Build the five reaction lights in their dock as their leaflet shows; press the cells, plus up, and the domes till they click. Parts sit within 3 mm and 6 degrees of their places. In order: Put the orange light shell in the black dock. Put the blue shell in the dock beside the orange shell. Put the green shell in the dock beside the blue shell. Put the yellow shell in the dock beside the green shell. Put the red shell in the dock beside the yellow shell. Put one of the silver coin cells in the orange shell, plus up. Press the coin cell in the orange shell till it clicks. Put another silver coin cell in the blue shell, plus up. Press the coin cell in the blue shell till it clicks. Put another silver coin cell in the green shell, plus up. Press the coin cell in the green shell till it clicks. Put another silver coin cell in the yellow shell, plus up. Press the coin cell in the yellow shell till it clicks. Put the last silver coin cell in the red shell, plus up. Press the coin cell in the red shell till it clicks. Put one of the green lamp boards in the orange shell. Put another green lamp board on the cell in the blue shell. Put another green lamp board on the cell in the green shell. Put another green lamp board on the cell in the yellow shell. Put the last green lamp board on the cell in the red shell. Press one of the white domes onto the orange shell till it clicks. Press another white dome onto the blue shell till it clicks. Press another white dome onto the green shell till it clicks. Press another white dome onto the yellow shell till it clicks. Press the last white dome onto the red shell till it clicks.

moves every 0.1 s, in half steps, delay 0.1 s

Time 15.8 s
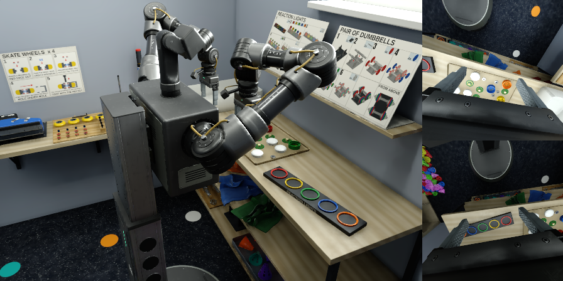C529 R531644527500600500454500589110e575573485 L496658628500600500454500589110e439564642

hold
R500494500 L500494500
R500480500e500482500 L500480500e500482500
R500464500e500464500 L500464500e500464500
R500450500e498450499 L500450500e498452499
R499446497e498450496 L498446499e498450496
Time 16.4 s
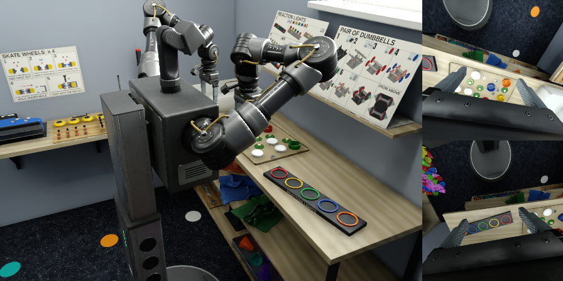C529 R531638527500600500454500589110e574567484 L496651628500600500454500589110e438558642

R499448497e499452497 L499448497e498452496
R500456500e500456500 L501456498e502456501
R500474500e504466505 L500472500e506466506
Re504484505
hold
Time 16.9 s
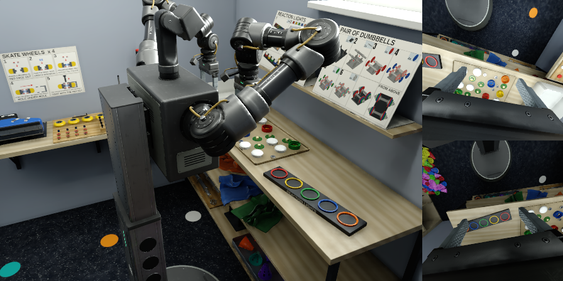C529 R530629527500600500454500589110e575558485 L496642628500600500454500589110e439549642

R500500500
hold
hold
hold
B500500497
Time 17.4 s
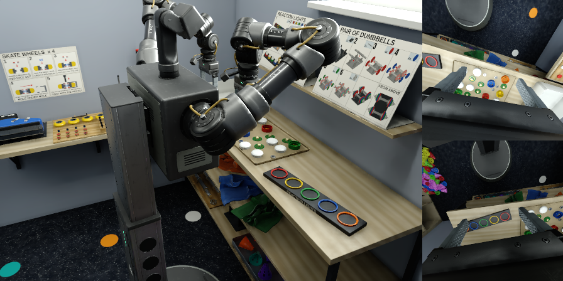C529 R530629527500600500454500589110e575558485 L496642628500600500454500589110e439549642

B500500491
B500500482
B500500474
L502500496 B500500466
L504500497 B500500459
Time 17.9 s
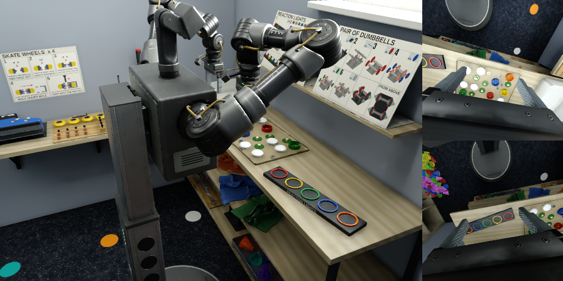C529 R532629522500600500461500592110e573558476 L505642625500600500461500592110e449549643

R501500498 B500500452
B500500446
L501498498 B500500440
B500500434
B500500430
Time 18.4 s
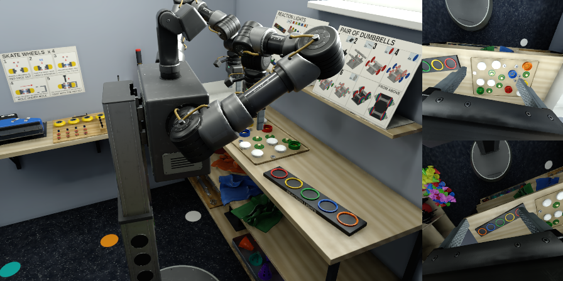C529 R534629505500600500481500598110e565558452 L530642612500600500481500598110e479549641

B500500426
L500500498 B500500423
R500498498 B500500420
B500500417
B500500416
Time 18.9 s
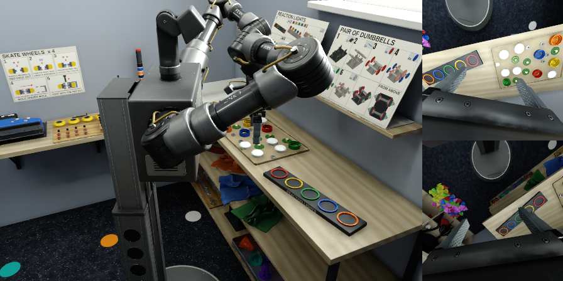C529 R532629482500600500510500600110e545558422 L558642586500600500510500600110e518549628

R498500498 B500500416
B500500416
B500500418
B500500419
B500500423
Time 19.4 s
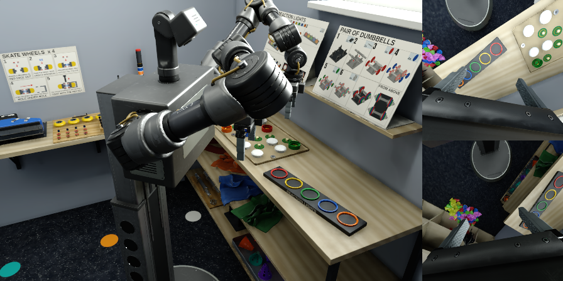C529 R522629459500600500540500592110e516558398 L579642550500600500540500592110e554549603

B500500427
B500500429
B500500435
B500500440
B500500447
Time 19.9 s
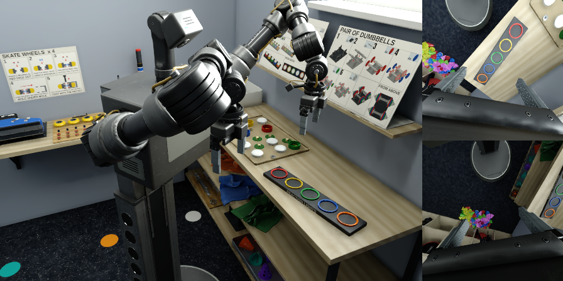C529 R509629444500600500562500579110e488558386 L587642517500600500562500579110e576549575

L500500503 B500500452
R501500502 B500500460
B500500467
B500500475
L500500503 B500500483
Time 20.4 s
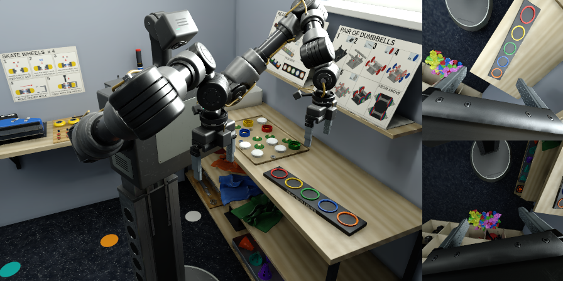C529 R500629437500600500573500569110e471558383 L587642498500600500573500569110e585549557

B500500491
B497500497
L500500503 B488500500
B475500501
B463500501
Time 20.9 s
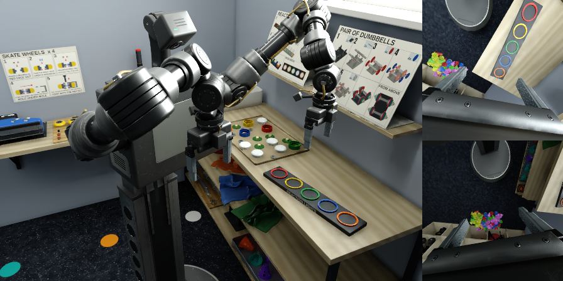C529 R496629439499600501574500568110e465558386 L585643499499600500574500568110e582549559

R490496510 B452500501
B444500502
B438500501
B436500501
B437500501
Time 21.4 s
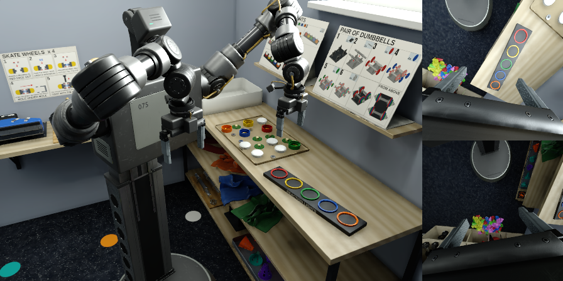C529 R475629463500600500573500568110e445558409 L563642523500600500573500568110e562549582

B441500501
R501500499 B445500501
B455500501
B465500500
B478500500
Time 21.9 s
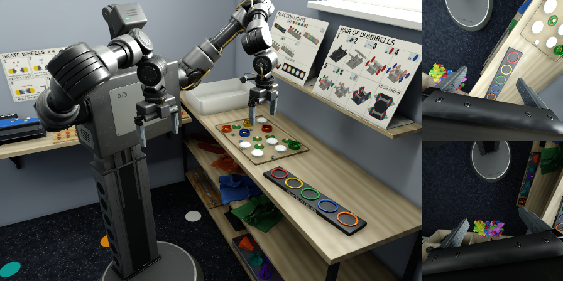C529 R456629483500600500573500568110e428558428 L544642544500600499573500568110e543549601

hold
B499500503
B501500507
B500500513
B500500519
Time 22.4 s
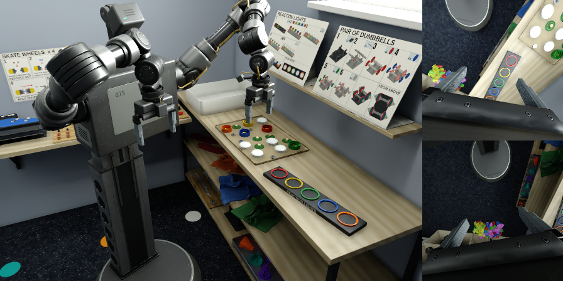C529 R457629484500600500572500570110e428558430 L544643546500600500572500570110e541549606

B500500525
L498498504 B500500530
B500500536
B500500540
R501500502 B500500545
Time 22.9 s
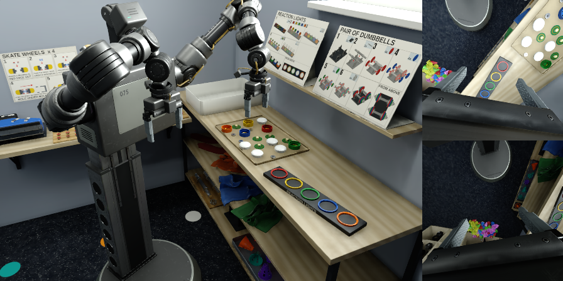C529 R464629490500600500563500578110e442558433 L543642563500600500563500578110e533549621

L500500503 B500500549
B500500554
R500500500 B500500559
B500500562
B500500566
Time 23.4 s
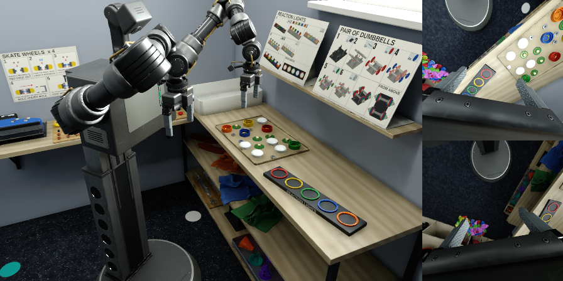C529 R476629503500600500546500589110e466558442 L537642590500600500545500589110e516549645

B500500569
L496498501 B500500573
B500500575
L499500502 B500500578
B500500581
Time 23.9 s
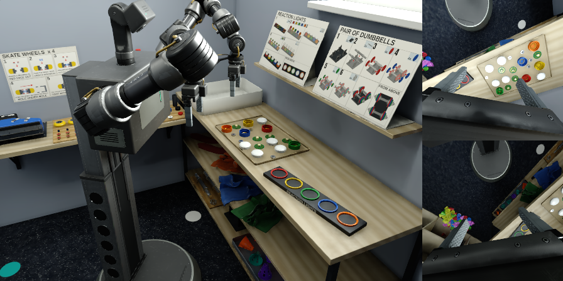C529 R486629522500600500520500598110e493558461 L521642623500600500520500598110e486549670

B500500583
B500500584
B500500586
B500500587
B500500587
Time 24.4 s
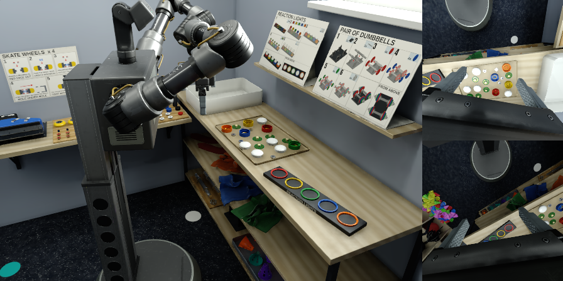C529 R491629547500600500488500599110e517558491 L493642654500600500488500599110e444549687

B500500587
B500500586
B500500586
B500500585
B500500584
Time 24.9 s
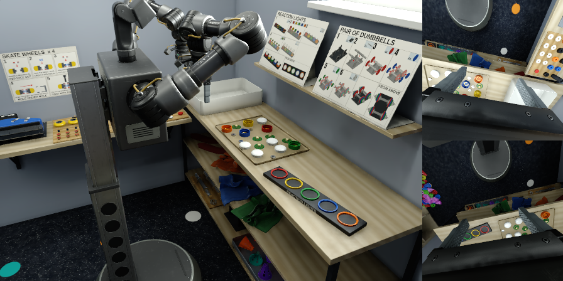C529 R488629573500600500457500590110e530558528 L455642675500600500457500590110e399549690

B500500583
B500500581
B500500579
B500500576
B500500573
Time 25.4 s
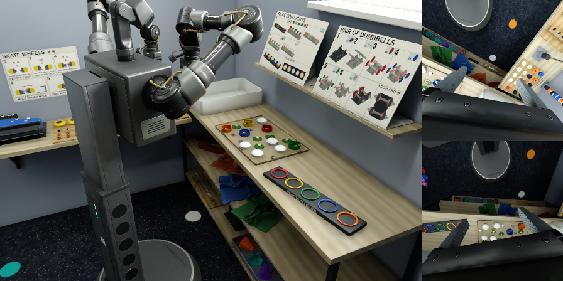C529 R477629594500600500432500573110e531558564 L416642682500600500432500573110e358549680

B500500570
B500500565
L502498499 B500500562
B500500558
B500500553
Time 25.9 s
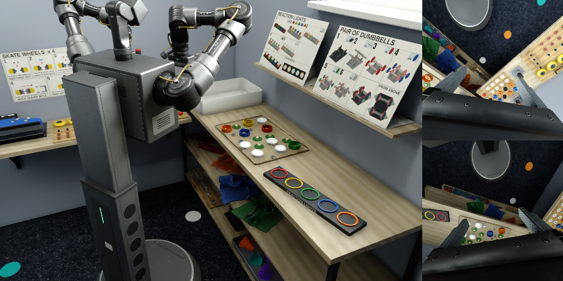C529 R465629609500600500416500554110e524558593 L384642679500600500416500554110e328549663

L502500499 B500500548
B500500544
B500500540
B500500535
B500500529
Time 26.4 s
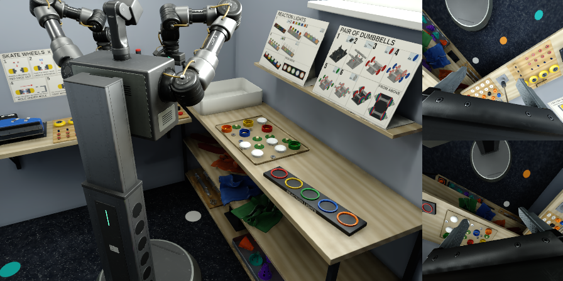C529 R455629616500600500408500540110e516558611 L364642673500600500408500540110e311549648

L502500499 B500500523
B500500518
B500500513
R504500499 L503500501 B500500508
hold
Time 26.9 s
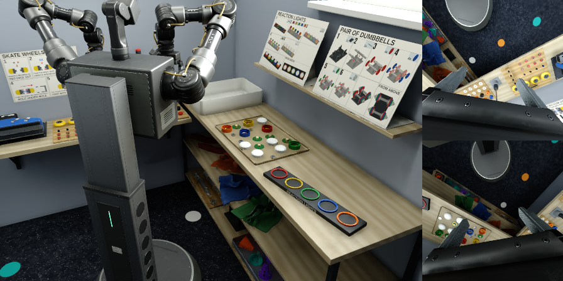C529 R450629619500600500406500535110e512558617 L357642670500600500406500535110e305549642

hold
hold
R499510523502522508462e517494488
R496518547505546517500e532488475
R498526568505564523500e540482467
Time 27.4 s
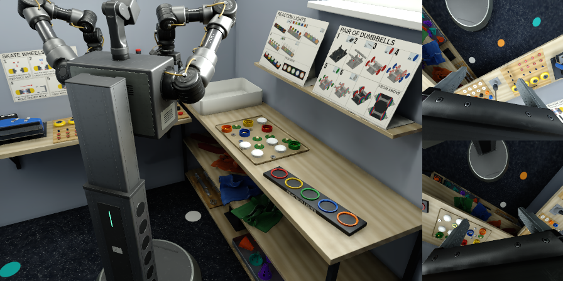C529 R450631623495600502412495548094e515557615 L357642670500600500406500534110e305549642

R504530579506574525500e540494473
R513534588506582527500e546526492
R521540594505590530500e554556506
R534546601503596530500e557570509
R548554605503600530500
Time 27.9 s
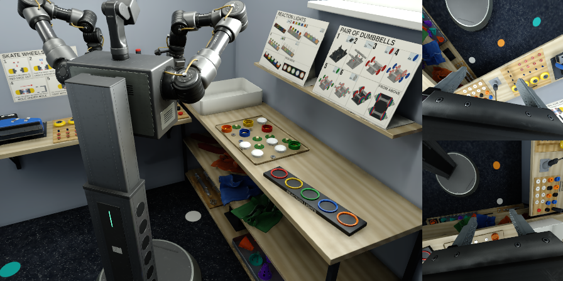C529 R454640645478596516469478592072e526564613 L357642670500600500406500534110e305549642

R563560602503602530500
R577566599503606530500
R592572593503606530500
R605578587503608529500
R616582570504604526500
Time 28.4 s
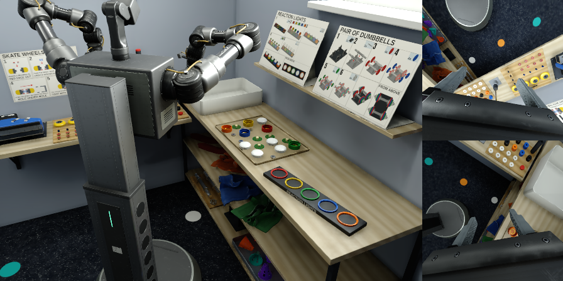C529 R474657669479590538559481579072e540585612 L357642670500600500406500534110e305549642

R625584557505600523500
R630584541509596520500
R631582530510592518500
R629576516509584516500
R619570506510574512500
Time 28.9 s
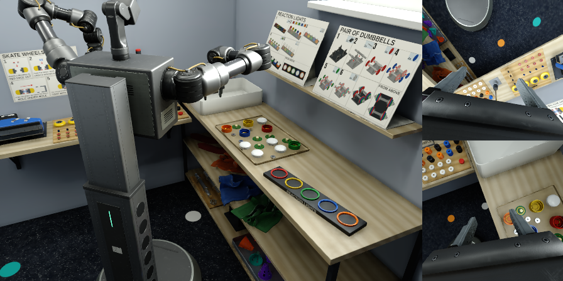C529 R506677679500585552599493510072e551604605 L357642670500600500406500534110e305549642

R608560495509564510500
R591552490511554507500
R570536489508540504500
R548528491505528503500
R526514496503516501500
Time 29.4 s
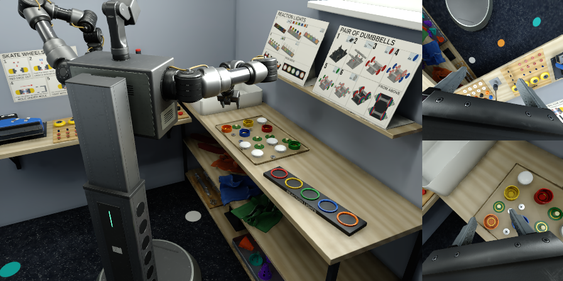C529 R526689678518582554595500468072e556613599 L357642670500600500406500534110e305549642

R510506497502506499500
R500498500
R499498498
R498498501
R500500500
hold
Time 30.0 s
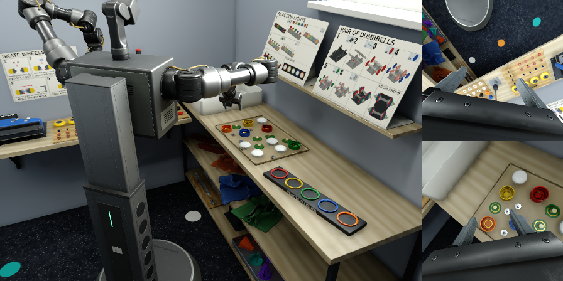C529 R528690678520582554594500466072e556614599 L357642670500600500406500534110e305549642

R500500500
R499500503
hold
R498500501
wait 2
E492497
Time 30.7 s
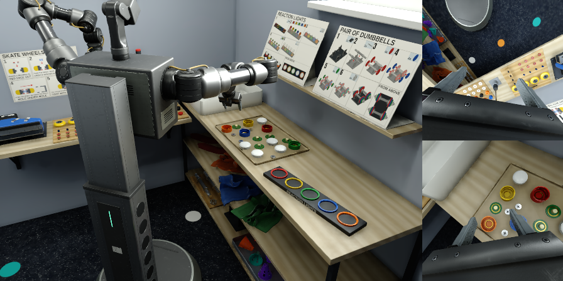C529 R527690678520582554594500466072e556614599 L357642670500600500406500534110e305549642

E471490
E439479
E405467
E379458
E365453
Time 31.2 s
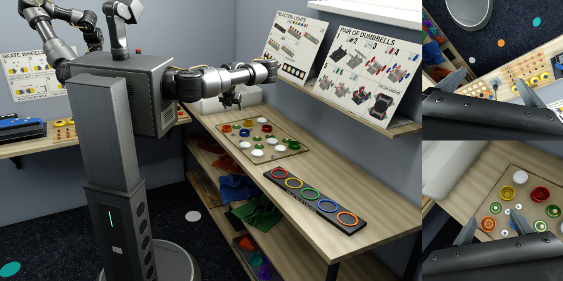C529 R527690678520582554594500466072e556614599 L357642670500600500406500534110e305549642

E365454
E380459
E408468
E444481
hold
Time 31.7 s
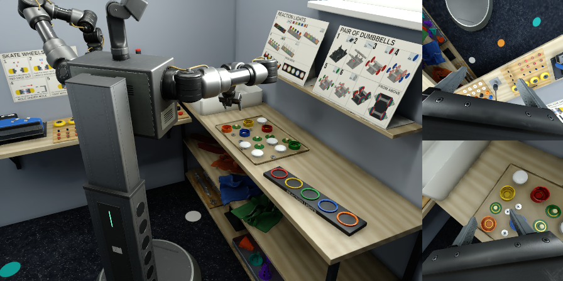C529 R527690678520582554594500466072e556614599 L357642670500600500406500534110e305549642

hold
hold
hold
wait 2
R498494499500498500500
R492492500502494499500
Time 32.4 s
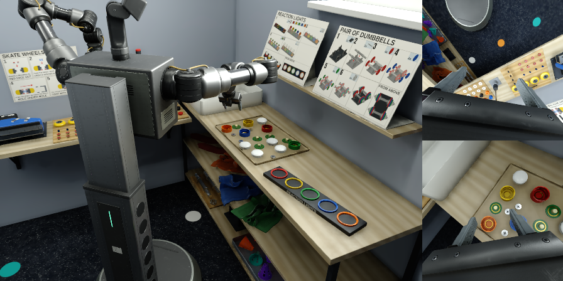C529 R527690678519582554594500466072e556614599 L357642670500600500406500534110e305549642

R480492502505488497500e505494497
R469502505509480498500
R465536506509476498500
R468576503509478498500
R476592503507484498500 L500500500
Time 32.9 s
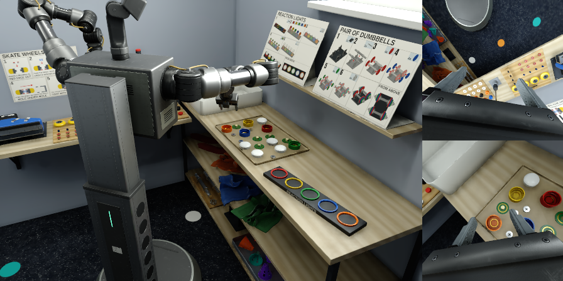C529 R520695679512578561598500481072e557619597 L357642670500600500406500534110e305549642

R489586501
R496568501504496501500 L500500500
R496552499502498501500e494530498
R499534498
R500520500
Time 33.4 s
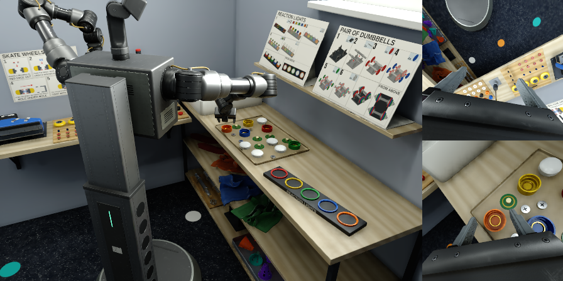C529 R518711679510577563599500485072e555629596 L357643670500600500406500534110e305549642

R501514498
hold
R500502500
R499500502
hold
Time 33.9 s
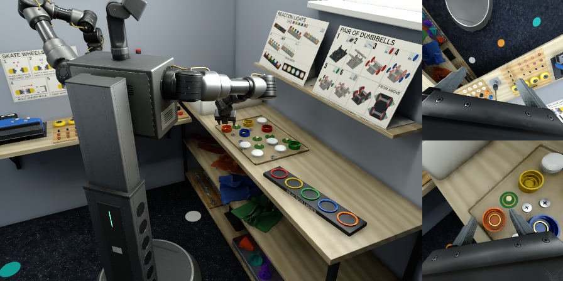C529 R519713679510577563599500485072e555631596 L357642670500600500406500534110e305549642

hold
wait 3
R501498496
hold
R502500499
hold
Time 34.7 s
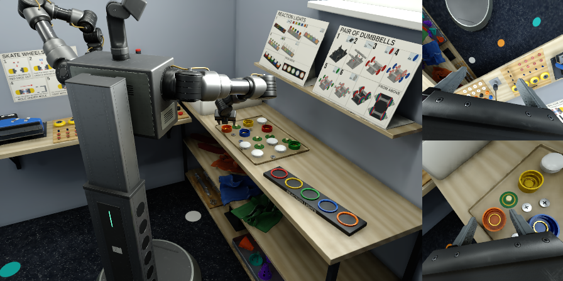C529 R519713679510577563599500485072e555631595 L357642670500600500406500534110e305549642

R500500500
R501500498
R500504500
R501510504
R500516506
R501520504
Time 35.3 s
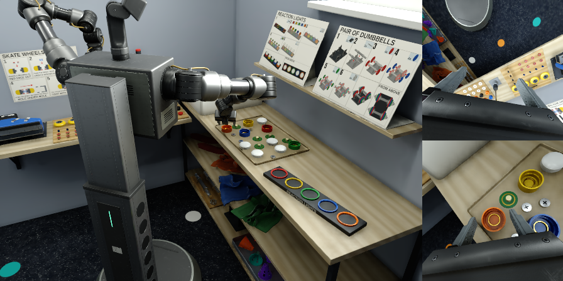C529 R519715679510577563599500485072e555632596 L357642670500600500406500534110e305549642

R499522502
R500520500
R500514500
R500508500
hold
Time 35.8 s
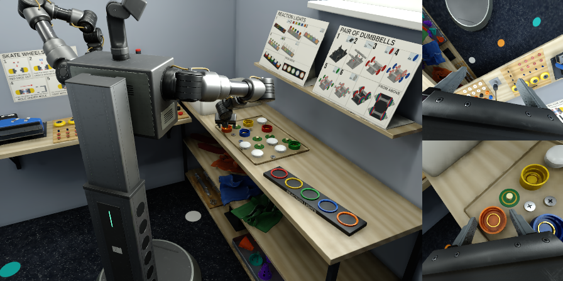C529 R519719680510577563599500485072e554634596 L357642670500600500406500534110e305549642

R500502500
hold
R498500499
hold
hold
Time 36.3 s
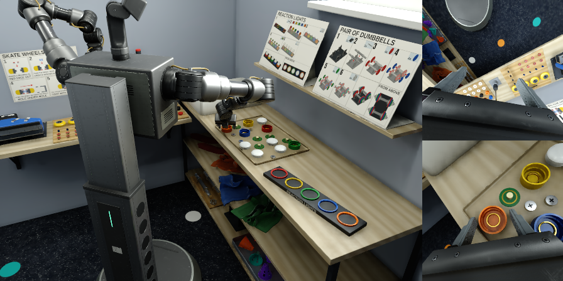C529 R519720680510577563599500485072e554635596 L357642670500600500406500534110e305549642

R502500501
R502500501500500500481
hold
hold
hold
hold
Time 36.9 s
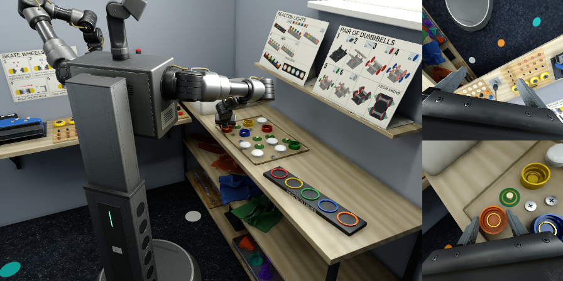C529 R519720680510577563599500485059e554635596 L357642670500600500406500534110e305549642

hold
R501494498
R501482498
R504466495
R512448489500504500500
R530444469500510500500
R557452444500518500500
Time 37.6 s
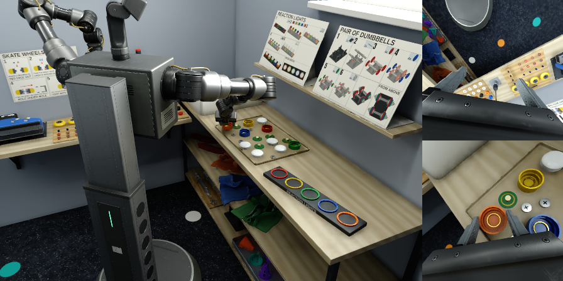C529 R520712678511577564599500483059e557629593 L357643670500600500406500534110e305549642

R576470423500524500500e543472434
R582484414500528500500e540478429
R583494412500530500500e537484426
R580498409500530500500
R578502407498530499500
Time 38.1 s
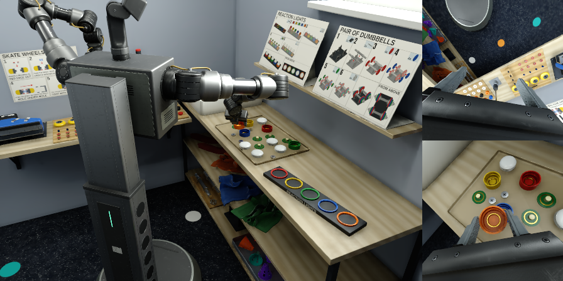C529 R539706659524576560593501462059e567624575 L357642670500600500406500534110e305549642

R579502405498532499500
R579500405500534500500
R576500402500534500500
R574502399500534500500
R572500400500534500500e507482427
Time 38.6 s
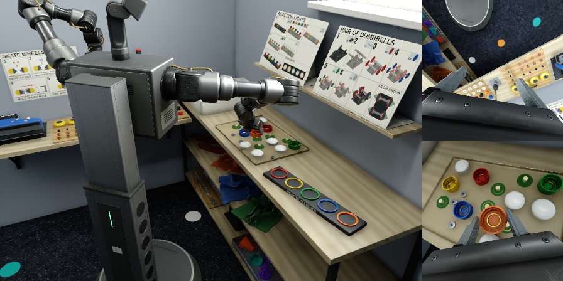C529 R559706634540577551578501438059e572622554 L357642670500600500406500534110e305549642

R570500400498534499500
R568500399498534499500
R567502397500534500500 L500500500
R565500394500536500500
R563500394500536500500
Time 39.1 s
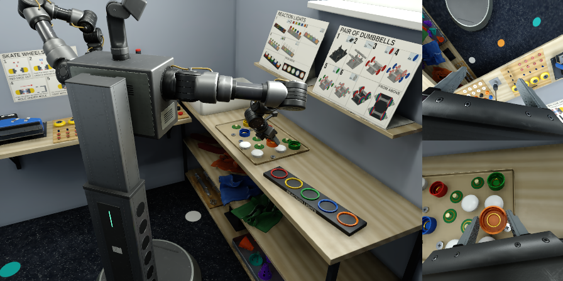C529 R576706609553577537556501417059e573618535 L357643670500600500406500534110e305549642

R561500393498536499500
R560500393498534499500
R557500394500534500500 L498500499
R554500389500536500500 L500500500
R552500388500536500500 L498500499
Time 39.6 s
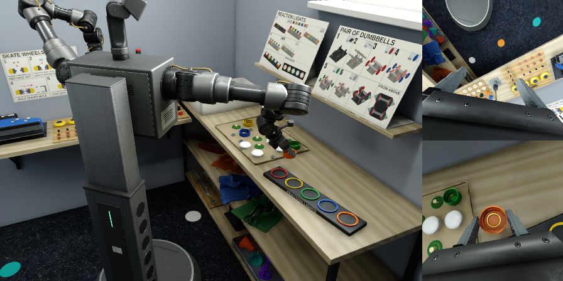C529 R591706582561577519529501404059e570613517 L357642670500600500406500534110e305549642

R551500388498534499500 L500500500
R551500388498532499500
R547500385500532500500e475482438
R545500386501532498500e476486442
R541500385500532500500e471486450
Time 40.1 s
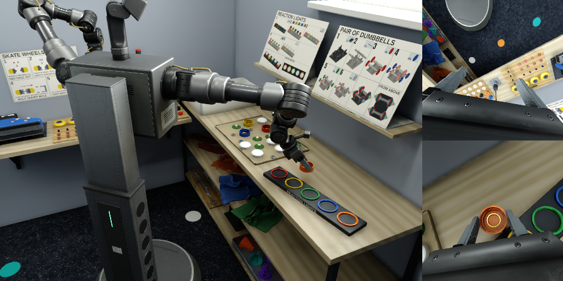C529 R604706553564577500500500400059e564608503 L357643670500600500406500534110e305549642

R540500387500530500500e478484454
R538500386500530500500e475486457
R537498386500528500500
R533498383500528500500
R531498382498528499500
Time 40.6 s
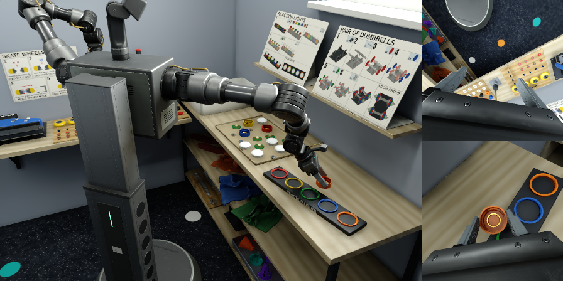C529 R614706524562577483474500404059e558604492 L357643670500600500406500534110e305549642

R529500383498528499500
R529500383500526500500e481494473
R527502391500524500500e484498478
R520508406500520500500e491504487
R514516431500514500500
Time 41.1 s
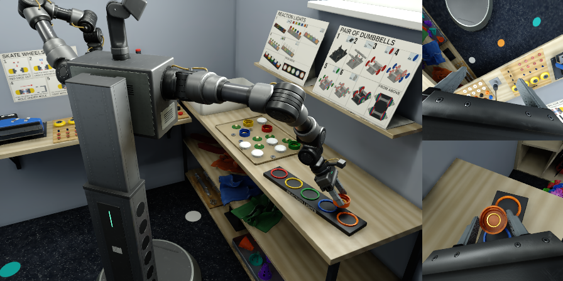C529 R621707495556577470453500412059e554603487 L357642670500600500406500534110e305549642

R508524461500508500500
R502528486
R501522496
R501512498
R498506499
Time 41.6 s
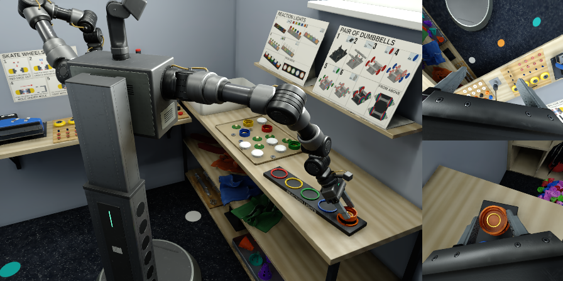C529 R623712488555577467448500414059e556605490 L357643670500600500406500534110e305549642

hold
hold
R500500500
R499500502
hold
hold
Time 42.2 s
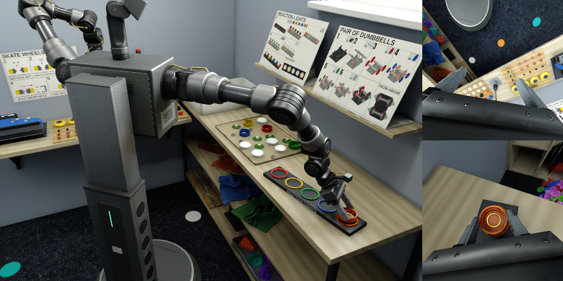C529 R622713488555577467448500414059e557606490 L357642670500600500406500534110e305549642

R501500498
R501502496
R501506498
R500510500
R500512500
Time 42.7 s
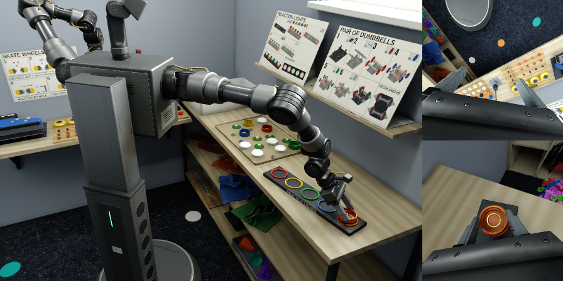C529 R623714487555577467448500414059e557606491 L357642670500600500406500534110e305549642

R501510498
R501506498
R500502500
R498502499
hold
hold
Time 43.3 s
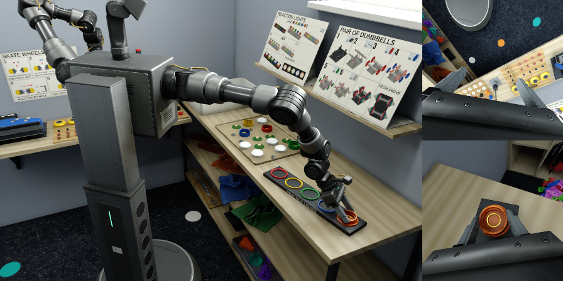C529 R623716487555577467448500414059e558607492 L357643670500600500406500534110e305549642

R500502500500500500515
R500502500500500500514
hold
hold
R500492500
R498482499
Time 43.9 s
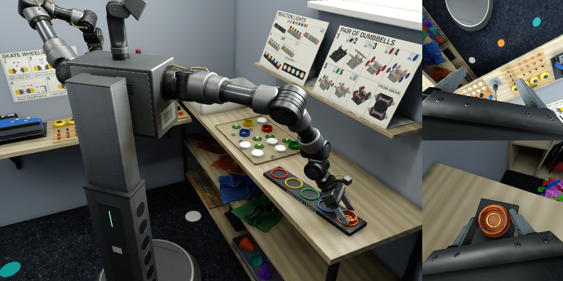C529 R623716487555577467448500414073e558607492 L357642670500600500406500534110e305549642

R495472509
R493466531500496500500
R485472564500488500500e489492486
R478484594500482500500
R472494615500478500500
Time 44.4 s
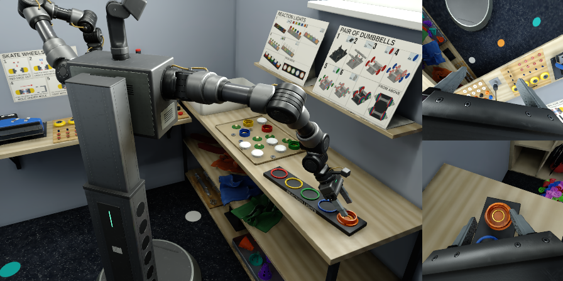C529 R620709496557577470453500412073e556604489 L357643670500600500406500534110e305549642

R467500622500476500500
R464502619500474500500
R465502615500474500500
R463500616500474500500
R462500620500472500500e523520540
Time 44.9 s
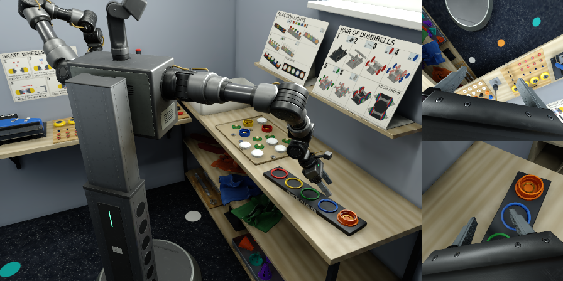C529 R612709525562577482473500404073e561606497 L357642670500600500406500534110e305549642

R460500619500472500500e524522545
R460500618500470500500e521522548
R456500618500470500500
R454500618500468500500
R454500618500468500500
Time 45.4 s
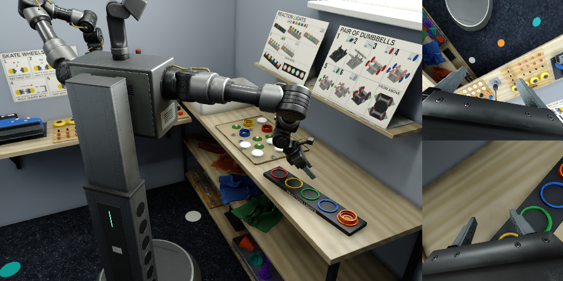C529 R601709555564577499498500400073e567612510 L357642670500600500406500534110e305549642

R453500615500468500500
R450500617502468501500
R448500616502466501500
R447500614500466500500
R447500614500466500500
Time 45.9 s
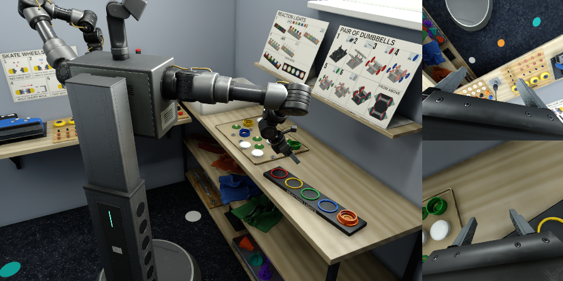C529 R589709585562577518527500404073e572616528 L357642670500600500406500534110e305549642

R445500613500466500500
R444498610500466500500
R442498610500466500500e501510580
R441498612502468501500
R439498611500468500500
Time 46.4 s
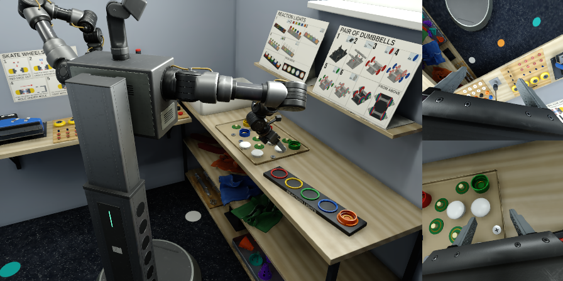C529 R575709613554577535554500416073e573620548 L357642670500600500406500534110e305549642

R438500609500468500500
R435500610500468500500
R435500606502468501500e484508574
R432498607502468501500e481504578
R433498605500470500500
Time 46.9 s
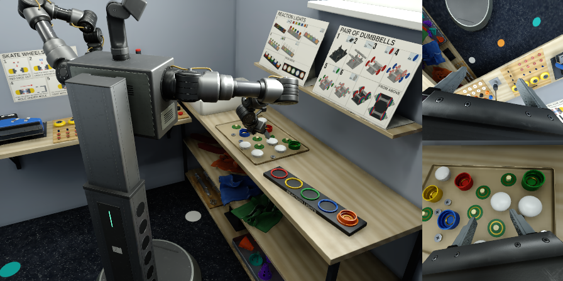C529 R559709641543576548575500434073e569623568 L357642670500600500406500534110e305549642

R435500597500472500500
R443504585500476500500
R455508566502482501500
R467512547502488501500
R479514529499492502500
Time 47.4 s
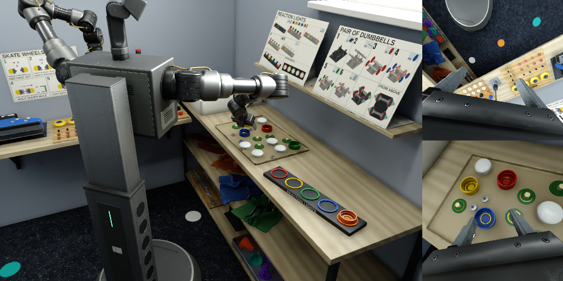C529 R545710662532576556587500450073e563626583 L357643670500600500406500534110e305549642

R487514517499494502500
R495512509
R497510503
hold
hold
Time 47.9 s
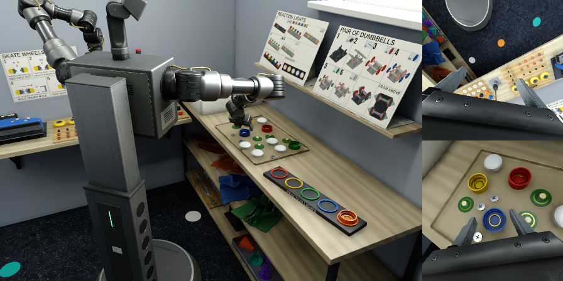C529 R543713666530577557588500453073e562627585 L357642670500600500406500534110e305549642

hold
R502508501
R501514502
R501520502
R501520502
R502520501
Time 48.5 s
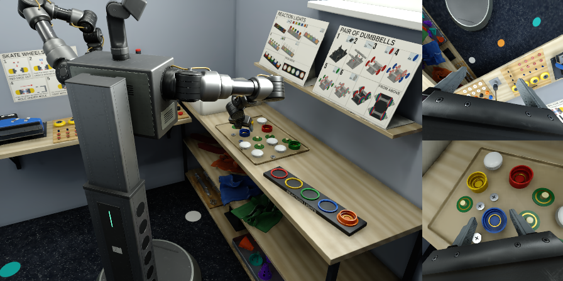C529 R543716666530577557588500453073e561629586 L357642670500600500406500534110e305549642

R500516500
R498512499
R500506500
hold
hold
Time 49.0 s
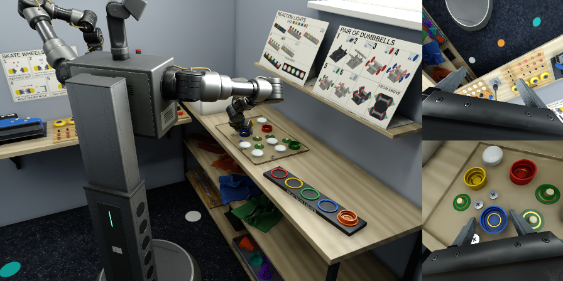C529 R543720666530577557588500453073e561631586 L357642670500600500406500534110e305549642

R501500498
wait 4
R498500501
hold
hold
hold
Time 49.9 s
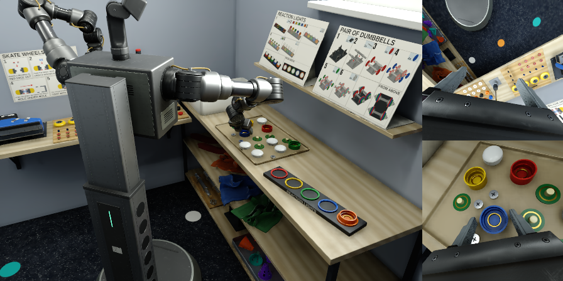C529 R543720666530577557588500453073e561631586 L357642670500600500406500534110e305549642

R500500500500500500481
hold
hold
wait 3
R500494500
R500482500
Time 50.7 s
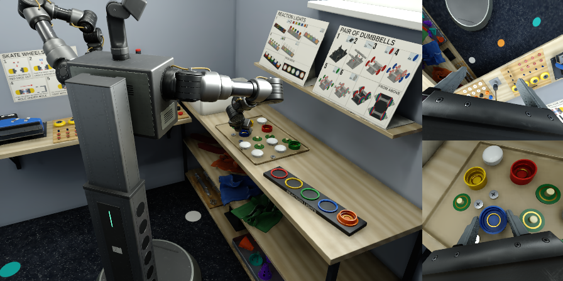C529 R543720666530577557588500453059e561631586 L357642670500600500406500534110e305549642

R506466495e507476496
R511450484500504500500e514464489
R526444462500510500500
R545452432500516500500
R563468410500522500500
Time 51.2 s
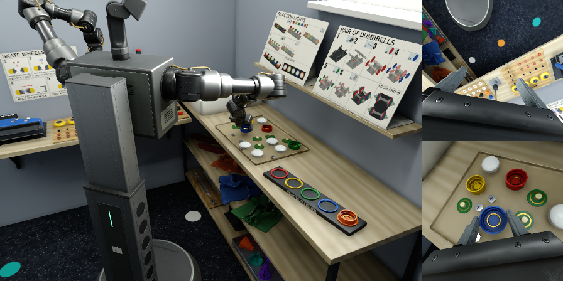C529 R546709661532577556586500450059e565624579 L357643670500600500406500534110e305549642

R567482401500524500500
R569494397500526500500
R565500396498526499500
R563500396499528498500
R561500393500528500500e512484418
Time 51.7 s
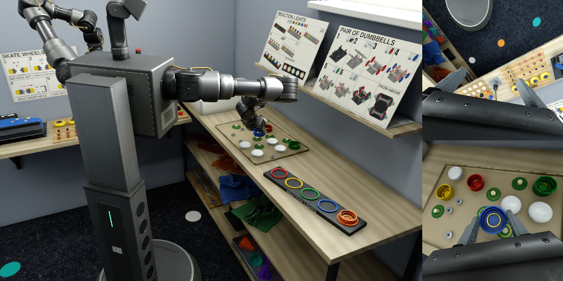C529 R563706636543577547574500432059e572621558 L357642670500600500406500534110e305549642

R563500389500528500500
R560500391500528500500
R556500390500530500500
R555500387500532500500
R553500386498530499500
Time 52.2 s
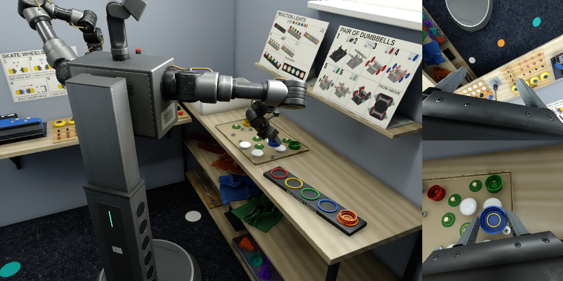C529 R578706608554577535554501416059e573617535 L357642670500600500406500534110e305549642

R553500386498530499500
R549500385500530500500
R547500385500532500500
R543500384500530500500
R543500386500530500500
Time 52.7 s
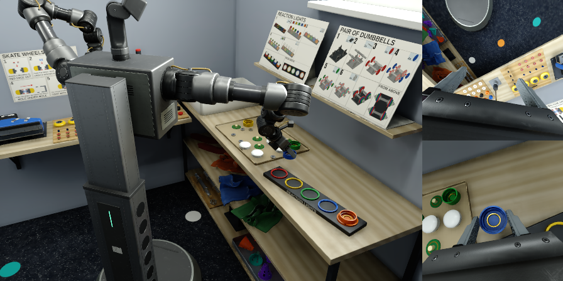C529 R590706579561577519530500405059e569613514 L357642670500600500406500534110e305549642

R540500382500530500500
R537500384498530499500e473484431
R537500384499528498500e468484434
R536500381500528500500
R533500376500528500500
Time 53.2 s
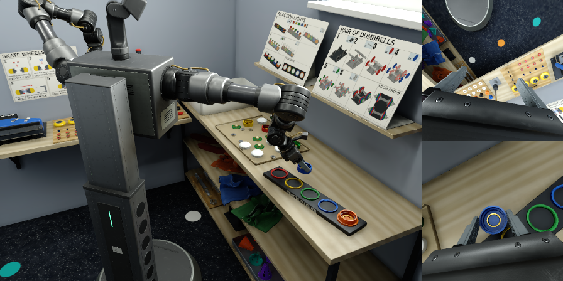C529 R600706550564576503505500400059e561607497 L357642670500600500406500534110e305549642

R529498381500528500500
R526500378500528500500e467482450
R526500380500526500500e466486452
R523502388500524500500e470486462
R518508399500520500500e475488472
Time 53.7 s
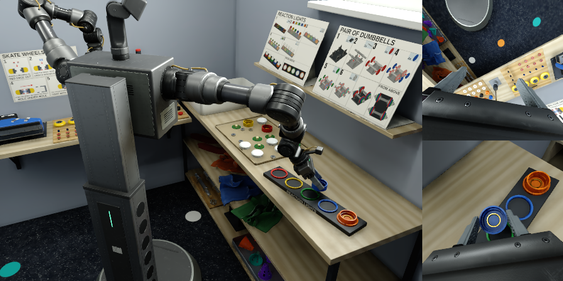C529 R608706520563577488481500402059e553603485 L357643670500600500406500534110e305549642

R514516427500514500500e489498486
R506526458498508499500e498508499
R505526485e507510511
R501522496
R498514499500500500500
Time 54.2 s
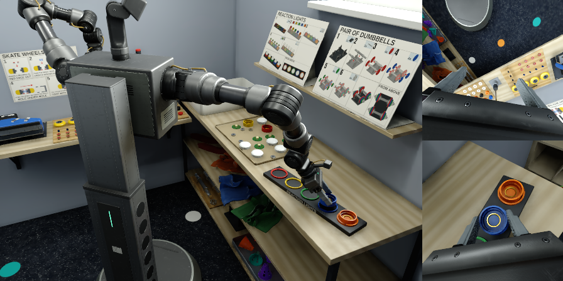C529 R610711506562576482472500404059e553604485 L357643670500600500406500534110e305549642

hold
R501502498
hold
R500500500
R499500502
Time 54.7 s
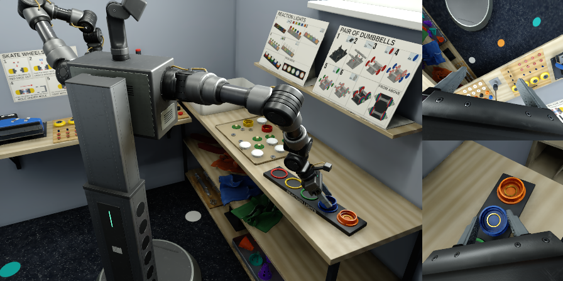C529 R610713506562576482472500404059e553604485 L357642670500600500406500534110e305549642

R499500502
hold
hold
R502502501
R502506501
R502510501
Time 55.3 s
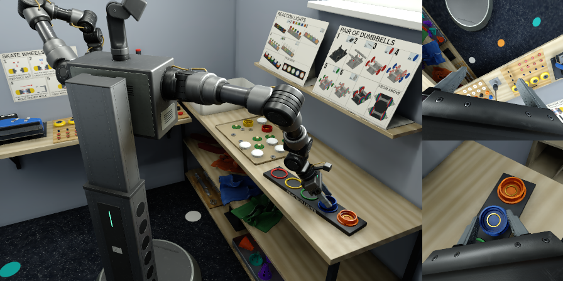C529 R610713506562576482472500404059e554605486 L357642670500600500406500534110e305549642

R500512500
R499512502
R498508499
hold
hold
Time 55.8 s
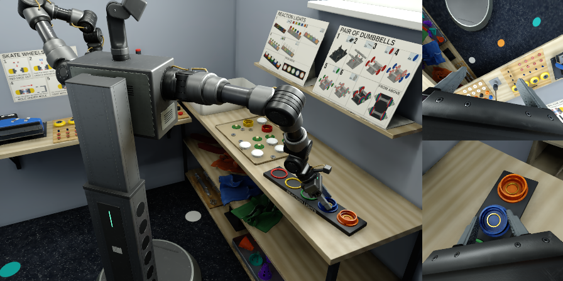C529 R610716506562576482472500404059e555606487 L357642670500600500406500534110e305549642

hold
R501502498500500500515
R501502498500500500513
hold
hold
R500498500
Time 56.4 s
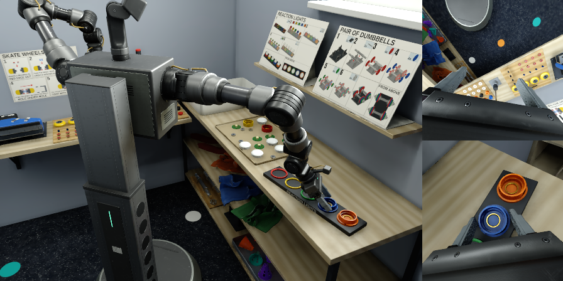C529 R610716506562576482472500404072e555606487 L357642670500600500406500534110e305549642

R499488502
R499476504
R499468518500496500500
R498468541500492500500
R496478574500486500500
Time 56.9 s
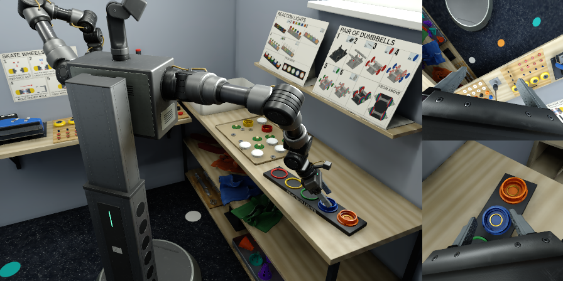C529 R610710510562576484475500403072e553603485 L357642670500600500406500534110e305549642

R495490601500480500500e522514525
R495498613500476500500e527518535
R494498615500474500500e530518540
R493498613500474500500e532514547
R492500617500474500500e531522549
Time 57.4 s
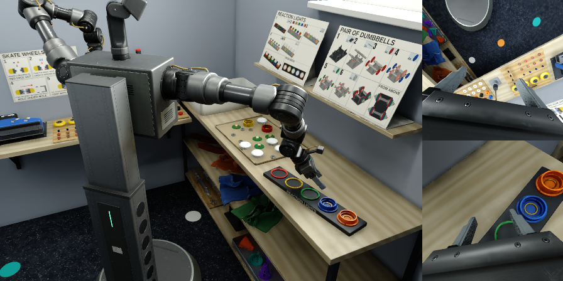C529 R609709537564577496495500400072e560607494 L357643670500600500406500534110e305549642

R493500619502474501500e530520553
R494500617500474500500
R492500617500476500500
R492500617500476500500
R492500617500474500500
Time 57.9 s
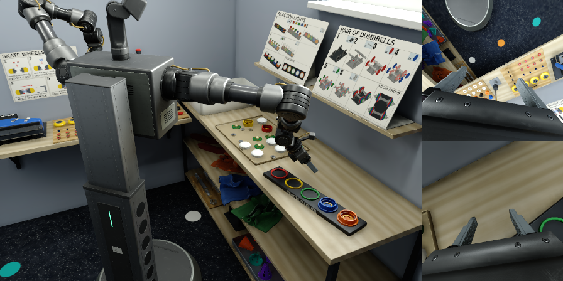C529 R607709567563577511517500401072e567612510 L357642670500600500406500534110e305549642

R493498615500474500500
R493498615502476501500
R493498615502476501500
R492500617500476500500
R492500617500476500500e511512581
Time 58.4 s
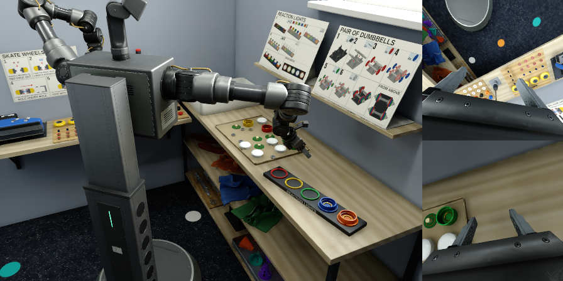C529 R605709596559577524538500407072e572616527 L357642670500600500406500534110e305549642

R491498614500478500500e509508580
R494498611500480500500e506510577
R493502598500482500500e502512570
R494506584500484500500e500508563
R496510563502488499500
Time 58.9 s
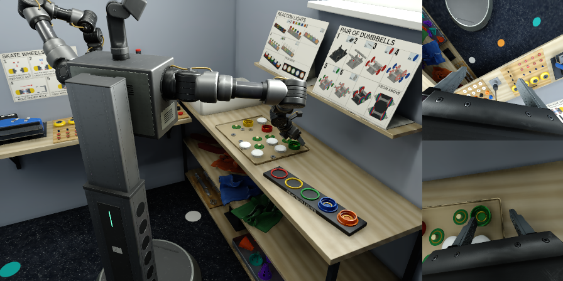C529 R603710622554577534553500415072e573618546 L357643670500600500406500534110e305549642

R497514545502492501500
R497516524500496500500
R498512514
R499510504
R499506502
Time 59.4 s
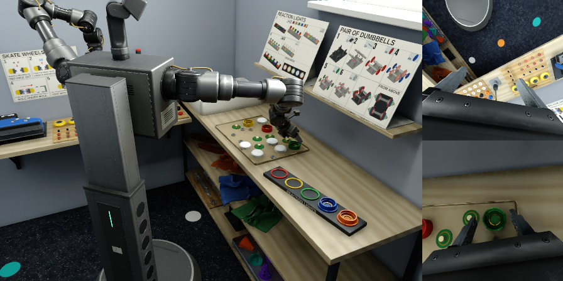C529 R603713629553577536556500417072e572620553 L357642670500600500406500534110e305549642

hold
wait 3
R501500498
R501500496
hold
hold
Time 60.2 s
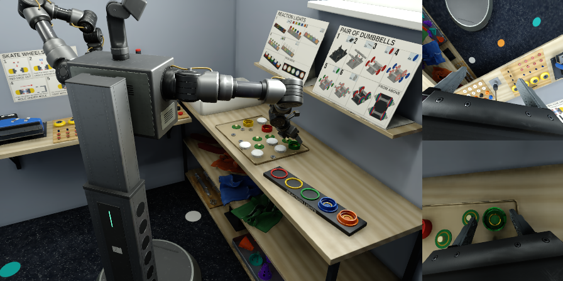C529 R603713629553577536556500417072e572620552 L357642670500600500406500534110e305549642

hold
R504508501
R506514502
R506520502
R504522501
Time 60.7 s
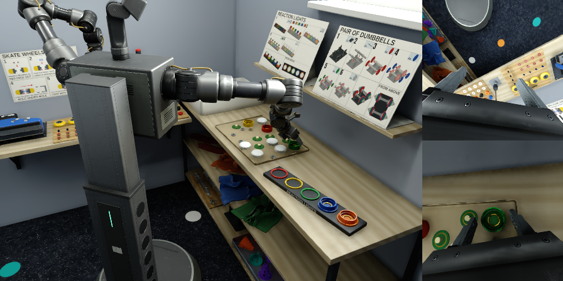C529 R604716629553577536556500417072e572622553 L357642670500600500406500534110e305549642

R502520501
R500516500
R499510502
hold
R498502499
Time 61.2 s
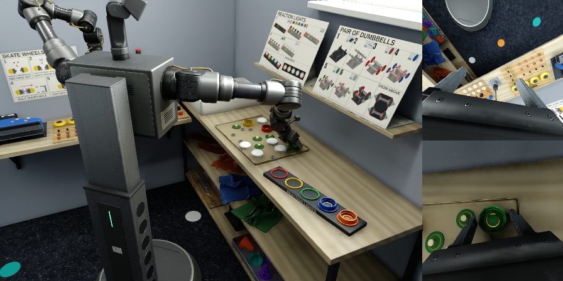C529 R604719629553577536556500417072e572624555 L357642670500600500406500534110e305549642

R498502499
hold
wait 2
R500498500500500500481
hold
hold
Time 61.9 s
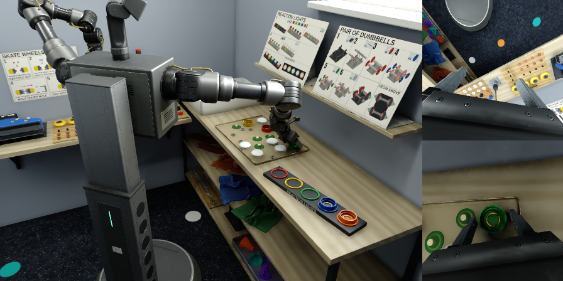C529 R604720629553577536556500417071e572624555 L357642670500600500406500534110e305549642

R501500498
hold
hold
R500494500
R500484500
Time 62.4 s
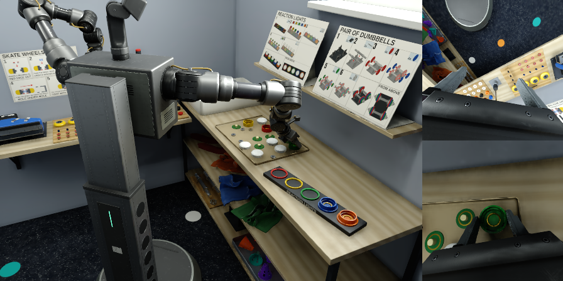C529 R604719629553577536556500417059e572624555 L357642670500600500406500534110e305549642

R499468496
R500450487500502500500
R499444462500506500500
R497452426500512500500
R495468400500516500500
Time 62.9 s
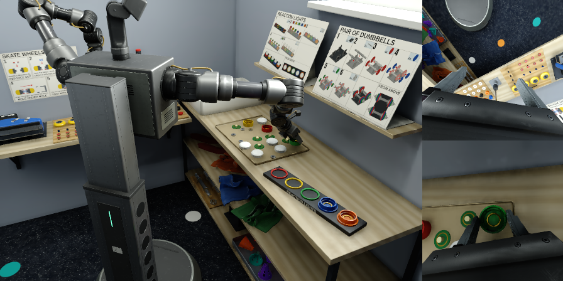C529 R604710624554577535554500416059e573618545 L357643670500600500406500534110e305549642

R494482389500518500500
R492492387500520500500
R492498387500522500500
R493500385500522500500
R495500386500522500500
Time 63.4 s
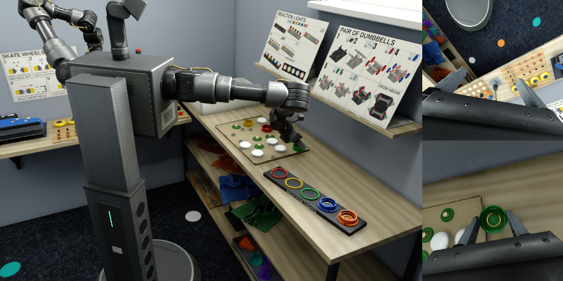C529 R602706596559576525539500408059e571614524 L357642670500600500406500534110e305549642

R495500384500524500500
R493500383500526500500
R493500383498526499500e477486430
R493502385498526501500e473490431
R493502385500526500500e466488431
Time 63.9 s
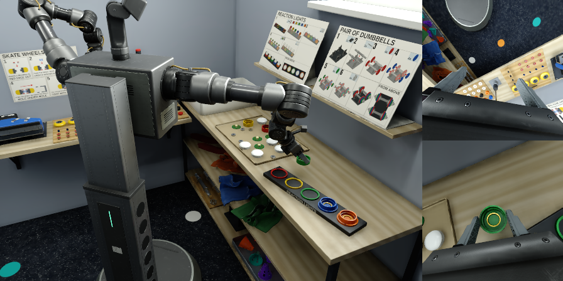C529 R600706567564576512518500402059e565611505 L357642670500600500406500534110e305549642

R493502383500526500500
R493500383500528500500
R493498385500528500500
R494504394500526500500e468484448
R493510404498522499500e471490458
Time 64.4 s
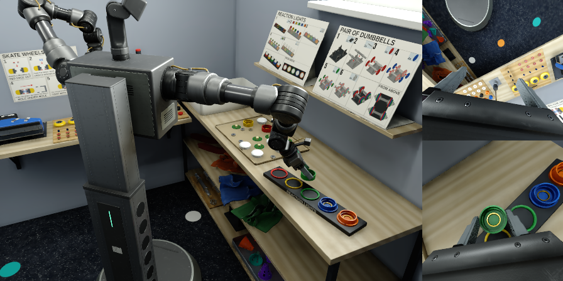C529 R599706537564576497495500400059e557606490 L357642670500600500406500534110e305549642

R495518432500516500500
R499526462500510500500
R500528485
R499522496
R498514499
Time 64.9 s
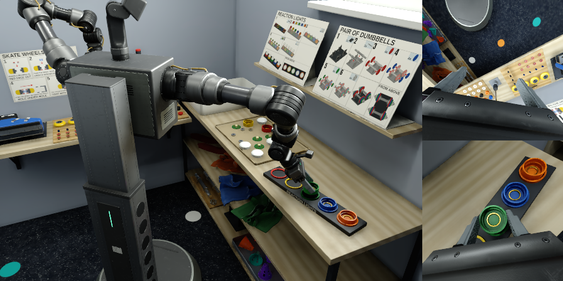C529 R598712525564576490484500401059e556606489 L357642670500600500406500534110e305549642

R500506500
hold
hold
hold
R499500502
hold
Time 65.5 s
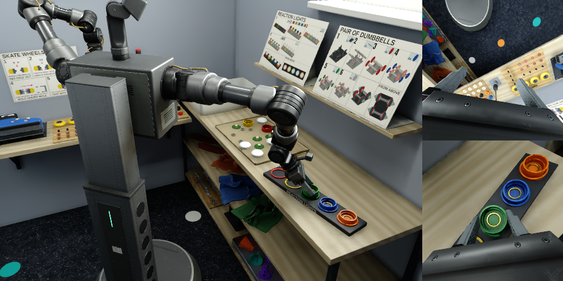C529 R598713525564576490484500401059e557606490 L357642670500600500406500534110e305549642

R499500502
R498502501
R498504501
R499508502
R499512502e509500517
R500512500e513498519
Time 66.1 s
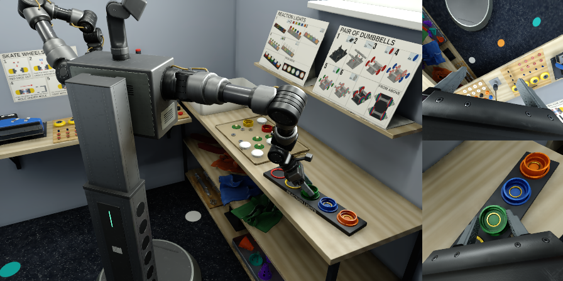C529 R598714526564576490484500401059e558607492 L357642670500600500406500534110e305549642

R500510500e511500514
Re506500508
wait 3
R500500500
hold
hold
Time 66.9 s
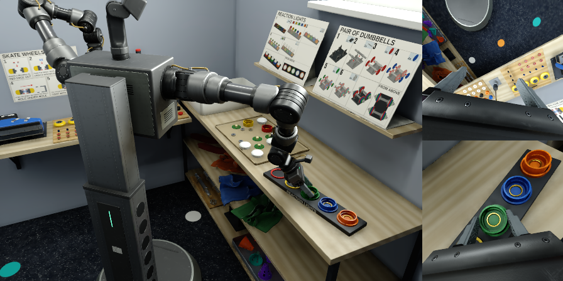C529 R598715525564576490484500401059e559606493 L357642670500600500406500534110e305549642

hold
R500500500500500500514
hold
hold
hold
R500496500
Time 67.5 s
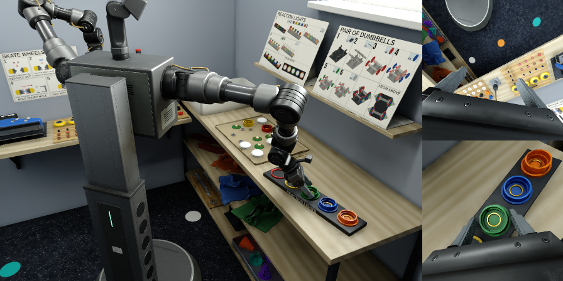C529 R598716526564576490484500401073e559606494 L357642670500600500406500534110e305549642

R500486500
R498476508500498500500
R496468526500494500500
R494470555500486500500 L498500499
R492482588500480500500
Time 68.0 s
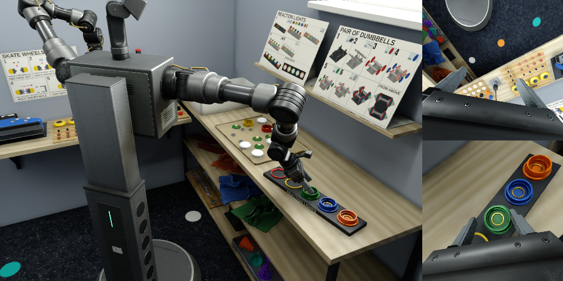C529 R597710531564576493489500401073e558605492 L357642670500600500406500534110e305549642

R491494612500474500500
R490500624500470500500
R486500621500470500500
R482500622500470500500
R481498620500470500500
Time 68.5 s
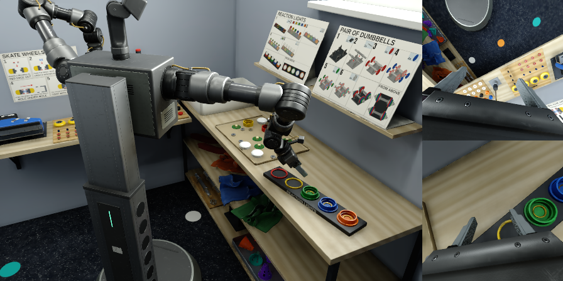C529 R594709560564577509513500401073e566610506 L357642670500600500406500534110e305549642

R478498621500470500500
R479500619500470500500
R476500620500470500500
R474500620500470500500e518516579
R472498619500472500500
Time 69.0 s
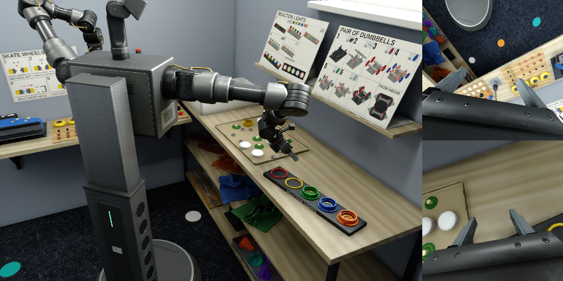C529 R588709590559577525539500408073e571615525 L357642670500600500406500534110e305549642

R472498619500472500500
R467500617500472500500
R467500617502474501500
R465500617502474501500e499508585
R465498617500474500500
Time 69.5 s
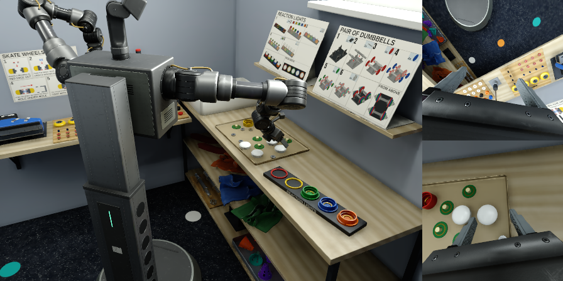C529 R581709620552577538559500419073e573618546 L357642670500600500406500534110e305549642

R463498616500474500500
R462500614500476500500
R460500611500476500500
R456498612500476500500
R456498610500478500500e477504585
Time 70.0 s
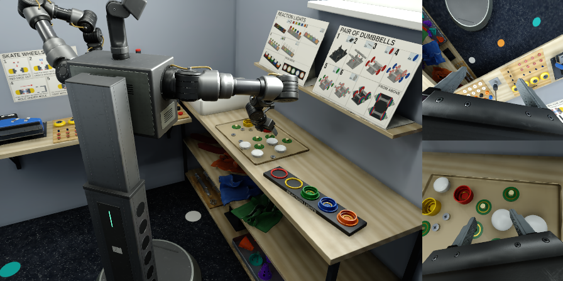C529 R571709649543577548575499434073e570621568 L357642670500600500406500534110e305549642

R454498611502480501500e472502588
R454498610502480501500
R453498609500480500500
R451498608500482500500
R450500602500482500500
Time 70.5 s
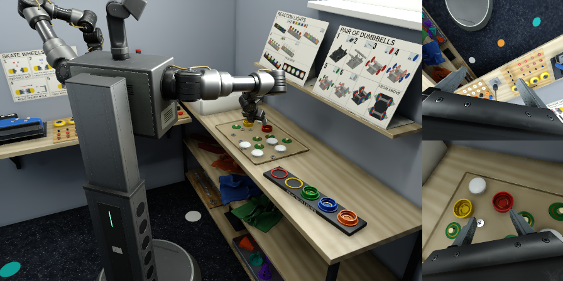C529 R559709677533577555585500448073e561623590 L357642670500600500406500534110e305549642

R456504589500484500500
R464508573500488500500
R473512555502492501500
R481514536502494501500
R490514518
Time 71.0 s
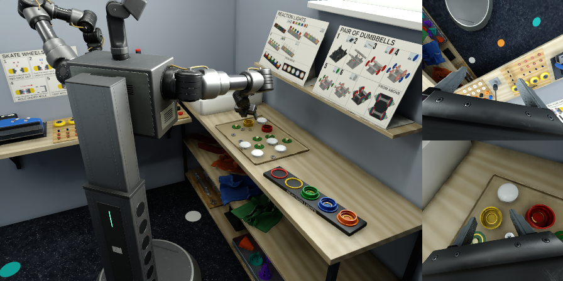C529 R551711694528577558590500457073e551626603 L357643670500600500406500534110e305549642

R495512509
R499510504
hold
R501502498
hold
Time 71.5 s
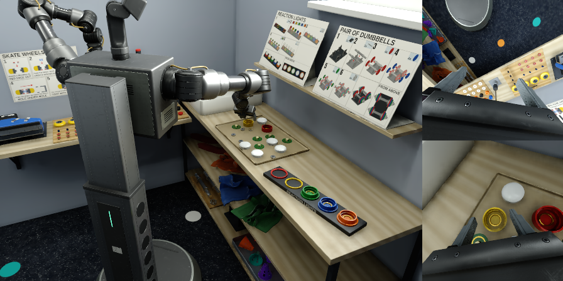C529 R550714696527577558590500457073e550627604 L357642670500600500406500534110e305549642

hold
hold
R502506501
R503514503
R503520503
R502520501
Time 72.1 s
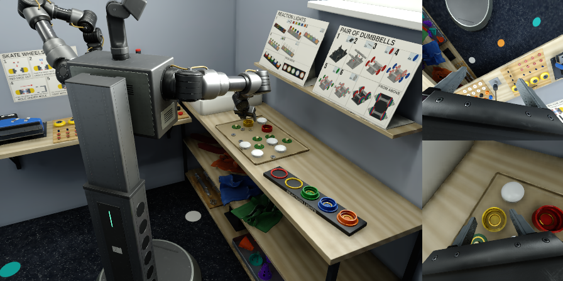C529 R550715696527577558590500457073e549629604 L357642670500600500406500534110e305549642

R501520498
R500514500
R500510500
R500506500
hold
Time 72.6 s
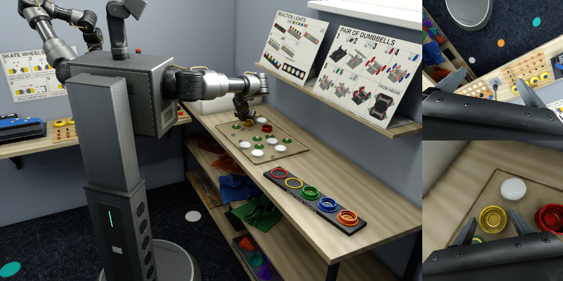C529 R551719696527577558590500457073e548631604 L357642670500600500406500534110e305549642

hold
hold
R500500500500500500481
hold
hold
hold
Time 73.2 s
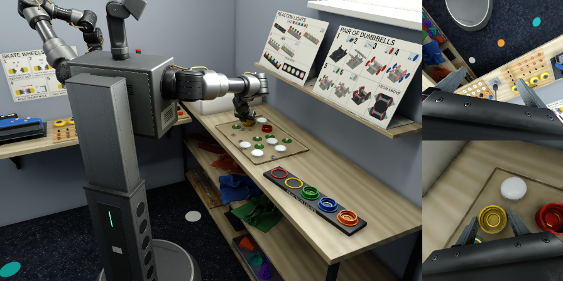C529 R551720696527577558590500457059e548631604 L357642670500600500406500534110e305549642

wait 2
R500494500
R500484500
R502466494e511472497
R507450485500502500500
R522442463500506500500
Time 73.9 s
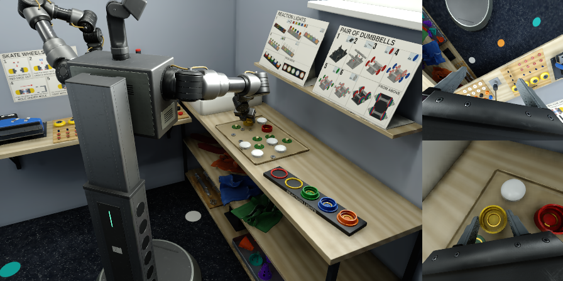C529 R551715695527576558590500457059e550627603 L357642670500600500406500534110e305549642

R538452430500512500500
R549468406500516500500
R553482395500518500500
R552494390498518499500
R550498390498518499500
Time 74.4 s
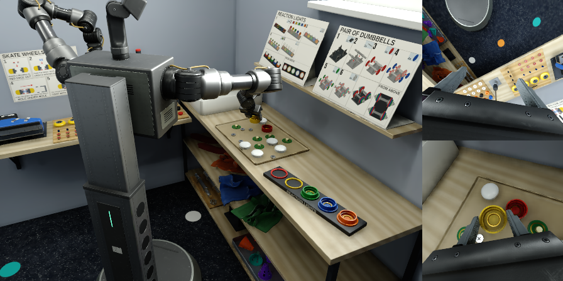C529 R561706675534576555585500447059e563621585 L357642670500600500406500534110e305549642

R546500390500520500500
R547502387500522500500e532492416
R542502387500522500500e527490418
R540500387500522500500e523488417
R537500386500522500500
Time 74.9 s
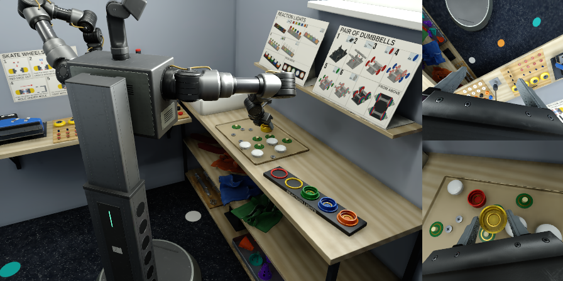C529 R572706647543576548574500433059e571618564 L357642670500600500406500534110e305549642

R533502383498522499500
R531502384498522499500
R529500383500524500500
R526500385500526500500
R523500382500526500500
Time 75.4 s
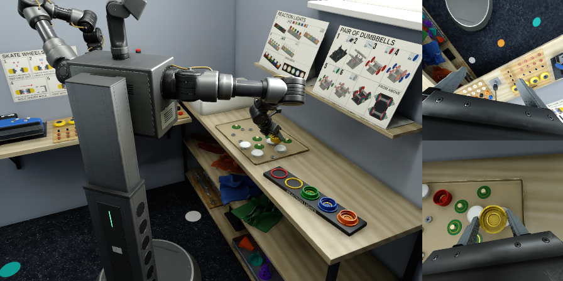C529 R580706618552576538559500419059e573617541 L357642670500600500406500534110e305549642

R521500383500526500500
R517500380500528500500
R515500381498528499500
R514500379498530499500
R509502380499530502500
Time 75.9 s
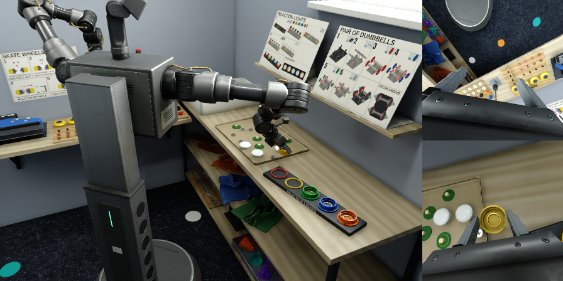C529 R585706588560576525538500408059e571614521 L357642670500600500406500534110e305549642

R507502381500530500500
R505500380500530500500e474484425
R502500377500532500500e473484425
R499504387500530500500e472486435
R496508401498526499500e478488449
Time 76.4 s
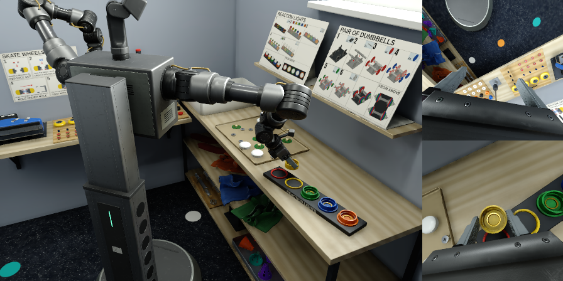C529 R586706557564577508512500401059e564609503 L357642670500600500406500534110e305549642

R497516426498520499500e486494469
R500524458500512500500e495496490
R499528481
R500522494
R500514500
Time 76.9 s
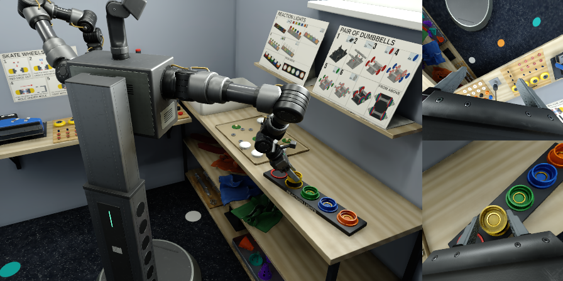C529 R586711544564576500500500400059e563609500 L357642670500600500406500534110e305549642

Re506496514
R498502499
R498502499
hold
hold
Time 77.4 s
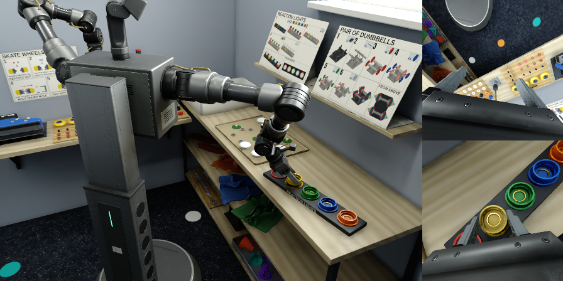C529 R586713544564577500500500400059e564608502 L357642670500600500406500534110e305549642

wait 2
R498502499
R498506499
R500512500
R500514500
R500512500
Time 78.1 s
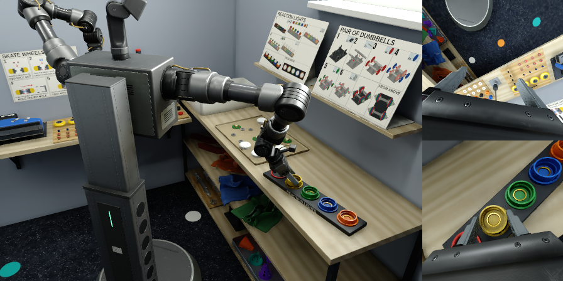C529 R585715544564577500500500400059e564609503 L357642670500600500406500534110e305549642

R500506500
hold
hold
R500500500500500500514
R500500500500500500513
hold
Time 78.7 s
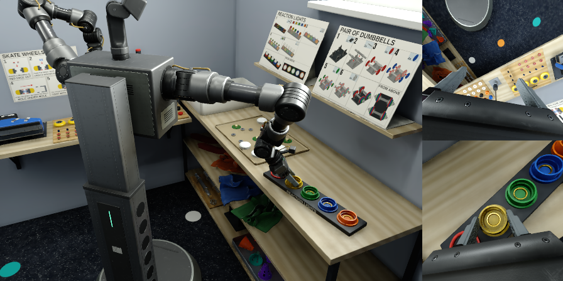C529 R585715544564577500500500400060e565609504 L357642670500600500406500534110e305549642

hold
hold
R500490500
R499478504
R501470519500496500500
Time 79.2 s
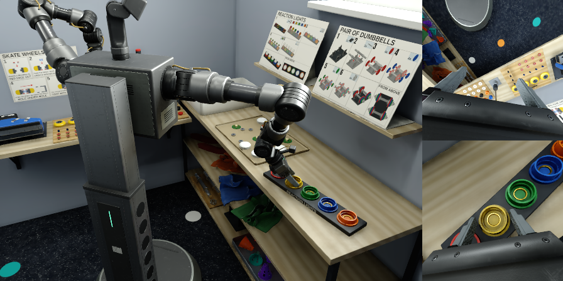C529 R585714544564577500500500400072e564609503 L357642670500600500406500534110e305549642

R502468542499490502500
R503478574499480502500
R503490601499474502500
R503498616499470502500
R500500617499470502500
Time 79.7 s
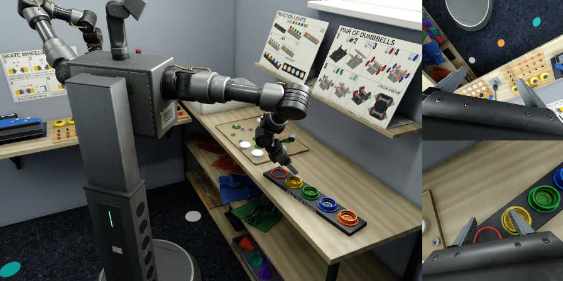C529 R586709564562578511518500402072e567611510 L357642670500600500406500534110e305549642

R498500616499470502500
R496498618499472502500
R496498616499472504500
R494500615499472504500
R494500615499474502500e513510575
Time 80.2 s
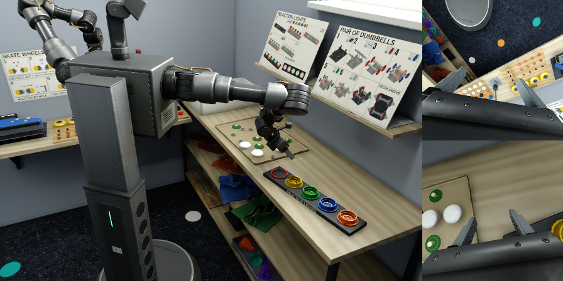C529 R585709593556579525542499409072e572616527 L357642670500600500406500534110e305549642

R492498617501476502500
R493498615499476502500
R489500612499476502500
R489498614499478502500
R487500611499480502500
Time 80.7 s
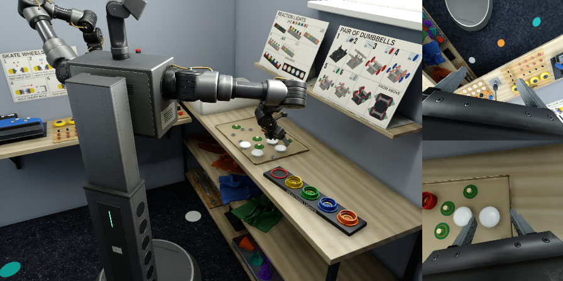C529 R583709622548580535560500420072e573619547 L357642670500600500406500534110e305549642

R487498613499480502500
R487498613499480502500e486504588
R484498614499480502500
R482500614498482501500
R481500611498482501500
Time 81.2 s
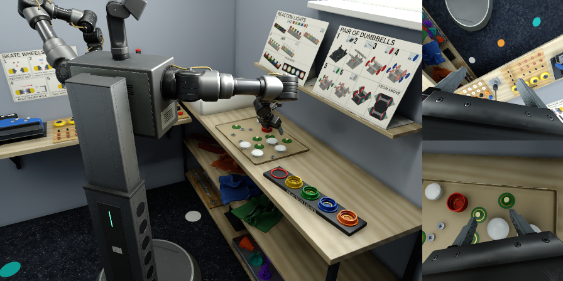C529 R580709651540582542572500431072e569621569 L357642670500600500406500534110e305549642

R482500607498484501500
R484502595499486502500
R486504581499488502500
R488510559500492500500
R491514543500494500500
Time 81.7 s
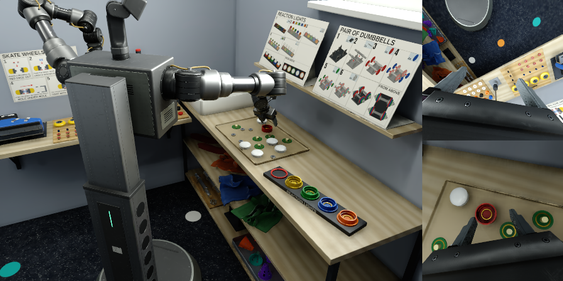C529 R576710674534583545580500440072e562624587 L357642670500600500406500534110e305549642

R494516525
R498514514500498500500
R499510504
R500506500
hold
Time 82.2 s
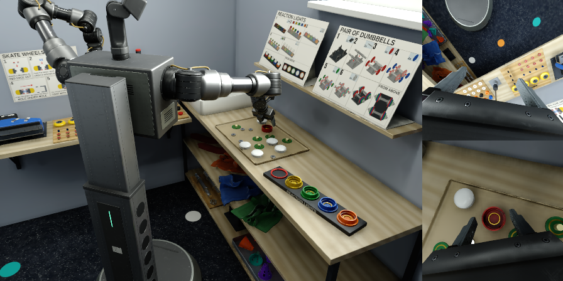C529 R575713677533583545581500441072e559626591 L357642670500600500406500534110e305549642

hold
hold
R501508502
R501514504
R501520502
R501520502
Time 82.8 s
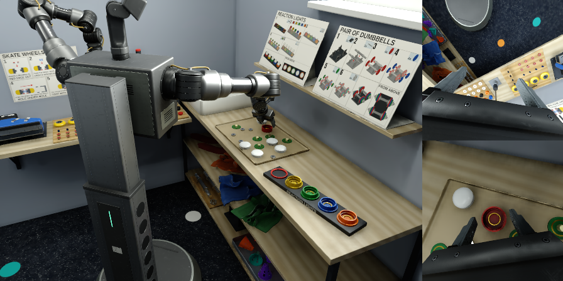C529 R575716678533583545581500441072e558627592 L357642670500600500406500534110e305549642

R502520501
R500516500
R501512498
R500506500
hold
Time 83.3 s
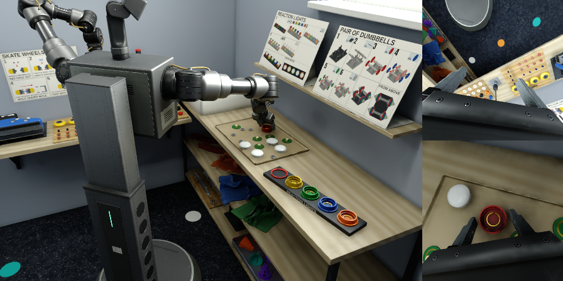C529 R576720678533583545581500441072e557630593 L357642670500600500406500534110e305549642

hold
hold
R500500500500500500481
hold
hold
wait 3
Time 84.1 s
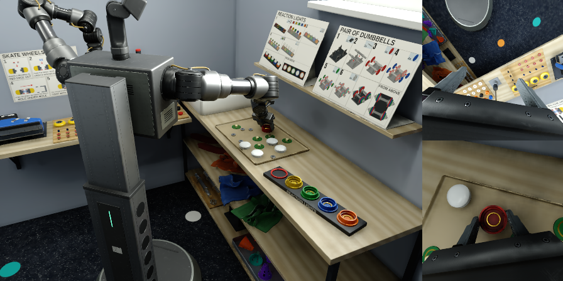C529 R576720678533583545581500441059e557630593 L357642670500600500406500534110e305549642

R500494500
R500482500e504484501
R499466496e511472493
R498450485
R499446460500504500500
R499452427500508500500
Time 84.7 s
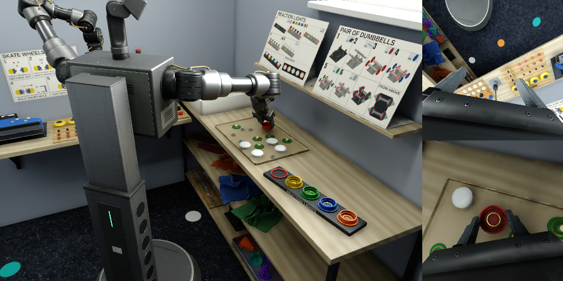C529 R575712676533583545581500441059e561623589 L357643670500600500406500534110e305549642

R498466401500512500500
R498482389499512502500
R499492385499514502500
R499498385500514500500
R497500386500516500500e519488422
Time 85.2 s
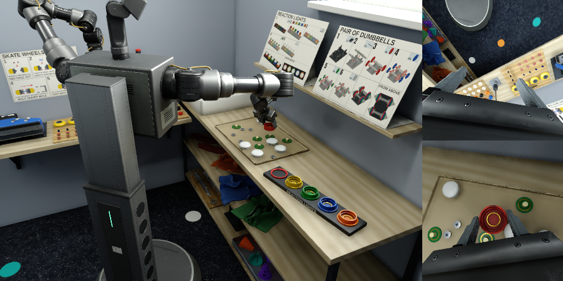C529 R575706651537583542574500433059e570619567 L357642670500600500406500534110e305549642

R497502386498516499500
R497502384498518501500
R500502383499520502500
R499502385500520500500
R499502385498522499500
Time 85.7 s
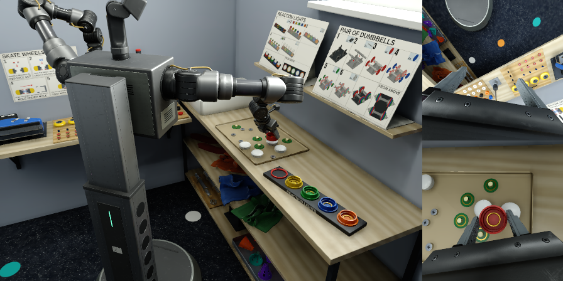C529 R574706622543583536563501422059e573617547 L357642670500600500406500534110e305549642

R497502384498524499500
R497500386500524500500
R497502384500526500500
R500500383500526500500
R500502383500528500500
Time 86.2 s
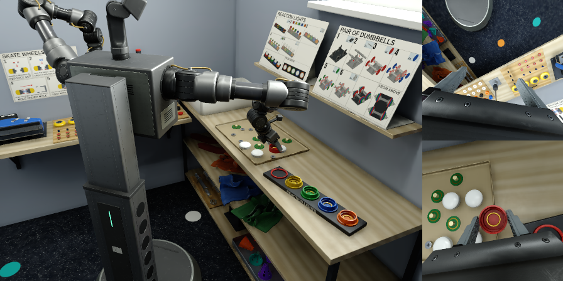C529 R574706593550583526546500411059e572615528 L357642670500600500406500534110e305549642

R497502384498530499500
R497504393498530501500
R497510405498526501500
R500518431500520500500
R501526463
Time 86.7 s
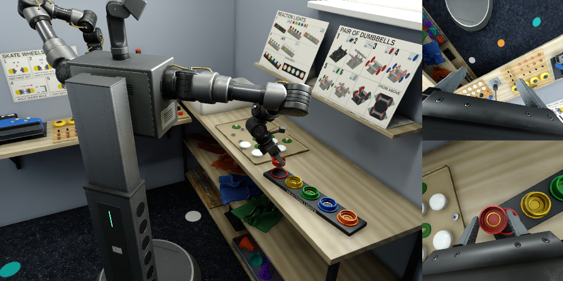C529 R573707567554583513523500403059e569612515 L357642670500600500406500534110e305549642

R501528484500504500500
R499522496
R498514499
hold
R500502500
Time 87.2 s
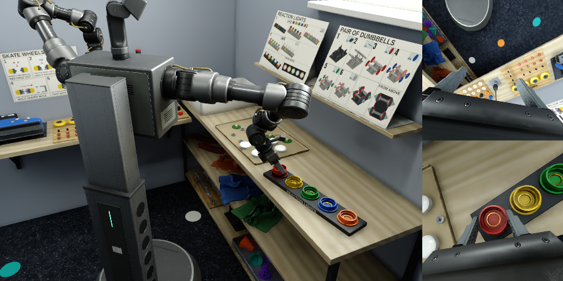C529 R573713563555583511520500402059e569613515 L357642670500600500406500534110e305549642

hold
hold
hold
R498502499
hold
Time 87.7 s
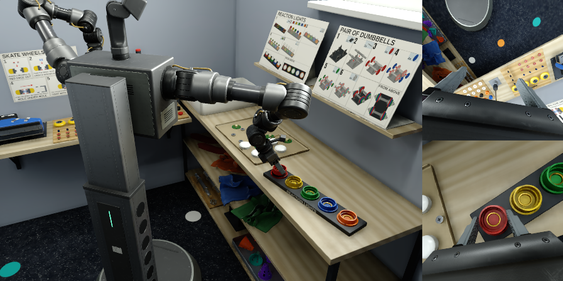C529 R573713563555583511520500402059e569613514 L357642670500600500406500534110e305549642

R500506500
R500510500
R500514500
R500514500
hold
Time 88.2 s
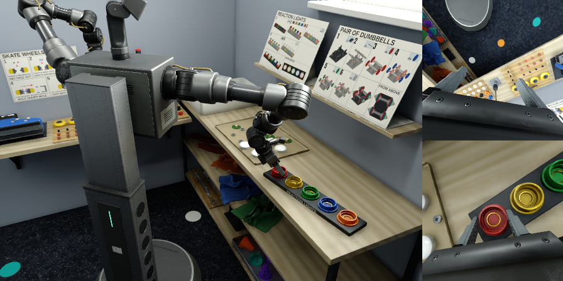C529 R573716563555583511520500402059e569614515 L357642670500600500406500534110e305549642

hold
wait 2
R500502500500500500514
R500502500500500500513
hold
hold
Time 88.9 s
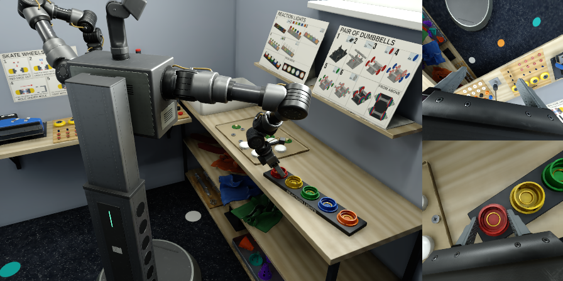C529 R573716563555583511520500402072e569614516 L357643670500600500406500534110e305549642

R500494500
R500486500
R499480502
R500476500
R500478500
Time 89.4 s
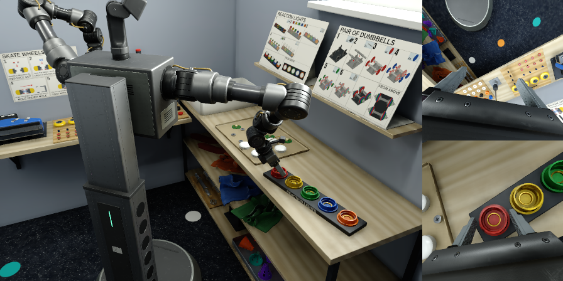C529 R573713563555583511520500402072e569613514 L357642670500600500406500534110e305549642

R500486500
R500494500
hold
R500498500
hold
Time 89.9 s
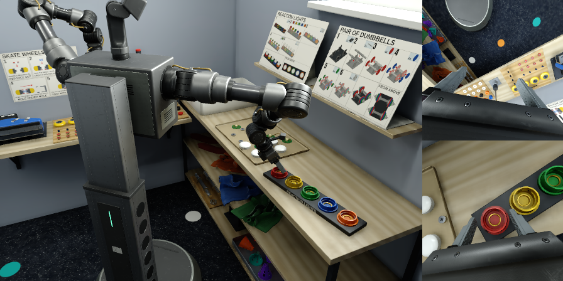C529 R573711563555583511520500402072e569612514 L357642670500600500406500534110e305549642

hold
R499494504500500500463
R498488514500496500500
R493488538500490500500
R489494564501484498500
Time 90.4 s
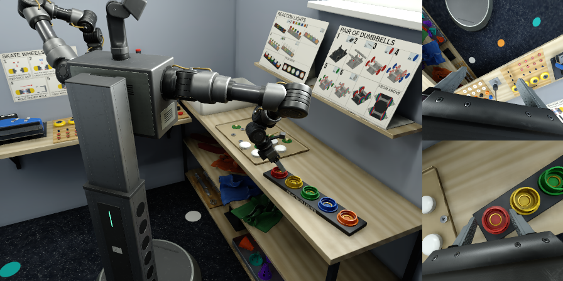C529 R573709565555583512522500402057e569613516 L357642670500600500406500534110e305549642

R485498592501476496500e516520578
R482500609501472496500
R481498618501470496500
R477500616501472498500
R477498616501474496500
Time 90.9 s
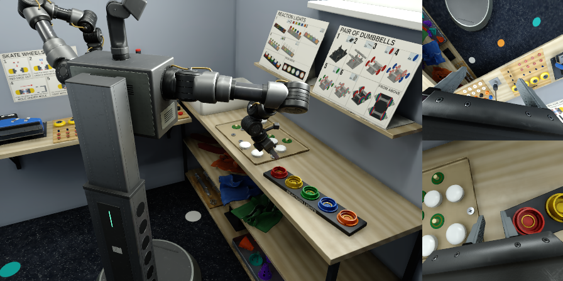C529 R569709590552581525543500410035e573618537 L357642670500600500406500534110e305549642

R477498616503474497500
R477500616503474497500
R477500616503476497500
R477498618503478497500e490508581
R477498616502480499500e487504578
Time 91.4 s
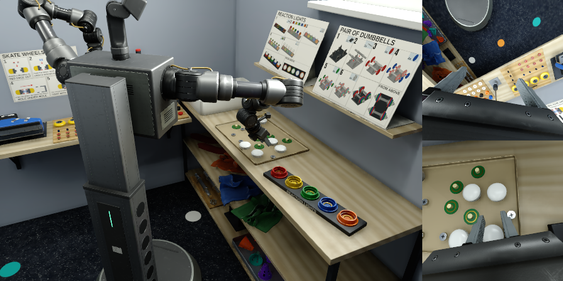C529 R563709619548579537561500421035e572621558 L357642670500600500406500534110e305549642

R478498615502480499500e482504574
R478498615503482497500e482506574
R478498615503482497500
R478498615503484497500
R479498613502486499500
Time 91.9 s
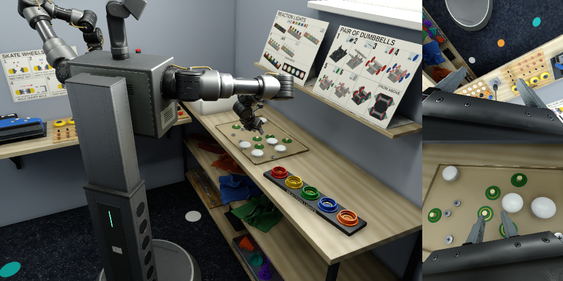C529 R558709649543578546573499432035e566623577 L357642670500600500406500534110e305549642

R479498613504488499500
R481502599504490499500
R484508581502492499500
R488514559502494499500e474504544
R493516544502496499500e480506532
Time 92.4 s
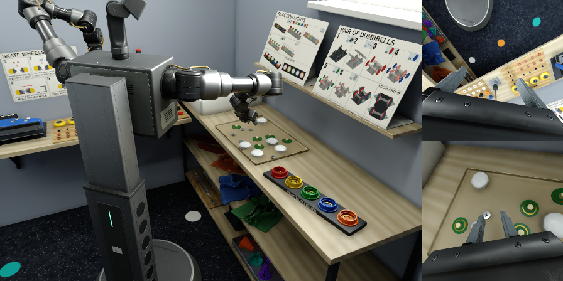C529 R553710674540576551579500439035e558625593 L357643670500600500406500534110e305549642

R497516524
R498514512
R499512502
R500506500500498500500
R498502499
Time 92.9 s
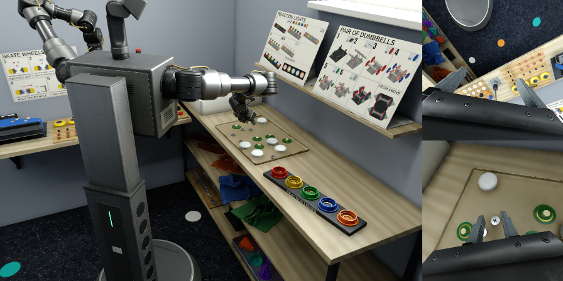C529 R552713679539576552580500440035e556627596 L357642670500600500406500534110e305549642

hold
hold
hold
R504510501
R505520504
R505528504
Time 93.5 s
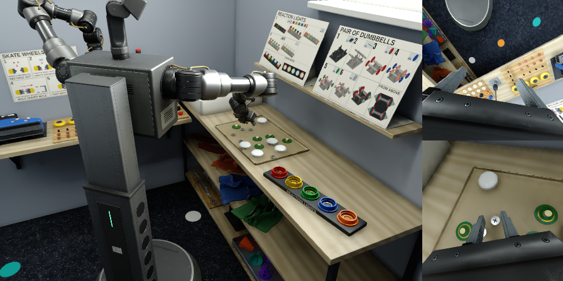C529 R553715679539576553580500440035e556628596 L357642670500600500406500534110e305549642

R503528503
R502526499
R501520498
R500514500
R500510500
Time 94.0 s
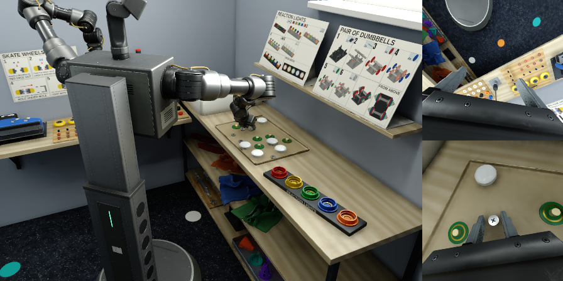C529 R553721679539576553580500441035e554632596 L357642670500600500406500534110e305549642

hold
hold
hold
R500500500500500500484
hold
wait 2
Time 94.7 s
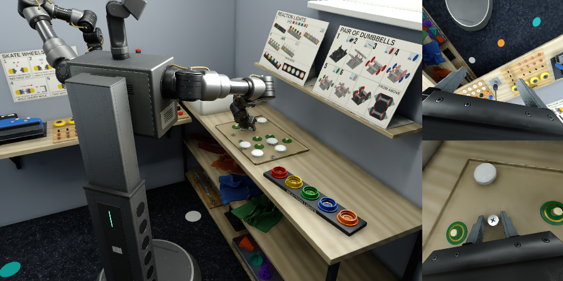C529 R553722679539576553580500441024e554632596 L357642670500600500406500534110e305549642

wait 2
R498498499
R498488499
R501474498
R509456490500502500500
R518444476500506500500
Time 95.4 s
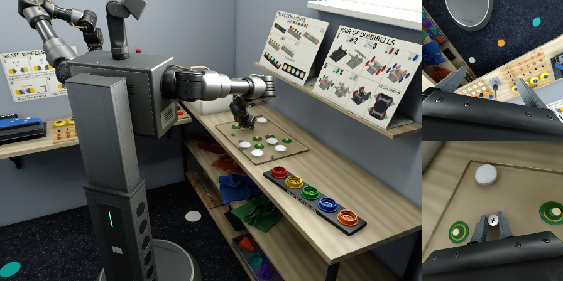C529 R553719679539576553580500440023e556630595 L357643670500600500406500534110e305549642

R535446448500514500500
R551460419500520500500
R563476402500524500500e542478431
R567490397500526500500e535484431
R565498394498528499500e533488433
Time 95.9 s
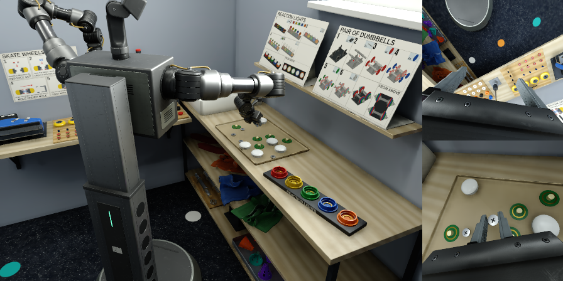C529 R564708662546575547571501430023e565624581 L357642670500600500406500534110e305549642

R564500392498528499500e528492429
R560500393500528500500e521492431
R558502390500528500500
R556502390500528500500
R556502390498530499500
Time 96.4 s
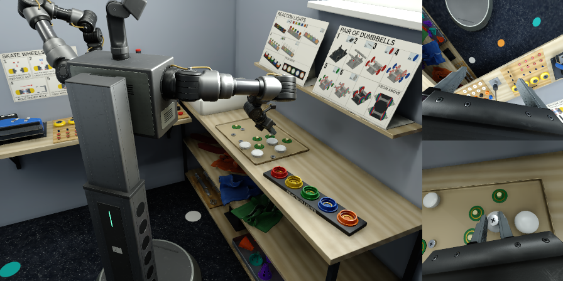C529 R579708635556575534552501415023e571621562 L357643670500600500406500534110e305549642

R555500387498530499500
R552500390500530500500
R551500388500530500500
R549500385500532500500
R547500385500532500500
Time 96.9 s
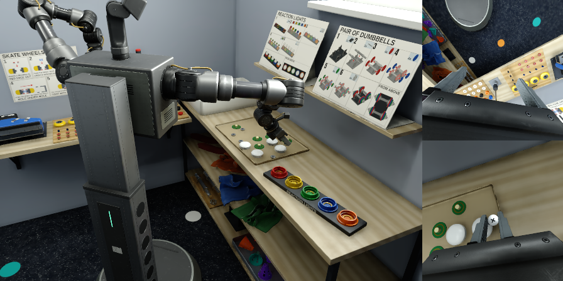C529 R593708606563576519528500404023e573619544 L357642670500600500406500534110e305549642

R545500384498532499500
R541500385498530499500
R542500383500532500500
R540500382500532500500
R537500384500530500500
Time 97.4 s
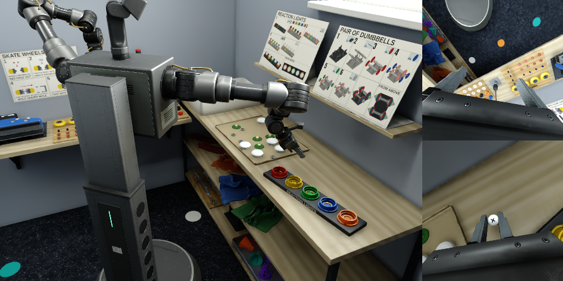C529 R604708577566576501500500400023e572616526 L357642670500600500406500534110e305549642

R533500383500530500500
R533500383500530500500
R532498380498530499500
R530498380498530499500
R528500381500530500500e481484444
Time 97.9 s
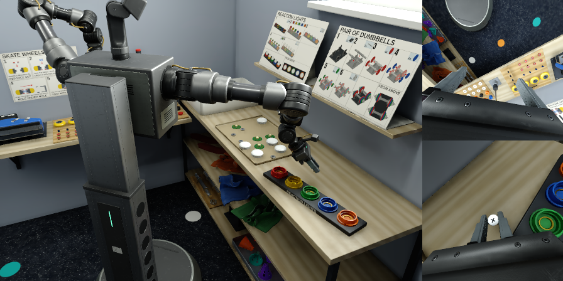C529 R612708547564575483475500403023e568610512 L357642670500600500406500534110e305549642

R526500380500528500500
R523500382500528500500
R522498379500526500500
R520498379500526500500
R519498380500526500500e482488463
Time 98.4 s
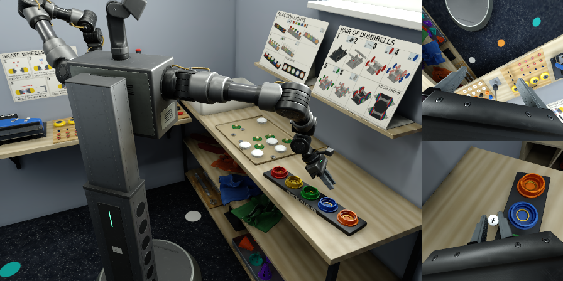C529 R619708517557575468452500412023e563606500 L357642670500600500406500534110e305549642

R516500390500524500500e486494471
R514502400500522500500e488496478
R509504415500518500500
R508506433500514500500
R505510456
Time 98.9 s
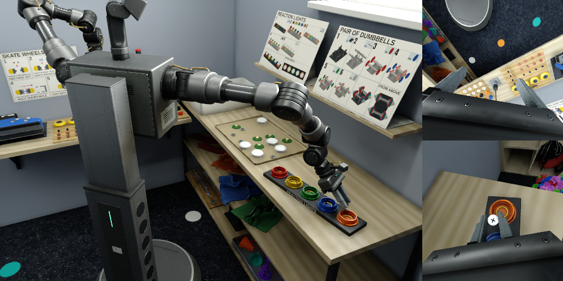C529 R622709491550576458436500423023e560605495 L357642670500600500406500534110e305549642

R502512473500504500500
R500510487
R499508496
hold
R499502502
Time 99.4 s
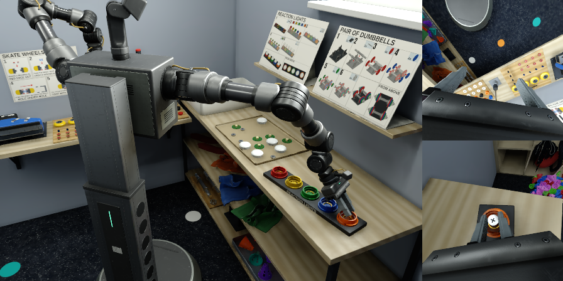C529 R623711486549576457434500425023e561606496 L357642670500600500406500534110e305549642

hold
hold
hold
R500502500
R499504502
R499506502
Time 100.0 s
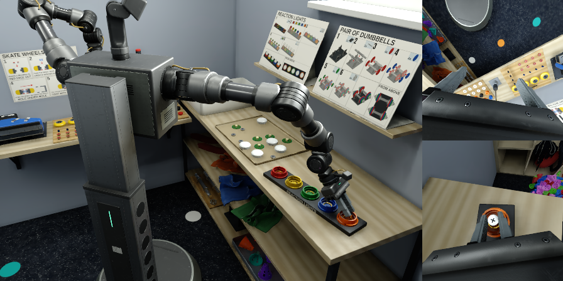C529 R623712487549576457434500425023e561606497 L357642670500600500406500534110e305549642

R499508502
R500510500
R500512500
R500512500
R499512502
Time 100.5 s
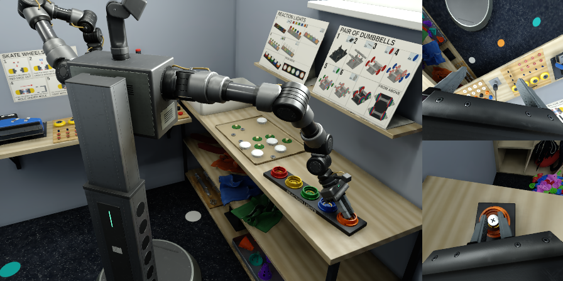C529 R623715487549576457434500425023e562607499 L357642670500600500406500534110e305549642

hold
hold
hold
R498500499500500500515
hold
R500500500
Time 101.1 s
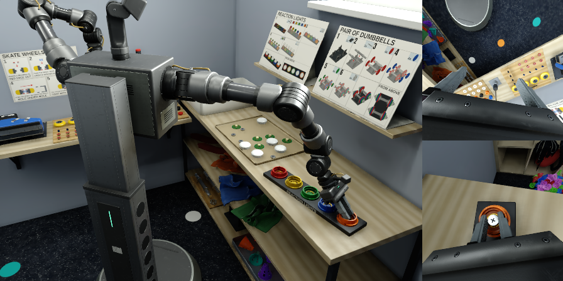C529 R622716487549576457434500425028e563608500 L357642670500600500406500534110e305549642

R500496500500500500497
R500496500
R501494498
hold
hold
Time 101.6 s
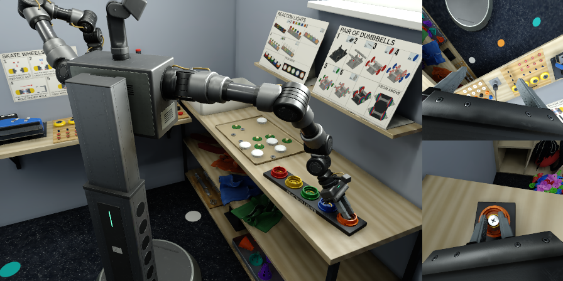C529 R623715487549576457434500425025e562607499 L357642670500600500406500534110e305549642

hold
R500498500500500500475
hold
R500500500
hold
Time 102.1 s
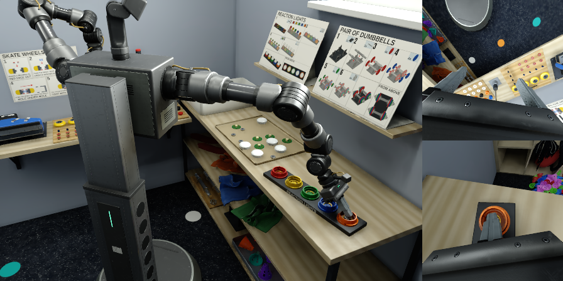C529 R623715487549576457434500425000e562607499 L357642670500600500406500534110e305549642

hold
R502500501
R502502499
R502506499
R501510498
R500510500
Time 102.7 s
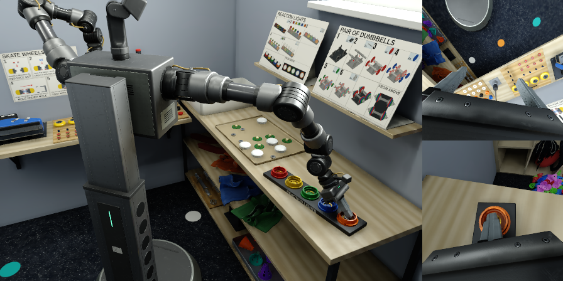C529 R623715487549576457434500425000e563608500 L357642670500600500406500534110e305549642

R500510500
hold
hold
R500502500
R500492500
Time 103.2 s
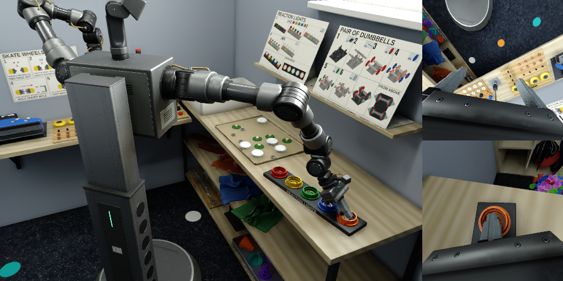C529 R623716487550575456434500425000e563608500 L356643670500600500406500534110e305549642

R500480500
R500472500
R498478499
R499490502
hold
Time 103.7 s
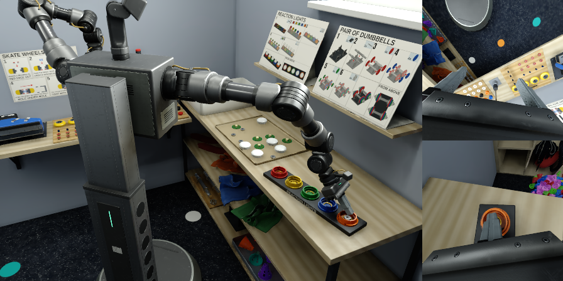C529 R623711487549576457434500425000e561605497 L356642670500600500406500534110e305549642

hold
hold
hold
R496492505500500500535
R496484513500498500500
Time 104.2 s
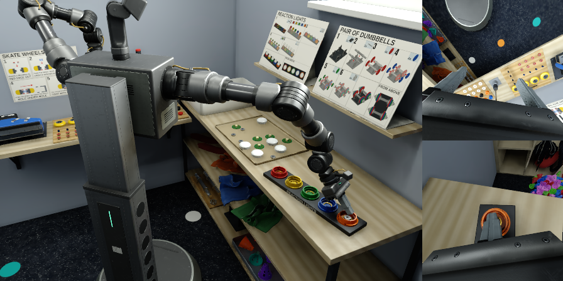C529 R623711487549576457434500425000e561605496 L357642670500600500406500534110e305549642

R489486536500492500500
R481494563500486500500
R473498590500480500500
R470498608500478500500
R465500615500476500500
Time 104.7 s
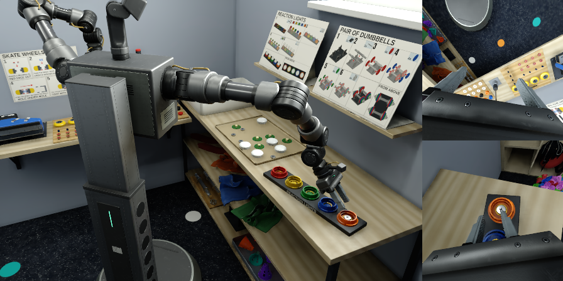C529 R619709501553576462442500418035e561604497 L357642670500600500406500534110e305549642

R465500617500472500500
R463500616500472500500
R463502614500472500500
R461502616500470500500
R461500616500468500500
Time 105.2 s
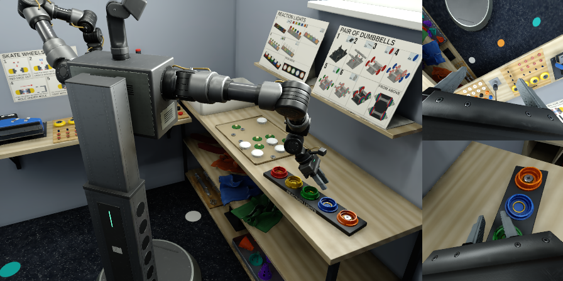C529 R609709530561576476463500407035e566608506 L357642670500600500406500534110e305549642

R458500617500468500500
R458500617500468500500
R457500615500468500500
R456500618500466500500
R455502616500464500500
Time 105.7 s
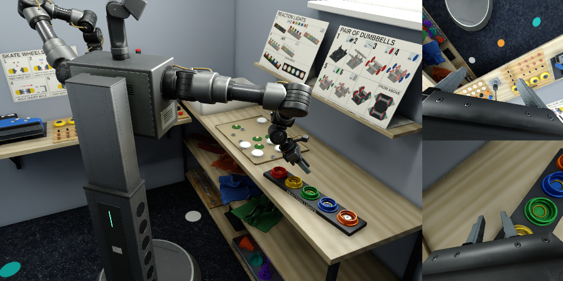C529 R599709560565576494491500400035e570614520 L357642670500600500406500534110e305549642

R455502616500464500500e513520567
R453500615500464500500
R453498615500464500500
R451500615500464500500
R449500614500464500500
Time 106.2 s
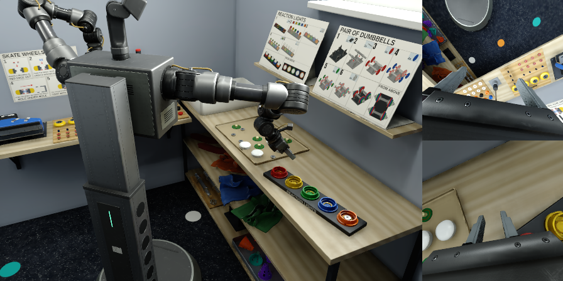C529 R587709589564576514522499403035e573620537 L357642670500600500406500534110e305549642

R449500614500464500500
R447500614502464501500
R447498614502464501500e497508560
R445498613500464500500e496508563
R446498611500466500500e493508565
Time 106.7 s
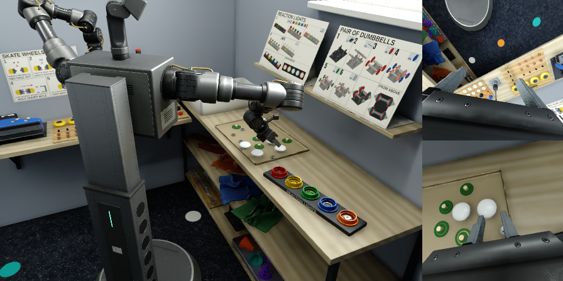C529 R574709618556575533551500414035e572623554 L357642670500600500406500534110e305549642

R443500612500466500500e489512565
R444500610502466501500e488508561
R442498610502466501500
R442498608502468501500
R440498609500470500500
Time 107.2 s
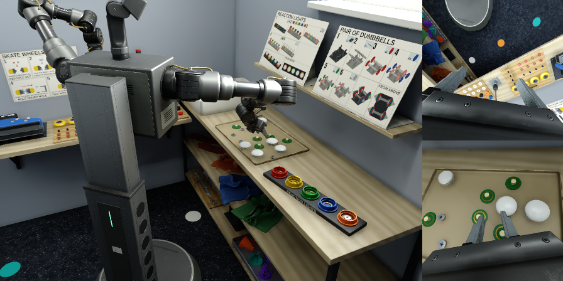C529 R560709646544575548574500433035e568626571 L357642670500600500406500534110e305549642

R440500607500472500500
R441500605499472502500
R447502593501474502500
R454504578502480501500e473502555
R466510557500486500500
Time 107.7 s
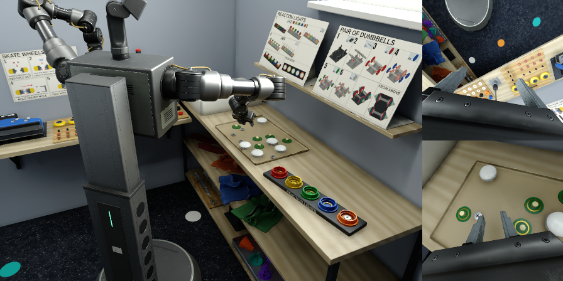C529 R546710672531576557588500452035e561628588 L357643670500600500406500534110e305549642

R475514541500490500500
R487516523500494500500
R493514510
R499510504
R498506499
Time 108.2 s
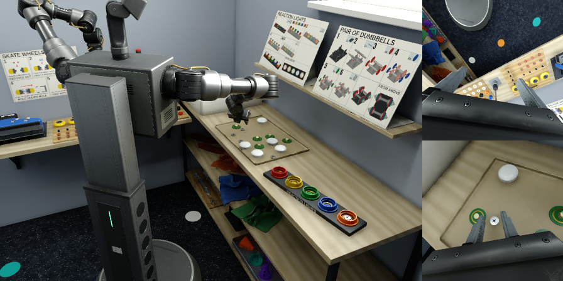C529 R541713680528576559591500458035e557630593 L357642670500600500406500534110e305549642

R500502500
R500502500500498500500
hold
hold
hold
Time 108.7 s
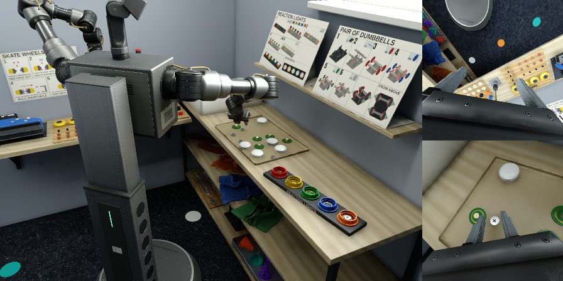C529 R541714680527576559591500459035e557630593 L357642670500600500406500534110e305549642

R501508502
R501518504
R501526504
R499526502
R502524501
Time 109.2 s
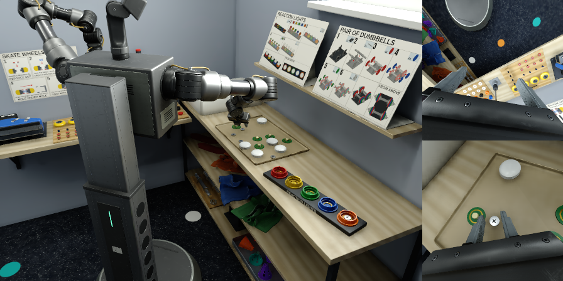C529 R541718681527576559591500458035e556633593 L357642670500600500406500534110e305549642

R500518500
R500514500
R500508500
R501504498
hold
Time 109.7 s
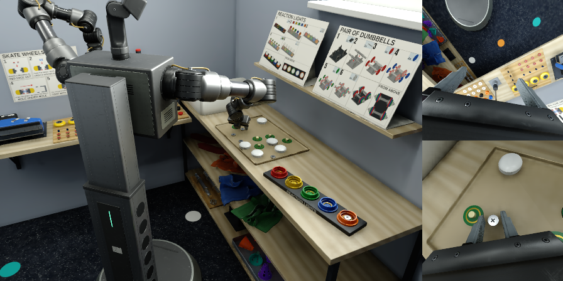C529 R542721681527576559591500458035e555635594 L357642670500600500406500534110e305549642

hold
hold
R499500502500500500484
hold
hold
hold
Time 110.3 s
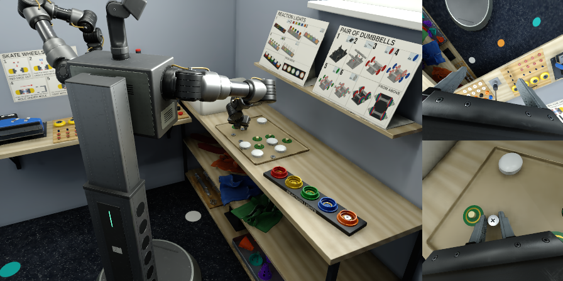C529 R542722681527576559591500459024e555635594 L357642670500600500406500534110e305549642

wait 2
R501494498
R501482498
R502466494500502500500
R508450486500504500500
R521446465500508500500
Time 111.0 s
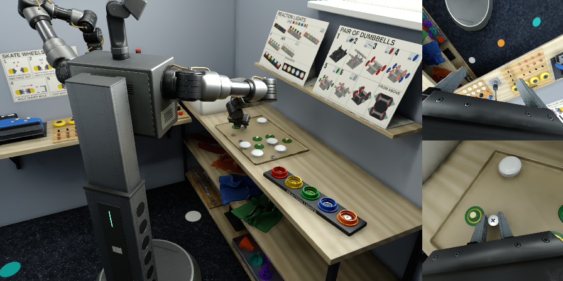C529 R542717680528576559591500458023e557631592 L357642670500600500406500534110e305549642

R539454434500512500500
R552470409500516500500e542470431
R560482399500520500500e540478422
R558492396500522500500e534486421
R557500394500524500500e529492419
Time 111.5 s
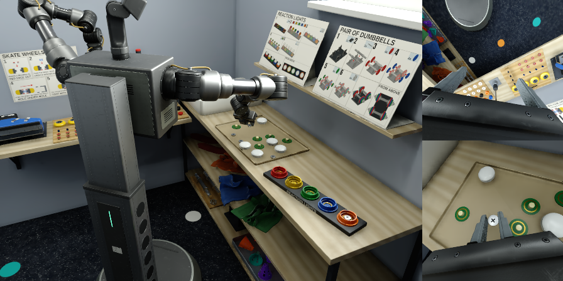C529 R553708661535575556585500447023e567625575 L357642670500600500406500534110e305549642

R556502396500524500500
R555502393500524500500
R553500395500524500500
R551500392498526499500
R551500392498526499500
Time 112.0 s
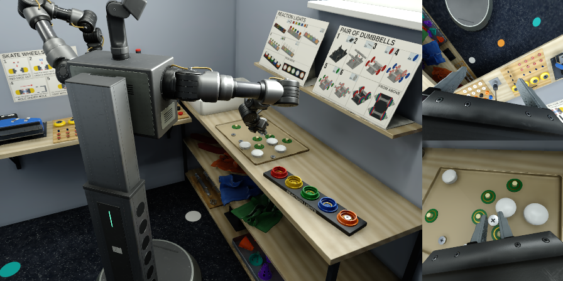C529 R567708634546575547572500430023e572623554 L357642670500600500406500534110e305549642

R551500394500526500500
R550502390500528500500
R548500389500528500500
R546500389500528500500
R546500390500530500500
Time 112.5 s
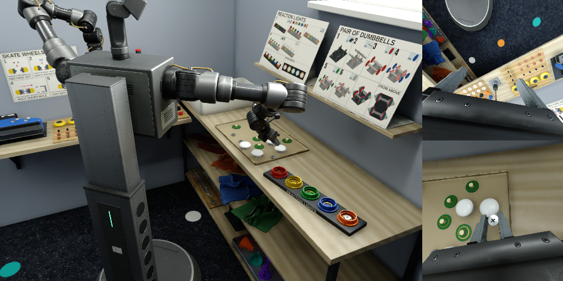C529 R579708607555575535553500415023e572619533 L357642670500600500406500534110e305549642

R544502390500530500500
R544500390500530500500
R542500387498530499500
R540500387498530499500
R538500386500528500500
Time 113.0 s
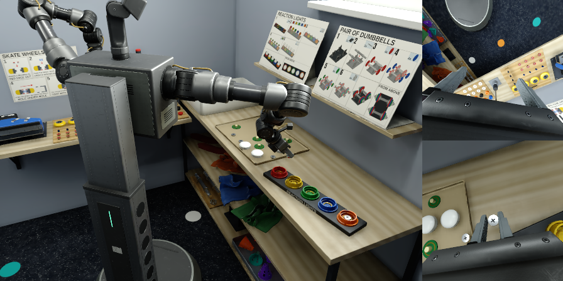C529 R590708579563576519529500404023e569613516 L357642670500600500406500534110e305549642

R538500386500528500500e477474432
R537500386500528500500
R534500387500528500500
R533500385500528500500
R533500385500528500500
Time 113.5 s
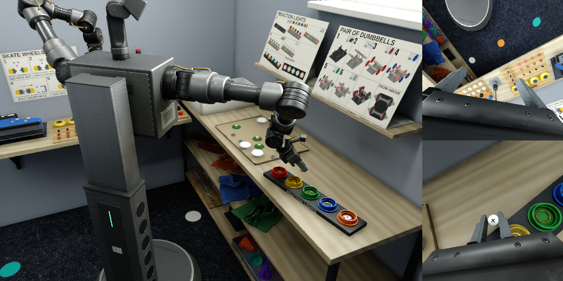C529 R599708550565576504505500400023e563606500 L357642670500600500406500534110e305549642

R530500386500526500500e473478452
R531500384498526499500e473482456
R527500391500524500500
R524500399500522500500
R521500410500518500500
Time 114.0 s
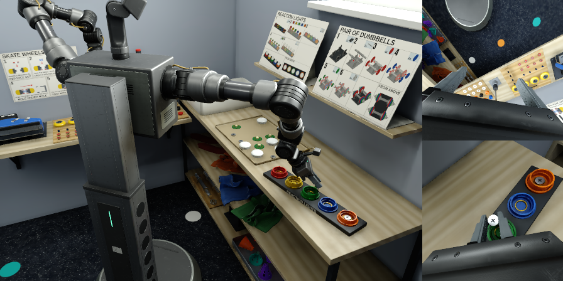C529 R607708521564576489483500402023e557600491 L357642670500600500406500534110e305549642

R516504427500514500500
R512508445500510500500
R508512465500508500500
R503512482
R500510494
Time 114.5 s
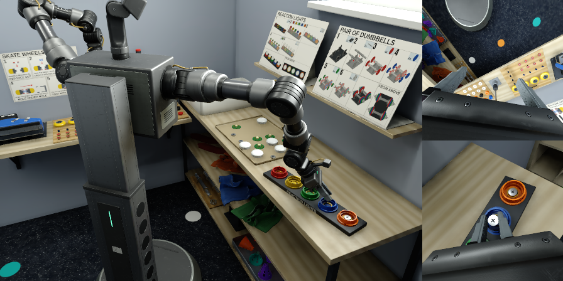C529 R610710507563576482472501404023e556599489 L357642670500600500406500534110e305549642

Re502506501
R500502500
R500500500
hold
hold
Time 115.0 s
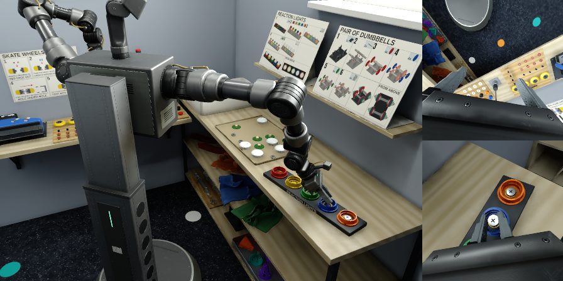C529 R610711506563576482472500404023e556600489 L357642670500600500406500534110e305548642

R502502501
R502504501
R502506501
R502510501
R500512500
R498512499
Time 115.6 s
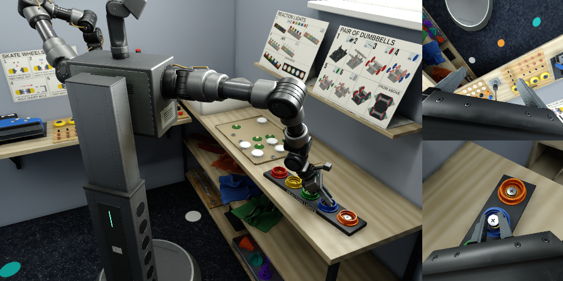C529 R611713506563576482472500404023e557601491 L357642670500600500406500534110e305548642

R498512499
R500512500
hold
hold
hold
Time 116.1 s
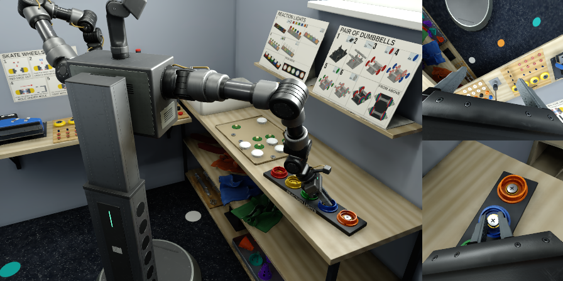C529 R611716506563576482472500404023e558602493 L357642670500600500406500534110e305548642

R500500500500500500515
hold
hold
R499498502500500500497
R500496500
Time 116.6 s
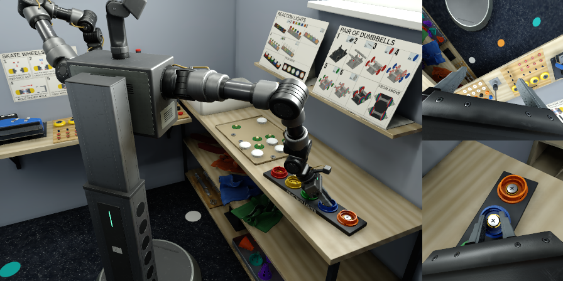C529 R611715506563576482472500404031e558602493 L357642670500600500406500534110e305548642

R500494500
hold
hold
hold
hold
hold
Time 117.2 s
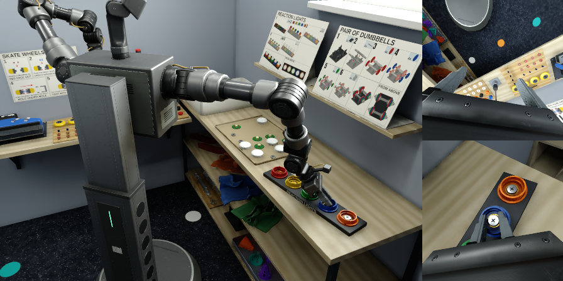C529 R611715506563576482472500404025e558602492 L357642670500600500406500534110e305548642

R500500500500500500475
hold
R500498500
hold
hold
hold
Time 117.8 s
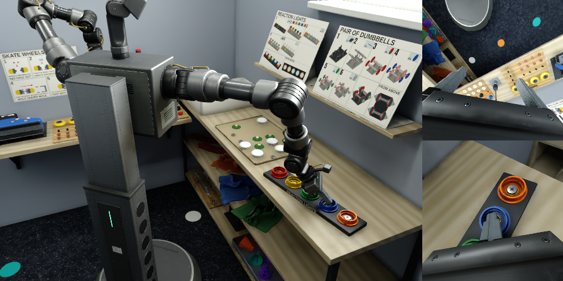C529 R611715506563576482472500404000e558602492 L357642670500600500406500534110e305548642

hold
R502502499
R502506499
R502508501
R500510500
R500510500
R500510500
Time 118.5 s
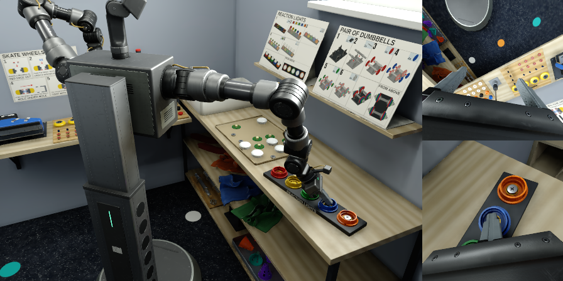C529 R611716506563575482472500404000e559602493 L356643670500600500406500534110e305548642

hold
R500506500e499504498
R500498500e491500487
R500488500
R502476501
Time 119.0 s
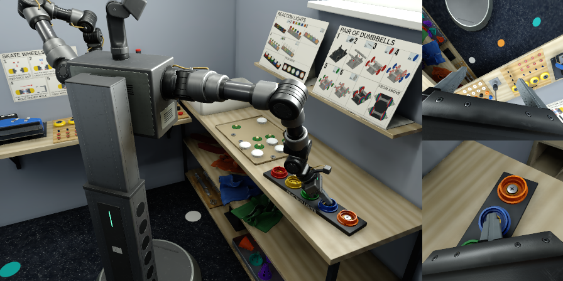C529 R611715506563576482472500404000e558602491 L357642670500600500406500534110e305549642

R500474500
R498484501
hold
hold
hold
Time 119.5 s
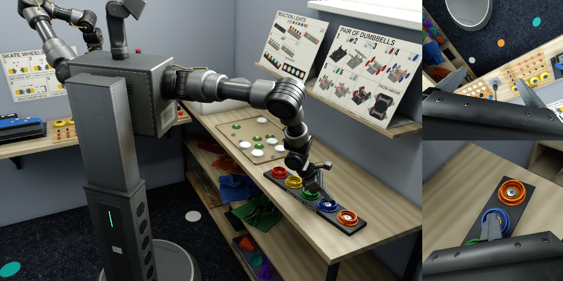C529 R611711506563576482472500404000e556600489 L357642670500600500406500534110e305549642

hold
R499490504500500500535
R498484514500498500500
R495486538500492500500
R491492566500486500500
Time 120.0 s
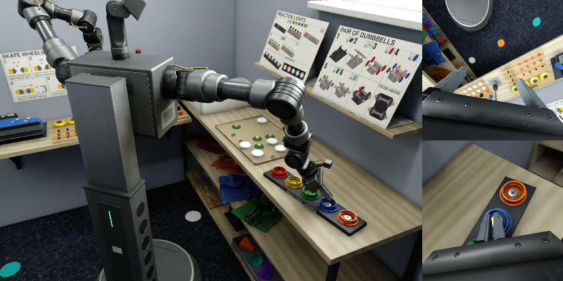C529 R611709509563576483474500403020e556600489 L357642670500600500406500534110e305549642

R486498594500482500500
R483500612500478500500
R479500619500474500500e524524532
R476500620500474500500e524528537
R472500619500474500500
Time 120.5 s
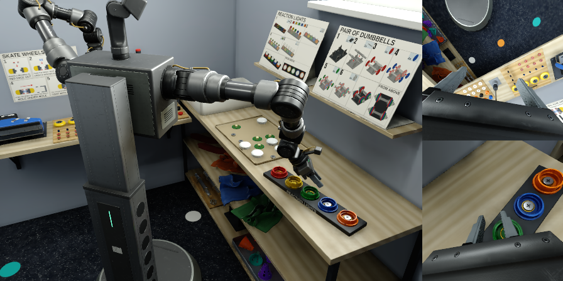C529 R606709537565576496494500400035e561604497 L357642670500600500406500534110e305549642

R469500616500474500500
R467498617500472500500
R464500619500472500500
R461500616500472500500
R457500616500470500500
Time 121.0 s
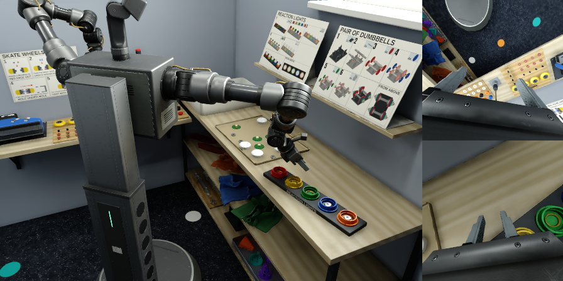C529 R597709566564576511518500402035e567611510 L357642670500600500406500534110e305549642

R453500613500470500500
R449500612500470500500
R448500612500470500500e516524572
R444500610500470500500e517520574
R442500608502470501500e509518576
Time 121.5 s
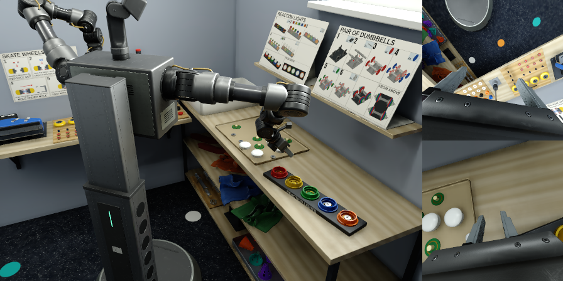C529 R585709594559576528543500409035e572617527 L357642670500600500406500534110e305549642

R439500607500470500500
R435498604500470500500
R431498603500470500500
R430500600500470500500
R428500600502470501500
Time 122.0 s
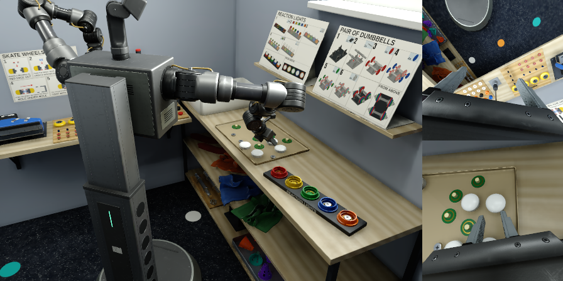C529 R568709621550576542565499424035e572622548 L357642670500600500406500534110e305549642

R425500596502470501500e488514580
R422498593500470500500
R420498593500472500500
R417500590500472500500
R413500589500472500500
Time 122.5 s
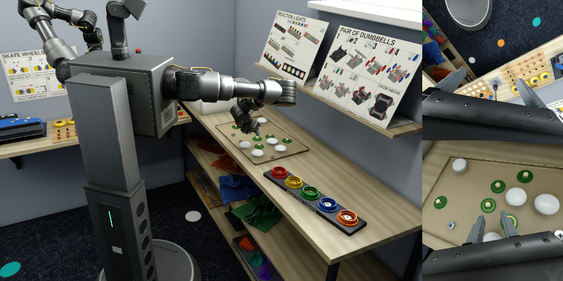C529 R549709644538576554582500443035e568627569 L357642670500600500406500534110e305549642

R414498583500472500500e472508579
R424500573500476500500
R434506559499480502500
R449512545501486502500
R464514531502490501500
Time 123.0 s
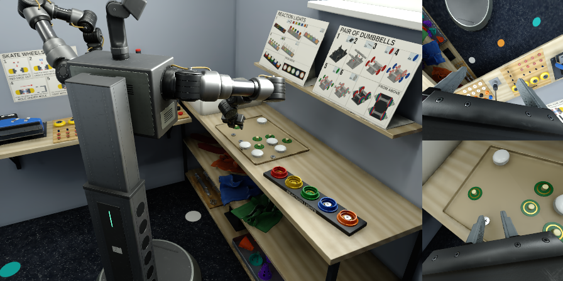C529 R531710662527576560591500459035e561629585 L356643670500600500406500534110e305549642

R478516516500494500500
R489514509500496500500
R495510503
R500506500
hold
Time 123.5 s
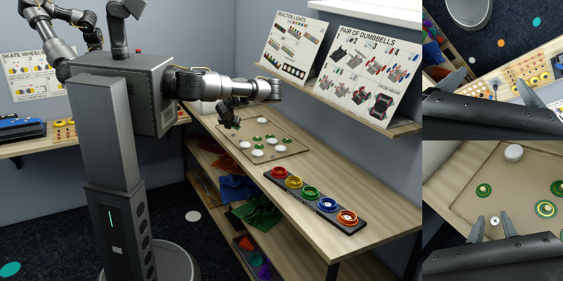C529 R527713664525576561593500462035e560632587 L357642670500600500406500534110e305549642

R500500500
hold
hold
R501510502
R501518502
R501526502
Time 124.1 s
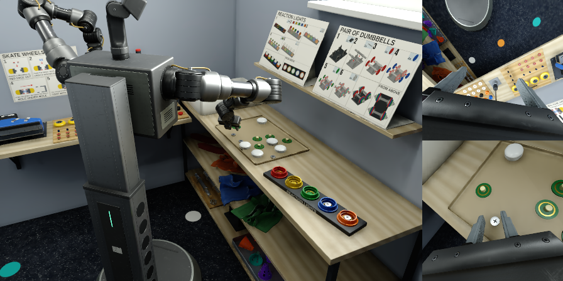C529 R528715665525576561593500462035e559633587 L357642670500600500406500534110e305549642

R501528502
R502526501
R501520498
R498514499
R500508500
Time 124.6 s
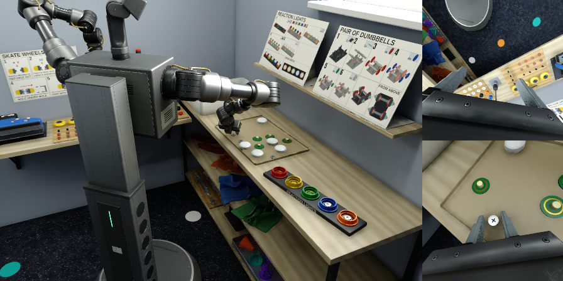C529 R528721665525576561593500462035e558636587 L357642670500600500406500534110e305549642

hold
R500500500
hold
hold
R500500500500500500484
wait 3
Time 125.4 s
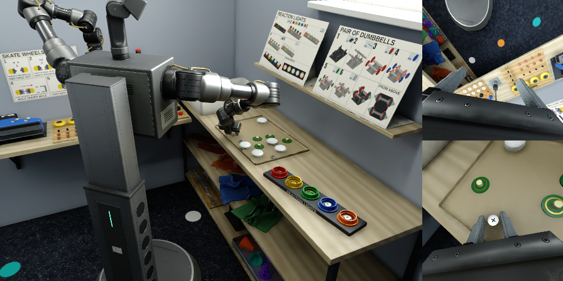C529 R528722665525576561593500462024e558636587 L357642670500600500406500534110e305549642

hold
hold
R500494500
R500484500
R505466497
R511450491500504500500e514468494
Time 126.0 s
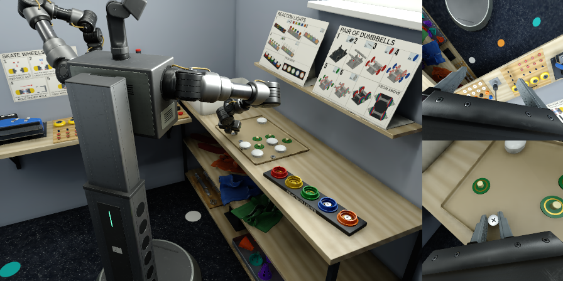C529 R528718665525576561593500462023e559635587 L357642670500600500406500534110e305549642

R531446474500510500500e520464481
R559454451500516500500e530464457
R581468432500522500500
R588482424500526500500
R587492420500528500500
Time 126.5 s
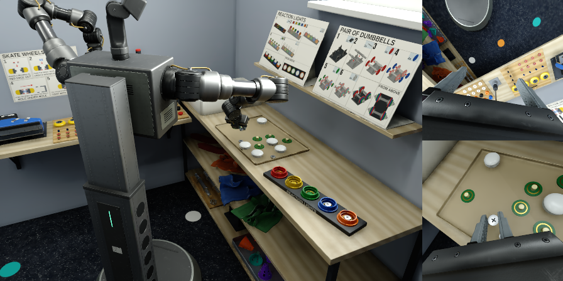C529 R543708652533575557586501449023e566627575 L357642670500600500406500534110e305549642

R584498417498526499500
R580500415498526499500
R577502412500528500500
R576502408500528500500e515480423
R574500405500528500500
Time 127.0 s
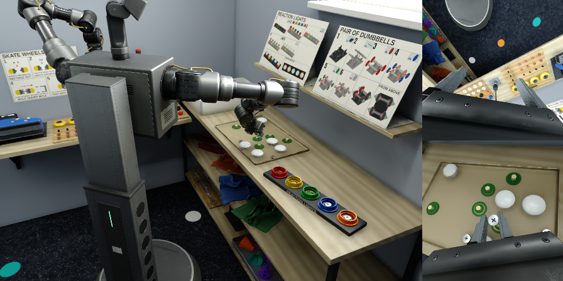C529 R563708631545576547572500430023e572624555 L357642670500600500406500534110e305549642

R569500404500528500500
R563500402500528500500
R562500400498530499500
R558500396498530499500
R553500395500530500500
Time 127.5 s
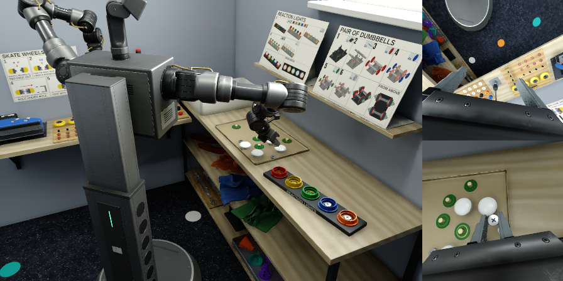C529 R579708606556576534552500415023e573619535 L357642670500600500406500534110e305549642

R549500392500528500500
R546500390501528498500
R542500389501528498500
R538500388500530500500
R534500387498530499500
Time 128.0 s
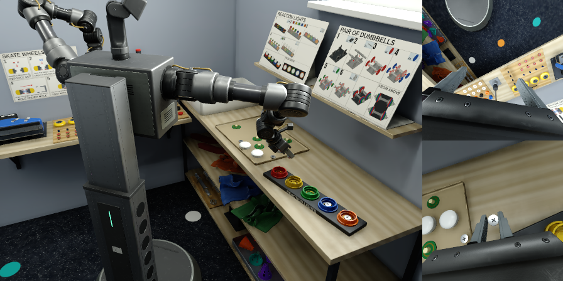C529 R590708578563575519529500404023e569613516 L357642670500600500406500534110e305549642

R530500386498530499500
R526500385500530500500
R521500381500528500500e474474434
R516500384500528500500
R513500387500528500500
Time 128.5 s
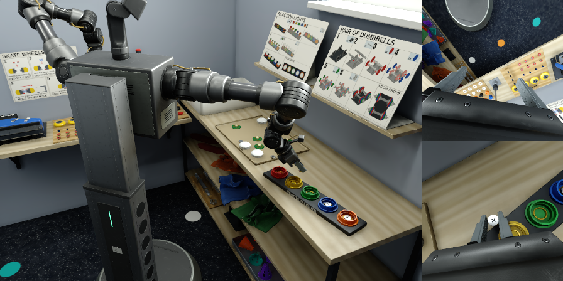C529 R596708549566575503504500400023e563606501 L357642670500600500406500534110e305549642

R511500395500526500500
R507502408500522500500
R504506426500518500500
R502508444500512500500e489496480
R500512465498508499500
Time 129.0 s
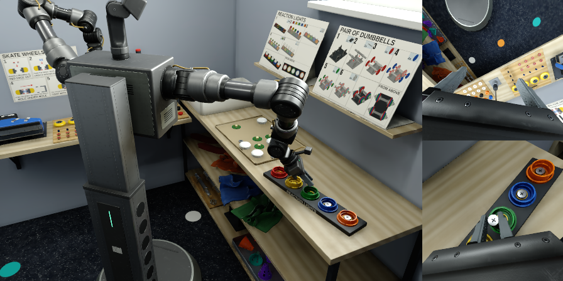C529 R598709527565575491486500401023e559602493 L357642670500600500406500534110e305549642

R499512481
R500510494500502500500
R501506498
hold
hold
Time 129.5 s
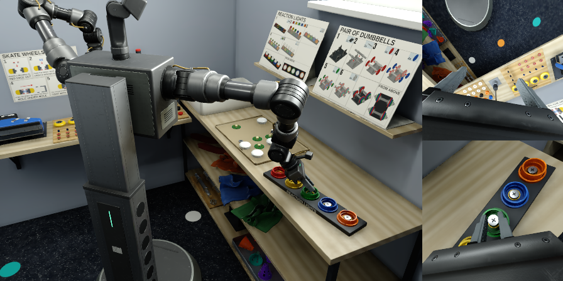C529 R598711525565575489484500401023e559602494 L357642670500600500406500534110e305549642

hold
R499502502
R499504504
R499508504
R499510502
R500512500
R501512498
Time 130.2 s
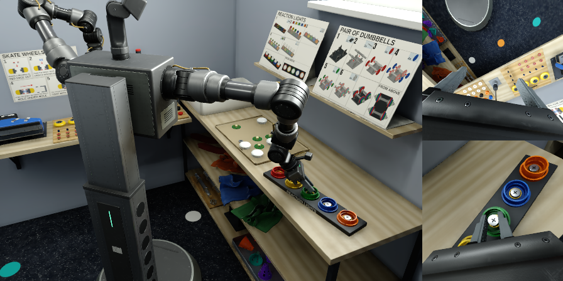C529 R598713526565575490484500401023e560604496 L357642670500600500406500534110e305549642

R500512500
R500512500
hold
hold
hold
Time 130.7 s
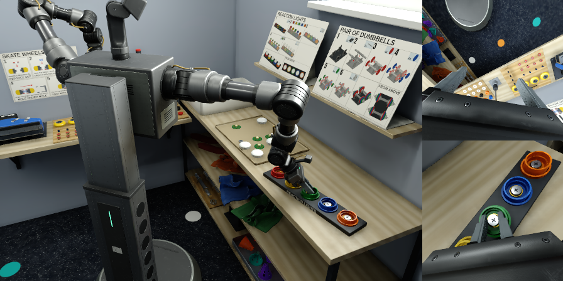C529 R598716525565575490484500401023e561605497 L357642670500600500406500534110e305549642

R498500499500500500515
hold
R500500500
R500496500500500500497
R500496500
R500496500
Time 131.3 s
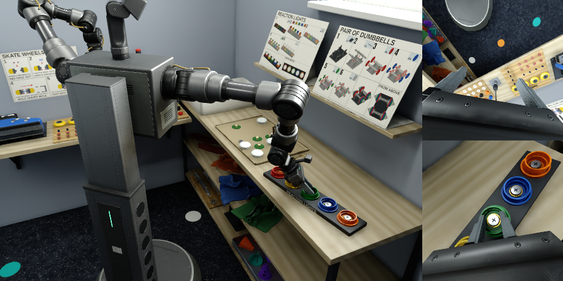C529 R598715525565575490484500401025e561604497 L357642670500600500406500534110e305549642

R502496501
hold
hold
hold
R500500500500500500475
hold
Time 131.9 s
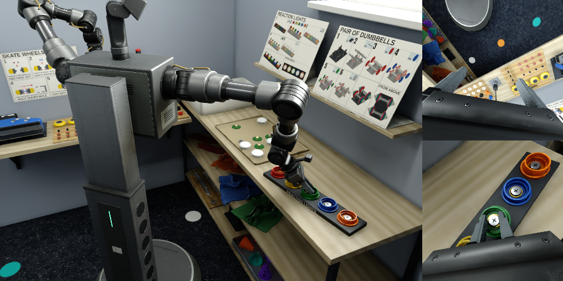C529 R598715526565575490484500401025e561604497 L357642670500600500406500534110e305549642

hold
hold
hold
hold
R501500498
R504502499
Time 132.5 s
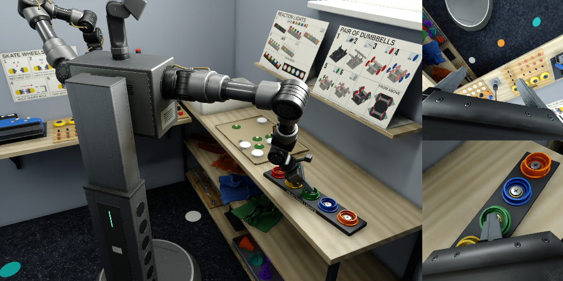C529 R598715526565575490484500401000e561604497 L357642670500600500406500534110e305549642

R504504499
R502508501
R500510500
R500510500
R500510500
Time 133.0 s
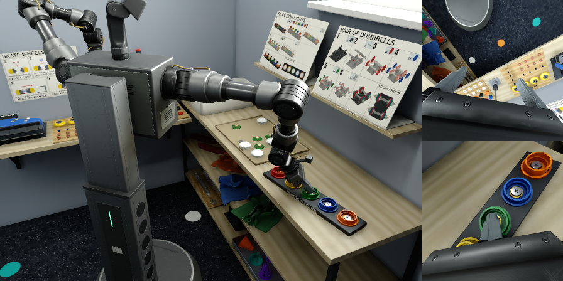C529 R599716525565575489484500401000e562605498 L356642670500600500406500534110e305549642

hold
R500506500
R500496500
R500486500
R500474500
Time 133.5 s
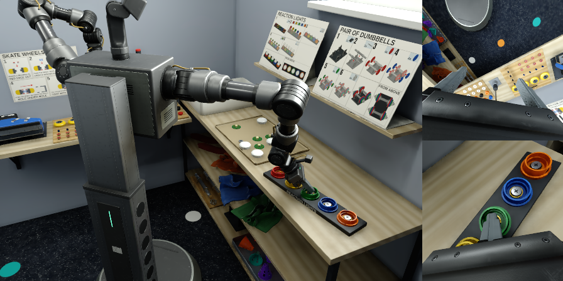C529 R599715525565575490484500401000e561604497 L357642670500600500406500534110e305549642

R500474500
hold
hold
hold
hold
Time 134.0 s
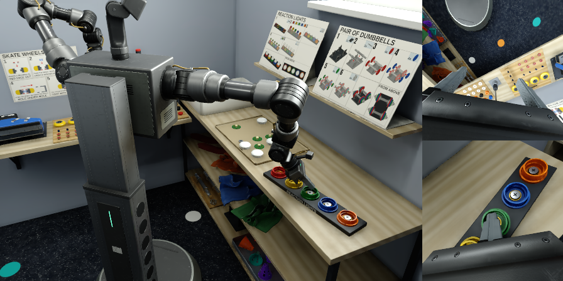C529 R599711525565575490484500401000e560602495 L357642670500600500406500534110e305549642

hold
R499492504500498500535
R500484513500496500500
R503486539500488500500
R505492566499478502500e506510508
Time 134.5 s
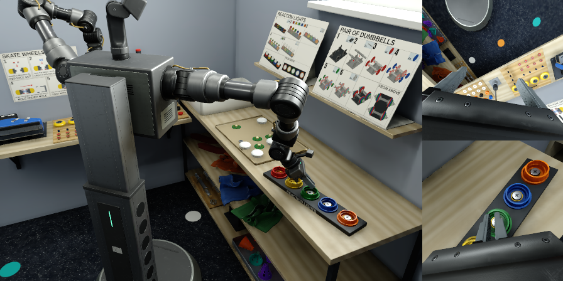C529 R599709528565575492488500401025e559602494 L356642670500600500406500534110e305549642

R505498595499470502500e513518521
R503498614501464502500
R499498621502462501500
R493500621500462500500
R486500623500460500500
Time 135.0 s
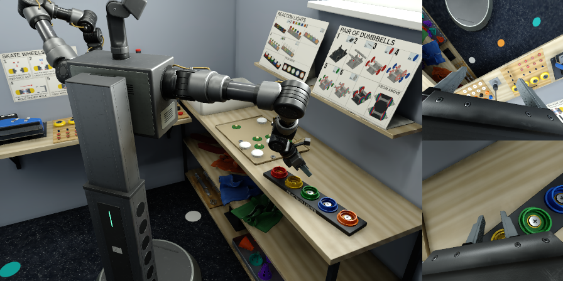C529 R599709556564576511517500402035e564606502 L357642670500600500406500534110e305549642

R480498621499460502500
R475498618499460502500
R467500615499462502500
R462500614502462501500
R453500613502460501500
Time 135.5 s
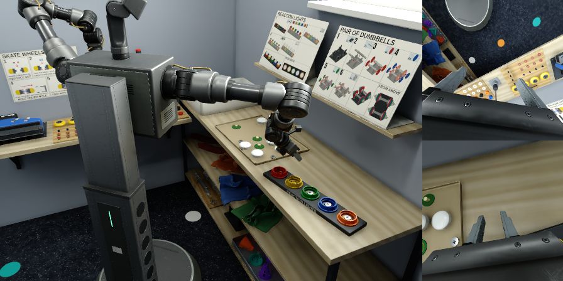C529 R592709586555577531550500413035e569612514 L357642670500600500406500534110e305549642

R446500609500460500500
R440498607499460502500
R434498601499462502500
R429500598499462502500
R421500595499460502500e510516564
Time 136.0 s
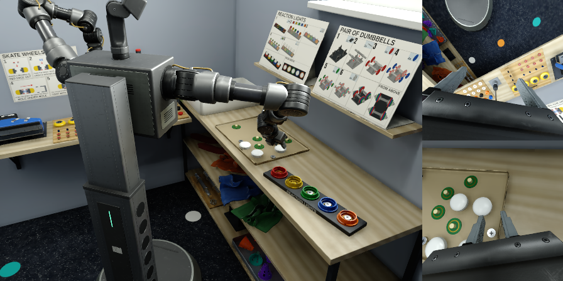C529 R577709612541578548576500435035e572618529 L357642670500600500406500534110e305549642

R418498590500460500500e506512569
R412498584500460500500e505512566
R408500577499460502500
R405500574499460502500
R406500570499462502500
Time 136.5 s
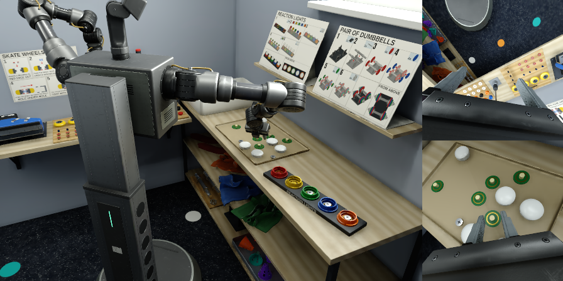C529 R555709633522578558594500465035e573622546 L357642670500600500406500534110e305549642

R411502559500466500500
R423506548500470500500
R442512533498478499500
R458514523499484502500
R475514513500490500500
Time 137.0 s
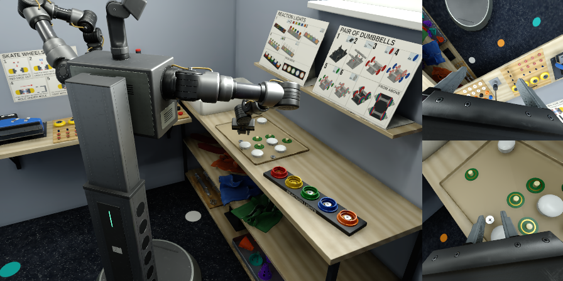C529 R537711644507579561599500488035e571626558 L357642670500600500406500534110e305549642

R488514507500494500500
R495510503
R498506499
hold
hold
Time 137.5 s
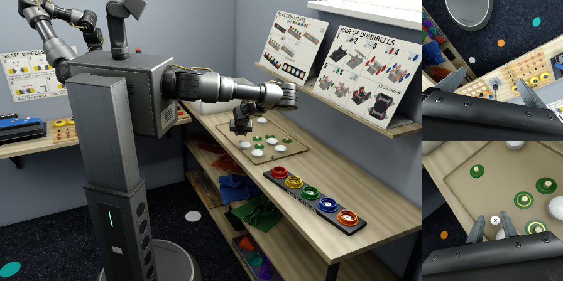C529 R536713645506579561600500491035e570628560 L357642670500600500406500534110e305549642

hold
R501510502
R501520502
R501528502
R501530502e495512511
R500528500
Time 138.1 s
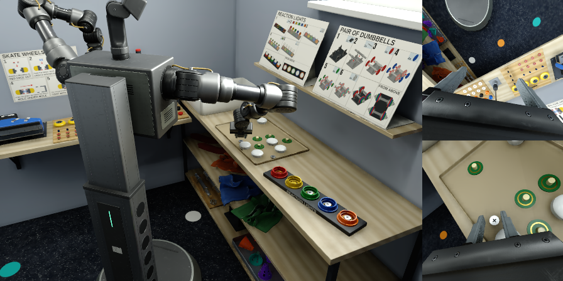C529 R536718646506579561600500490035e569630561 L357642670500600500406500534110e305549642

R500520500
R501514498
R500508500
hold
hold
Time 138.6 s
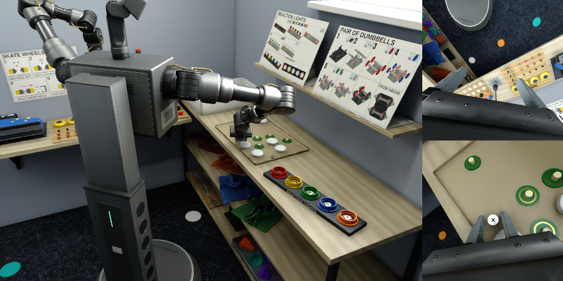C529 R536722646506579561600500490035e569632562 L357642670500600500406500534110e305549642

R500500500
hold
hold
R500500500500500500484
hold
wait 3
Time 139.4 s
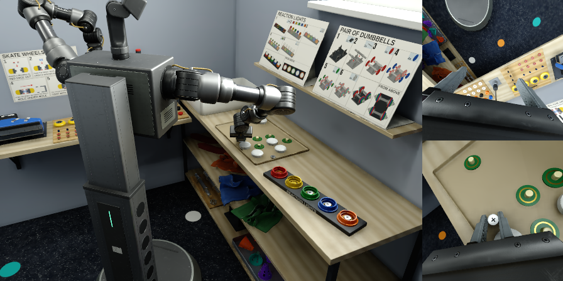C529 R536722646506579561600500490023e569632562 L357642670500600500406500534110e305549642

hold
R500494500
R500482500
R505466497500502500500
R513450491500506500500
R534446479500514500500
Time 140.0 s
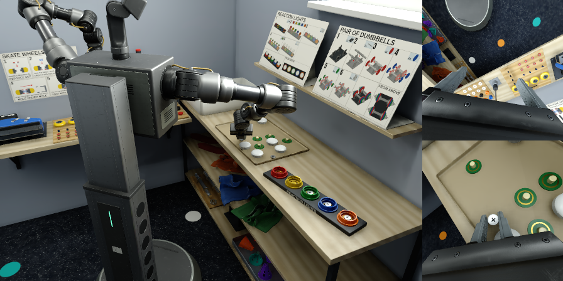C529 R537716645507579561599500489023e570629560 L357643670500600500406500534110e305549642

R565452459500526500500
R584468442500534500500
R591482433500538500500
R588492428500540500500
R585498425500540500500
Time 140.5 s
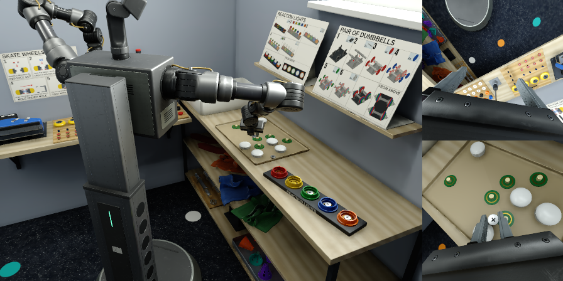C529 R557708631524579557592500461023e573622544 L357642670500600500406500534110e305549642

R578500421500540500500
R576500414498540499500
R569500410498540499500
R564500406500538500500
R555500402500538500500
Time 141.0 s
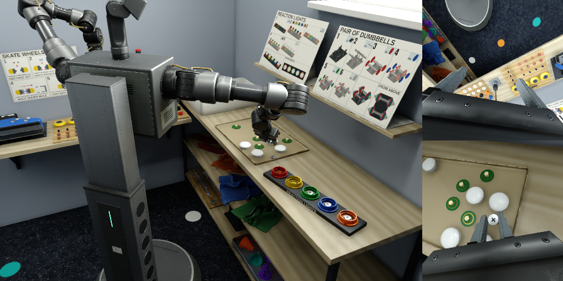C529 R575708610541579545574501432023e572617528 L357642670500600500406500534110e305549642

R548500397500538500500
R541500398498540499500
R536500394498540499500
R528500394501540498500
R521502389500538500500
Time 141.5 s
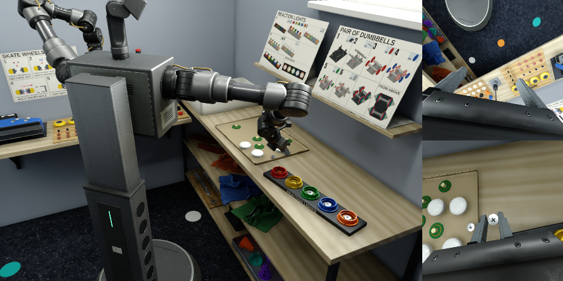C529 R585708583554579529546500411023e569612514 L357642670500600500406500534110e305549642

R515500389500538500500e480482450
R508500390498540499500e483488453
R503500394498538499500e483490459
R500502404500534500500e485484466
R497506413498530499500
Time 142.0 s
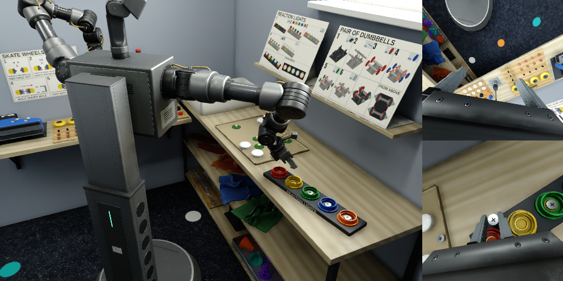C529 R587708556561579510516500401023e564608503 L357643670500600500406500534110e305549642

R495504432500526500500
R494510450500518500500
R496514465500512500500
R499512481498508499500
R500510494
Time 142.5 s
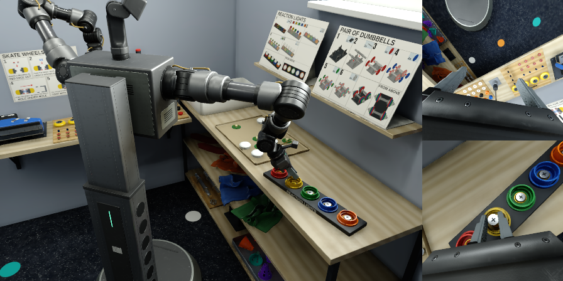C529 R586711544562579500500500400023e563606501 L357642670500600500406500534110e305549642

hold
R498504499
hold
R500500500
hold
hold
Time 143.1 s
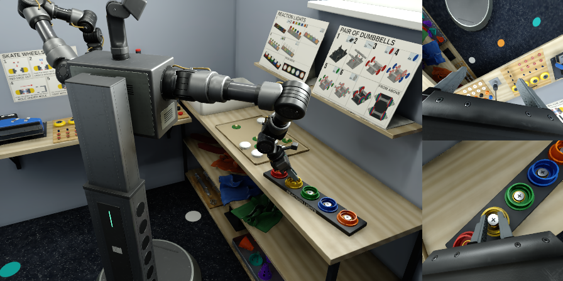C529 R586712544562579500500500400023e564607502 L357642670500600500406500534110e305549642

R498502499
R498504499
R498506499
R500510500
R500512500
R500512500
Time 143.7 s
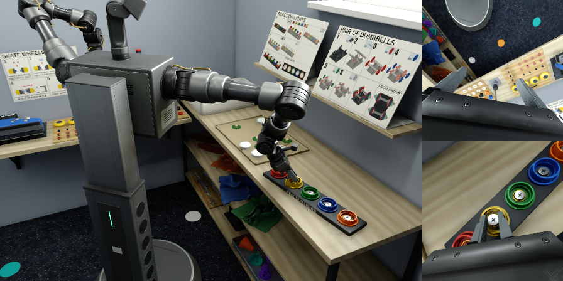C529 R586713544562579499500500400023e564608503 L357642670500600500406500534110e305549642

R500512500
R500512500
hold
R498502499
hold
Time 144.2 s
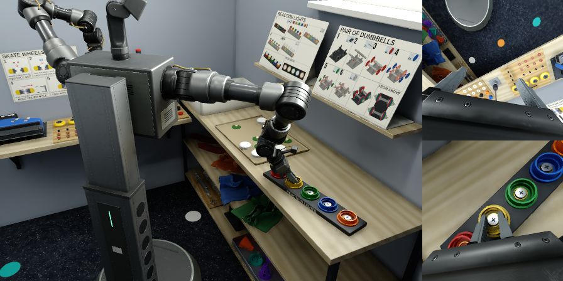C529 R586716544562579500500500400023e565609505 L357642670500600500406500534110e305549642

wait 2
R500500500502500501515
hold
R500498500
R500494500500500500497
hold
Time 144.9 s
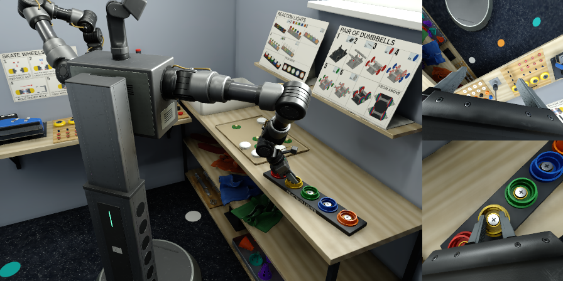C529 R586716544562579500500500400030e565608504 L357642670500600500406500534110e305549642

R500494500
hold
hold
hold
R499500502500500500475
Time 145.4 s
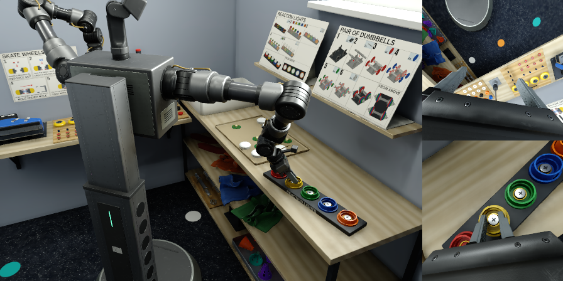C529 R586715544562579500500500400025e565608503 L357642670500600500406500534110e305549642

hold
hold
hold
hold
R504502499
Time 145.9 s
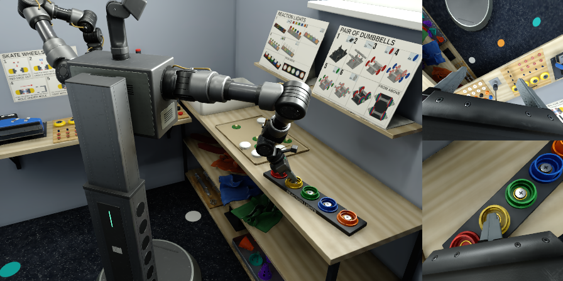C529 R586715544562579500500500400000e565608504 L357642670500600500406500534110e305549642

R508504500
R506508500
R502510501
R500510500
R500510500
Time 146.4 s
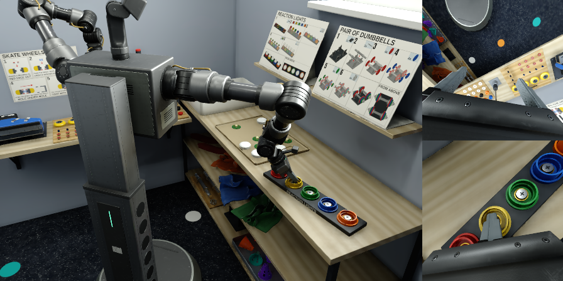C529 R587716544562578500499501400000e565608505 L356642670500600500406500534110e305549642

hold
hold
R500502500
R500492500
R500482500
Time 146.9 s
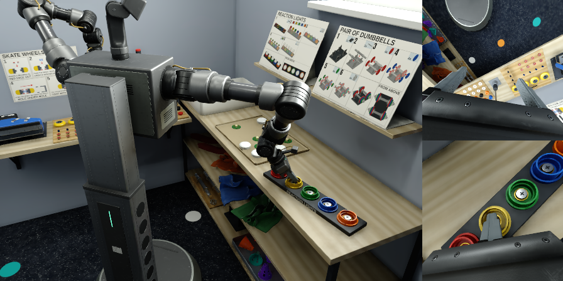C529 R587715544562579500500500400000e565608504 L357643670500600500406500534110e305549642

R500474500
R500480500
hold
hold
hold
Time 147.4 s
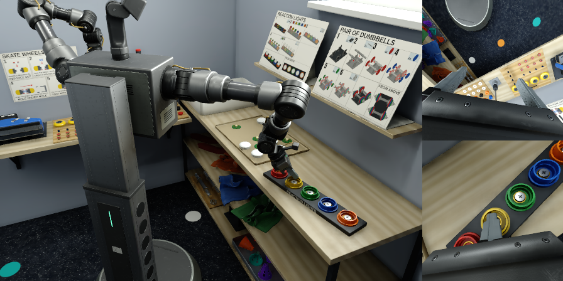C529 R587712544562579500500500400000e564606502 L356642670500600500406500534110e305549642

R500500500
R499494502500498500535
R499488504500496500500
R501486511500492500500
R504490522500484500500
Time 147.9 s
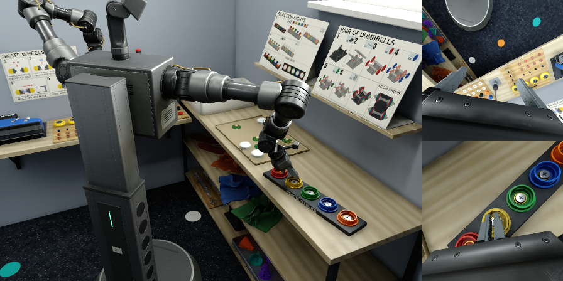C529 R587710545561579502502500400020e563605500 L357642670500600500406500534110e305549642

R508494536500474500500e491498483
R510496545500464500500
R507496552500460500500
R505498554500458500500
R504498556500460500500
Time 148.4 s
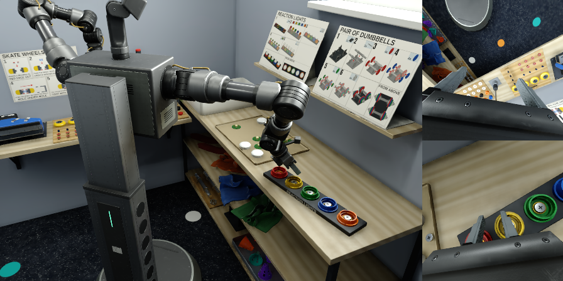C529 R589709556558579519531500405035e562605498 L357642670500600500406500534110e305549642

R502498555502458501500
R498498556502458501500
R496500553502460499500
R494500555501460498500
R492500554500460500500
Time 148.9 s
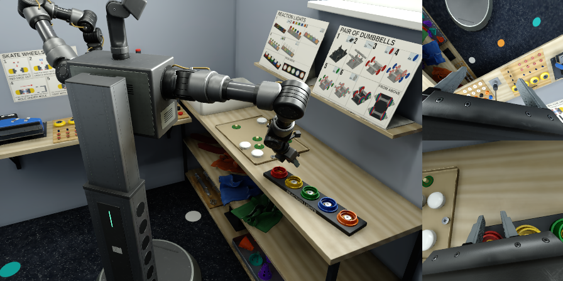C529 R588709570548579538562500422035e563606500 L357642670500600500406500534110e305549642

R490498553500460500500
R487500550500460500500
R484500552500460500500
R482500551502460501500
R481498551502460501500
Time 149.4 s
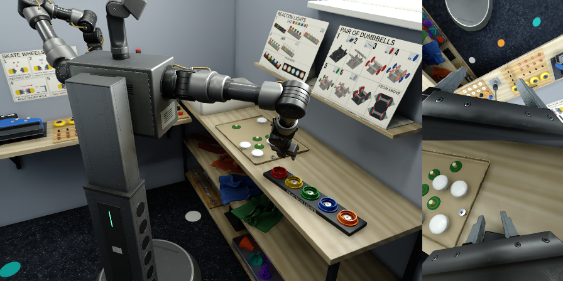C529 R585709583532579553585500448035e565607504 L357642670500600500406500534110e305549642

R479498548500460500500
R477500547500460500500
R475500547500460500500
R472500546500458500500
R470502545500460500500
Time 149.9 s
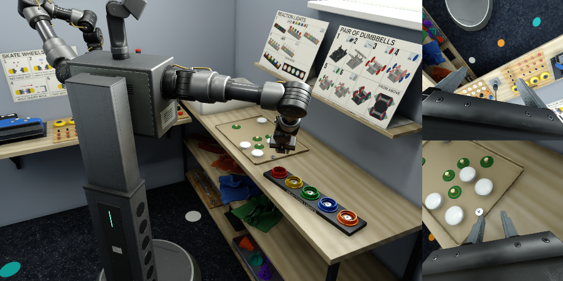C529 R579709596512579561598500481035e567609509 L357642670500600500406500534110e305549642

R471506541500462500500
R474508536499466502500
R479510527499474502500
R483510520500480500500
R487510515500486500500
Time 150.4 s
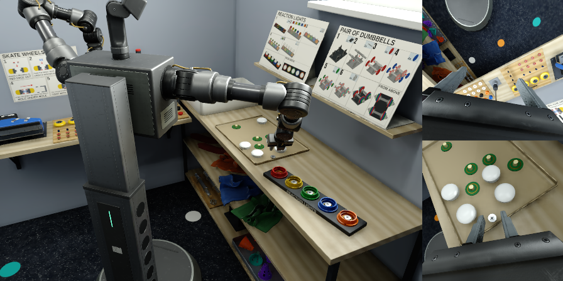C529 R573711604495579561600500508035e569613516 L357642670500600500406500534110e305549642

R493510508500492500500
R496510505500496500500
R498508501
hold
R501502498
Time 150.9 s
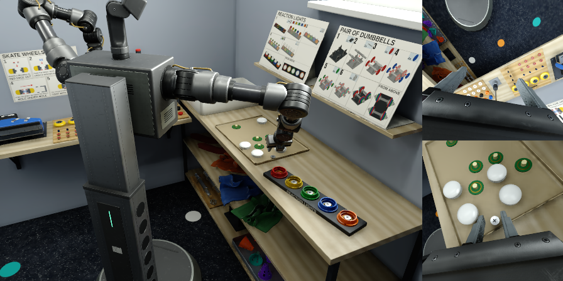C529 R572713605492579561599500512035e570614518 L357642670500600500406500534110e305549642

hold
hold
hold
R499510502
R499520504
R499528504
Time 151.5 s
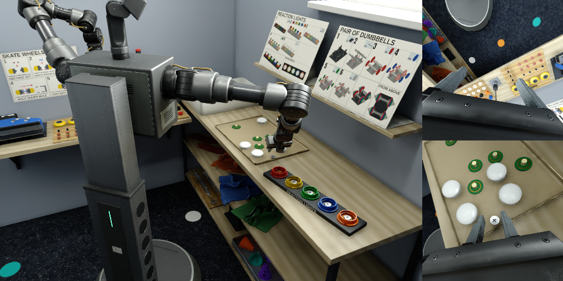C529 R572715605492579561599500512035e570615519 L357642670500600500406500534110e305549642

R499528502
R500526500
R500520500
R498514499
R500508500
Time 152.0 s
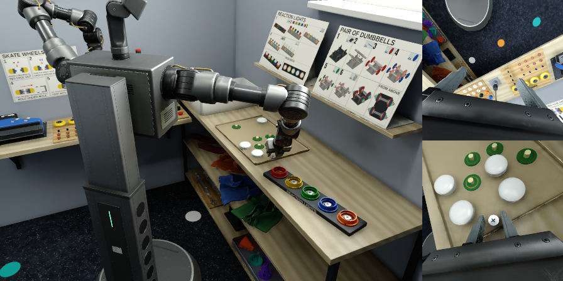C529 R572721606492579561599501512035e571618523 L357642670500600500406500534110e305549642

R500504500
hold
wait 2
R500500500500500500484
hold
hold
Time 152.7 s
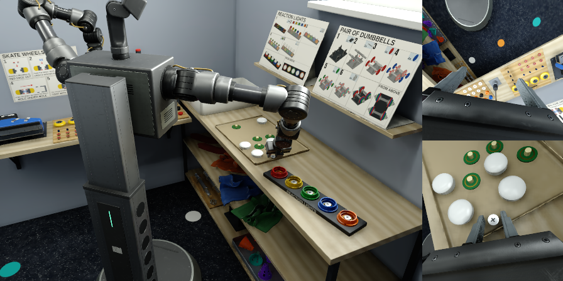C529 R572722606492579561599500512032e571618523 L357642670500600500406500534110e305549642

hold
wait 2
R500494500
R500482500
R501468498500502500500
R500454492500506500500
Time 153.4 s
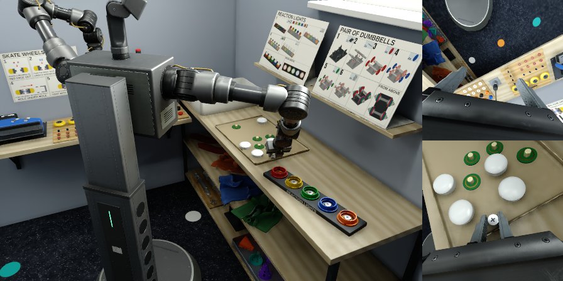C529 R572720606493579561599500512023e570617521 L357642670500600500406500534110e305549642

R499452481500516500500
R501458469500528500500
R502472459500536500500
R503482457500538500500e484482457
R501488456500538500500e484486462
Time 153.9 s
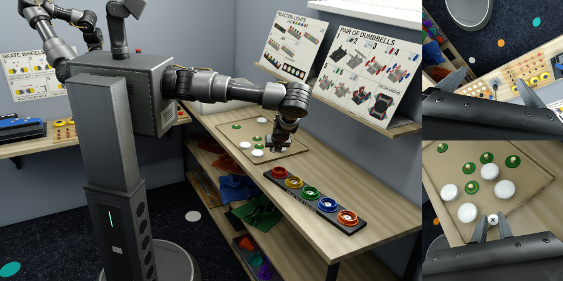C529 R572710599505579561600500491023e567610510 L357642670500600500406500534110e305549642

R502492459500538500500e486488469
R503494457500538500500e489488476
R503496457500538500500e492490479
R500498458500538500500e493492481
R502498459501538498500e496496486
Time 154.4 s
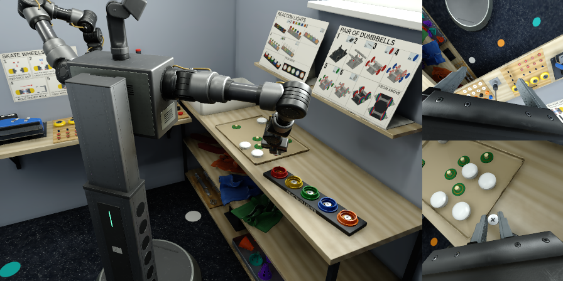C529 R573708588525579556591500459023e565608504 L357642670500600500406500534110e305549642

R501500456500538500500e495498488
R503500457500538500500
R502500459500538500500
R502500459500538500500
R500502458500538500500
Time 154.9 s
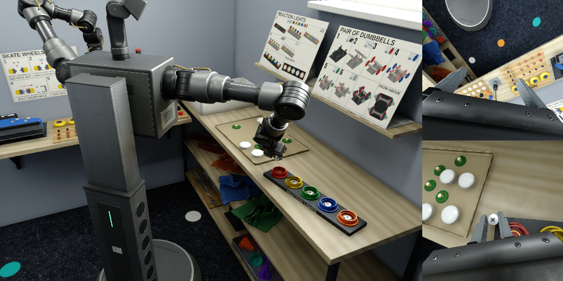C529 R573708577542579545572501431023e564607502 L357642670500600500406500534110e305549642

R500502458500538500500
R500504458498536499500
R501504463498534499500
R501506469500530500500
R501506475500524500500
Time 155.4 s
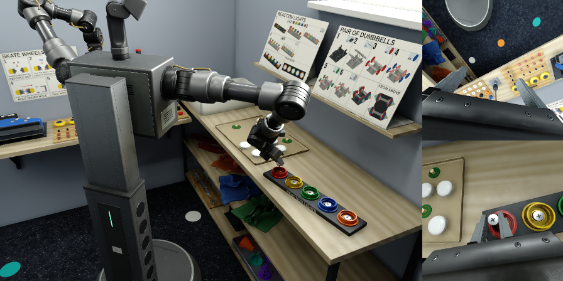C529 R573709567554579529547500412023e565608504 L357642670500600500406500534110e305549642

R500508479500516500500
R498508485500512500500
R498510491
R499508498
R500506500
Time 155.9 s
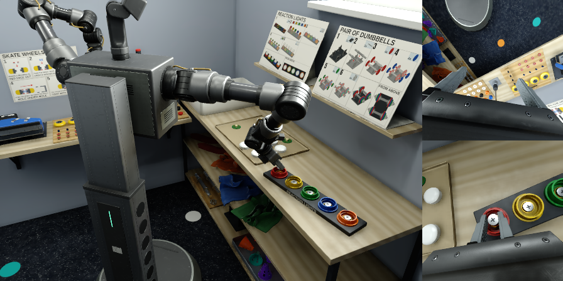C529 R573711563557579523537501407023e565609505 L357642670500600500406500534110e305549642

hold
R500502500
hold
hold
hold
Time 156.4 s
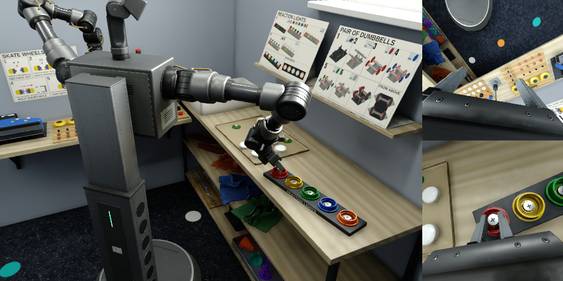C529 R573712563557579523537500407023e566609506 L357642670500600500406500534110e305549642

R500500500
R500502500
R500508500
R500512500
R500512500
R498512499
R500512500
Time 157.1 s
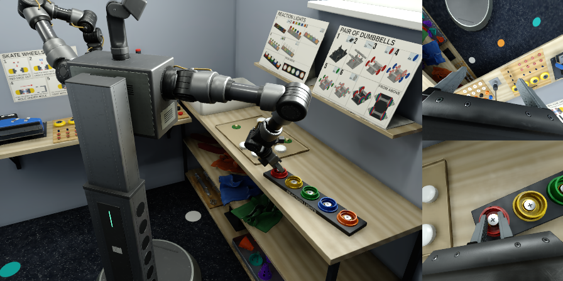C529 R573714563557579523537500407023e566611508 L357642670500600500406500534110e305549642

R500512500
hold
hold
hold
R500500500500500500514
hold
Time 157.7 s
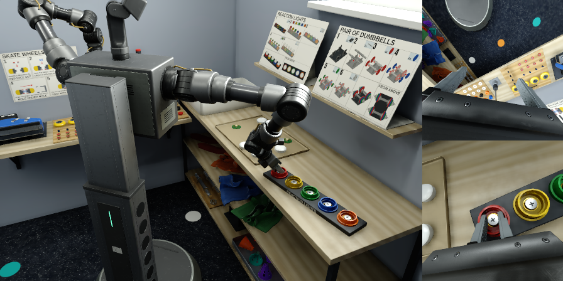C529 R573716563557579523537500407023e567612509 L357642670500600500406500534110e305549642

hold
R499496502500500500497
R500496500
R500494500
hold
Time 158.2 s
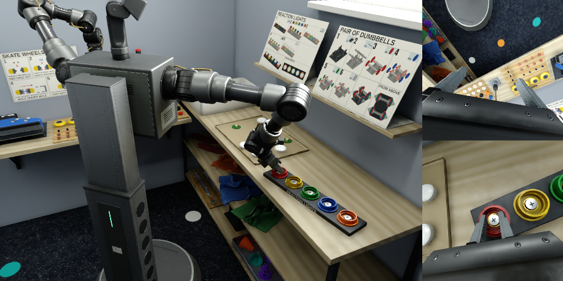C529 R573715563557579523537500407026e567612509 L357642670500600500406500534110e305549642

hold
hold
hold
R500500500500500500475
hold
hold
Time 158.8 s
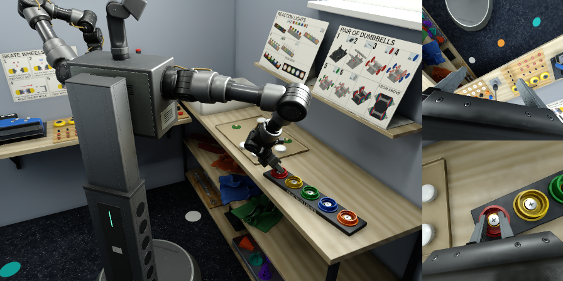C529 R573715563557579523537500407016e567611508 L357642670500600500406500534110e305549642

hold
hold
hold
R502500501
R504502499
R504504499
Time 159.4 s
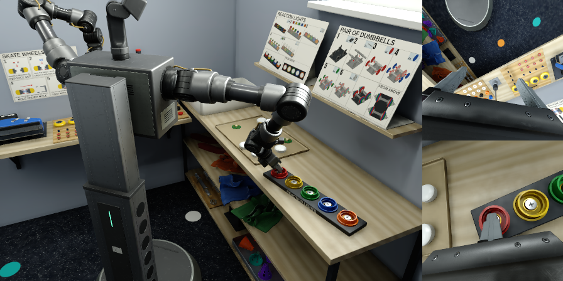C529 R574715563557579523537500407000e567611508 L357642670500600500406500534110e305549642

R502508501
R500510500
R500510500
R500510500
hold
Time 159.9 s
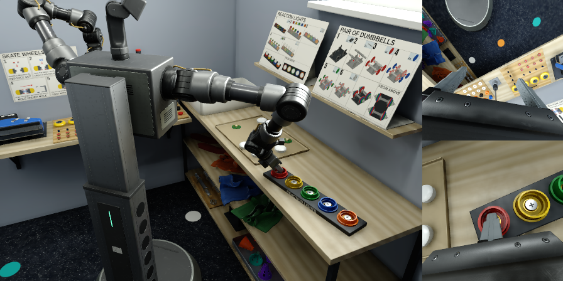C529 R574716563558578523537500407000e567612510 L356643670500600500406500534110e305549642

R500506500
R500496500
R500486500
R500476500
R498476499
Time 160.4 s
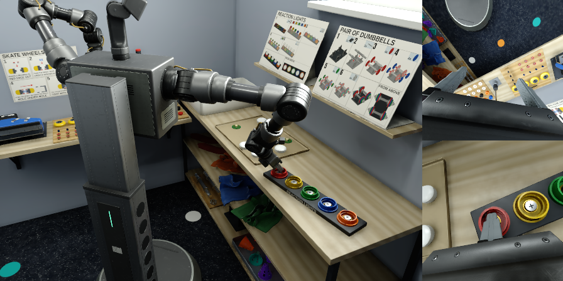C529 R574713563557579523537500407000e566610507 L357642670500600500406500534110e305549642

R498486499
hold
hold
hold
hold
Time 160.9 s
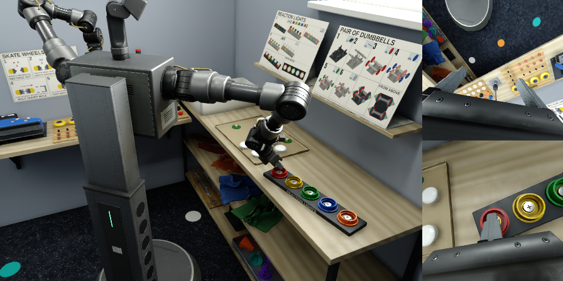C529 R574712563557579523537500407000e566609506 L357642670500600500406500534110e305549642

R499492504500500500527
R503484511498498499500
R509484532498494499500
R516490557500490500500
R523496582501484498500
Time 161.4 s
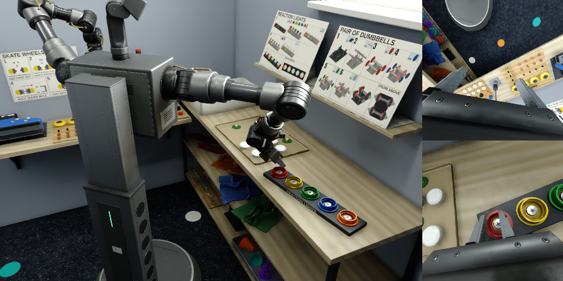C529 R576709569556579525540500409027e566609507 L356642670500600500406500534110e305549642

R529498599501482498500
R529500605500482500500
R528500607500484500500
R529500605501486498500
R529498605501486498500
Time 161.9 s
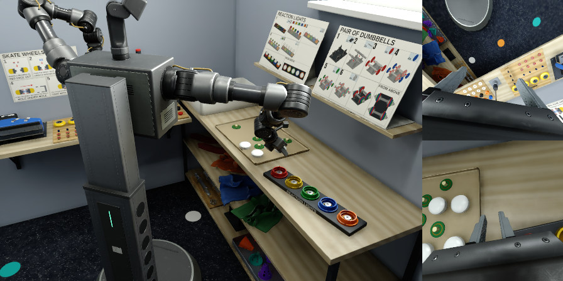C529 R583709595553578533553500415027e571616523 L357642670500600500406500534110e305549642

R529498605501488498500
R529498605502490499500e509516576
R528500602502490499500e505510579
R529498605501490498500e503512580 L500500500
R528500602500492500500
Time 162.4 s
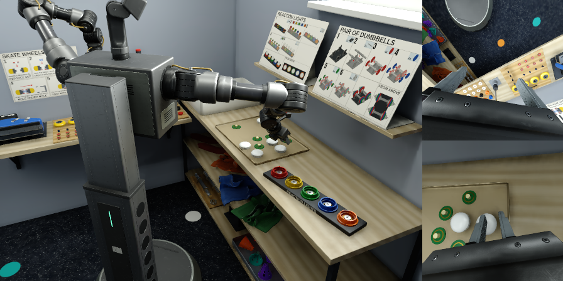C529 R590709622550577539561500421027e573620542 L357642670500600500406500534110e305549642

R528500602500494500500
R525502591501494498500
R521506575
R516510557502496499500
R511514541
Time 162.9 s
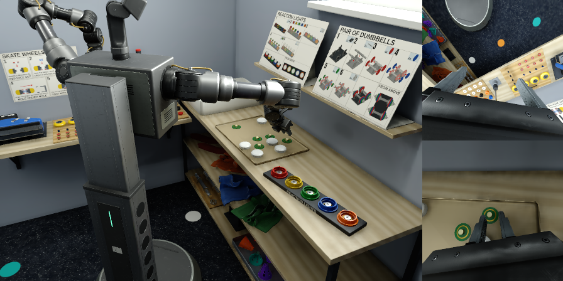C529 R596710643549577541565500424027e571625559 L357642670500600500406500534110e305549642

R506514523
R503512511
R501508502
R500506500
hold
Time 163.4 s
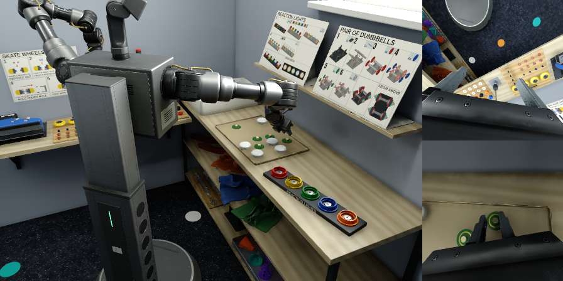C529 R597713646549576542565500424027e570627562 L357642670500600500406500534110e305549642

hold
hold
R502510501
R504520501
R504528501
R504528501
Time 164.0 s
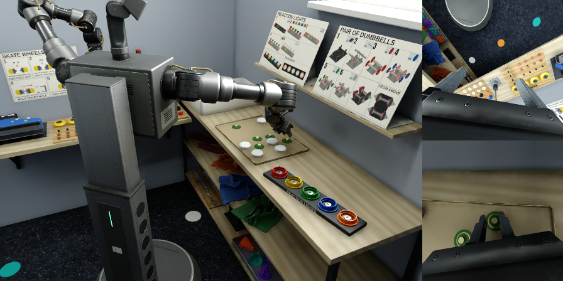C529 R598717647549576542565500424027e569628563 L357642670500600500406500534110e305549642

R502524499
R501520498
R500514500
R500508500
R498504501
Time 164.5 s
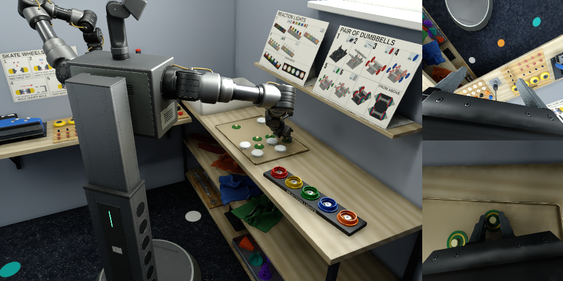C529 R598721647549576542565500424027e568631565 L357642670500600500406500534110e305549642

hold
hold
hold
R501500498500500500483
hold
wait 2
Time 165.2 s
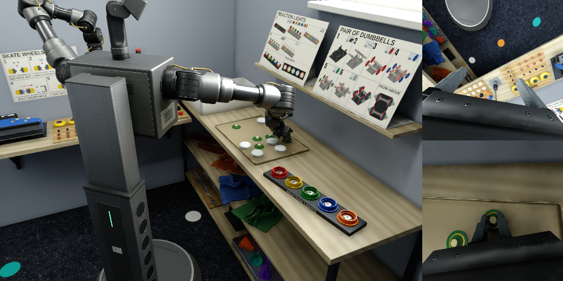C529 R598722647549576542565500424015e568631565 L357642670500600500406500534110e305549642

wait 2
R500494500
R500482500
R502464494
R503448482500502500500e513462479
R508442454500508500500e515462457
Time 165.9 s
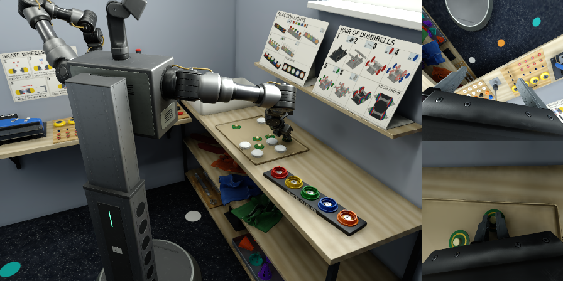C529 R598717646549576542565500424015e570627562 L357642670500600500406500534110e305549642

R512452418500514500500e516464432
R516470392500518500500
R520484379499522502500
R520492377499524502500
R520498377498524499500
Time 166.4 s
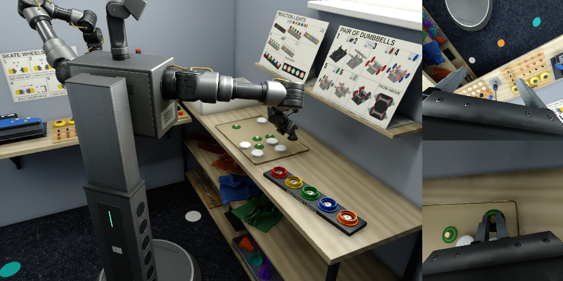C529 R602708623554577535554500416015e573620542 L357642670500600500406500534110e305549642

R519500376498524499500
R519500376500524500500
R519500376500524500500
R519502376500526500500
R518502378500526500500
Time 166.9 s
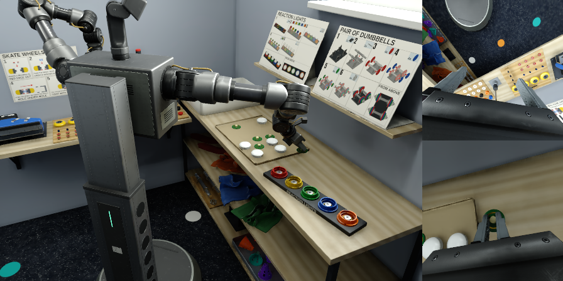C529 R607708591560576523535500406015e571615522 L357642670500600500406500534110e305549642

R519500376500526500500
R517498376500526500500
R519498376500528500500
R519500376498528499500
R519502374498528499500e474478446
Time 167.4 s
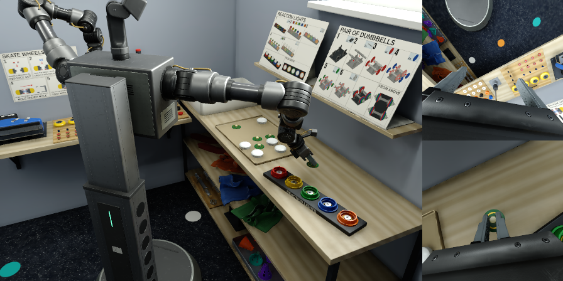C529 R611708560564576508512500401015e566607506 L357642670500600500406500534110e305549642

R517500374500526500500
R516500377500526500500
R517500376500526500500
R518500378500526500500
R519498376500524500500e477482464
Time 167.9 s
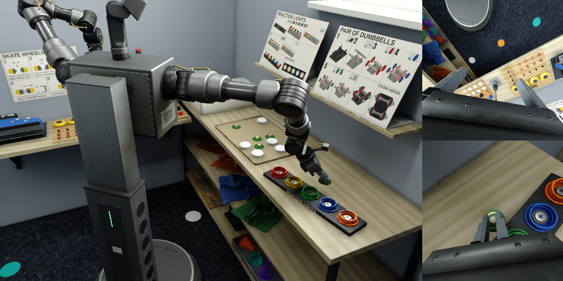C529 R616708528564576493489500401015e560601495 L357642670500600500406500534110e305549642

R516498377500524500500e477484466
R515500379500522500500e480488471
R515500389500520500500
R514500406500518500500
R510502424500514500500
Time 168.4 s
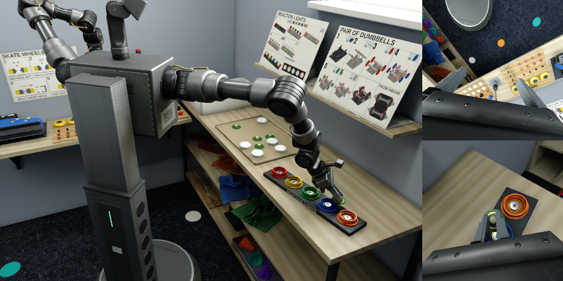C529 R620708499561576481470500405015e555598489 L357642670500600500406500534110e305549642

R507506443500510500500
R505508462498506499500
R503508478
R501508490500502500500
R501506498
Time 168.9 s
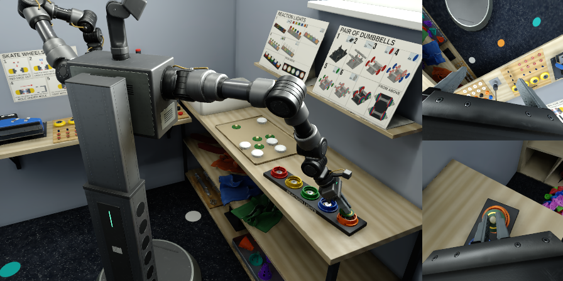C529 R621710488560576476464500407015e556599489 L357642670500600500406500534110e305549642

R499504502
hold
hold
hold
R504502499503500511500
R508504500508500521500
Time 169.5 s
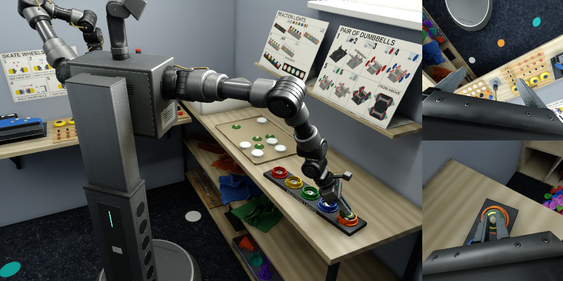C529 R621711488560577476463500407015e556599489 L357642670500600500406500534110e305549642

R508506500510500524500
R502508499508500521500
R502506499
R503504497
R502506499498500493500
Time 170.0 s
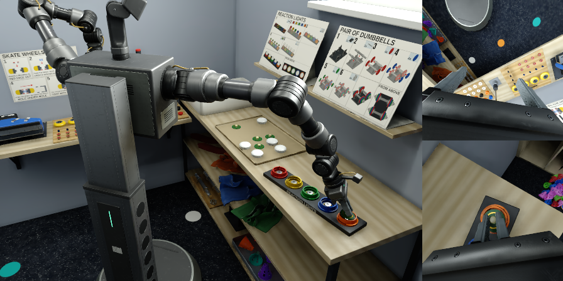C529 R623712487547586481463500407015e557600491 L357642670500600500406500534110e305549642

R500508500494500486500e501512498
R498510501490500478500
R497510503490500476500
R498506501494500484500
hold
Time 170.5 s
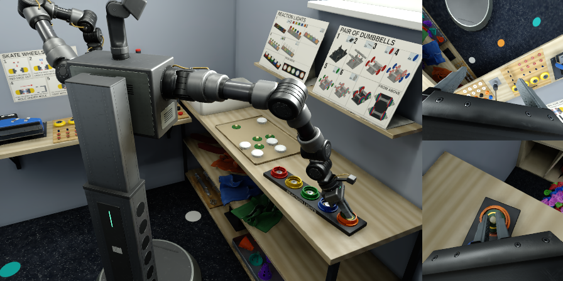C529 R623714488559577476463500407015e558602492 L357642670500600500406500534110e305549642

R498500499501500498500
hold
hold
hold
R500500500500500500514
R500500500500500500512
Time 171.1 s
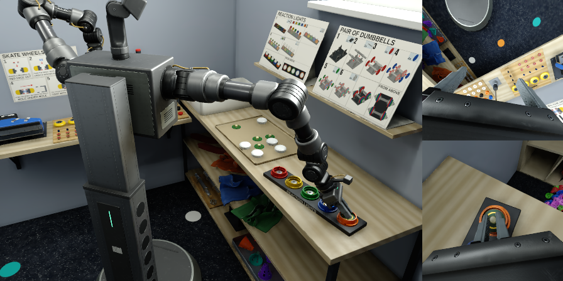C529 R623714488560576476463500407015e558602492 L357642670500600500406500534110e305549642

hold
hold
R500494500
R500484500
R497472511500498500500
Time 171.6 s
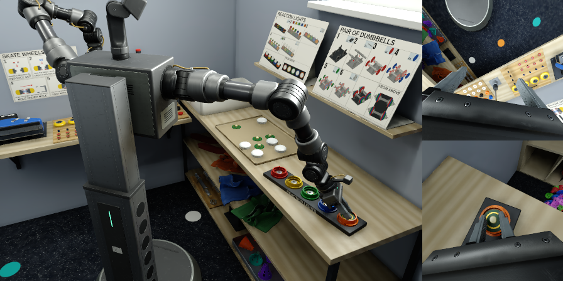C529 R623714488560576476463500407027e557601491 L357642670500600500406500534110e305549642

R491468531500494500500
R482474561500488500500
R474486592500484500500
R468496614500480500500e506504508
R464500621500476500500e509510511
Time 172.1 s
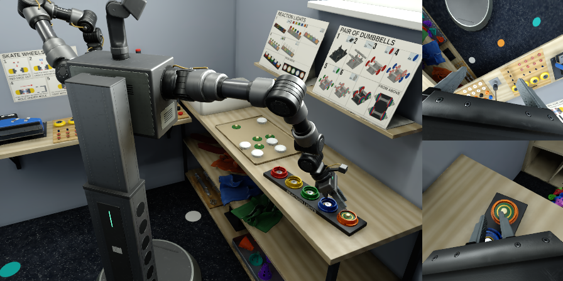C529 R618708502562576482472500404027e556598490 L357642670500600500406500534110e305549642

R462500618500474500500e515512519
R462500618500474500500e518514524
R460502618500474500500
R460500619500474500500
R458500619500472500500
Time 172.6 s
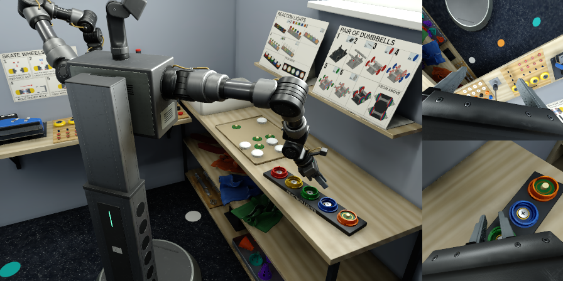C529 R609708532564576496494500400027e560602496 L357642670500600500406500534110e305549642

R458500619500470500500
R457500616500470500500
R457500616500470500500
R454500618500468500500
R452502617499468502500
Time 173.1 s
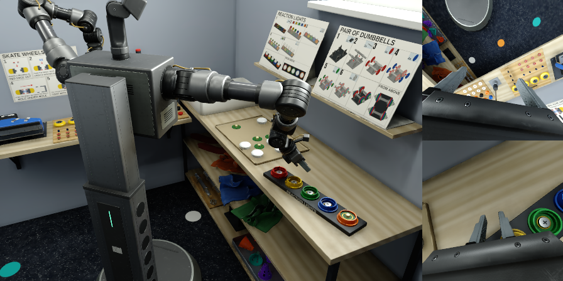C529 R598708562563576512519500402027e566608507 L357642670500600500406500534110e305549642

R452500617500468500500
R450500619502468501500
R450500619502466501500
R448500616500466500500
R447500614500466500500
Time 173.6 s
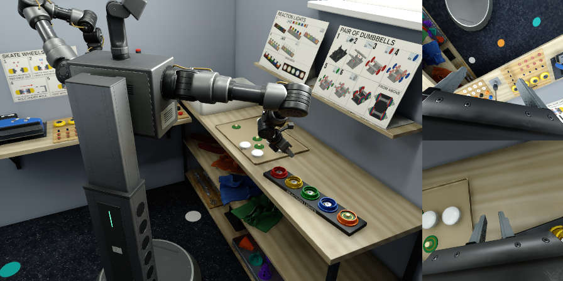C529 R585708591557577530547500411027e571616523 L357642670500600500406500534110e305549642

R446498615500466500500e510522578
R446500615500466500500
R446498615500468500500
R444500610499470502500
R442498610500470500500
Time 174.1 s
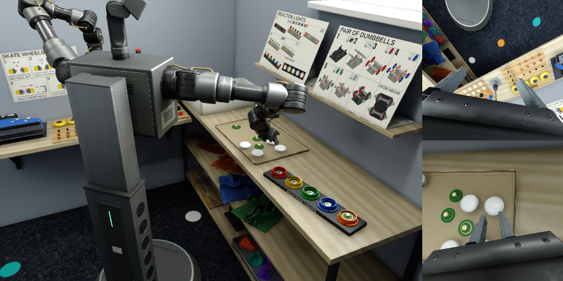C529 R572708620546577544570499428027e573622543 L357642670500600500406500534110e305549642

R442498610502470501500
R439500611502470501500
R442500610500472500500e486512588
R439500611500472500500e481510592
R438498609500472500500e478508587
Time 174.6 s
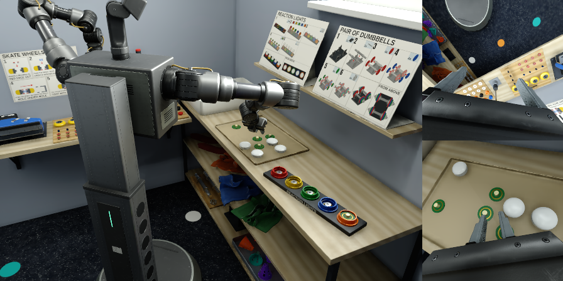C529 R557708648533577555586500448027e569626565 L357642670500600500406500534110e305548642

R436498608500474500500e474510586
R436498608500474500500e468510586
R437500604500476500500e461510587
R439502599502478501500e459508582
R447506584502482501500e461512568
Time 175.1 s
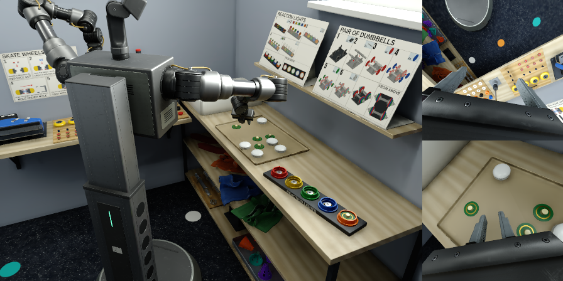C529 R541708675520577561595500469027e561628587 L357642670500600500406500534110e305549642

R459512567500486500500e465512554
R471516548500490500500
R481518530500494500500
R489518516
R496514507
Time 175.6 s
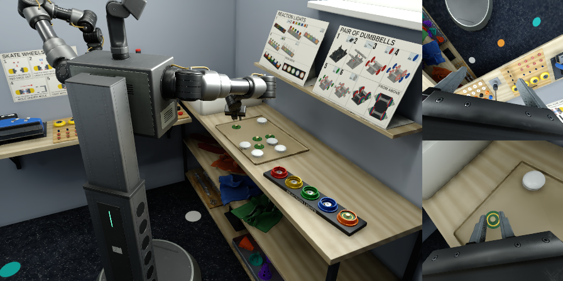C529 R533712689514577562598500478027e554632597 L357642670500600500406500534110e305549642

R499508502
R500504500
hold
hold
hold
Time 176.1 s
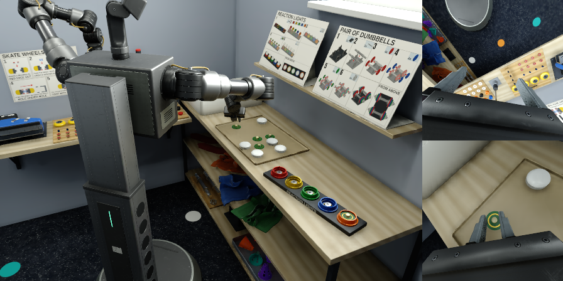C529 R533714690514577562598500478027e553632597 L357642670500600500406500534110e305549642

R499508502
R501518504
R501526504500498500500
R501526502
R500524500
R500518500
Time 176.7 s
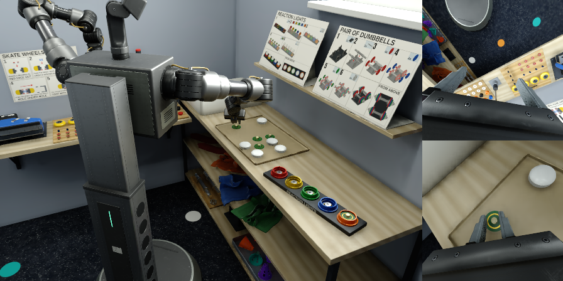C529 R533719691514577562598500479027e552636598 L357642670500600500406500534110e305549642

R500512500
R500508500
hold
R500502500
hold
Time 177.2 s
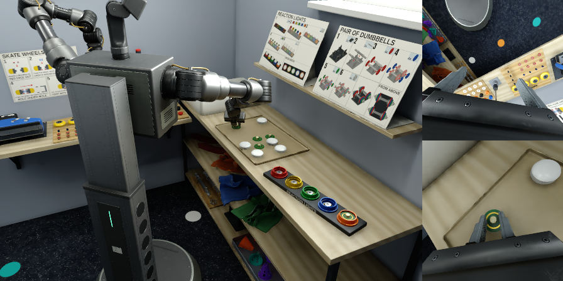C529 R533721691514577563598500479027e551637598 L357642670500600500406500534110e305549642

hold
R500500500500500500483
hold
hold
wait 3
R500494500
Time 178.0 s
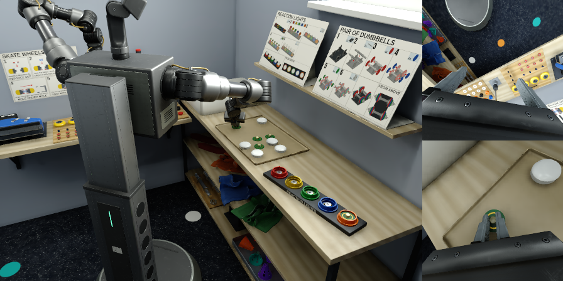C529 R533721691514577563598500479014e551637598 L357642670500600500406500534110e305549642

R500482500
R504466495500502500500
R508450486500504500500
R523446465500508500500
R542452436500512500500
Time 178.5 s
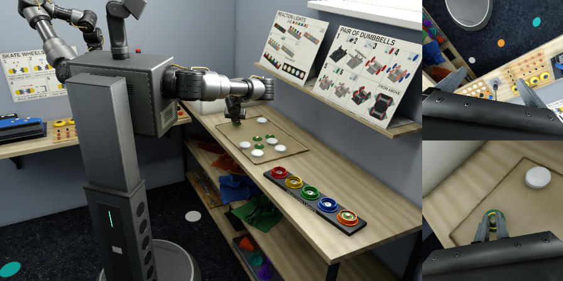C529 R535712688516577562597500476014e555632595 L357643670500600500406500534110e305549642

R558468413499518502500
R564482404499522502500
R564494400500522500500e538486422
R562500400500522500500e537482419
R560500399500524500500
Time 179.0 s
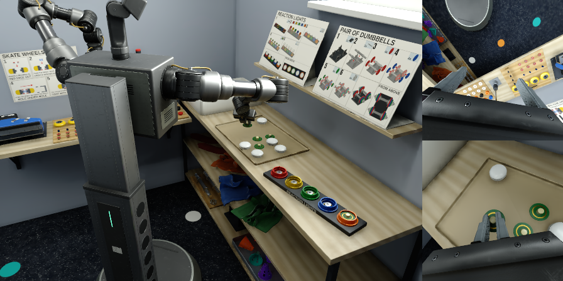C529 R550708664526577559592500460014e566627575 L357642670500600500406500534110e305549642

R560500397500526500500
R558502396500526500500
R556500396500526500500
R555500395498526499500
R555500395498528499500
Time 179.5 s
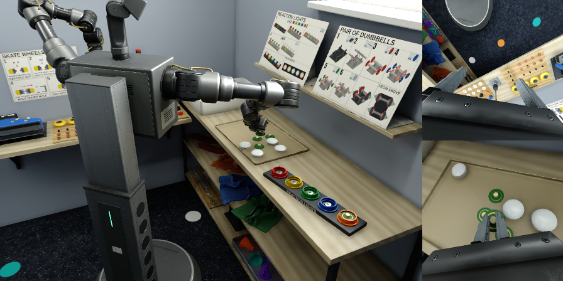C529 R564708638538577552580500440014e572624554 L357642670500600500406500534110e305549642

R553502395500530500500
R551502394500530500500
R551500392500530500500
R549500392500530500500
R547500391500530500500
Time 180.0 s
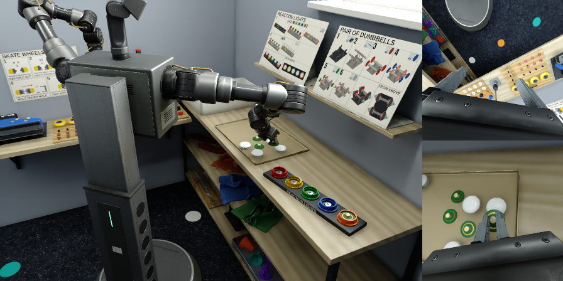C529 R577708611550577540562501421014e572620534 L357642670500600500406500534110e305549642

R547500391498530499500
R546500389498532499500
R544500388500532500500
R543500386500532500500
R540500387500532500500
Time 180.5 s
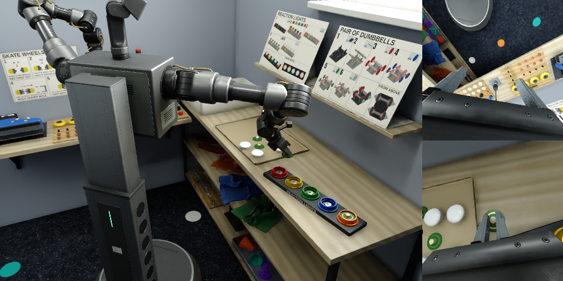C529 R589708583559577525538500408014e569613516 L357642670500600500406500534110e305549642

R538500386498532499500
R538500388498532499500e479478446
R536500388500532500500e476476447
R535500385500532500500e478476447
R531500384500530500500
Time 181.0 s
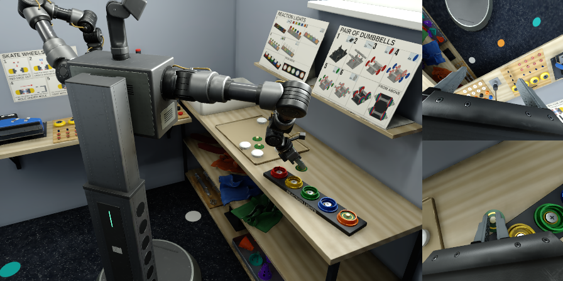C529 R598708554564577507511500401014e564606503 L357642670500600500406500534110e305548642

R533500385500530500500
R529502383500528500500
R528500385498528499500
R525500389498526499500
R522498398500524500500e480484471
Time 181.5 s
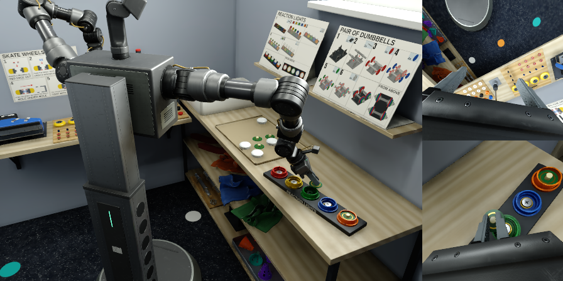C529 R606708525564577491487500401014e559600493 L357642670500600500406500534110e305548642

R518500412500520500500e481490473
R514502427500516500500
R510504445500512500500
R507506464500508500500
R504508480
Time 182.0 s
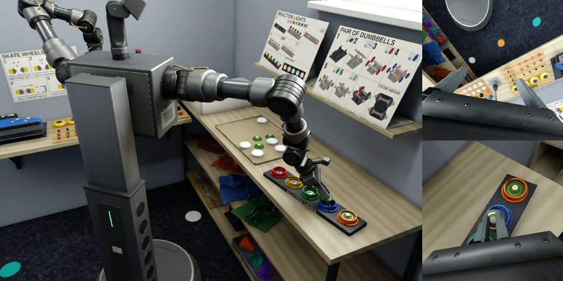C529 R609709508562577483474500404014e556598489 L357642670500600500406500534110e305549642

R502508492500502500500
R501506498
hold
hold
hold
R504502499503500511500
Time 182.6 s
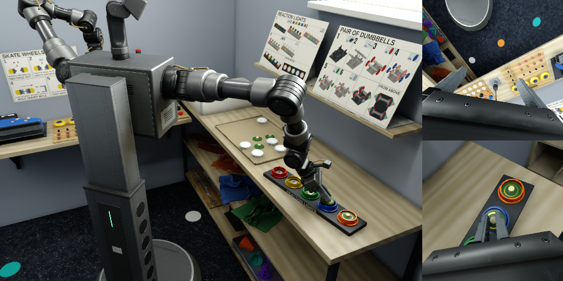C529 R609710507562577483473500404014e556598490 L357642670500600500406500534110e305549642

R509504498506500523500
R507506498507500525500
R503506497506500521500
R502506499503500511500
R504504499
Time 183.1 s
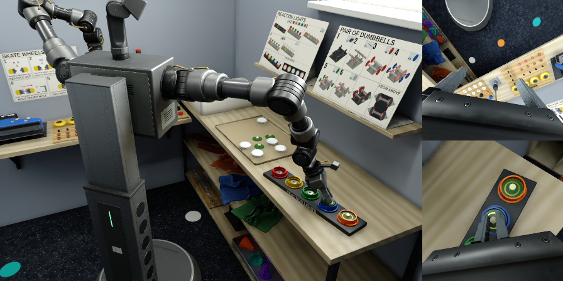C529 R611712506549586486473500404014e556597490 L357642670500600500406500534110e305549642

R502506501498500493500
R500508500496500484500
R498510501494500477500
R496510501493500475500
R496506501495500482500
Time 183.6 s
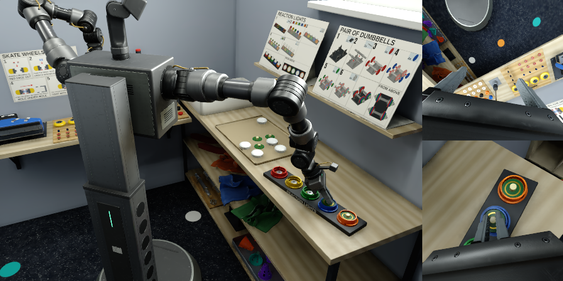C529 R611714506557580484473500404014e558600492 L357642670500600500406500534110e305549642

hold
hold
hold
R500500500500500500515
R500500500500500500513
hold
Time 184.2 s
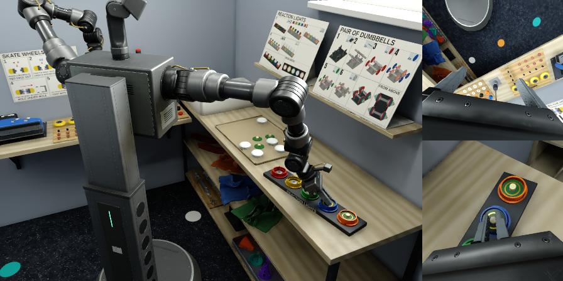C529 R610714507562577483473500404018e558600493 L357642670500600500406500534110e305549642

hold
R500494500
R501482498
R497472510500498500500
R493468531500494500500e487492481
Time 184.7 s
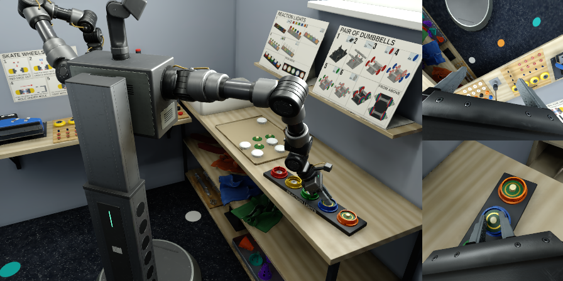C529 R611712506562577483473500404027e557599491 L357642670500600500406500534110e305549642

R487474563500488500500
R481486592500482500500
R476496614500476500500
R476500620500474500500
R474500620500474500500
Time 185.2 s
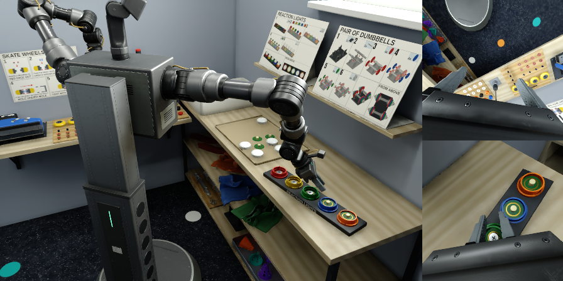C529 R606708527564577492487500401027e559601495 L357642670500600500406500534110e305549642

R472500621500474500500
R472500621500472500500
R474500620500472500500
R474500620500472500500
R474500622500470500500
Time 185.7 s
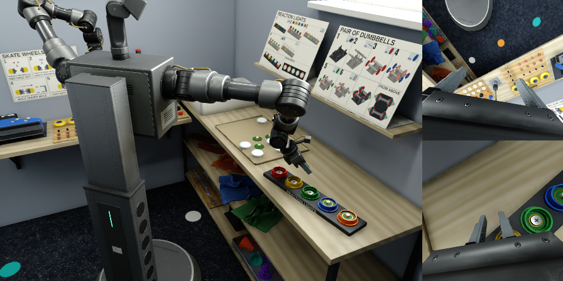C529 R599708557564577507511500401027e566608507 L357642670500600500406500534110e305549642

R474500622500470500500
R472500621500470500500
R471500623500470500500
R472500621500472500500
R472498619502472501500e514520571
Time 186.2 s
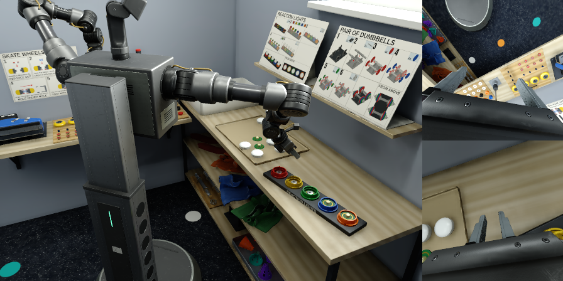C529 R593708588560577523536500407027e571616523 L357642670500600500406500534110e305549642

R472498619502472501500e511516574
R474498622500474500500e509520582
R470500620500474500500e505522581
R472500619500474500500
R472498619500476500500
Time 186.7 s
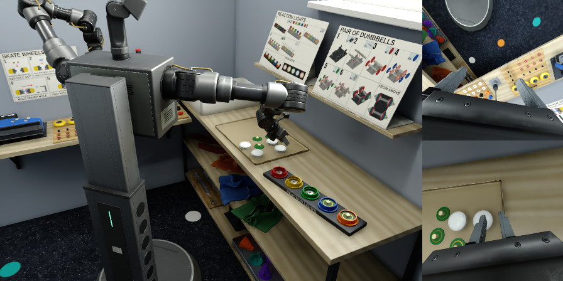C529 R586708618553577536557500418027e573621544 L357642670500600500406500534110e305549642

R472500619500476500500
R471500619502476501500
R473502609502480501500
R477508597500484500500
R483514576500488500500
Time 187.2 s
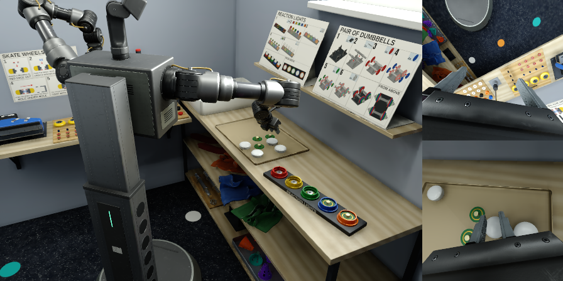C529 R579708647544577546572500430027e570625564 L357642670500600500406500534110e305549642

R486518554500490500500
R490518533
R495516517502496499500
R500514506e497500510
Re498498506
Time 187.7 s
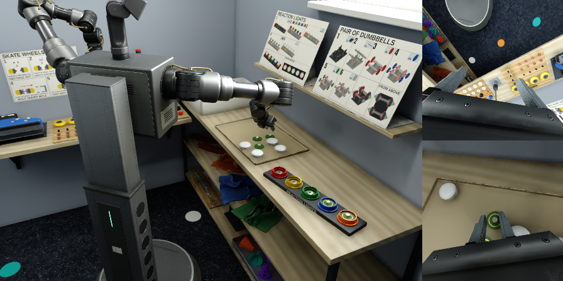C529 R576713658542577549576500435027e567628571 L357642670500600500406500534110e305549642

R500504500500500500500
hold
hold
hold
R502508501
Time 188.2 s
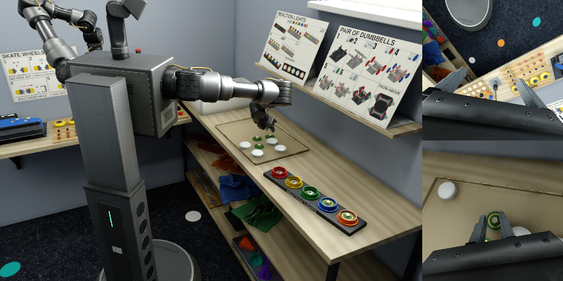C529 R577714658542577549576500435027e567628571 L357642670500600500406500534110e305549642

R504518501
R504526501
R501526502
R500524500
R500518500
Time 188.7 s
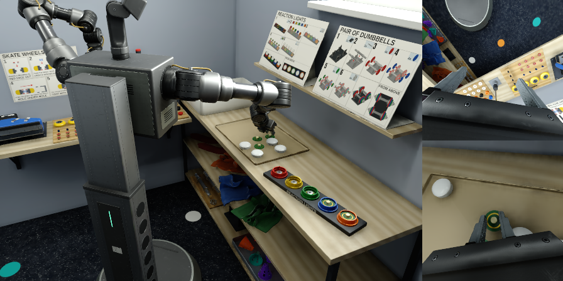C529 R577719659542577549576500435027e566631572 L357642670500600500406500534110e305549642

R500512500
R500508500
R500504500
hold
hold
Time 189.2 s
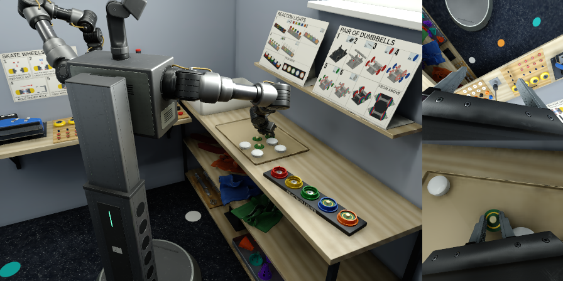C529 R577721659542577549576500435027e566632573 L357642670500600500406500534110e305549642

hold
R500500500500500500483
hold
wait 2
R501494498
R501482498
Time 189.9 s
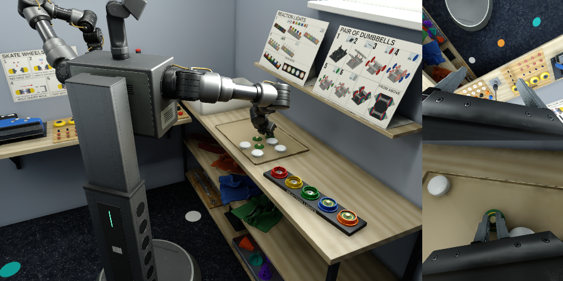C529 R577721659542577549576500435014e566632573 L357642670500600500406500534110e305549642

R502466494500502500500
R503448484500504500500
R511444455500508500500
R520454420500514500500
R528470394500518500500
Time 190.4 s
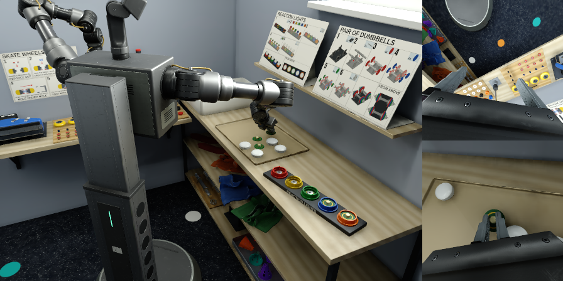C529 R579711652544577547573500432014e570626564 L357643670500600500406500534110e305549642

R531484382500520500500
R530494380500522500500
R526500380499524502500
R524500378499526502500
R524500378498526499500
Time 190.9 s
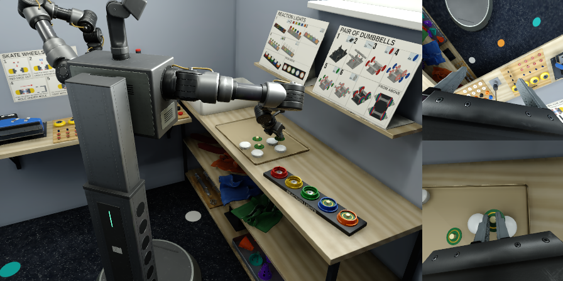C529 R586708623551577538559501420014e573621541 L357642670500600500406500534110e305549642

R522500377498526499500
R522502377500526500500
R520500377500528500500
R519500376500528500500
R519500376500528500500
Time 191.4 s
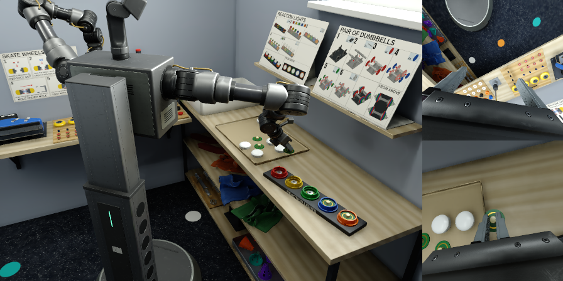C529 R591708592559577525539500408014e571615522 L357642670500600500406500534110e305549642

R517500376498530499500
R515500375498530499500
R515500375500530500500e478470435
R513500374500530500500e472470435
R510500376500532500500e474474440
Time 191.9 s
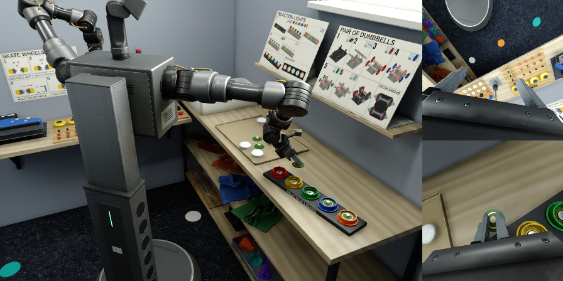C529 R595708561564577509514500401014e565607505 L357643670500600500406500534110e305549642

R509500381500530500500
R506502389500528500500
R504502403498524499500
R503502420498518499500
R503504440500514500500
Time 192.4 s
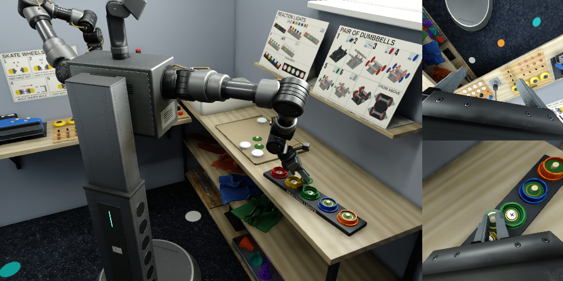C529 R597708533564576494490500400014e560601495 L357642670500600500406500534110e305548642

R501506461500510500500
R500510479
R500510492
hold
hold
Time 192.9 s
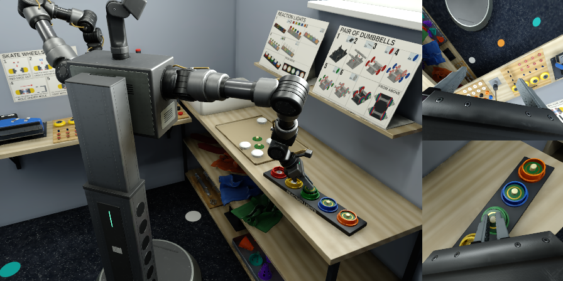C529 R597710526564576490485500401014e560600495 L357642670500600500406500534110e305548642

R498502499
hold
R500500500
hold
hold
R504502501502500513500
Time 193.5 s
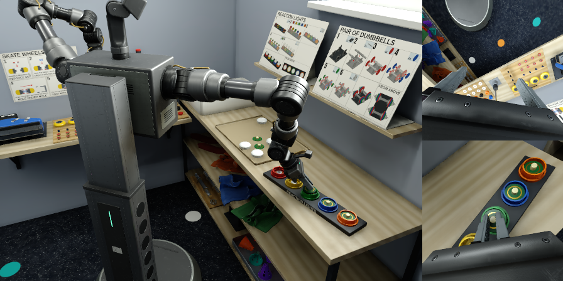C529 R597710526564576490485500401014e560600495 L357642670500600500406500534110e305548642

R506502500504500522500
R507504498505502526500
R502506499504502522500
R504506499502500513500
R504506501
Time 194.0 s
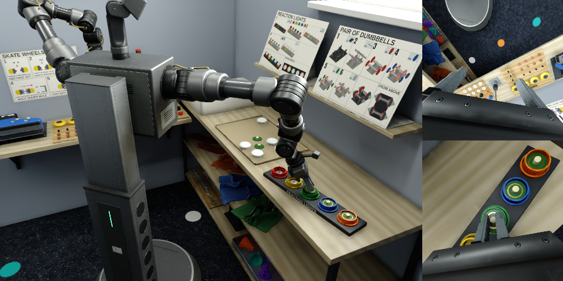C529 R598711525550586492484500401014e558599493 L357642670500600500406500534110e305548642

R502508501498500493500
R498508499496500484500
R498510501497500476500e507518511
R498510501497500474500
R498506501498500480500
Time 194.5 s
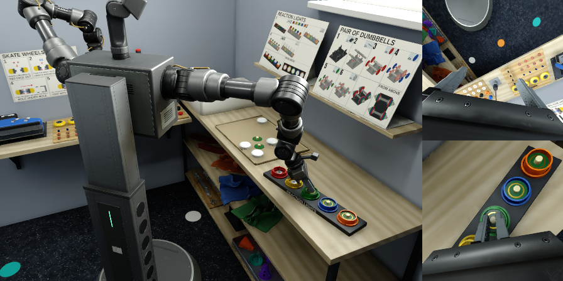C529 R598714526559580491484500401014e560602496 L357642670500600500406500534110e305548642

hold
R498500499
hold
hold
R501500498500500500515
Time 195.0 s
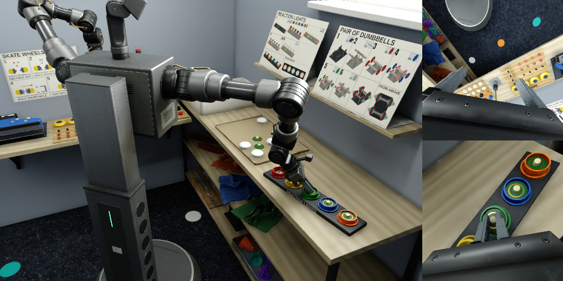C529 R598714526564576490484500401014e561603497 L357642670500600500406500534110e305548642

R500500500500500500513
hold
hold
R500494500
R500484500
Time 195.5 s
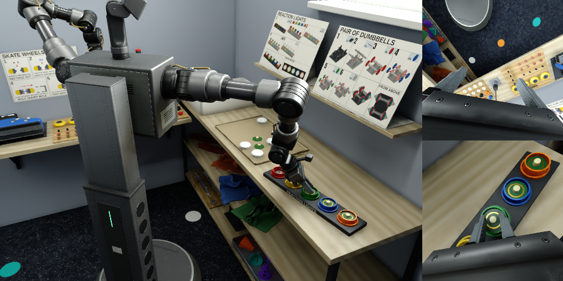C529 R598714526564576490484500401027e561603497 L357642670500600500406500534110e305548642

R501474511500498500500
R500468529500494500500
R495472557500486500500
R494484588500478500500
R490496608500474500500
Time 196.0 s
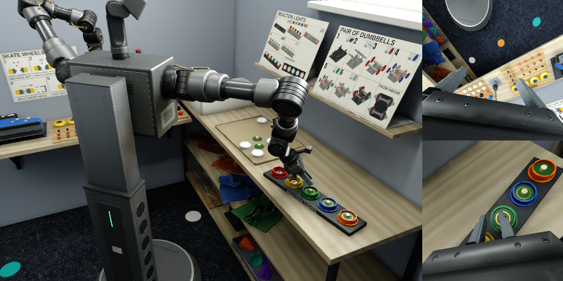C529 R597708536564576496493500400027e561602497 L357642670500600500406500534110e305548642

R488500615500472500500
R486500617500472500500
R484500616500472500500
R480500615500472500500
R476498614500472500500
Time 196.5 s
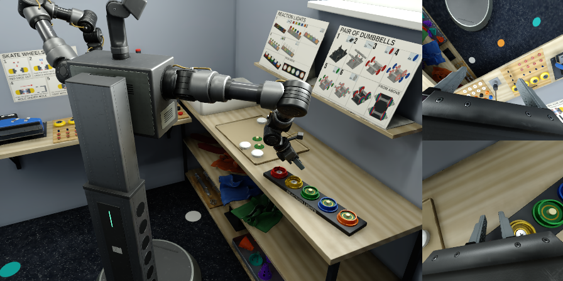C529 R594708565563577511518500402027e567609510 L357642670500600500406500534110e305548642

R474498613500472500500
R472500613500472500500
R468500612500470500500
R467500611502472501500
R463498610502472501500
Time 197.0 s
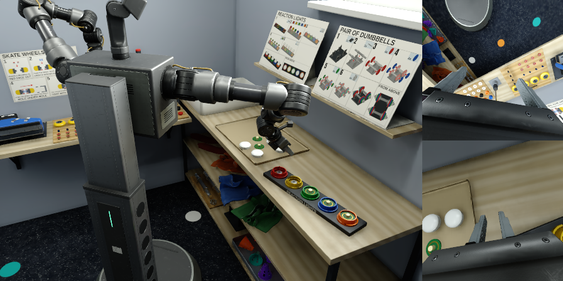C529 R586708594558577527542500409027e571617526 L357642670500600500406500534110e305548642

R460500611500472500500e508522578
R457500608500472500500e506518577
R455498608500472500500e505516575
R454498605500474500500e500518575
R451498606500474500500e495520578
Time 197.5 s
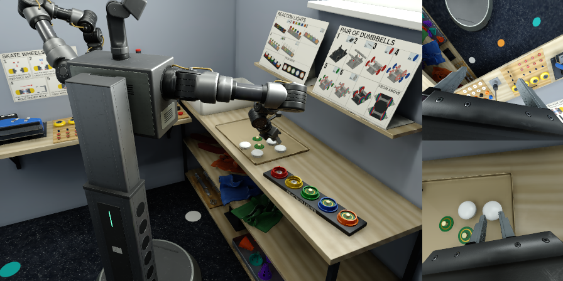C529 R576708621550577540562500422027e573622545 L357642670500600500406500534110e305549642

R448500603500474500500e493516577
R444500602500474500500
R449504593502478501500
R452508582502482501500
R463514562500484500500
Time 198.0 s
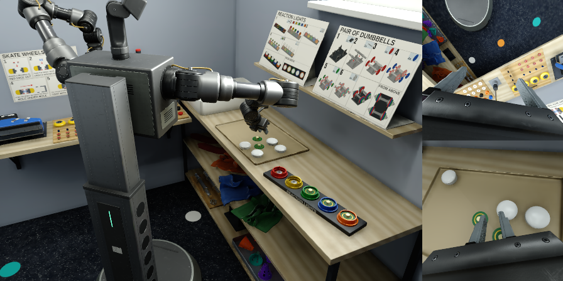C529 R563709646541577549577500436027e570626564 L357642670500600500406500534110e305549642

R472516546500488500500
R484518526
R490518514500496500500
R494514505
R500508500
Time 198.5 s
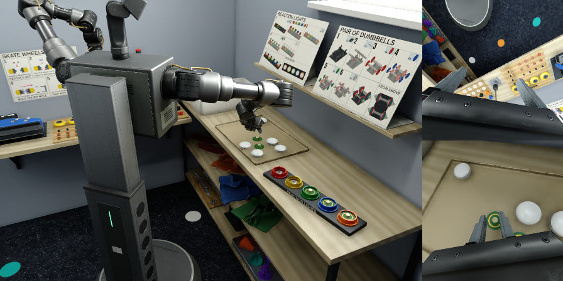C529 R558713653538577551581500441027e567629570 L357642670500600500406500534110e305549642

hold
hold
R500500500
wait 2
R501510502
R503520503
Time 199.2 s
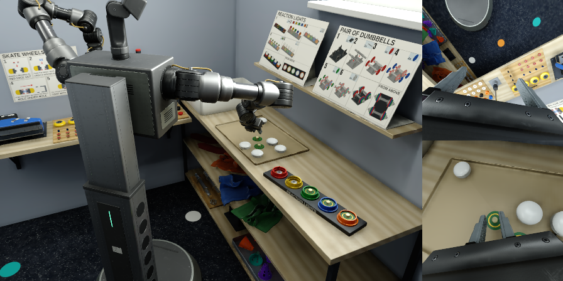C529 R559714653538577552581500441027e567630570 L357642670500600500406500534110e305549642

R503528503
R503528503
R501526502
R500520500
R499514498
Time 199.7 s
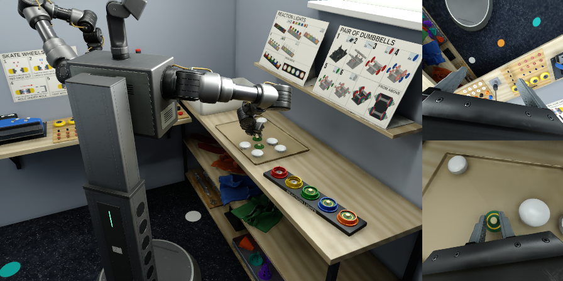C529 R559720654538577551581500441027e566633571 L357642670500600500406500534110e305549642

R498508499
R500504500
hold
hold
hold
R500500500502500501483
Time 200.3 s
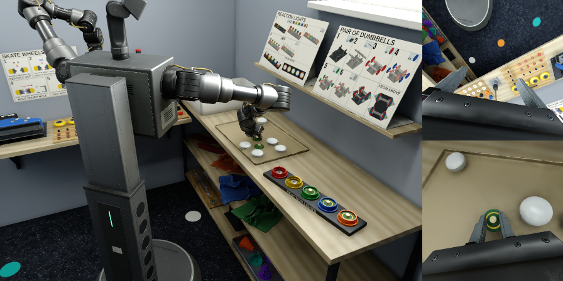C529 R559722653538577552581500441027e566634571 L357642670500600500406500534110e305549642

hold
R500500500500500500500
hold
hold
hold
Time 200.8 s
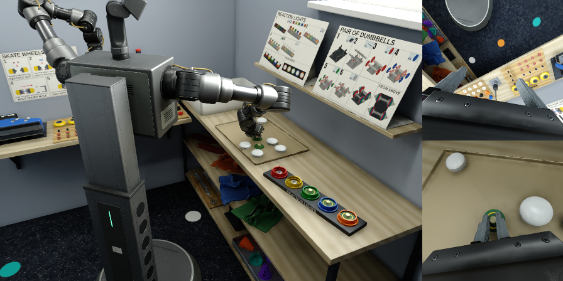C529 R559722654538577552581500441015e566634571 L357642670500600500406500534110e305549642

R500494500
R501482498
R504466495500502500500e509474497
R506450487e512468489
R519446466500508500500
R535454433500516500500
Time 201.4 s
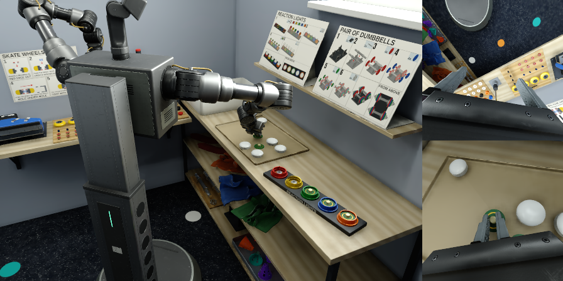C529 R560714652538577552580500440015e568629567 L357643670500600500406500534110e305549642

R548468410500522500500
R551482399500522500500
R549492394500524500500
R545500392500526500500
R541500391498526499500
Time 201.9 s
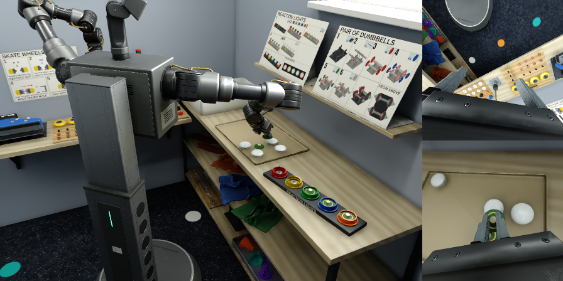C529 R572708628547576544567501426015e572623547 L357642670500600500406500534110e305549642

R537500390498526501500
R533500389500526500500
R532502388500528500500
R528502385500528500500
R523500388500528500500
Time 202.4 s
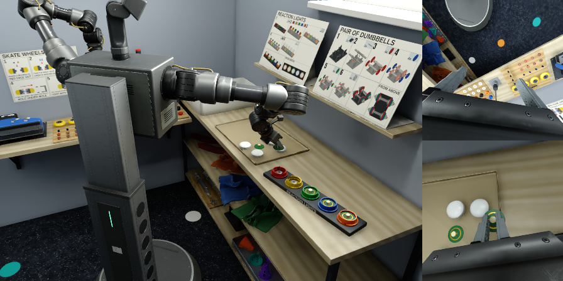C529 R581708600556577531548501412015e572618528 L357642670500600500406500534110e305549642

R518500384498528499500
R514500383498528499500
R511502382500530500500
R508502383500530500500
R504500389500530500500
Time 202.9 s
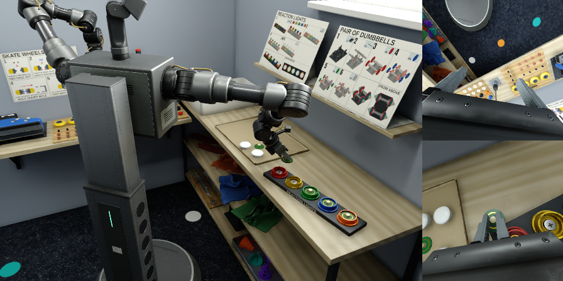C529 R585708571562577516524501403015e568611512 L357642670500600500406500534110e305549642

R503500394500528500500e480474448
R500502410500524500500e482480457
R497504426499520502500e483484468
R496508444498514501500
R498510464498510499500
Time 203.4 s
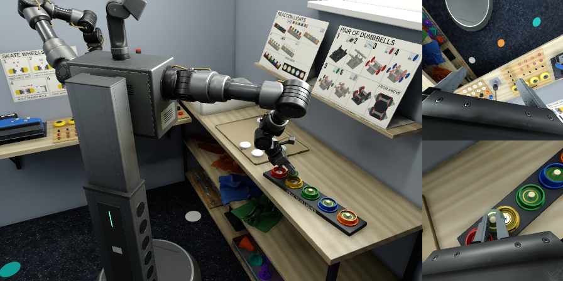C529 R585709548564577503503501400015e564606503 L357642670500600500406500534110e305549642

R500510479
R500508492500502500500
R499506498
R498504499
hold
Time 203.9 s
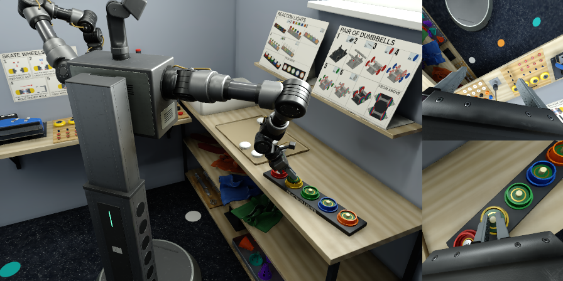C529 R584711544564577500500500400015e564606503 L357642670500600500406500534110e305549642

hold
hold
R506500502501500511500
R508500502501500523500
R508504500500500527500
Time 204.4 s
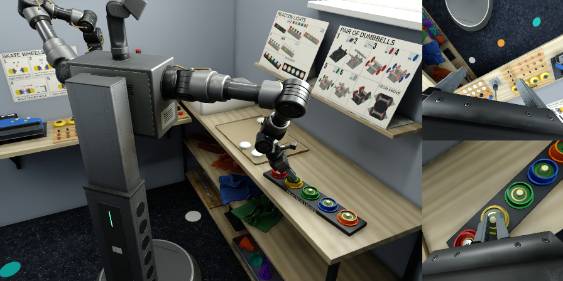C529 R585711544558581500500500400015e564605502 L357642670500600500406500534110e305549642

R502506499499500523500
R502506499
R504506499
R502508501500500494500
R500508500500500485500
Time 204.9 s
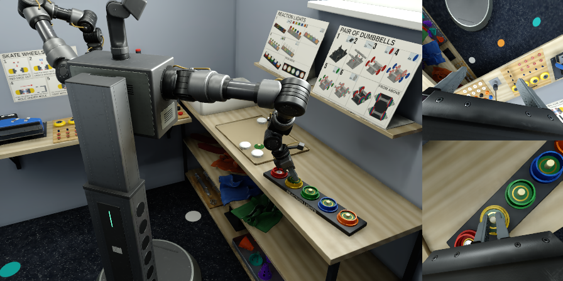C529 R586713544551586500500500400015e563604501 L357642670500600500406500534110e305549642

R498508501501500477500
R496510501500500473500
R496506499499500481500
hold
hold
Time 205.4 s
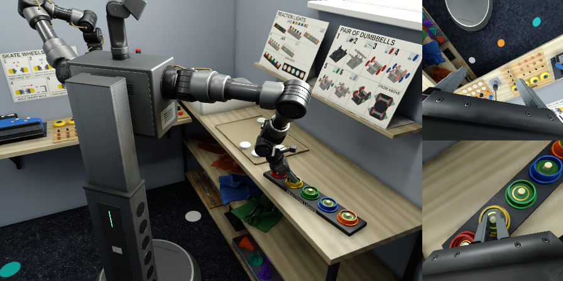C529 R586714544564577500500500400015e565607505 L357642670500600500406500534110e305549642

hold
R500500500500500500514
R500500500500500500512
hold
hold
R500494500
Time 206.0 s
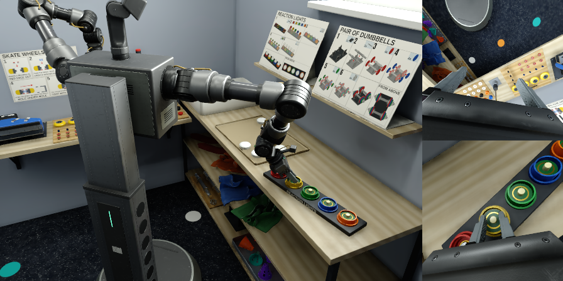C529 R586714544564577500500500400027e565607505 L357642670500600500406500534110e305549642

R500482500
R500472513500498500500
R500468534502492501500
R501474565501482502500
R502486597499474502500
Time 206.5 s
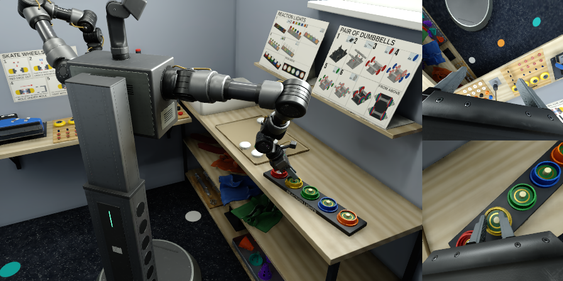C529 R586709548563577503504501400027e565606504 L357642670500600500406500534110e305549642

R498496618499470504500
R492498625499468504500
R486498623499468504500
R478500621499468504500
R471500623499468504500
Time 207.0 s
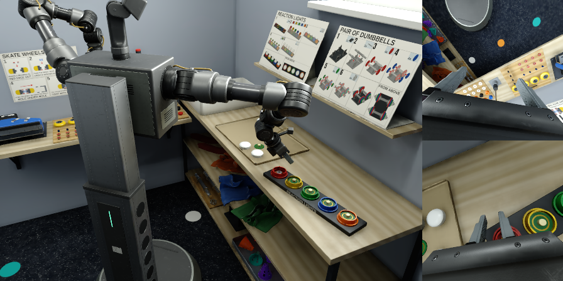C529 R584708578558579519530500405027e570614519 L357642670500600500406500534110e305549642

R466498621499468502500e516526580
R458498619499468502500
R455498616499468504500
R448500612497470503500
R442500610499470504500
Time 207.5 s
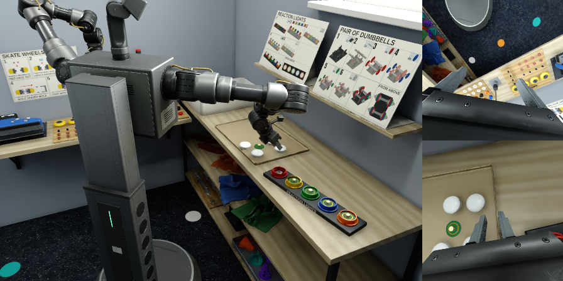C529 R574708608548581533555500417027e573620540 L357642670500600500406500534110e305549642

R440502601499472504500
R445508584499476502500
R455514566498480501500
R465518546499486502500
R477518529499490502500
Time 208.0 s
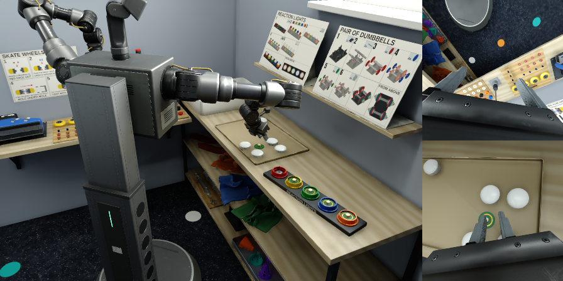C529 R561710629539583540572500430027e571625557 L357642670500600500406500534110e305549642

R487516515
R496512507
R499508502
R500506500
hold
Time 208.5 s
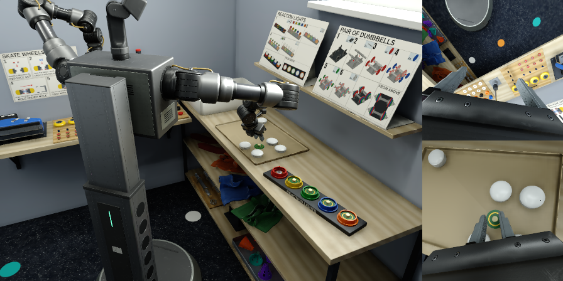C529 R559713632537583541574500433027e570627559 L357642670500600500406500534110e305549642

hold
hold
R502508501
R504518501
R504526501e496506505
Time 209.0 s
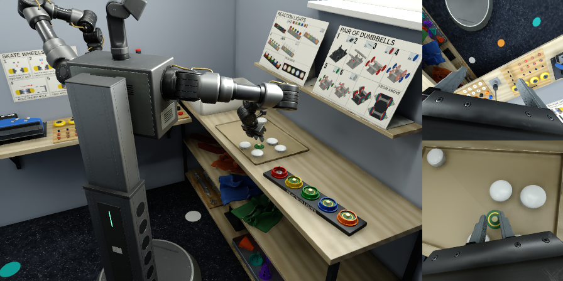C529 R559715633537583541574500432027e570628559 L357642670500600500406500534110e305549642

R504528501
R501524502
R500522500
R500514500
R501508498
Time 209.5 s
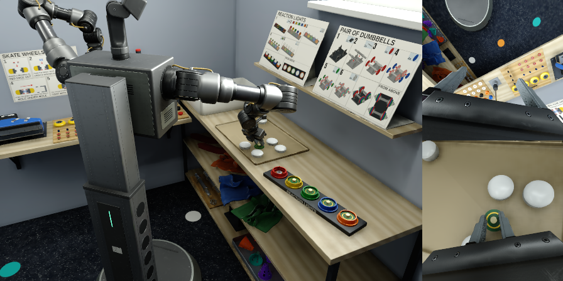C529 R560721633537583541574500432027e570630560 L357642670500600500406500534110e305549642

R500502500
hold
hold
R500500500500500500483
hold
hold
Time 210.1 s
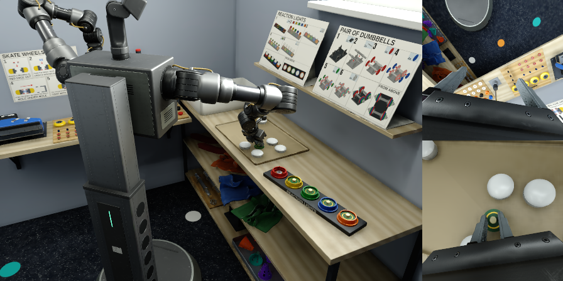C529 R560722633537583541574500433015e570630560 L357642670500600500406500534110e305549642

hold
R500494500
R500482500
R502466494
R503450482501502498500
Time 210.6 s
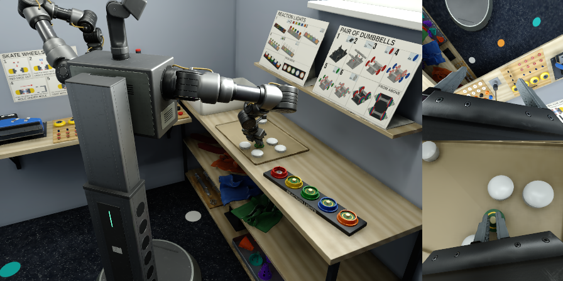C529 R560718633537583542574501433015e570629559 L357642670500600500406500534110e305549642

R508446454500510500500
R514452421500518500500
R518470393498524499500
R521484381498526499500
R524494378498528499500
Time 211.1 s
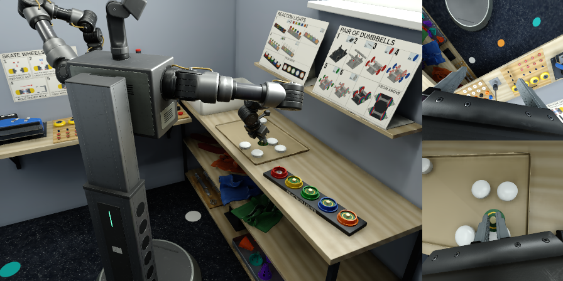C529 R563708613543583536563500422015e573622545 L357642670500600500406500534110e305549642

R523500375500530500500
R522502377500532500500
R522502377500534500500
R521500381498534499500
R519500389498532499500
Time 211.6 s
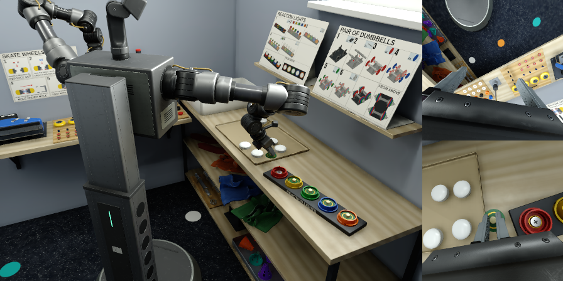C529 R569708582552583522539500408015e571617526 L357642670500600500406500534110e305549642

R516502405500528500500
R515504421500524500500
R512506441500518500500
R507508462499512502500
R504508478500508500500
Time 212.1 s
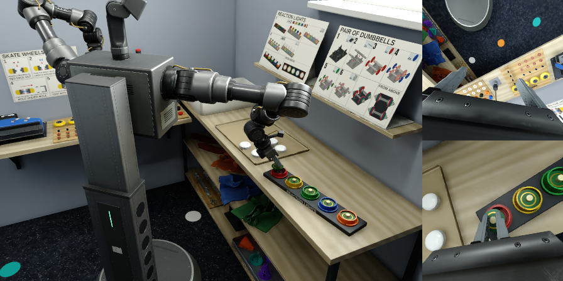C529 R572709564555583512521500402015e569612515 L357642670500600500406500534110e305549642

R503508490
R501506498
hold
R498502501
hold
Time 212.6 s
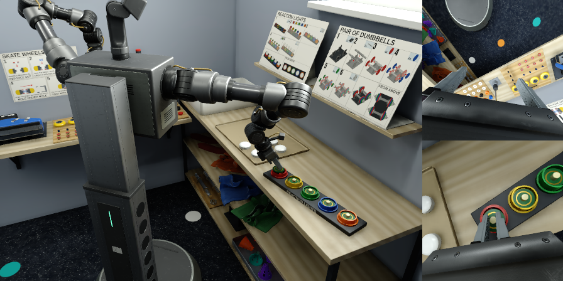C529 R572710563555583511519500402015e569612514 L357642670500600500406500534110e305549642

R500500500
hold
hold
R506500502497500511500
R511502503495500524500
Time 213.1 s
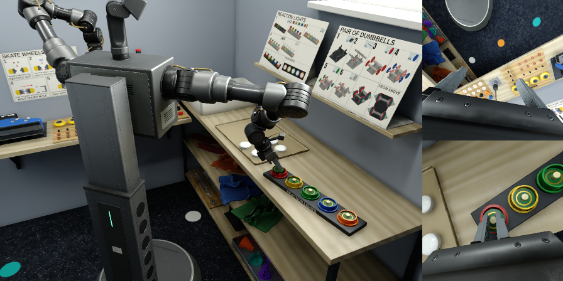C529 R572711563553584511520500402015e569612514 L357642670500600500406500534110e305549642

R510506503494500525500
R504508501496500522500
R502506501
R504504501
R502506501502500494500
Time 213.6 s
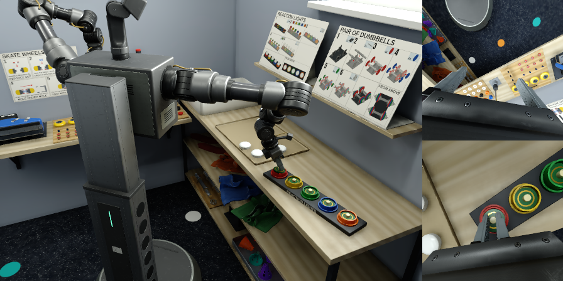C529 R574712563540591508519500402015e568610512 L357642670500600500406500534110e305549642

R500508500505500485500
R496510499505500476500
R496510499506500475500
R498506499503500482500
hold
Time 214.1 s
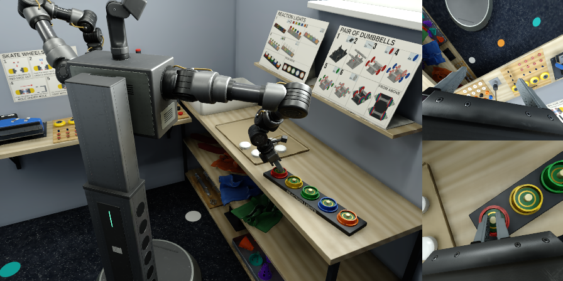C529 R574714563554583511519500402015e569613515 L357642670500600500406500534110e305549642

hold
hold
R500500500500500500514
R500500500500500500512
hold
hold
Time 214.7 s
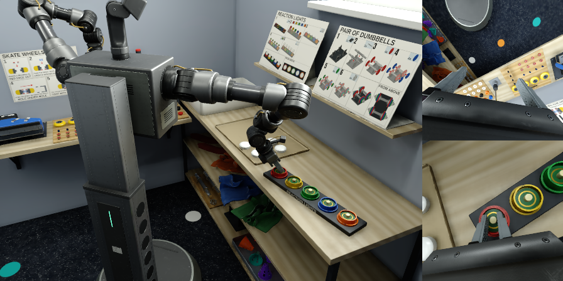C529 R574714563555583511520500402027e569613515 L357642670500600500406500534110e305549642

hold
hold
R500494500
R500486500
R500480500
R500476500
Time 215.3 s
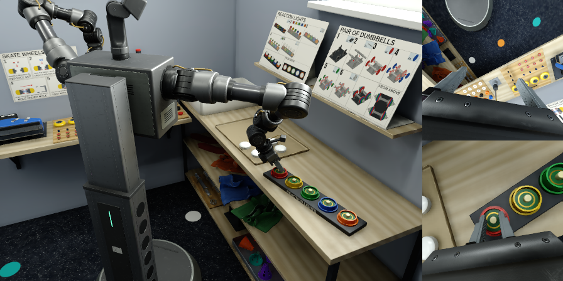C529 R574712563555583511520500402027e569612514 L357642670500600500406500534110e305549642

R498480499
R500486500
R502492501
hold
hold
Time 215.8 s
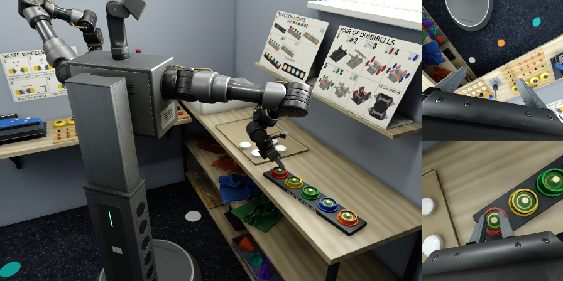C529 R574709563555583511520500402027e569611514 L357642670500600500406500534110e305549642

hold
R499494504500498500540
R498488512500496500540
R499488537500488500540
R499492566501482498540
R499498594501474498529
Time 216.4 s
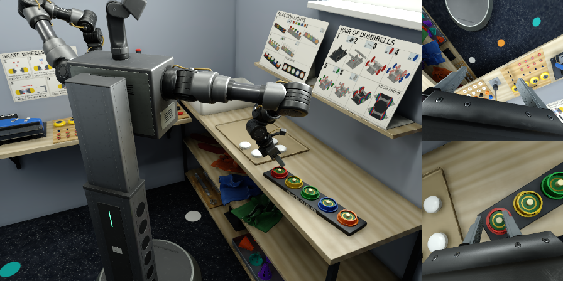C529 R574707570554583515527500404058e569613517 L357642670500600500406500534110e305549642

R498500612501470498500
R498500618501470498500e515520569
R496498618501470496500
R497496620503472497500
R496500618502472499500
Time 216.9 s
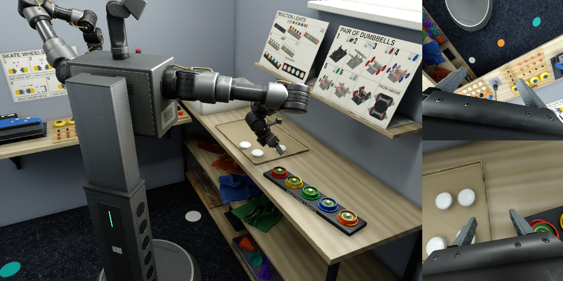C529 R573707599550581529550500414072e572618534 L357642670500600500406500534110e305549642

R496498618502474499500
R496498618502476499500
R496498618502478499500e498510575
R498498618503478497500
R498498618503480497500
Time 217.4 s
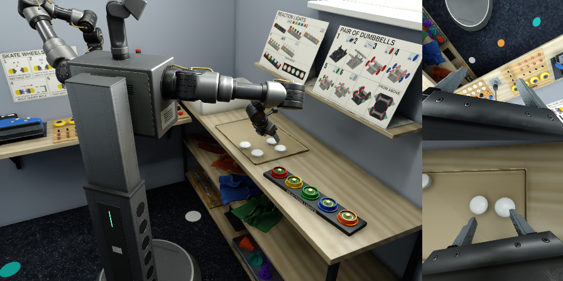C529 R572706629544580540567500426072e572622552 L357642670500600500406500534110e305549642

R496500616502482499500
R496498616502482499500
R496498618502482499500
R496498616502484499500
R496498616502486499500
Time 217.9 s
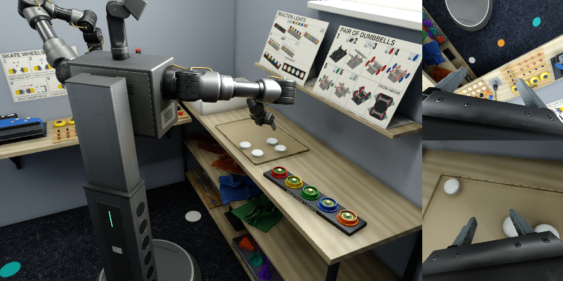C529 R572707659538579548578500437072e568626571 L357642670500600500406500534110e305549642

R496498616503486497500e466508586
R496500616503488497500e461504588
R499502615502488499500
R498504612502490499500
R497510599502490499500
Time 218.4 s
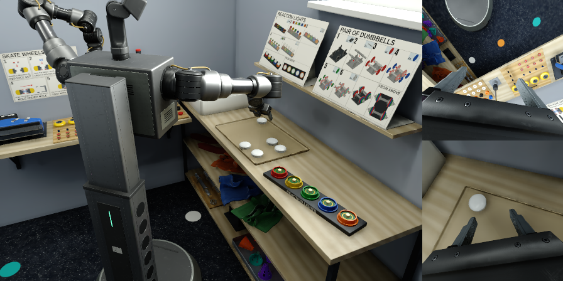C529 R571707688534578553584500446072e557628594 L357642670500600500406500534110e305549642

R498516583502492499500
R501522559
R501524540502498499500
R500522521
R500518508
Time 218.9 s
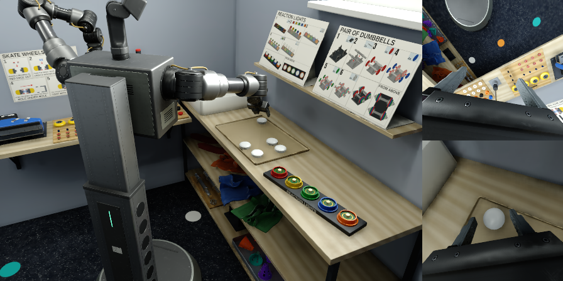C529 R571711703532576556586500450072e546633606 L357642670500600500406500534110e305549642

R499512502500500500500
R501508498
hold
hold
hold
R503508503
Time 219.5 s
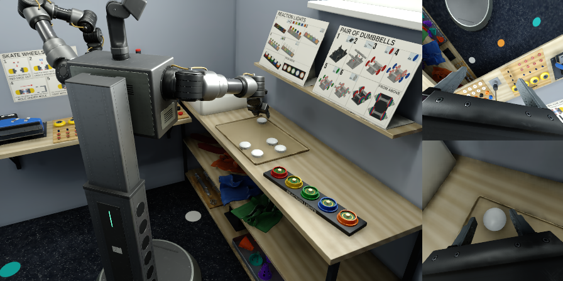C529 R571713703532576556586500450072e545634607 L357642670500600500406500534110e305549642

R505516506
R505524506
R503524505
R501522502
R500518500
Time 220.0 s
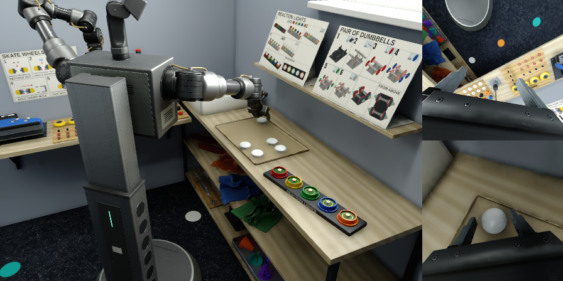C529 R572718704532577556586500450072e541637610 L357642670500600500406500534110e305549642

R498512499
R500508500
hold
hold
hold
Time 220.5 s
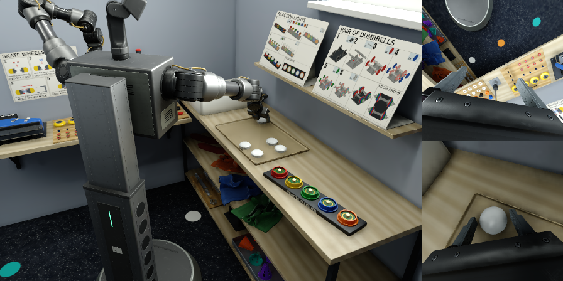C529 R572720704532576556586500450072e539639610 L357642670500600500406500534110e305549642

R501500498500500500479
hold
hold
hold
R500498500
R500488500
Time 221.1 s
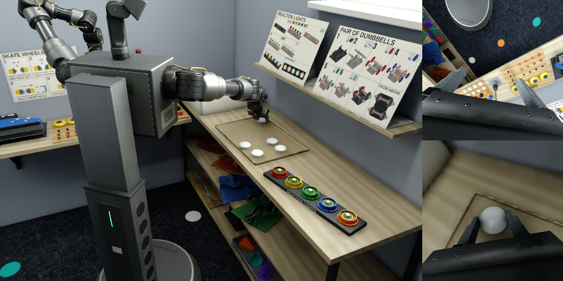C529 R572720704532576556587500450059e540639610 L357642670500600500406500534110e305549642

R501474498
R503454490
R505440476500502500500
R513440443499506502500
R523450411499510502500
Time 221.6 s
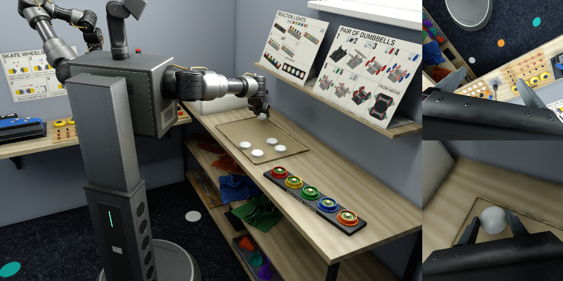C529 R573709699533576555586500448059e550631603 L357643670500600500406500534110e305549642

R529466390500514500500
R529478383500516500500
R529488381499516502500e554478405
R529496381499516502500
R527500383498516499500
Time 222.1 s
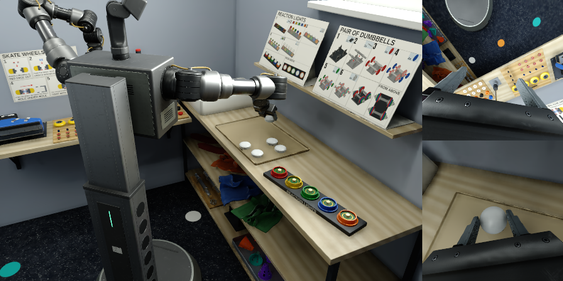C529 R580704670540576551578501438059e566625578 L357642670500600500406500534110e305548642

R528502381498518499500
R530500380500520500500
R530502380499520502500
R530502380500522500500
R530500380500522500500
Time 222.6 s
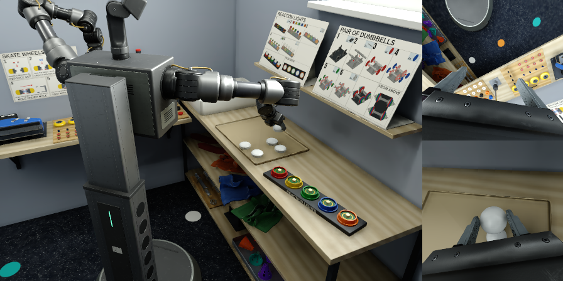C529 R587704640548576543567500425059e572622555 L357642670500600500406500534110e305549642

R529502381500522500500
R530500380500524500500
R528502379498526499500
R529500381498526499500
R529500381499526502500
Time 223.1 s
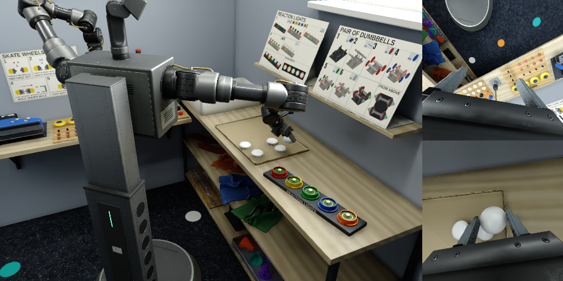C529 R594704610556576532549500413059e572618534 L357642670500600500406500534110e305549642

R530500380499526502500
R528500379500526500500
R528500379500526500500
R528500379500528500500
R528500379498528499500
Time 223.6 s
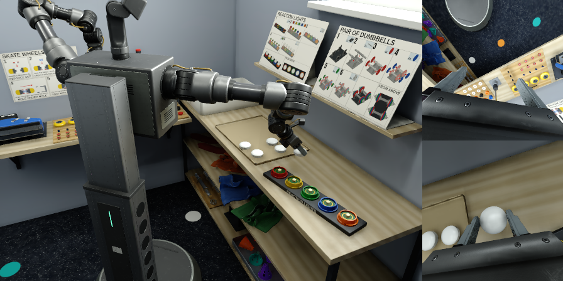C529 R602704579561577518528501404059e569611515 L357642670500600500406500534110e305549642

R528500381498528499500e477478437
R528500381500528500500e473478438
R528500381500528500500
R529500377500526500500
R528500379500526500500
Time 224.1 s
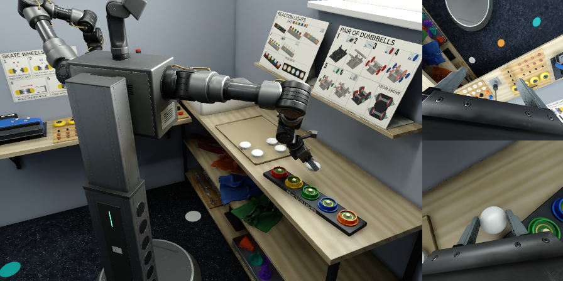C529 R609704549564577503504500400059e563604500 L357642670500600500406500534110e305549642

R528500379500526500500
R528500379498526499500
R528500381498524499500e476484463
R528500381500524500500
R528498381500524500500
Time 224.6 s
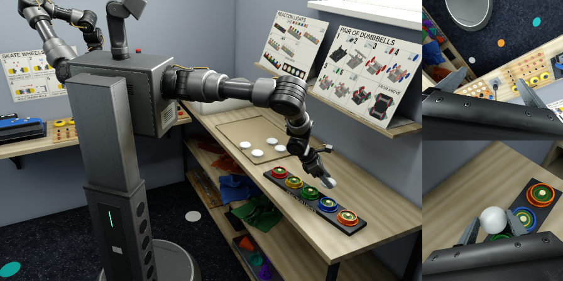C529 R616704519563577489482500402059e556599490 L357642670500600500406500534110e305549642

R526498380500522500500
R524500384500520500500e482490478
R523502396500518500500e486496483
R520504412500516500500e493504489
R513512441500510500500
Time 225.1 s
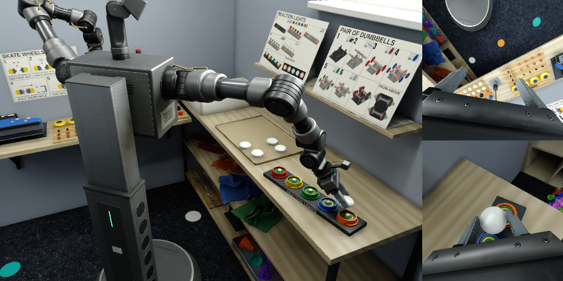C529 R622705491560577478466500406059e553597486 L357642670500600500406500534110e305549642

R507518469
R502520488498502499500
R501516496
R499510502
R499506502
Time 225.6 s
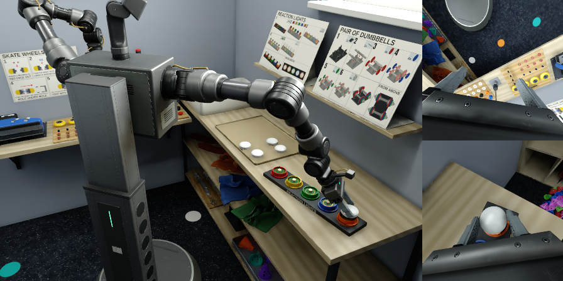C529 R623709487560577476463500407059e555599488 L357642670500600500406500534110e305549642

hold
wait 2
R498500499
R496502501
R496506501
R498510499
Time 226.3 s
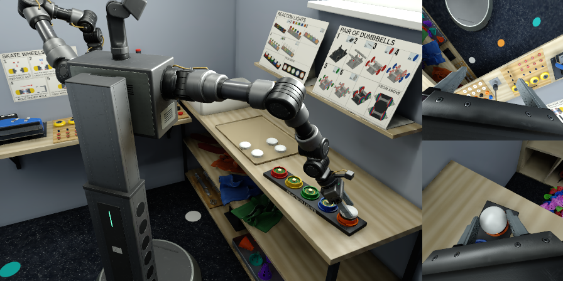C529 R623710487560577476463500407059e555600488 L357642670500600500406500534110e305549642

R500512500
R500512500
R499510502
R500508500
R500506500
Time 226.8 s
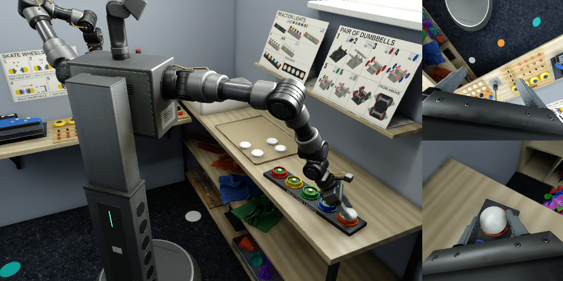C529 R623712487560576476463500407059e556601490 L357642670500600500406500534110e305549642

R500508500
R500508500
hold
R500504500
R500500500
R500498500
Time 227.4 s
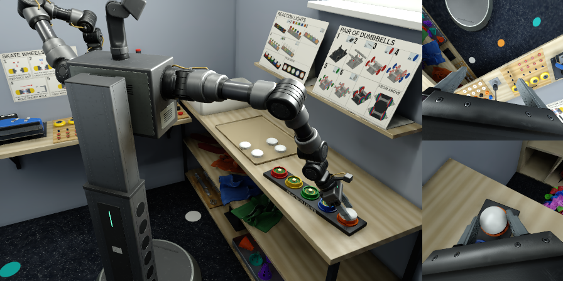C529 R623712487560576476463500407059e556601490 L356643670500600500406500534110e305549642

hold
hold
R500498500500500500514
hold
hold
hold
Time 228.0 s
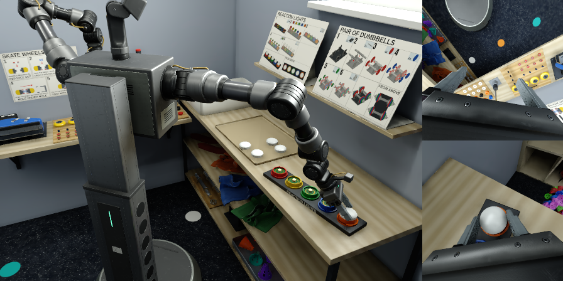C529 R623712487560577476463500407070e556601490 L357642670500600500406500534110e305549642

R498498499
R498490499
R497478503
R495466517502496501500
R488462538502492501500
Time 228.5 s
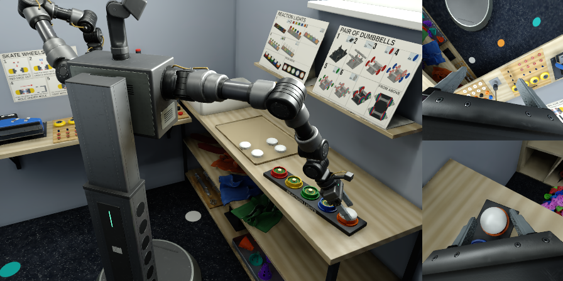C529 R622709488560577476463500407073e554598487 L357642670500600500406500534110e305549642

R479472569500486500500e486484485
R471486596500480500500
R471496610500474500500
R468500614500472500500
R468500614500472500500
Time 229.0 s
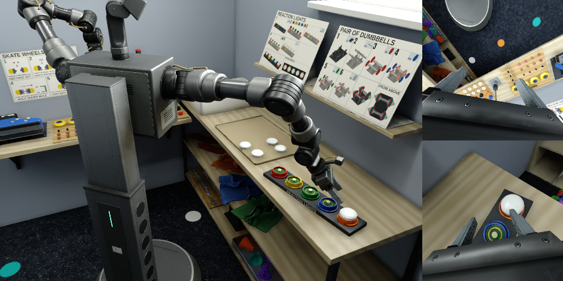C529 R616704508563577486479500402073e554597488 L357642670500600500406500534110e305549642

R465500615500472500500
R466500613500472500500e518520522
R467500611500472500500
R467500611502470501500
R466500613502468501500
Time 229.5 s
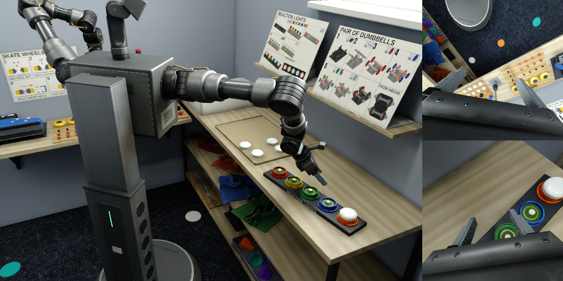C529 R608704537564577502504500400073e559600494 L357642670500600500406500534110e305549642

R465500615500468500500
R465500615501468498500
R466500613500466500500
R465500615500466500500
R466498613502466501500
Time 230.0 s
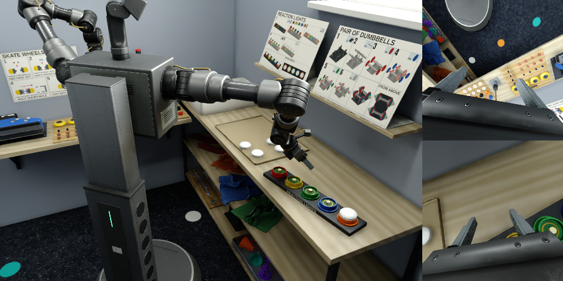C529 R599704566561577520532500405073e565606504 L357642670500600500406500534110e305549642

R466500613502466501500
R465498615500466500500
R463498614500466500500
R464500612500466500500
R464500612500466500500
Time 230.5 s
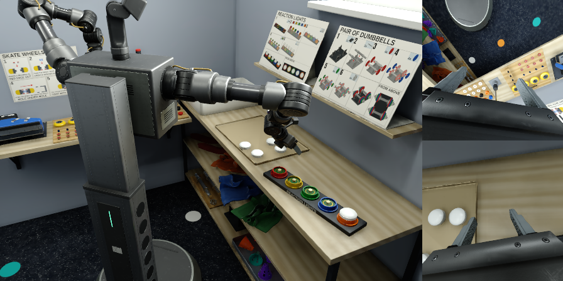C529 R590704595552577537558500419073e570613518 L357642670500600500406500534110e305549642

R464500612500468500500
R464500612502468501500e512520572
R464504612502468501500
R467508609500470500500
R467518595500474500500
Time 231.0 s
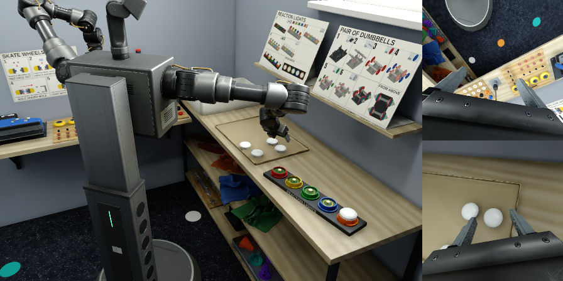C529 R581705623539577551579500438073e573619536 L357642670500600500406500534110e305548642

R474522580500480500500
R481526555500486500500
R487526536502490501500
R492522519502494501500
R498518508
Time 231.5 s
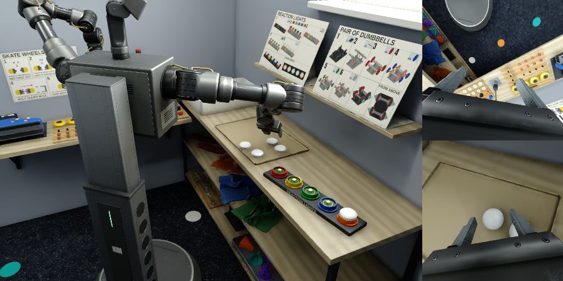C529 R576711639532577556587500450073e572625547 L357642670500600500406500534110e305548642

R499510502
R500506500
hold
hold
hold
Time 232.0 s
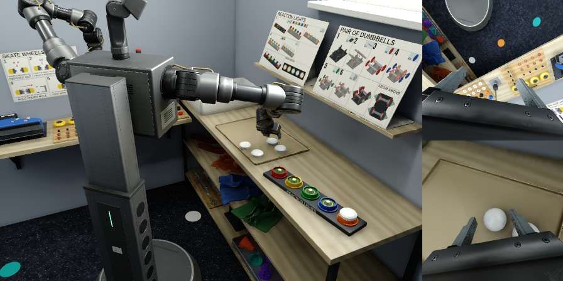C529 R576713640531576556587501451073e572626548 L357642670500600500406500534110e305548642

R503510503
R505518506
R505524506
R503526503
R499524502
R500518500e498504512
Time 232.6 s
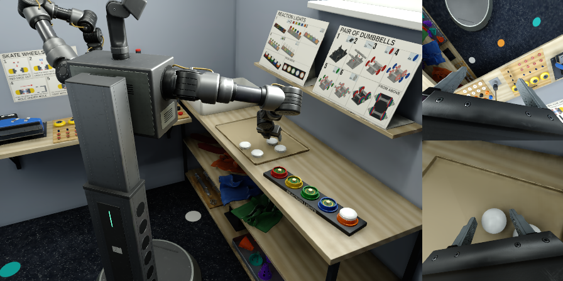C529 R577718641531577556587501451073e571629551 L357642670500600500406500534110e305548642

R500512500
R500508500
hold
hold
hold
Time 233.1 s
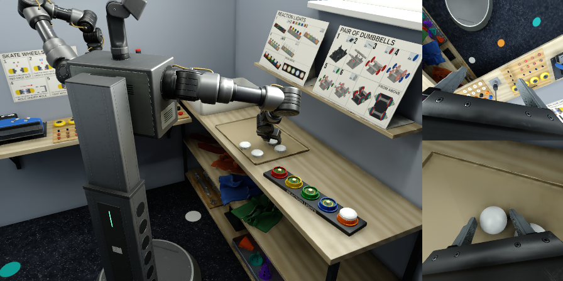C529 R577721641531576556587501451073e571629552 L357642670500600500406500534110e305549642

R500498500500500500479
hold
hold
R500500500
hold
hold
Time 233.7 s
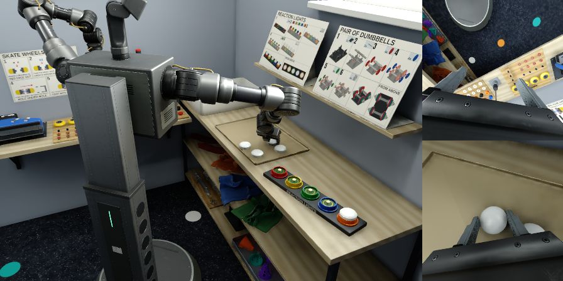C529 R577720641531576556587501451059e571629552 L357642670500600500406500534110e305549642

R500494500
R500484500
R501464496
R502444486500504500500
R510436459498510499500
R518440426500518500500
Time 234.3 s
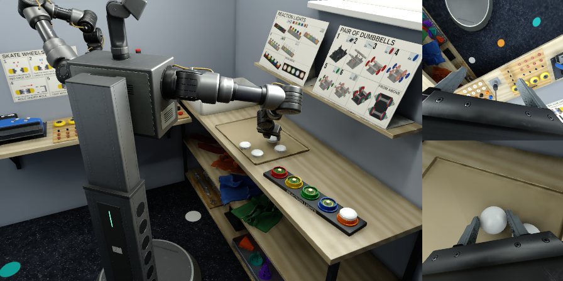C529 R577712639532576556586501449059e572624546 L357642670500600500406500534110e305549642

R526454399500526500500
R530466386500530500500
R532478380500534500500
R532488380500534500500
R533494378498536499500
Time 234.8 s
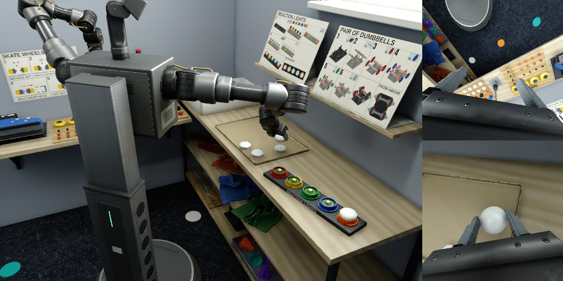C529 R584703613545576546571501430059e571615525 L357642670500600500406500534110e305549642

R531498378498536499500
R531500378500536500500
R531502376500538500500
R531500378500538500500
R531500378500538500500e477476439
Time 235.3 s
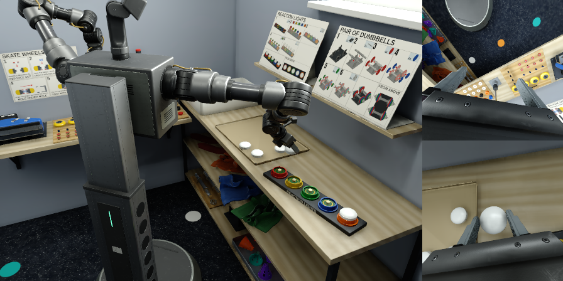C529 R592702582557576530546501411059e567608508 L357642670500600500406500534110e305549642

R531500376498538499500
R531500378500538500500
R529502375500538500500
R531500376500536500500
R531500378498536499500
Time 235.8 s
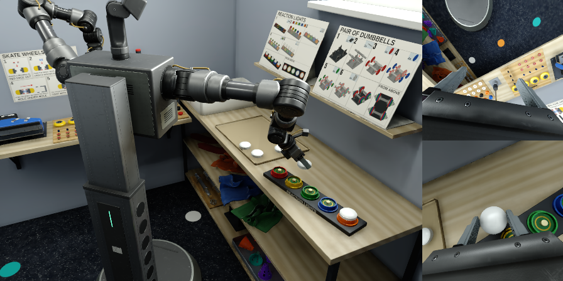C529 R600702551564576510515501401059e560601495 L357642670500600500406500534110e305549642

R529500375498536499500e470478460
R528500379500534500500e474484463
R528500379500534500500e474484467
R528502387500532500500e482486478
R524508401498526499500e484490483
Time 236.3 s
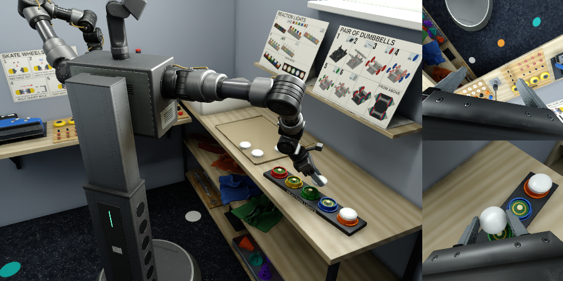C529 R607703520564576490484500401059e554596487 L357642670500600500406500534110e305549642

R516516426498518499500
R508526459500510500500
R505528483
R501522496500502500500
R500514500
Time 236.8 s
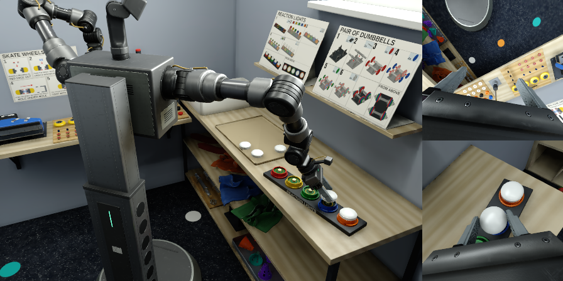C529 R610708506562576483473500404059e554598488 L357642670500600500406500534110e305549642

hold
R500502500
hold
hold
R499502498
R499504498
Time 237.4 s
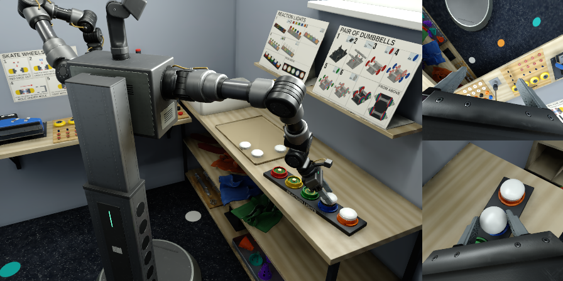C529 R610709507562576482473500404059e555599488 L357642670500600500406500534110e305549642

R501508498
R500510500
R500512500
R500512500
R500512500
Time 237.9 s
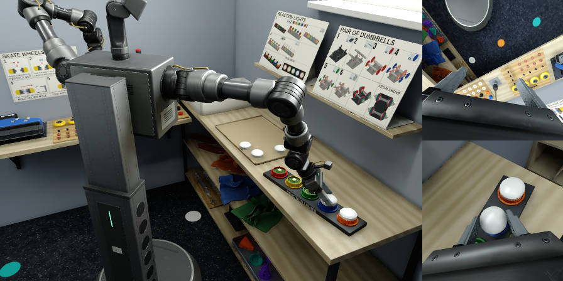C529 R610712506562576482472500404059e556600490 L357642670500600500406500534110e305549642

R500508500
R500508500
R500510500
hold
hold
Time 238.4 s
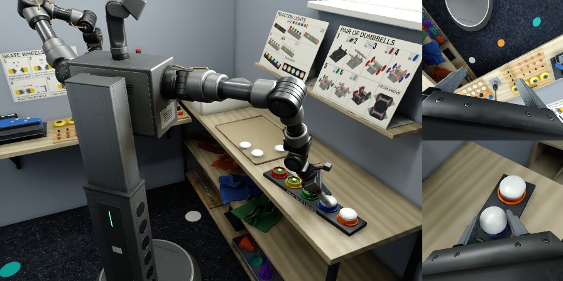C529 R610712506563576482472501404059e557600491 L356643670500600500406500534110e305549642

R500506500
R500502500
hold
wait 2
R500500500500500500500
hold
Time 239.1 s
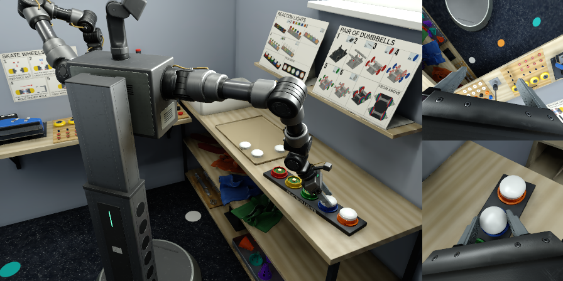C529 R610712506563576482472501404059e557600491 L357642670500600500406500534110e305549642

hold
hold
R500500500500500500515
R500500500500500500514
hold
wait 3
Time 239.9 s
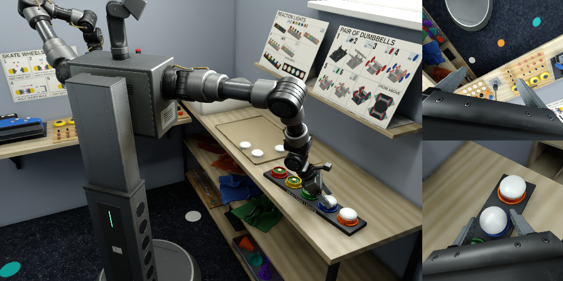C529 R610712506563576483472501404073e557600491 L357642670500600500406500534110e305549642

R500496500
R500486500499500502500
R498474506499498502500
R493462523500496500500
R486462552500490500500
R480474586500484500500
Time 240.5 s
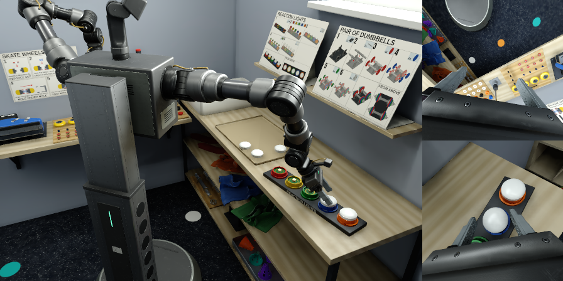C529 R609707509562576484474500403073e554597488 L357642670500600500406500534110e305549642

R477490612500478500500
R473498624500474500500e524526530
R474500622500472500500
R473500624500472500500
R472500621500472500500
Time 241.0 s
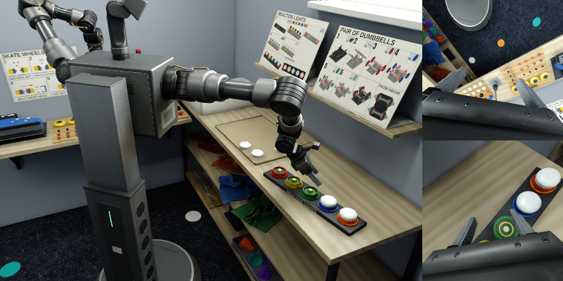C529 R603704537564577497495500400073e560602496 L357642670500600500406500534110e305549642

R471500623500472500500
R471500623500470500500
R471500623500470500500
R472500621500470500500
R471500623502470501500
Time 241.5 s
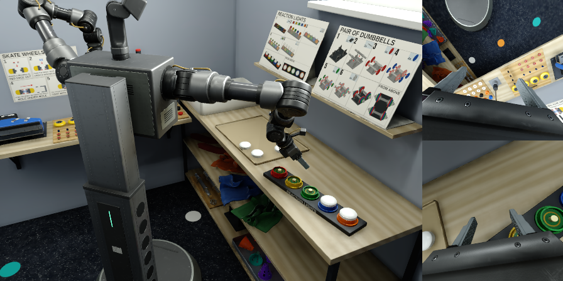C529 R596704568563577513520500402073e568610511 L357642670500600500406500534110e305549642

R471500623502470501500
R469500622500472500500
R470502620500472500500
R472506621500472500500e513524581
R474512615500472500500
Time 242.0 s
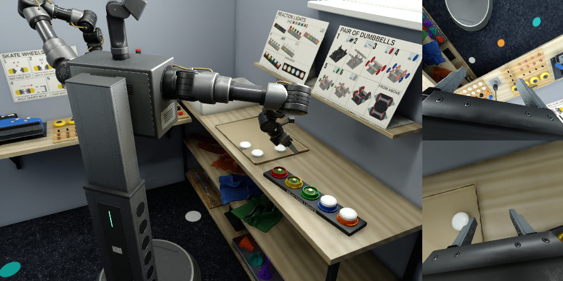C529 R589705599558577528544500410073e572617529 L357642670500600500406500534110e305549642

R476516601500476500500
R479524577500482500500
R486526554502488501500
R492526535502492501500
R495522517
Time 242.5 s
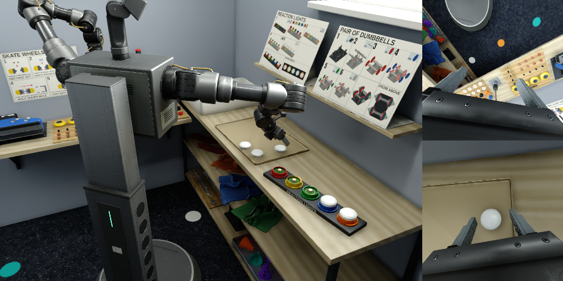C529 R584710620552577537558500419073e572623543 L357642670500600500406500534110e305549642

R498516508
R500510500
hold
R498502499
hold
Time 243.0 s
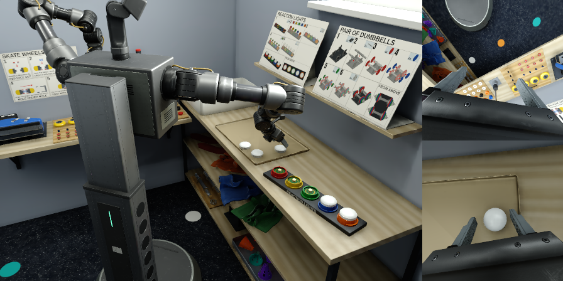C529 R584713621552577538559500419073e572624544 L357642670500600500406500534110e305549642

hold
hold
R504508501
R508516502
R508522502
R504524501
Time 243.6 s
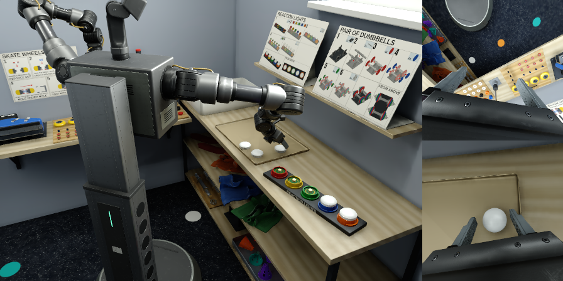C529 R585716622552577538559500419073e572625545 L357642670500600500406500534110e305549642

R502522501
R500518500
R500510500
R501508498
hold
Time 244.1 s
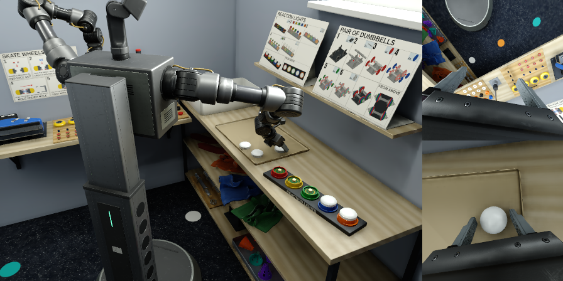C529 R585720622552577538559500419073e572627546 L357642670500600500406500534110e305549642

hold
hold
R500500500500500500479
hold
hold
hold
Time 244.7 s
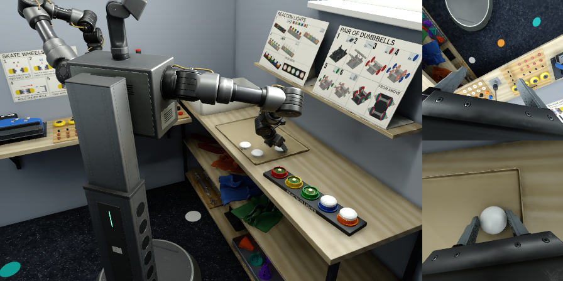C529 R585721622552577538559500419059e572627546 L357642670500600500406500534110e305549642

R500498500
R500488500
R500474500500500500504
R500454492500502500500
R503440476498504499500
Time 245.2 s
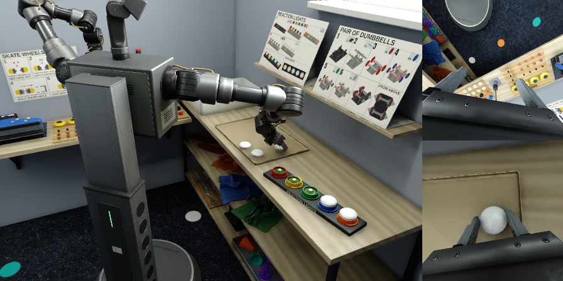C529 R585716621552577538559500419058e572625544 L357642670500600500406500534110e305549642

R510438445498512499500
R518446413500520500500
R523460390500524500500
R521472381500526500500
R520484379500528500500
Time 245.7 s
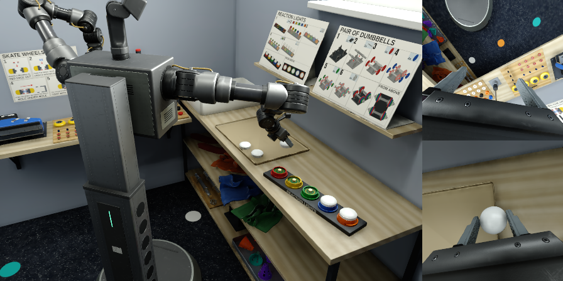C529 R589704600557577529546500411058e572616527 L357642670500600500406500534110e305549642

R519492380500528500500
R520496379498530499500
R519500376498530499500
R518500378500530500500
R518500378500530500500e473472431
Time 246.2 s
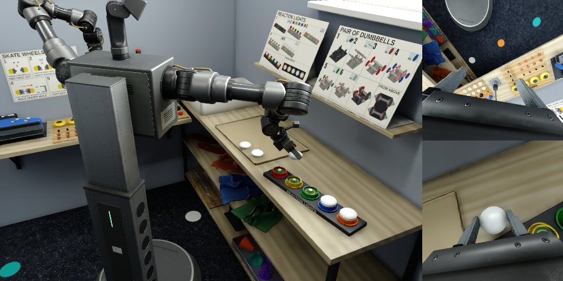C529 R593702569563577514521500402058e567608510 L357642670500600500406500534110e305549642

R515500379500530500500e468474434
R514500379500530500500e467474436
R512500376498530499500
R514500379498530499500
R511506393500526500500
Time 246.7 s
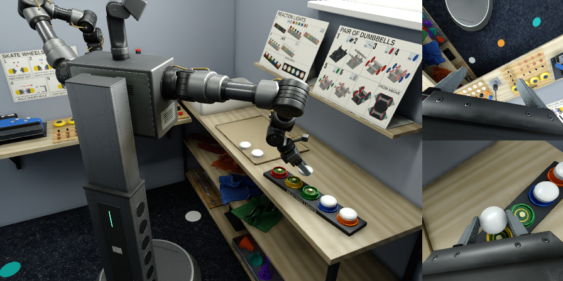C529 R597702538564576497495500400058e559601494 L357642670500600500406500534110e305549642

R508512412500520500500
R504520445500512500500
R502526471500508500500
R501526490
R501520498e505512506
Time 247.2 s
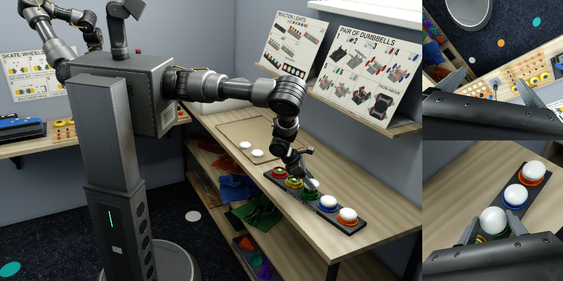C529 R598707525564576490484500401058e558600492 L357642670500600500406500534110e305549642

R500510500
R498504501
R498502499
hold
hold
R500500500
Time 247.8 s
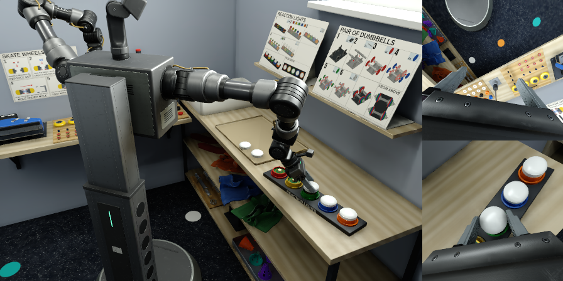C529 R598709525564576490484500401058e558601493 L357642670500600500406500534110e305549642

R498502499
R496506499
R498510501
R500514500
R500514500
R500512500
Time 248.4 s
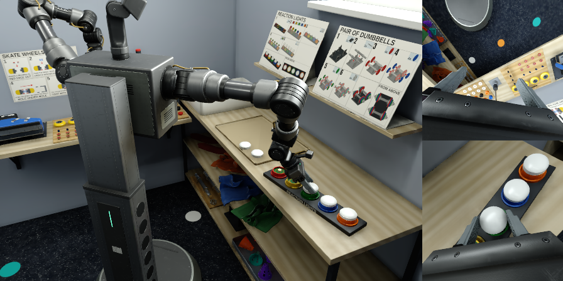C529 R598711525564576490484500401058e559602494 L357642670500600500406500534110e305549642

R500508500
R498508499
R500510500
hold
hold
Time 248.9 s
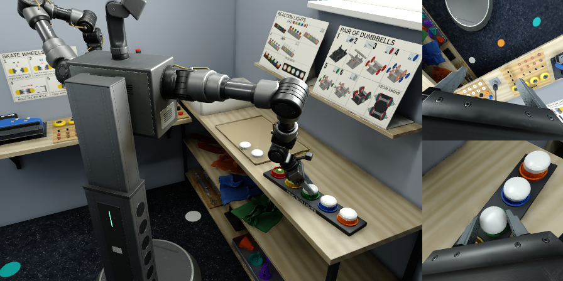C529 R598713525564576490484500401058e560603496 L356643670500600500406500534110e305549642

R500504500
R500500500
hold
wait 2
R498500499500500500514
hold
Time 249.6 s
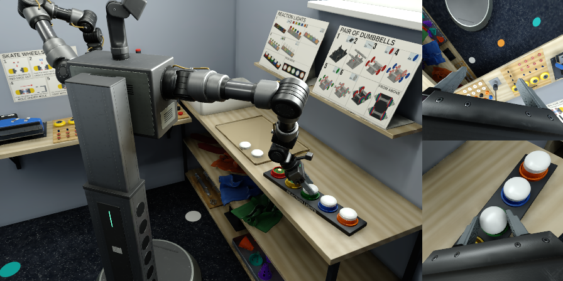C529 R598712525564576490484500401058e560603495 L357642670500600500406500534110e305549642

hold
R500500500
hold
hold
R500494500
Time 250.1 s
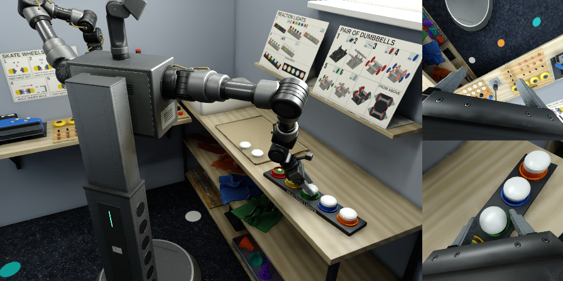C529 R598712525564576490484500401072e560602495 L357642670500600500406500534110e305549642

R500482500
R499470510500498500500
R500462527500492500500
R499464558500486500500
R500478590500478500500
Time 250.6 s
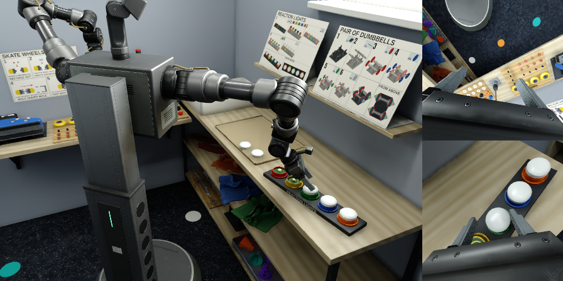C529 R598705531564576493489500401072e558600493 L357642670500600500406500534110e305549642

R494492615500474500500
R491500620500472500500
R482500622500470500500
R476500620500470500500
R469498618500470500500
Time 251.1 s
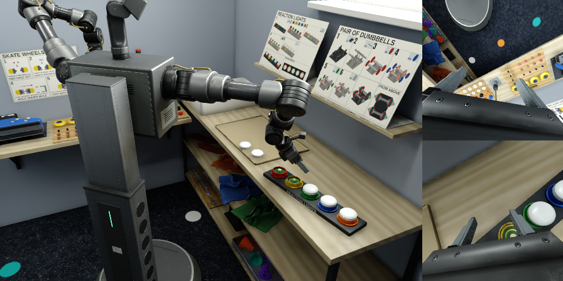C529 R595704560564576509514500401072e566607506 L357642670500600500406500534110e305549642

R463500616500470500500
R457500615500470500500
R452500611500470500500
R445500607500470500500
R437498606500468500500
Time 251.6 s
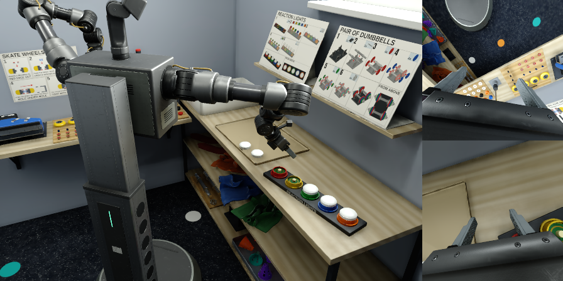C529 R584705589559577525539500408072e571615523 L357642670500600500406500534110e305549642

R431498603502468501500e509522580
R427500597502470501500e508520584
R422500593500470500500
R413502587500468500500
R411502582500468500500
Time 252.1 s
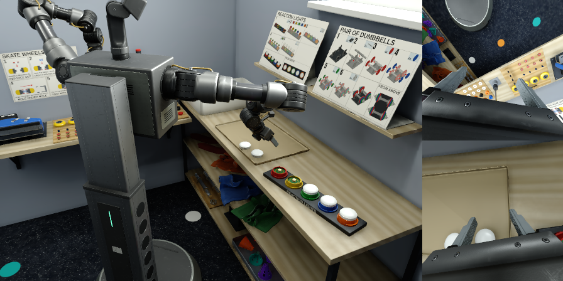C529 R565705613550576540563500422072e573621544 L357642670500600500406500534110e305549642

R405506578500468500500
R410512571500470500500
R423522556500474500500e485526562
R439526542500480500500
R456526527500486500500
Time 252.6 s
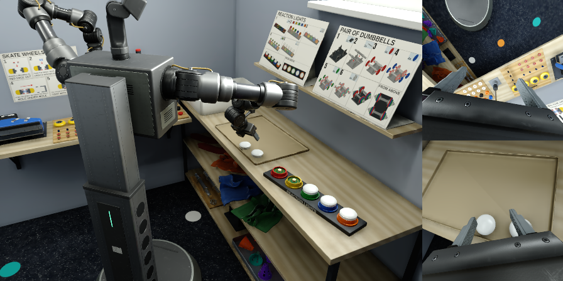C529 R544709629540576551579499439072e570629563 L357643670500600500406500534110e305549642

R473524515499492502500
R486520506
R494514505502498501500
R498510501
hold
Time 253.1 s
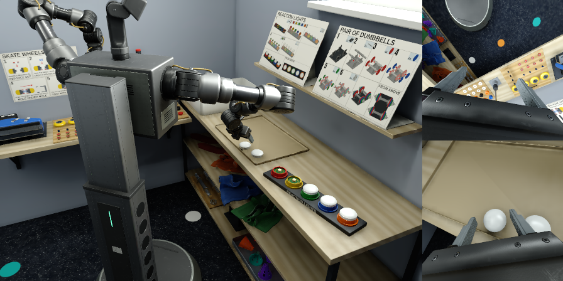C529 R540713631537576553582500442072e569632563 L357642670500600500406500534110e305549642

hold
hold
R499508502
R501516502
R503524503
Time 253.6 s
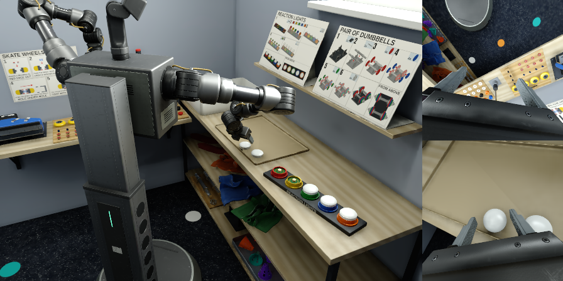C529 R540715632537576553582500442072e568633562 L357642670500600500406500534110e305549642

R502524501
R502522501
R500516500
R500510500
R498506499
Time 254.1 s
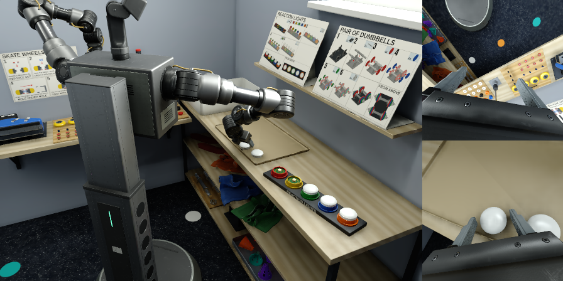C529 R541720632537576553582500442072e568636561 L357642670500600500406500534110e305549642

R498504499
hold
R500500500
hold
hold
R500500500500500500479
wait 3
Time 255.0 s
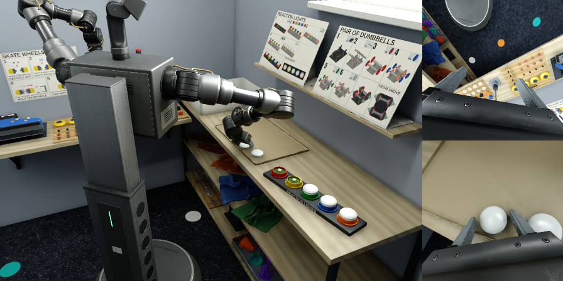C529 R541720632537576553582500442064e568636561 L357642670500600500406500534110e305549642

hold
hold
R500494500
R500482500
R504466499
R510448495500504500500
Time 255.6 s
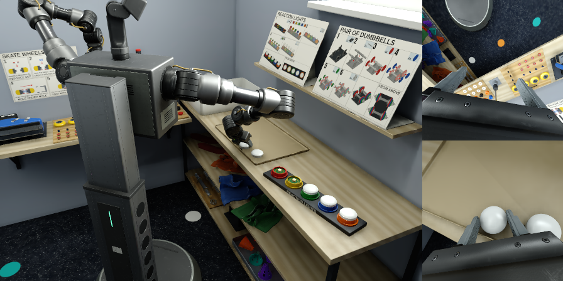C529 R541718632537576553582500443058e568634561 L357642670500600500406500534110e305549642

R530440482500510500500
R561442464498520499500
R585454446498526499500
R597466435498530499500e517456438
R594478424500532500500e512462424
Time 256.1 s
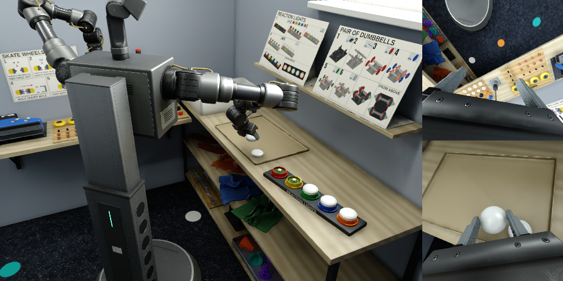C529 R554705624544577547573500432058e572624553 L357643670500600500406500534110e305549642

R589486418500532500500e508468419
R583492412500532500500e505472414
R576498408500530500500
R567500401500530500500
R559500395498530499500
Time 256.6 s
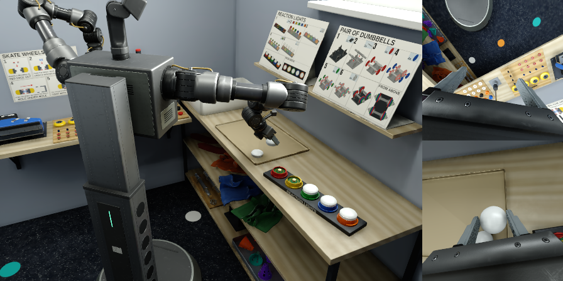C529 R575703602554577534552500415058e572617531 L357642670500600500406500534110e305549642

R549498392501530498500
R540500389501532498500
R531500384500532500500
R521500383498530501500
R511500382498530499500
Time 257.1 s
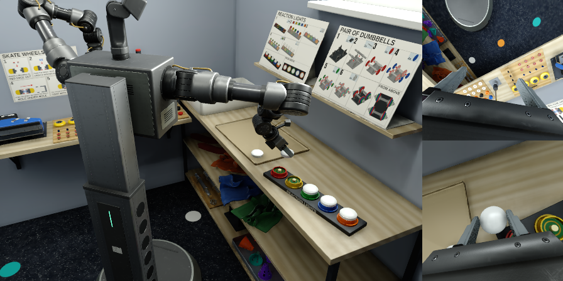C529 R585702574562577518527500404058e568610512 L357642670500600500406500534110e305549642

R505500380500532500500
R498504389500530500500e473478444
R494508402500526500500e477482451
R492516431500518500500
R494526457498510499500
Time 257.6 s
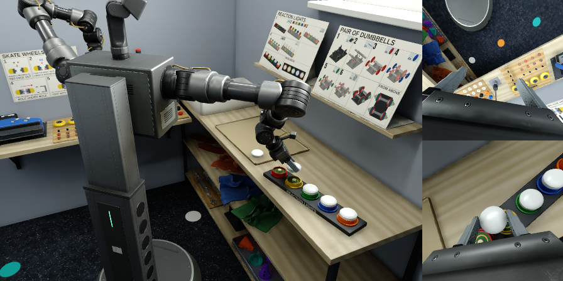C529 R585703548564577502503500400058e563605500 L357642670500600500406500534110e305549642

R499528483
R499524496500502500500
R500514500
R500506500
hold
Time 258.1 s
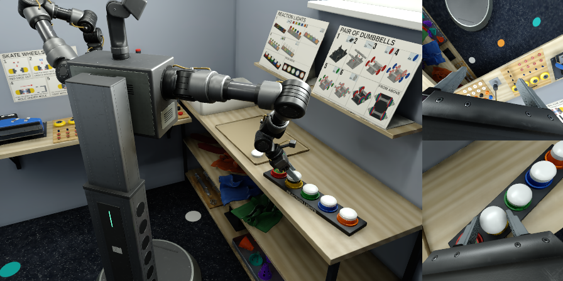C529 R585709544565576500500500400058e564606501 L357642670500600500406500534110e305549642

hold
hold
R499502502
R501504502
R502508501
R500510500
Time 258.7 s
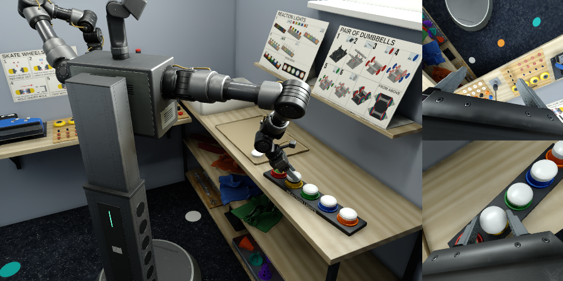C529 R585710544565576500500500400058e564606502 L357642670500600500406500534110e305549642

R500514500
R500514500
R500512500
R500510500
R500508500
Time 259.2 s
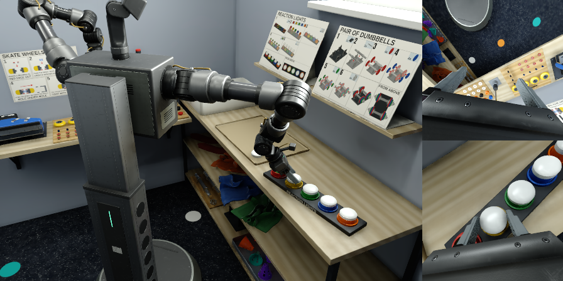C529 R585712544565576500500500400059e565607504 L357642670500600500406500534110e305549642

R500510500
hold
hold
R500504500
R500500500
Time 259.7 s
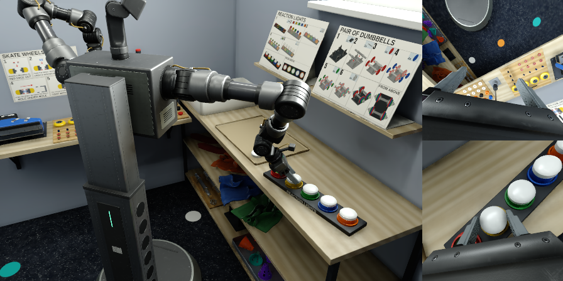C529 R585712544565576500500500400058e565608504 L356643670500600500406500534110e305549642

hold
hold
hold
R498500499499500502514
hold
hold
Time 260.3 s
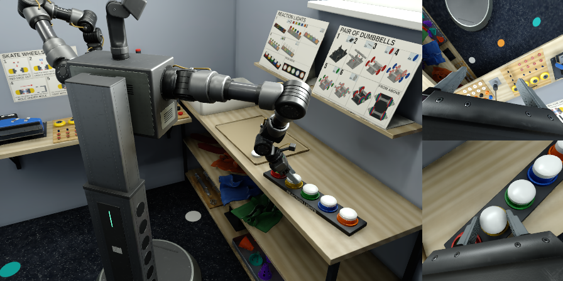C529 R585713544564577500500500400069e565607504 L357642670500600500406500534110e305549642

hold
R500498500
R500488500
R501478502500498500500
R501466517502494501500
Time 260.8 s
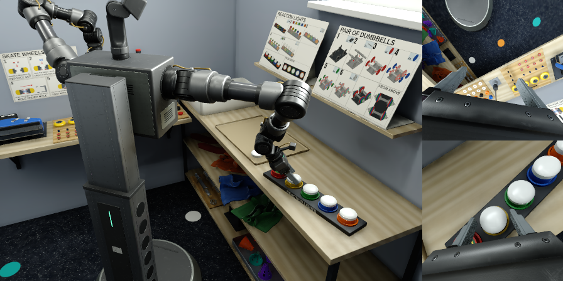C529 R585710544564577500500500400072e564606502 L357642670500600500406500534110e305549642

R501462540501490502500
R498470575500480506500
R496486603498472508500
R488496617498470508500
R479500619497468510500
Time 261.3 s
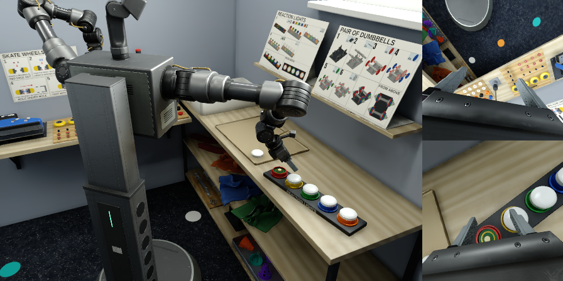C529 R584705564559580511518500402072e567609509 L357642670500600500406500534110e305549642

R467500615497468510500
R458500613497468510500
R447500607498468508500
R439502605498468508500
R429506596495468509500e512524593
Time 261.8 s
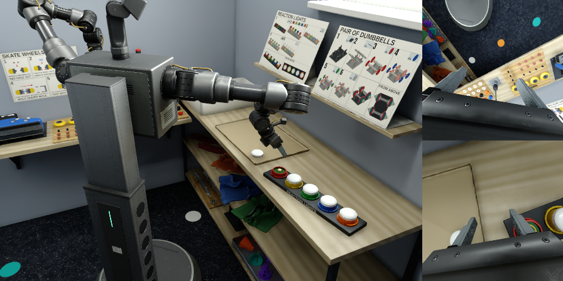C529 R573705591548585524545500411072e572616528 L357642670500600500406500534110e305549642

R425512588495468509500e508520592
R427518574496472507500
R437524558496478505500
R453526538497484503500
R468526524499488504500
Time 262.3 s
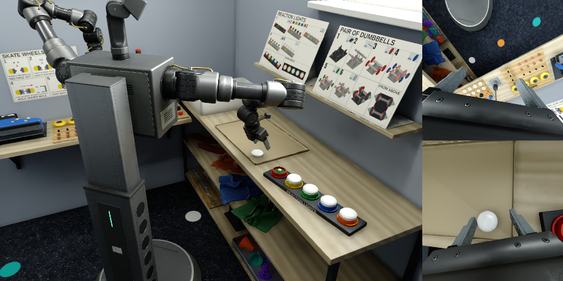C529 R557710609537588530564500423072e572622548 L357642670500600500406500534110e305549642

R481524513499492502500
R492518506
R498510501
R498506499
hold
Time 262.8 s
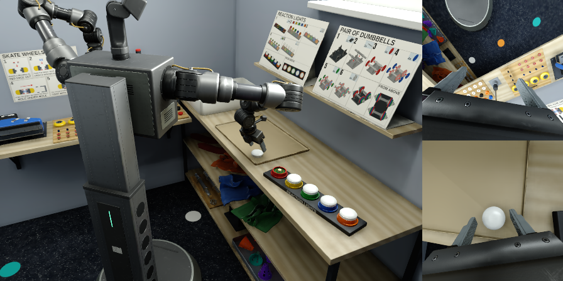C529 R554714610535588531566500425072e572625550 L357642670500600500406500534110e305549642

hold
R500500500
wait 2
R501508502
R503516503
R505522504
R503524503
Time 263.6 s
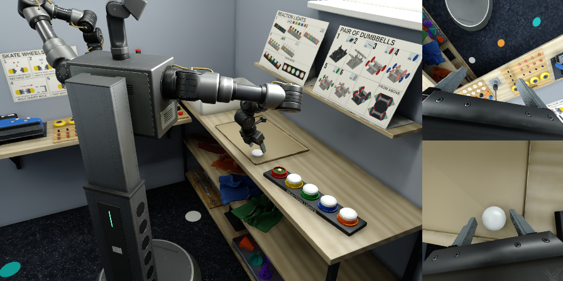C529 R554716611535588531566500425072e572626550 L357642670500600500406500534110e305549642

R500524500
R500518500
R500512500
R500506500
hold
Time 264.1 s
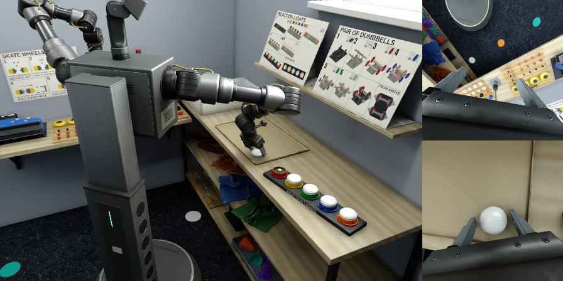C529 R555721611535588531566500425072e571628550 L357642670500600500406500534110e305549642

hold
R500500500
hold
hold
R500500500500500500479
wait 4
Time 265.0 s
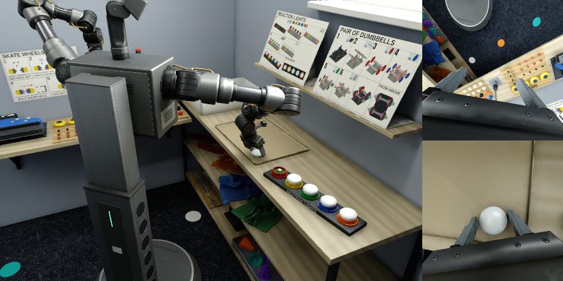C529 R555721611535588531566500425059e571628550 L357642670500600500406500534110e305549642

hold
R500494500
R500484500500500500504
R501466498
R504448495500502500500
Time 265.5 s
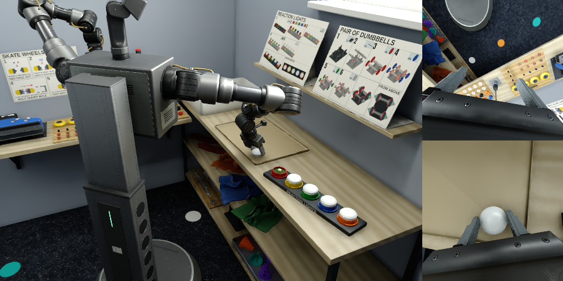C529 R555718611535588531566500425058e572627550 L357642670500600500406500534110e305549642

R517438478500508500500
R537438453500518500500
R553448428500526500500
R558462413500530500500
R552480403498530499500
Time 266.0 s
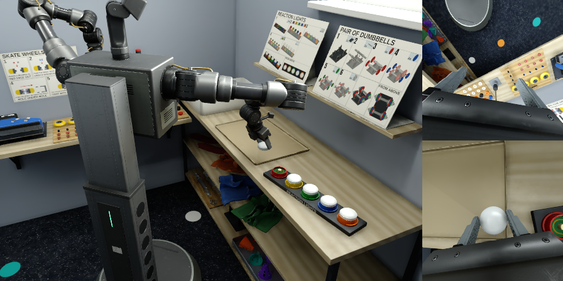C529 R564704598539588526554501416058e573618537 L357642670500600500406500534110e305549642

R545490399498530499500
R537496396500532500500
R528500394500532500500
R519504395500530500500
R511510407498526499500
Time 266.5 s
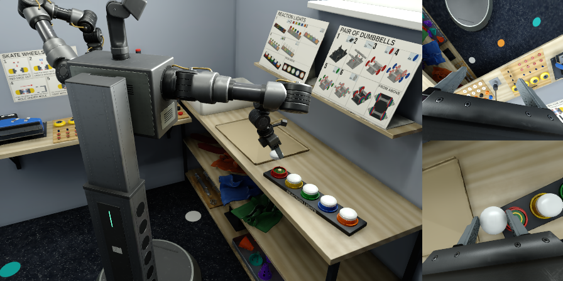C529 R573703572545588514529500404058e569611515 L357642670500600500406500534110e305549642

R506516433500520500500
R503526463500512500500
R500528485
R501522498
R501512498
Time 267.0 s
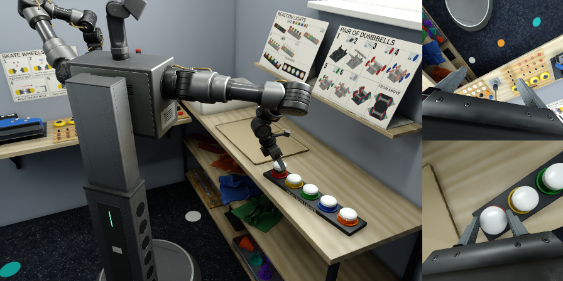C529 R574709563546588509520500402058e568610511 L357642670500600500406500534110e305549642

R498506499
hold
hold
hold
R501502502
R501504502
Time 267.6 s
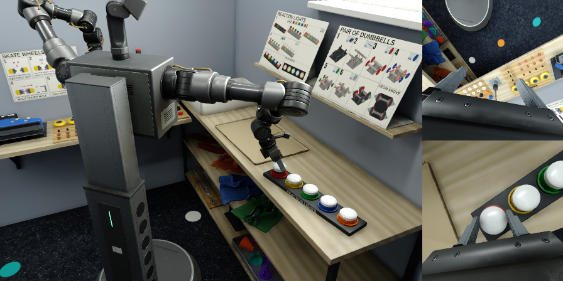C529 R573710563546588509520500402058e568610511 L357642670500600500406500534110e305549642

R499508502
R500510500
R500512500
R500514500
R498512499
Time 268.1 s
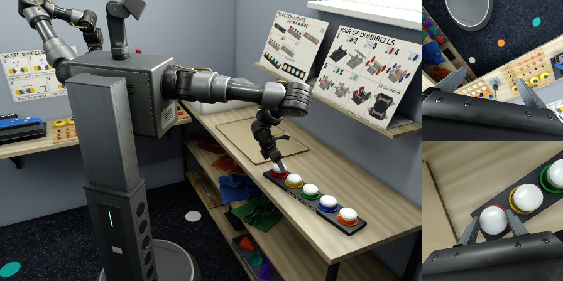C529 R574712563546588509520500402058e568611513 L357642670500600500406500534110e305549642

R500508500
R500508500
R500510500
hold
hold
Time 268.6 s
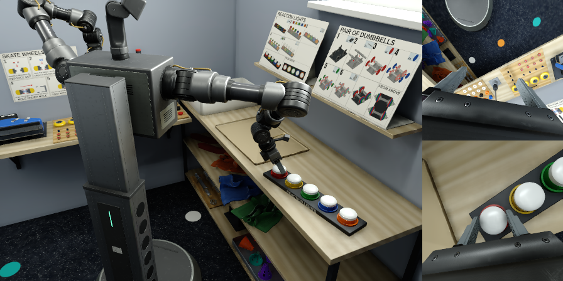C529 R573713563547588509520500402058e568611513 L356642670500600500406500534110e305549642

R500506500
R500502500
R500500500
hold
hold
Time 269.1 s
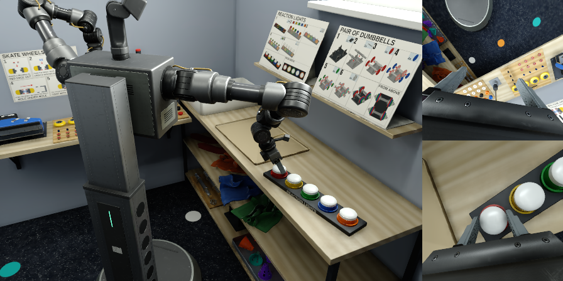C529 R574713563546588509520500402058e568611513 L357642670500600500406500534110e305549642

R500500500500500500514
hold
hold
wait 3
R500498500
R500492500
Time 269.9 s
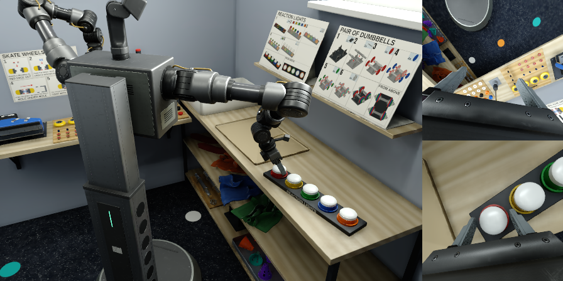C529 R573713563546588509520500402072e568611513 L357642670500600500406500534110e305549642

R500480500
R500464500499500502500
R500448500
R499430502499500504500e491490474
R500422500499500504500
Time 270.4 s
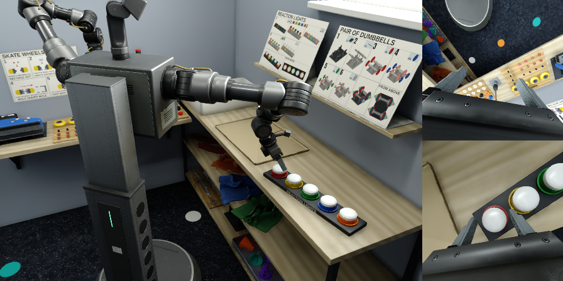C529 R573705563545589509520500402072e567608509 L357642670500600500406500534110e305549642

R502436501498500508500
R501460498497500511500
R502482501496500513500
R502494501497500511500
R502500501499500510500
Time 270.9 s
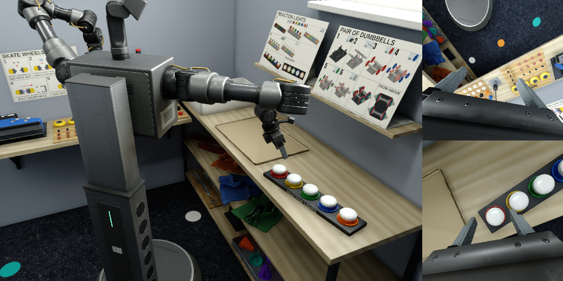C529 R574693563537592508520500402072e565607505 L357642670500600500406500534110e305549642

hold
R498500499499500504500
hold
hold
hold
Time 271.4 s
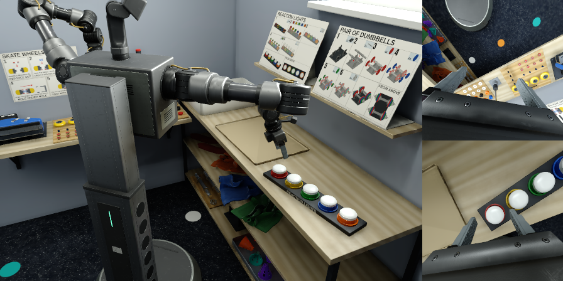C529 R573693563533594507520500402072e565606504 L357642670500600500406500534110e305549642

hold
hold
hold
hold
hold
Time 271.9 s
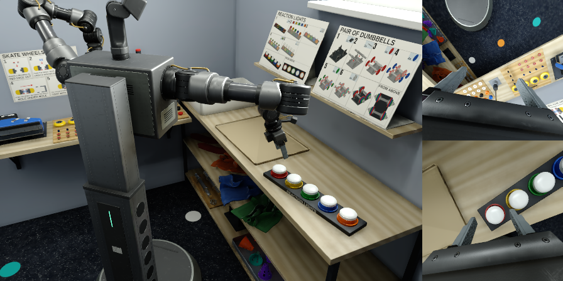C529 R574693563533594507520500402072e565606504 L357642670500600500406500534110e305549642

hold
hold
hold
hold
hold
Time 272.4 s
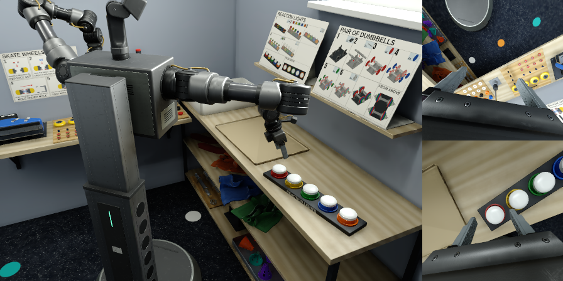C529 R574693563533594507520500402072e565606504 L357642670500600500406500534110e305549642

done
